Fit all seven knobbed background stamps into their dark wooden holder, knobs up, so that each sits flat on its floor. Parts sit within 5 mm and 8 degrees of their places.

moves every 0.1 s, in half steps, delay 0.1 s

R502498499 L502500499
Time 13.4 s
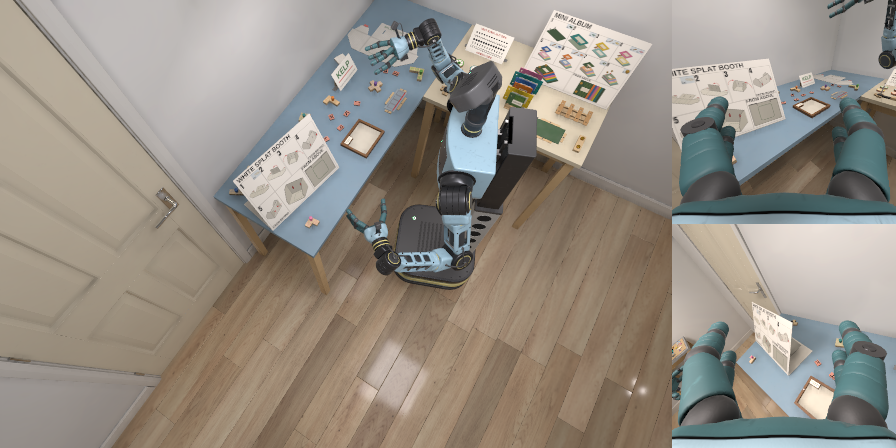C566 R514791538408529476487536592112t519434631i519566631m481566631r481434631e593843572 L504839408469507595595504531112t519566631i519434631m481434631r481566631e587869373

R502504499 L502504499
R502518499e500520500 L502518499e500518500
R504538498e501540497 L502538499e501536502
R504554498e503556496 L502554499e503550501
R502560499e504562494 L502560499e504554503
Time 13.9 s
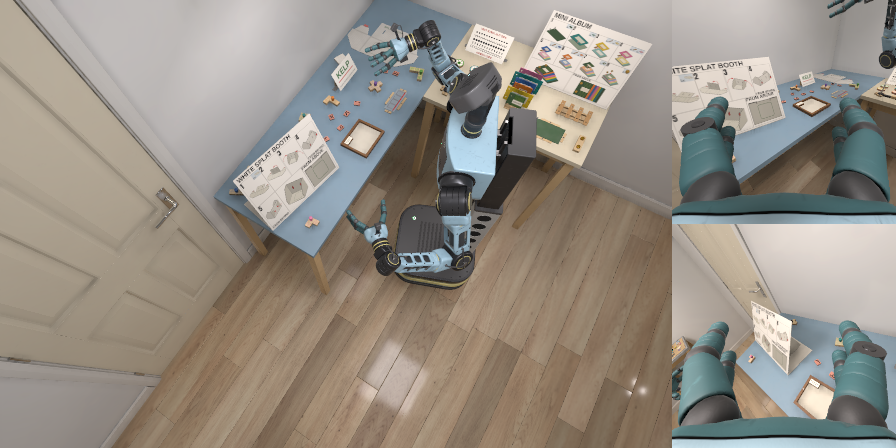C566 R514795538408529476487536592112t519434631i519566631m481566631r481434631e593848571 L504844408469507595595504531112t519566631i519434631m481434631r481566631e587874374

R502556499e501558497 L502556499e503552501
R502546499e497546504 L502546499e497552499
R504528498e495528509 L502528499e496542495
hold
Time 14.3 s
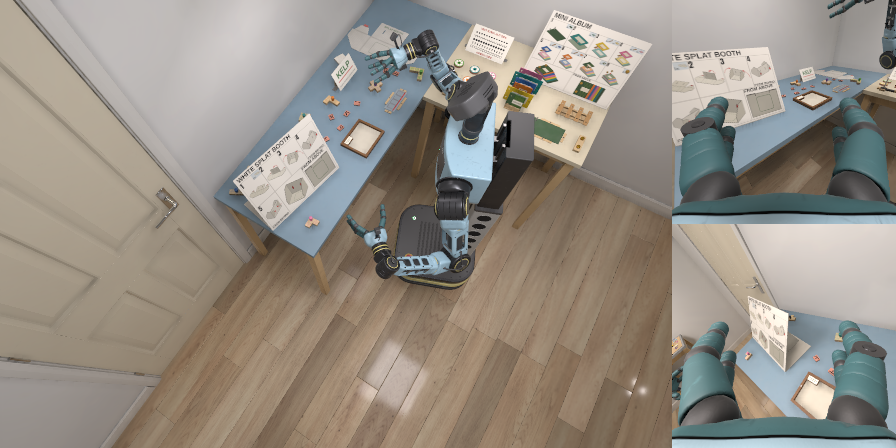C566 R514805538408529476487536592112t519434631i519566631m481566631r481434631e593857571 L504853408469507595595504531112t519566631i519434631m481434631r481566631e587883374

hold
hold
hold
hold
R501498497498498501500
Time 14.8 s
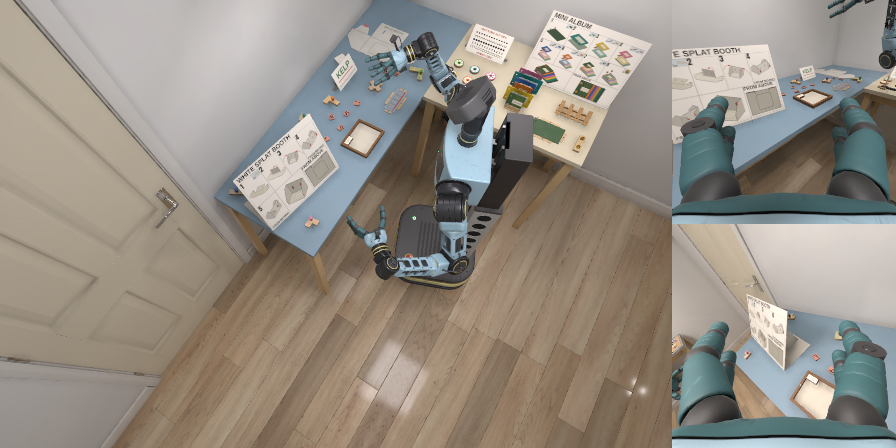C566 R514806538408529476487536592112t519434631i519566631m481566631r481434631e593857572 L504854408469507595595504531112t519566631i519434631m481434631r481566631e587884373

R498496486489492501500
R494488465473484499500e496498502
R492478442452472496500e495496503
R493464424430462491500e493494503
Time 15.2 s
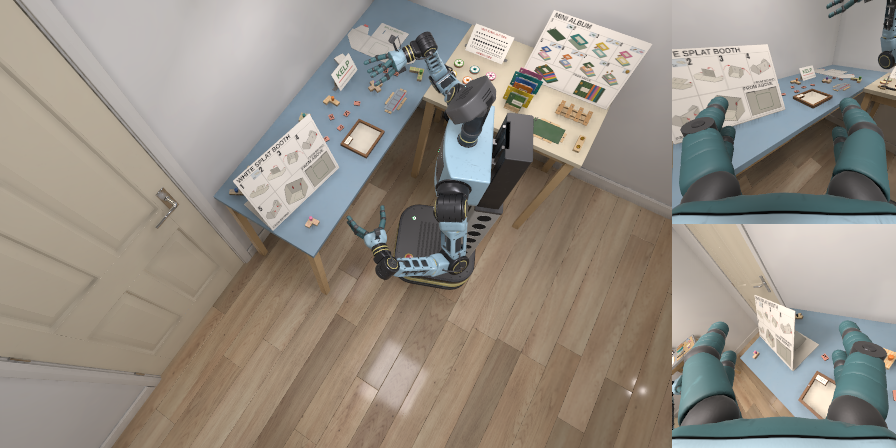C566 R513804533410526465480548585112t519434631i519566631m481566631r481434631e592857572 L504854408469507595595504531112t519566631i519434631m481434631r481566631e587884373

R495448414406452485500e489496501
R498426417382444476500e485496501
R499402432359438465500e482496500
R491382467339436450500e480496500
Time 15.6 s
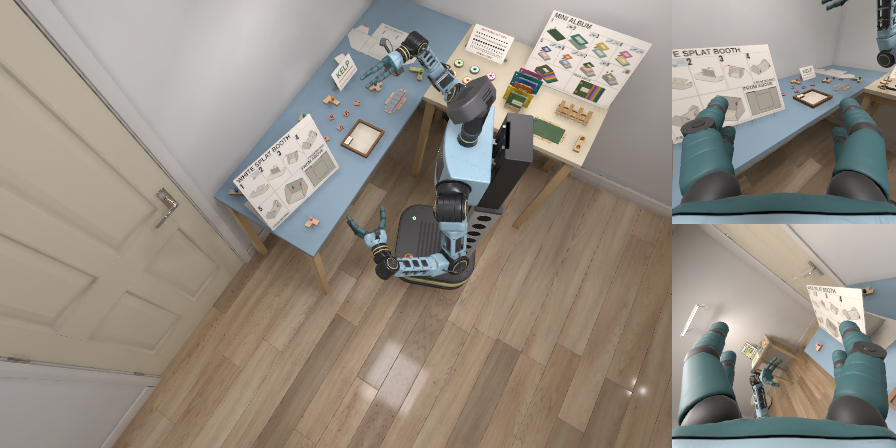C566 R512792518429502430471590532112t519434631i519566631m481566631r481434631e590855573 L504854408469507595595504531112t519566631i519434631m481434631r481566631e587884373

R470370516320434433500e479496499
R436380575306436417500e479496499
R390410632293438403500e479494499
R344468680285444392500e479494499
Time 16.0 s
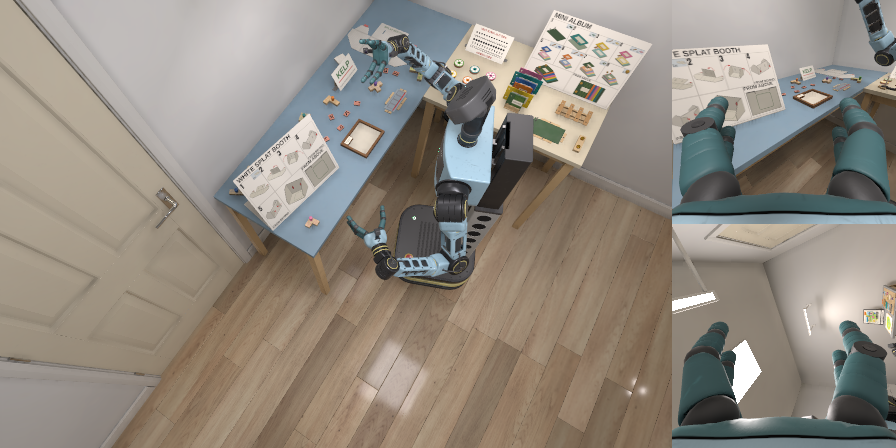C566 R503770526445448435520568429112t519434631i519566631m481566631r481434631e586853573 L504854408469507595595504531112t519566631i519434631m481434631r481566631e587884373

R310544716278452386500
R299624739271464385500
R322688746263476391500
R366730732259492406500e479502492
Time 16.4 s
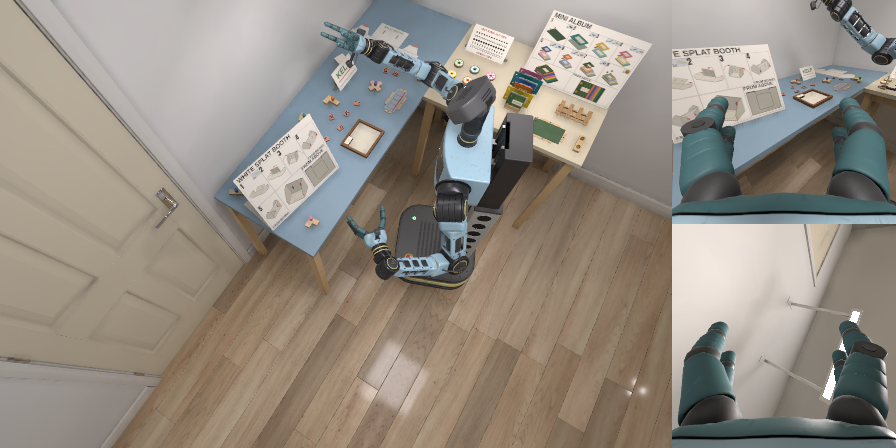C566 R470784566414448497543433439112t519434631i519566631m481566631r481434631e582852573 L504854408469507595595504531112t519566631i519434631m481434631r481566631e587884373

R418752692263506420500e474508488 L504500498
R461756633277518431500e473510486
R493744574296526438500e473508486
R516718524321530441500e474506488
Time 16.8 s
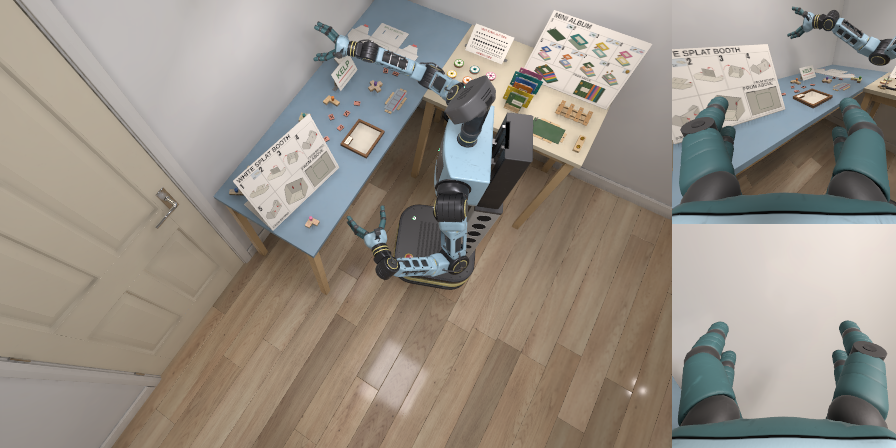C566 R459828595406515530505419558112t519434631i519566631m481566631r481434631e579854571 L504854408469507595595504531112t519566631i519434631m481434631r481566631e587884373

R529680486350530445500e477504489
R536640468379526451500e480502490
R535602461408522460500e483500492
R528566467434516469500
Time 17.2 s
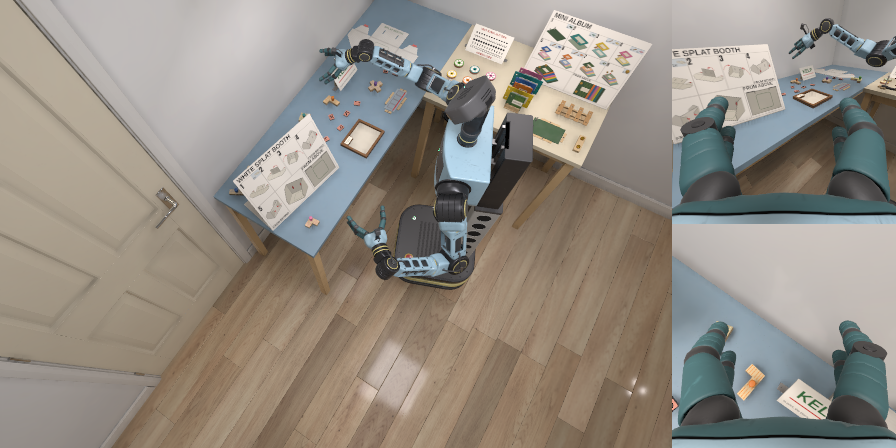C566 R464856591421560513504483599112t519434631i519566631m481566631r481434631e576855569 L504854408469507595595504531112t519566631i519434631m481434631r481566631e587884373

R520538477462508480500
hold
R505504496496500495500
R502498499499500498500
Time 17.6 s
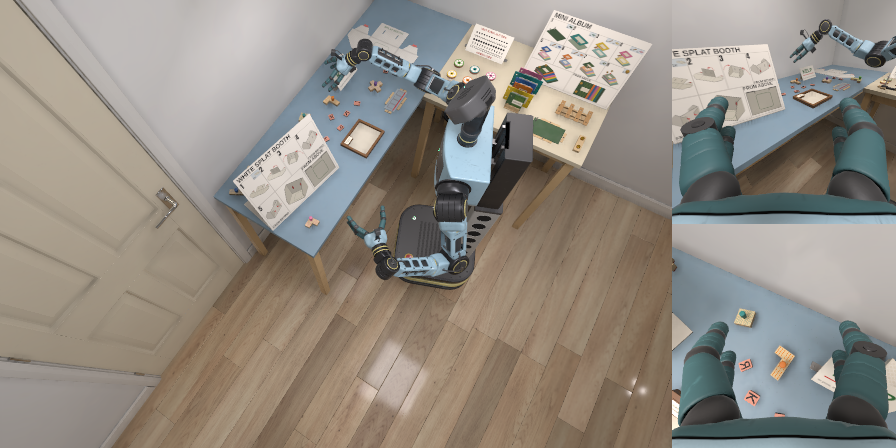C566 R467862588427568505507500600112t519434631i519566631m481566631r481434631e575855568 L504854408469507595595504531112t519566631i519434631m481434631r481566631e587884373

R502498499
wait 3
R504496498
hold
hold
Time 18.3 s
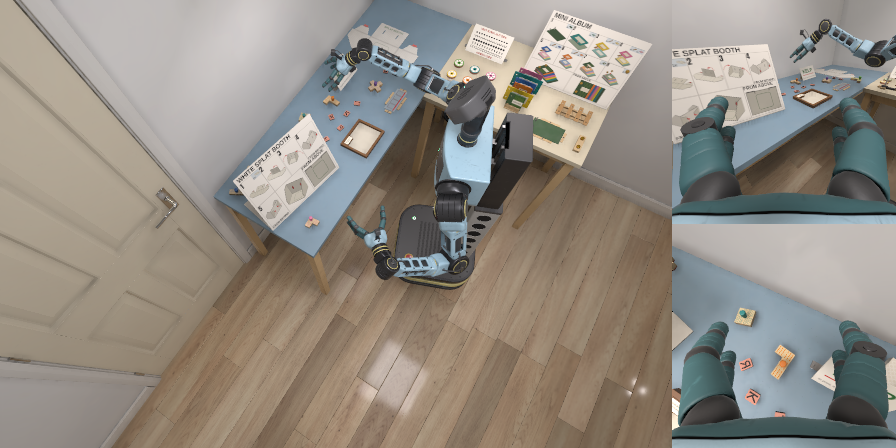C566 R467861588427568505507500600112t519434631i519566631m481566631r481434631e575855569 L504854408469507595595504531112t519566631i519434631m481434631r481566631e587884373

hold
R514518491t500502500i500498500m500498500r500502500
R527540483t500512500i500488500m500488500r500512500
R541574474
R543594475t500511500i500489500m500489500r500511500
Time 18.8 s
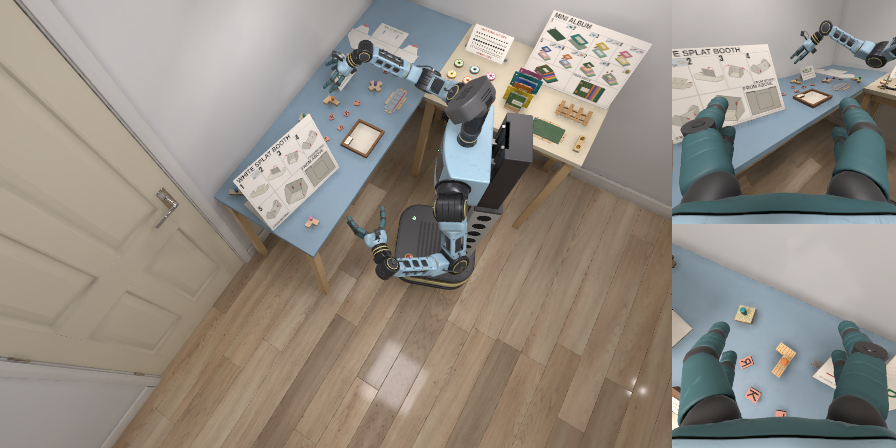C566 R469865586427568505507500600103t519441632i519560632m481560632r481440632e580858568 L504854408469507595595504531112t519566631i519434631m481434631r481566631e587884373

R518600487t500511499i500490499m500489499r500511499
R488588503t500511500i500489500m500489500r500511500
R469558515t500511500i500489500m500489500r500511500
R467530515t500512500i500488500m500488500r500512500
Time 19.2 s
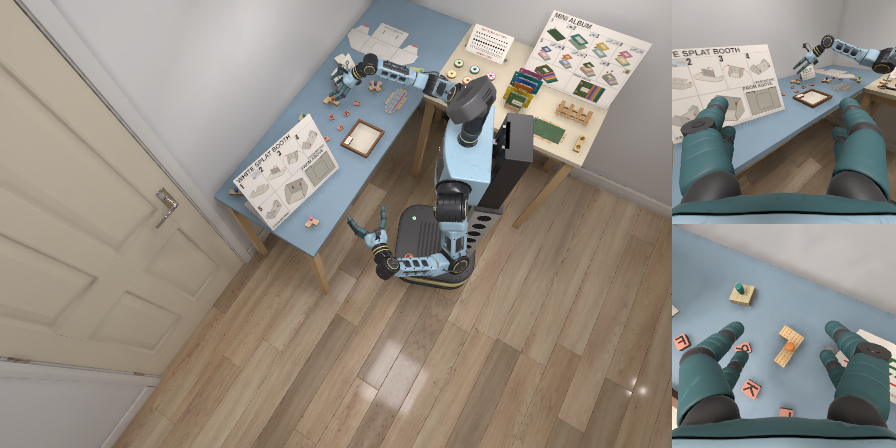C566 R471882585427568505507500600077t519454631i519548631m481547631r481453631e583863566 L504854408469507595595504531112t519566631i519434631m481434631r481566631e587884373

R477508511t500512500i500489500m500489500r500511500
R487500506t500511500i500489500m500489500r500511500
R495498503t500505500i500495500m500495500r500505500
Rt500503500i500495500m500495500r500505500
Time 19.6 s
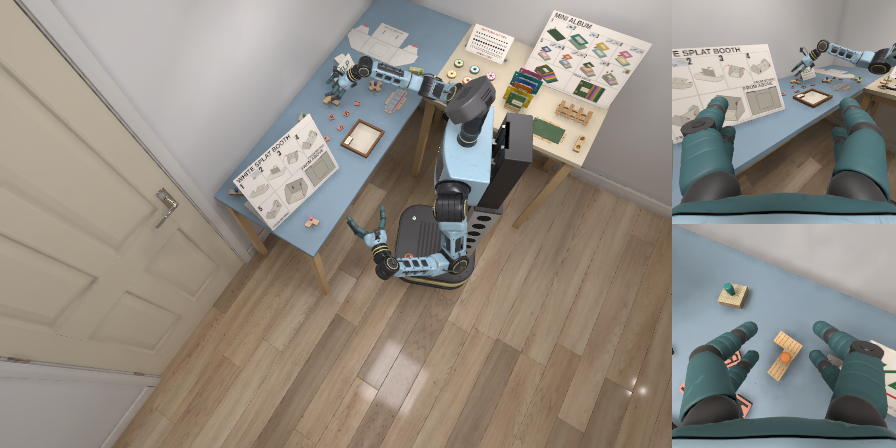C566 R467884587427568505507500600051t519468631i519535631m481535631r481465631e579863565 L504854408469507595595504531112t519566631i519434631m481434631r481566631e587884373

Rt500502500m500498500r500502500
Rt500506499i500492499m500492499r500508499
Rt500502499i500497499m500496499r500504499
R502500499t500504500i500495500m500496500r500504500
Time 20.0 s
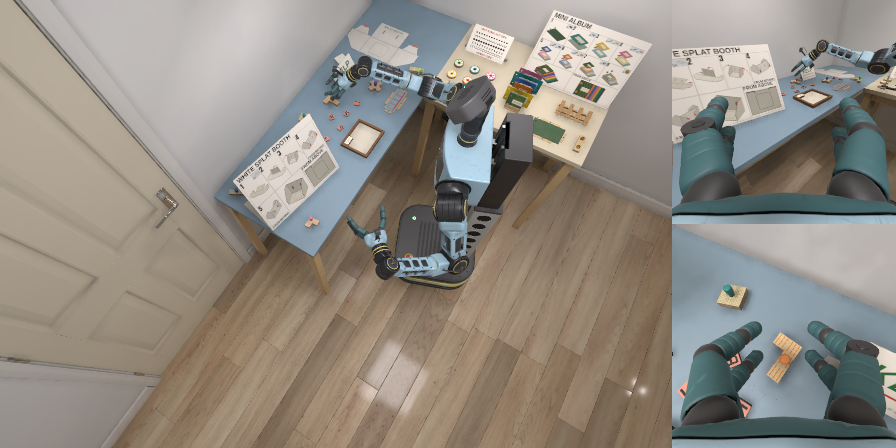C566 R467884587427568505507500600042t519472631i519530631m481530631r481470631e579863565 L504854408469507595595504531112t519566631i519434631m481434631r481566631e587884373

R501508502t500504500i500495500m500495500r500505500
R501518502500498500500
R501526502t500504500i500495500m500495500r500505500
R500530500t500504500i500495500m500495500r500505500
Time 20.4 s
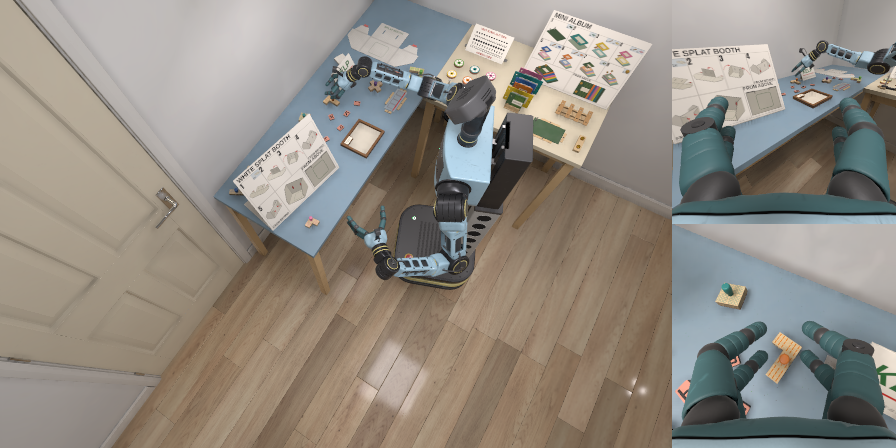C566 R467886587427568505506500600033t519476631i519525631m481525631r481474631e579863564 L504854408469507595595504531112t519566631i519434631m481434631r481566631e587884373

R502532499i500495500m500495500r500505500
R502532499
R502528499t500505499i500492498m500491498r500508498
R502520499t500504500i500496500m500496500r500504500
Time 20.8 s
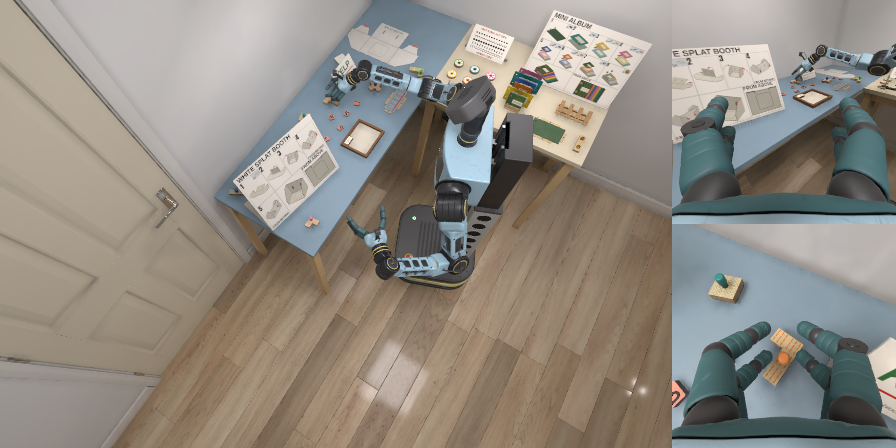C566 R467892587427568504506500600025t519479631i519520631m481521631r481479631e579865563 L504854408469507595595504531112t519566631i519434631m481434631r481566631e587884373

R502512499i500496500m500496500r500504500
Rt500503501i500497501m500497501r500502501
Rt500503501i500497501m500497501r500503501
Rt500504500i500496500m500496500r500504500
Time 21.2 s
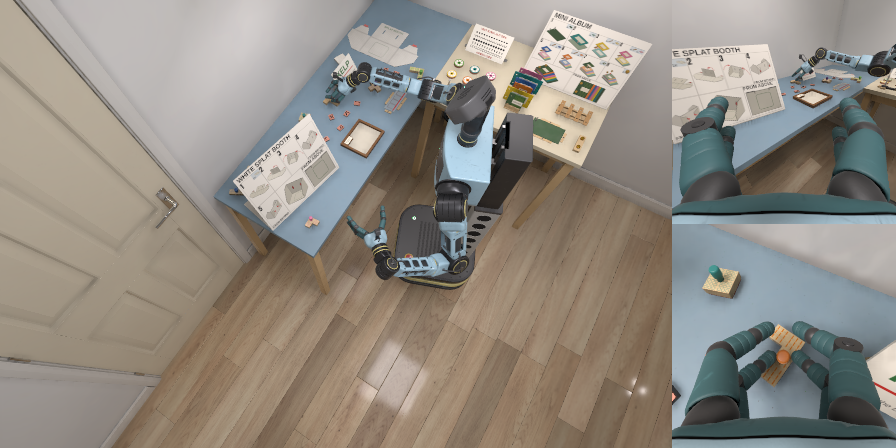C566 R467894587427568504506500600015t519484631i519515631m481515631r481484631e579865563 L504854408469507595595504531112t519566631i519434631m481434631r481566631e587884373

Rt500505500i500495500m500495500r500505500
Rt500505500i500495500m500499500r500500499
Rt500505500i500495500r500499500
Rt500505500i500495500m500500499
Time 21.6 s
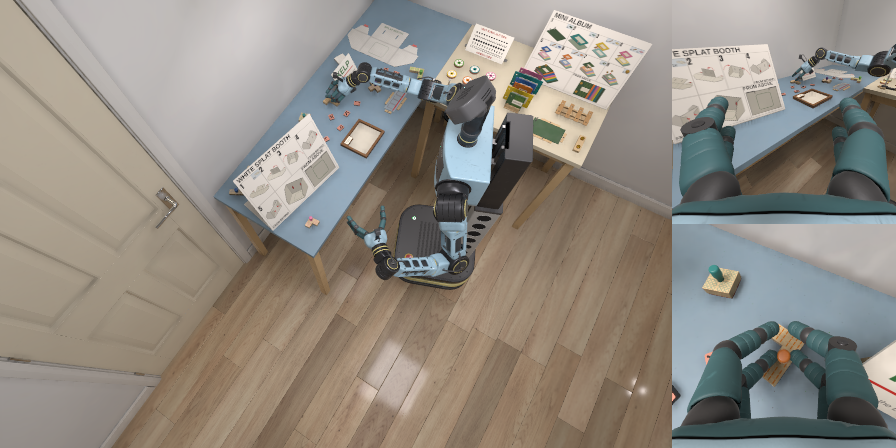C566 R467894587427568504506500600005t519489631i519511631m481514632r481485631e579865563 L504854408469507595595504531112t519566631i519434631m481434631r481566631e587884373

Rt500505500i500495500
Rt500501499i500499499m500497499r500502499
Rt500503498i500494497m500491497r500508497
Rt500507496i500489494m500485495r500514495
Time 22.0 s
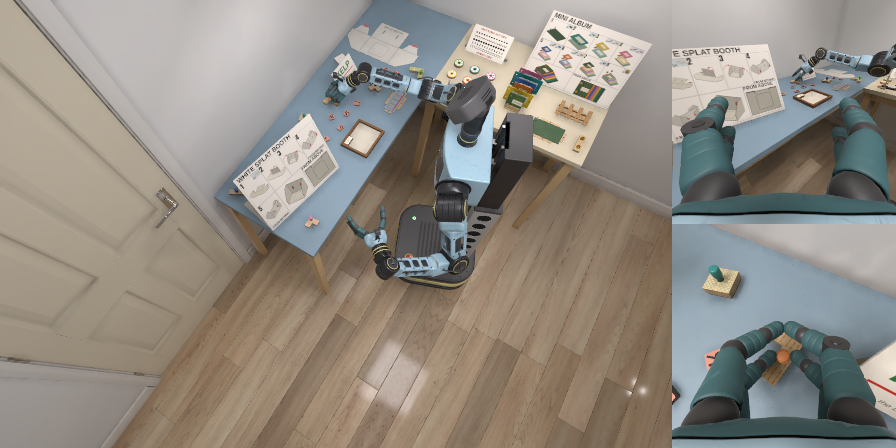C566 R467894587427568504506500600000t519493631i519507631m481514631r481484631e579865563 L504854408469507595595504531112t519566631i519434631m481434631r481566631e587884373

Rt500509496i500485493m500483493r500517493
R502494499t500502499i500496498m500494498r500507498
R502476499t500501500i500498500m500496499r500505499
R504452494t500500499i500499499
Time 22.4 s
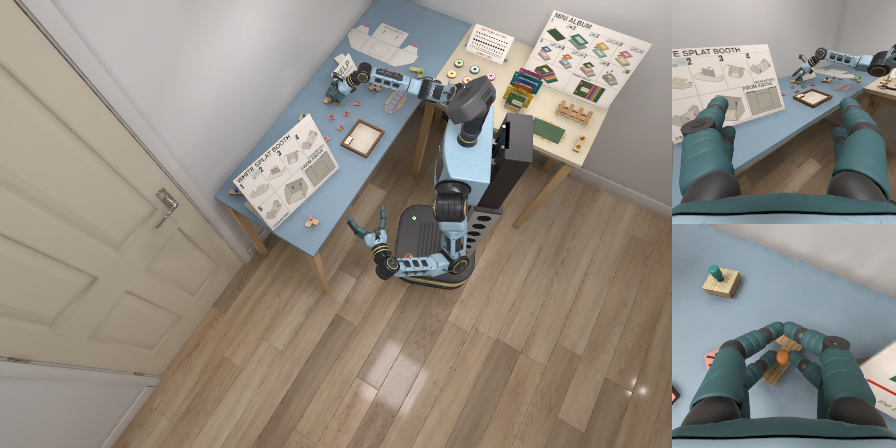C566 R467894587427568504506500600000t519494630i519506630m481512631r481485631e579865563 L504854408469507595595504531112t519566631i519434631m481434631r481566631e587884373

R514426473500498500500t500500499m500495498r500505498e513484518
R526416448e525486521
R541434419500496500500t500501500
R551460394500494500500
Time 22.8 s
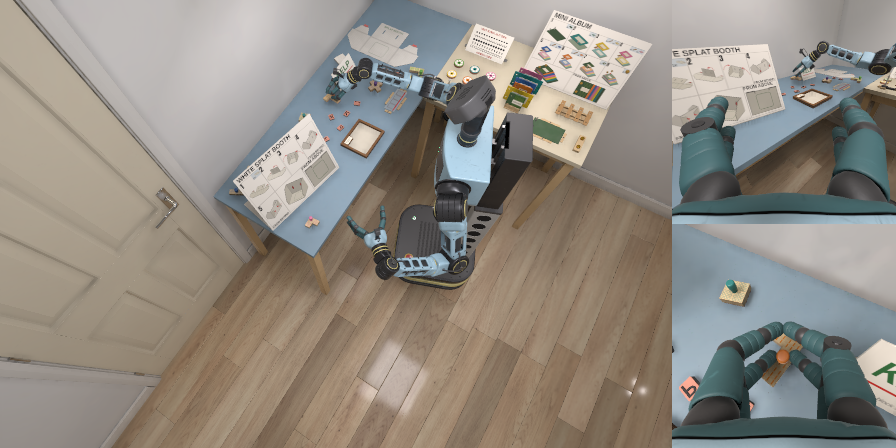C566 R469882582427568504505500600000t519492630i519506630m481513631r481485631e583863566 L504854408469507595595504531112t519566631i519434631m481434631r481566631e587884373

R558484380500492500500t500502500i500498499
R560494374498492501500
R562500373498492501500
R562500373498492501500
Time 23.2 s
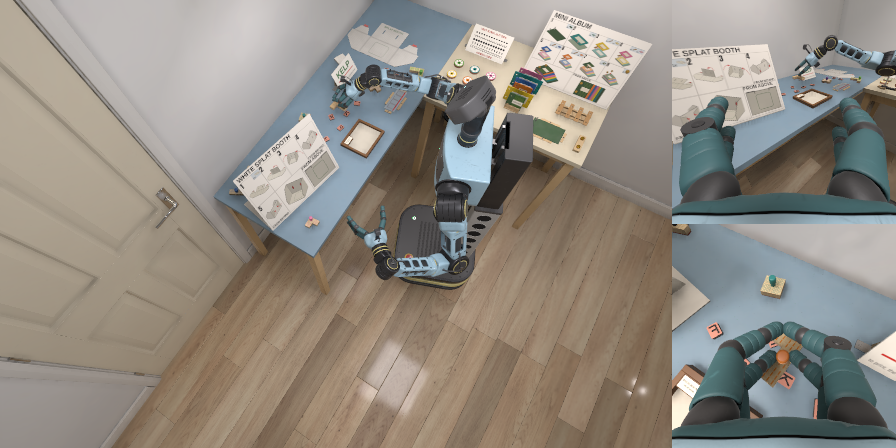C566 R478879562427568501502500600000t519493630i519506630m481513631r481485631e592867565 L504854408469507595595504531112t519566631i519434631m481434631r481566631e587884373

R564500373500492500500
R562500373500492500500
R558500380500492500500
R553500388497492499500e513518481
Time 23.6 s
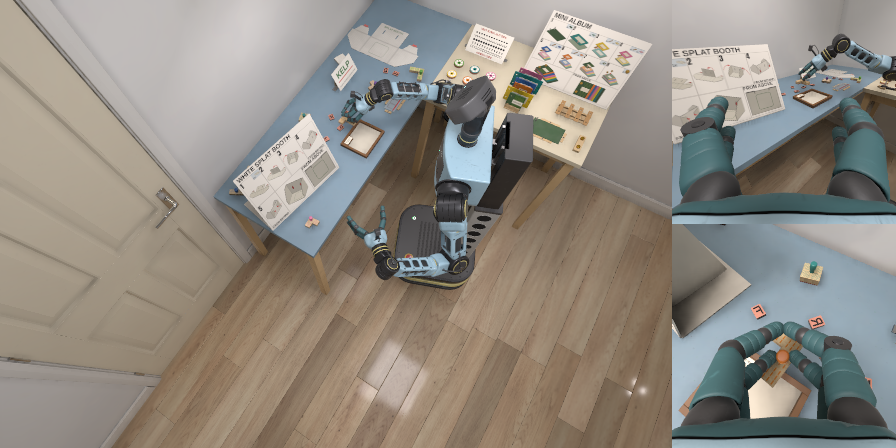C566 R489879541426568499498499600000t519493630i519507630m481513631r481485631e598871561 L504854408469507595595504531112t519566631i519434631m481434631r481566631e587884373

R545504408497494499500
R536508427
R525520450500496500500
R517532470
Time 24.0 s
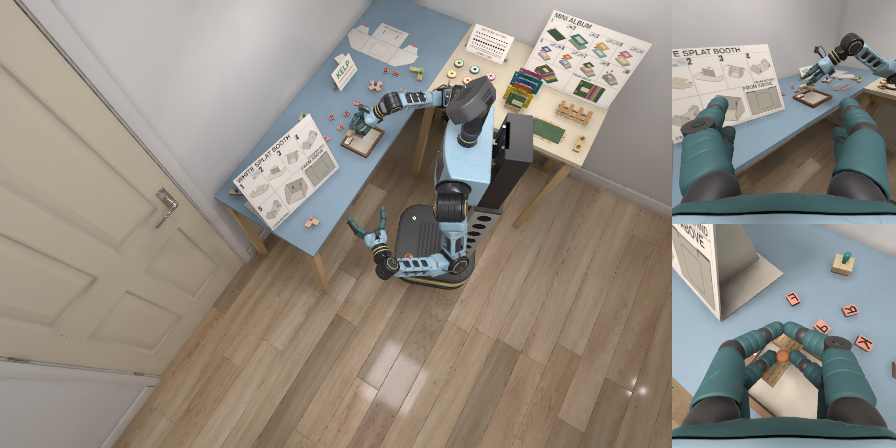C566 R496880525426568496495500600000t519493630i519507630m481513631r481485631e599874558 L504854408469507595595504531112t519566631i519434631m481434631r481566631e587884373

R508538485
R505536496
R504524498
hold
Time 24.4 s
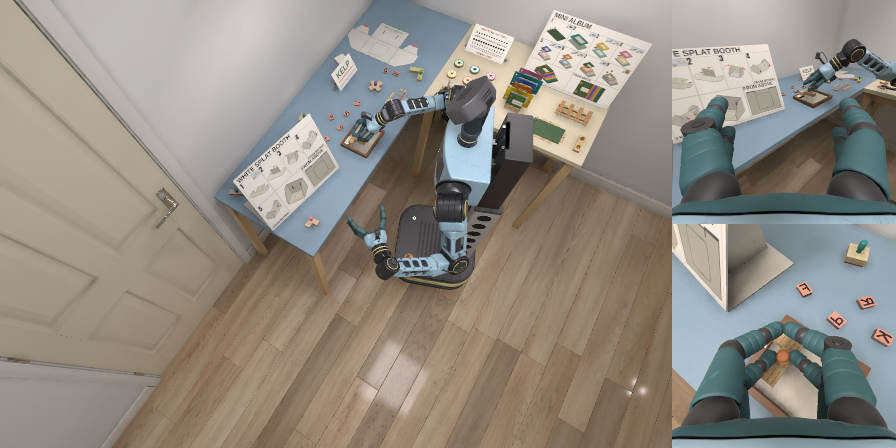C566 R497886523426568496494499600000t519493630i519507630m481513631r481485631e602875556 L504854408469507595595504531112t519566631i519434631m481434631r481566631e587884373

R502502499
hold
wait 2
R501500502499498503500
R502502504499496507500
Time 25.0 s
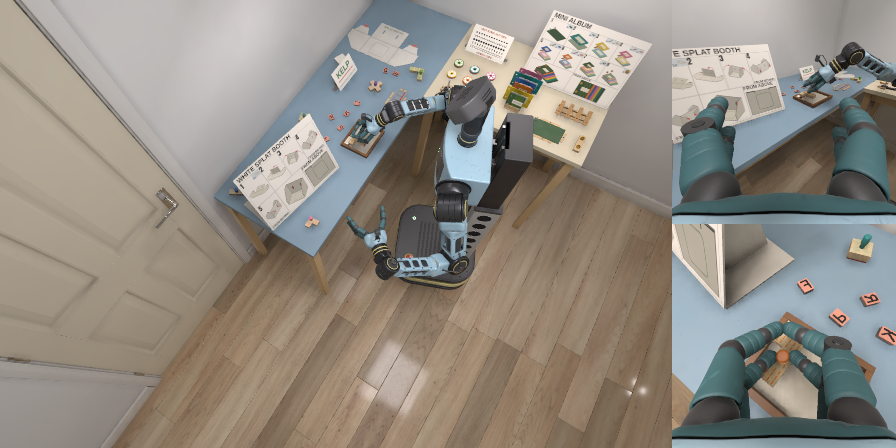C566 R497887523426567495493500600000t519493630i519507630m481513631r481485631e603875556 L504854408469507595595504531112t519566631i519434631m481434631r481566631e587884373

R502510504499494507500
R504514503499496507500
R503518501
R503520501
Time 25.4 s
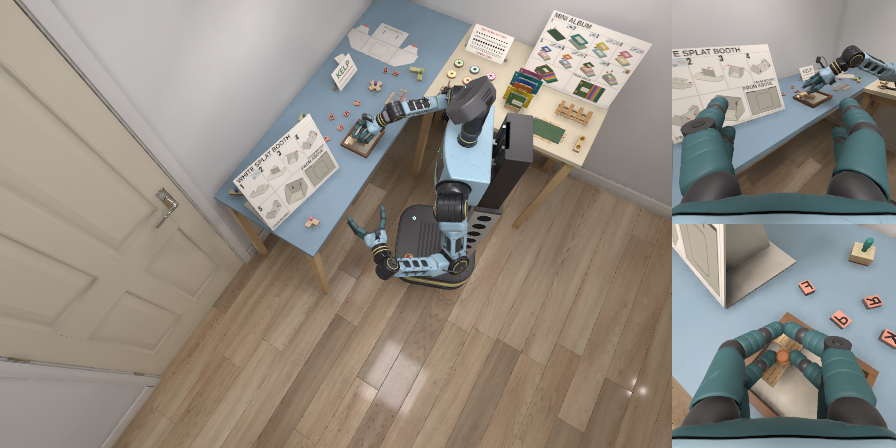C566 R497889523424565493491500600000t519493630i519507630m481513631r481485631e606874556 L504854408469507595595504531112t519566631i519434631m481434631r481566631e587884373

R500522500
R500520500
hold
hold
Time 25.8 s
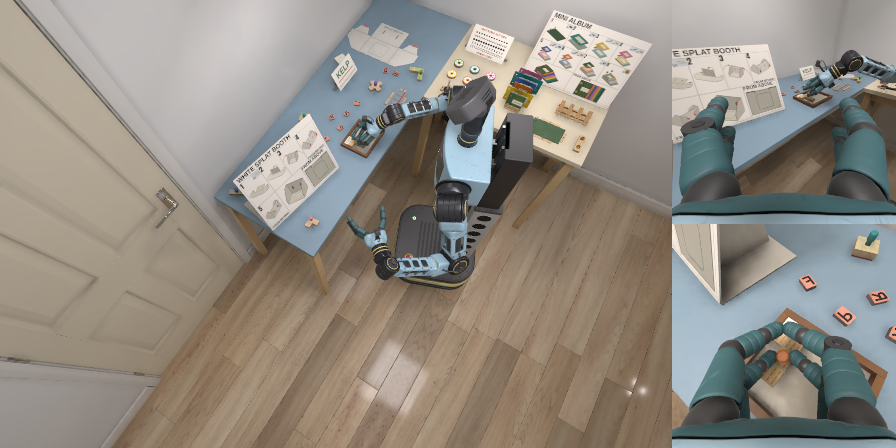C566 R497893523424564493491500600000t519493630i519507630m481513631r481485631e607875556 L504854408469507595595504531112t519566631i519434631m481434631r481566631e587884373

hold
R502500499
R503500496500498500500
Rt500498500i500501500m500498499r500503499
Rt500492501i500508501m500503500r500499500
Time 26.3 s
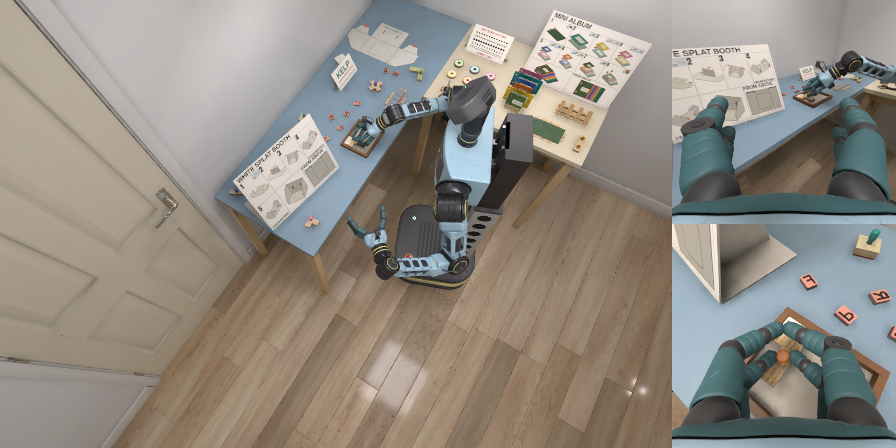C566 R497893523424564492490500600000t519493630i519507630m481513631r481485631e607875556 L504854408469507595595504531112t519566631i519434631m481434631r481566631e587884373

Rt500489501i500512501m500506500r500496500
Rt500490501i500511501m500506500
hold
R502498499m500502500
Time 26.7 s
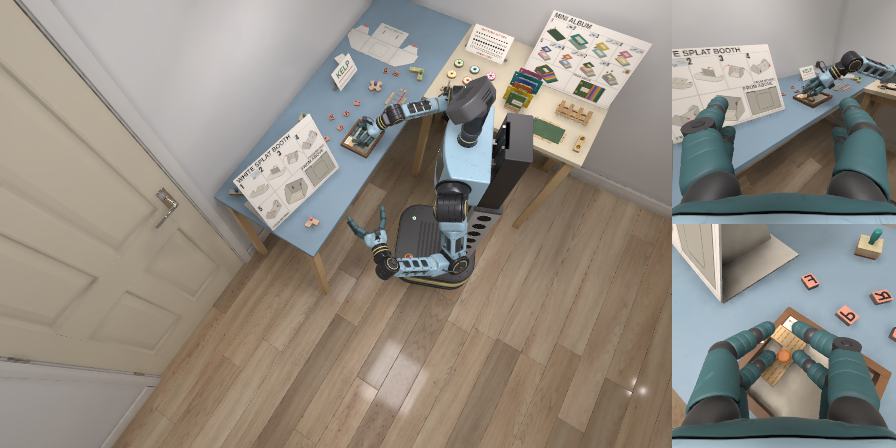C566 R497893523424564492490500599020t519482631i519518631m481519631r481481631e607875556 L504854408469507595595504531112t519566631i519434631m481434631r481566631e587884373

hold
R502494499
R501478502e492494511
R496458506500502500500t500495499i500506500m500505500r500495500e482492513
R479436517500506500500t500489499i500511500m500511500r500489500e458494513
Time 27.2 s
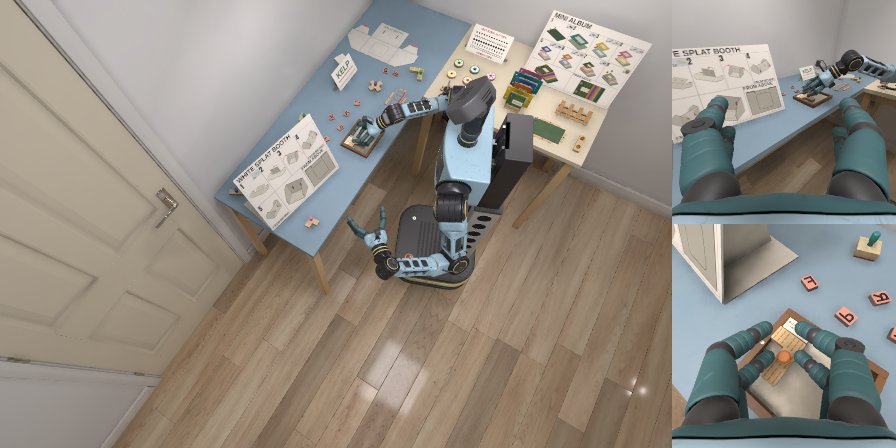C566 R497890523424564492490500600023t519480631i519520631m481520631r481480631e606874557 L504854408469507595595504531112t519566631i519434631m481434631r481566631e587884373

R456426529501512502500t500490500e435498507
R428442545499518503500
R408466557499524503500
R394488566499526503500
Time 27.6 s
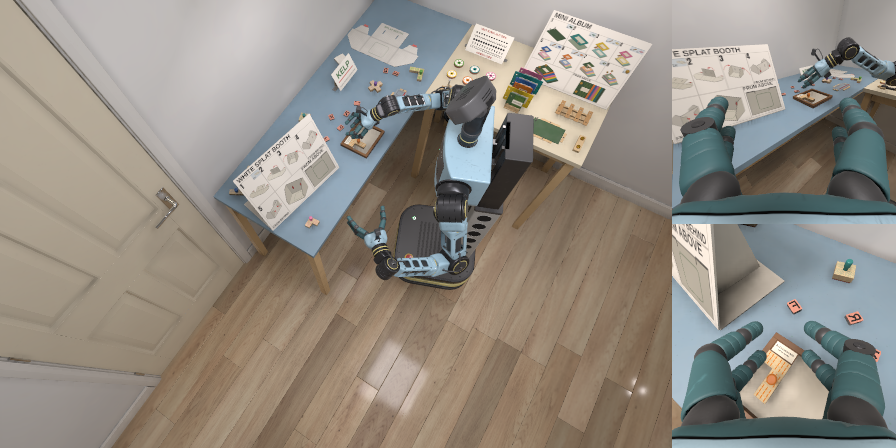C566 R486880530423564499499500600043t519470631i519529631m481530631r481470631e594874557 L504854408469507595595504531112t519566631i519434631m481434631r481566631e587884373

R390496567502528504500
R390498567502528504500
R392498567502528504500e410488474
R390498567502528504500e409480472
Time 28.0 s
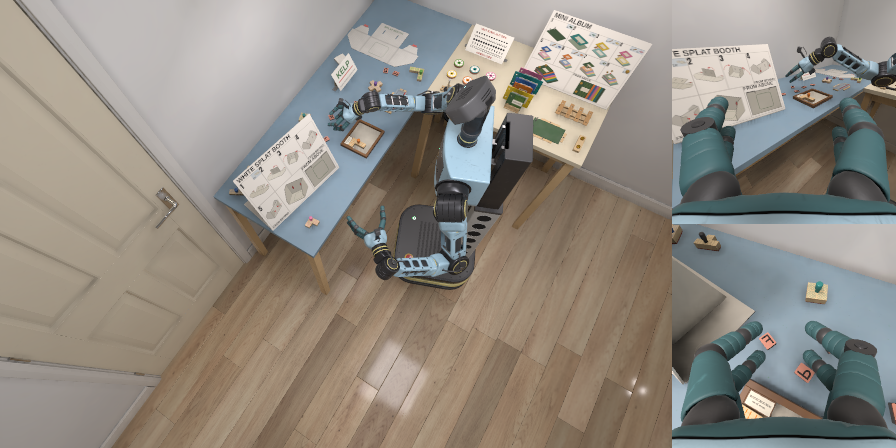C566 R467880542423563512515500599043t519470631i519530631m481530631r481470631e578874552 L504854408469507595595504531112t519566631i519434631m481434631r481566631e587884373

R390498567502528504500e408472470
R390500567503528505500e406466465
R392500567503528505500e408458464
R402500560502526504500
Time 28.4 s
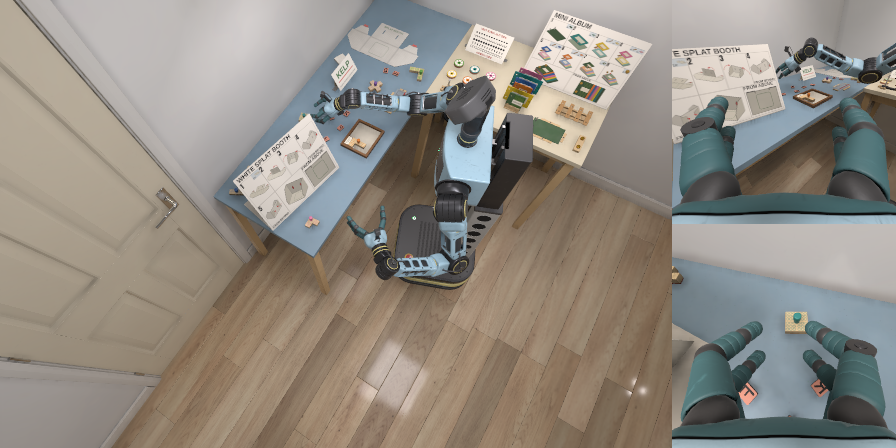C566 R447880554425562524531500595043t519470631i519530631m481530631r481470631e561868547 L504854408469507595595504531112t519566631i519434631m481434631r481566631e587884373

R415500554502522504500
R433506541502516504500
R448514531502514504500
R471524518
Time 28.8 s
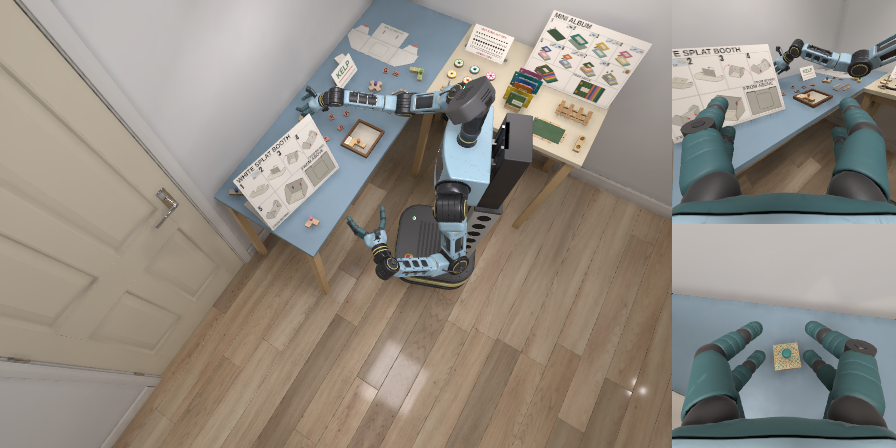C566 R434880562428561533542500591043t519470631i519530631m481530631r481470631e549860541 L504854408469507595595504531112t519566631i519434631m481434631r481566631e587884373

R489528510
R499524503
hold
hold
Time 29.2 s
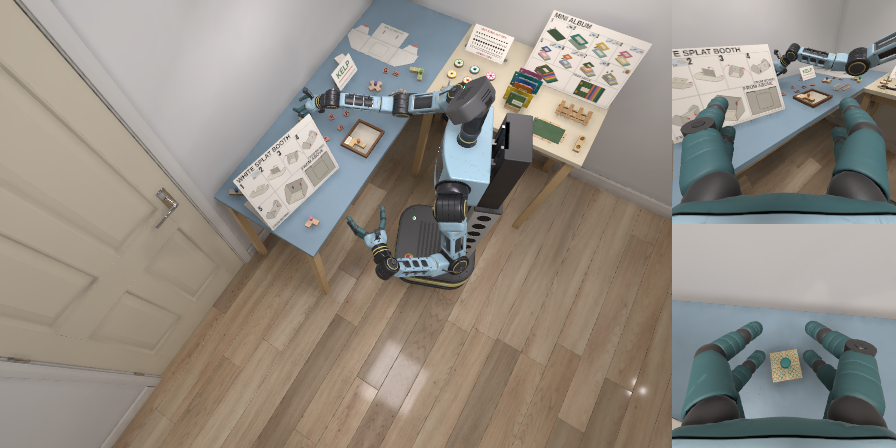C566 R432884563428560535544500590043t519470631i519530631m481530631r481470631e548860540 L504854408469507595595504531112t519566631i519434631m481434631r481566631e587884373

hold
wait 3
R504498503
hold
hold
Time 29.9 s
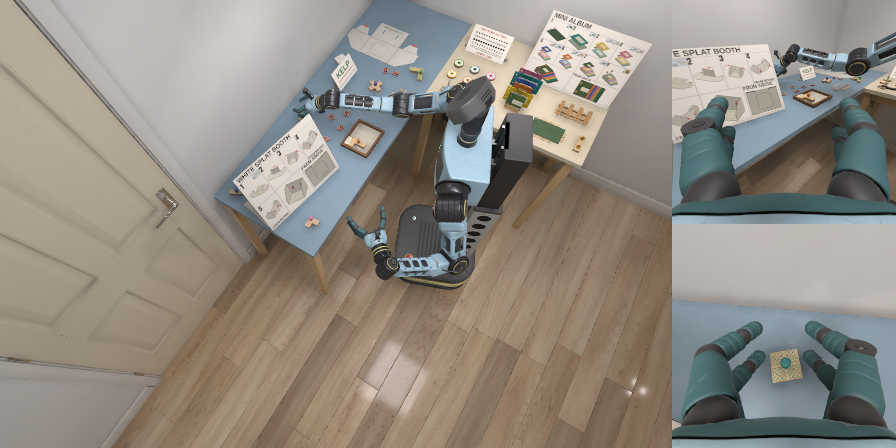C566 R432885563428560535543500590043t519470631i519530631m481530631r481470631e548860540 L504854408469507595595504531112t519566631i519434631m481434631r481566631e587884373

hold
hold
R503508501t500505500i500495500m500495500r500510500
R504516500
R507526501t500505500i500495500m500495500r500505500
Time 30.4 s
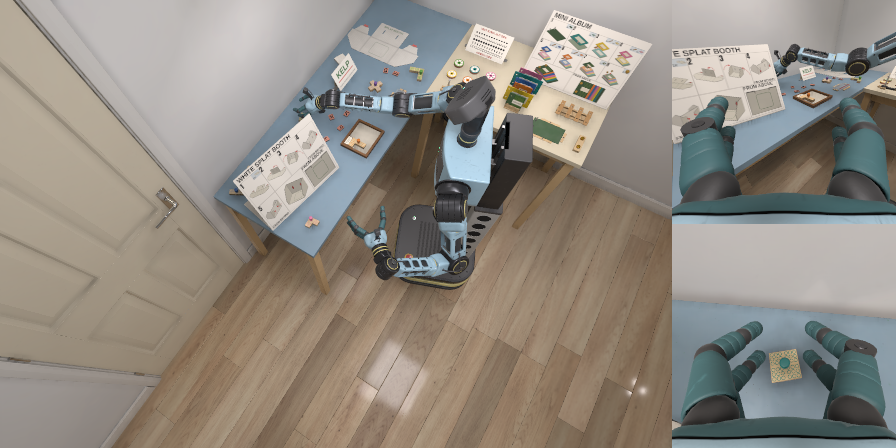C566 R432885564428560535543500590040t519472631i519528631m481529631r481474631e548860539 L504854408469507595595504531112t519566631i519434631m481434631r481566631e587884373

R507530501t500506500i500495500m500495500r500504500
R504532500t500505500i500495500m500495500
R503530501t500506500i500495500m500495500r500505500
R502526499t500506500i500495500m500495500r500505500
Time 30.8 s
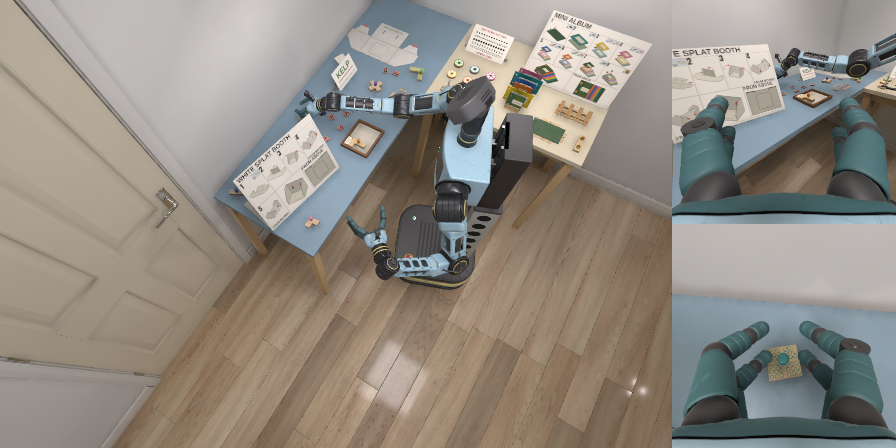C566 R433891564428560535544500590027t519479631i519522631m481523631r481479631e549861539 L504854408469507595595504531112t519566631i519434631m481434631r481566631e587884373

R502520499t500506500i500495500m500495500r500505500
Rt500506500i500495500m500495500r500505500
Rt500506500i500495500m500495500r500505500
R503500501t500506500i500495500m500495500r500505500
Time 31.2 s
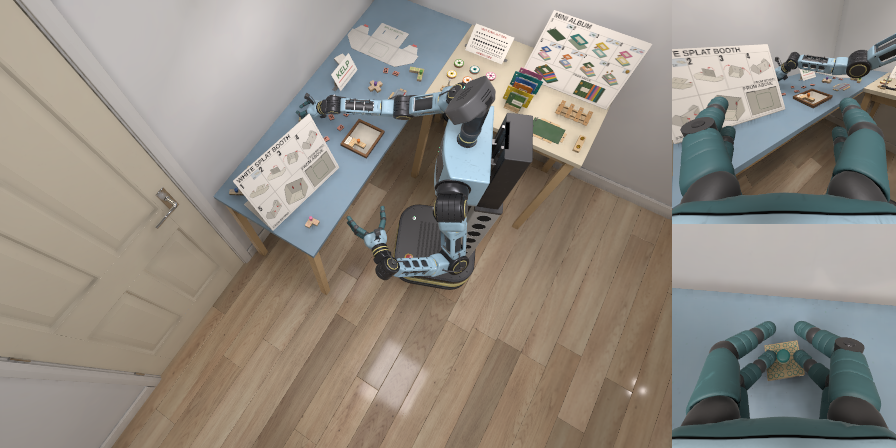C566 R433894564428560535543500590015t519486631i519517631m481517631r481485631e549862538 L504854408469507595595504531112t519566631i519434631m481434631r481566631e587884373

Rt500506500i500495500m500495500r500505500
Rt500506500i500495500m500499500r500500499
Rt500506500i500495500r500500499
Ri500495500
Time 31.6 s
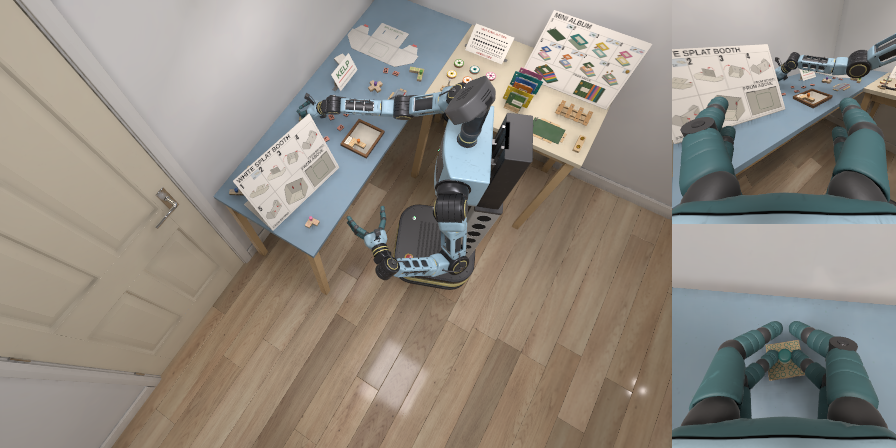C566 R433894564428560535543500590002t519493631i519512631m481515632r481486631e549862538 L504854408469507595595504531112t519566631i519434631m481434631r481566631e587884373

Ri500495500
Ri500494500r500500501
Rt500504498i500496498m500494498r500504499
Ri500495497m500493497r500505498
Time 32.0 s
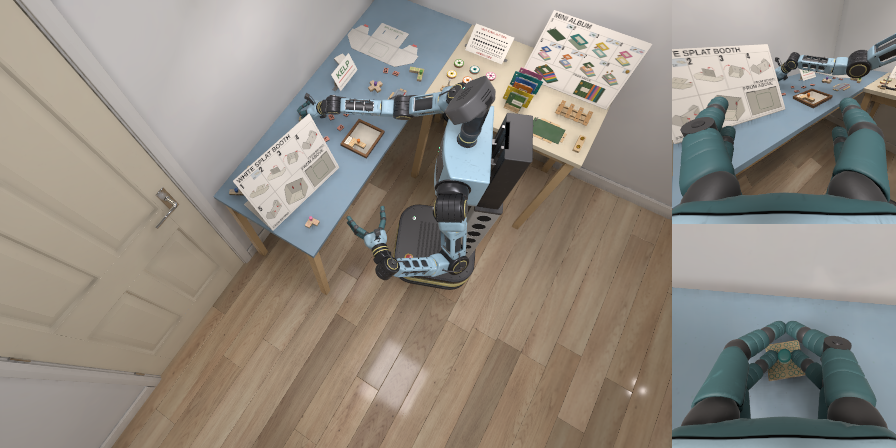C566 R433894564428560535543500590000t519495632i519508632m481516632r481485631e549862538 L504854408469507595595504531112t519566631i519434631m481434631r481566631e587884373

Rt500506498i500495497m500493498r500506498
Rt500505498
hold
hold
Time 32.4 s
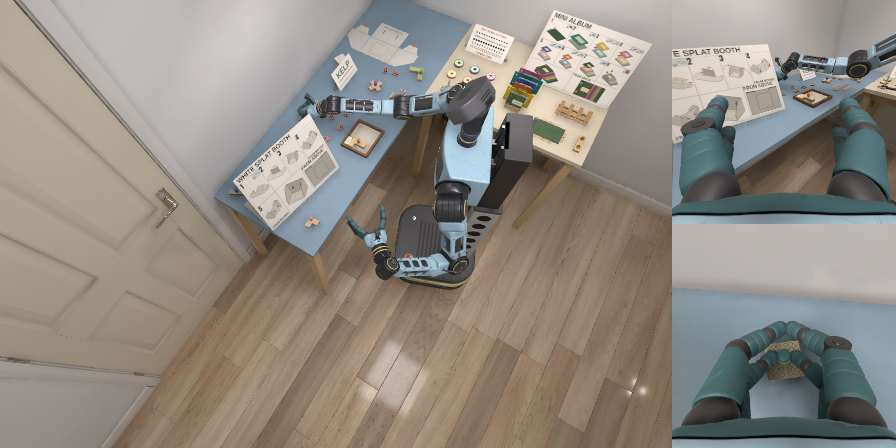C566 R433894564428560535543500590000t519497631i519509631m481514631r481486631e549862538 L504854408469507595595504531112t519566631i519434631m481434631r481566631e587884373

hold
Rt500503498i500495498
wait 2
R502478499
R506454499
R523426493500502500500e512502521
R547416487502506499500t500503499i500496498e528514527
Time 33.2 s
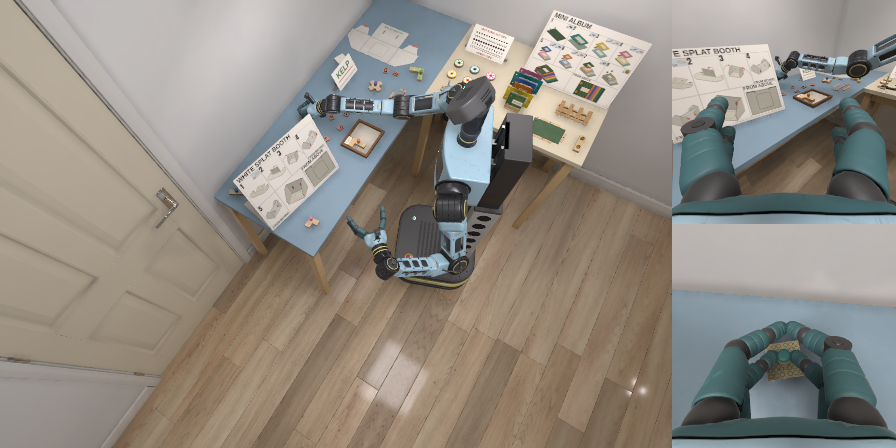C566 R433890564428560535544500590000t519496631i519509631m481514631r481486631e550862540 L504854408469507595595504531112t519566631i519434631m481434631r481566631e587884373

R578432478502508499500
R603458471500512500500
R621482467500512500500i500496498
R627494464500514500500t500502498e585554515
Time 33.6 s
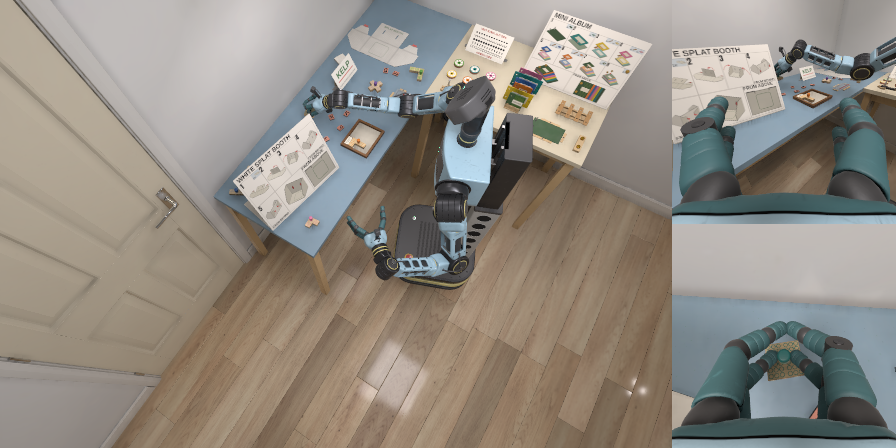C566 R447879560430560538548500588000t519496631i519509631m481514631r481486631e560869544 L504854408469507595595504531112t519566631i519434631m481434631r481566631e587884373

R628498466500514500500e585546515
R627500464500514500500e582540510
R629500463500514500500e582534505
R629500463499514498500e580530502
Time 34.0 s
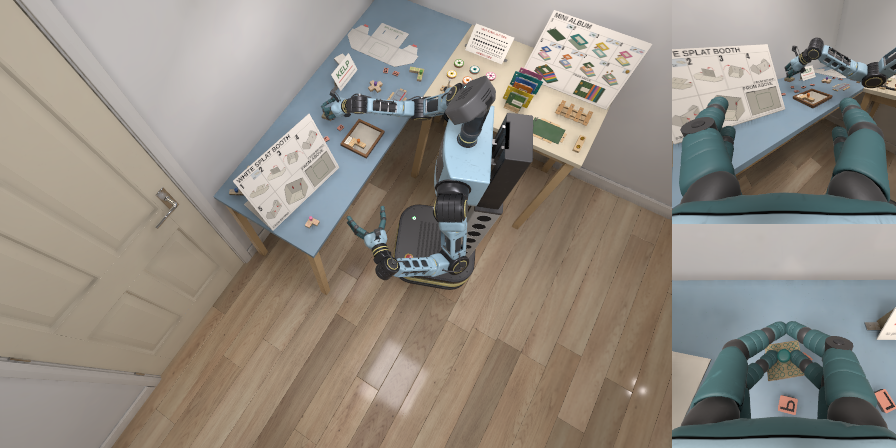C566 R468879554433560544554500584000t519496630i519509631m481514631r481486631e576877546 L504854408469507595595504531112t519566631i519434631m481434631r481566631e587884373

R629500463499514498500e580524500
R627500464501514497500e577520499
R617500467502514499500e572516499
R605502470500512500500e567510497
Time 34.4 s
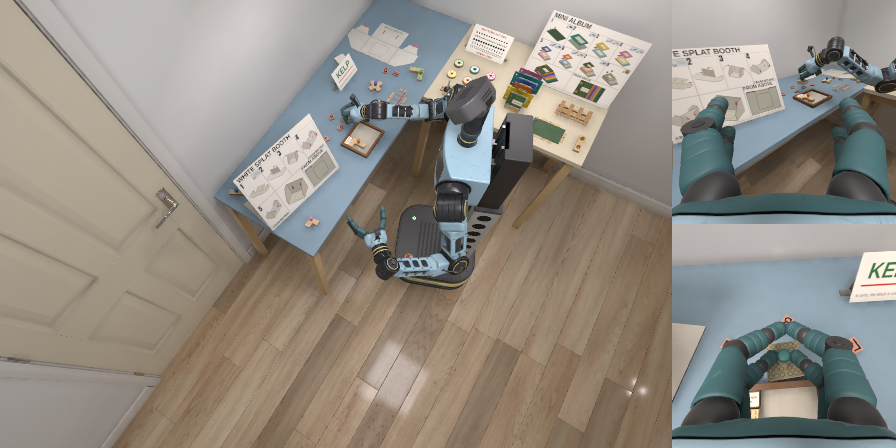C566 R490879547436560549560500580000t519496630i519509631m481514631r481486631e590881546 L504854408469507595595504531112t519566631i519434631m481434631r481566631e587884373

R586506477499510498500i500497498e556508496
R568512481499508498500t500502499e548504495
R545524488e539502497
R528534493500504500500e532500498
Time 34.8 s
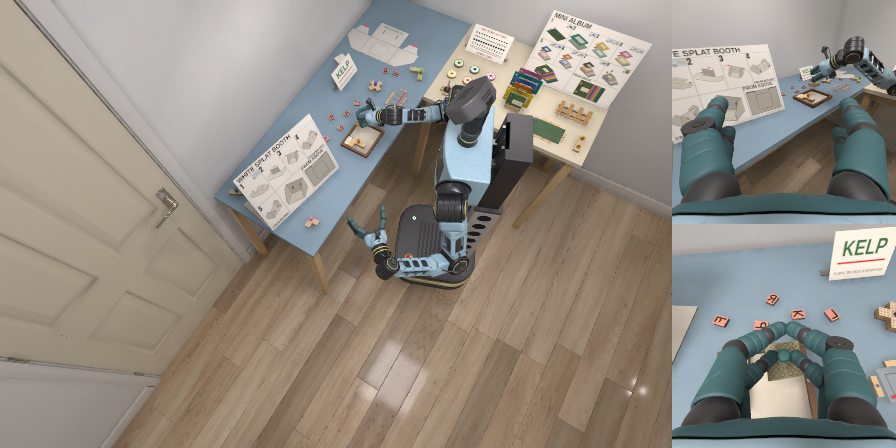C566 R504880543439560552565500576000t519496630i519509630m481514631r481486631e599882546 L504854408469507595595504531112t519566631i519434631m481434631r481566631e587884373

R513538498e526500499
R506534499e519500498
R504522498e510500498
Re504500500
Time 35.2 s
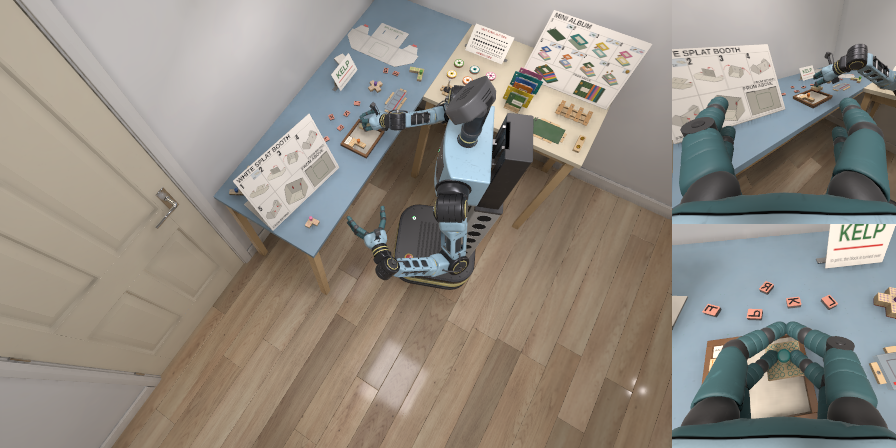C566 R506886543440560553566500575000t519496630i519509630m481514631r481486631e603882546 L504854408469507595595504531112t519566631i519434631m481434631r481566631e587884373

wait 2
Ri500497499
R501500502
R502508504
R502518508
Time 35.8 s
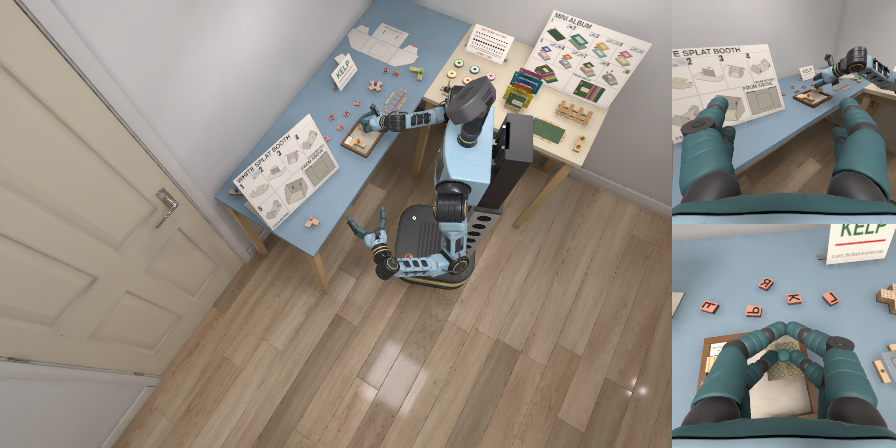C566 R506887542440560553566500576000t519496630i519509630m481514631r481486631e603882546 L504854408469507595595504531112t519566631i519434631m481434631r481566631e587884373

R503524505
R502524504
R503522501
R503520501
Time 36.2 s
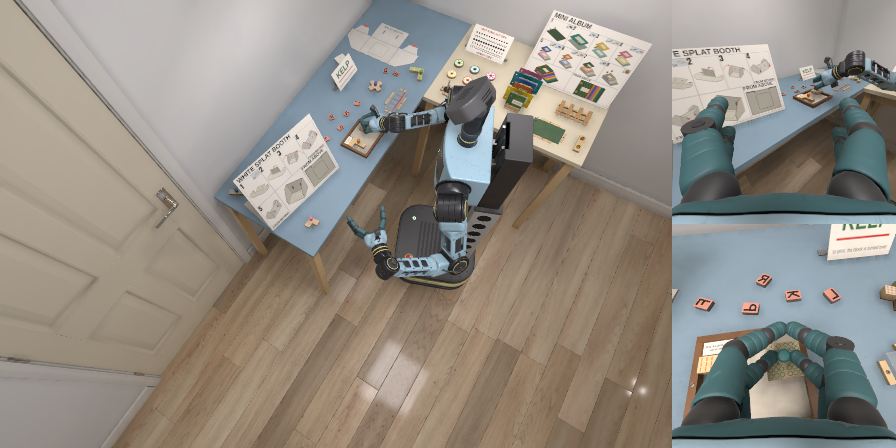C566 R506891543440560553566500575000t519496630i519509630m481514631r481486631e605882546 L504854408469507595595504531112t519566631i519434631m481434631r481566631e587884373

hold
R503506501
hold
hold
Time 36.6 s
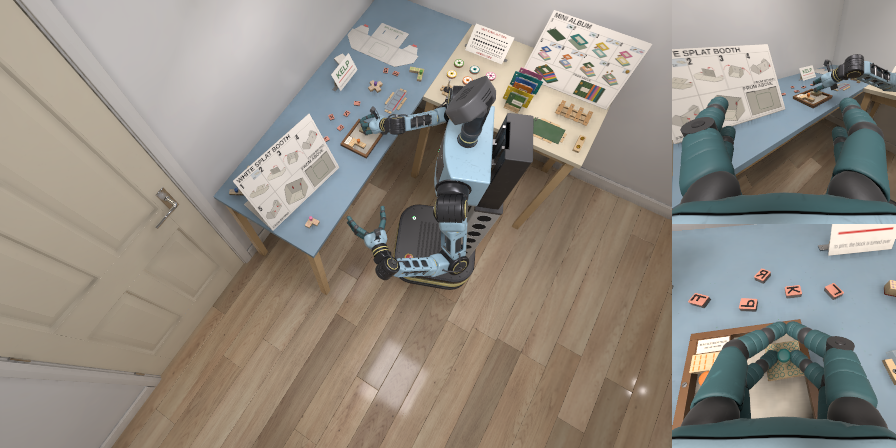C566 R507893543440560553566500575000t519496630i519509630m481514631r481486631e606882546 L504854408469507595595504531112t519566631i519434631m481434631r481566631e587884373

Rt500500499i500498499m500495498r500505498
Rt500493501i500504500m500499499r500501499
Rt500485501i500510501m500504500r500497500
Rt500484501i500512501m500505500r500495500
Rt500489500m500505500
Rt500496500i500505500
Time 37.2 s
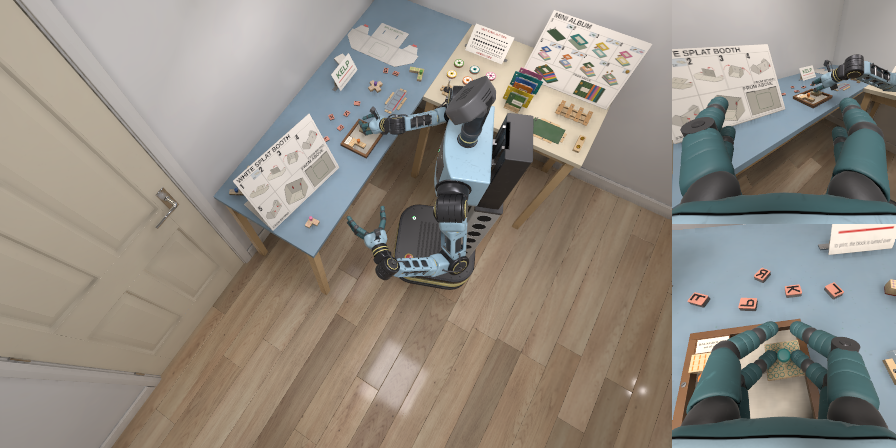C566 R507893544440560552566500576020t519482631i519518631m481517631r481483631e606882546 L504854408469507595595504531112t519566631i519434631m481434631r481566631e587884373

Ri500501500
hold
R499488503
R495468504t500501500
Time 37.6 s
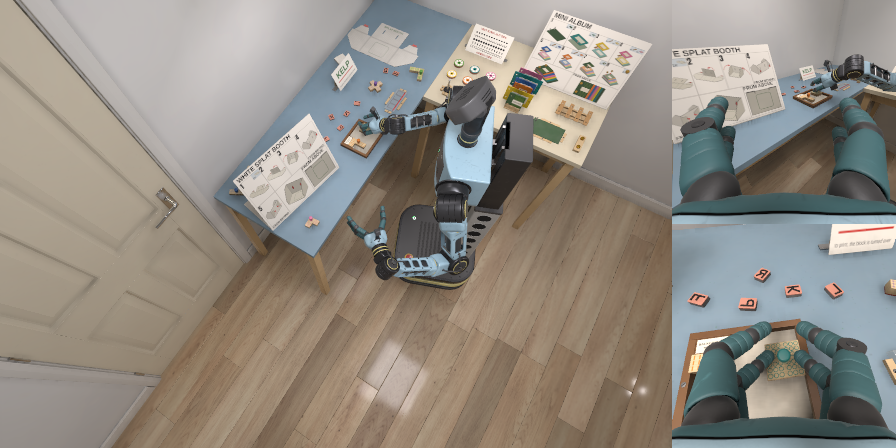C566 R507893544440560552566500576025t519480631i519520631m481519631r481481631e606882546 L504854408469507595595504531112t519566631i519434631m481434631r481566631e587884373

R489440514i500499500e467496509
R482410524t500501500e447494514
R481392540e441488521
R486386555501498502500e447482527
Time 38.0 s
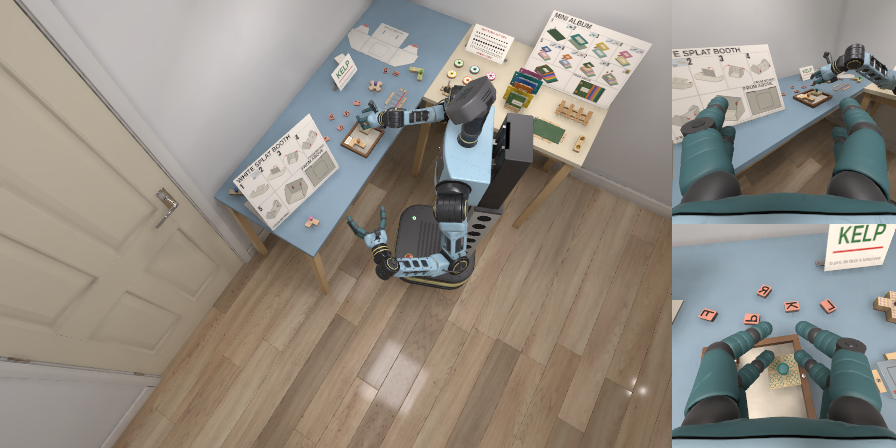C566 R504880547440560552566500576023t519481631i519520631m481520631r481481631e599881548 L504854408469507595595504531112t519566631i519434631m481434631r481566631e587884373

R499394573t500489500i500510500m500511500r500489500
R517410592504496503500
R533432606504496505500t500491500m500509500 L503498501
R546456615504494505500i500505500
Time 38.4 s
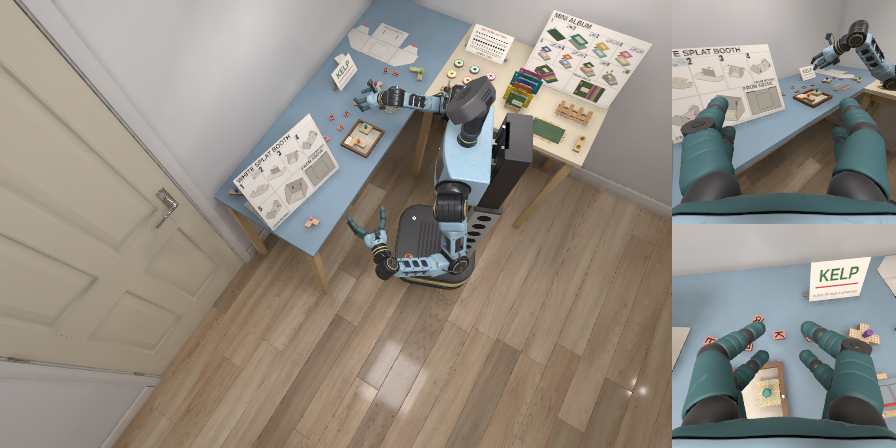C566 R505864562438559551564500577041t519471631i519528631m481529631r481471631e597877553 L504854408469507595595504531112t519566631i519434631m481434631r481566631e587884373

R556474617504494505500e588484513
R565488618504494505500e597488498
R572494614504494505500e595494481
R579498611505496506500e588498467
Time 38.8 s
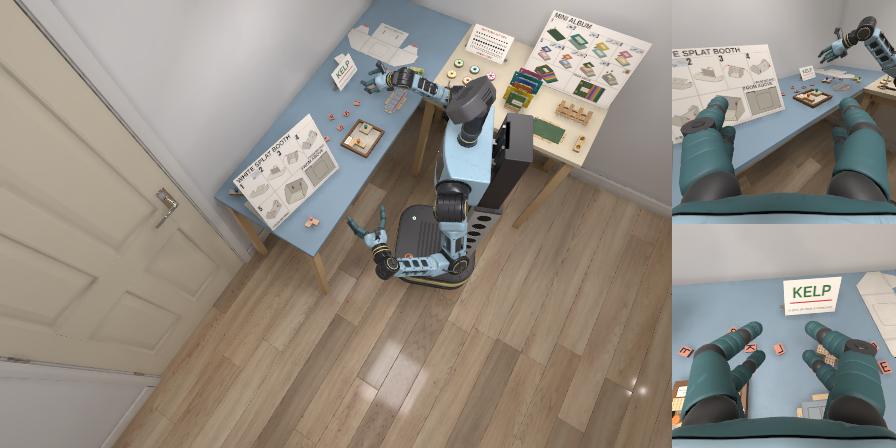C566 R515861581434557549560501580044t519470631i519530631m481530631r481470631e613875554 L504854408469507595595504531112t519566631i519434631m481434631r481566631e587884373

R587498605505496506500
R596500600504496505500
R602500593504496505500
R607500586504496505500
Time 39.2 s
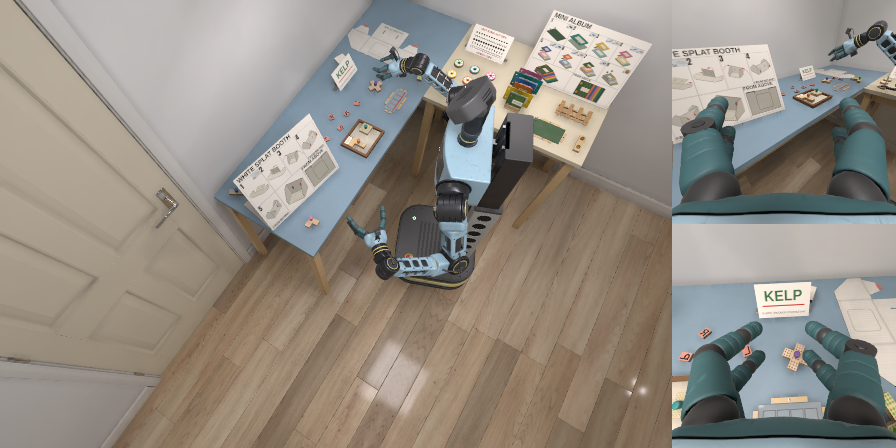C566 R530861599430554548557501582044t519470631i519530631m481530631r481470631e626875547 L504854408469507595595504531112t519566631i519434631m481434631r481566631e587884373

R611500580504496505500
R613498575504496505500
R614500572504494505500
R615498570504494505500e536486478
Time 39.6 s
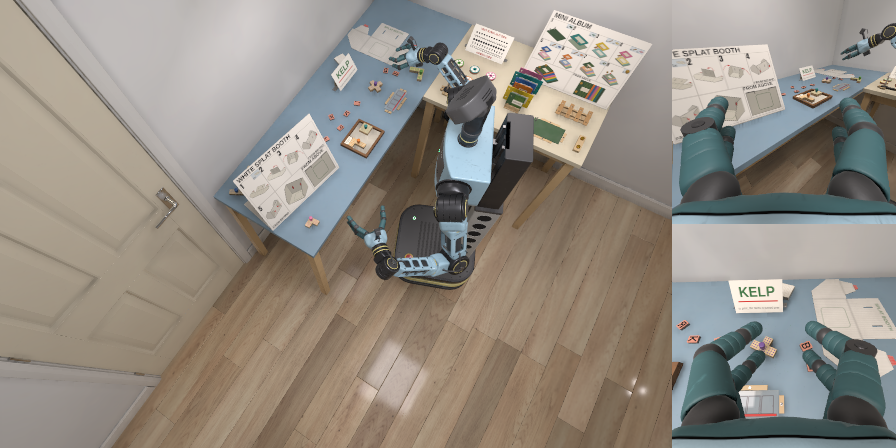C566 R549860612427550546554501584044t519470631i519530631m481530631r481470631e633874540 L504854408469507595595504531112t519566631i519434631m481434631r481566631e587884373

R611500567504496505500e532486487
R600498561504496503500e522486496
R581500550504496503500
R558500539
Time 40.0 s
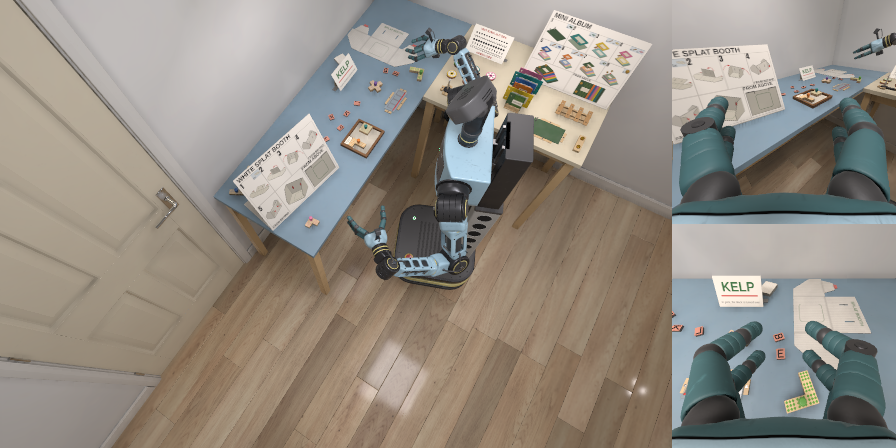C566 R567860623424548545551500586044t519470631i519530631m481530631r481470631e638872539 L504854408469507595595504531112t519566631i519434631m481434631r481566631e587884373

R536500525
hold
R506498504
hold
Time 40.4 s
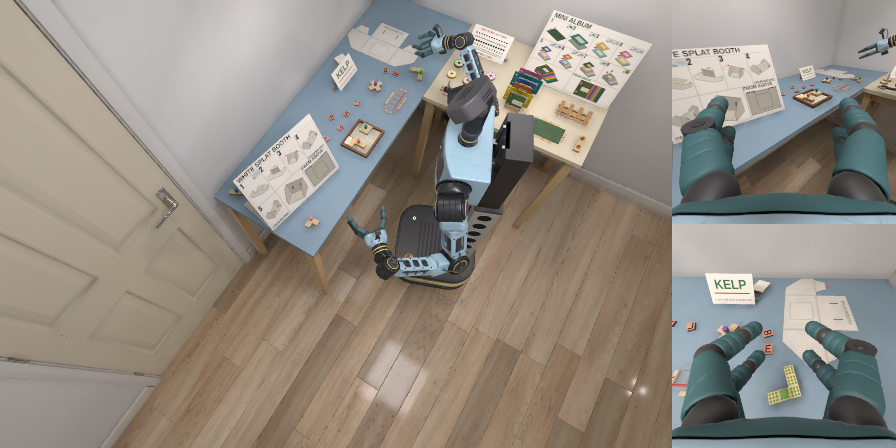C566 R572860626424547545550500586044t519470631i519530631m481530631r481470631e638871540 L504854408469507595595504531112t519566631i519434631m481434631r481566631e587884373

hold
hold
hold
R499500498
R498500496
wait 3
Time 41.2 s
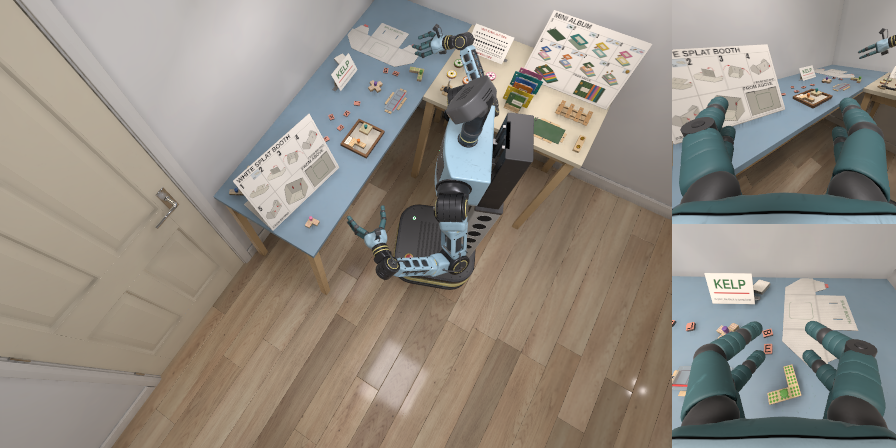C566 R572860626424547545551500586044t519470631i519530631m481530631r481470631e638871539 L504854408469507595595504531112t519566631i519434631m481434631r481566631e587884373

hold
B500499504
B500497512
B500494522
B500492531
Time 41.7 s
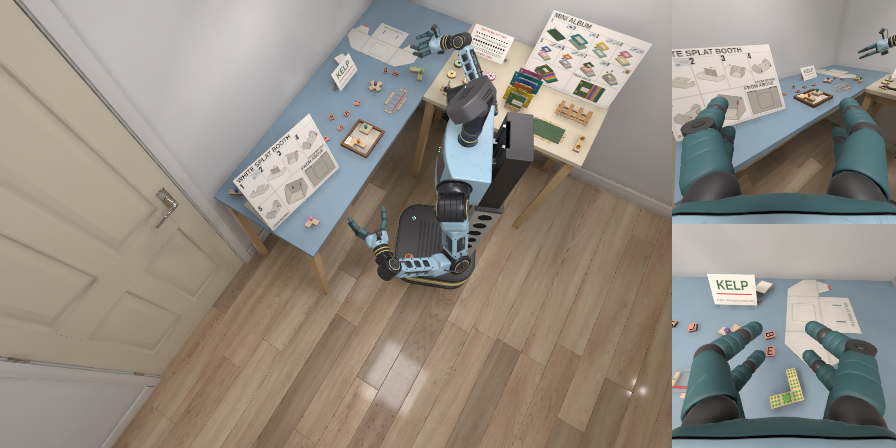C566 R566860626423547542548500588044t519470631i519530631m481530631r481470631e635871541 L506854406466507594594504534112t519566631i519434631m481434631r481566631e590884374

B501489539
B501487546
B501485554
B501484561
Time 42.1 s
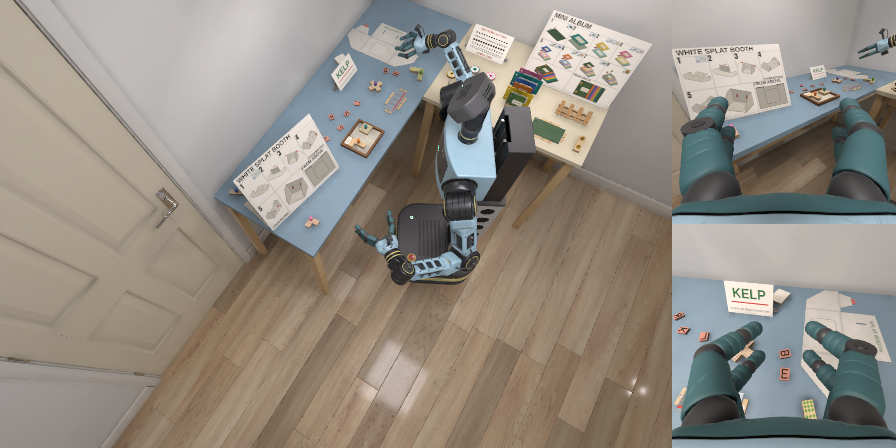C566 R544860625418547532536500593044t519470631i519530631m481530631r481470631e624871550 L513854398454507588589504546112t519566631i519434631m481434631r481566631e601884378

B502482567
B502481572
B502479577
B502478580
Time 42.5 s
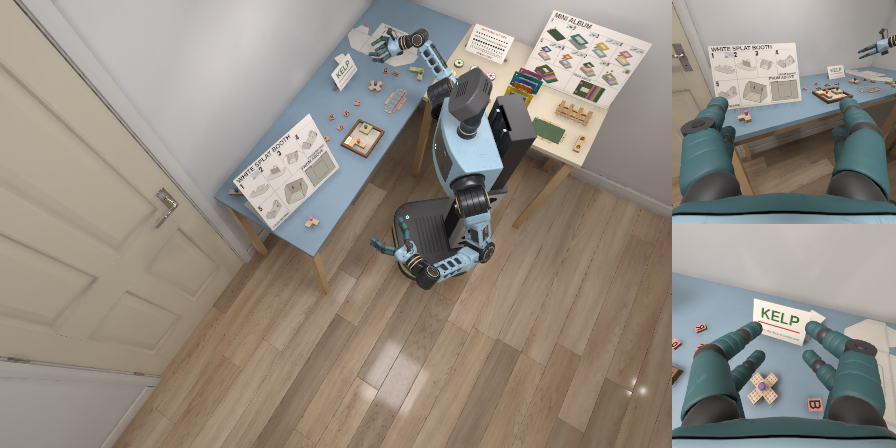C566 R511860617413547514516500599044t519470631i519530631m481530631r481470631e604871560 L527854389437507577577504563112t519566631i519434631m481434631r481566631e617884387

B502478583
B502478584
B502477585
B502477585
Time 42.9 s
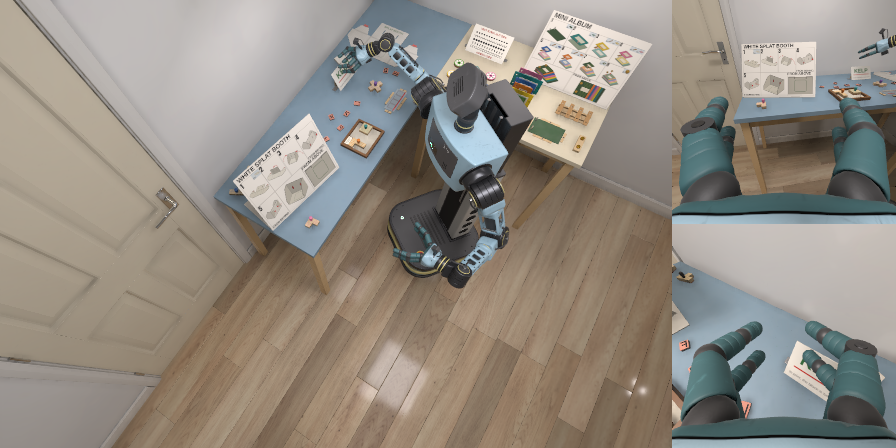C566 R474860598412547493491500600044t519470631i519530631m481530631r481470631e579871566 L545854381420507559560504580112t519566631i519434631m481434631r481566631e633884401

B502478584
R499500498 B502478581
B502479578
B502480574
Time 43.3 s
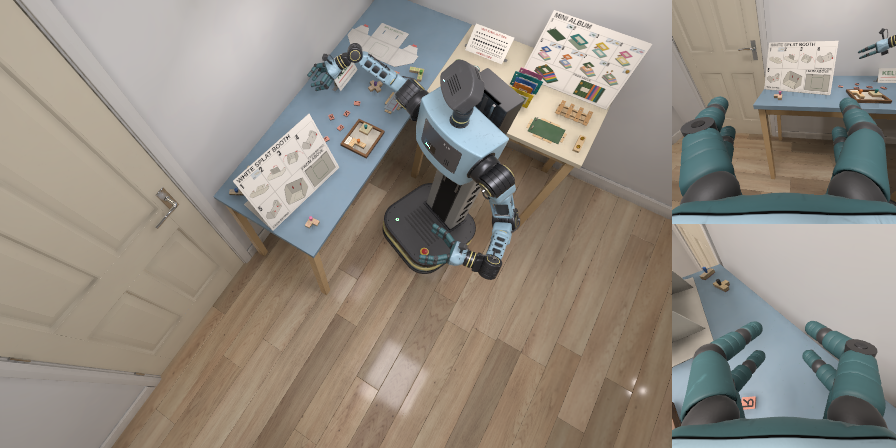C566 R444861573417547472468500595044t519470631i519530631m481530631r481470631e553871566 L564854379408507539539504592112t519566631i519434631m481434631r481566631e645884419

B502481569
B502483563
B501485557
R502498499 B501487550
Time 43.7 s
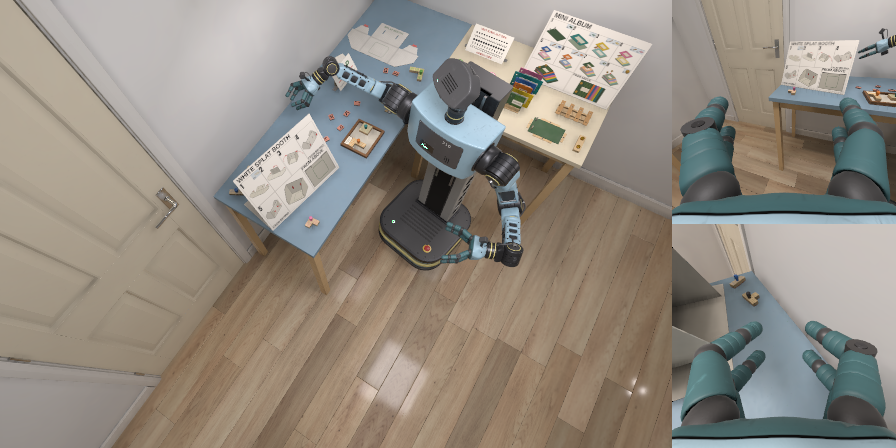C566 R424861547423547457451500587044t519470631i519530631m481530631r481470631e533871561 L579854380402507521521504598112t519566631i519434631m481434631r481566631e651884434

B500489542
B501491534
B500493525
B500495516
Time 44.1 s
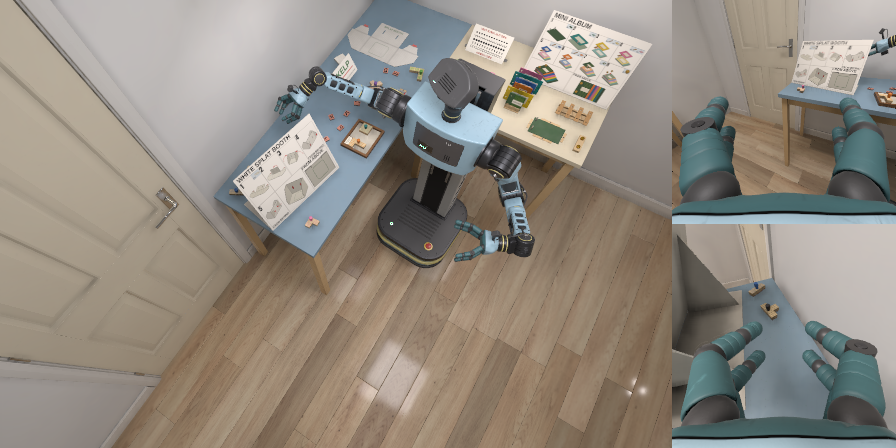C566 R416861532428547449442500581044t519470631i519530631m481530631r481470631e522871557 L588854382401507510511504599112t519566631i519434631m481434631r481566631e653884443

hold
hold
hold
hold
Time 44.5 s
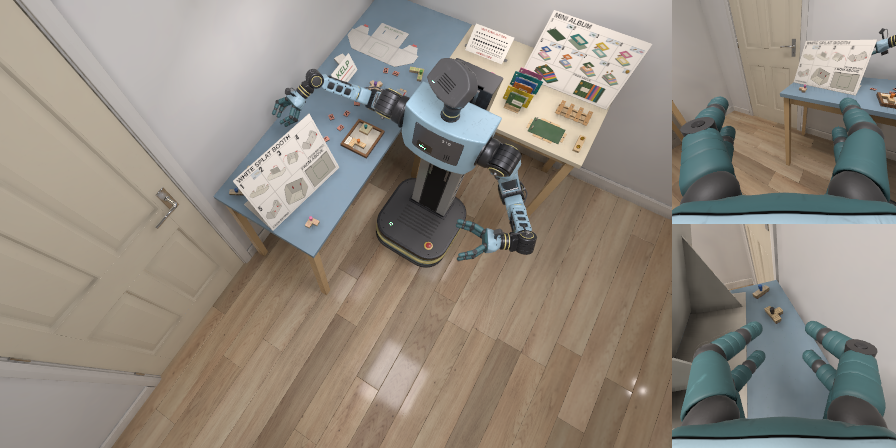C566 R415860530429547448441500581044t519470631i519530631m481530631r481470631e521871557 L589854382401507509509504599112t519566631i519434631m481434631r481566631e653884444

hold
hold
R489514492500498500500
R476530482500496500500
R456556468500494500500
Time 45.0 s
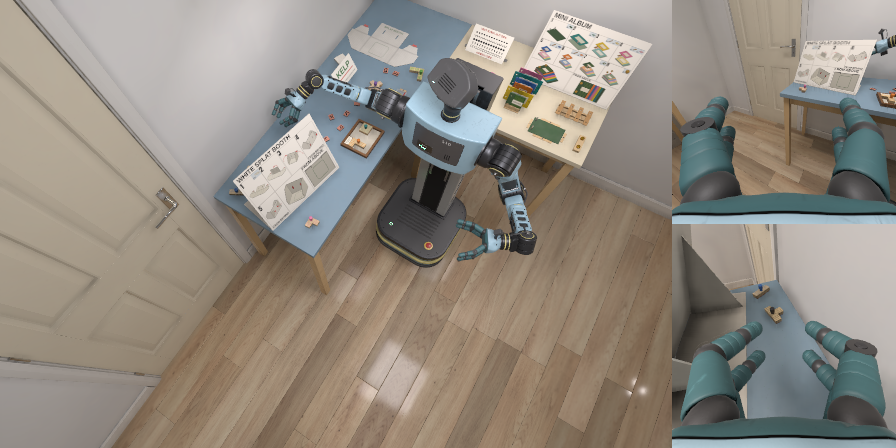C566 R414863529429547447440500580044t519470631i519530631m481530631r481470631e520871556 L589854382401507509510504599112t519566631i519434631m481434631r481566631e653884444

R442572457500492500500
R431578444500490500500
R427574435500488500500
R427562430500488500500
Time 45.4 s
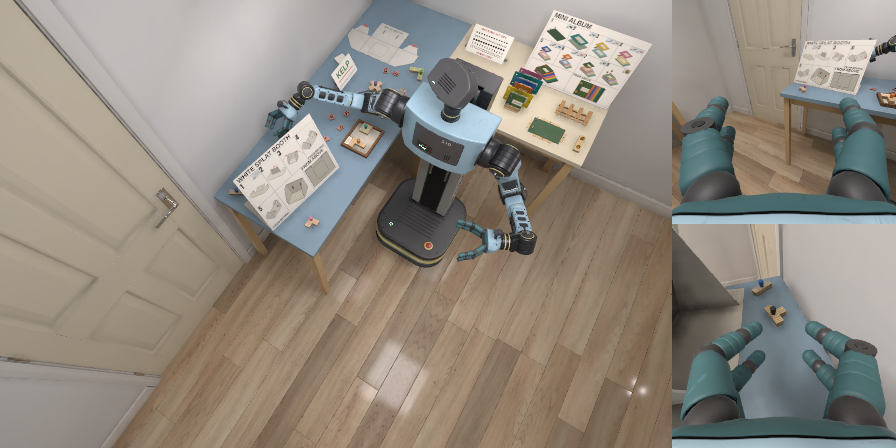C566 R402875521433547443436500576044t519470631i519530631m481530631r481470631e512873553 L589854382401507509510504599112t519566631i519434631m481434631r481566631e653884444

R430548427501490502500
R433532423501492502500
R435518420501494502500
R436510417500494500500
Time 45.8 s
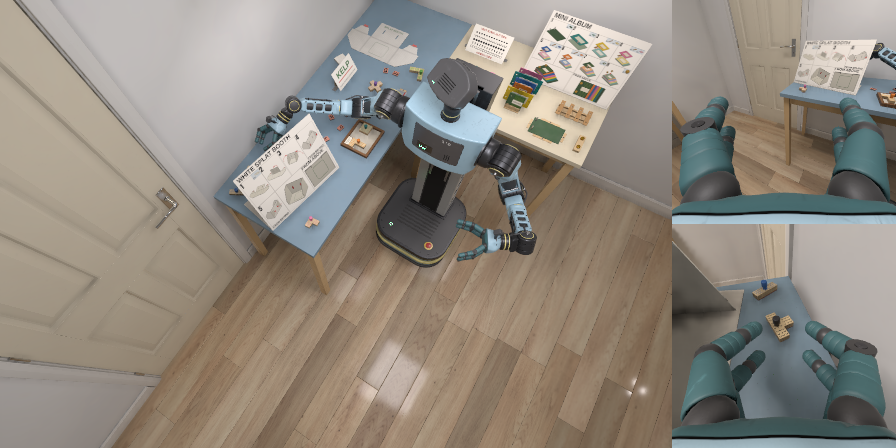C566 R390882508436547439431500573044t519470631i519530631m481530631r481470631e500872547 L588854382401507509509504599112t519566631i519434631m481434631r481566631e653884444

R439504418500494500500
R447502426500494500500
R456502439500494500500
R469506457
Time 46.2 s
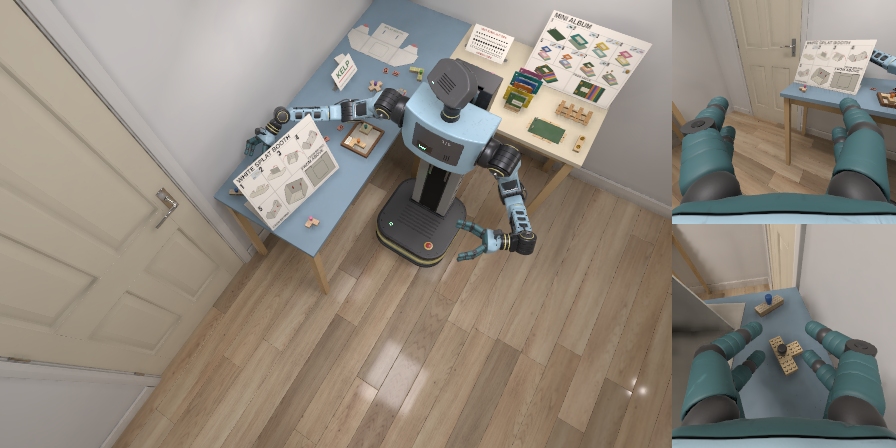C566 R380884494439547437428500570044t519470631i519530631m481530631r481470631e489868540 L588854382401507509509504599112t519566631i519434631m481434631r481566631e653884444

R480510472
R491508486
hold
hold
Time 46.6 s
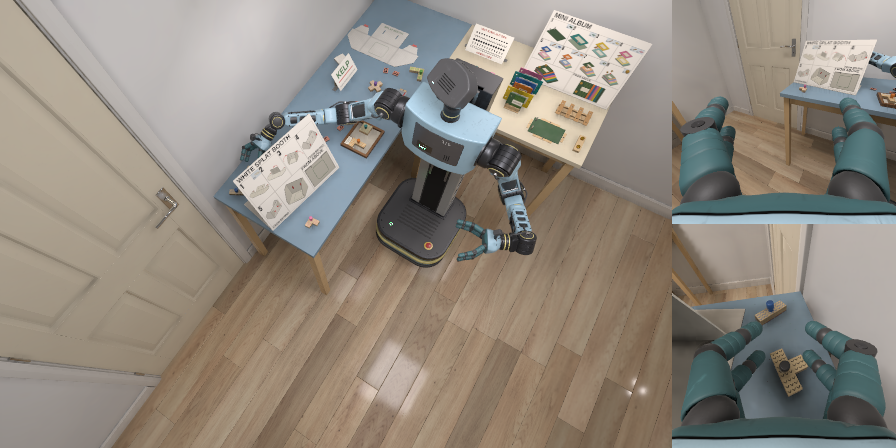C566 R377885491439547436428500569044t519470631i519530631m481530631r481470631e486867537 L588854382401507509510504599112t519566631i519434631m481434631r481566631e653884444

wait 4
R503496501
hold
hold
R504506503499498503500t500505500i500495500m500495500r500510500
R504514505
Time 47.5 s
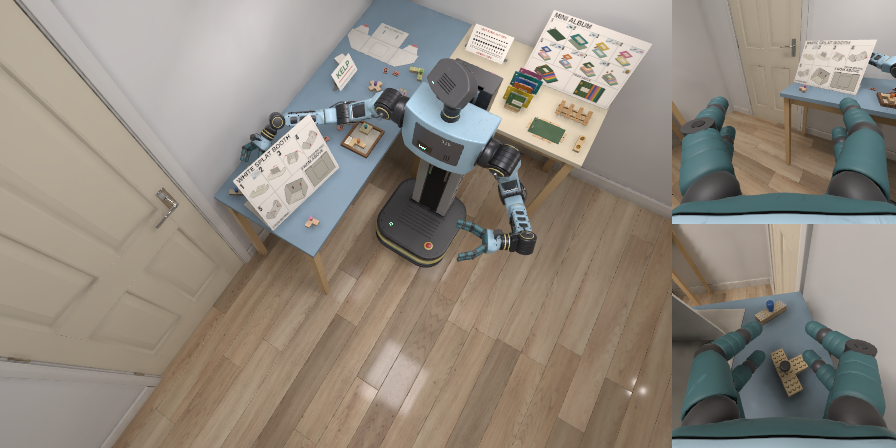C566 R378885491439547436428500569044t519470631i519530631m481530631r481470631e486867537 L588854382401507509510504599112t519566631i519434631m481434631r481566631e653884444

R505522506t500505500i500495500m500495500r500505500
R504526505t500505500i500495500m500495500r500504500
R504528503t500505500i500495500m500495500
R503528501t500505500i500495500m500495500r500505500
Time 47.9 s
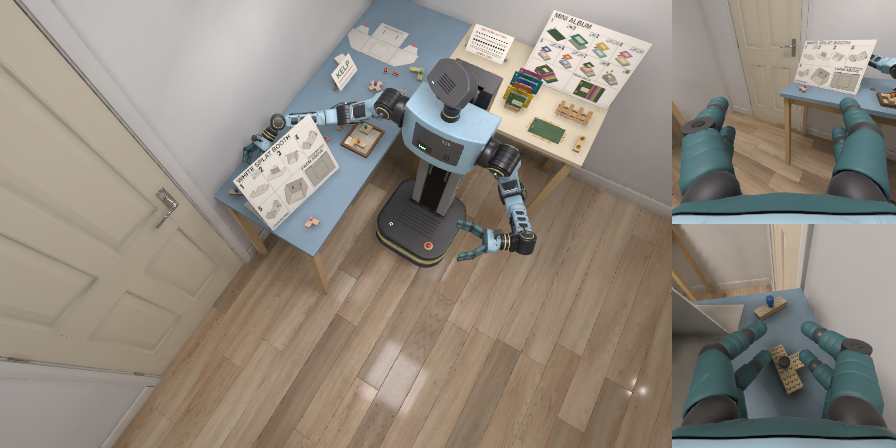C566 R378889492439546436427500569031t519477631i519524631m481524631r481478631e487869537 L588854382401507509510504599112t519566631i519434631m481434631r481566631e653884444

R503522501t500505500i500495500m500495500r500505500
R503516501t500505500i500495500m500495500r500505500
Rt500505500i500495500m500495500r500505500
R502502499t500505500i500495500m500495500r500505500
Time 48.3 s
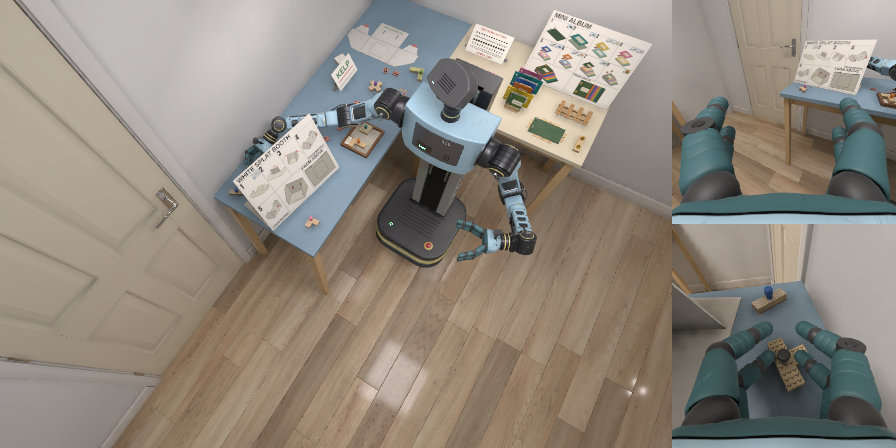C566 R378893492439546436427500569020t519483631i519519631m481518631r481483631e488870536 L588854382401507509510504599112t519566631i519434631m481434631r481566631e653884444

Rt500505500i500495500m500495500r500505500
Rt500505500i500495500m500495500r500505500
R503498501t500505500i500495500m500499500r500501500
Rt500505500i500495500m500500499r500500499
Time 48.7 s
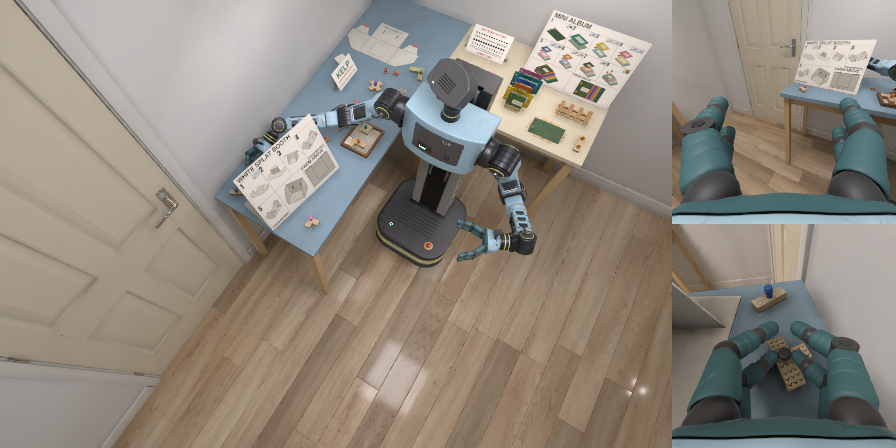C566 R378894492439546436427500569008t519489631i519513631m481515632r481486632e488870535 L588854382401507509510504599112t519566631i519434631m481434631r481566631e653884444

Rt500505500i500495500m500500499r500500499
Rt500505500i500495500
Ri500495500
Rt500502499i500497499m500496499r500504499
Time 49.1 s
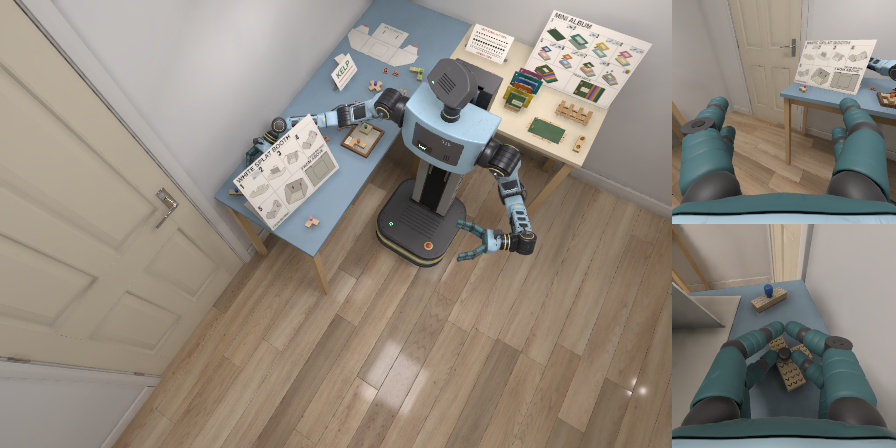C566 R378894492439546436427500569000t519494631i519508631m481516631r481486631e488870535 L588854382401507509510504599112t519566631i519434631m481434631r481566631e653884444

Rt500504497i500493496m500491497r500509497
R503494501t500502498i500496497m500494498r500506498
R503480501
R505462506t500502499
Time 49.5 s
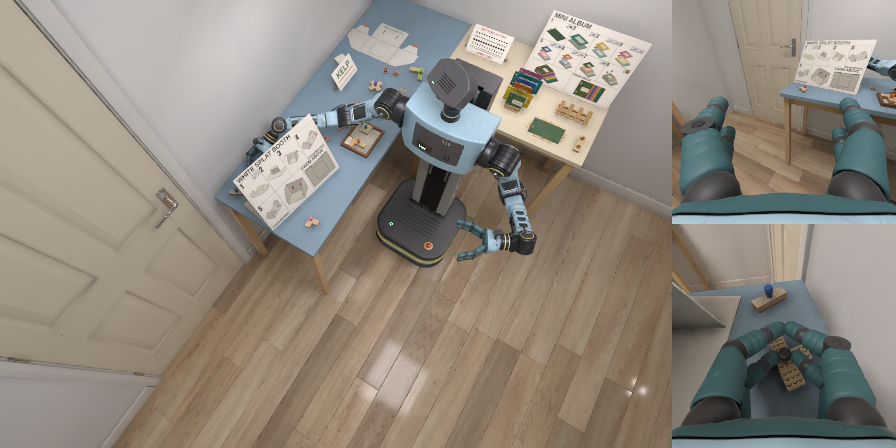C566 R378893492439546436427500569000t519494630i519507630m481515631r481487631e488870536 L588854382401507509510504599112t519566631i519434631m481434631r481566631e653884444

R523452529500502500500e518494538
R543454557
R561466582500504500500
R571474593500504500500
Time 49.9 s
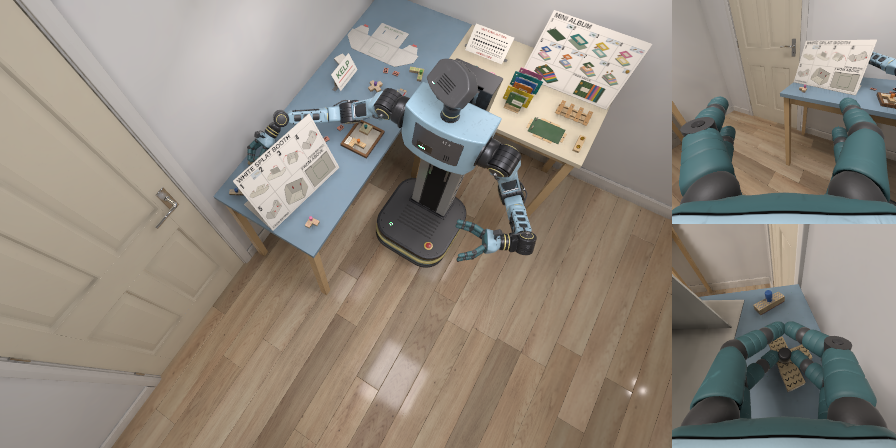C566 R384886499438547437428500570000t519494630i519507630m481515631r481487631e493870543 L588854382401507509510504599112t519566631i519434631m481434631r481566631e653884444

R574474596500506500500
R575464593500506500500
R573450585500508500500
R572438577500508500500
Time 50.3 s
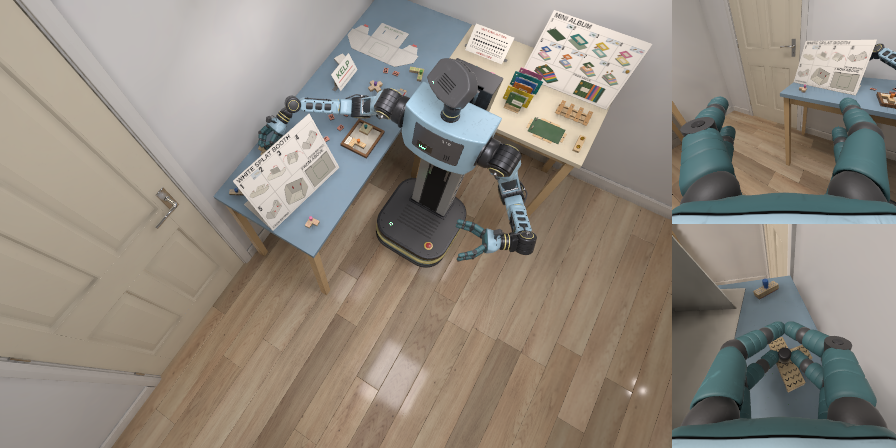C566 R396880515436547439431500573000t519494630i519507630m481515631r481487631e506872551 L588854382401507509510504599112t519566631i519434631m481434631r481566631e653884444

R565436562500508500500
R555440551500508500500
R541452536
R528464527500504500500
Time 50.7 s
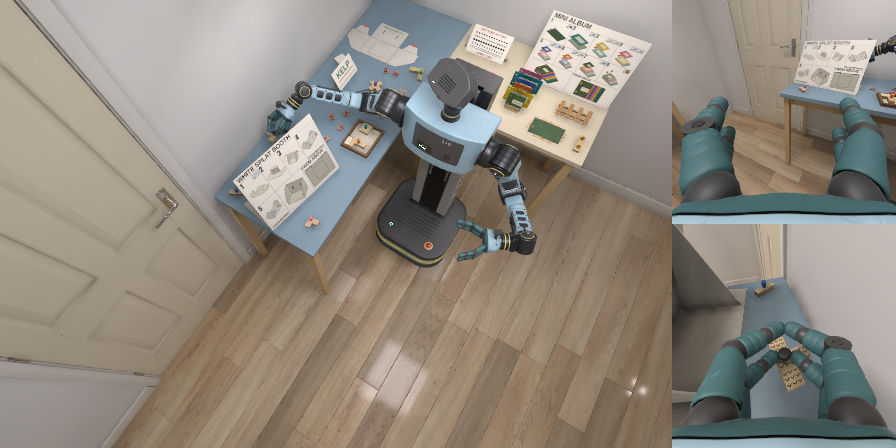C566 R406870525433547443435499576000t519494630i519507630m481515631r481487631e514871555 L589854382401507509510504599112t519566631i519434631m481434631r481566631e653884444

R516480515
hold
hold
hold
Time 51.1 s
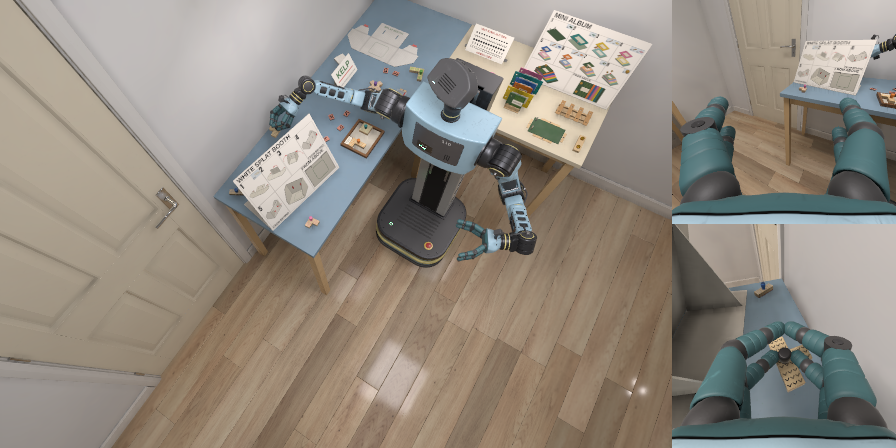C566 R408868526432547443435500576000t519494630i519507630m481515631r481487631e515871556 L589854382401507509510504599112t519566631i519434631m481434631r481566631e653884444

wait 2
B500501498
B500504492
B501509483
B501514473
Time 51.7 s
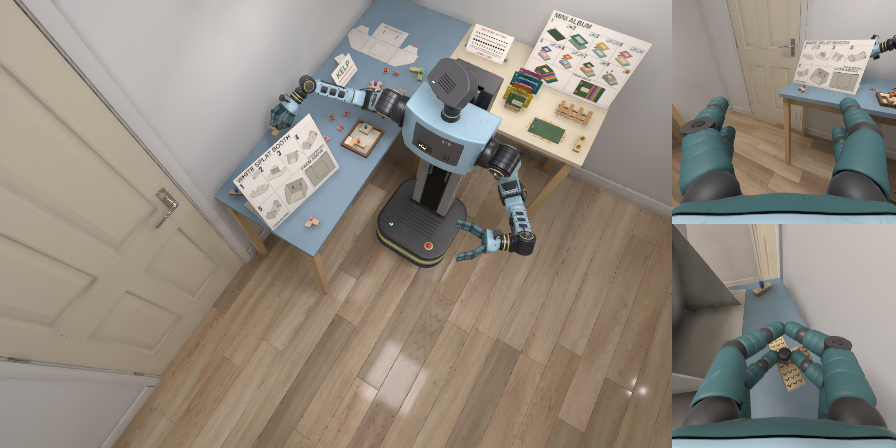C566 R409868530431547445437500578000t519494630i519507630m481515631r481487631e518871556 L587854381401507511512504599112t519566631i519434631m481434631r481566631e654884442

R505496497 B502519463
Rt500502499 B502524455
B503528447
B503531440
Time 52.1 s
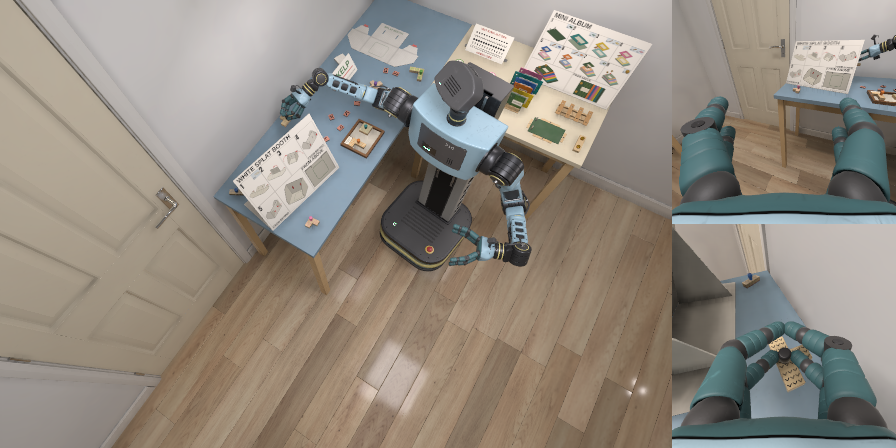C566 R423868545425547454447500585000t519494630i519507630m481515631r481487631e534871558 L581854376403507524524504597112t519566631i519434631m481434631r481566631e654884427

B504534433
B504537428
B505539423
B505541420
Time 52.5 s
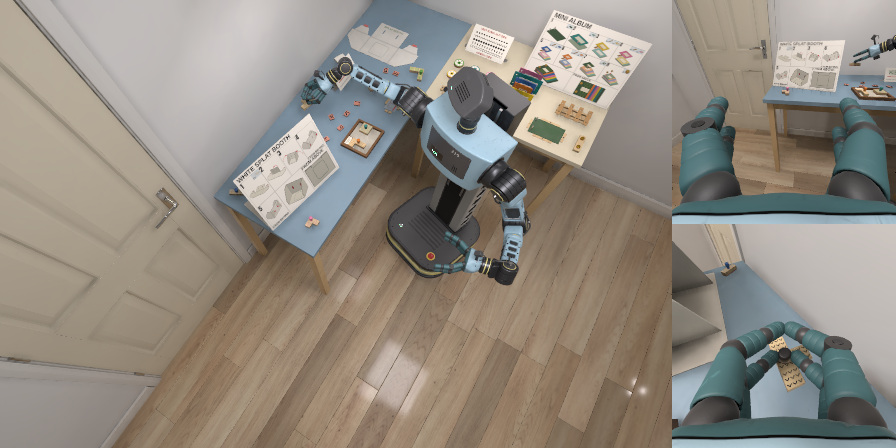C566 R449868568417547470466500594000t519494630i519507630m481515631r481487631e560871557 L568854369410507543544504590112t519566631i519434631m481434631r481566631e650884405

B505543417
B505544416
B506543415
B506543416
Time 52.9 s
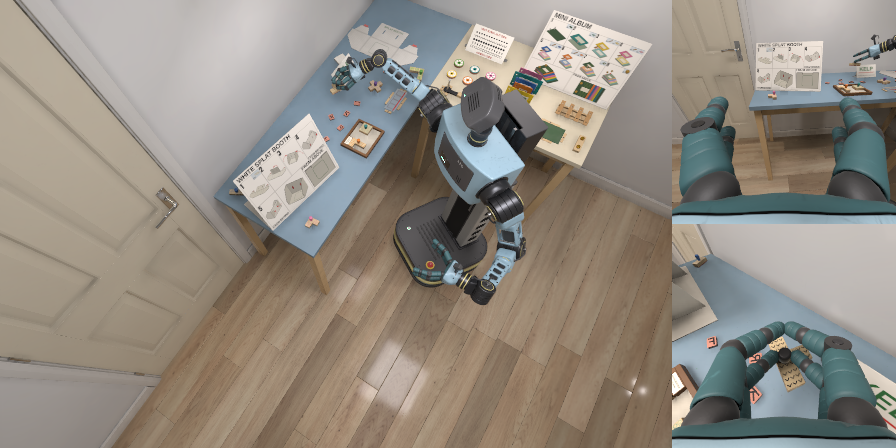C566 R485867586412547491490500599000t519494630i519507630m481515631r481487631e590871549 L552854365423507564564504577112t519566631i519434631m481434631r481566631e640884379

Ri500497498 B506542418
Ri500497498 B505541421
Ri500497498 B505538425
Rt500501499i500497499 B504536430
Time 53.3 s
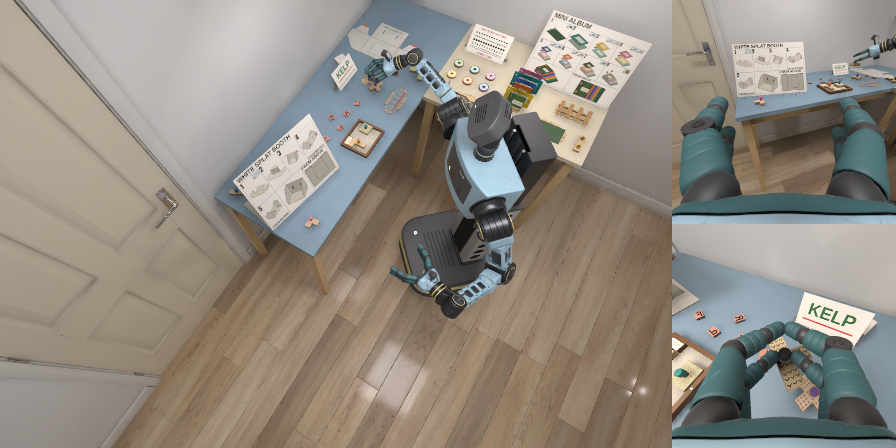C566 R522867595412547512513500599000t519494630i519508630m481515631r481487631e615871535 L536854364440507580580504560112t519566631i519434631m481434631r481566631e625884358

B503533436
B503529442
B503525450
B502521459
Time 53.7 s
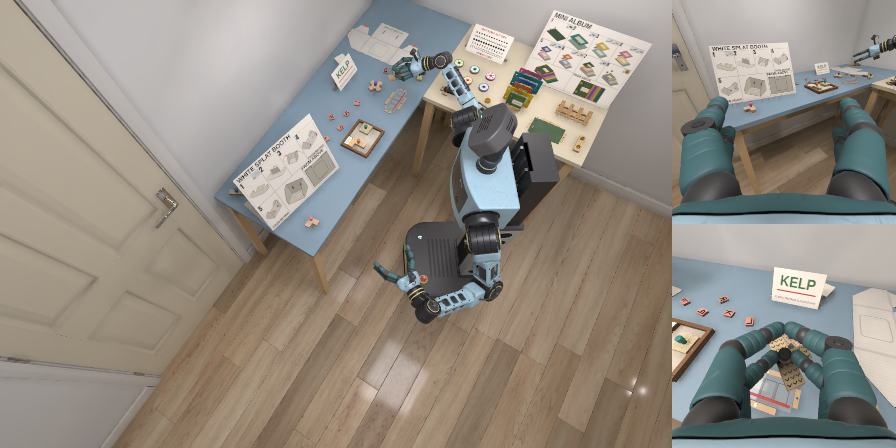C566 R550867596416547527530500595000t519494630i519507630m481515631r481487631e632871521 L524854366455507589589504545112t519566631i519434631m481434631r481566631e611884345

Rt500502500 B501517468
B501512476
B501508486
Rt500503499i500496499
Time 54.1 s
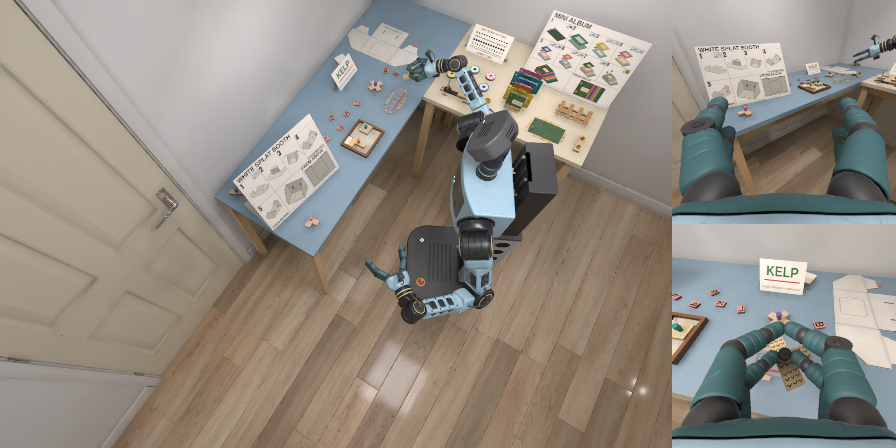C566 R562867595418547533537500593000t519494631i519508630m481515631r481487631e638871514 L519854368462507592592504538112t519566631i519434631m481434631r481566631e604884340

hold
hold
Rt500502499
hold
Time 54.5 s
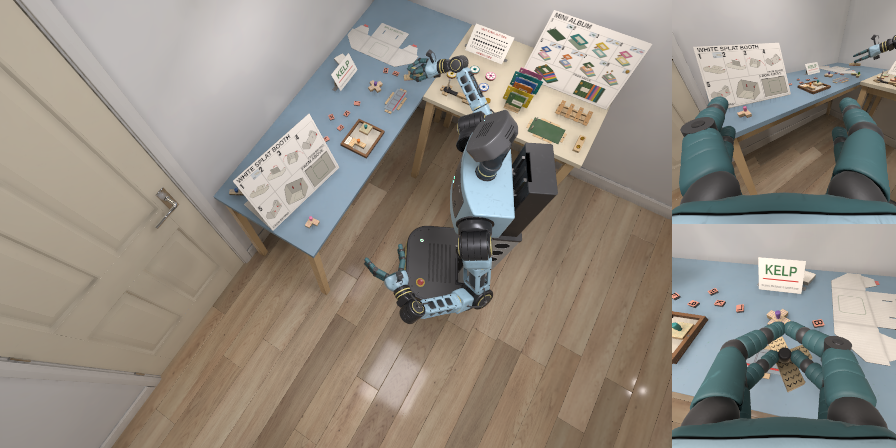C566 R562868596418547533537500593000t519494630i519507631m481515631r481487631e638871514 L519854368462507592592504538112t519566631i519434631m481434631r481566631e604884340

hold
R486502484500504500500
R469506468500508500500i500497498
R445508444500514500500
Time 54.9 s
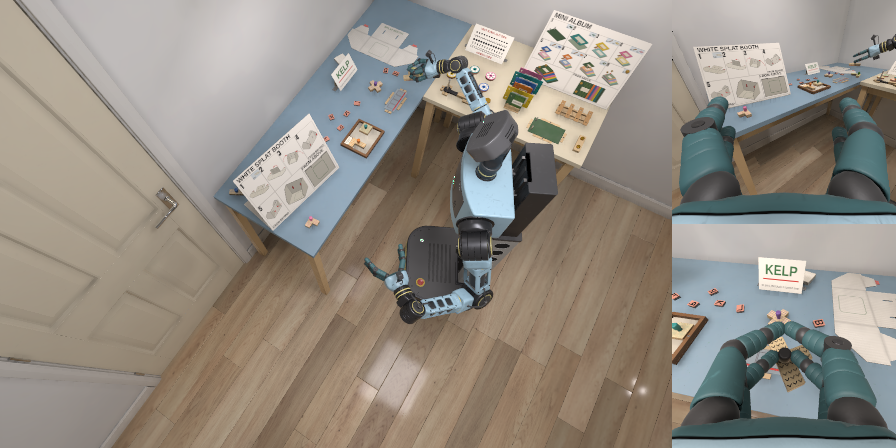C566 R560868594419547534539500592000t519494630i519507630m481515631r481487631e638872513 L519854368462507592592504538112t519566631i519434631m481434631r481566631e604884340

R427510426500518500500
R415512414501522502500i500497499
R411514410501522502500
R410514408501522502500
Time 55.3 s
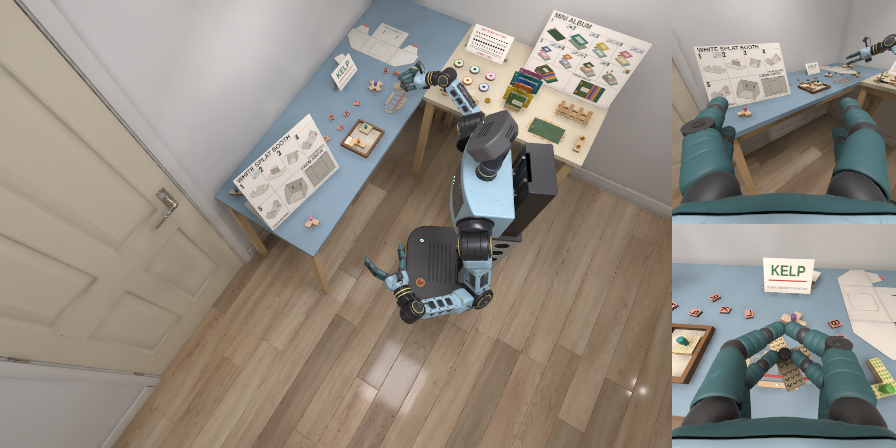C566 R546871581424547544550499587000t519495630i519508630m481515631r481487631e635877505 L519854368461507592592504538112t519566631i519434631m481434631r481566631e604884340

R410512408501522502500
R410512408501524502500
R410512408500524500500i500496498
R408512409502524499500
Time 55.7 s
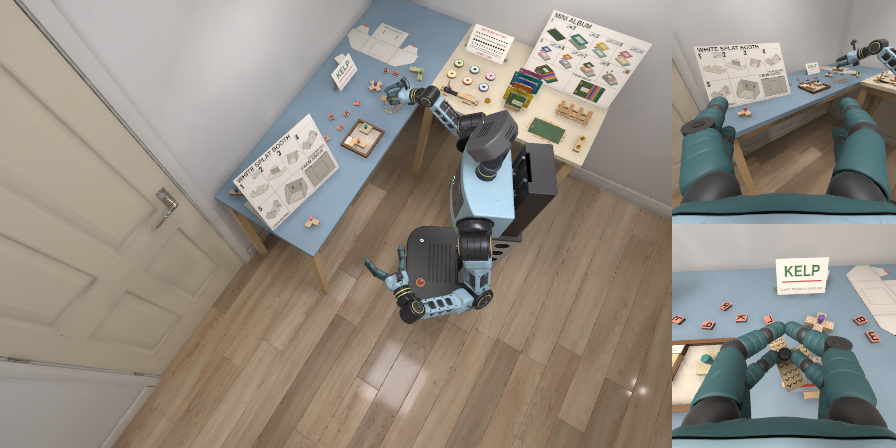C566 R531873565430546555562500579000t519495630i519508630m481515631r481487631e624885497 L519854368461507592592504538112t519566631i519434631m481434631r481566631e604884340

R408512409502524499500
R410514408503524501500i500496499
R410514408501524502500i500497499e411512429
R411512410501522502500
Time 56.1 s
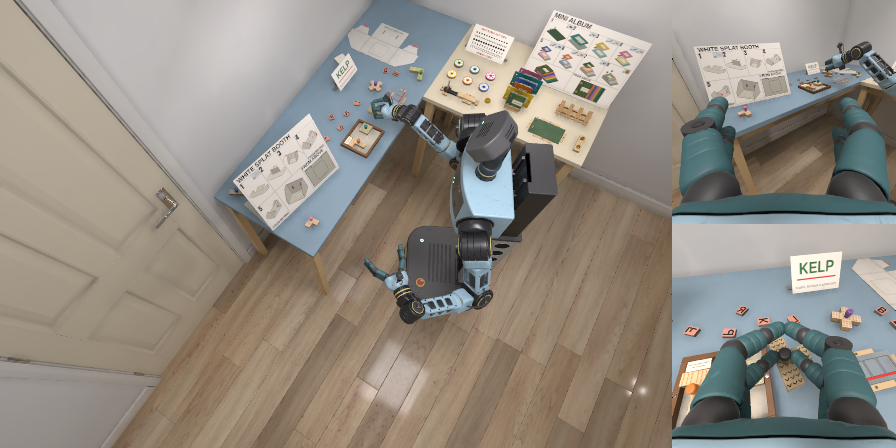C566 R515876550439546565573499569000t519495630i519508630m481515631r481487631e607889484 L519854368461507592592504538112t519566631i519434631m481434631r481566631e604884340

R412512411500522500500
R419512419502520499500
R431512429502518499500
R453516447503512501500
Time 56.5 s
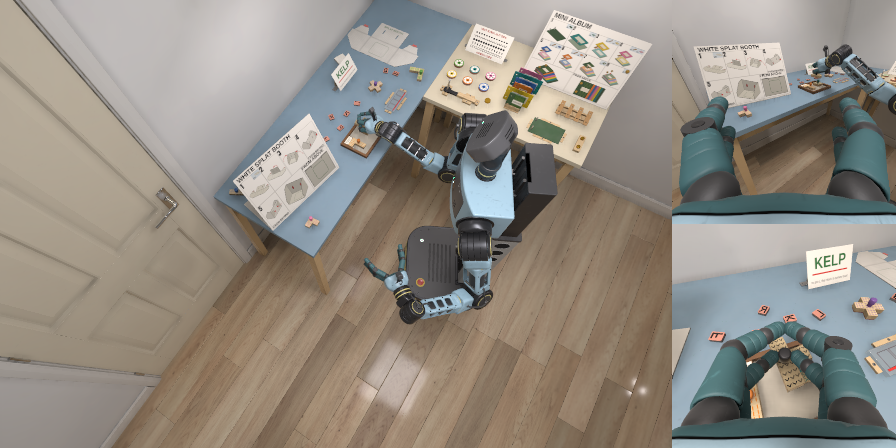C566 R500878536448545572581499559000t519495630i519508630m481515631r481487631e593888474 L518854368461507592592504538112t519566631i519434631m481434631r481566631e604884340

R471518467501508502500e480496485
R489514485e495500498
hold
hold
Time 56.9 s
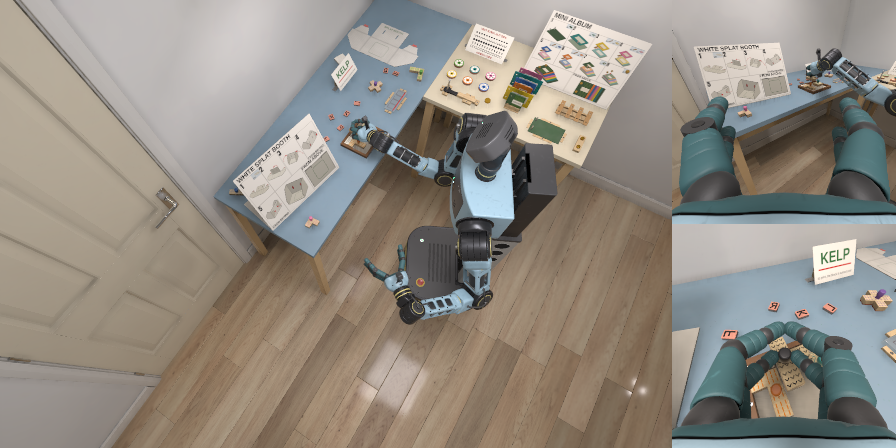C566 R496881531450545574583499556000t519495630i519508630m481515631r481487631e591887472 L519854368462507592592504538112t519566631i519434631m481434631r481566631e604884340

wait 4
R502500504
hold
R502500504
hold
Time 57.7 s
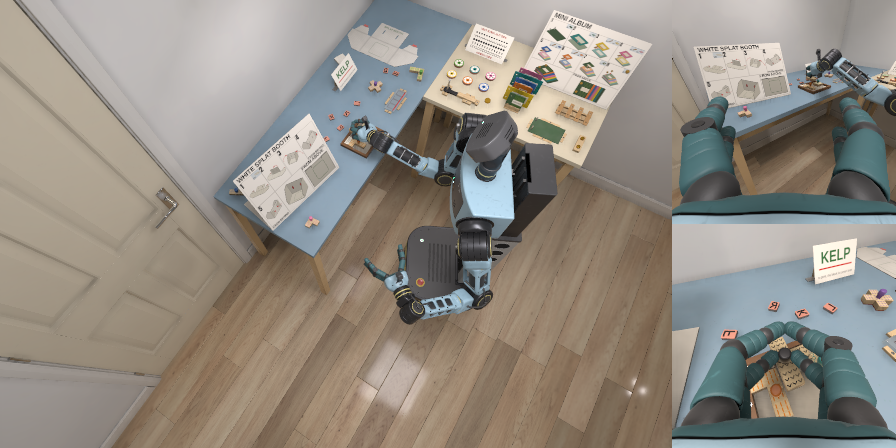C566 R496881532450545574583499556000t519495630i519508630m481515631r481487631e591888472 L519854368462507592592504538112t519566631i519434631m481434631r481566631e604884340

hold
R504498503
R504500505
R504512505
R504524503
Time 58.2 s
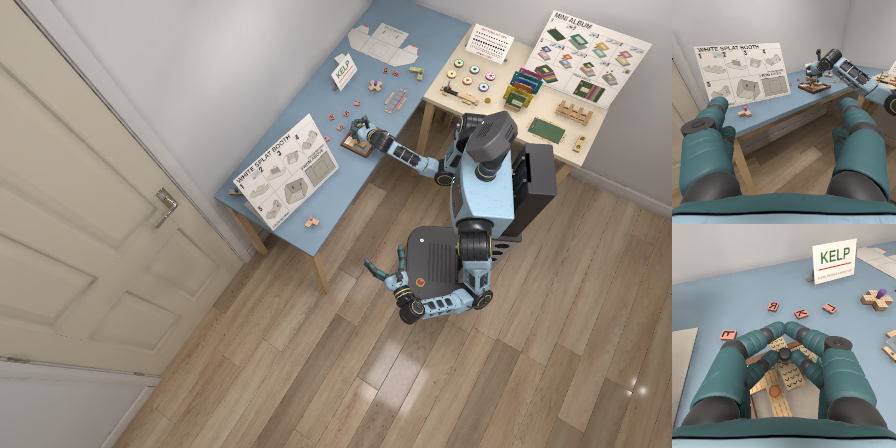C566 R497881532450545574583499556000t519495630i519508630m481515631r481487631e591888472 L519854368462507592592504538112t519566631i519434631m481434631r481566631e604884340

R503532501
R503530501
R503522501
hold
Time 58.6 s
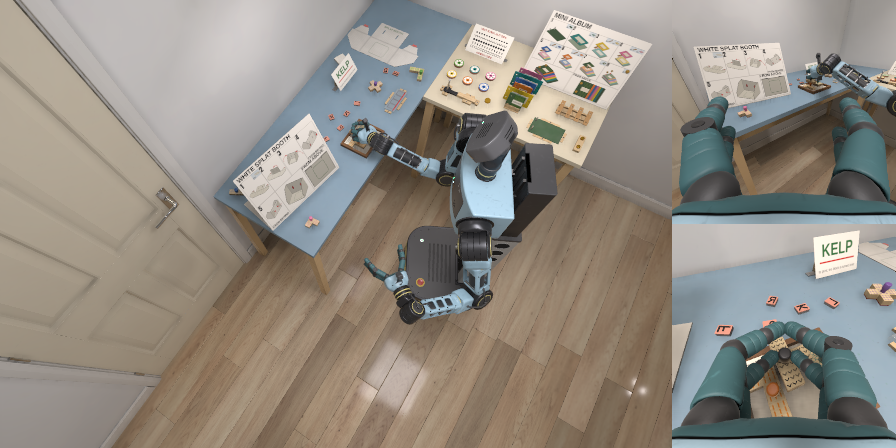C566 R497887532450545574583499556000t519495630i519508630m481515631r481487631e593888472 L519854368462507592592504538112t519566631i519434631m481434631r481566631e604884340

hold
hold
hold
R501508497
R500516496
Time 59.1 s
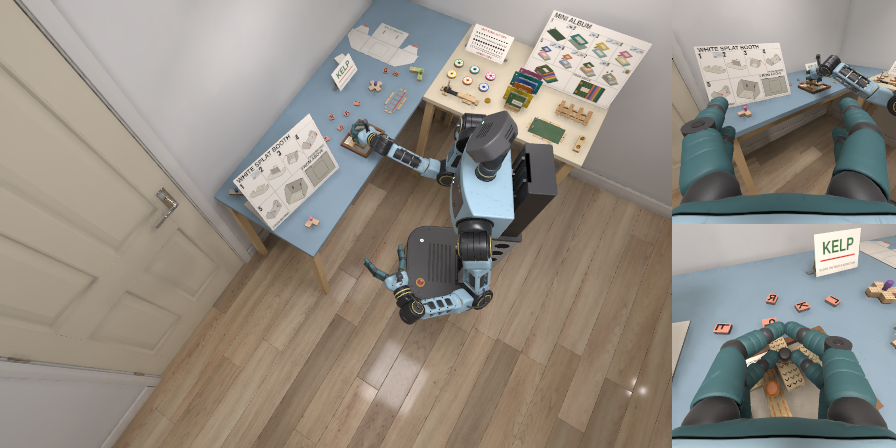C566 R497887532450545574583499556000t519495630i519508630m481515631r481487631e594888472 L519854368462507592592504538112t519566631i519434631m481434631r481566631e604884340

R501522497
R502522499
R502522499
R502520499
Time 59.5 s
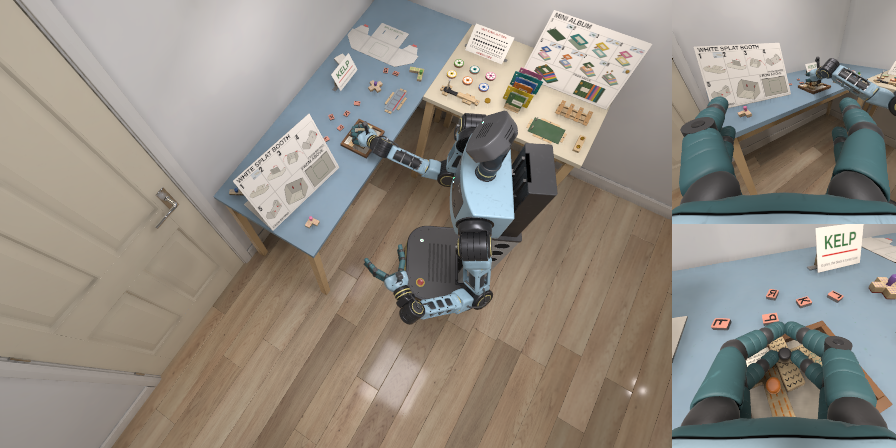C566 R497891532450545574583499556000t519495630i519508630m481515631r481487631e595888471 L519854368462507592592504538112t519566631i519434631m481434631r481566631e604884340

hold
R501506502
hold
hold
hold
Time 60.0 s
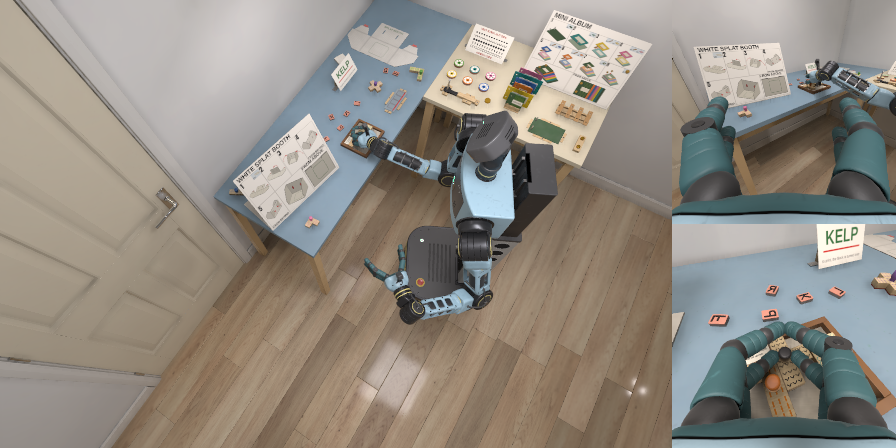C566 R496893531450545574583499556000t519494631i519508630m481515631r481487631e595888471 L519854368462507592592504538112t519566631i519434631m481434631r481566631e604884340

Rt500501500
Rt500498500i500501499m500497499r500502499
Rt500491501i500507501m500501500r500497500
Rt500487500i500511501m500504500r500494500
Rm500504500r500494500
hold
Rt500498500
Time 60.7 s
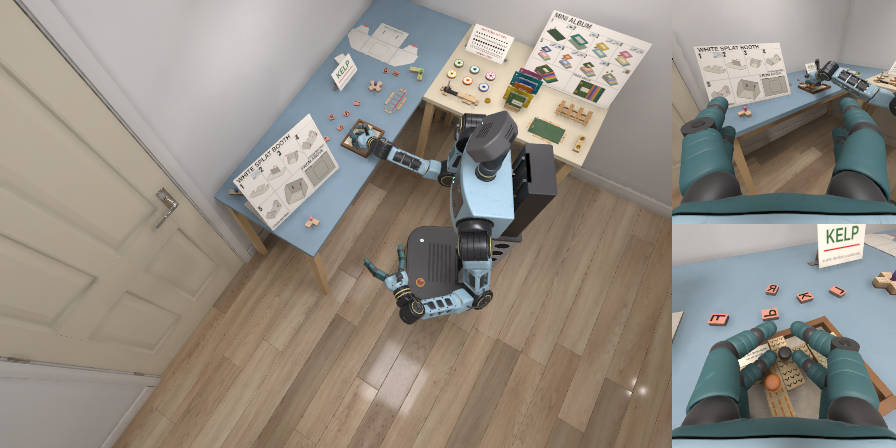C566 R496893532450545574583499556019t519482631i519517631m481518631r481482631e595888471 L519854368462507592592504538112t519566631i519434631m481434631r481566631e604884340

hold
R503496501
R503476501
R503454505499498498500t500494500i500507500m500506500r500494500
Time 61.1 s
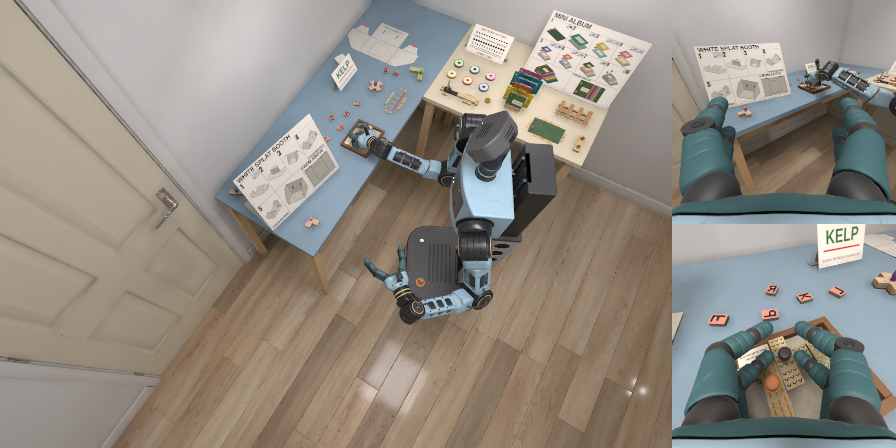C566 R497892532450545574583499556021t519481631i519519631m481519631r481481631e595888471 L519854368462507592592504538112t519566631i519434631m481434631r481566631e604884340

R509432529t500489500i500511500m500511500r500489500e481498520
R519426559496494497500r500490500e479500541
R528444593494492496500e486502560
R538468617491490495500e495502573
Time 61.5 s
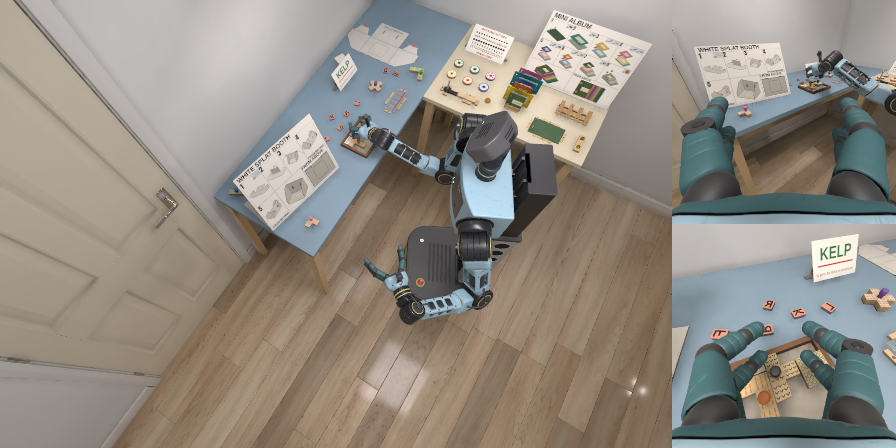C566 R499881540449547572581499559042t519471631i519529631m481529631r481471631e592888477 L519854368462507592592504538112t519566631i519434631m481434631r481566631e604884340

R542486631490488494500e502500583
R544494634490488494500e504494589
R542496635490488494500e506490592
R541498633490488494500e506484592
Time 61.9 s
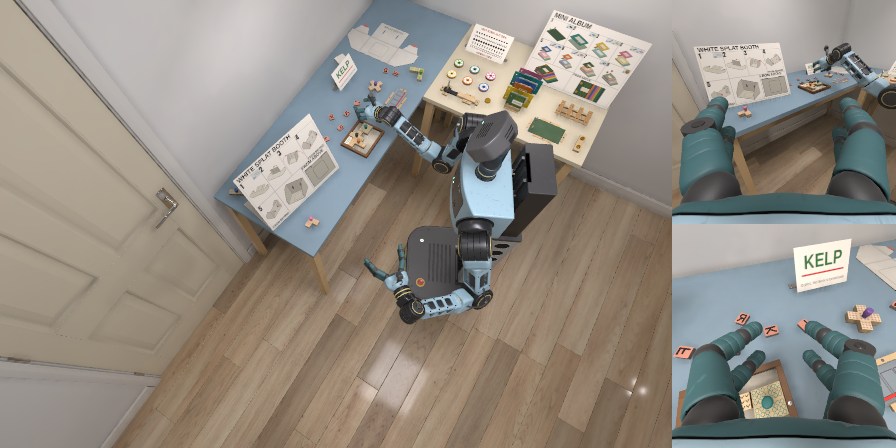C566 R506880562446553565577499564043t519470631i519530631m481530631r481470631e592887491 L519854368462507592592504538112t519566631i519434631m481434631r481566631e604884340

R543498632492488493500e506478592
R543498632492488493500e506472592
R543498632492490493500e505466590
R542498631492490493500
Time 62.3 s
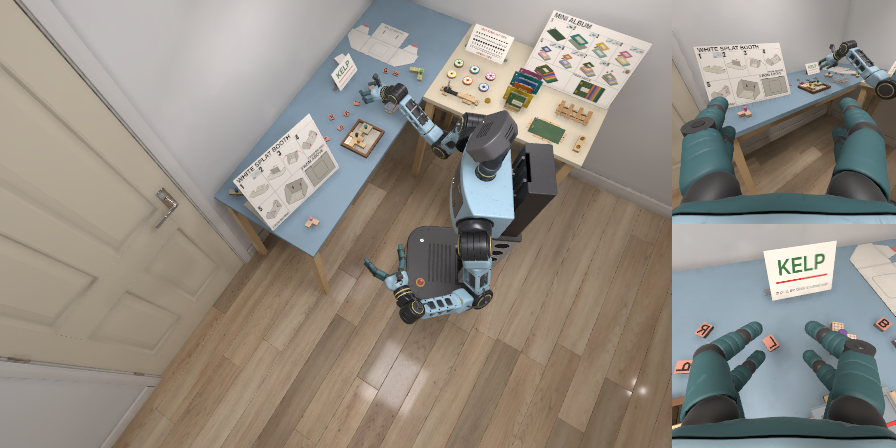C566 R512880585444559558572499570043t519470631i519530631m481530631r481470631e593883508 L519854368462507592592504538112t519566631i519434631m481434631r481566631e604884340

R539498619493490494500
R534500604493490494500
R528506582494492496500
R521512563
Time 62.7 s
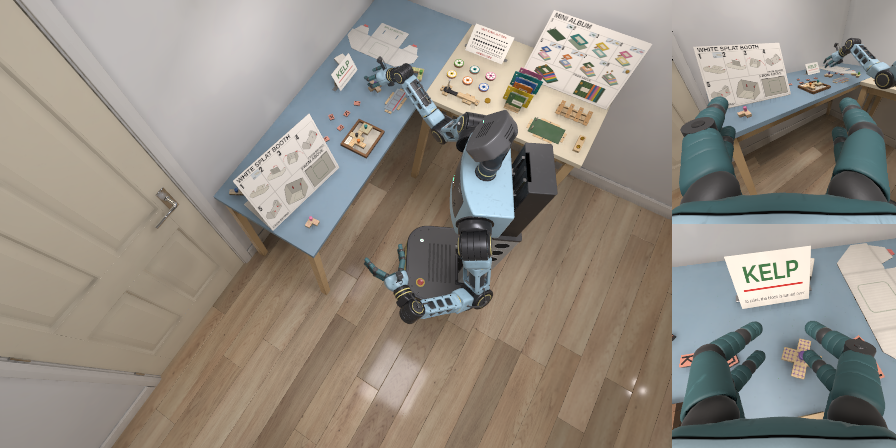C566 R518880604443564552567500574043t519470631i519530631m481530631r481470631e593876520 L519854368462507592592504538112t519566631i519434631m481434631r481566631e604884340

R514522538498498496500
R508528516
R504522505
hold
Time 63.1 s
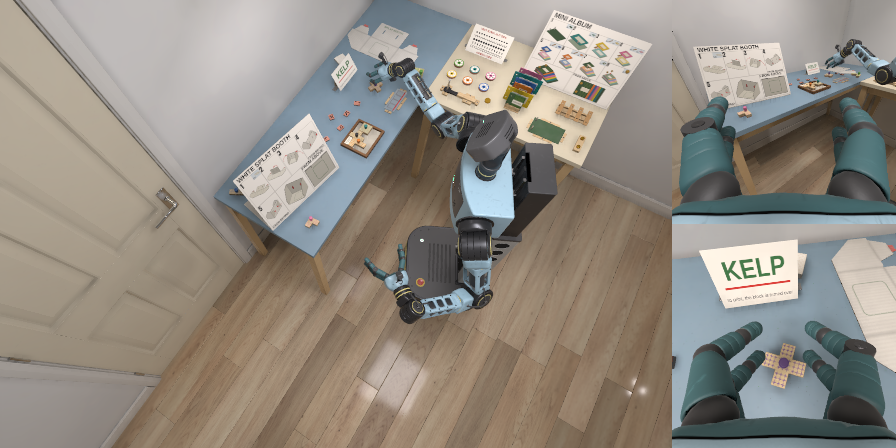C566 R520885609443565551566500575043t519470631i519530631m481530631r481470631e593874522 L519854368462507592592504538112t519566631i519434631m481434631r481566631e604884340

hold
hold
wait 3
R500498496
hold
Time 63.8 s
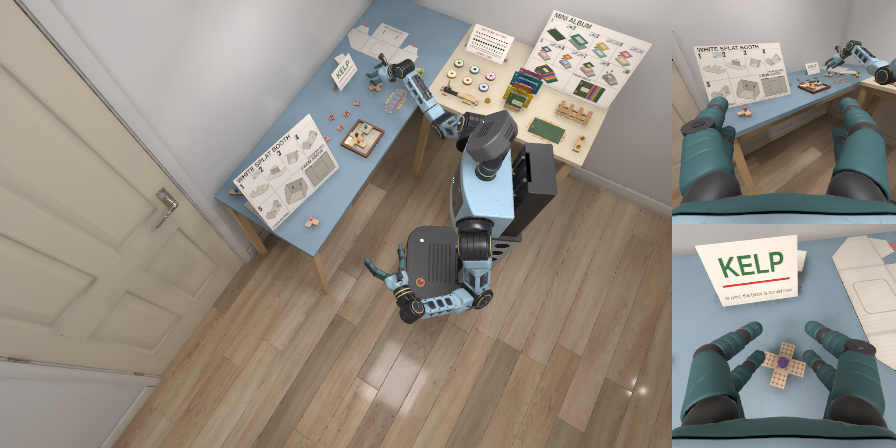C566 R520885609443565551567499575043t519470631i519530631m481530631r481470631e593874522 L519854368462507592592504538112t519566631i519434631m481434631r481566631e604884340

R500498496
hold
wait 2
R503506496501500502500t500510500i500494500m500490500r500510500
R505514496
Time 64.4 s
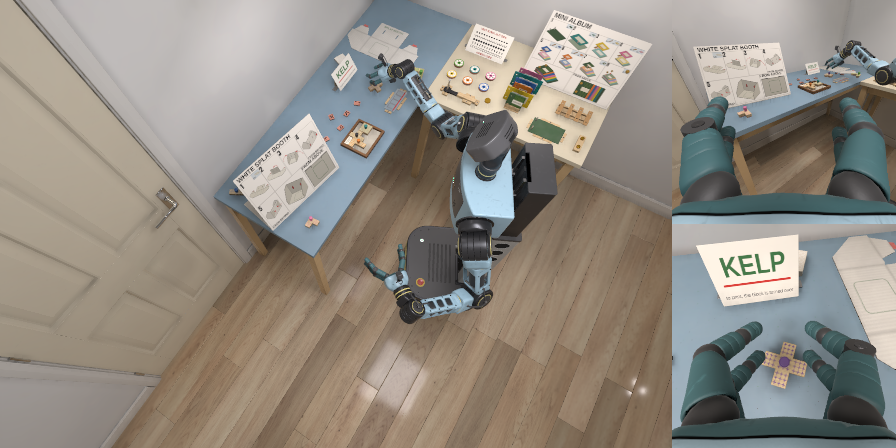C566 R520885609443565551567499575043t519470631i519530631m481530631r481470631e593875522 L519854368462507592592504538112t519566631i519434631m481434631r481566631e604884340

R506524495499502503500t500505500m500495500r500505500
R505528496t500503500i500494500m500496500r500504500
R505530496t500502500i500495499m500496499r500504499
R503530496t500506498i500491497m500491497r500509497
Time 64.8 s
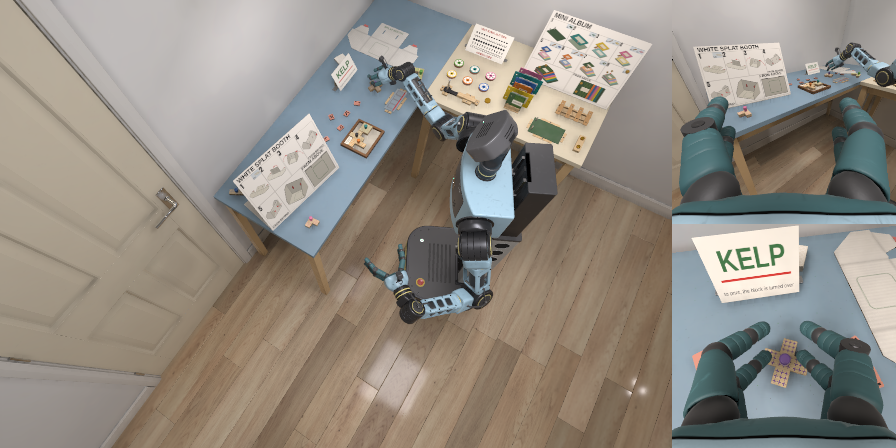C566 R520889608443564551567501574028t519479631i519523631m481522631r481478631e594876520 L519854368462507592592504538112t519566631i519434631m481434631r481566631e604884340

R501524497t500504500i500494500m500495500r500505500
R502518499t500504501m500497501
Rt500502501i500498501m500499501r500501501
R502504499t500504501i500496501m500497501r500503501
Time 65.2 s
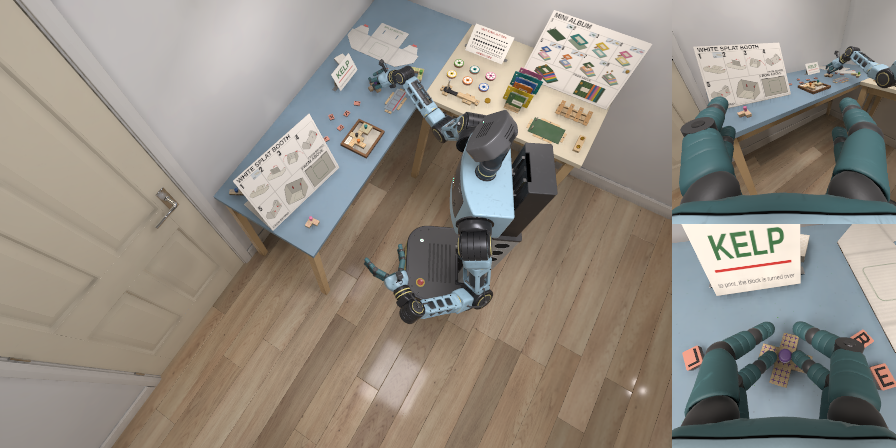C566 R520893608443564551567501574017t519484631i519516631m481516631r481484630e594877519 L519854368462507592592504538112t519566631i519434631m481434631r481566631e604884340

Rt500505500i500495500m500496500r500504500
Rt500505500i500495500m500495500
Rt500506500i500495500m500500499r500499500
Rt500505500i500495500m500501500r500499500
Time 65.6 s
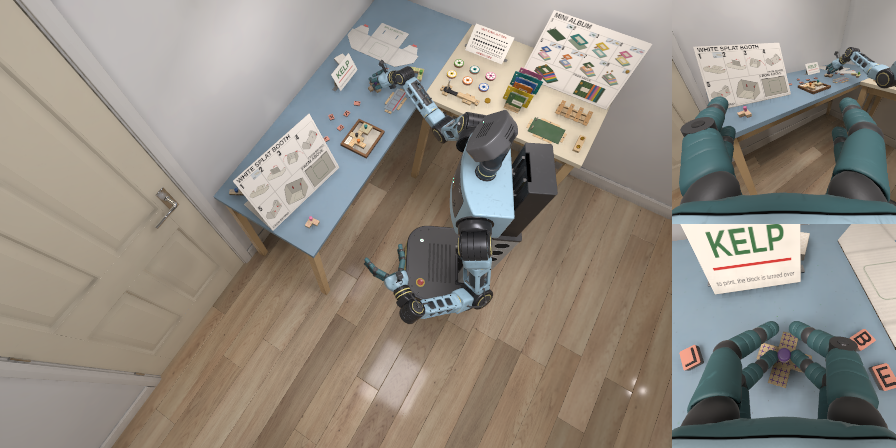C566 R520894608443564551567501574007t519489631i519512631m481514631r481485631e594877519 L519854368462507592592504538112t519566631i519434631m481434631r481566631e604884340

Rt500505500i500495500m500501500
Rt500504500i500495500
Rt500503499i500496499m500495499r500505499
Rt500507496i500490495m500488496r500511496
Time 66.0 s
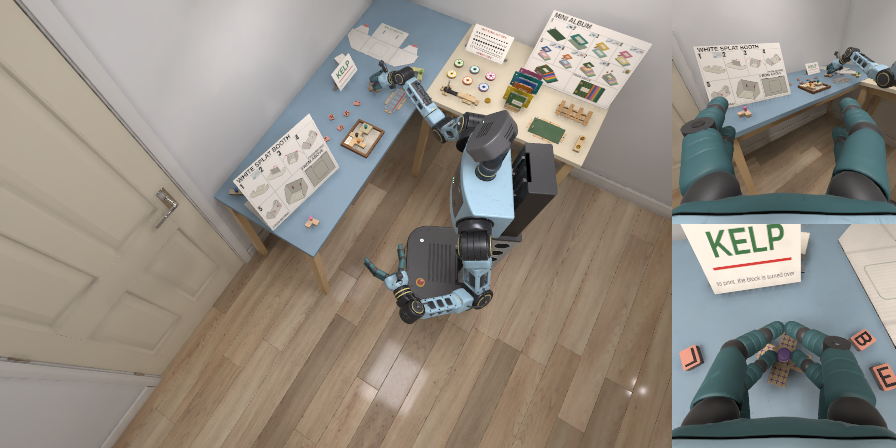C566 R520894608443564551567501574000t519494632i519507632m481515631r481485631e594877519 L519854368462507592592504538112t519566631i519434631m481434631r481566631e604884340

Rt500507496i500491495m500489496
R502494499t500503498i500495497m500494498r500506498
R502476499t500503499i500495498
R502454495i500495498
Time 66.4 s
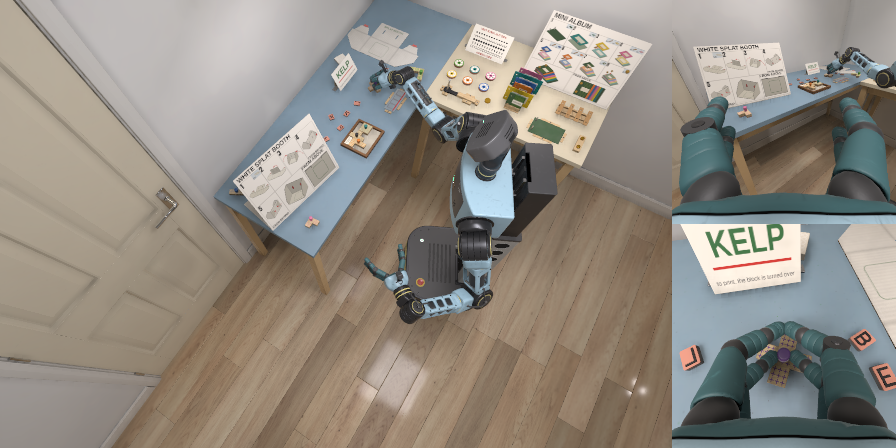C566 R520893608443564551567501574000t519495630i519507631m481513631r481486631e594877519 L519854368462507592592504538112t519566631i519434631m481434631r481566631e604884340

R498428477503496501500t500502499i500496498e507494510
R495416452500492500500
R489432417500486500500
R486458391500480500500
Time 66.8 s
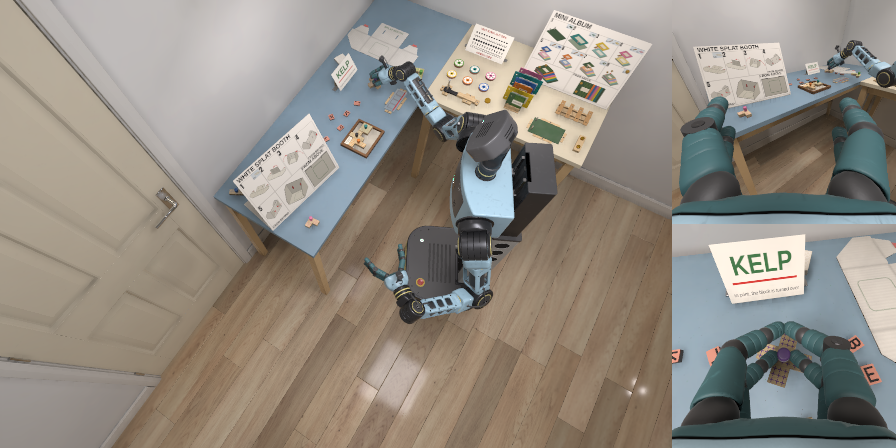C566 R519881601441564549565500576000t519494631i519507631m481513631r481486631e595877519 L519854368462507592592504538112t519566631i519434631m481434631r481566631e604884340

R484484373500478500500
R484494368500476500500
R483498366500476500500
R483500366498476501500e528526451
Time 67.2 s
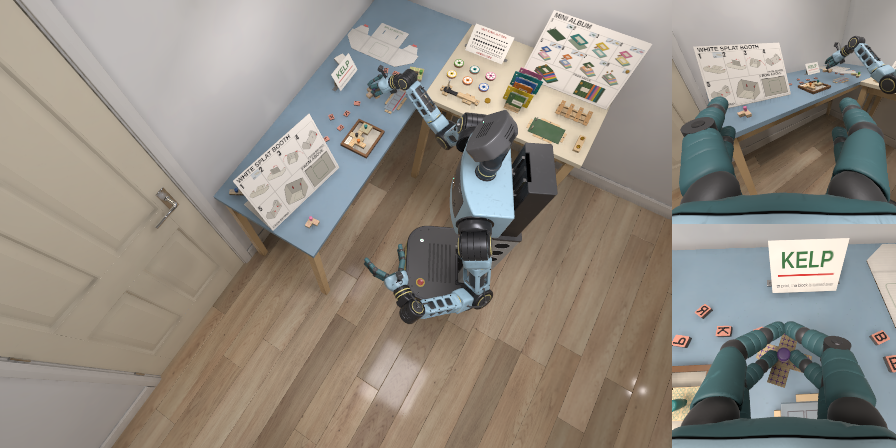C566 R516879580436564542554499584000t519494630i519507631m481513631r481486631e599882511 L519854368462507592592504538112t519566631i519434631m481434631r481566631e604884340

R483500366498476501500
R483500366498476501500
R483500366500476500500
R484500368500476500500t500502499
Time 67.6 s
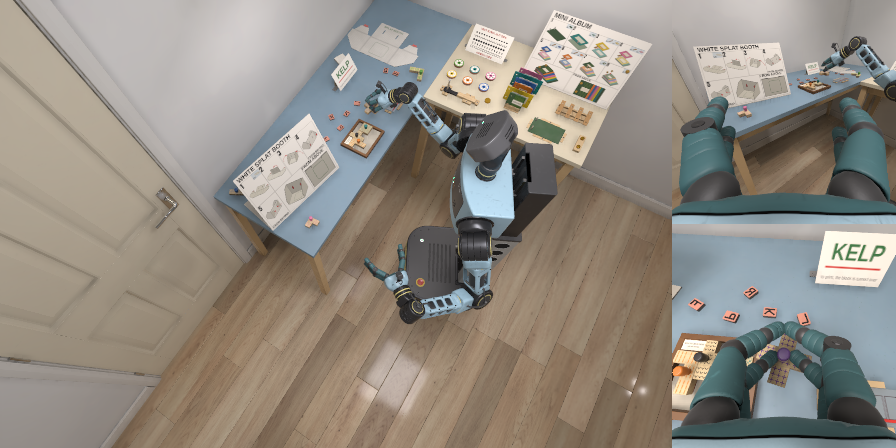C566 R513879557430564533542499591000t519494630i519507631m481513631r481486631e603886502 L519854368462507592592504538112t519566631i519434631m481434631r481566631e604884340

R485500374497476499500
R486500387498478501500i500497498e519508469
R489504406498482501500
R493512424498486501500
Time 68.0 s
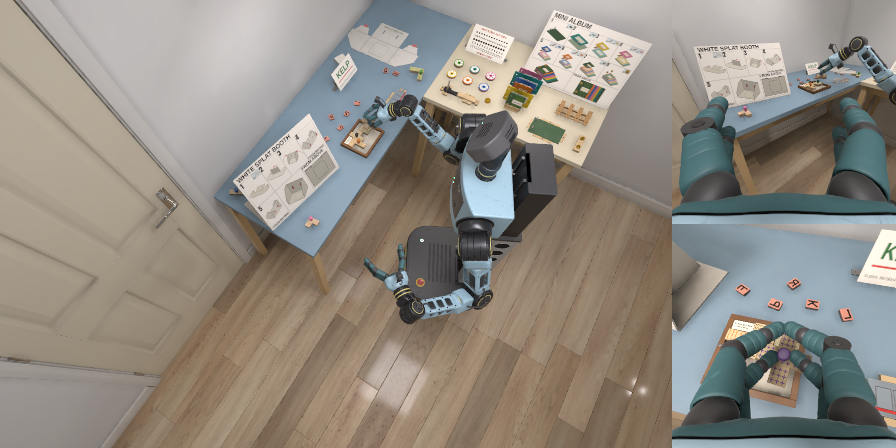C566 R510879537427564525531499595000t519494630i519507630m481513631r481486631e606888496 L519854368462507592592504538112t519566631i519434631m481434631r481566631e604884340

R497524451
R498534472500494500500
R499538489
R502536495i500496499
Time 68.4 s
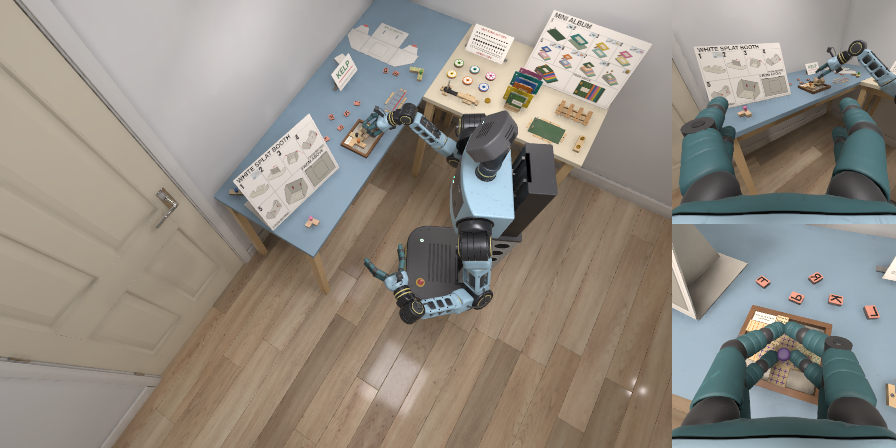C566 R509884530426564521527499596000t519494630i519507630m481513631r481486631e609888492 L519854368462507592592504538112t519566631i519434631m481434631r481566631e604884340

R502522499
hold
R503502501
hold
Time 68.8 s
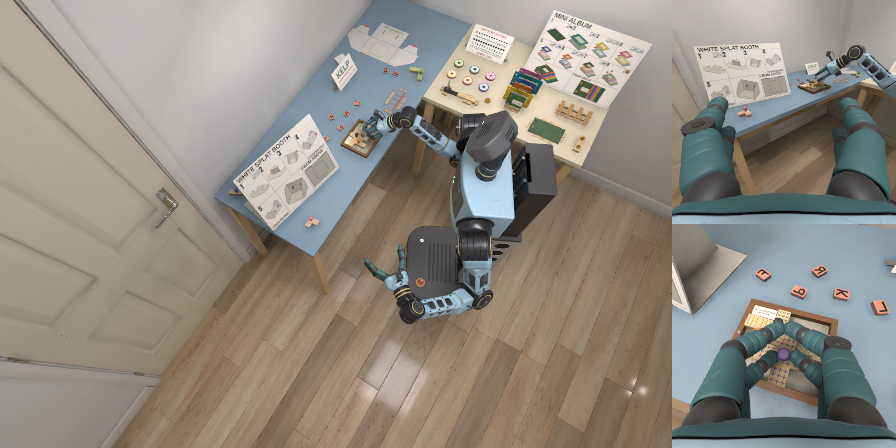C566 R509887530426564521527499596000t519494630i519507631m481513631r481486631e611889491 L519854368462507592592504538112t519566631i519434631m481434631r481566631e604884340

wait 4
R501498502
hold
hold
hold
R501508502498500501500
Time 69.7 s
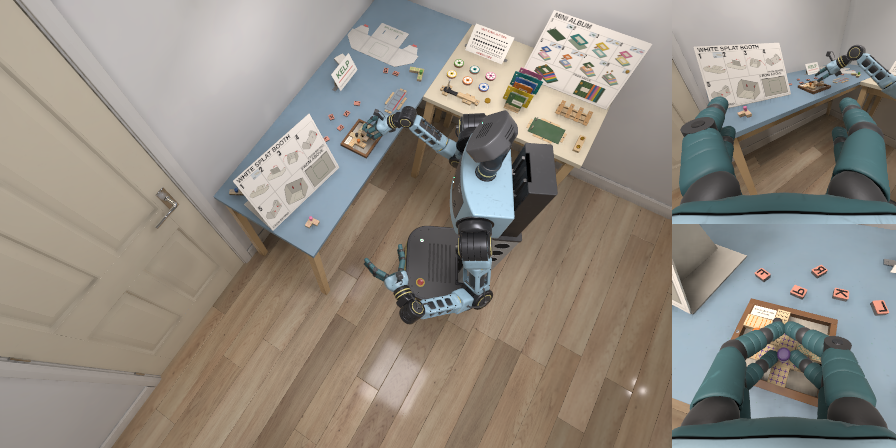C566 R509887530426564521527499596000t519494630i519507631m481513631r481486631e611889491 L519854368462507592592504538112t519566631i519434631m481434631r481566631e604884340

R501516502496500500500
R501524502
R503524501498500501500
R503522501
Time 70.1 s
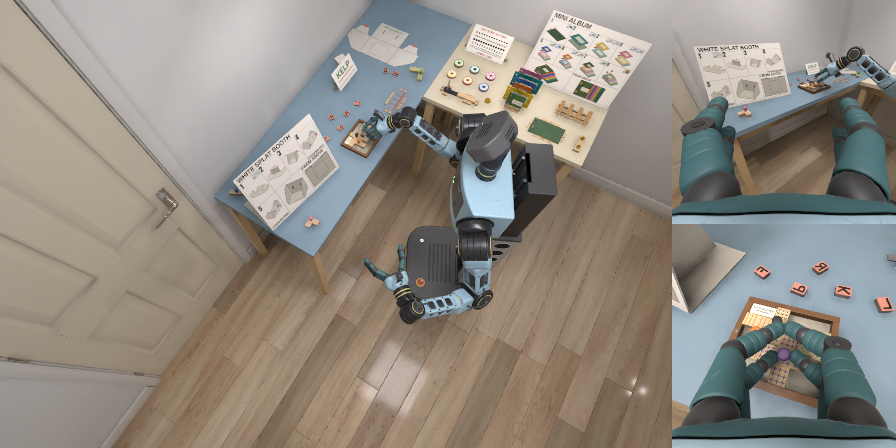C566 R509890531426564520527501596000t519494630i519507631m481513631r481486631e612889490 L519854368462507592592504538112t519566631i519434631m481434631r481566631e604884340

R502520499
R502514499
Ri500497498
Rt500501499
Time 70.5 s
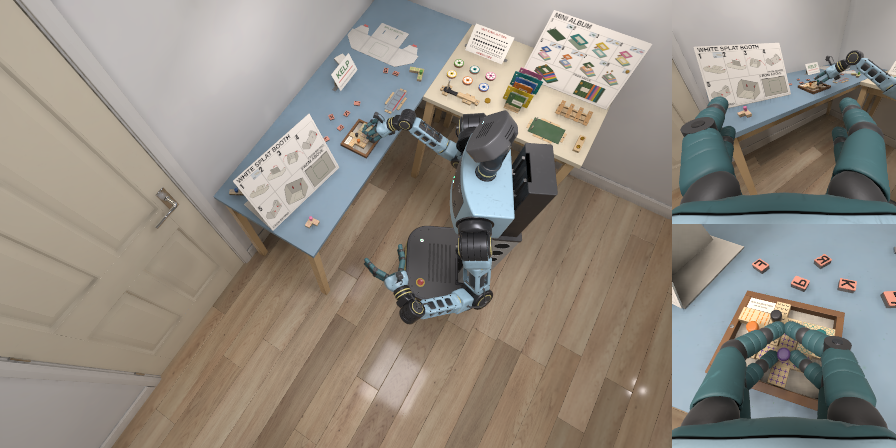C566 R509893531426564520527501596000t519494630i519507631m481513631r481486631e613889489 L519854368462507592592504538112t519566631i519434631m481434631r481566631e604884340

hold
Ri500497499
Rm500495498
Rt500498500i500501500m500497499r500503499
Rt500491501i500508501m500502500r500498500
Rt500486501i500513501m500505500r500495500
Rm500505500r500495500
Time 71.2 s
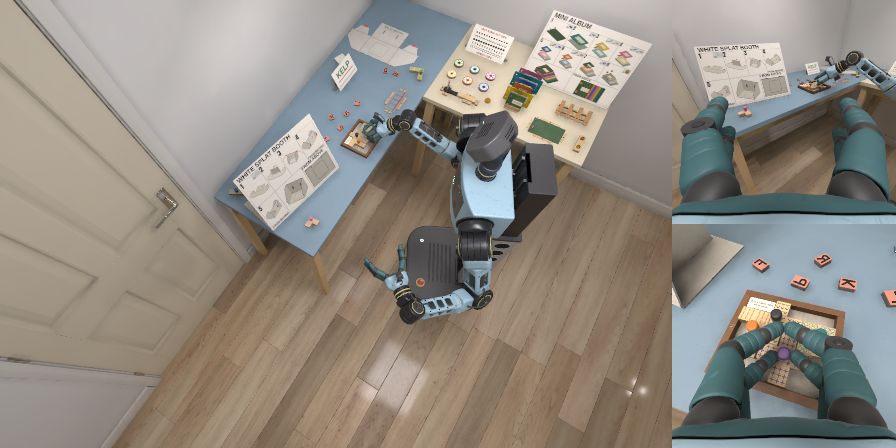C566 R509893531426564520527501596005t519489631i519510631m481515631r481485631e613889489 L519854368462507592592504538112t519566631i519434631m481434631r481566631e604884340

Rm500504500
Rt500498500i500503500
hold
R503494501
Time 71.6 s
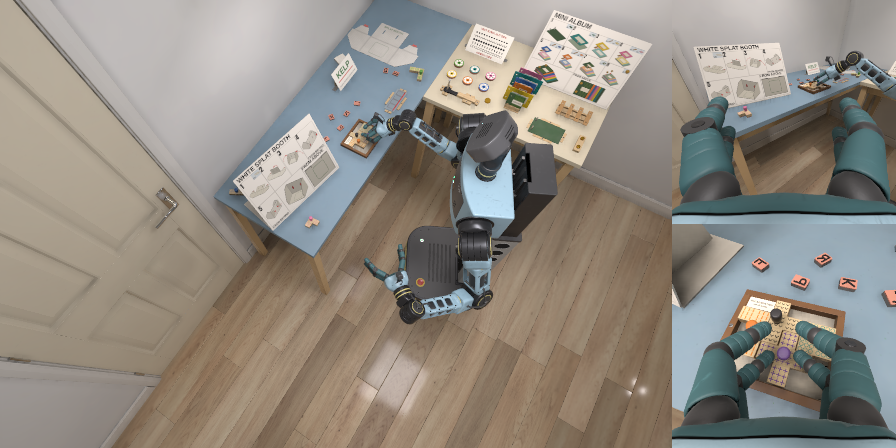C566 R509893531426564520527501596024t519480631i519520631m481519631r481481631e613889489 L519854368462507592592504538112t519566631i519434631m481434631r481566631e604884340

R503478501t500501500i500499500
R498456496t500494500i500506500m500507500r500494500
R488434479500496500500t500490500i500510500m500511500r500489500
R472424456500490500500r500490500e453498527
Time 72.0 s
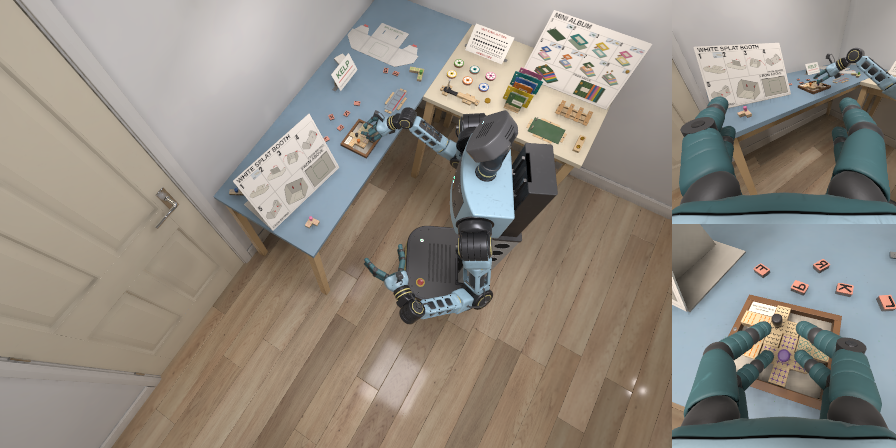C566 R508887530426564520527501596032t519475631i519524631m481524631r481477631e610889490 L519854368462507592592504538112t519566631i519434631m481434631r481566631e604884340

R455440428500482500500
R443466408501478502500
R434486394501474502500
R432494389499474503500
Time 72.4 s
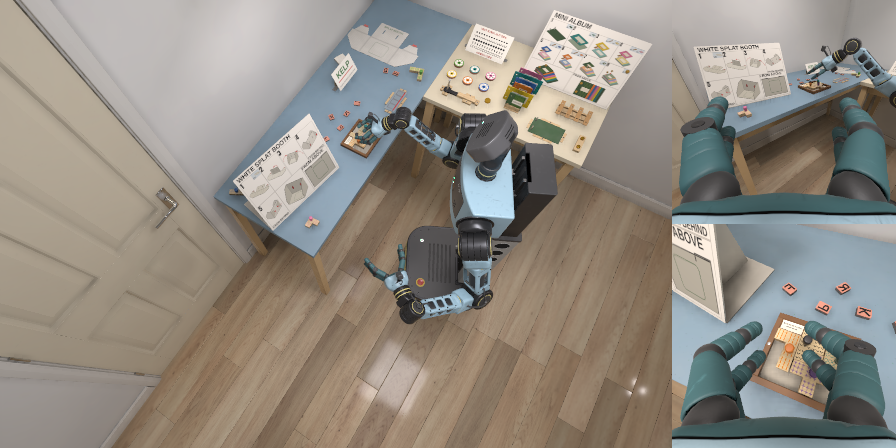C566 R499880515424564512516501599043t519470631i519530631m481530631r481470631e602888492 L519854368462507592592504538112t519566631i519434631m481434631r481566631e604884340

R431498387499472503500
R431500387499472503500
R431500387499472503500
R432498389499472503500
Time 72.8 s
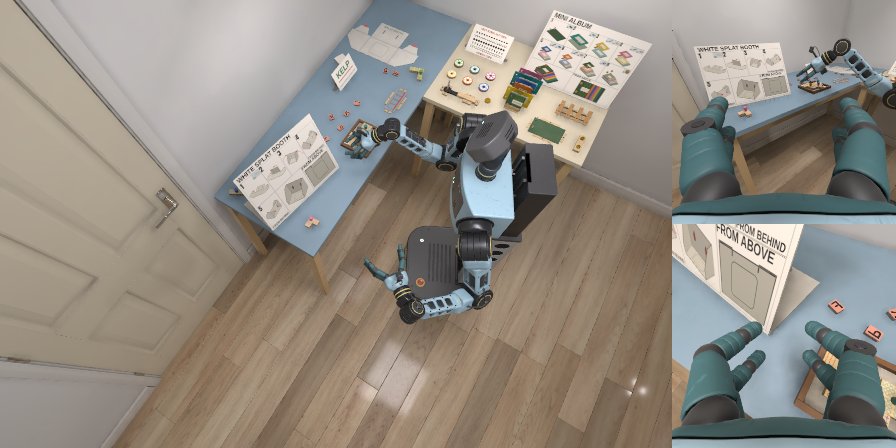C566 R487880496422563500500501600044t519470631i519530631m481530631r481470631e592888489 L519854368461507592592504538112t519566631i519434631m481434631r481566631e604884340

R431498387499472503500e443488483
R431498387499472503500
R431500387499474503500
R433500388499474503500
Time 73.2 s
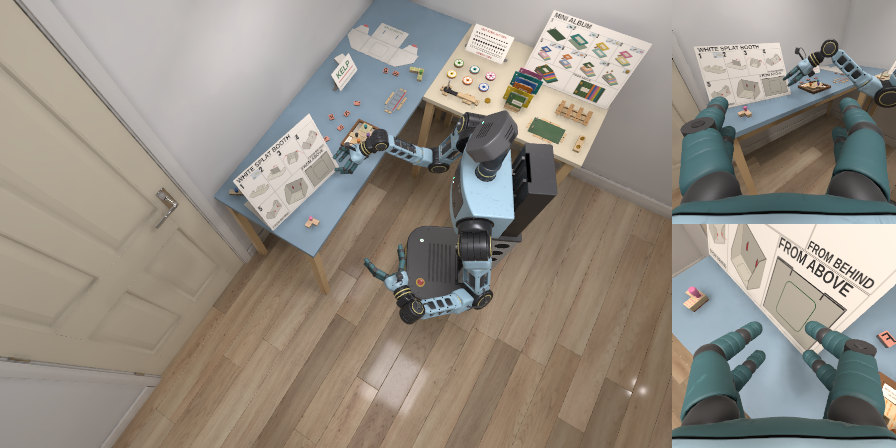C566 R474879476423562487484501599044t519470631i519530631m481530631r481470631e582885485 L519854368461507592592504538112t519566631i519434631m481434631r481566631e604884340

R433500388499472503500
R432498389499472503500
R431498387499472503500
R431498387499474503500
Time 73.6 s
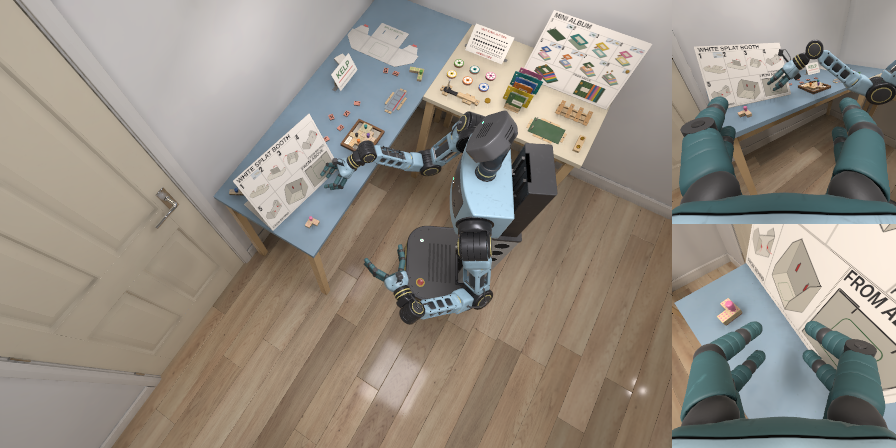C566 R462880457425562476469500595044t519470631i519530631m481530631r481470631e571880480 L519854368461507592592504538112t519566631i519434631m481434631r481566631e604884340

R432498389499474503500
R435498391497474504500
R443500403497476504500
R452502417498480501500
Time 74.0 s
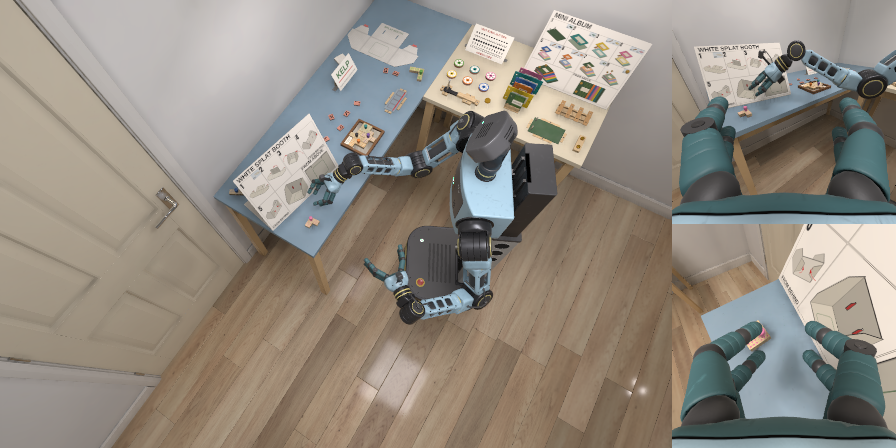C566 R451880438429561465455500589044t519470631i519530631m481530631r481470631e560872474 L519854368461507592592504538112t519566631i519434631m481434631r481566631e605884340

R462508434498484501500
R470516450498488501500
R484524470
R494528487498496501500
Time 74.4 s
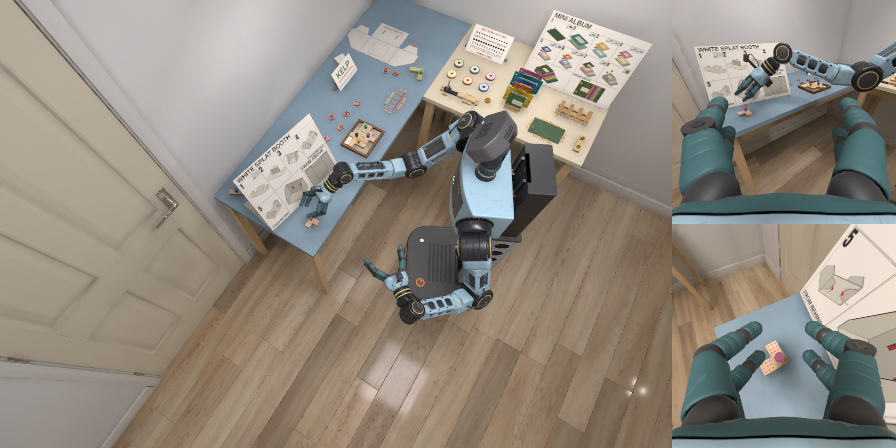C566 R444882428432561459448500586044t519470631i519530631m481530631r481470631e554866470 L519854367461507592592504538112t519566631i519434631m481434631r481566631e605884340

R501522497
hold
hold
hold
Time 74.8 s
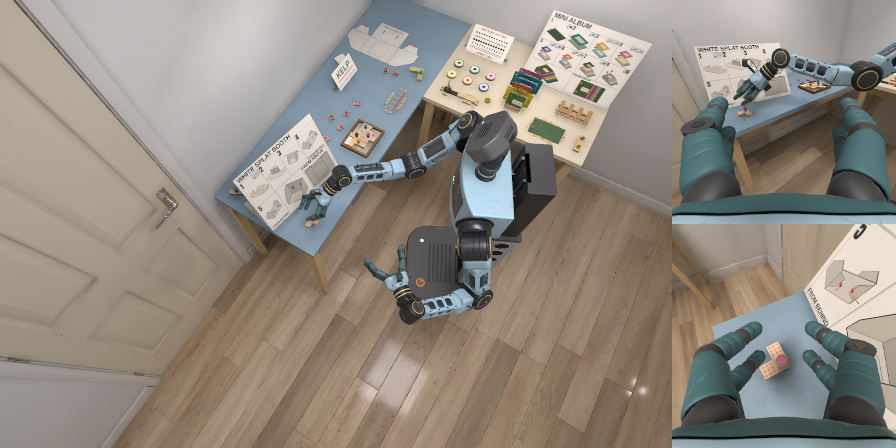C566 R444885428433561458448501585044t519470631i519530631m481530631r481470631e554866470 L519854368462507592592504538112t519566631i519434631m481434631r481566631e605884340

hold
R504506498501498502500t500505500i500495500m500495500r500505500
R505514496
R505524496499498503500t500505500i500495500m500495500r500505500
R503528496t500505500i500495500m500495500r500505500
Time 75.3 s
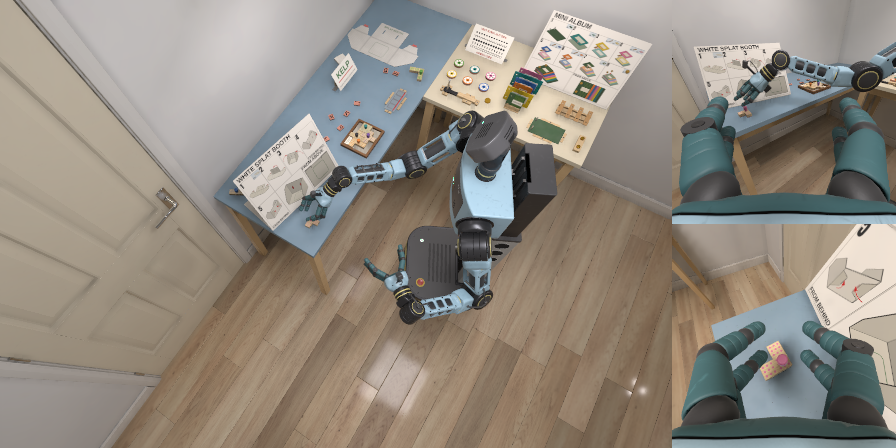C566 R445887427432560458447500585035t519474631i519526631m481526631r481474631e555866470 L519854368462507592592504538112t519566631i519434631m481434631r481566631e605884340

R504532498t500505500i500495500m500495500r500505500
R503530501t500505500i500495500m500495500r500505500
R503524501t500505500i500495500m500495500r500505500
R503518501t500505500i500495500m500495500r500505500
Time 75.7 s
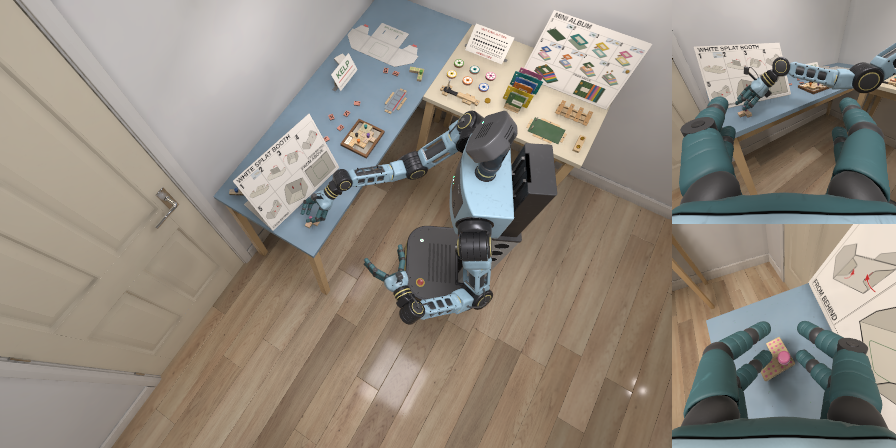C566 R445892426432560457447500585024t519480631i519520631m481521631r481479631e556867470 L519854368462507592592504538112t519566631i519434631m481434631r481566631e605884340

R503510501t500505500i500495500m500495500r500505500
R503504501t500505500i500495500m500495500r500505500
Rt500505500i500495500m500495500r500505500
Rt500505500i500495500m500495500r500505500
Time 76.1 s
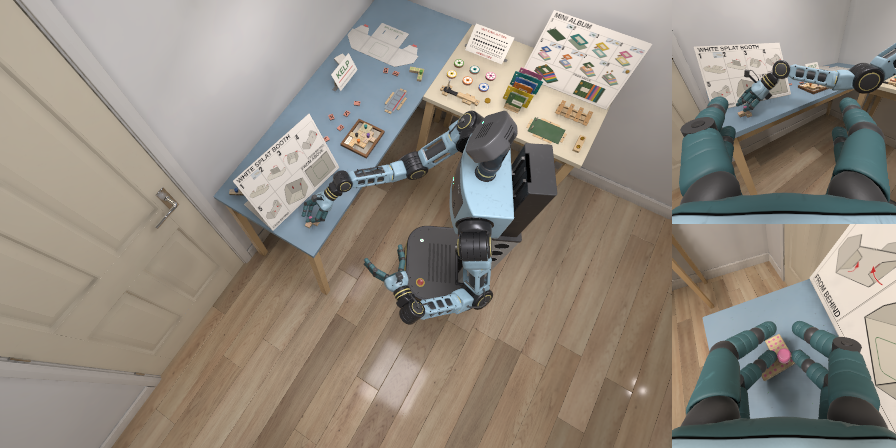C566 R445894426432560457447500585012t519486631i519515631m481515631r481485631e556867470 L519854368462507592592504538112t519566631i519434631m481434631r481566631e605884340

Rt500505500i500495500m500495500r500505500
Rt500505500i500495500m500500499r500500499
Rt500505500i500495500m500500499r500500499
Rt500505500i500495500
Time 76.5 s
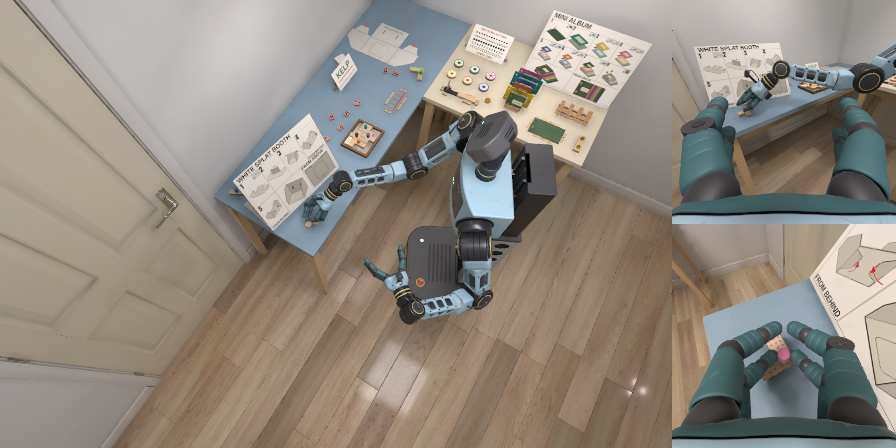C566 R445894426432560457447500585001t519492631i519509631m481515631r481485631e556867470 L519854368462507592592504538112t519566631i519434631m481434631r481566631e605884340

Rt500502500m500498500r500501500
Rt500502498i500495497m500493498r500506498
Rt500506497i500490495m500488496r500512496
Rt500509495i500485492m500483493r500517493
Rt500503498i500495497m500493497r500508497
Rt500501499i500498498m500495498r500505498
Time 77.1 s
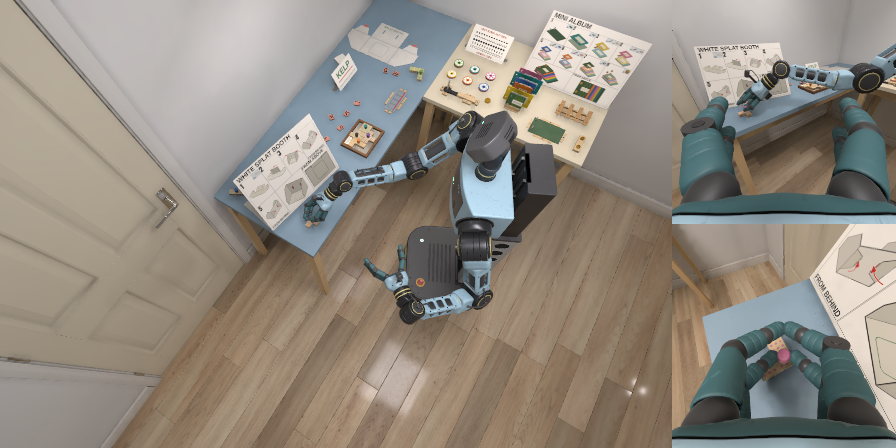C566 R445894426432560457447500585000t519494630i519507630m481514631r481486631e556867470 L519854368462507592592504538112t519566631i519434631m481434631r481566631e605884340

R504498503
Ri500498499m500495498
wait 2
R501476502
R504454505i500496499
R513424518501506502500e501504511
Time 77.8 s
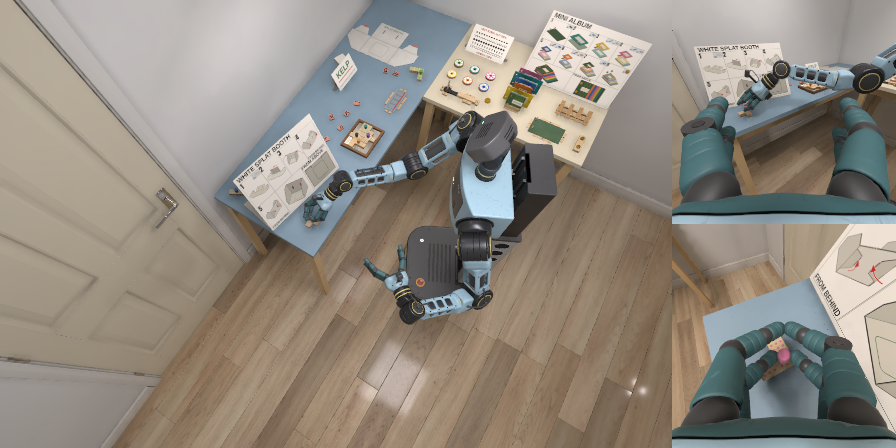C566 R445892427432560457447500585000t519494630i519507630m481514631r481486631e556867470 L519854368462507592592504538112t519566631i519434631m481434631r481566631e605884340

R526414536500514500500
R546430564500528500500i500497499
R562458588500538500500
R574484604500544500500
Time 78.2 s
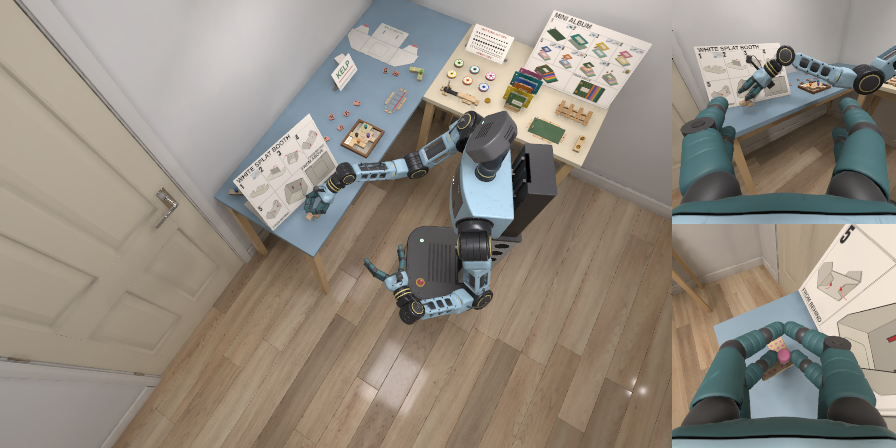C566 R449880434428560464455500589000t519494630i519507630m481514631r481486631e561873472 L519854368462507592592504538112t519566631i519434631m481434631r481566631e605884340

R576496610500546500500
R577500612500548500500
R575500613502548499500
R575500611502548499500e567534510
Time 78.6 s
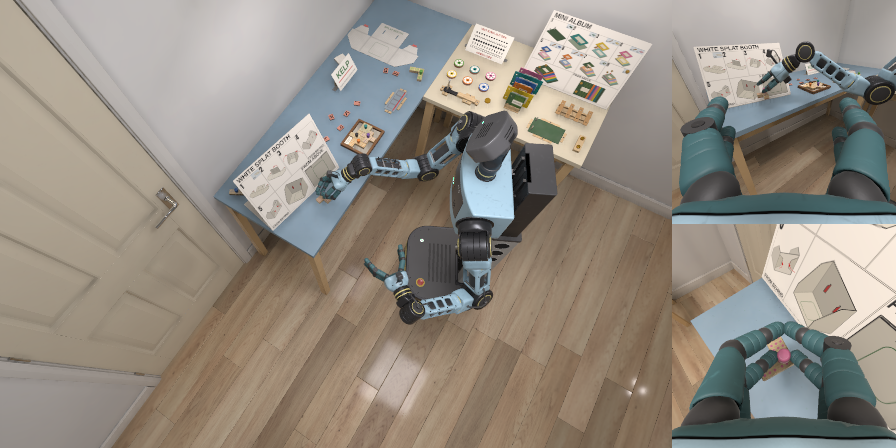C566 R462878452421559484480500598000t519494630i519507630m481514631r481486631e574882474 L519854368462507592592504538112t519566631i519434631m481434631r481566631e604884340

R576500610502548499500e564528509
R577502612500548500500e562524508
R577502612500548500500
R576500610502548499500
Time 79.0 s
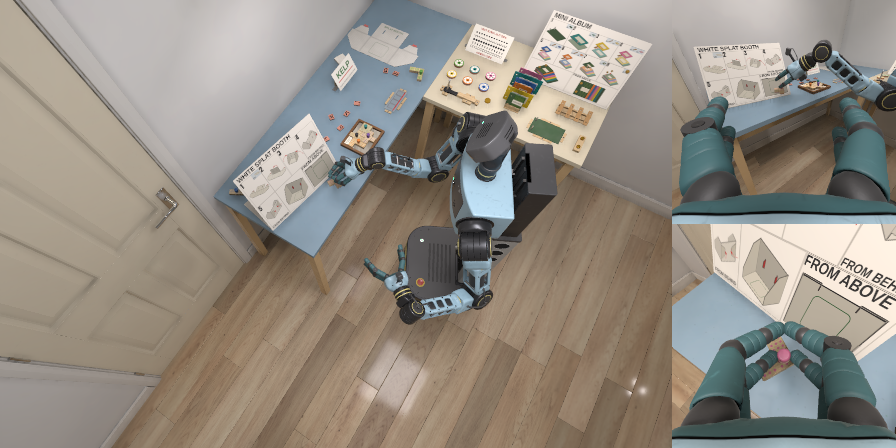C566 R475878471420559506508500600000t519494630i519507630m481514631r481486631e585886475 L519854368462507592592504538112t519566631i519434631m481434631r481566631e604884340

R576500610502548499500
R576500610502548499500
R577502612502548499500e543508502
R577500612501548497500e537506504
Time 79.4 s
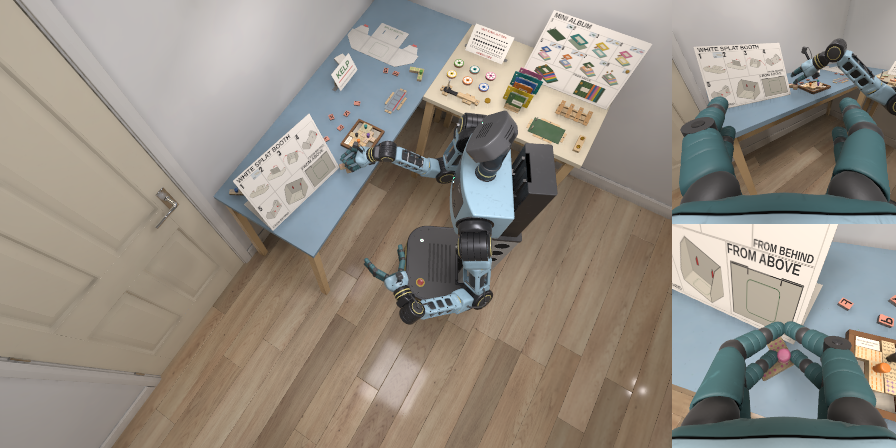C566 R488878490425559528535500594000t519494630i519507630m481514631r481486631e594888475 L519854368462507592592504538112t519566631i519434631m481434631r481566631e604884340

R576500610502548499500e533504504
R576500610500548500500e528504502
R576502610500548500500e525502501
R576500610502548499500e519502502
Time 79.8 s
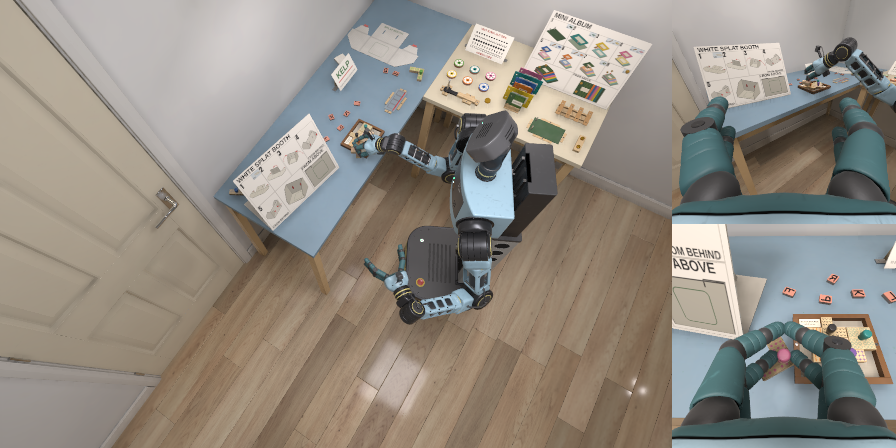C566 R501878509435560547559500581000t519494630i519507630m481514631r481486631e600889476 L519854368462507592592504538112t519566631i519434631m481434631r481566631e604884340

R576500610502548499500e512500503
R574500604502546499500e506500504
R568502596502542499500e503500505
R556506580502536499500e503500505
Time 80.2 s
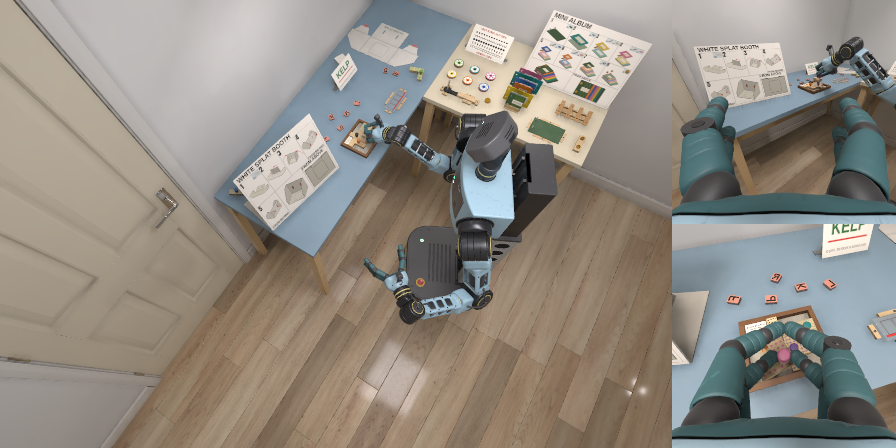C566 R514878528450560562578500563000t519494630i519507630m481514631r481486631e602889476 L519854368462507592592504538112t519566631i519434631m481434631r481566631e604884340

R545510563502528499500e504500505
R530522539500518500500e512500501
R517534523500510500500e516500497
R509538509e520498495
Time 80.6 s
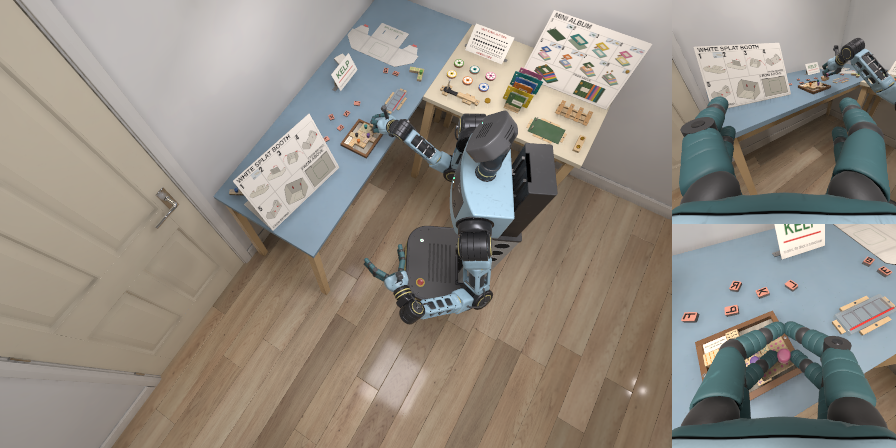C566 R521881538460560569587500550000t519494630i519507630m481514631r481486631e603889477 L519854368462507592592504538112t519566631i519434631m481434631r481566631e604884340

R504536505e520498495
R503524501
hold
hold
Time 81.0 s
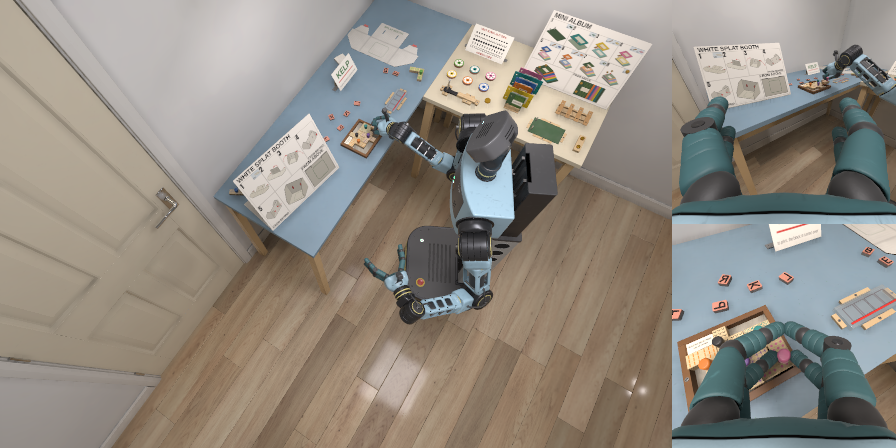C566 R521887538461560570587500549000t519494630i519507630m481514631r481486631e606889476 L519854368462507592592504538112t519566631i519434631m481434631r481566631e604884340

hold
hold
R502508499500502500500
R501518497503502501500
R501526497
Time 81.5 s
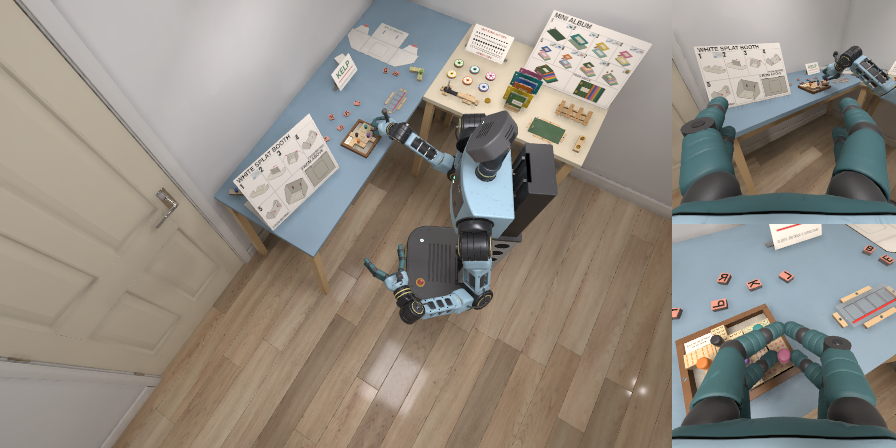C566 R521887538461560570587500549000t519494630i519507630m481514631r481486631e607889475 L519854368462507592592504538112t519566631i519434631m481434631r481566631e604884340

R502526499
R503524501
R503520501
R503514501
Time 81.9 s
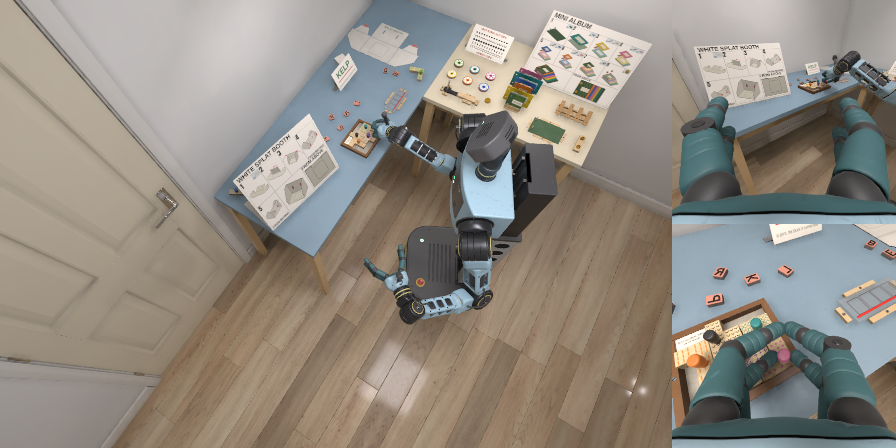C566 R521892538461559571588500548000t519494630i519507630m481514631r481486631e609889474 L519854368462507592592504538112t519566631i519434631m481434631r481566631e604884340

hold
hold
hold
hold
Rt500498500i500501499m500497499r500503499
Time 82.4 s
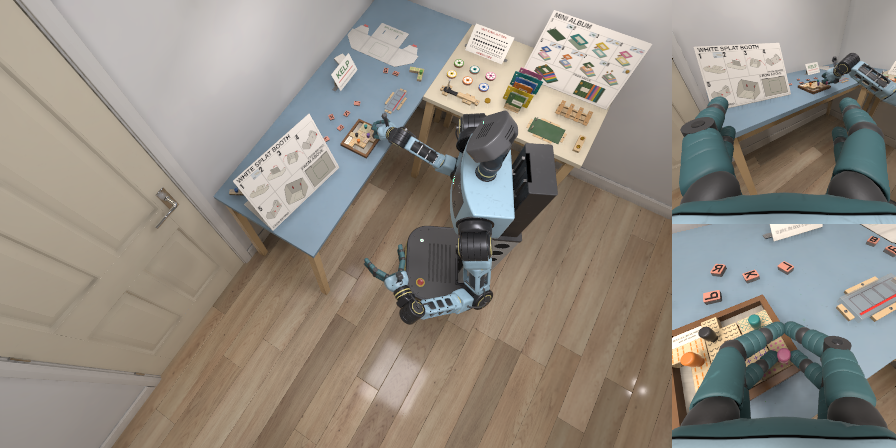C566 R521893538461559571588500548000t519494630i519507630m481514631r481486631e609889474 L519854368462507592592504538112t519566631i519434631m481434631r481566631e604884340

Rt500492501i500507501m500502500r500498500
Rt500488501i500511501m500505500r500495500
Ri500511501m500505500
Rr500496500
Rr500498500
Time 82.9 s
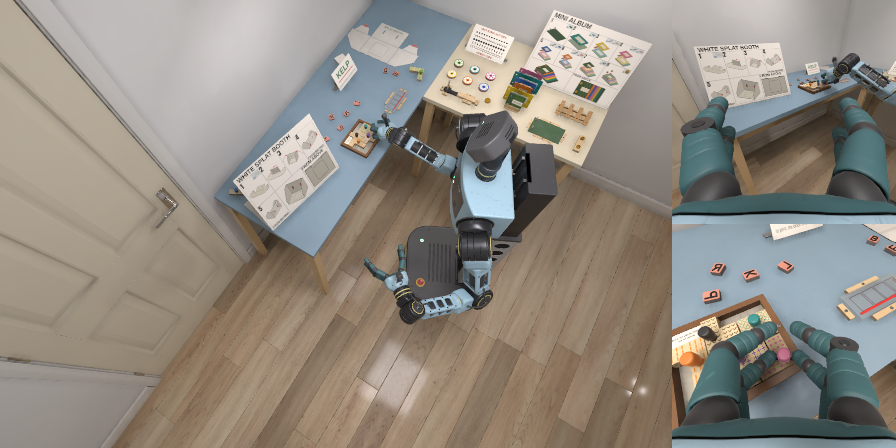C566 R521893538461559571588500548018t519483631i519517631m481518631r481482631e609889474 L519854368462507592592504538112t519566631i519434631m481434631r481566631e604884340

Rt500499500
R500496500
R500478500
R504454505t500494500i500506500m500506500r500495500e484502512
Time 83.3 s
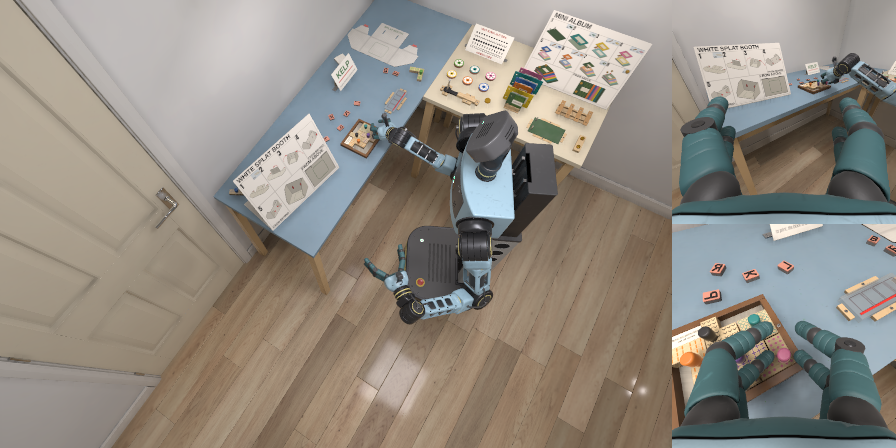C566 R521892538461559571588500548022t519481631i519519631m481519631r481481631e609889474 L519854368462507592592504538112t519566631i519434631m481434631r481566631e604884340

R516432524498494501500t500489500i500511500m500511500r500489500e484502527
R531426547497488499500r500490500e492502544
R550444578497478499500e518500556
R565468600496472497500e542496566
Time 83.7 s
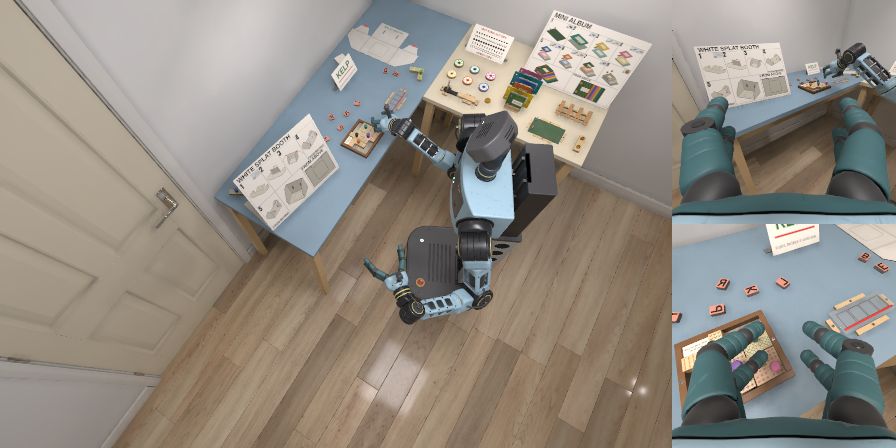C566 R525881545457560568584500554042t519471631i519529631m481529631r481471631e608889481 L519854368462507592592504538112t519566631i519434631m481434631r481566631e604884340

R575488611496468497500e560490571
R576494614496466497500e566484573
R576498614497466499500e563478572
R576498614497466499500
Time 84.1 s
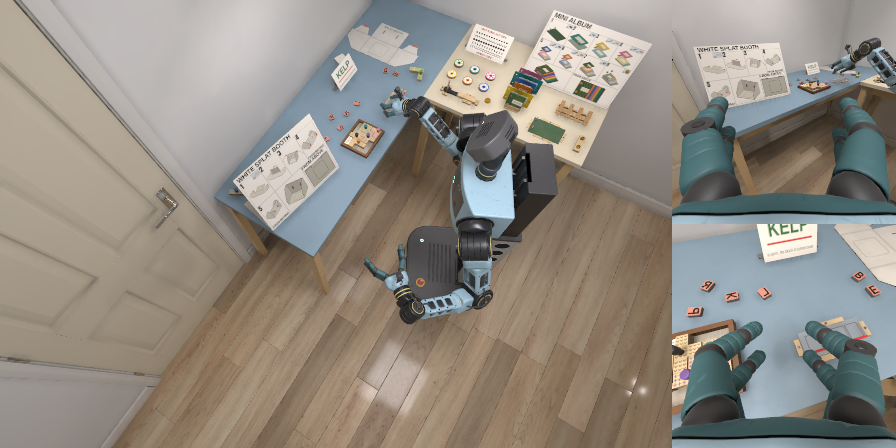C566 R538880564446562556572500569044t519470631i519530631m481530631r481470631e618887493 L519854368462507592592504538112t519566631i519434631m481434631r481566631e604884340

R577498616496468497500
R577496616496468497500
R576496614498468496500
R576496614498466496500
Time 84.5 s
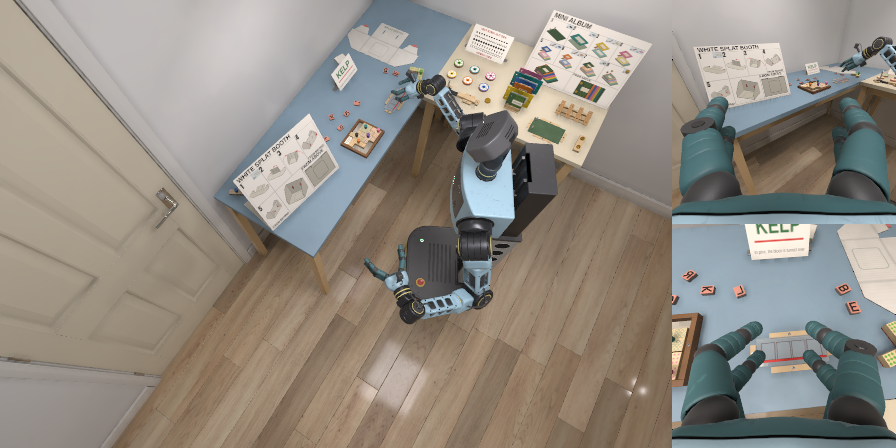C566 R550880584437565543557500582044t519470631i519530631m481530631r481470631e625881506 L519854368462507592592504538112t519566631i519434631m481434631r481566631e604884340

R575496613498466496500
R576496614498466496500
R574498613498468496500
R573498612498468496500
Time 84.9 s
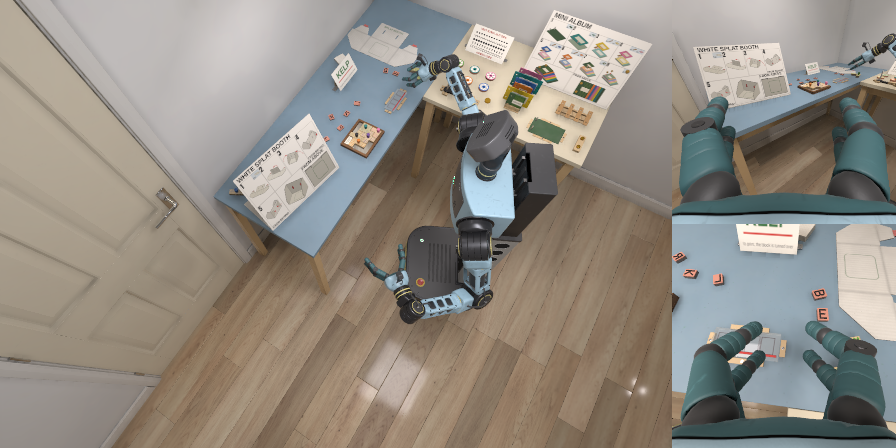C566 R564880603431567528538500592044t519470631i519530631m481530631r481470631e627872521 L519854368462507592592504538112t519566631i519434631m481434631r481566631e604884340

R565498600500472496500
R558500585501474497500
R545506567501480497500
R536514552500486496500
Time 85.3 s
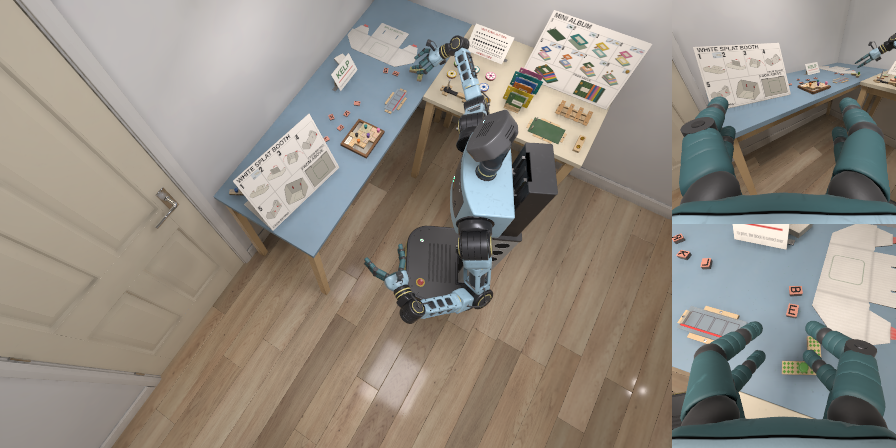C566 R574880619428567516522501597044t519470631i519530631m481530631r481470631e624858536 L519854368462507592592504538112t519566631i519434631m481434631r481566631e604884340

R521524530500492496500
R510530513
R504524500
hold
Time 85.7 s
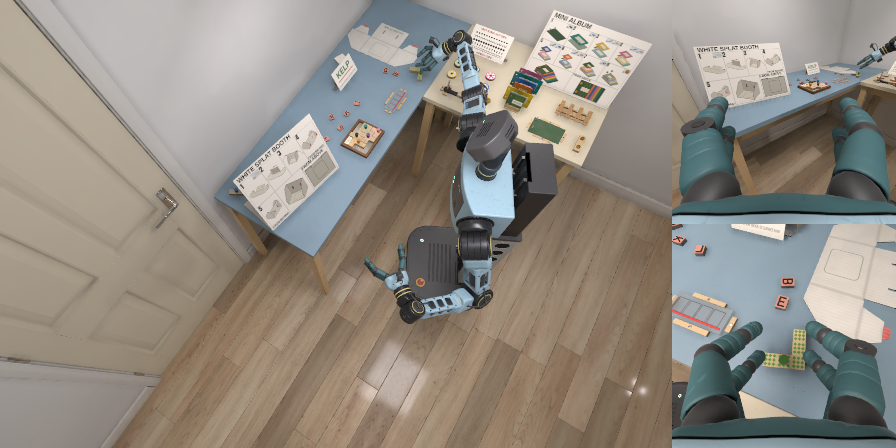C566 R576884623428568513519501598044t519470631i519530631m481530631r481470631e621853540 L519854368462507592592504538112t519566631i519434631m481434631r481566631e604884340

R501504497
hold
hold
R501506497t500505500i500495500m500495500r500505500
R500514496
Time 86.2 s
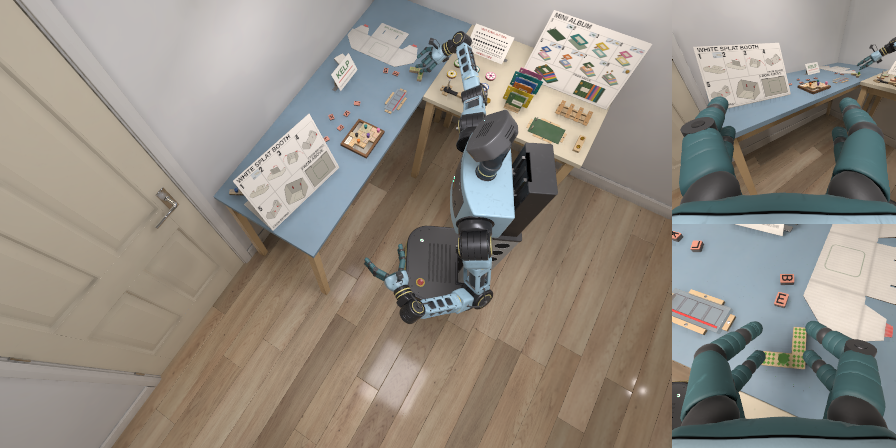C566 R577885623428568514519500598044t519470631i519530631m481530631r481470631e621853539 L519854368462507592592504538112t519566631i519434631m481434631r481566631e604884340

R502524495t500505500i500495500m500495500r500505500
R500530496t500505500i500494500m500495500r500505500
R501532497502502499500t500505500i500494500m500495500r500505500
R501530497t500505500i500494500m500495500r500505500
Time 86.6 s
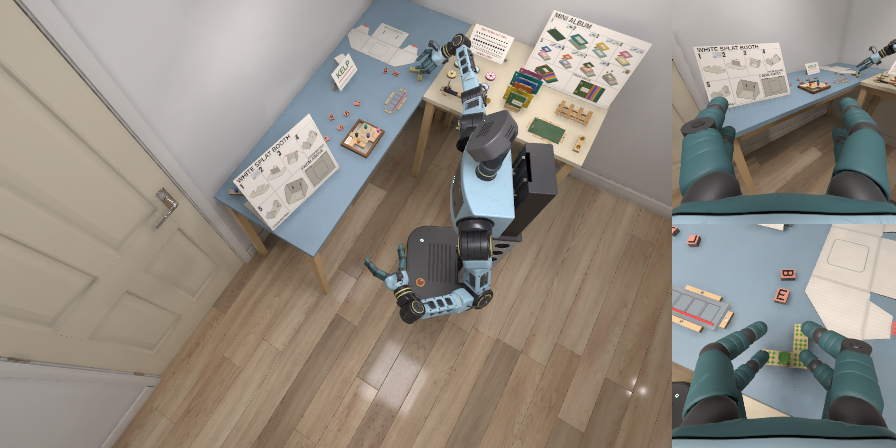C566 R577890623428568514519500598031t519477631i519524631m481524631r481476631e621854539 L519854368462507592592504538112t519566631i519434631m481434631r481566631e604884340

R501524497t500506500i500494500m500495500r500505500
R501516497t500505500i500494500m500495500r500505500
R501510497t500506500i500494500m500495500r500505500
Rt500506500i500494500m500495500r500505500
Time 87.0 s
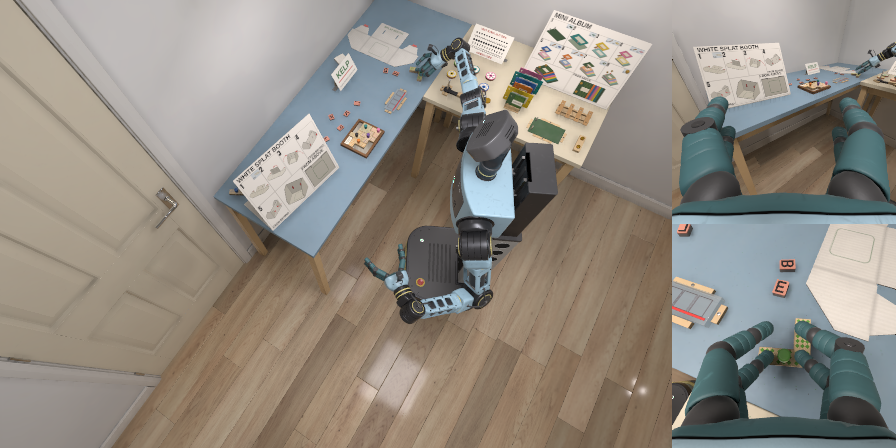C566 R577894623429569515520500598018t519483631i519517631m481519631r481481631e620855538 L519854368462507592592504538112t519566631i519434631m481434631r481566631e604884340

Rt500506500i500494500m500495500r500505500
Rt500506500i500494500m500495500r500505500
Rt500506500i500494500m500495500r500505500
Rt500506500i500494500m500500499r500500499
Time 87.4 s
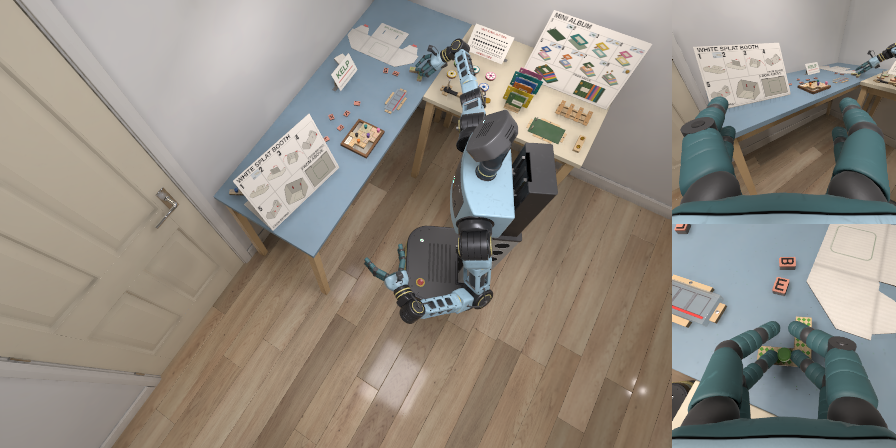C566 R577894623429569515520500598004t519490631i519511631m481515632r481486631e620856538 L519854368462507592592504538112t519566631i519434631m481434631r481566631e604884340

Rt500505500i500494500r500500499
Rt500502498i500496497m500493497r500507497
Rt500505497i500491495m500487496r500513496
Rt500501498i500496497m500493498r500507498
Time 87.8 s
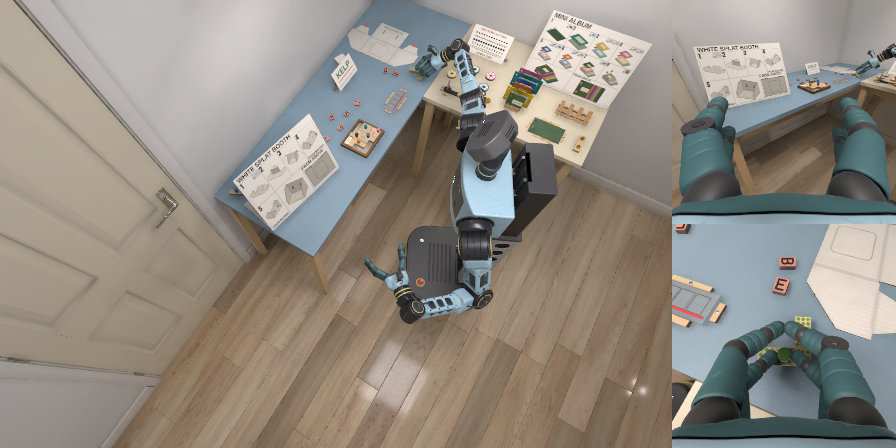C566 R577894623429569515520500598000t519494631i519507631m481514631r481486631e620856538 L519854368462507592592504538112t519566631i519434631m481434631r481566631e604884340

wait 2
Rt500502499r500506498
Ri500497499
R498496496
hold
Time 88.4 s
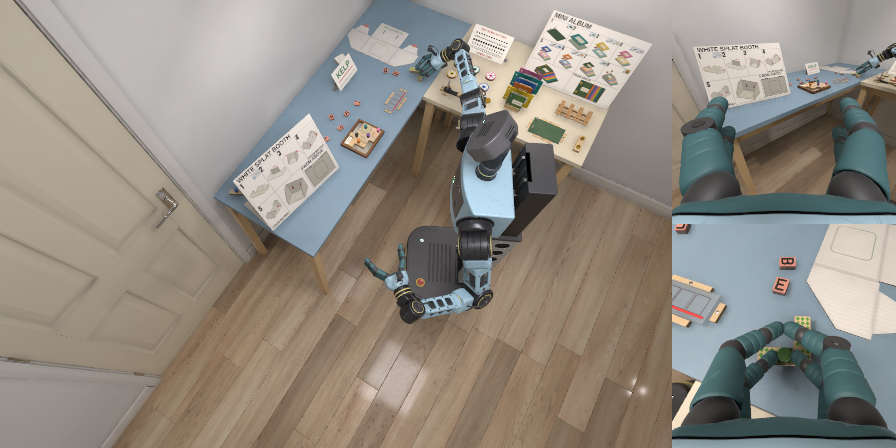C566 R577894623429569515520500598000t519493630i519507630m481514631r481487631e620856538 L519854368462507592592504538112t519566631i519434631m481434631r481566631e604884340

hold
hold
R501498497
hold
R501486497
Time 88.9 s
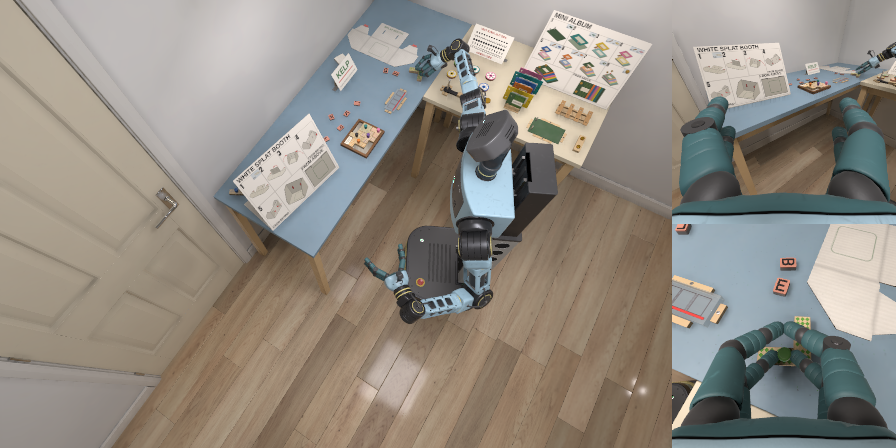C566 R576894622429569515520500598000t519493630i519507631m481514631r481487631e620856538 L519854368462507592592504538112t519566631i519434631m481434631r481566631e604884340

R501464497
R501430497
R502398499501502502500
R505374502501506502500
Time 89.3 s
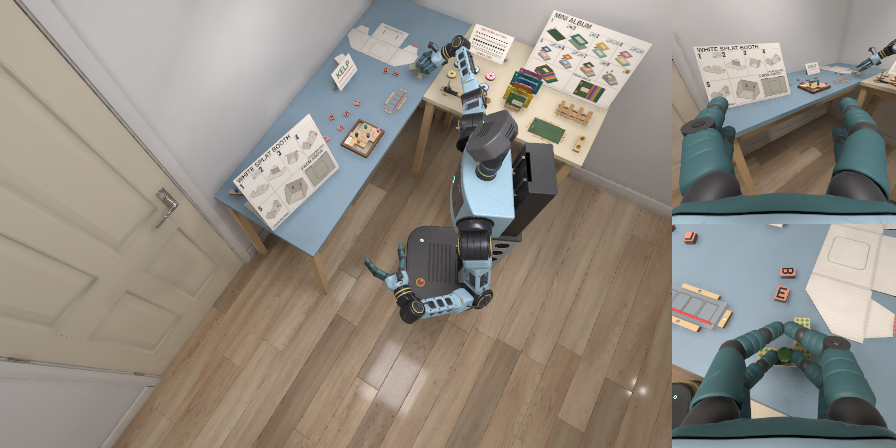C566 R576885622429569515520500598000t519493630i519507631m481514631r481487631e622855538 L519854368462507592592504538112t519566631i519434631m481434631r481566631e604884340

R510364506500514500500e519466513
R515368513500524500500
R520380519500534500500
R526406523501542502500
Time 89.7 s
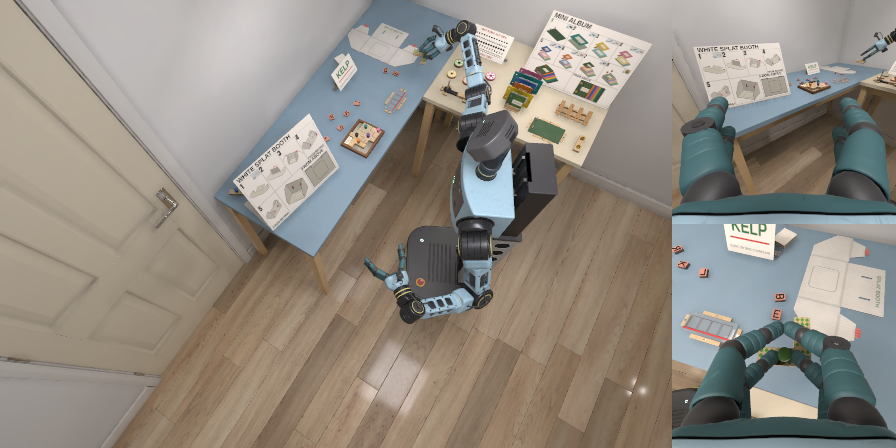C566 R579862625431569523532500595000t519493630i519507631m481514631r481487631e625850540 L519854368462507592592504538112t519566631i519434631m481434631r481566631e604884340

R528434527501546502500
R531462527501548502500
R531480527500548500500
R531492527500550500500
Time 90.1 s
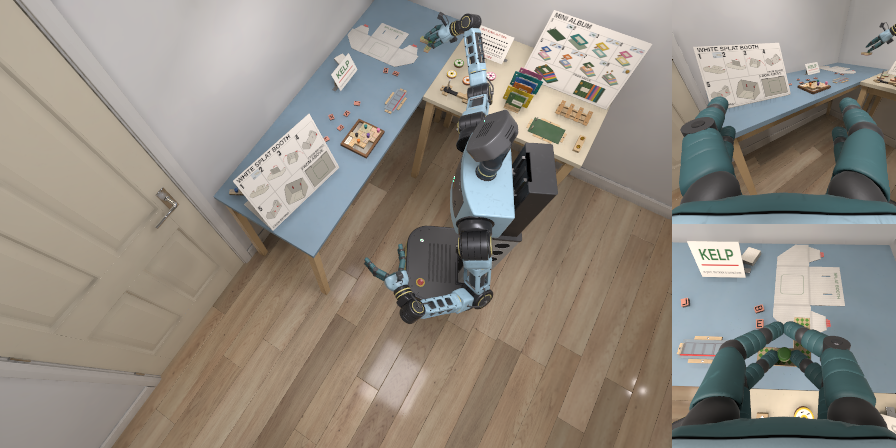C566 R584854630440568541557500582000t519493630i519507631m481514631r481487631e626850539 L519854368462507592592504538112t519566631i519434631m481434631r481566631e604884340

R530496526502550499500
R530498526502550499500
R530498526502548499500
R533498527500548500500
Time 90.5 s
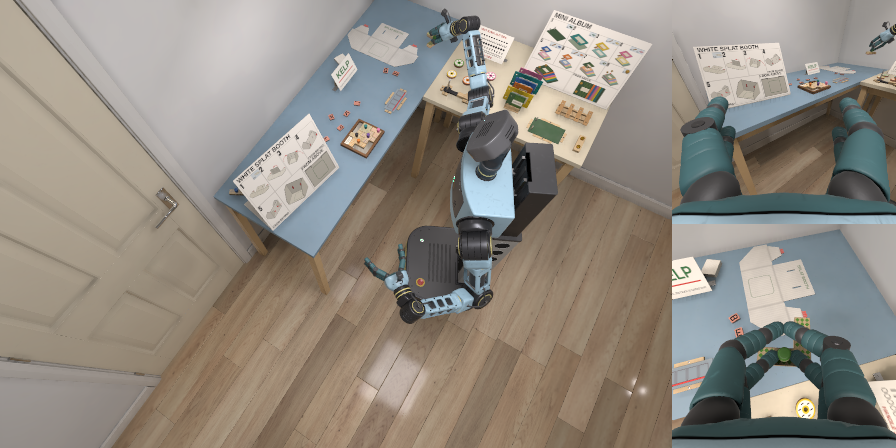C566 R590854635455568557578500562000t519493630i519507631m481514631r481487631e627852538 L519854368462507592592504538112t519566631i519434631m481434631r481566631e604884340

R533498527501548502500e505500497
R529498524500546500500
R526496523502544499500
R522496518502536499500
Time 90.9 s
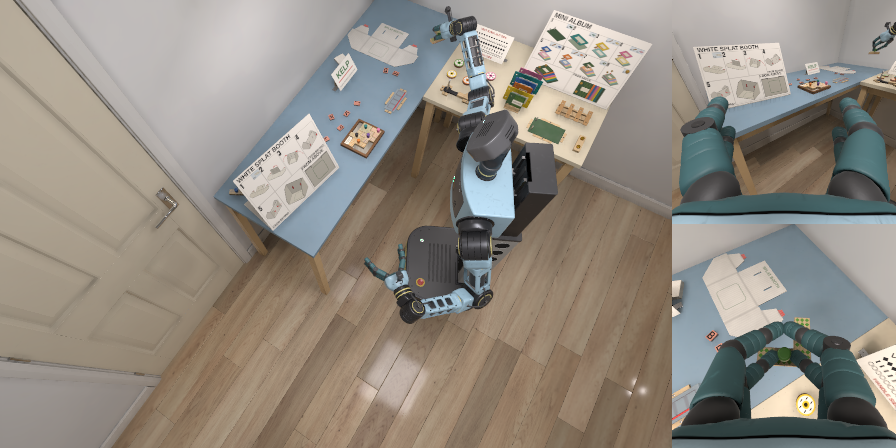C566 R595854640472568567592500538000t519493630i519507631m481514631r481487631e628852538 L519854368462507592592504538112t519566631i519434631m481434631r481566631e604884340

R517496512502528499500
R512498506502518499500
hold
hold
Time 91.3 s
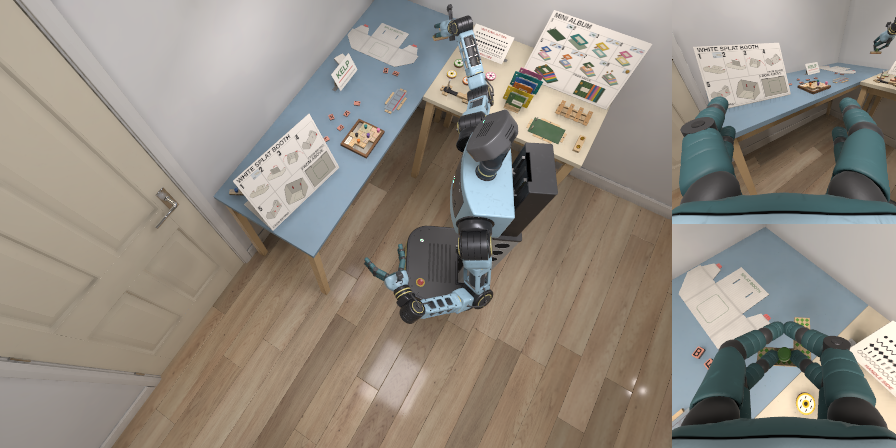C566 R598854642481568571597500526000t519493630i519507631m481514631r481487631e627851538 L519854368462507592592504538112t519566631i519434631m481434631r481566631e604884340

hold
hold
B502502500
B505506499
B508512498
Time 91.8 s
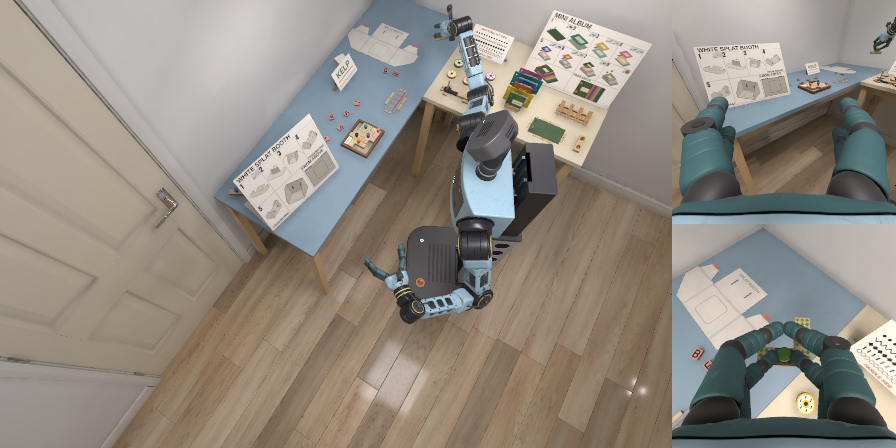C566 R597854642481568571597500526000t519493630i519507631m481514631r481487631e626852537 L518853368462507592592504538112t519566631i519434631m481434631r481566631e603884339

R497496495500500500500 B512517497
B516521496
B519526496
B522530495
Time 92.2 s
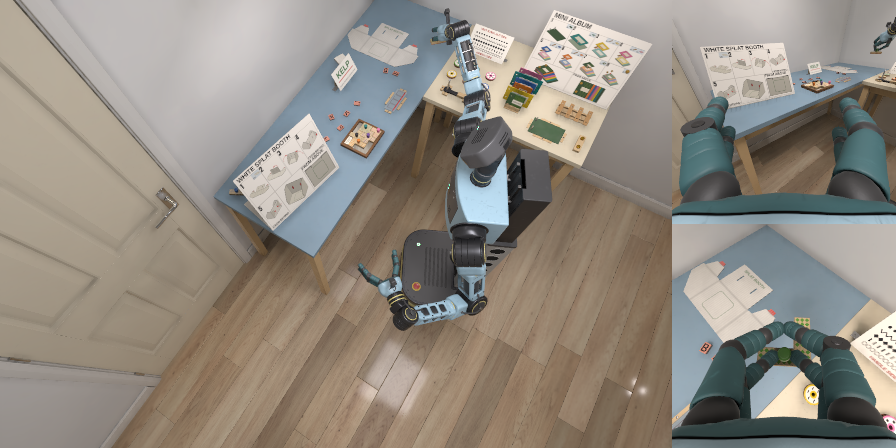C566 R592854634482568571597500525000t519493630i519507631m481514631r481487631e620852529 L510854361463507592593504537112t519566631i519434631m481434631r481566631e595884331

B525534494
B528538493
B530542493
B533546493
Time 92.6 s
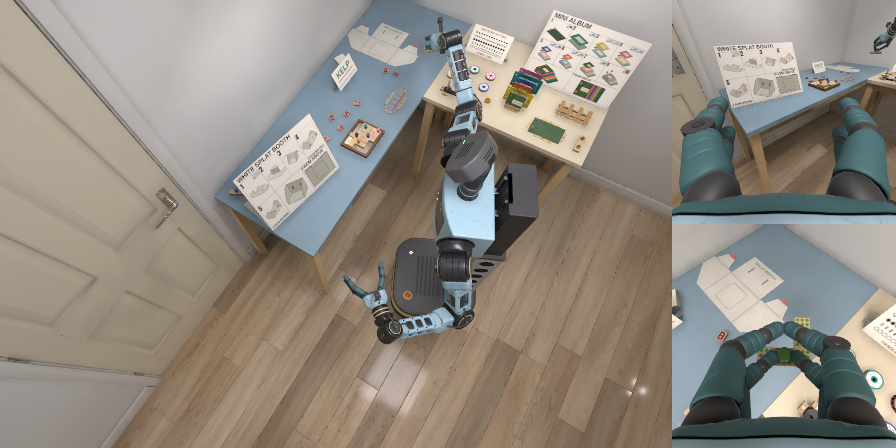C566 R583854620483568572597500523000t519493630i519507631m481514631r481487631e609852515 L496854349464507593593504535112t519566631i519434631m481434631r481566631e581884318

B536549492
B538551491
B540553491
B541556491
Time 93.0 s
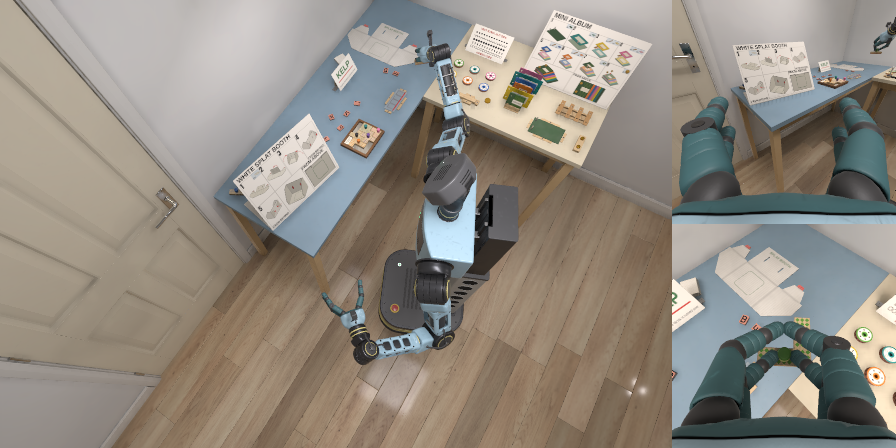C566 R570854602485568572598500521000t519493630i519507631m481514631r481487631e593852496 L476854332467507594594504533112t519566631i519434631m481434631r481566631e560884300

B543558490
B544560490
B545561490
B545562490
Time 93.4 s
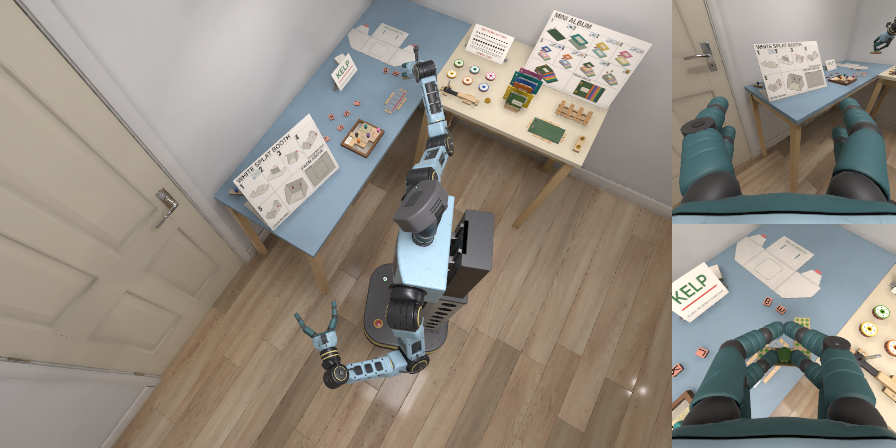C566 R554854581487568572598500518000t519493630i519507631m481514631r481487631e574852474 L452854314469507595595504530112t519566631i519434631m481434631r481566631e535884279

R500498500 B546562489
B546561490
B545561490
R499498498 B544560490
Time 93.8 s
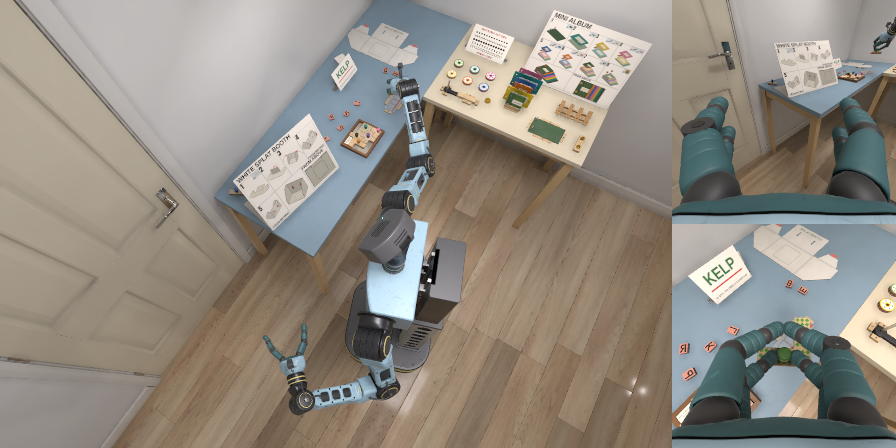C566 R536854559489568573599500515000t519493630i519507631m481514631r481487631e553851452 L427854295472507596596504528112t519566631i519434631m481434631r481566631e509884258

B544560490
B543558490
B541556490
B540553491
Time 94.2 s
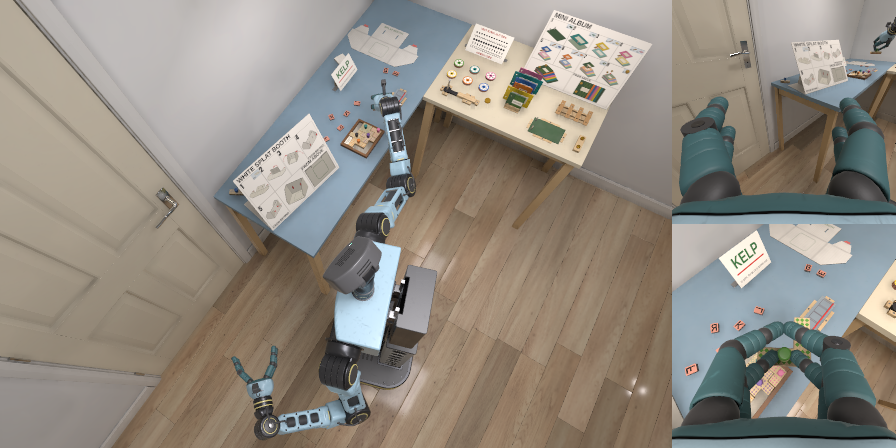C566 R519853539492568573599500512000t519493630i519507631m481514631r481487631e534851432 L402854279475507597597504525112t519566631i519434631m481434631r481566631e483884239

B538551492
B536548492
B533545492
B530542493
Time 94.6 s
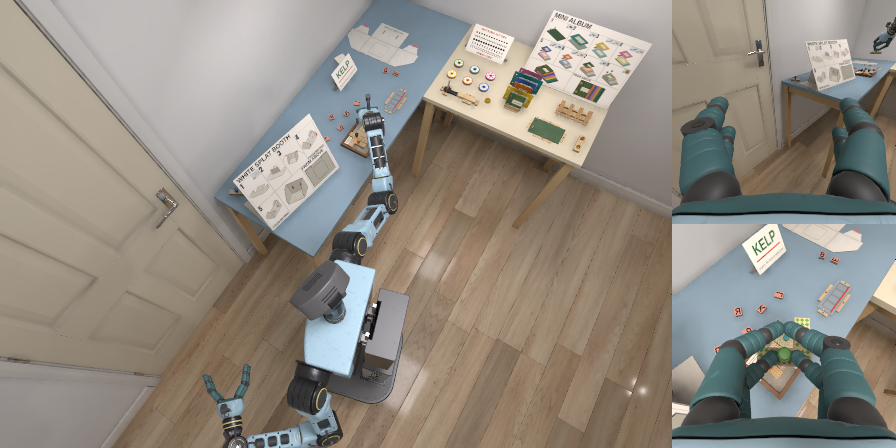C566 R504854523493568573600500509000t519493630i519507631m481514631r481487631e516851416 L381854266477507597597504522112t519566631i519434631m481434631r481566631e461884224

B527538494
B525534494
B522529495
B518525496
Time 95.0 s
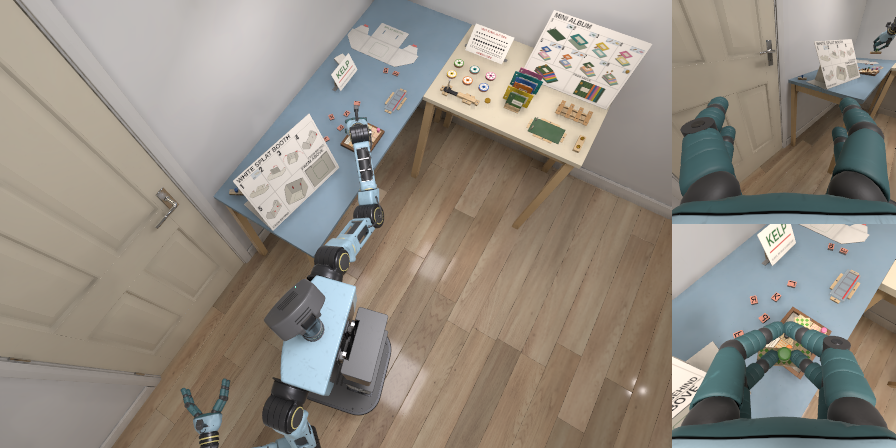C566 R494853512495568573600500508000t519493630i519507631m481514631r481487631e504851404 L366854256479507598598504521112t519566631i519434631m481434631r481566631e445884213

B515520497
B511516497
B508511498
B504506499
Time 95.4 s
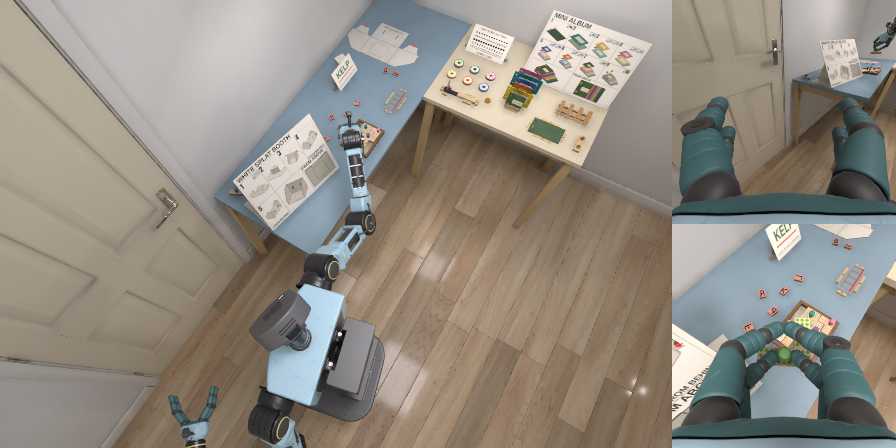C566 R489853506495568573600499507000t519493630i519507631m481514631r481487631e498851399 L359854252480507598598504520112t519566631i519434631m481434631r481566631e438884208

hold
hold
hold
hold
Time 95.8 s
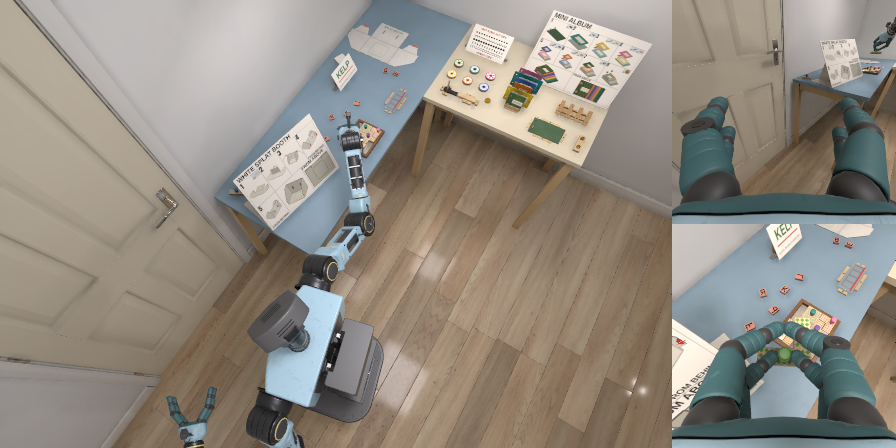C566 R489854506495568573600500507000t519493630i519507631m481514631r481487631e498851398 L359854252480507598598504520112t519566631i519434631m481434631r481566631e437884208

hold
hold
hold
R506512504500508500500
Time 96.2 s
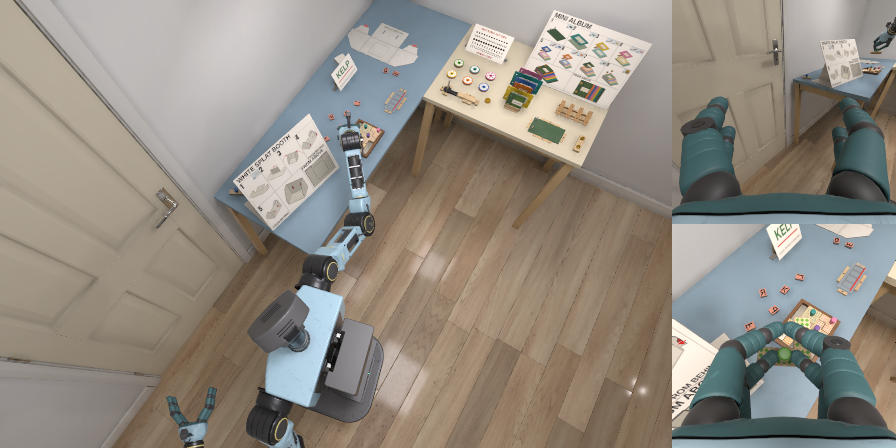C566 R489854506495568573600500507000t519493630i519507631m481514631r481487631e498851398 L359854252480507598598504520112t519566631i519434631m481434631r481566631e437884208

R512524507502518499500
R520544515502530499500
R525556521504540498500
R530566526504546498500
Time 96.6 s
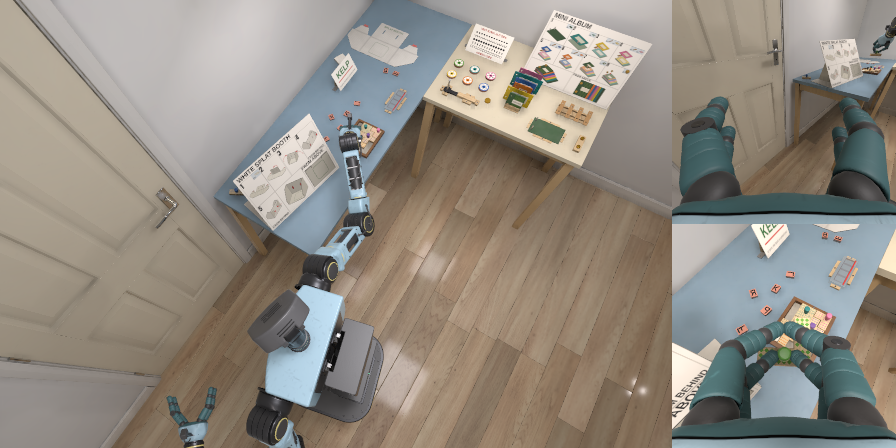C566 R492860509506567574600499492000t519493630i519507631m481514631r481487631e496853398 L359854252480507598598504520112t519566631i519434631m481434631r481566631e437884208

R531570527504548498500
R532570525504548498500
R529566524504544498500
R525558519503538496500
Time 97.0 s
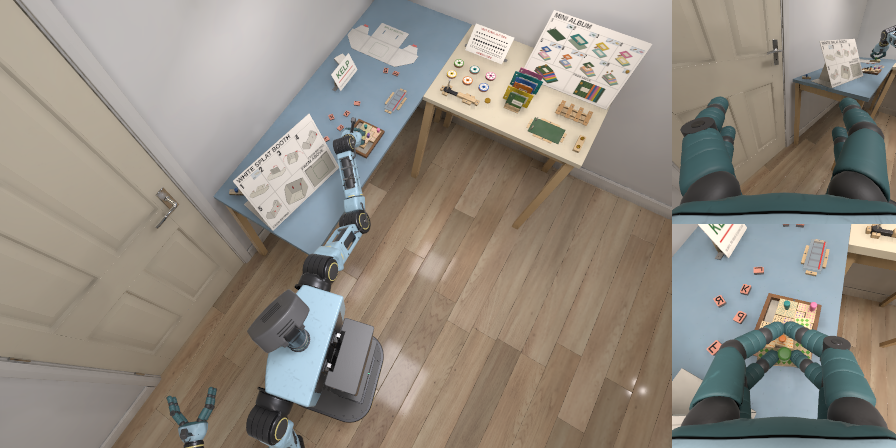C566 R498873514527566570594499465000t519493630i519507631m481514631r481487631e492852401 L359854252480507598598504520112t519566631i519434631m481434631r481566631e437884208

R520554515503530496500e475482523
R513550509502520499500e483486515
R509548505502512499500
R504542500
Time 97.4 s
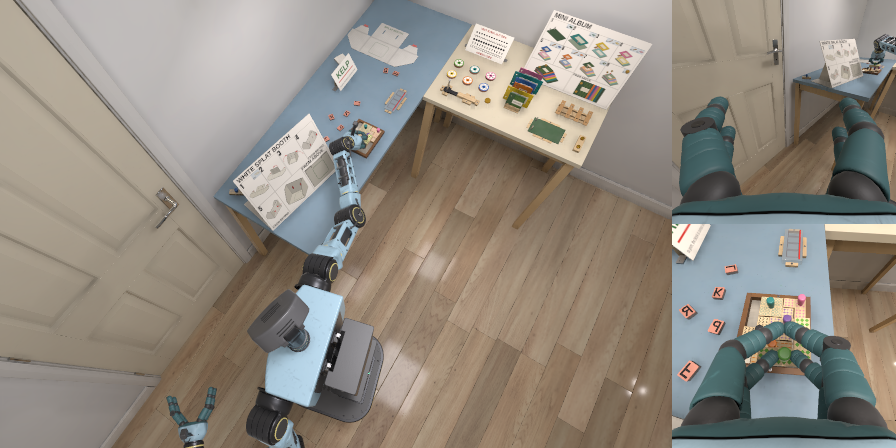C566 R501882516538565566588498452000t519493630i519507631m481514631r481487631e488850404 L359854252480507598598504520112t519566631i519434631m481434631r481566631e437884208

R502536499
R501524497
hold
hold
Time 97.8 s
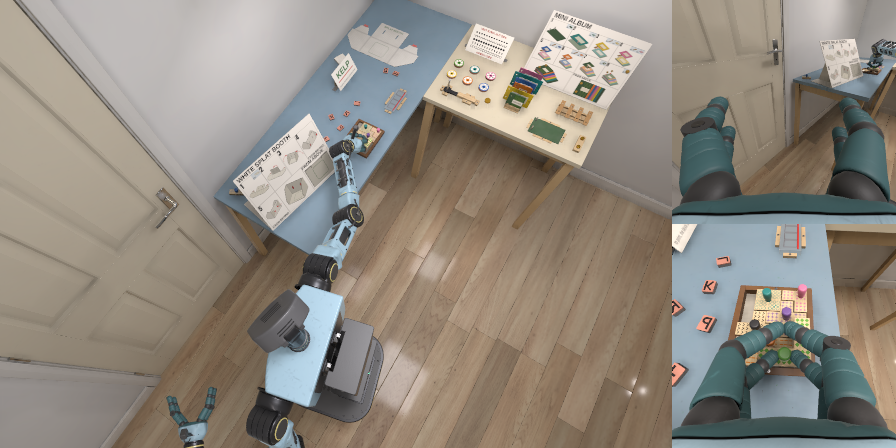C566 R501887516538565566587498451000t519493630i519507631m481514631r481487631e487851404 L359854252480507598598504520112t519566631i519434631m481434631r481566631e437884208

hold
hold
R501506497
R502516495
R502522495
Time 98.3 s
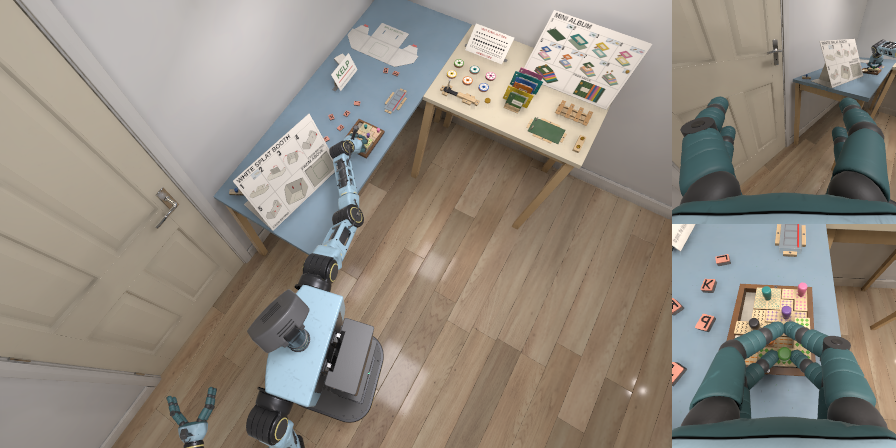C566 R501889516538565566587498451000t519493630i519507631m481514631r481487631e487851404 L359854252480507598598504520112t519566631i519434631m481434631r481566631e437884208

R501522497
R501518497
R501516497
R501510497
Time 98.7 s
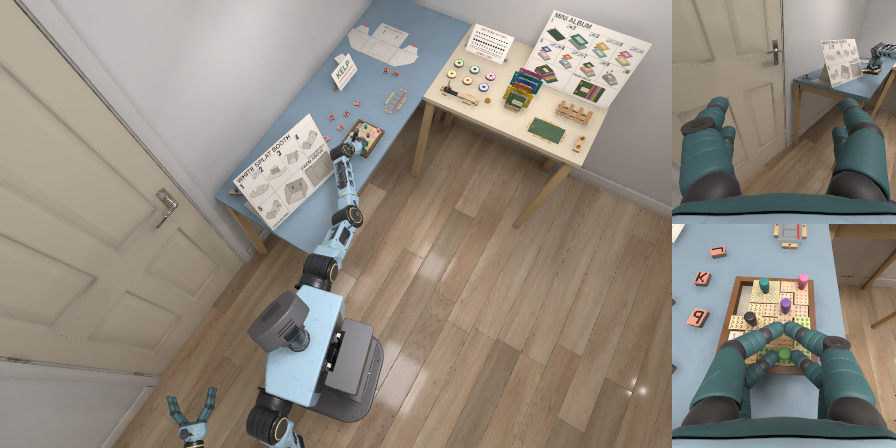C566 R501893516538565566587498451000t519493630i519507631m481514631r481487631e486852403 L359854252480507598598504520112t519566631i519434631m481434631r481566631e437884208

hold
hold
hold
hold
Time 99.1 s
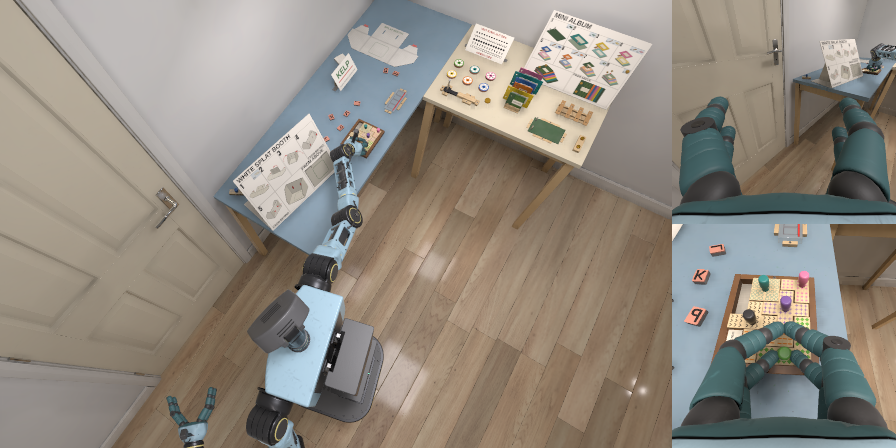C566 R501893516538565566587498451000t519493630i519507631m481514631r481487631e486852404 L359854252480507598598504520112t519566631i519434631m481434631r481566631e437884208

Rt500498500i500501499m500496499r500503499
Rt500492500i500507500m500501499r500498499
Rt500488501i500512501m500505500r500495500
Ri500511501m500505500r500495500
Rm500505500r500496500
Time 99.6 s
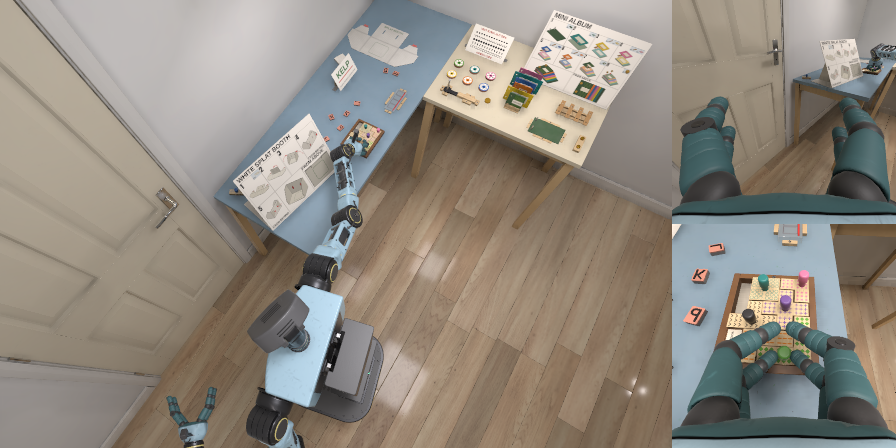C566 R501894516538565566587498451013t519485631i519514631m481516631r481484631e486852404 L359854252480507598598504520112t519566631i519434631m481434631r481566631e437884208

Rm500502500
Rr500499500
R499494498
R499476498
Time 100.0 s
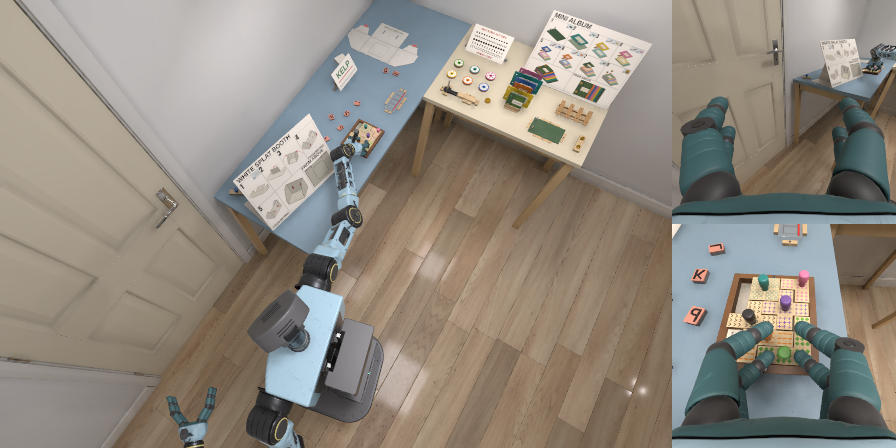C566 R501893516538565566587498451021t519481631i519519631m481519631r481481631e486852403 L359854252480507598598504520112t519566631i519434631m481434631r481566631e437884208

R499450498
R496414495
R489394492
R490414494502498499500e498500501
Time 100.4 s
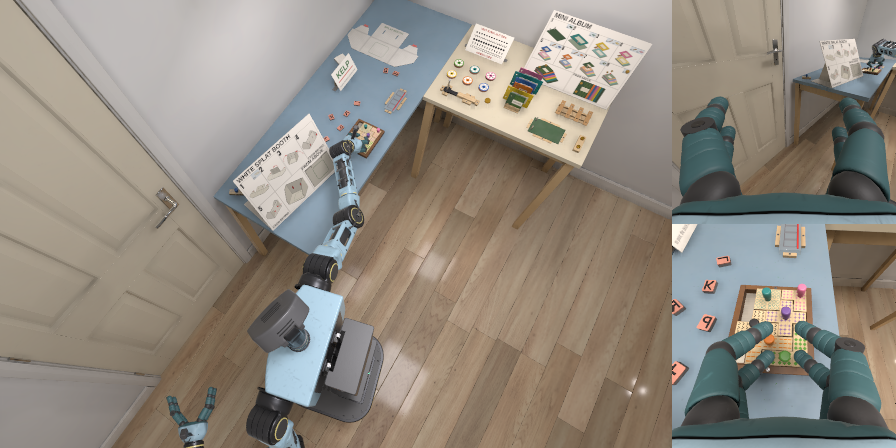C566 R500882516538565566587498451021t519481631i519519631m481519631r481481631e488851403 L359854252480507598598504520112t519566631i519434631m481434631r481566631e437884208

R494452496e471518500
Re447530501
R499498498e435532502
Re430526502
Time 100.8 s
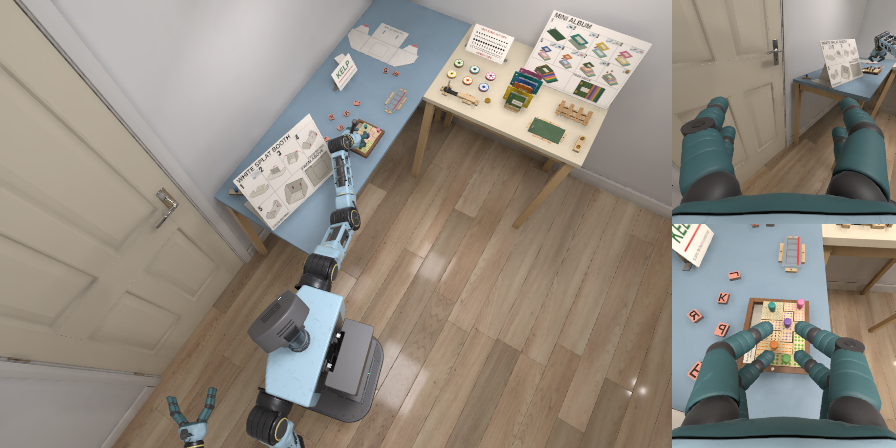C566 R500876515537564567588499452021t519481631i519519631m481519631r481481631e482854404 L359854252480507598598504520112t519566631i519434631m481434631r481566631e437884208

R498500496e427518506
Re426508506
Re425500509
Re425490509
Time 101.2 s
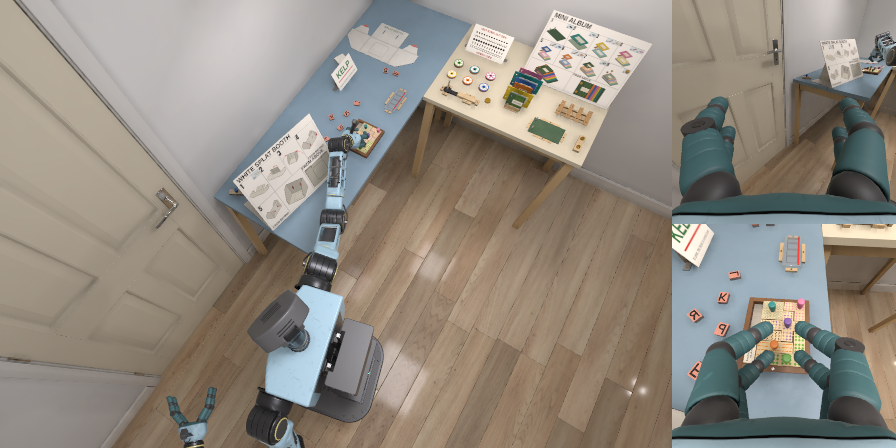C566 R500876515537564567588499452021t519481631i519519631m481519631r481481631e469857404 L359854252480507598598504520112t519566631i519434631m481434631r481566631e437884208

Re427482510
Re430472511
R498498496e434468511
R496490495t500494500i500506500m500505500r500495500e437460512
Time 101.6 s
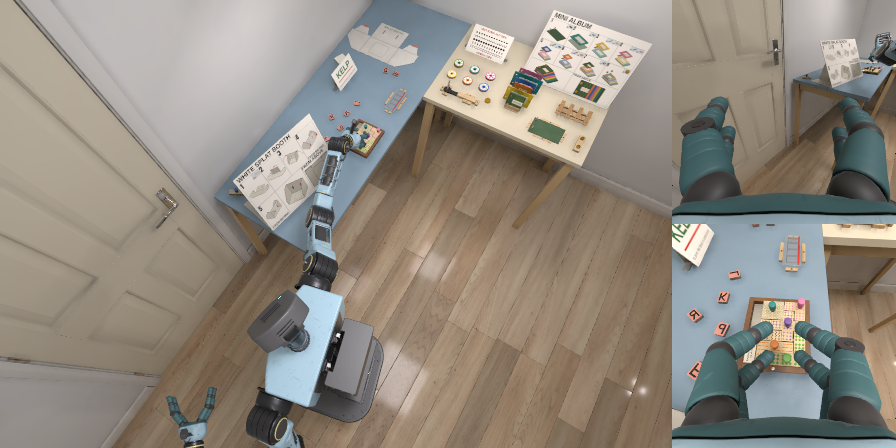C566 R499876515538564567588499452021t519481631i519519631m481519631r481481631e457853406 L359854252480507598598504520112t519566631i519434631m481434631r481566631e437884208

R479458488502498499500t500489500i500511500m500511500r500489500e436468504
R458420478504494498500
R441394468505490497500
R427388462505486497500
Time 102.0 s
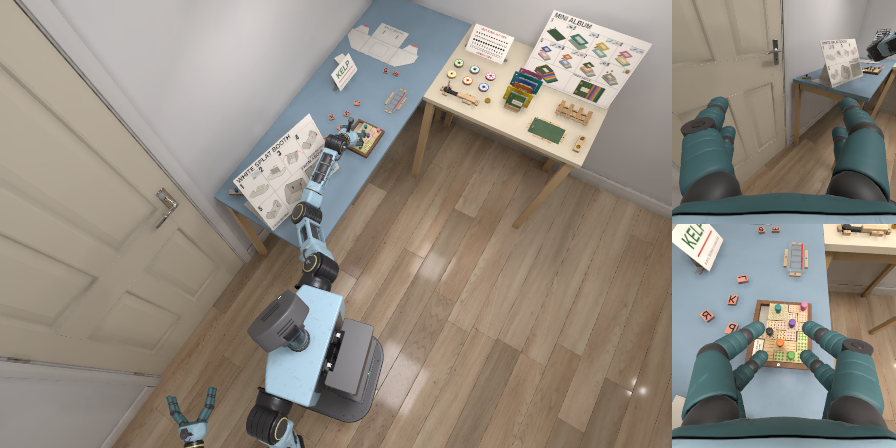C566 R494866513536563569589498455042t519471631i519529631m481529631r481471631e445849406 L359854252480507598598504520112t519566631i519434631m481434631r481566631e437884208

R421390460506486499500
R419392461506484499500
R417392460508486498500
R417394460508486498500
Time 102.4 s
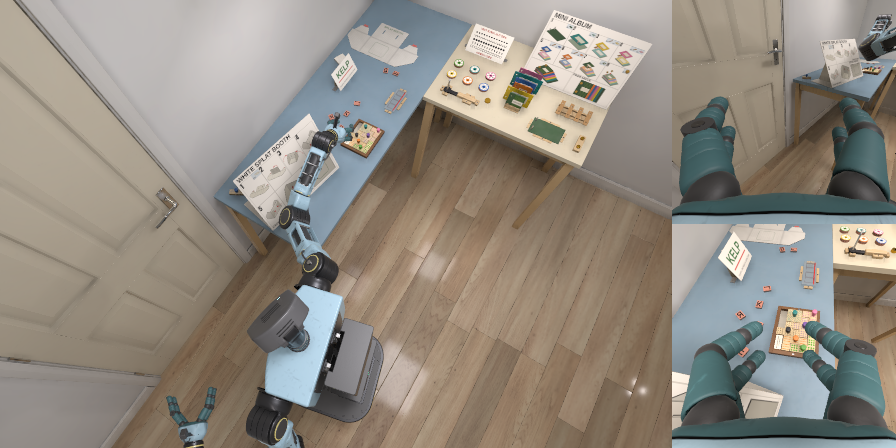C566 R480847506531560574593499462043t519470631i519530631m481530631r481470631e435847402 L359854252480507598598504520112t519566631i519434631m481434631r481566631e437884208

R412396460506486499500
R410400459506486499500
R404404457506486499500
R402408456506486499500
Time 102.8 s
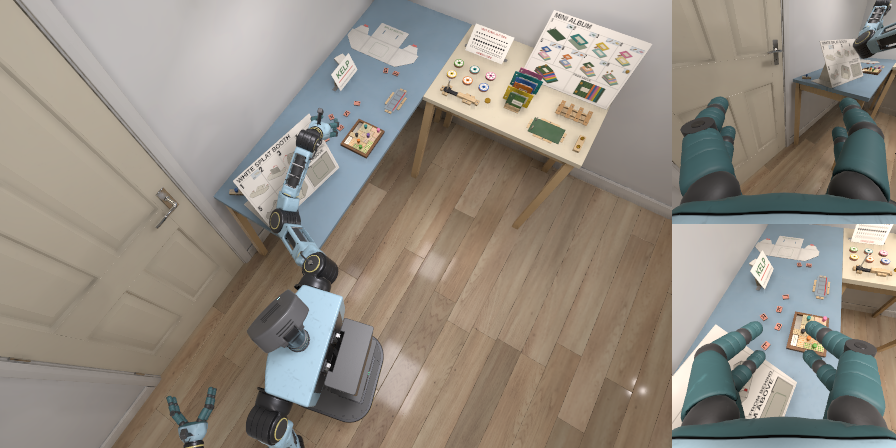C566 R464830500525557578595499470043t519470631i519530631m481530631r481470631e427843399 L359854252480507598598504520112t519566631i519434631m481434631r481566631e437884208

R397414456504486500500
R391422457504488500500
R385434457502490499500
R377446456502492499500e465484472
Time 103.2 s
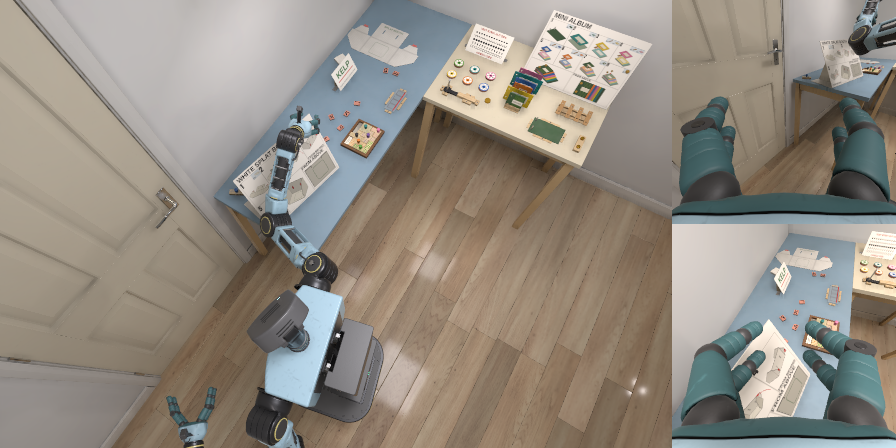C566 R446817492520555581597500476043t519470631i519530631m481530631r481470631e420839395 L359854252480507598598504520112t519566631i519434631m481434631r481566631e437884208

R374462458500494500500
R369476458
R368488459498498501500
R368496459496500502500
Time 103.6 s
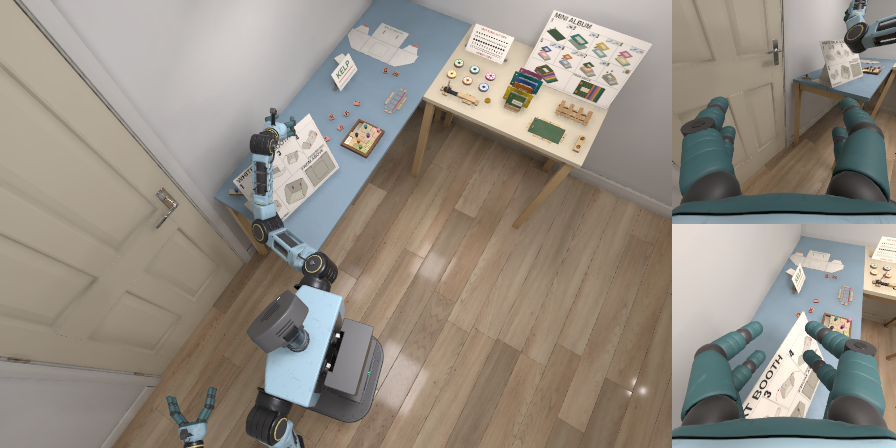C566 R423812485518555581598499479043t519470631i519530631m481530631r481470631e414837389 L359854252480507598598504520112t519566631i519434631m481434631r481566631e438884208

R368498461496500502500
R368500461496500502500
R368500461496500502500
R368500461496498502500
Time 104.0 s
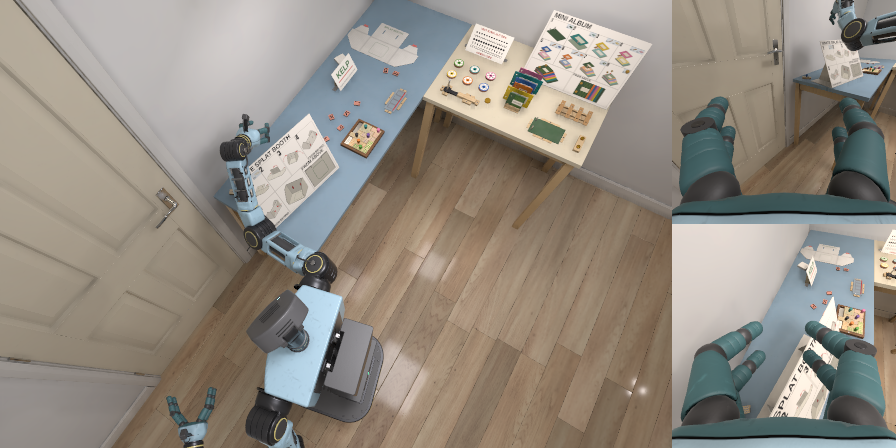C566 R400812479519557580598499478043t519470631i519530631m481530631r481470631e409833383 L359854252480507598598504520112t519566631i519434631m481434631r481566631e438884208

R368502461496498502500
R370510460496498502500
R375528460495500503500
R382548461493500503500
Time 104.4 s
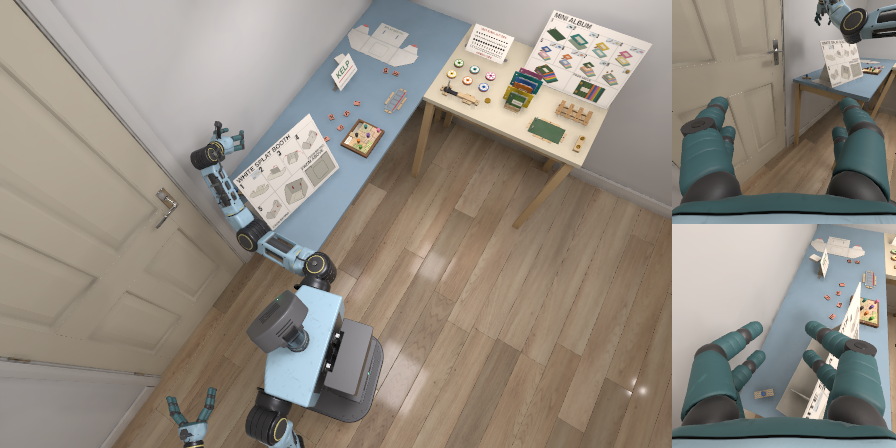C566 R377813472518559579597499478043t519470631i519530631m481530631r481470631e405826380 L359854252480507598598504520112t519566631i519434631m481434631r481566631e438884208

R399572464493500503500
R416594467491500504500
R438614472490500502500
R458626478488500503500
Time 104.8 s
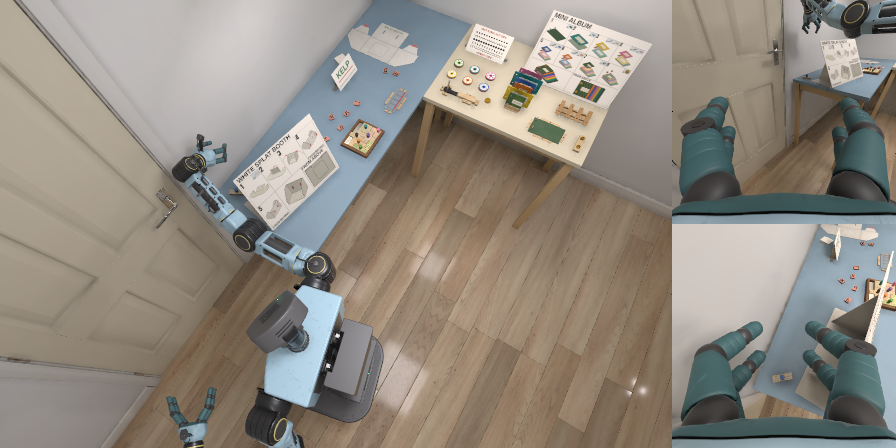C566 R361828467518563576597500477043t519470631i519530631m481530631r481470631e404823379 L358854252480507598598504520112t519566631i519434631m481434631r481566631e438884208

R476634482490500502500
R491636486491500504500
R499638489490500502500
R506636493492500502500
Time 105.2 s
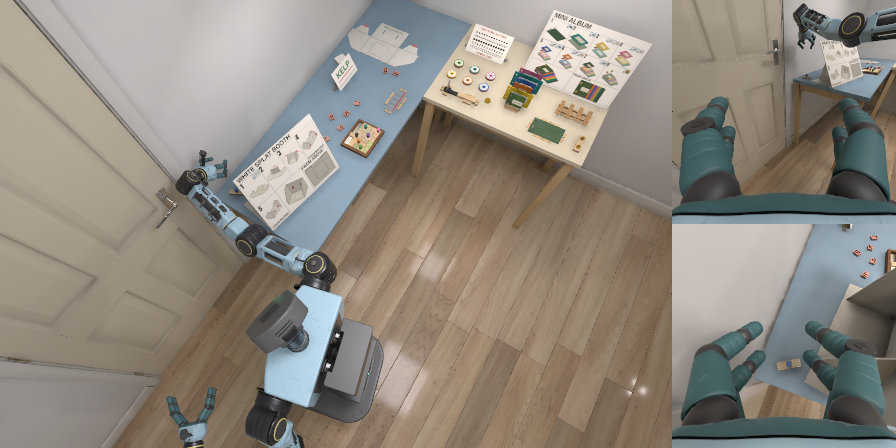C566 R358852464517567572597500477043t519470631i519530631m481530631r481470631e405834377 L358854252480507598598504520112t519566631i519434631m481434631r481566631e438884208

R513636498492498502500
R518630505496494502500
R520614508498492501500
R520594508
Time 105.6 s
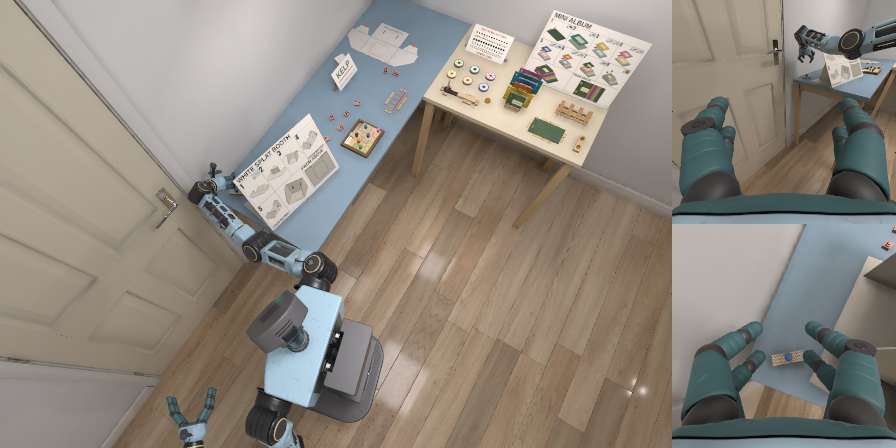C566 R360874465516569570598499479043t519470631i519530631m481530631r481470631e408846375 L359854252480507598598504520112t519566631i519434631m481434631r481566631e438884208

R513568505498496501500
R508548503
R504526500
hold
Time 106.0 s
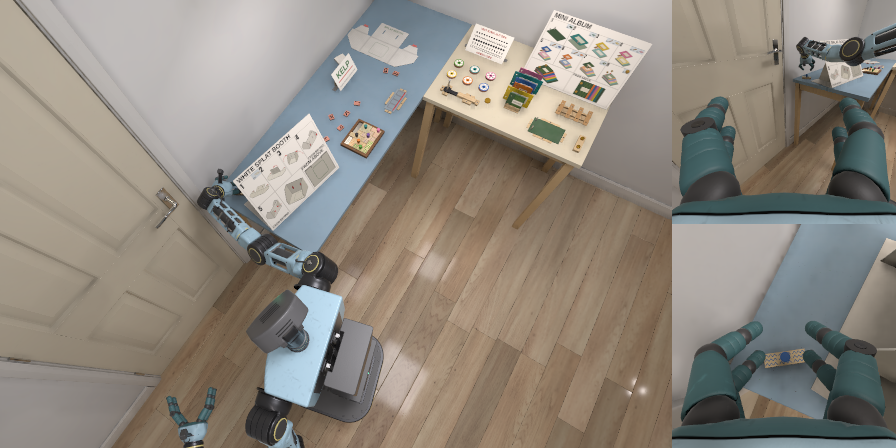C566 R361884465514570570598500481043t519470631i519530631m481530631r481470631e410850375 L359854252480507598598504520112t519566631i519434631m481434631r481566631e438883208

hold
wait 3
R504498500
hold
hold
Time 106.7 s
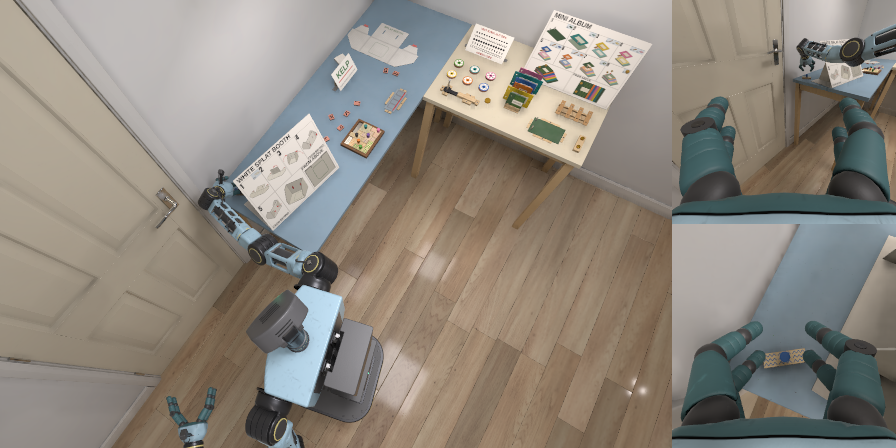C566 R361885465514570570598500481043t519470631i519530631m481530631r481470631e410850375 L359854252480507598598504520112t519566631i519434631m481434631r481566631e438884208

hold
R503508501503498501500t500506500i500495500m500494500r500506500
R505516502m500490500r500510500
R505526502i500495500m500495500r500505500
R505530502t500506500i500494500m500495500r500505500
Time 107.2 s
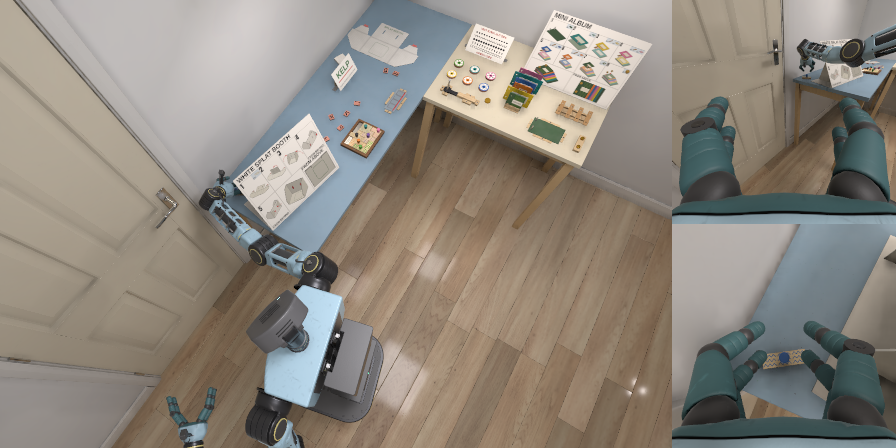C566 R362886466513569571598500481035t519475631i519526631m481524631r481476631e411852375 L359854252480507598598504520112t519566631i519434631m481434631r481566631e438884208

R503532501i500494500m500497500r500503500
R503530501t500503499i500496499m500495499r500505499
R502524499t500506498i500490497m500489497r500511497
R502518499t500505500i500495500m500495500r500505500
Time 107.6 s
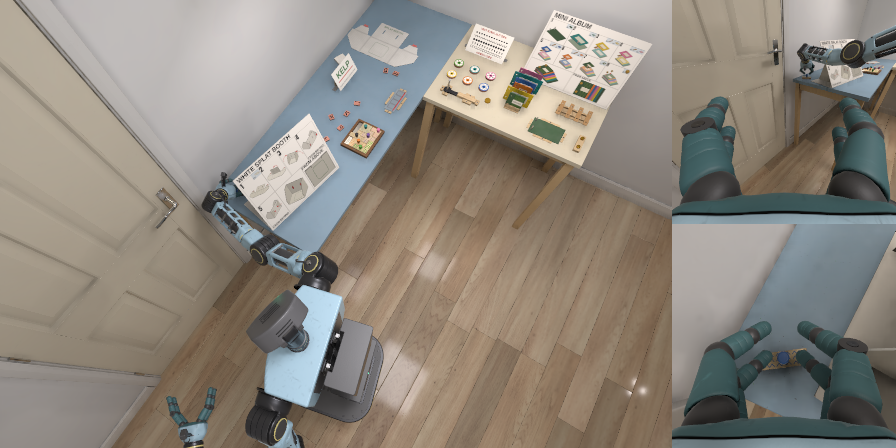C566 R362892466513569571598500481025t519480631i519521631m481520631r481480631e412852376 L359854252480507598598504520112t519566631i519434631m481434631r481566631e438884208

R502510499m500497501r500503501
Rt500503501i500498502m500499502r500501502
Rt500504500i500496501m500497501r500503501
Rt500505500i500495500m500495500r500505500
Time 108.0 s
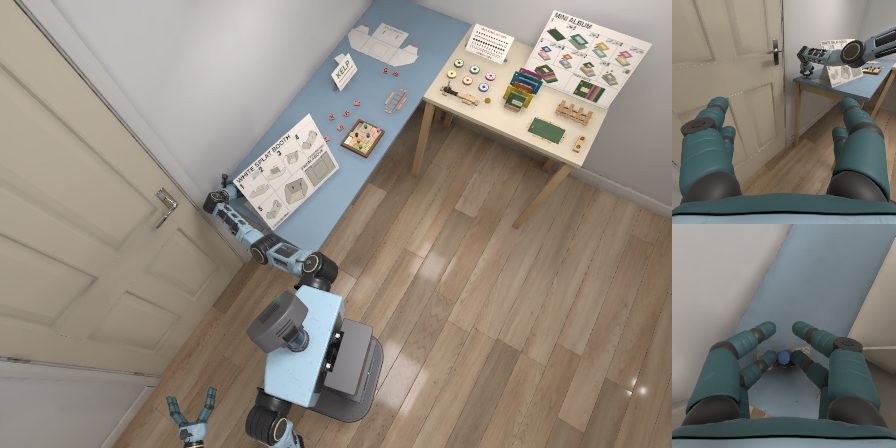C566 R362894466513569571598500482014t519485631i519516631m481515631r481485631e412852377 L359854252480507598598504520112t519566631i519434631m481434631r481566631e438884208

Rt500505500i500494500m500497500r500503500
Rt500505500i500494499m500500499r500500499
Rt500505500i500494500m500500499r500500499
Rt500505500i500495500
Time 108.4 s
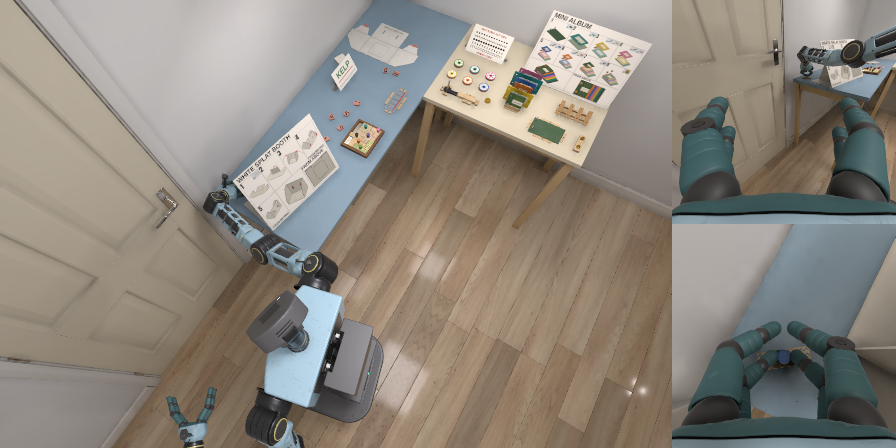C566 R362894466513569571598500482002t519491631i519509631m481515632r481485632e412852377 L359854252480507598598504520112t519566631i519434631m481434631r481566631e438884208

Rt500502500i500497500m500499500r500502500
Rt500503498i500495497m500492498r500508498
Rt500507496i500489494m500486495r500514495
R504494498t500506496m500487495r500513495
R504476498t500501499i500497498m500495498r500505498
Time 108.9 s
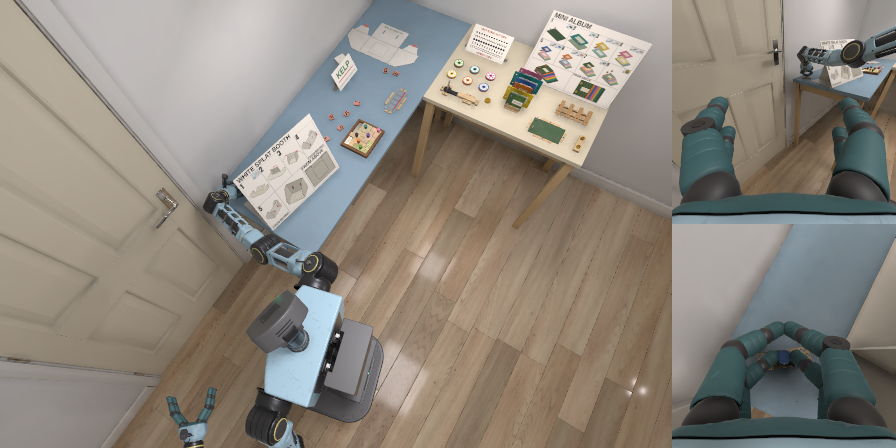C566 R362894466513569571598500482000t519494630i519506630m481513631r481487631e412852376 L359854252480507598598504520112t519566631i519434631m481434631r481566631e438884208

R501452497
R496420495t500501500i500499499
R491392491500502500500i500498499
R489374490500504500500
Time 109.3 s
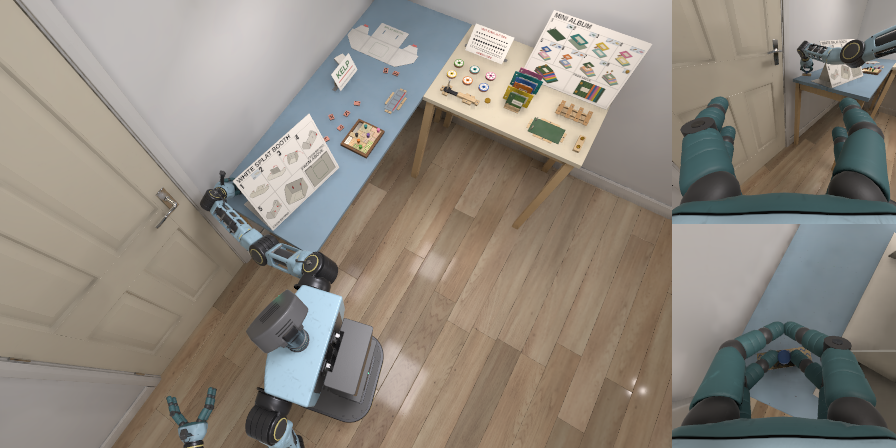C566 R361883466513569571598500482000t519493631i519507630m481514631r481486631e410850375 L359854252480507598598504520112t519566631i519434631m481434631r481566631e438884208

R488366488500506500500
R490366494
R496364497t500502499i500497499e477428507
R504364503
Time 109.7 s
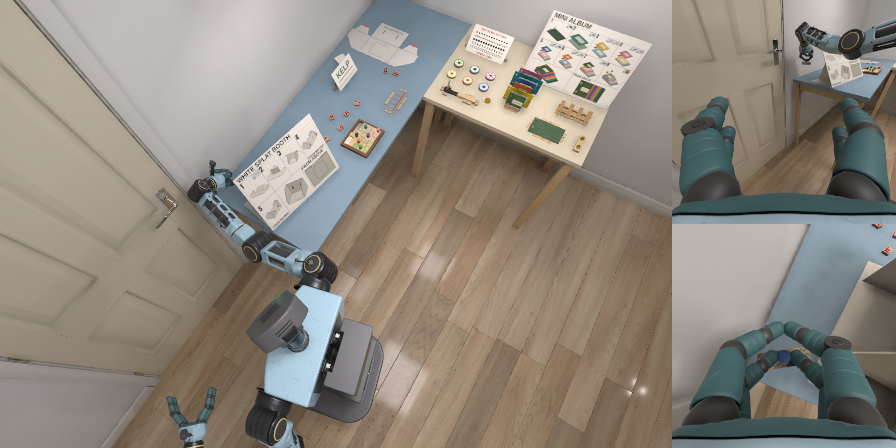C566 R359860464515569571598500479000t519493631i519507630m481514631r481486631e406840376 L358854252480507598598504520112t519566631i519434631m481434631r481566631e438884208

R507364506500498500500
R511364508
R513364509
R523366511500496500500
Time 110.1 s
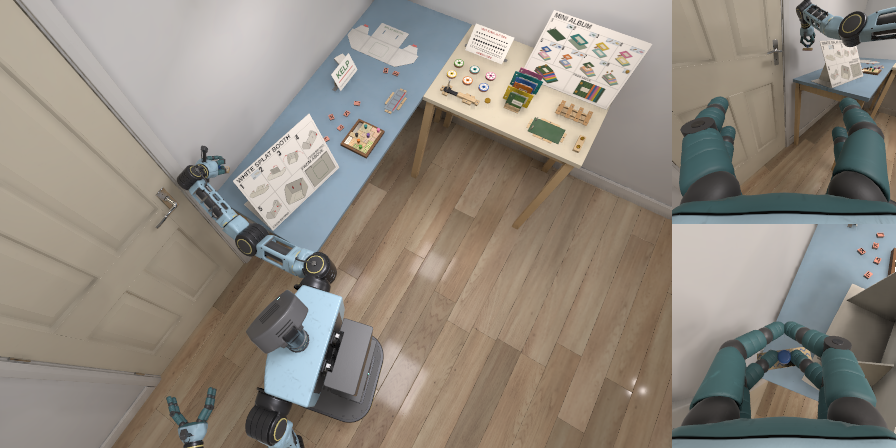C566 R360837466514569571598500480000t519494630i519507630m481514631r481486631e405826379 L358854252480507598598504520112t519566631i519434631m481434631r481566631e438884208

R532370511500492500500
R556382515500486500500
R577398519500480500500
R603428522500472500500
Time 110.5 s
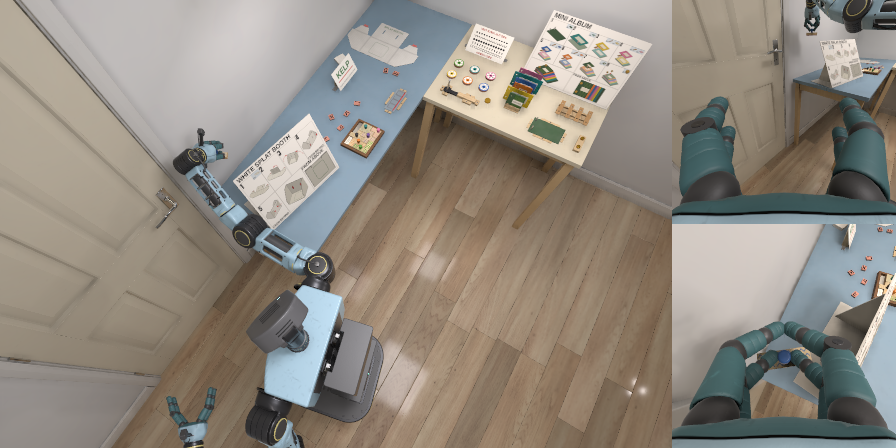C566 R368816468509570571599500487000t519494630i519507630m481514631r481486631e405818381 L359854252480507598598504520112t519566631i519434631m481434631r481566631e438884208

R621458522500468500500
R635482523502466499500e502554499
R637494523502466499500e509544509
R627500521502468499500
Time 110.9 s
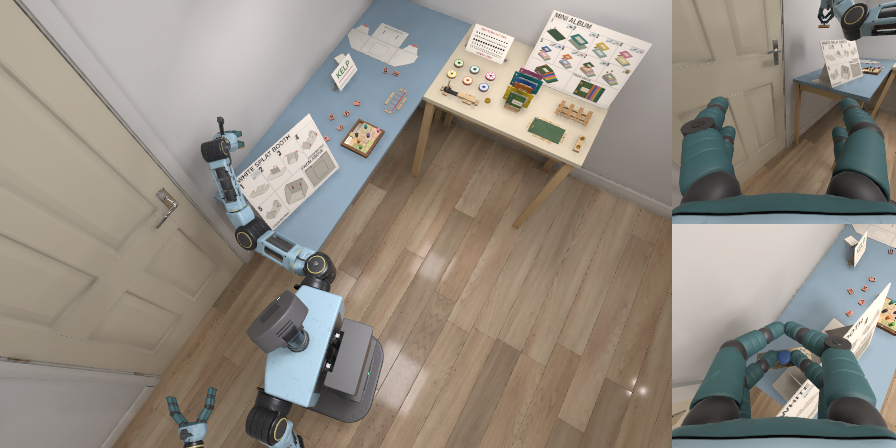C566 R388810472494569572600501507000t519494630i519507630m481514631r481486631e406826381 L359854252480507598598504520112t519566631i519434631m481434631r481566631e438884208

R612502518499472498500
R588500513499480498500
R562500508499486498500
R536498505500492500500
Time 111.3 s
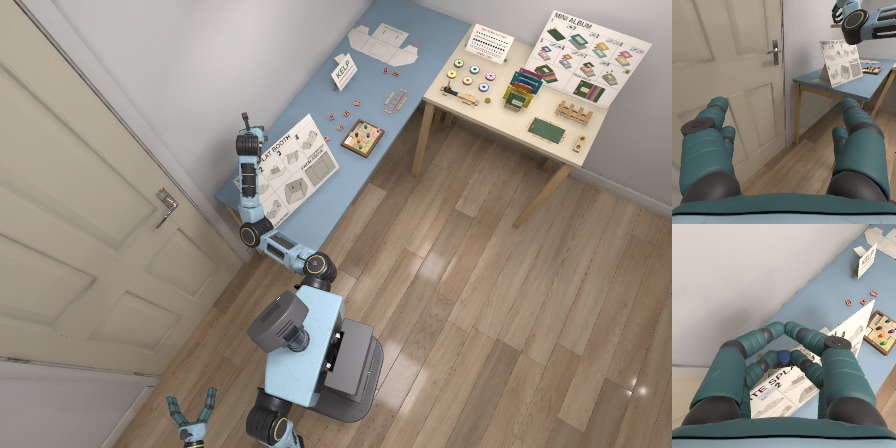C566 R405810475484569570598500522000t519494630i519507630m481514631r481486631e409828385 L359854252480507598598504520112t519566631i519434631m481434631r481566631e438884208

hold
hold
hold
hold
B498495499
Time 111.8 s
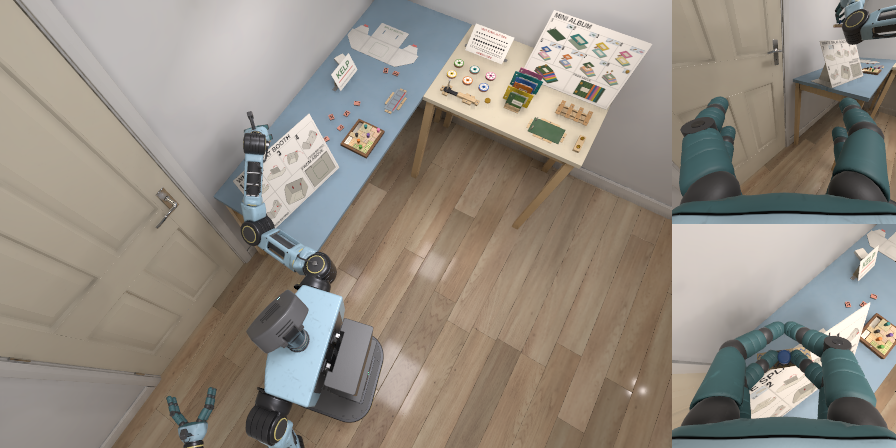C566 R406810475483569570597500523000t519494630i519507630m481514631r481486631e409828385 L359854252480507598598504520112t519566631i519434631m481434631r481566631e437884208

B493487499
B488478498
B483470497
B479461495
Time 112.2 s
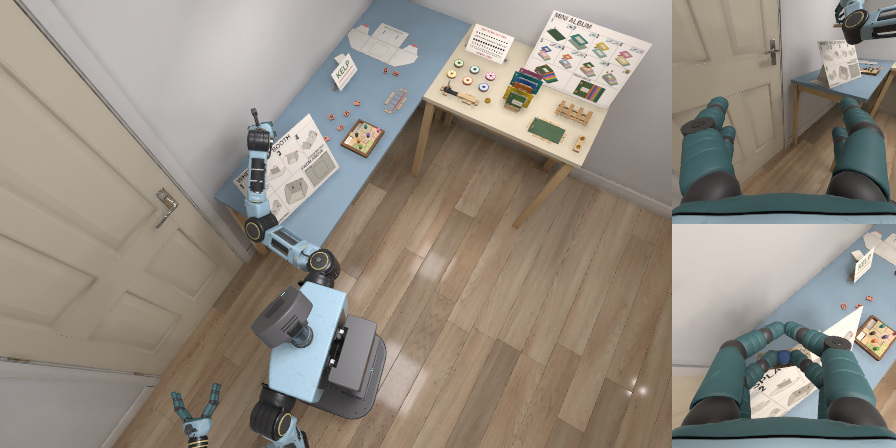C566 R414810481484569570597500523000t519494630i519507630m481514631r481486631e416828392 L365854258481507598598504519112t519566631i519434631m481434631r481566631e444884214

B475454495
B472448494
B469444494
B467441493
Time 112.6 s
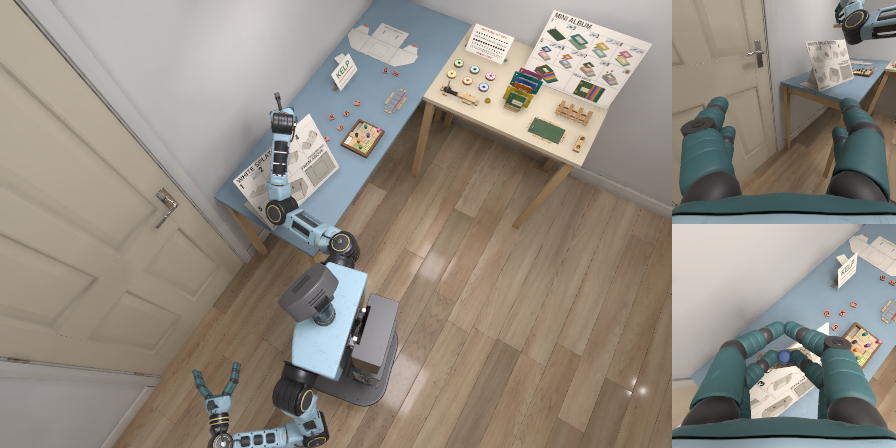C566 R435810499485569570598500521000t519494630i519507630m481514631r481486631e435828409 L382854277482507598598504518112t519566631i519434631m481434631r481566631e460884231

B466439493
B466438493
B467438494
B468441494
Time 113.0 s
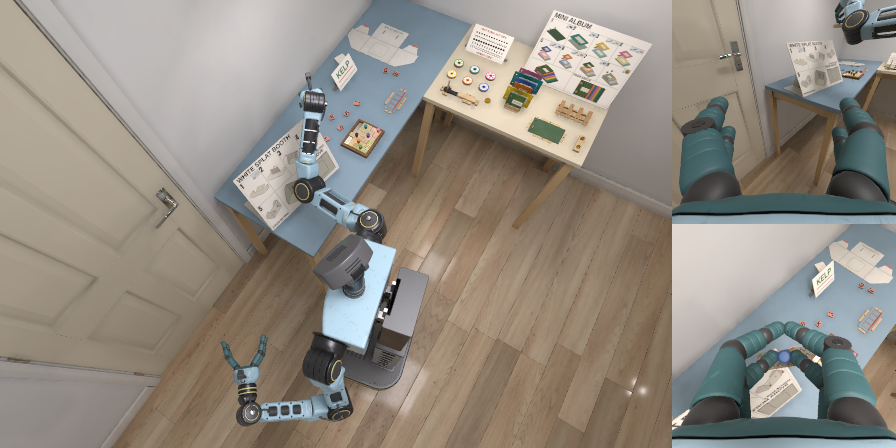C566 R461810520486569571598500519000t519494630i519507630m481514631r481486631e459828430 L404854299484507598599504516112t519566631i519434631m481434631r481566631e480884252

B470444494
B472449494
B476455495
B480463496
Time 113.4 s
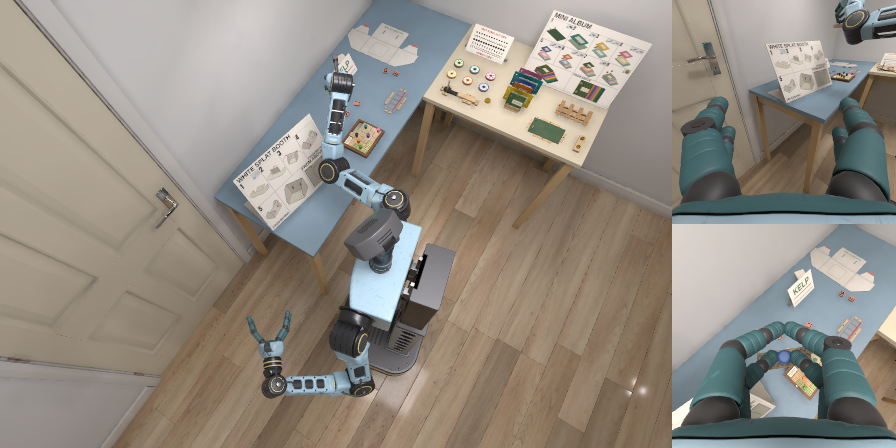C566 R483811538487570571598500517000t519494630i519507630m481514631r481486631e480828447 L422854317486507599599504514112t519566631i519434631m481434631r481566631e498884268

B484471497
B488479497
B493488498
hold
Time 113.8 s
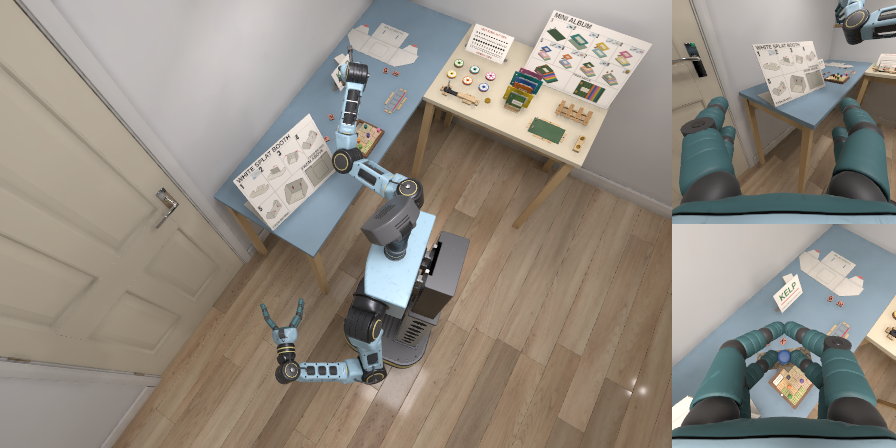C566 R493811545488570571599500517000t519494630i519507630m481514631r481486631e489828454 L430854325486507599599504513112t519566631i519434631m481434631r481566631e505884276

hold
hold
hold
hold
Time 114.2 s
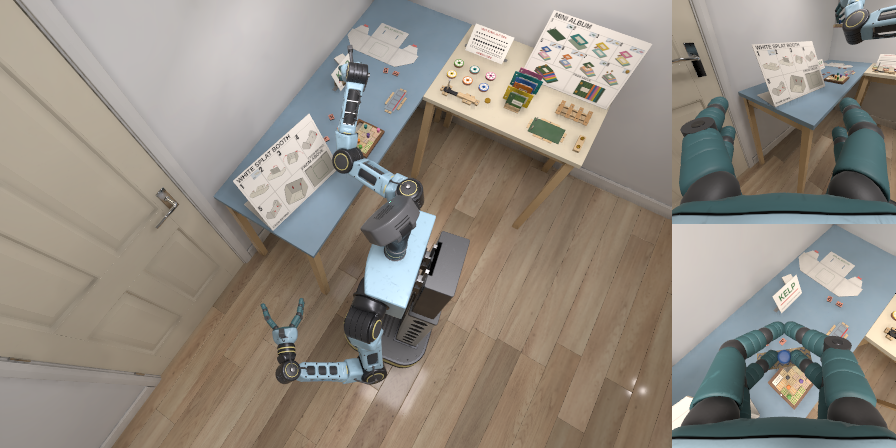C566 R492810544488569571599500517000t519494630i519507630m481514631r481486631e489828454 L429854324486507599599504513112t519566631i519434631m481434631r481566631e506884275

hold
hold
hold
R504518498500494500500
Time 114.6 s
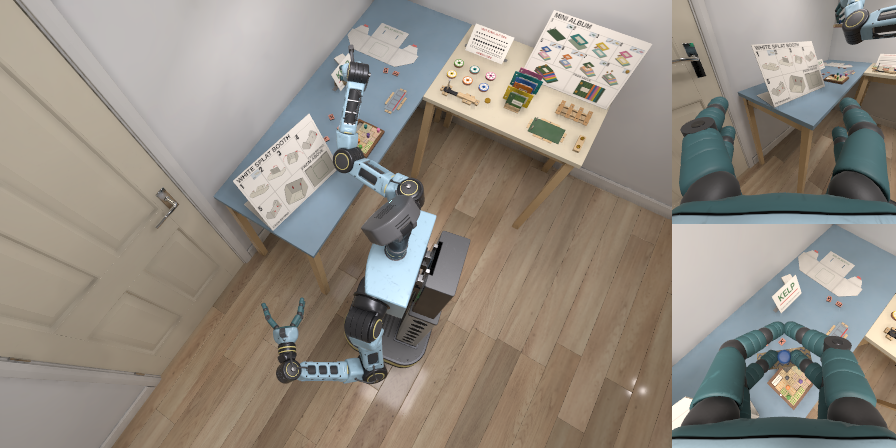C566 R492810544488569571599500517000t519494630i519507630m481514631r481486631e489828455 L430854325486507599599504513112t519566631i519434631m481434631r481566631e506884276

R506542499500488500500
R510576502500478500500
R509600505500472500500
R511616504500466500500
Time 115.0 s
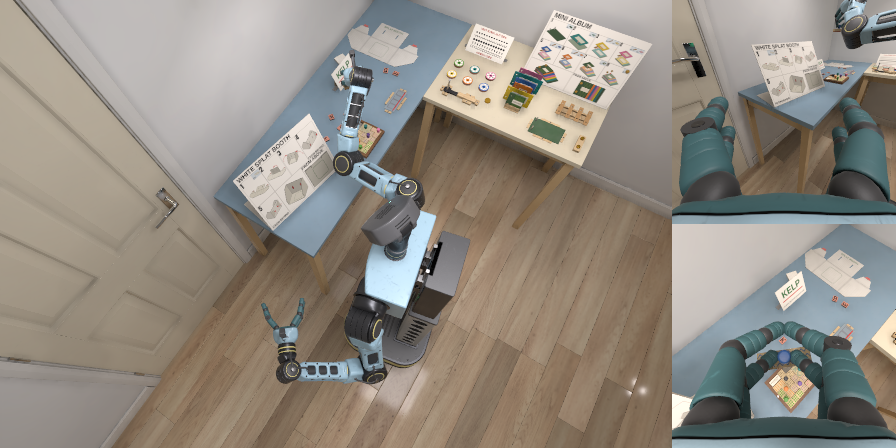C566 R493821545480569569596500527000t519494630i519507630m481514631r481486631e489835453 L430854324487507599599504513112t519566631i519434631m481434631r481566631e506884276

R513622505500464500500
R512626503500464500500
R512628503500464500500
R512626503500464500500
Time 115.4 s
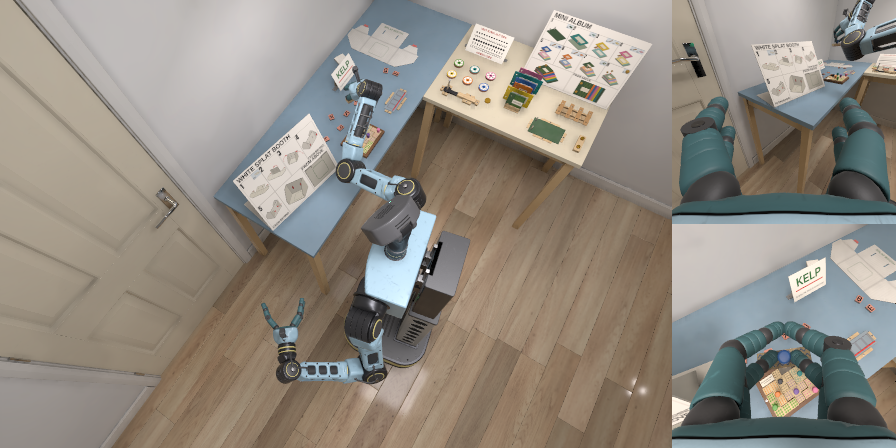C566 R494843546466569564588500547000t519494630i519507630m481514631r481486631e492847450 L430854325487507599599504513112t519566631i519434631m481434631r481566631e506884276

R512626503501464502500
R512626503499464503500
R513624505500464500500
R512612503500468500500
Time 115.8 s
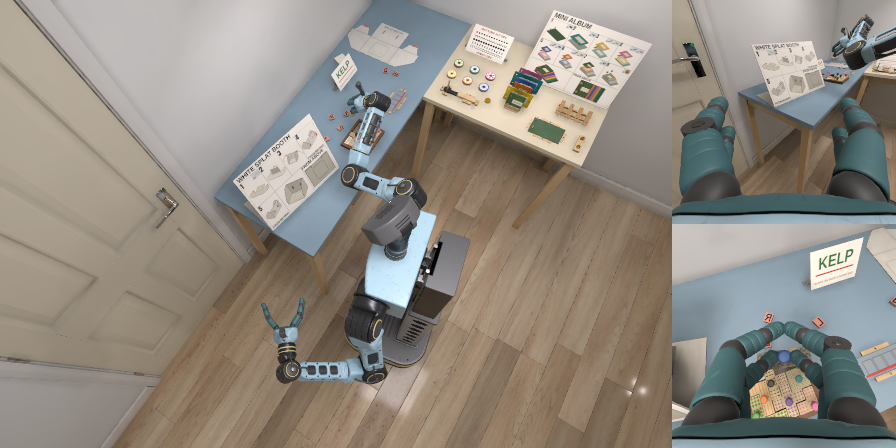C566 R496865546452569555576500565000t519494630i519507630m481514631r481486631e497855450 L430854325487507599599504513112t519566631i519434631m481434631r481566631e506884276

R512598501500472500500
R506574499500480500500
R506552499500488500500
R504528498
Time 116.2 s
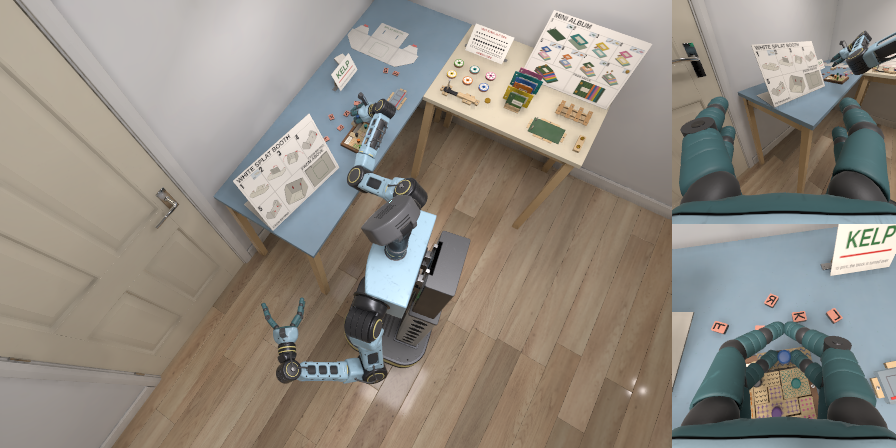C566 R497880547445569548566500575000t519494630i519507630m481514631r481486631e502860451 L430854325487507599599504513112t519566631i519434631m481434631r481566631e506884276

hold
hold
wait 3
R501496497
hold
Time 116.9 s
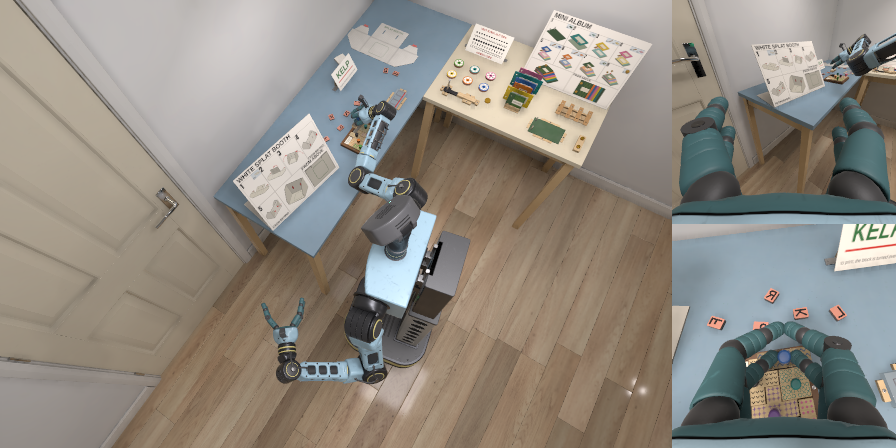C566 R497881547445569548566500575000t519494630i519507630m481514631r481486631e502861450 L430854325486507599599504513112t519566631i519434631m481434631r481566631e506884276

R501508497
R501522497
R501532497
R501530497
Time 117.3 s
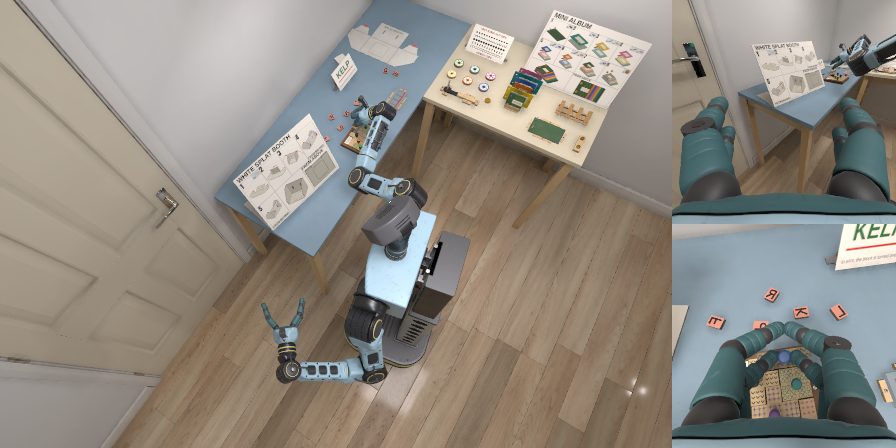C566 R497883546445569548566500575000t519494630i519507630m481514631r481486631e502862450 L430854325486507599599504513112t519566631i519434631m481434631r481566631e506884276

hold
R501508497
hold
hold
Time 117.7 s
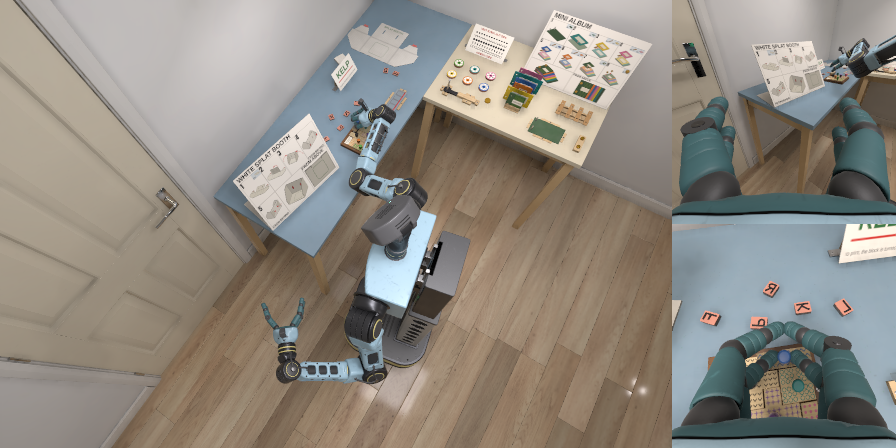C566 R497887546445569548566500575000t519494630i519507630m481514631r481486631e503863449 L430854325486507599599504513112t519566631i519434631m481434631r481566631e506884276

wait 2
R502508499
R502518499497500499500
R502524499
R502522499
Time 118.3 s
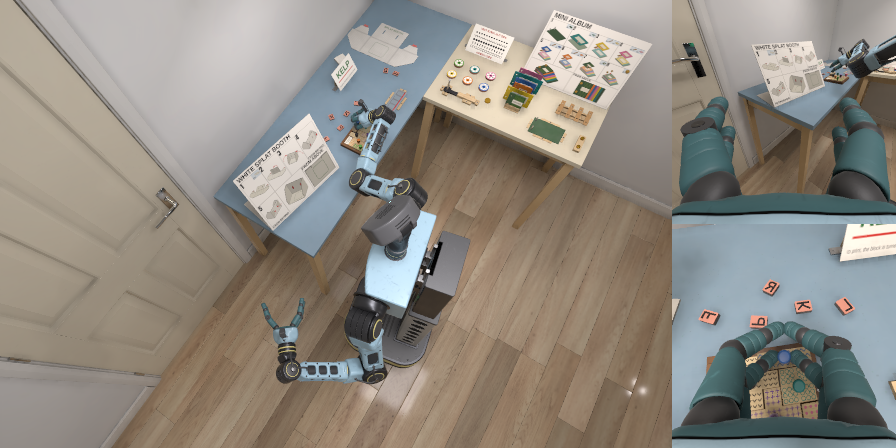C566 R497889546445569547566501575000t519494630i519507630m481514631r481486631e503863449 L430854325486507599599504513112t519566631i519434631m481434631r481566631e506884276

R502520499
R501518497
R502512499
hold
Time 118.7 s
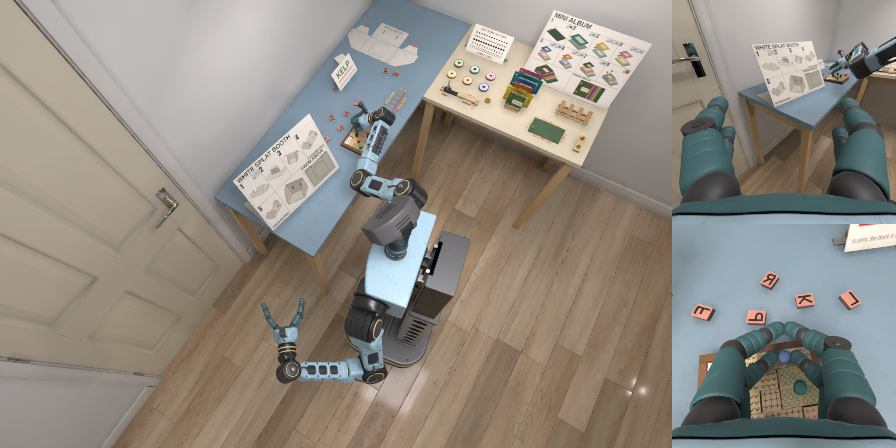C566 R497893546446570547566501575000t519494630i519507630m481514631r481486631e504864448 L430854325486507599599504513112t519566631i519434631m481434631r481566631e506884276

R502500499
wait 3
Rr500505498
Rt500498500i500501500m500498499r500503499
Rt500492501i500507501m500502500r500498500
Rt500488501i500511501m500505500r500495500
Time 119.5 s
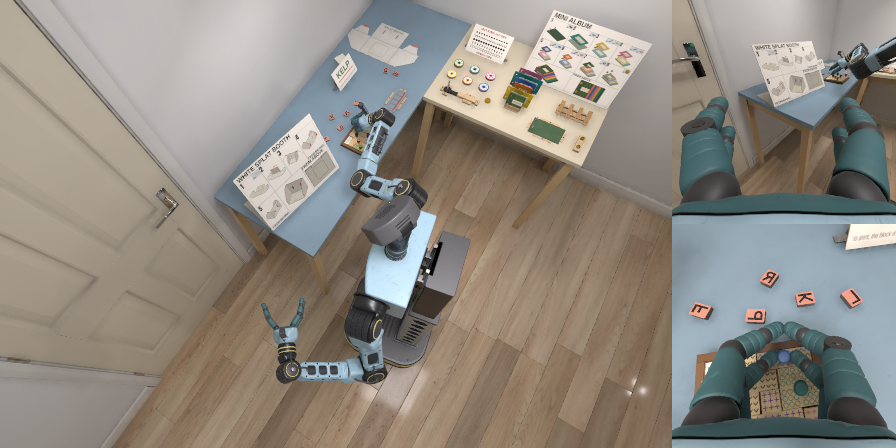C566 R497893546446570547566501575001t519491631i519508631m481515631r481486631e504864448 L430854324486507599599504513112t519566631i519434631m481434631r481566631e506884276

Ri500511501m500505500r500495500
Ri500507500
hold
hold
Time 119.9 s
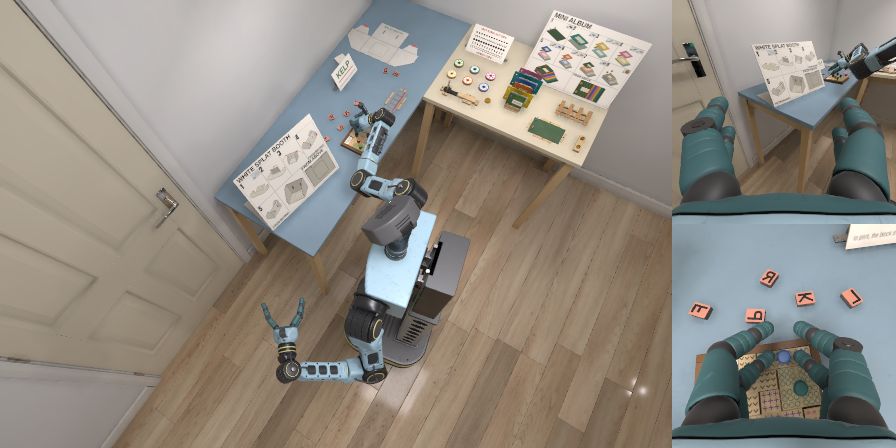C566 R497893546446570547566501575021t519481631i519518631m481519631r481481631e504864448 L430854325486507599599504513112t519566631i519434631m481434631r481566631e506884276

R502494499
R502476499
R501452497t500494500i500506500m500505500r500495500
R506420484t500482500i500518500m500517500r500483500
R510400469t500471500i500529500m500528500r500472500
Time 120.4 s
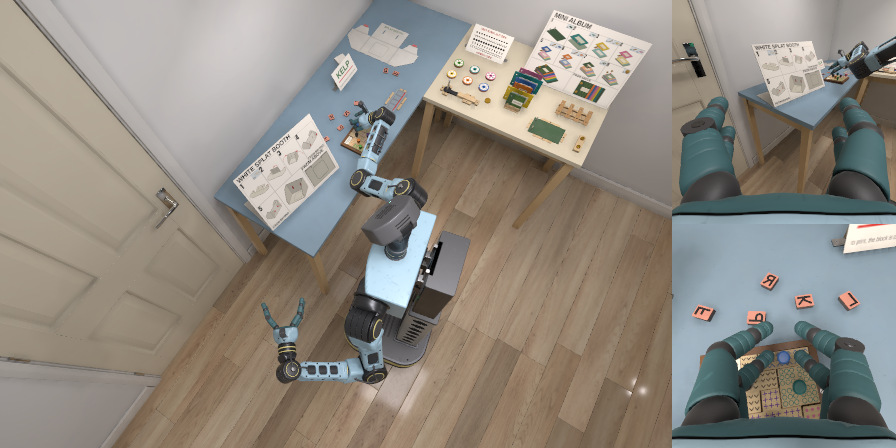C566 R497888546446570547566501575026t519479631i519521631m481521631r481479631e503863449 L430854325486507599599504513112t519566631i519434631m481434631r481566631e506884276

R517400452t500465500i500536500m500536500r500464500
R519412442t500471500i500534500m500534500r500466500
R519436447t500481499i500523499r500477499
R513454458t500490499
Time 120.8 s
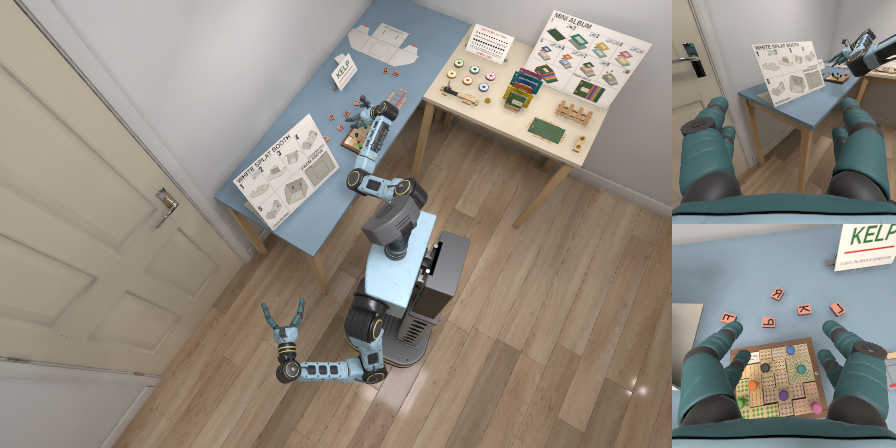C566 R500872539446569547566500575101t519441632i519558632m481558632r481442633e499861447 L430854325486507599599504513112t519566631i519434631m481434631r481566631e506884276

R509474476
hold
hold
Rr500499500
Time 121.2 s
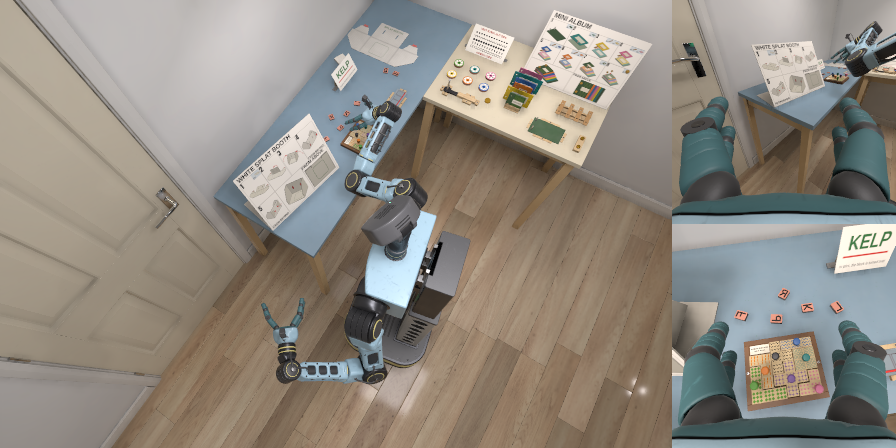C566 R501868535446570547566501575112t519434631i519565631m481566631r481435631e499861447 L430854324486507599599504513112t519566631i519434631m481434631r481566631e506884276

hold
hold
hold
hold
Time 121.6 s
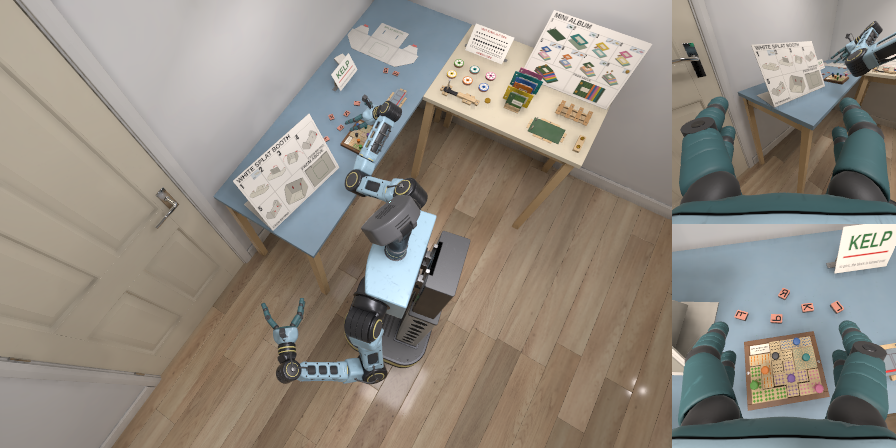C566 R501868535446570547566501575112t519434631i519565631m481566631r481434631e499861447 L430854325486507599599504513112t519566631i519434631m481434631r481566631e506884276

hold
hold
hold
hold
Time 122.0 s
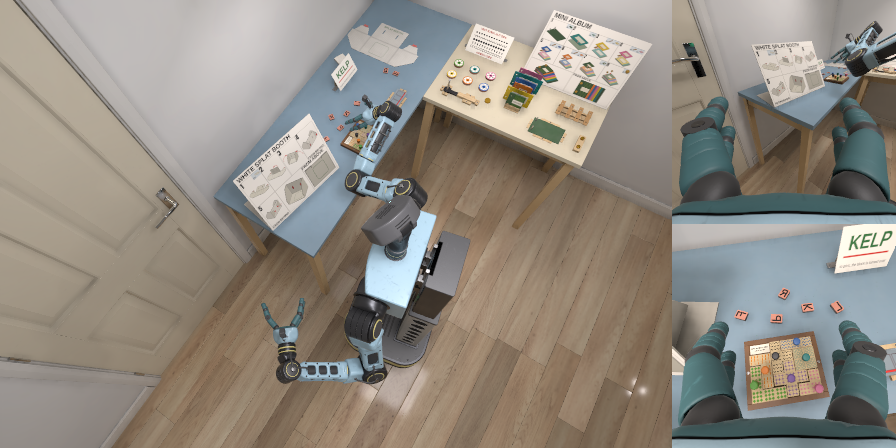C566 R501868535446570547566501575112t519434631i519565631m481566631r481434631e499861447 L430854325486507599599504513112t519566631i519434631m481434631r481566631e506884276

done
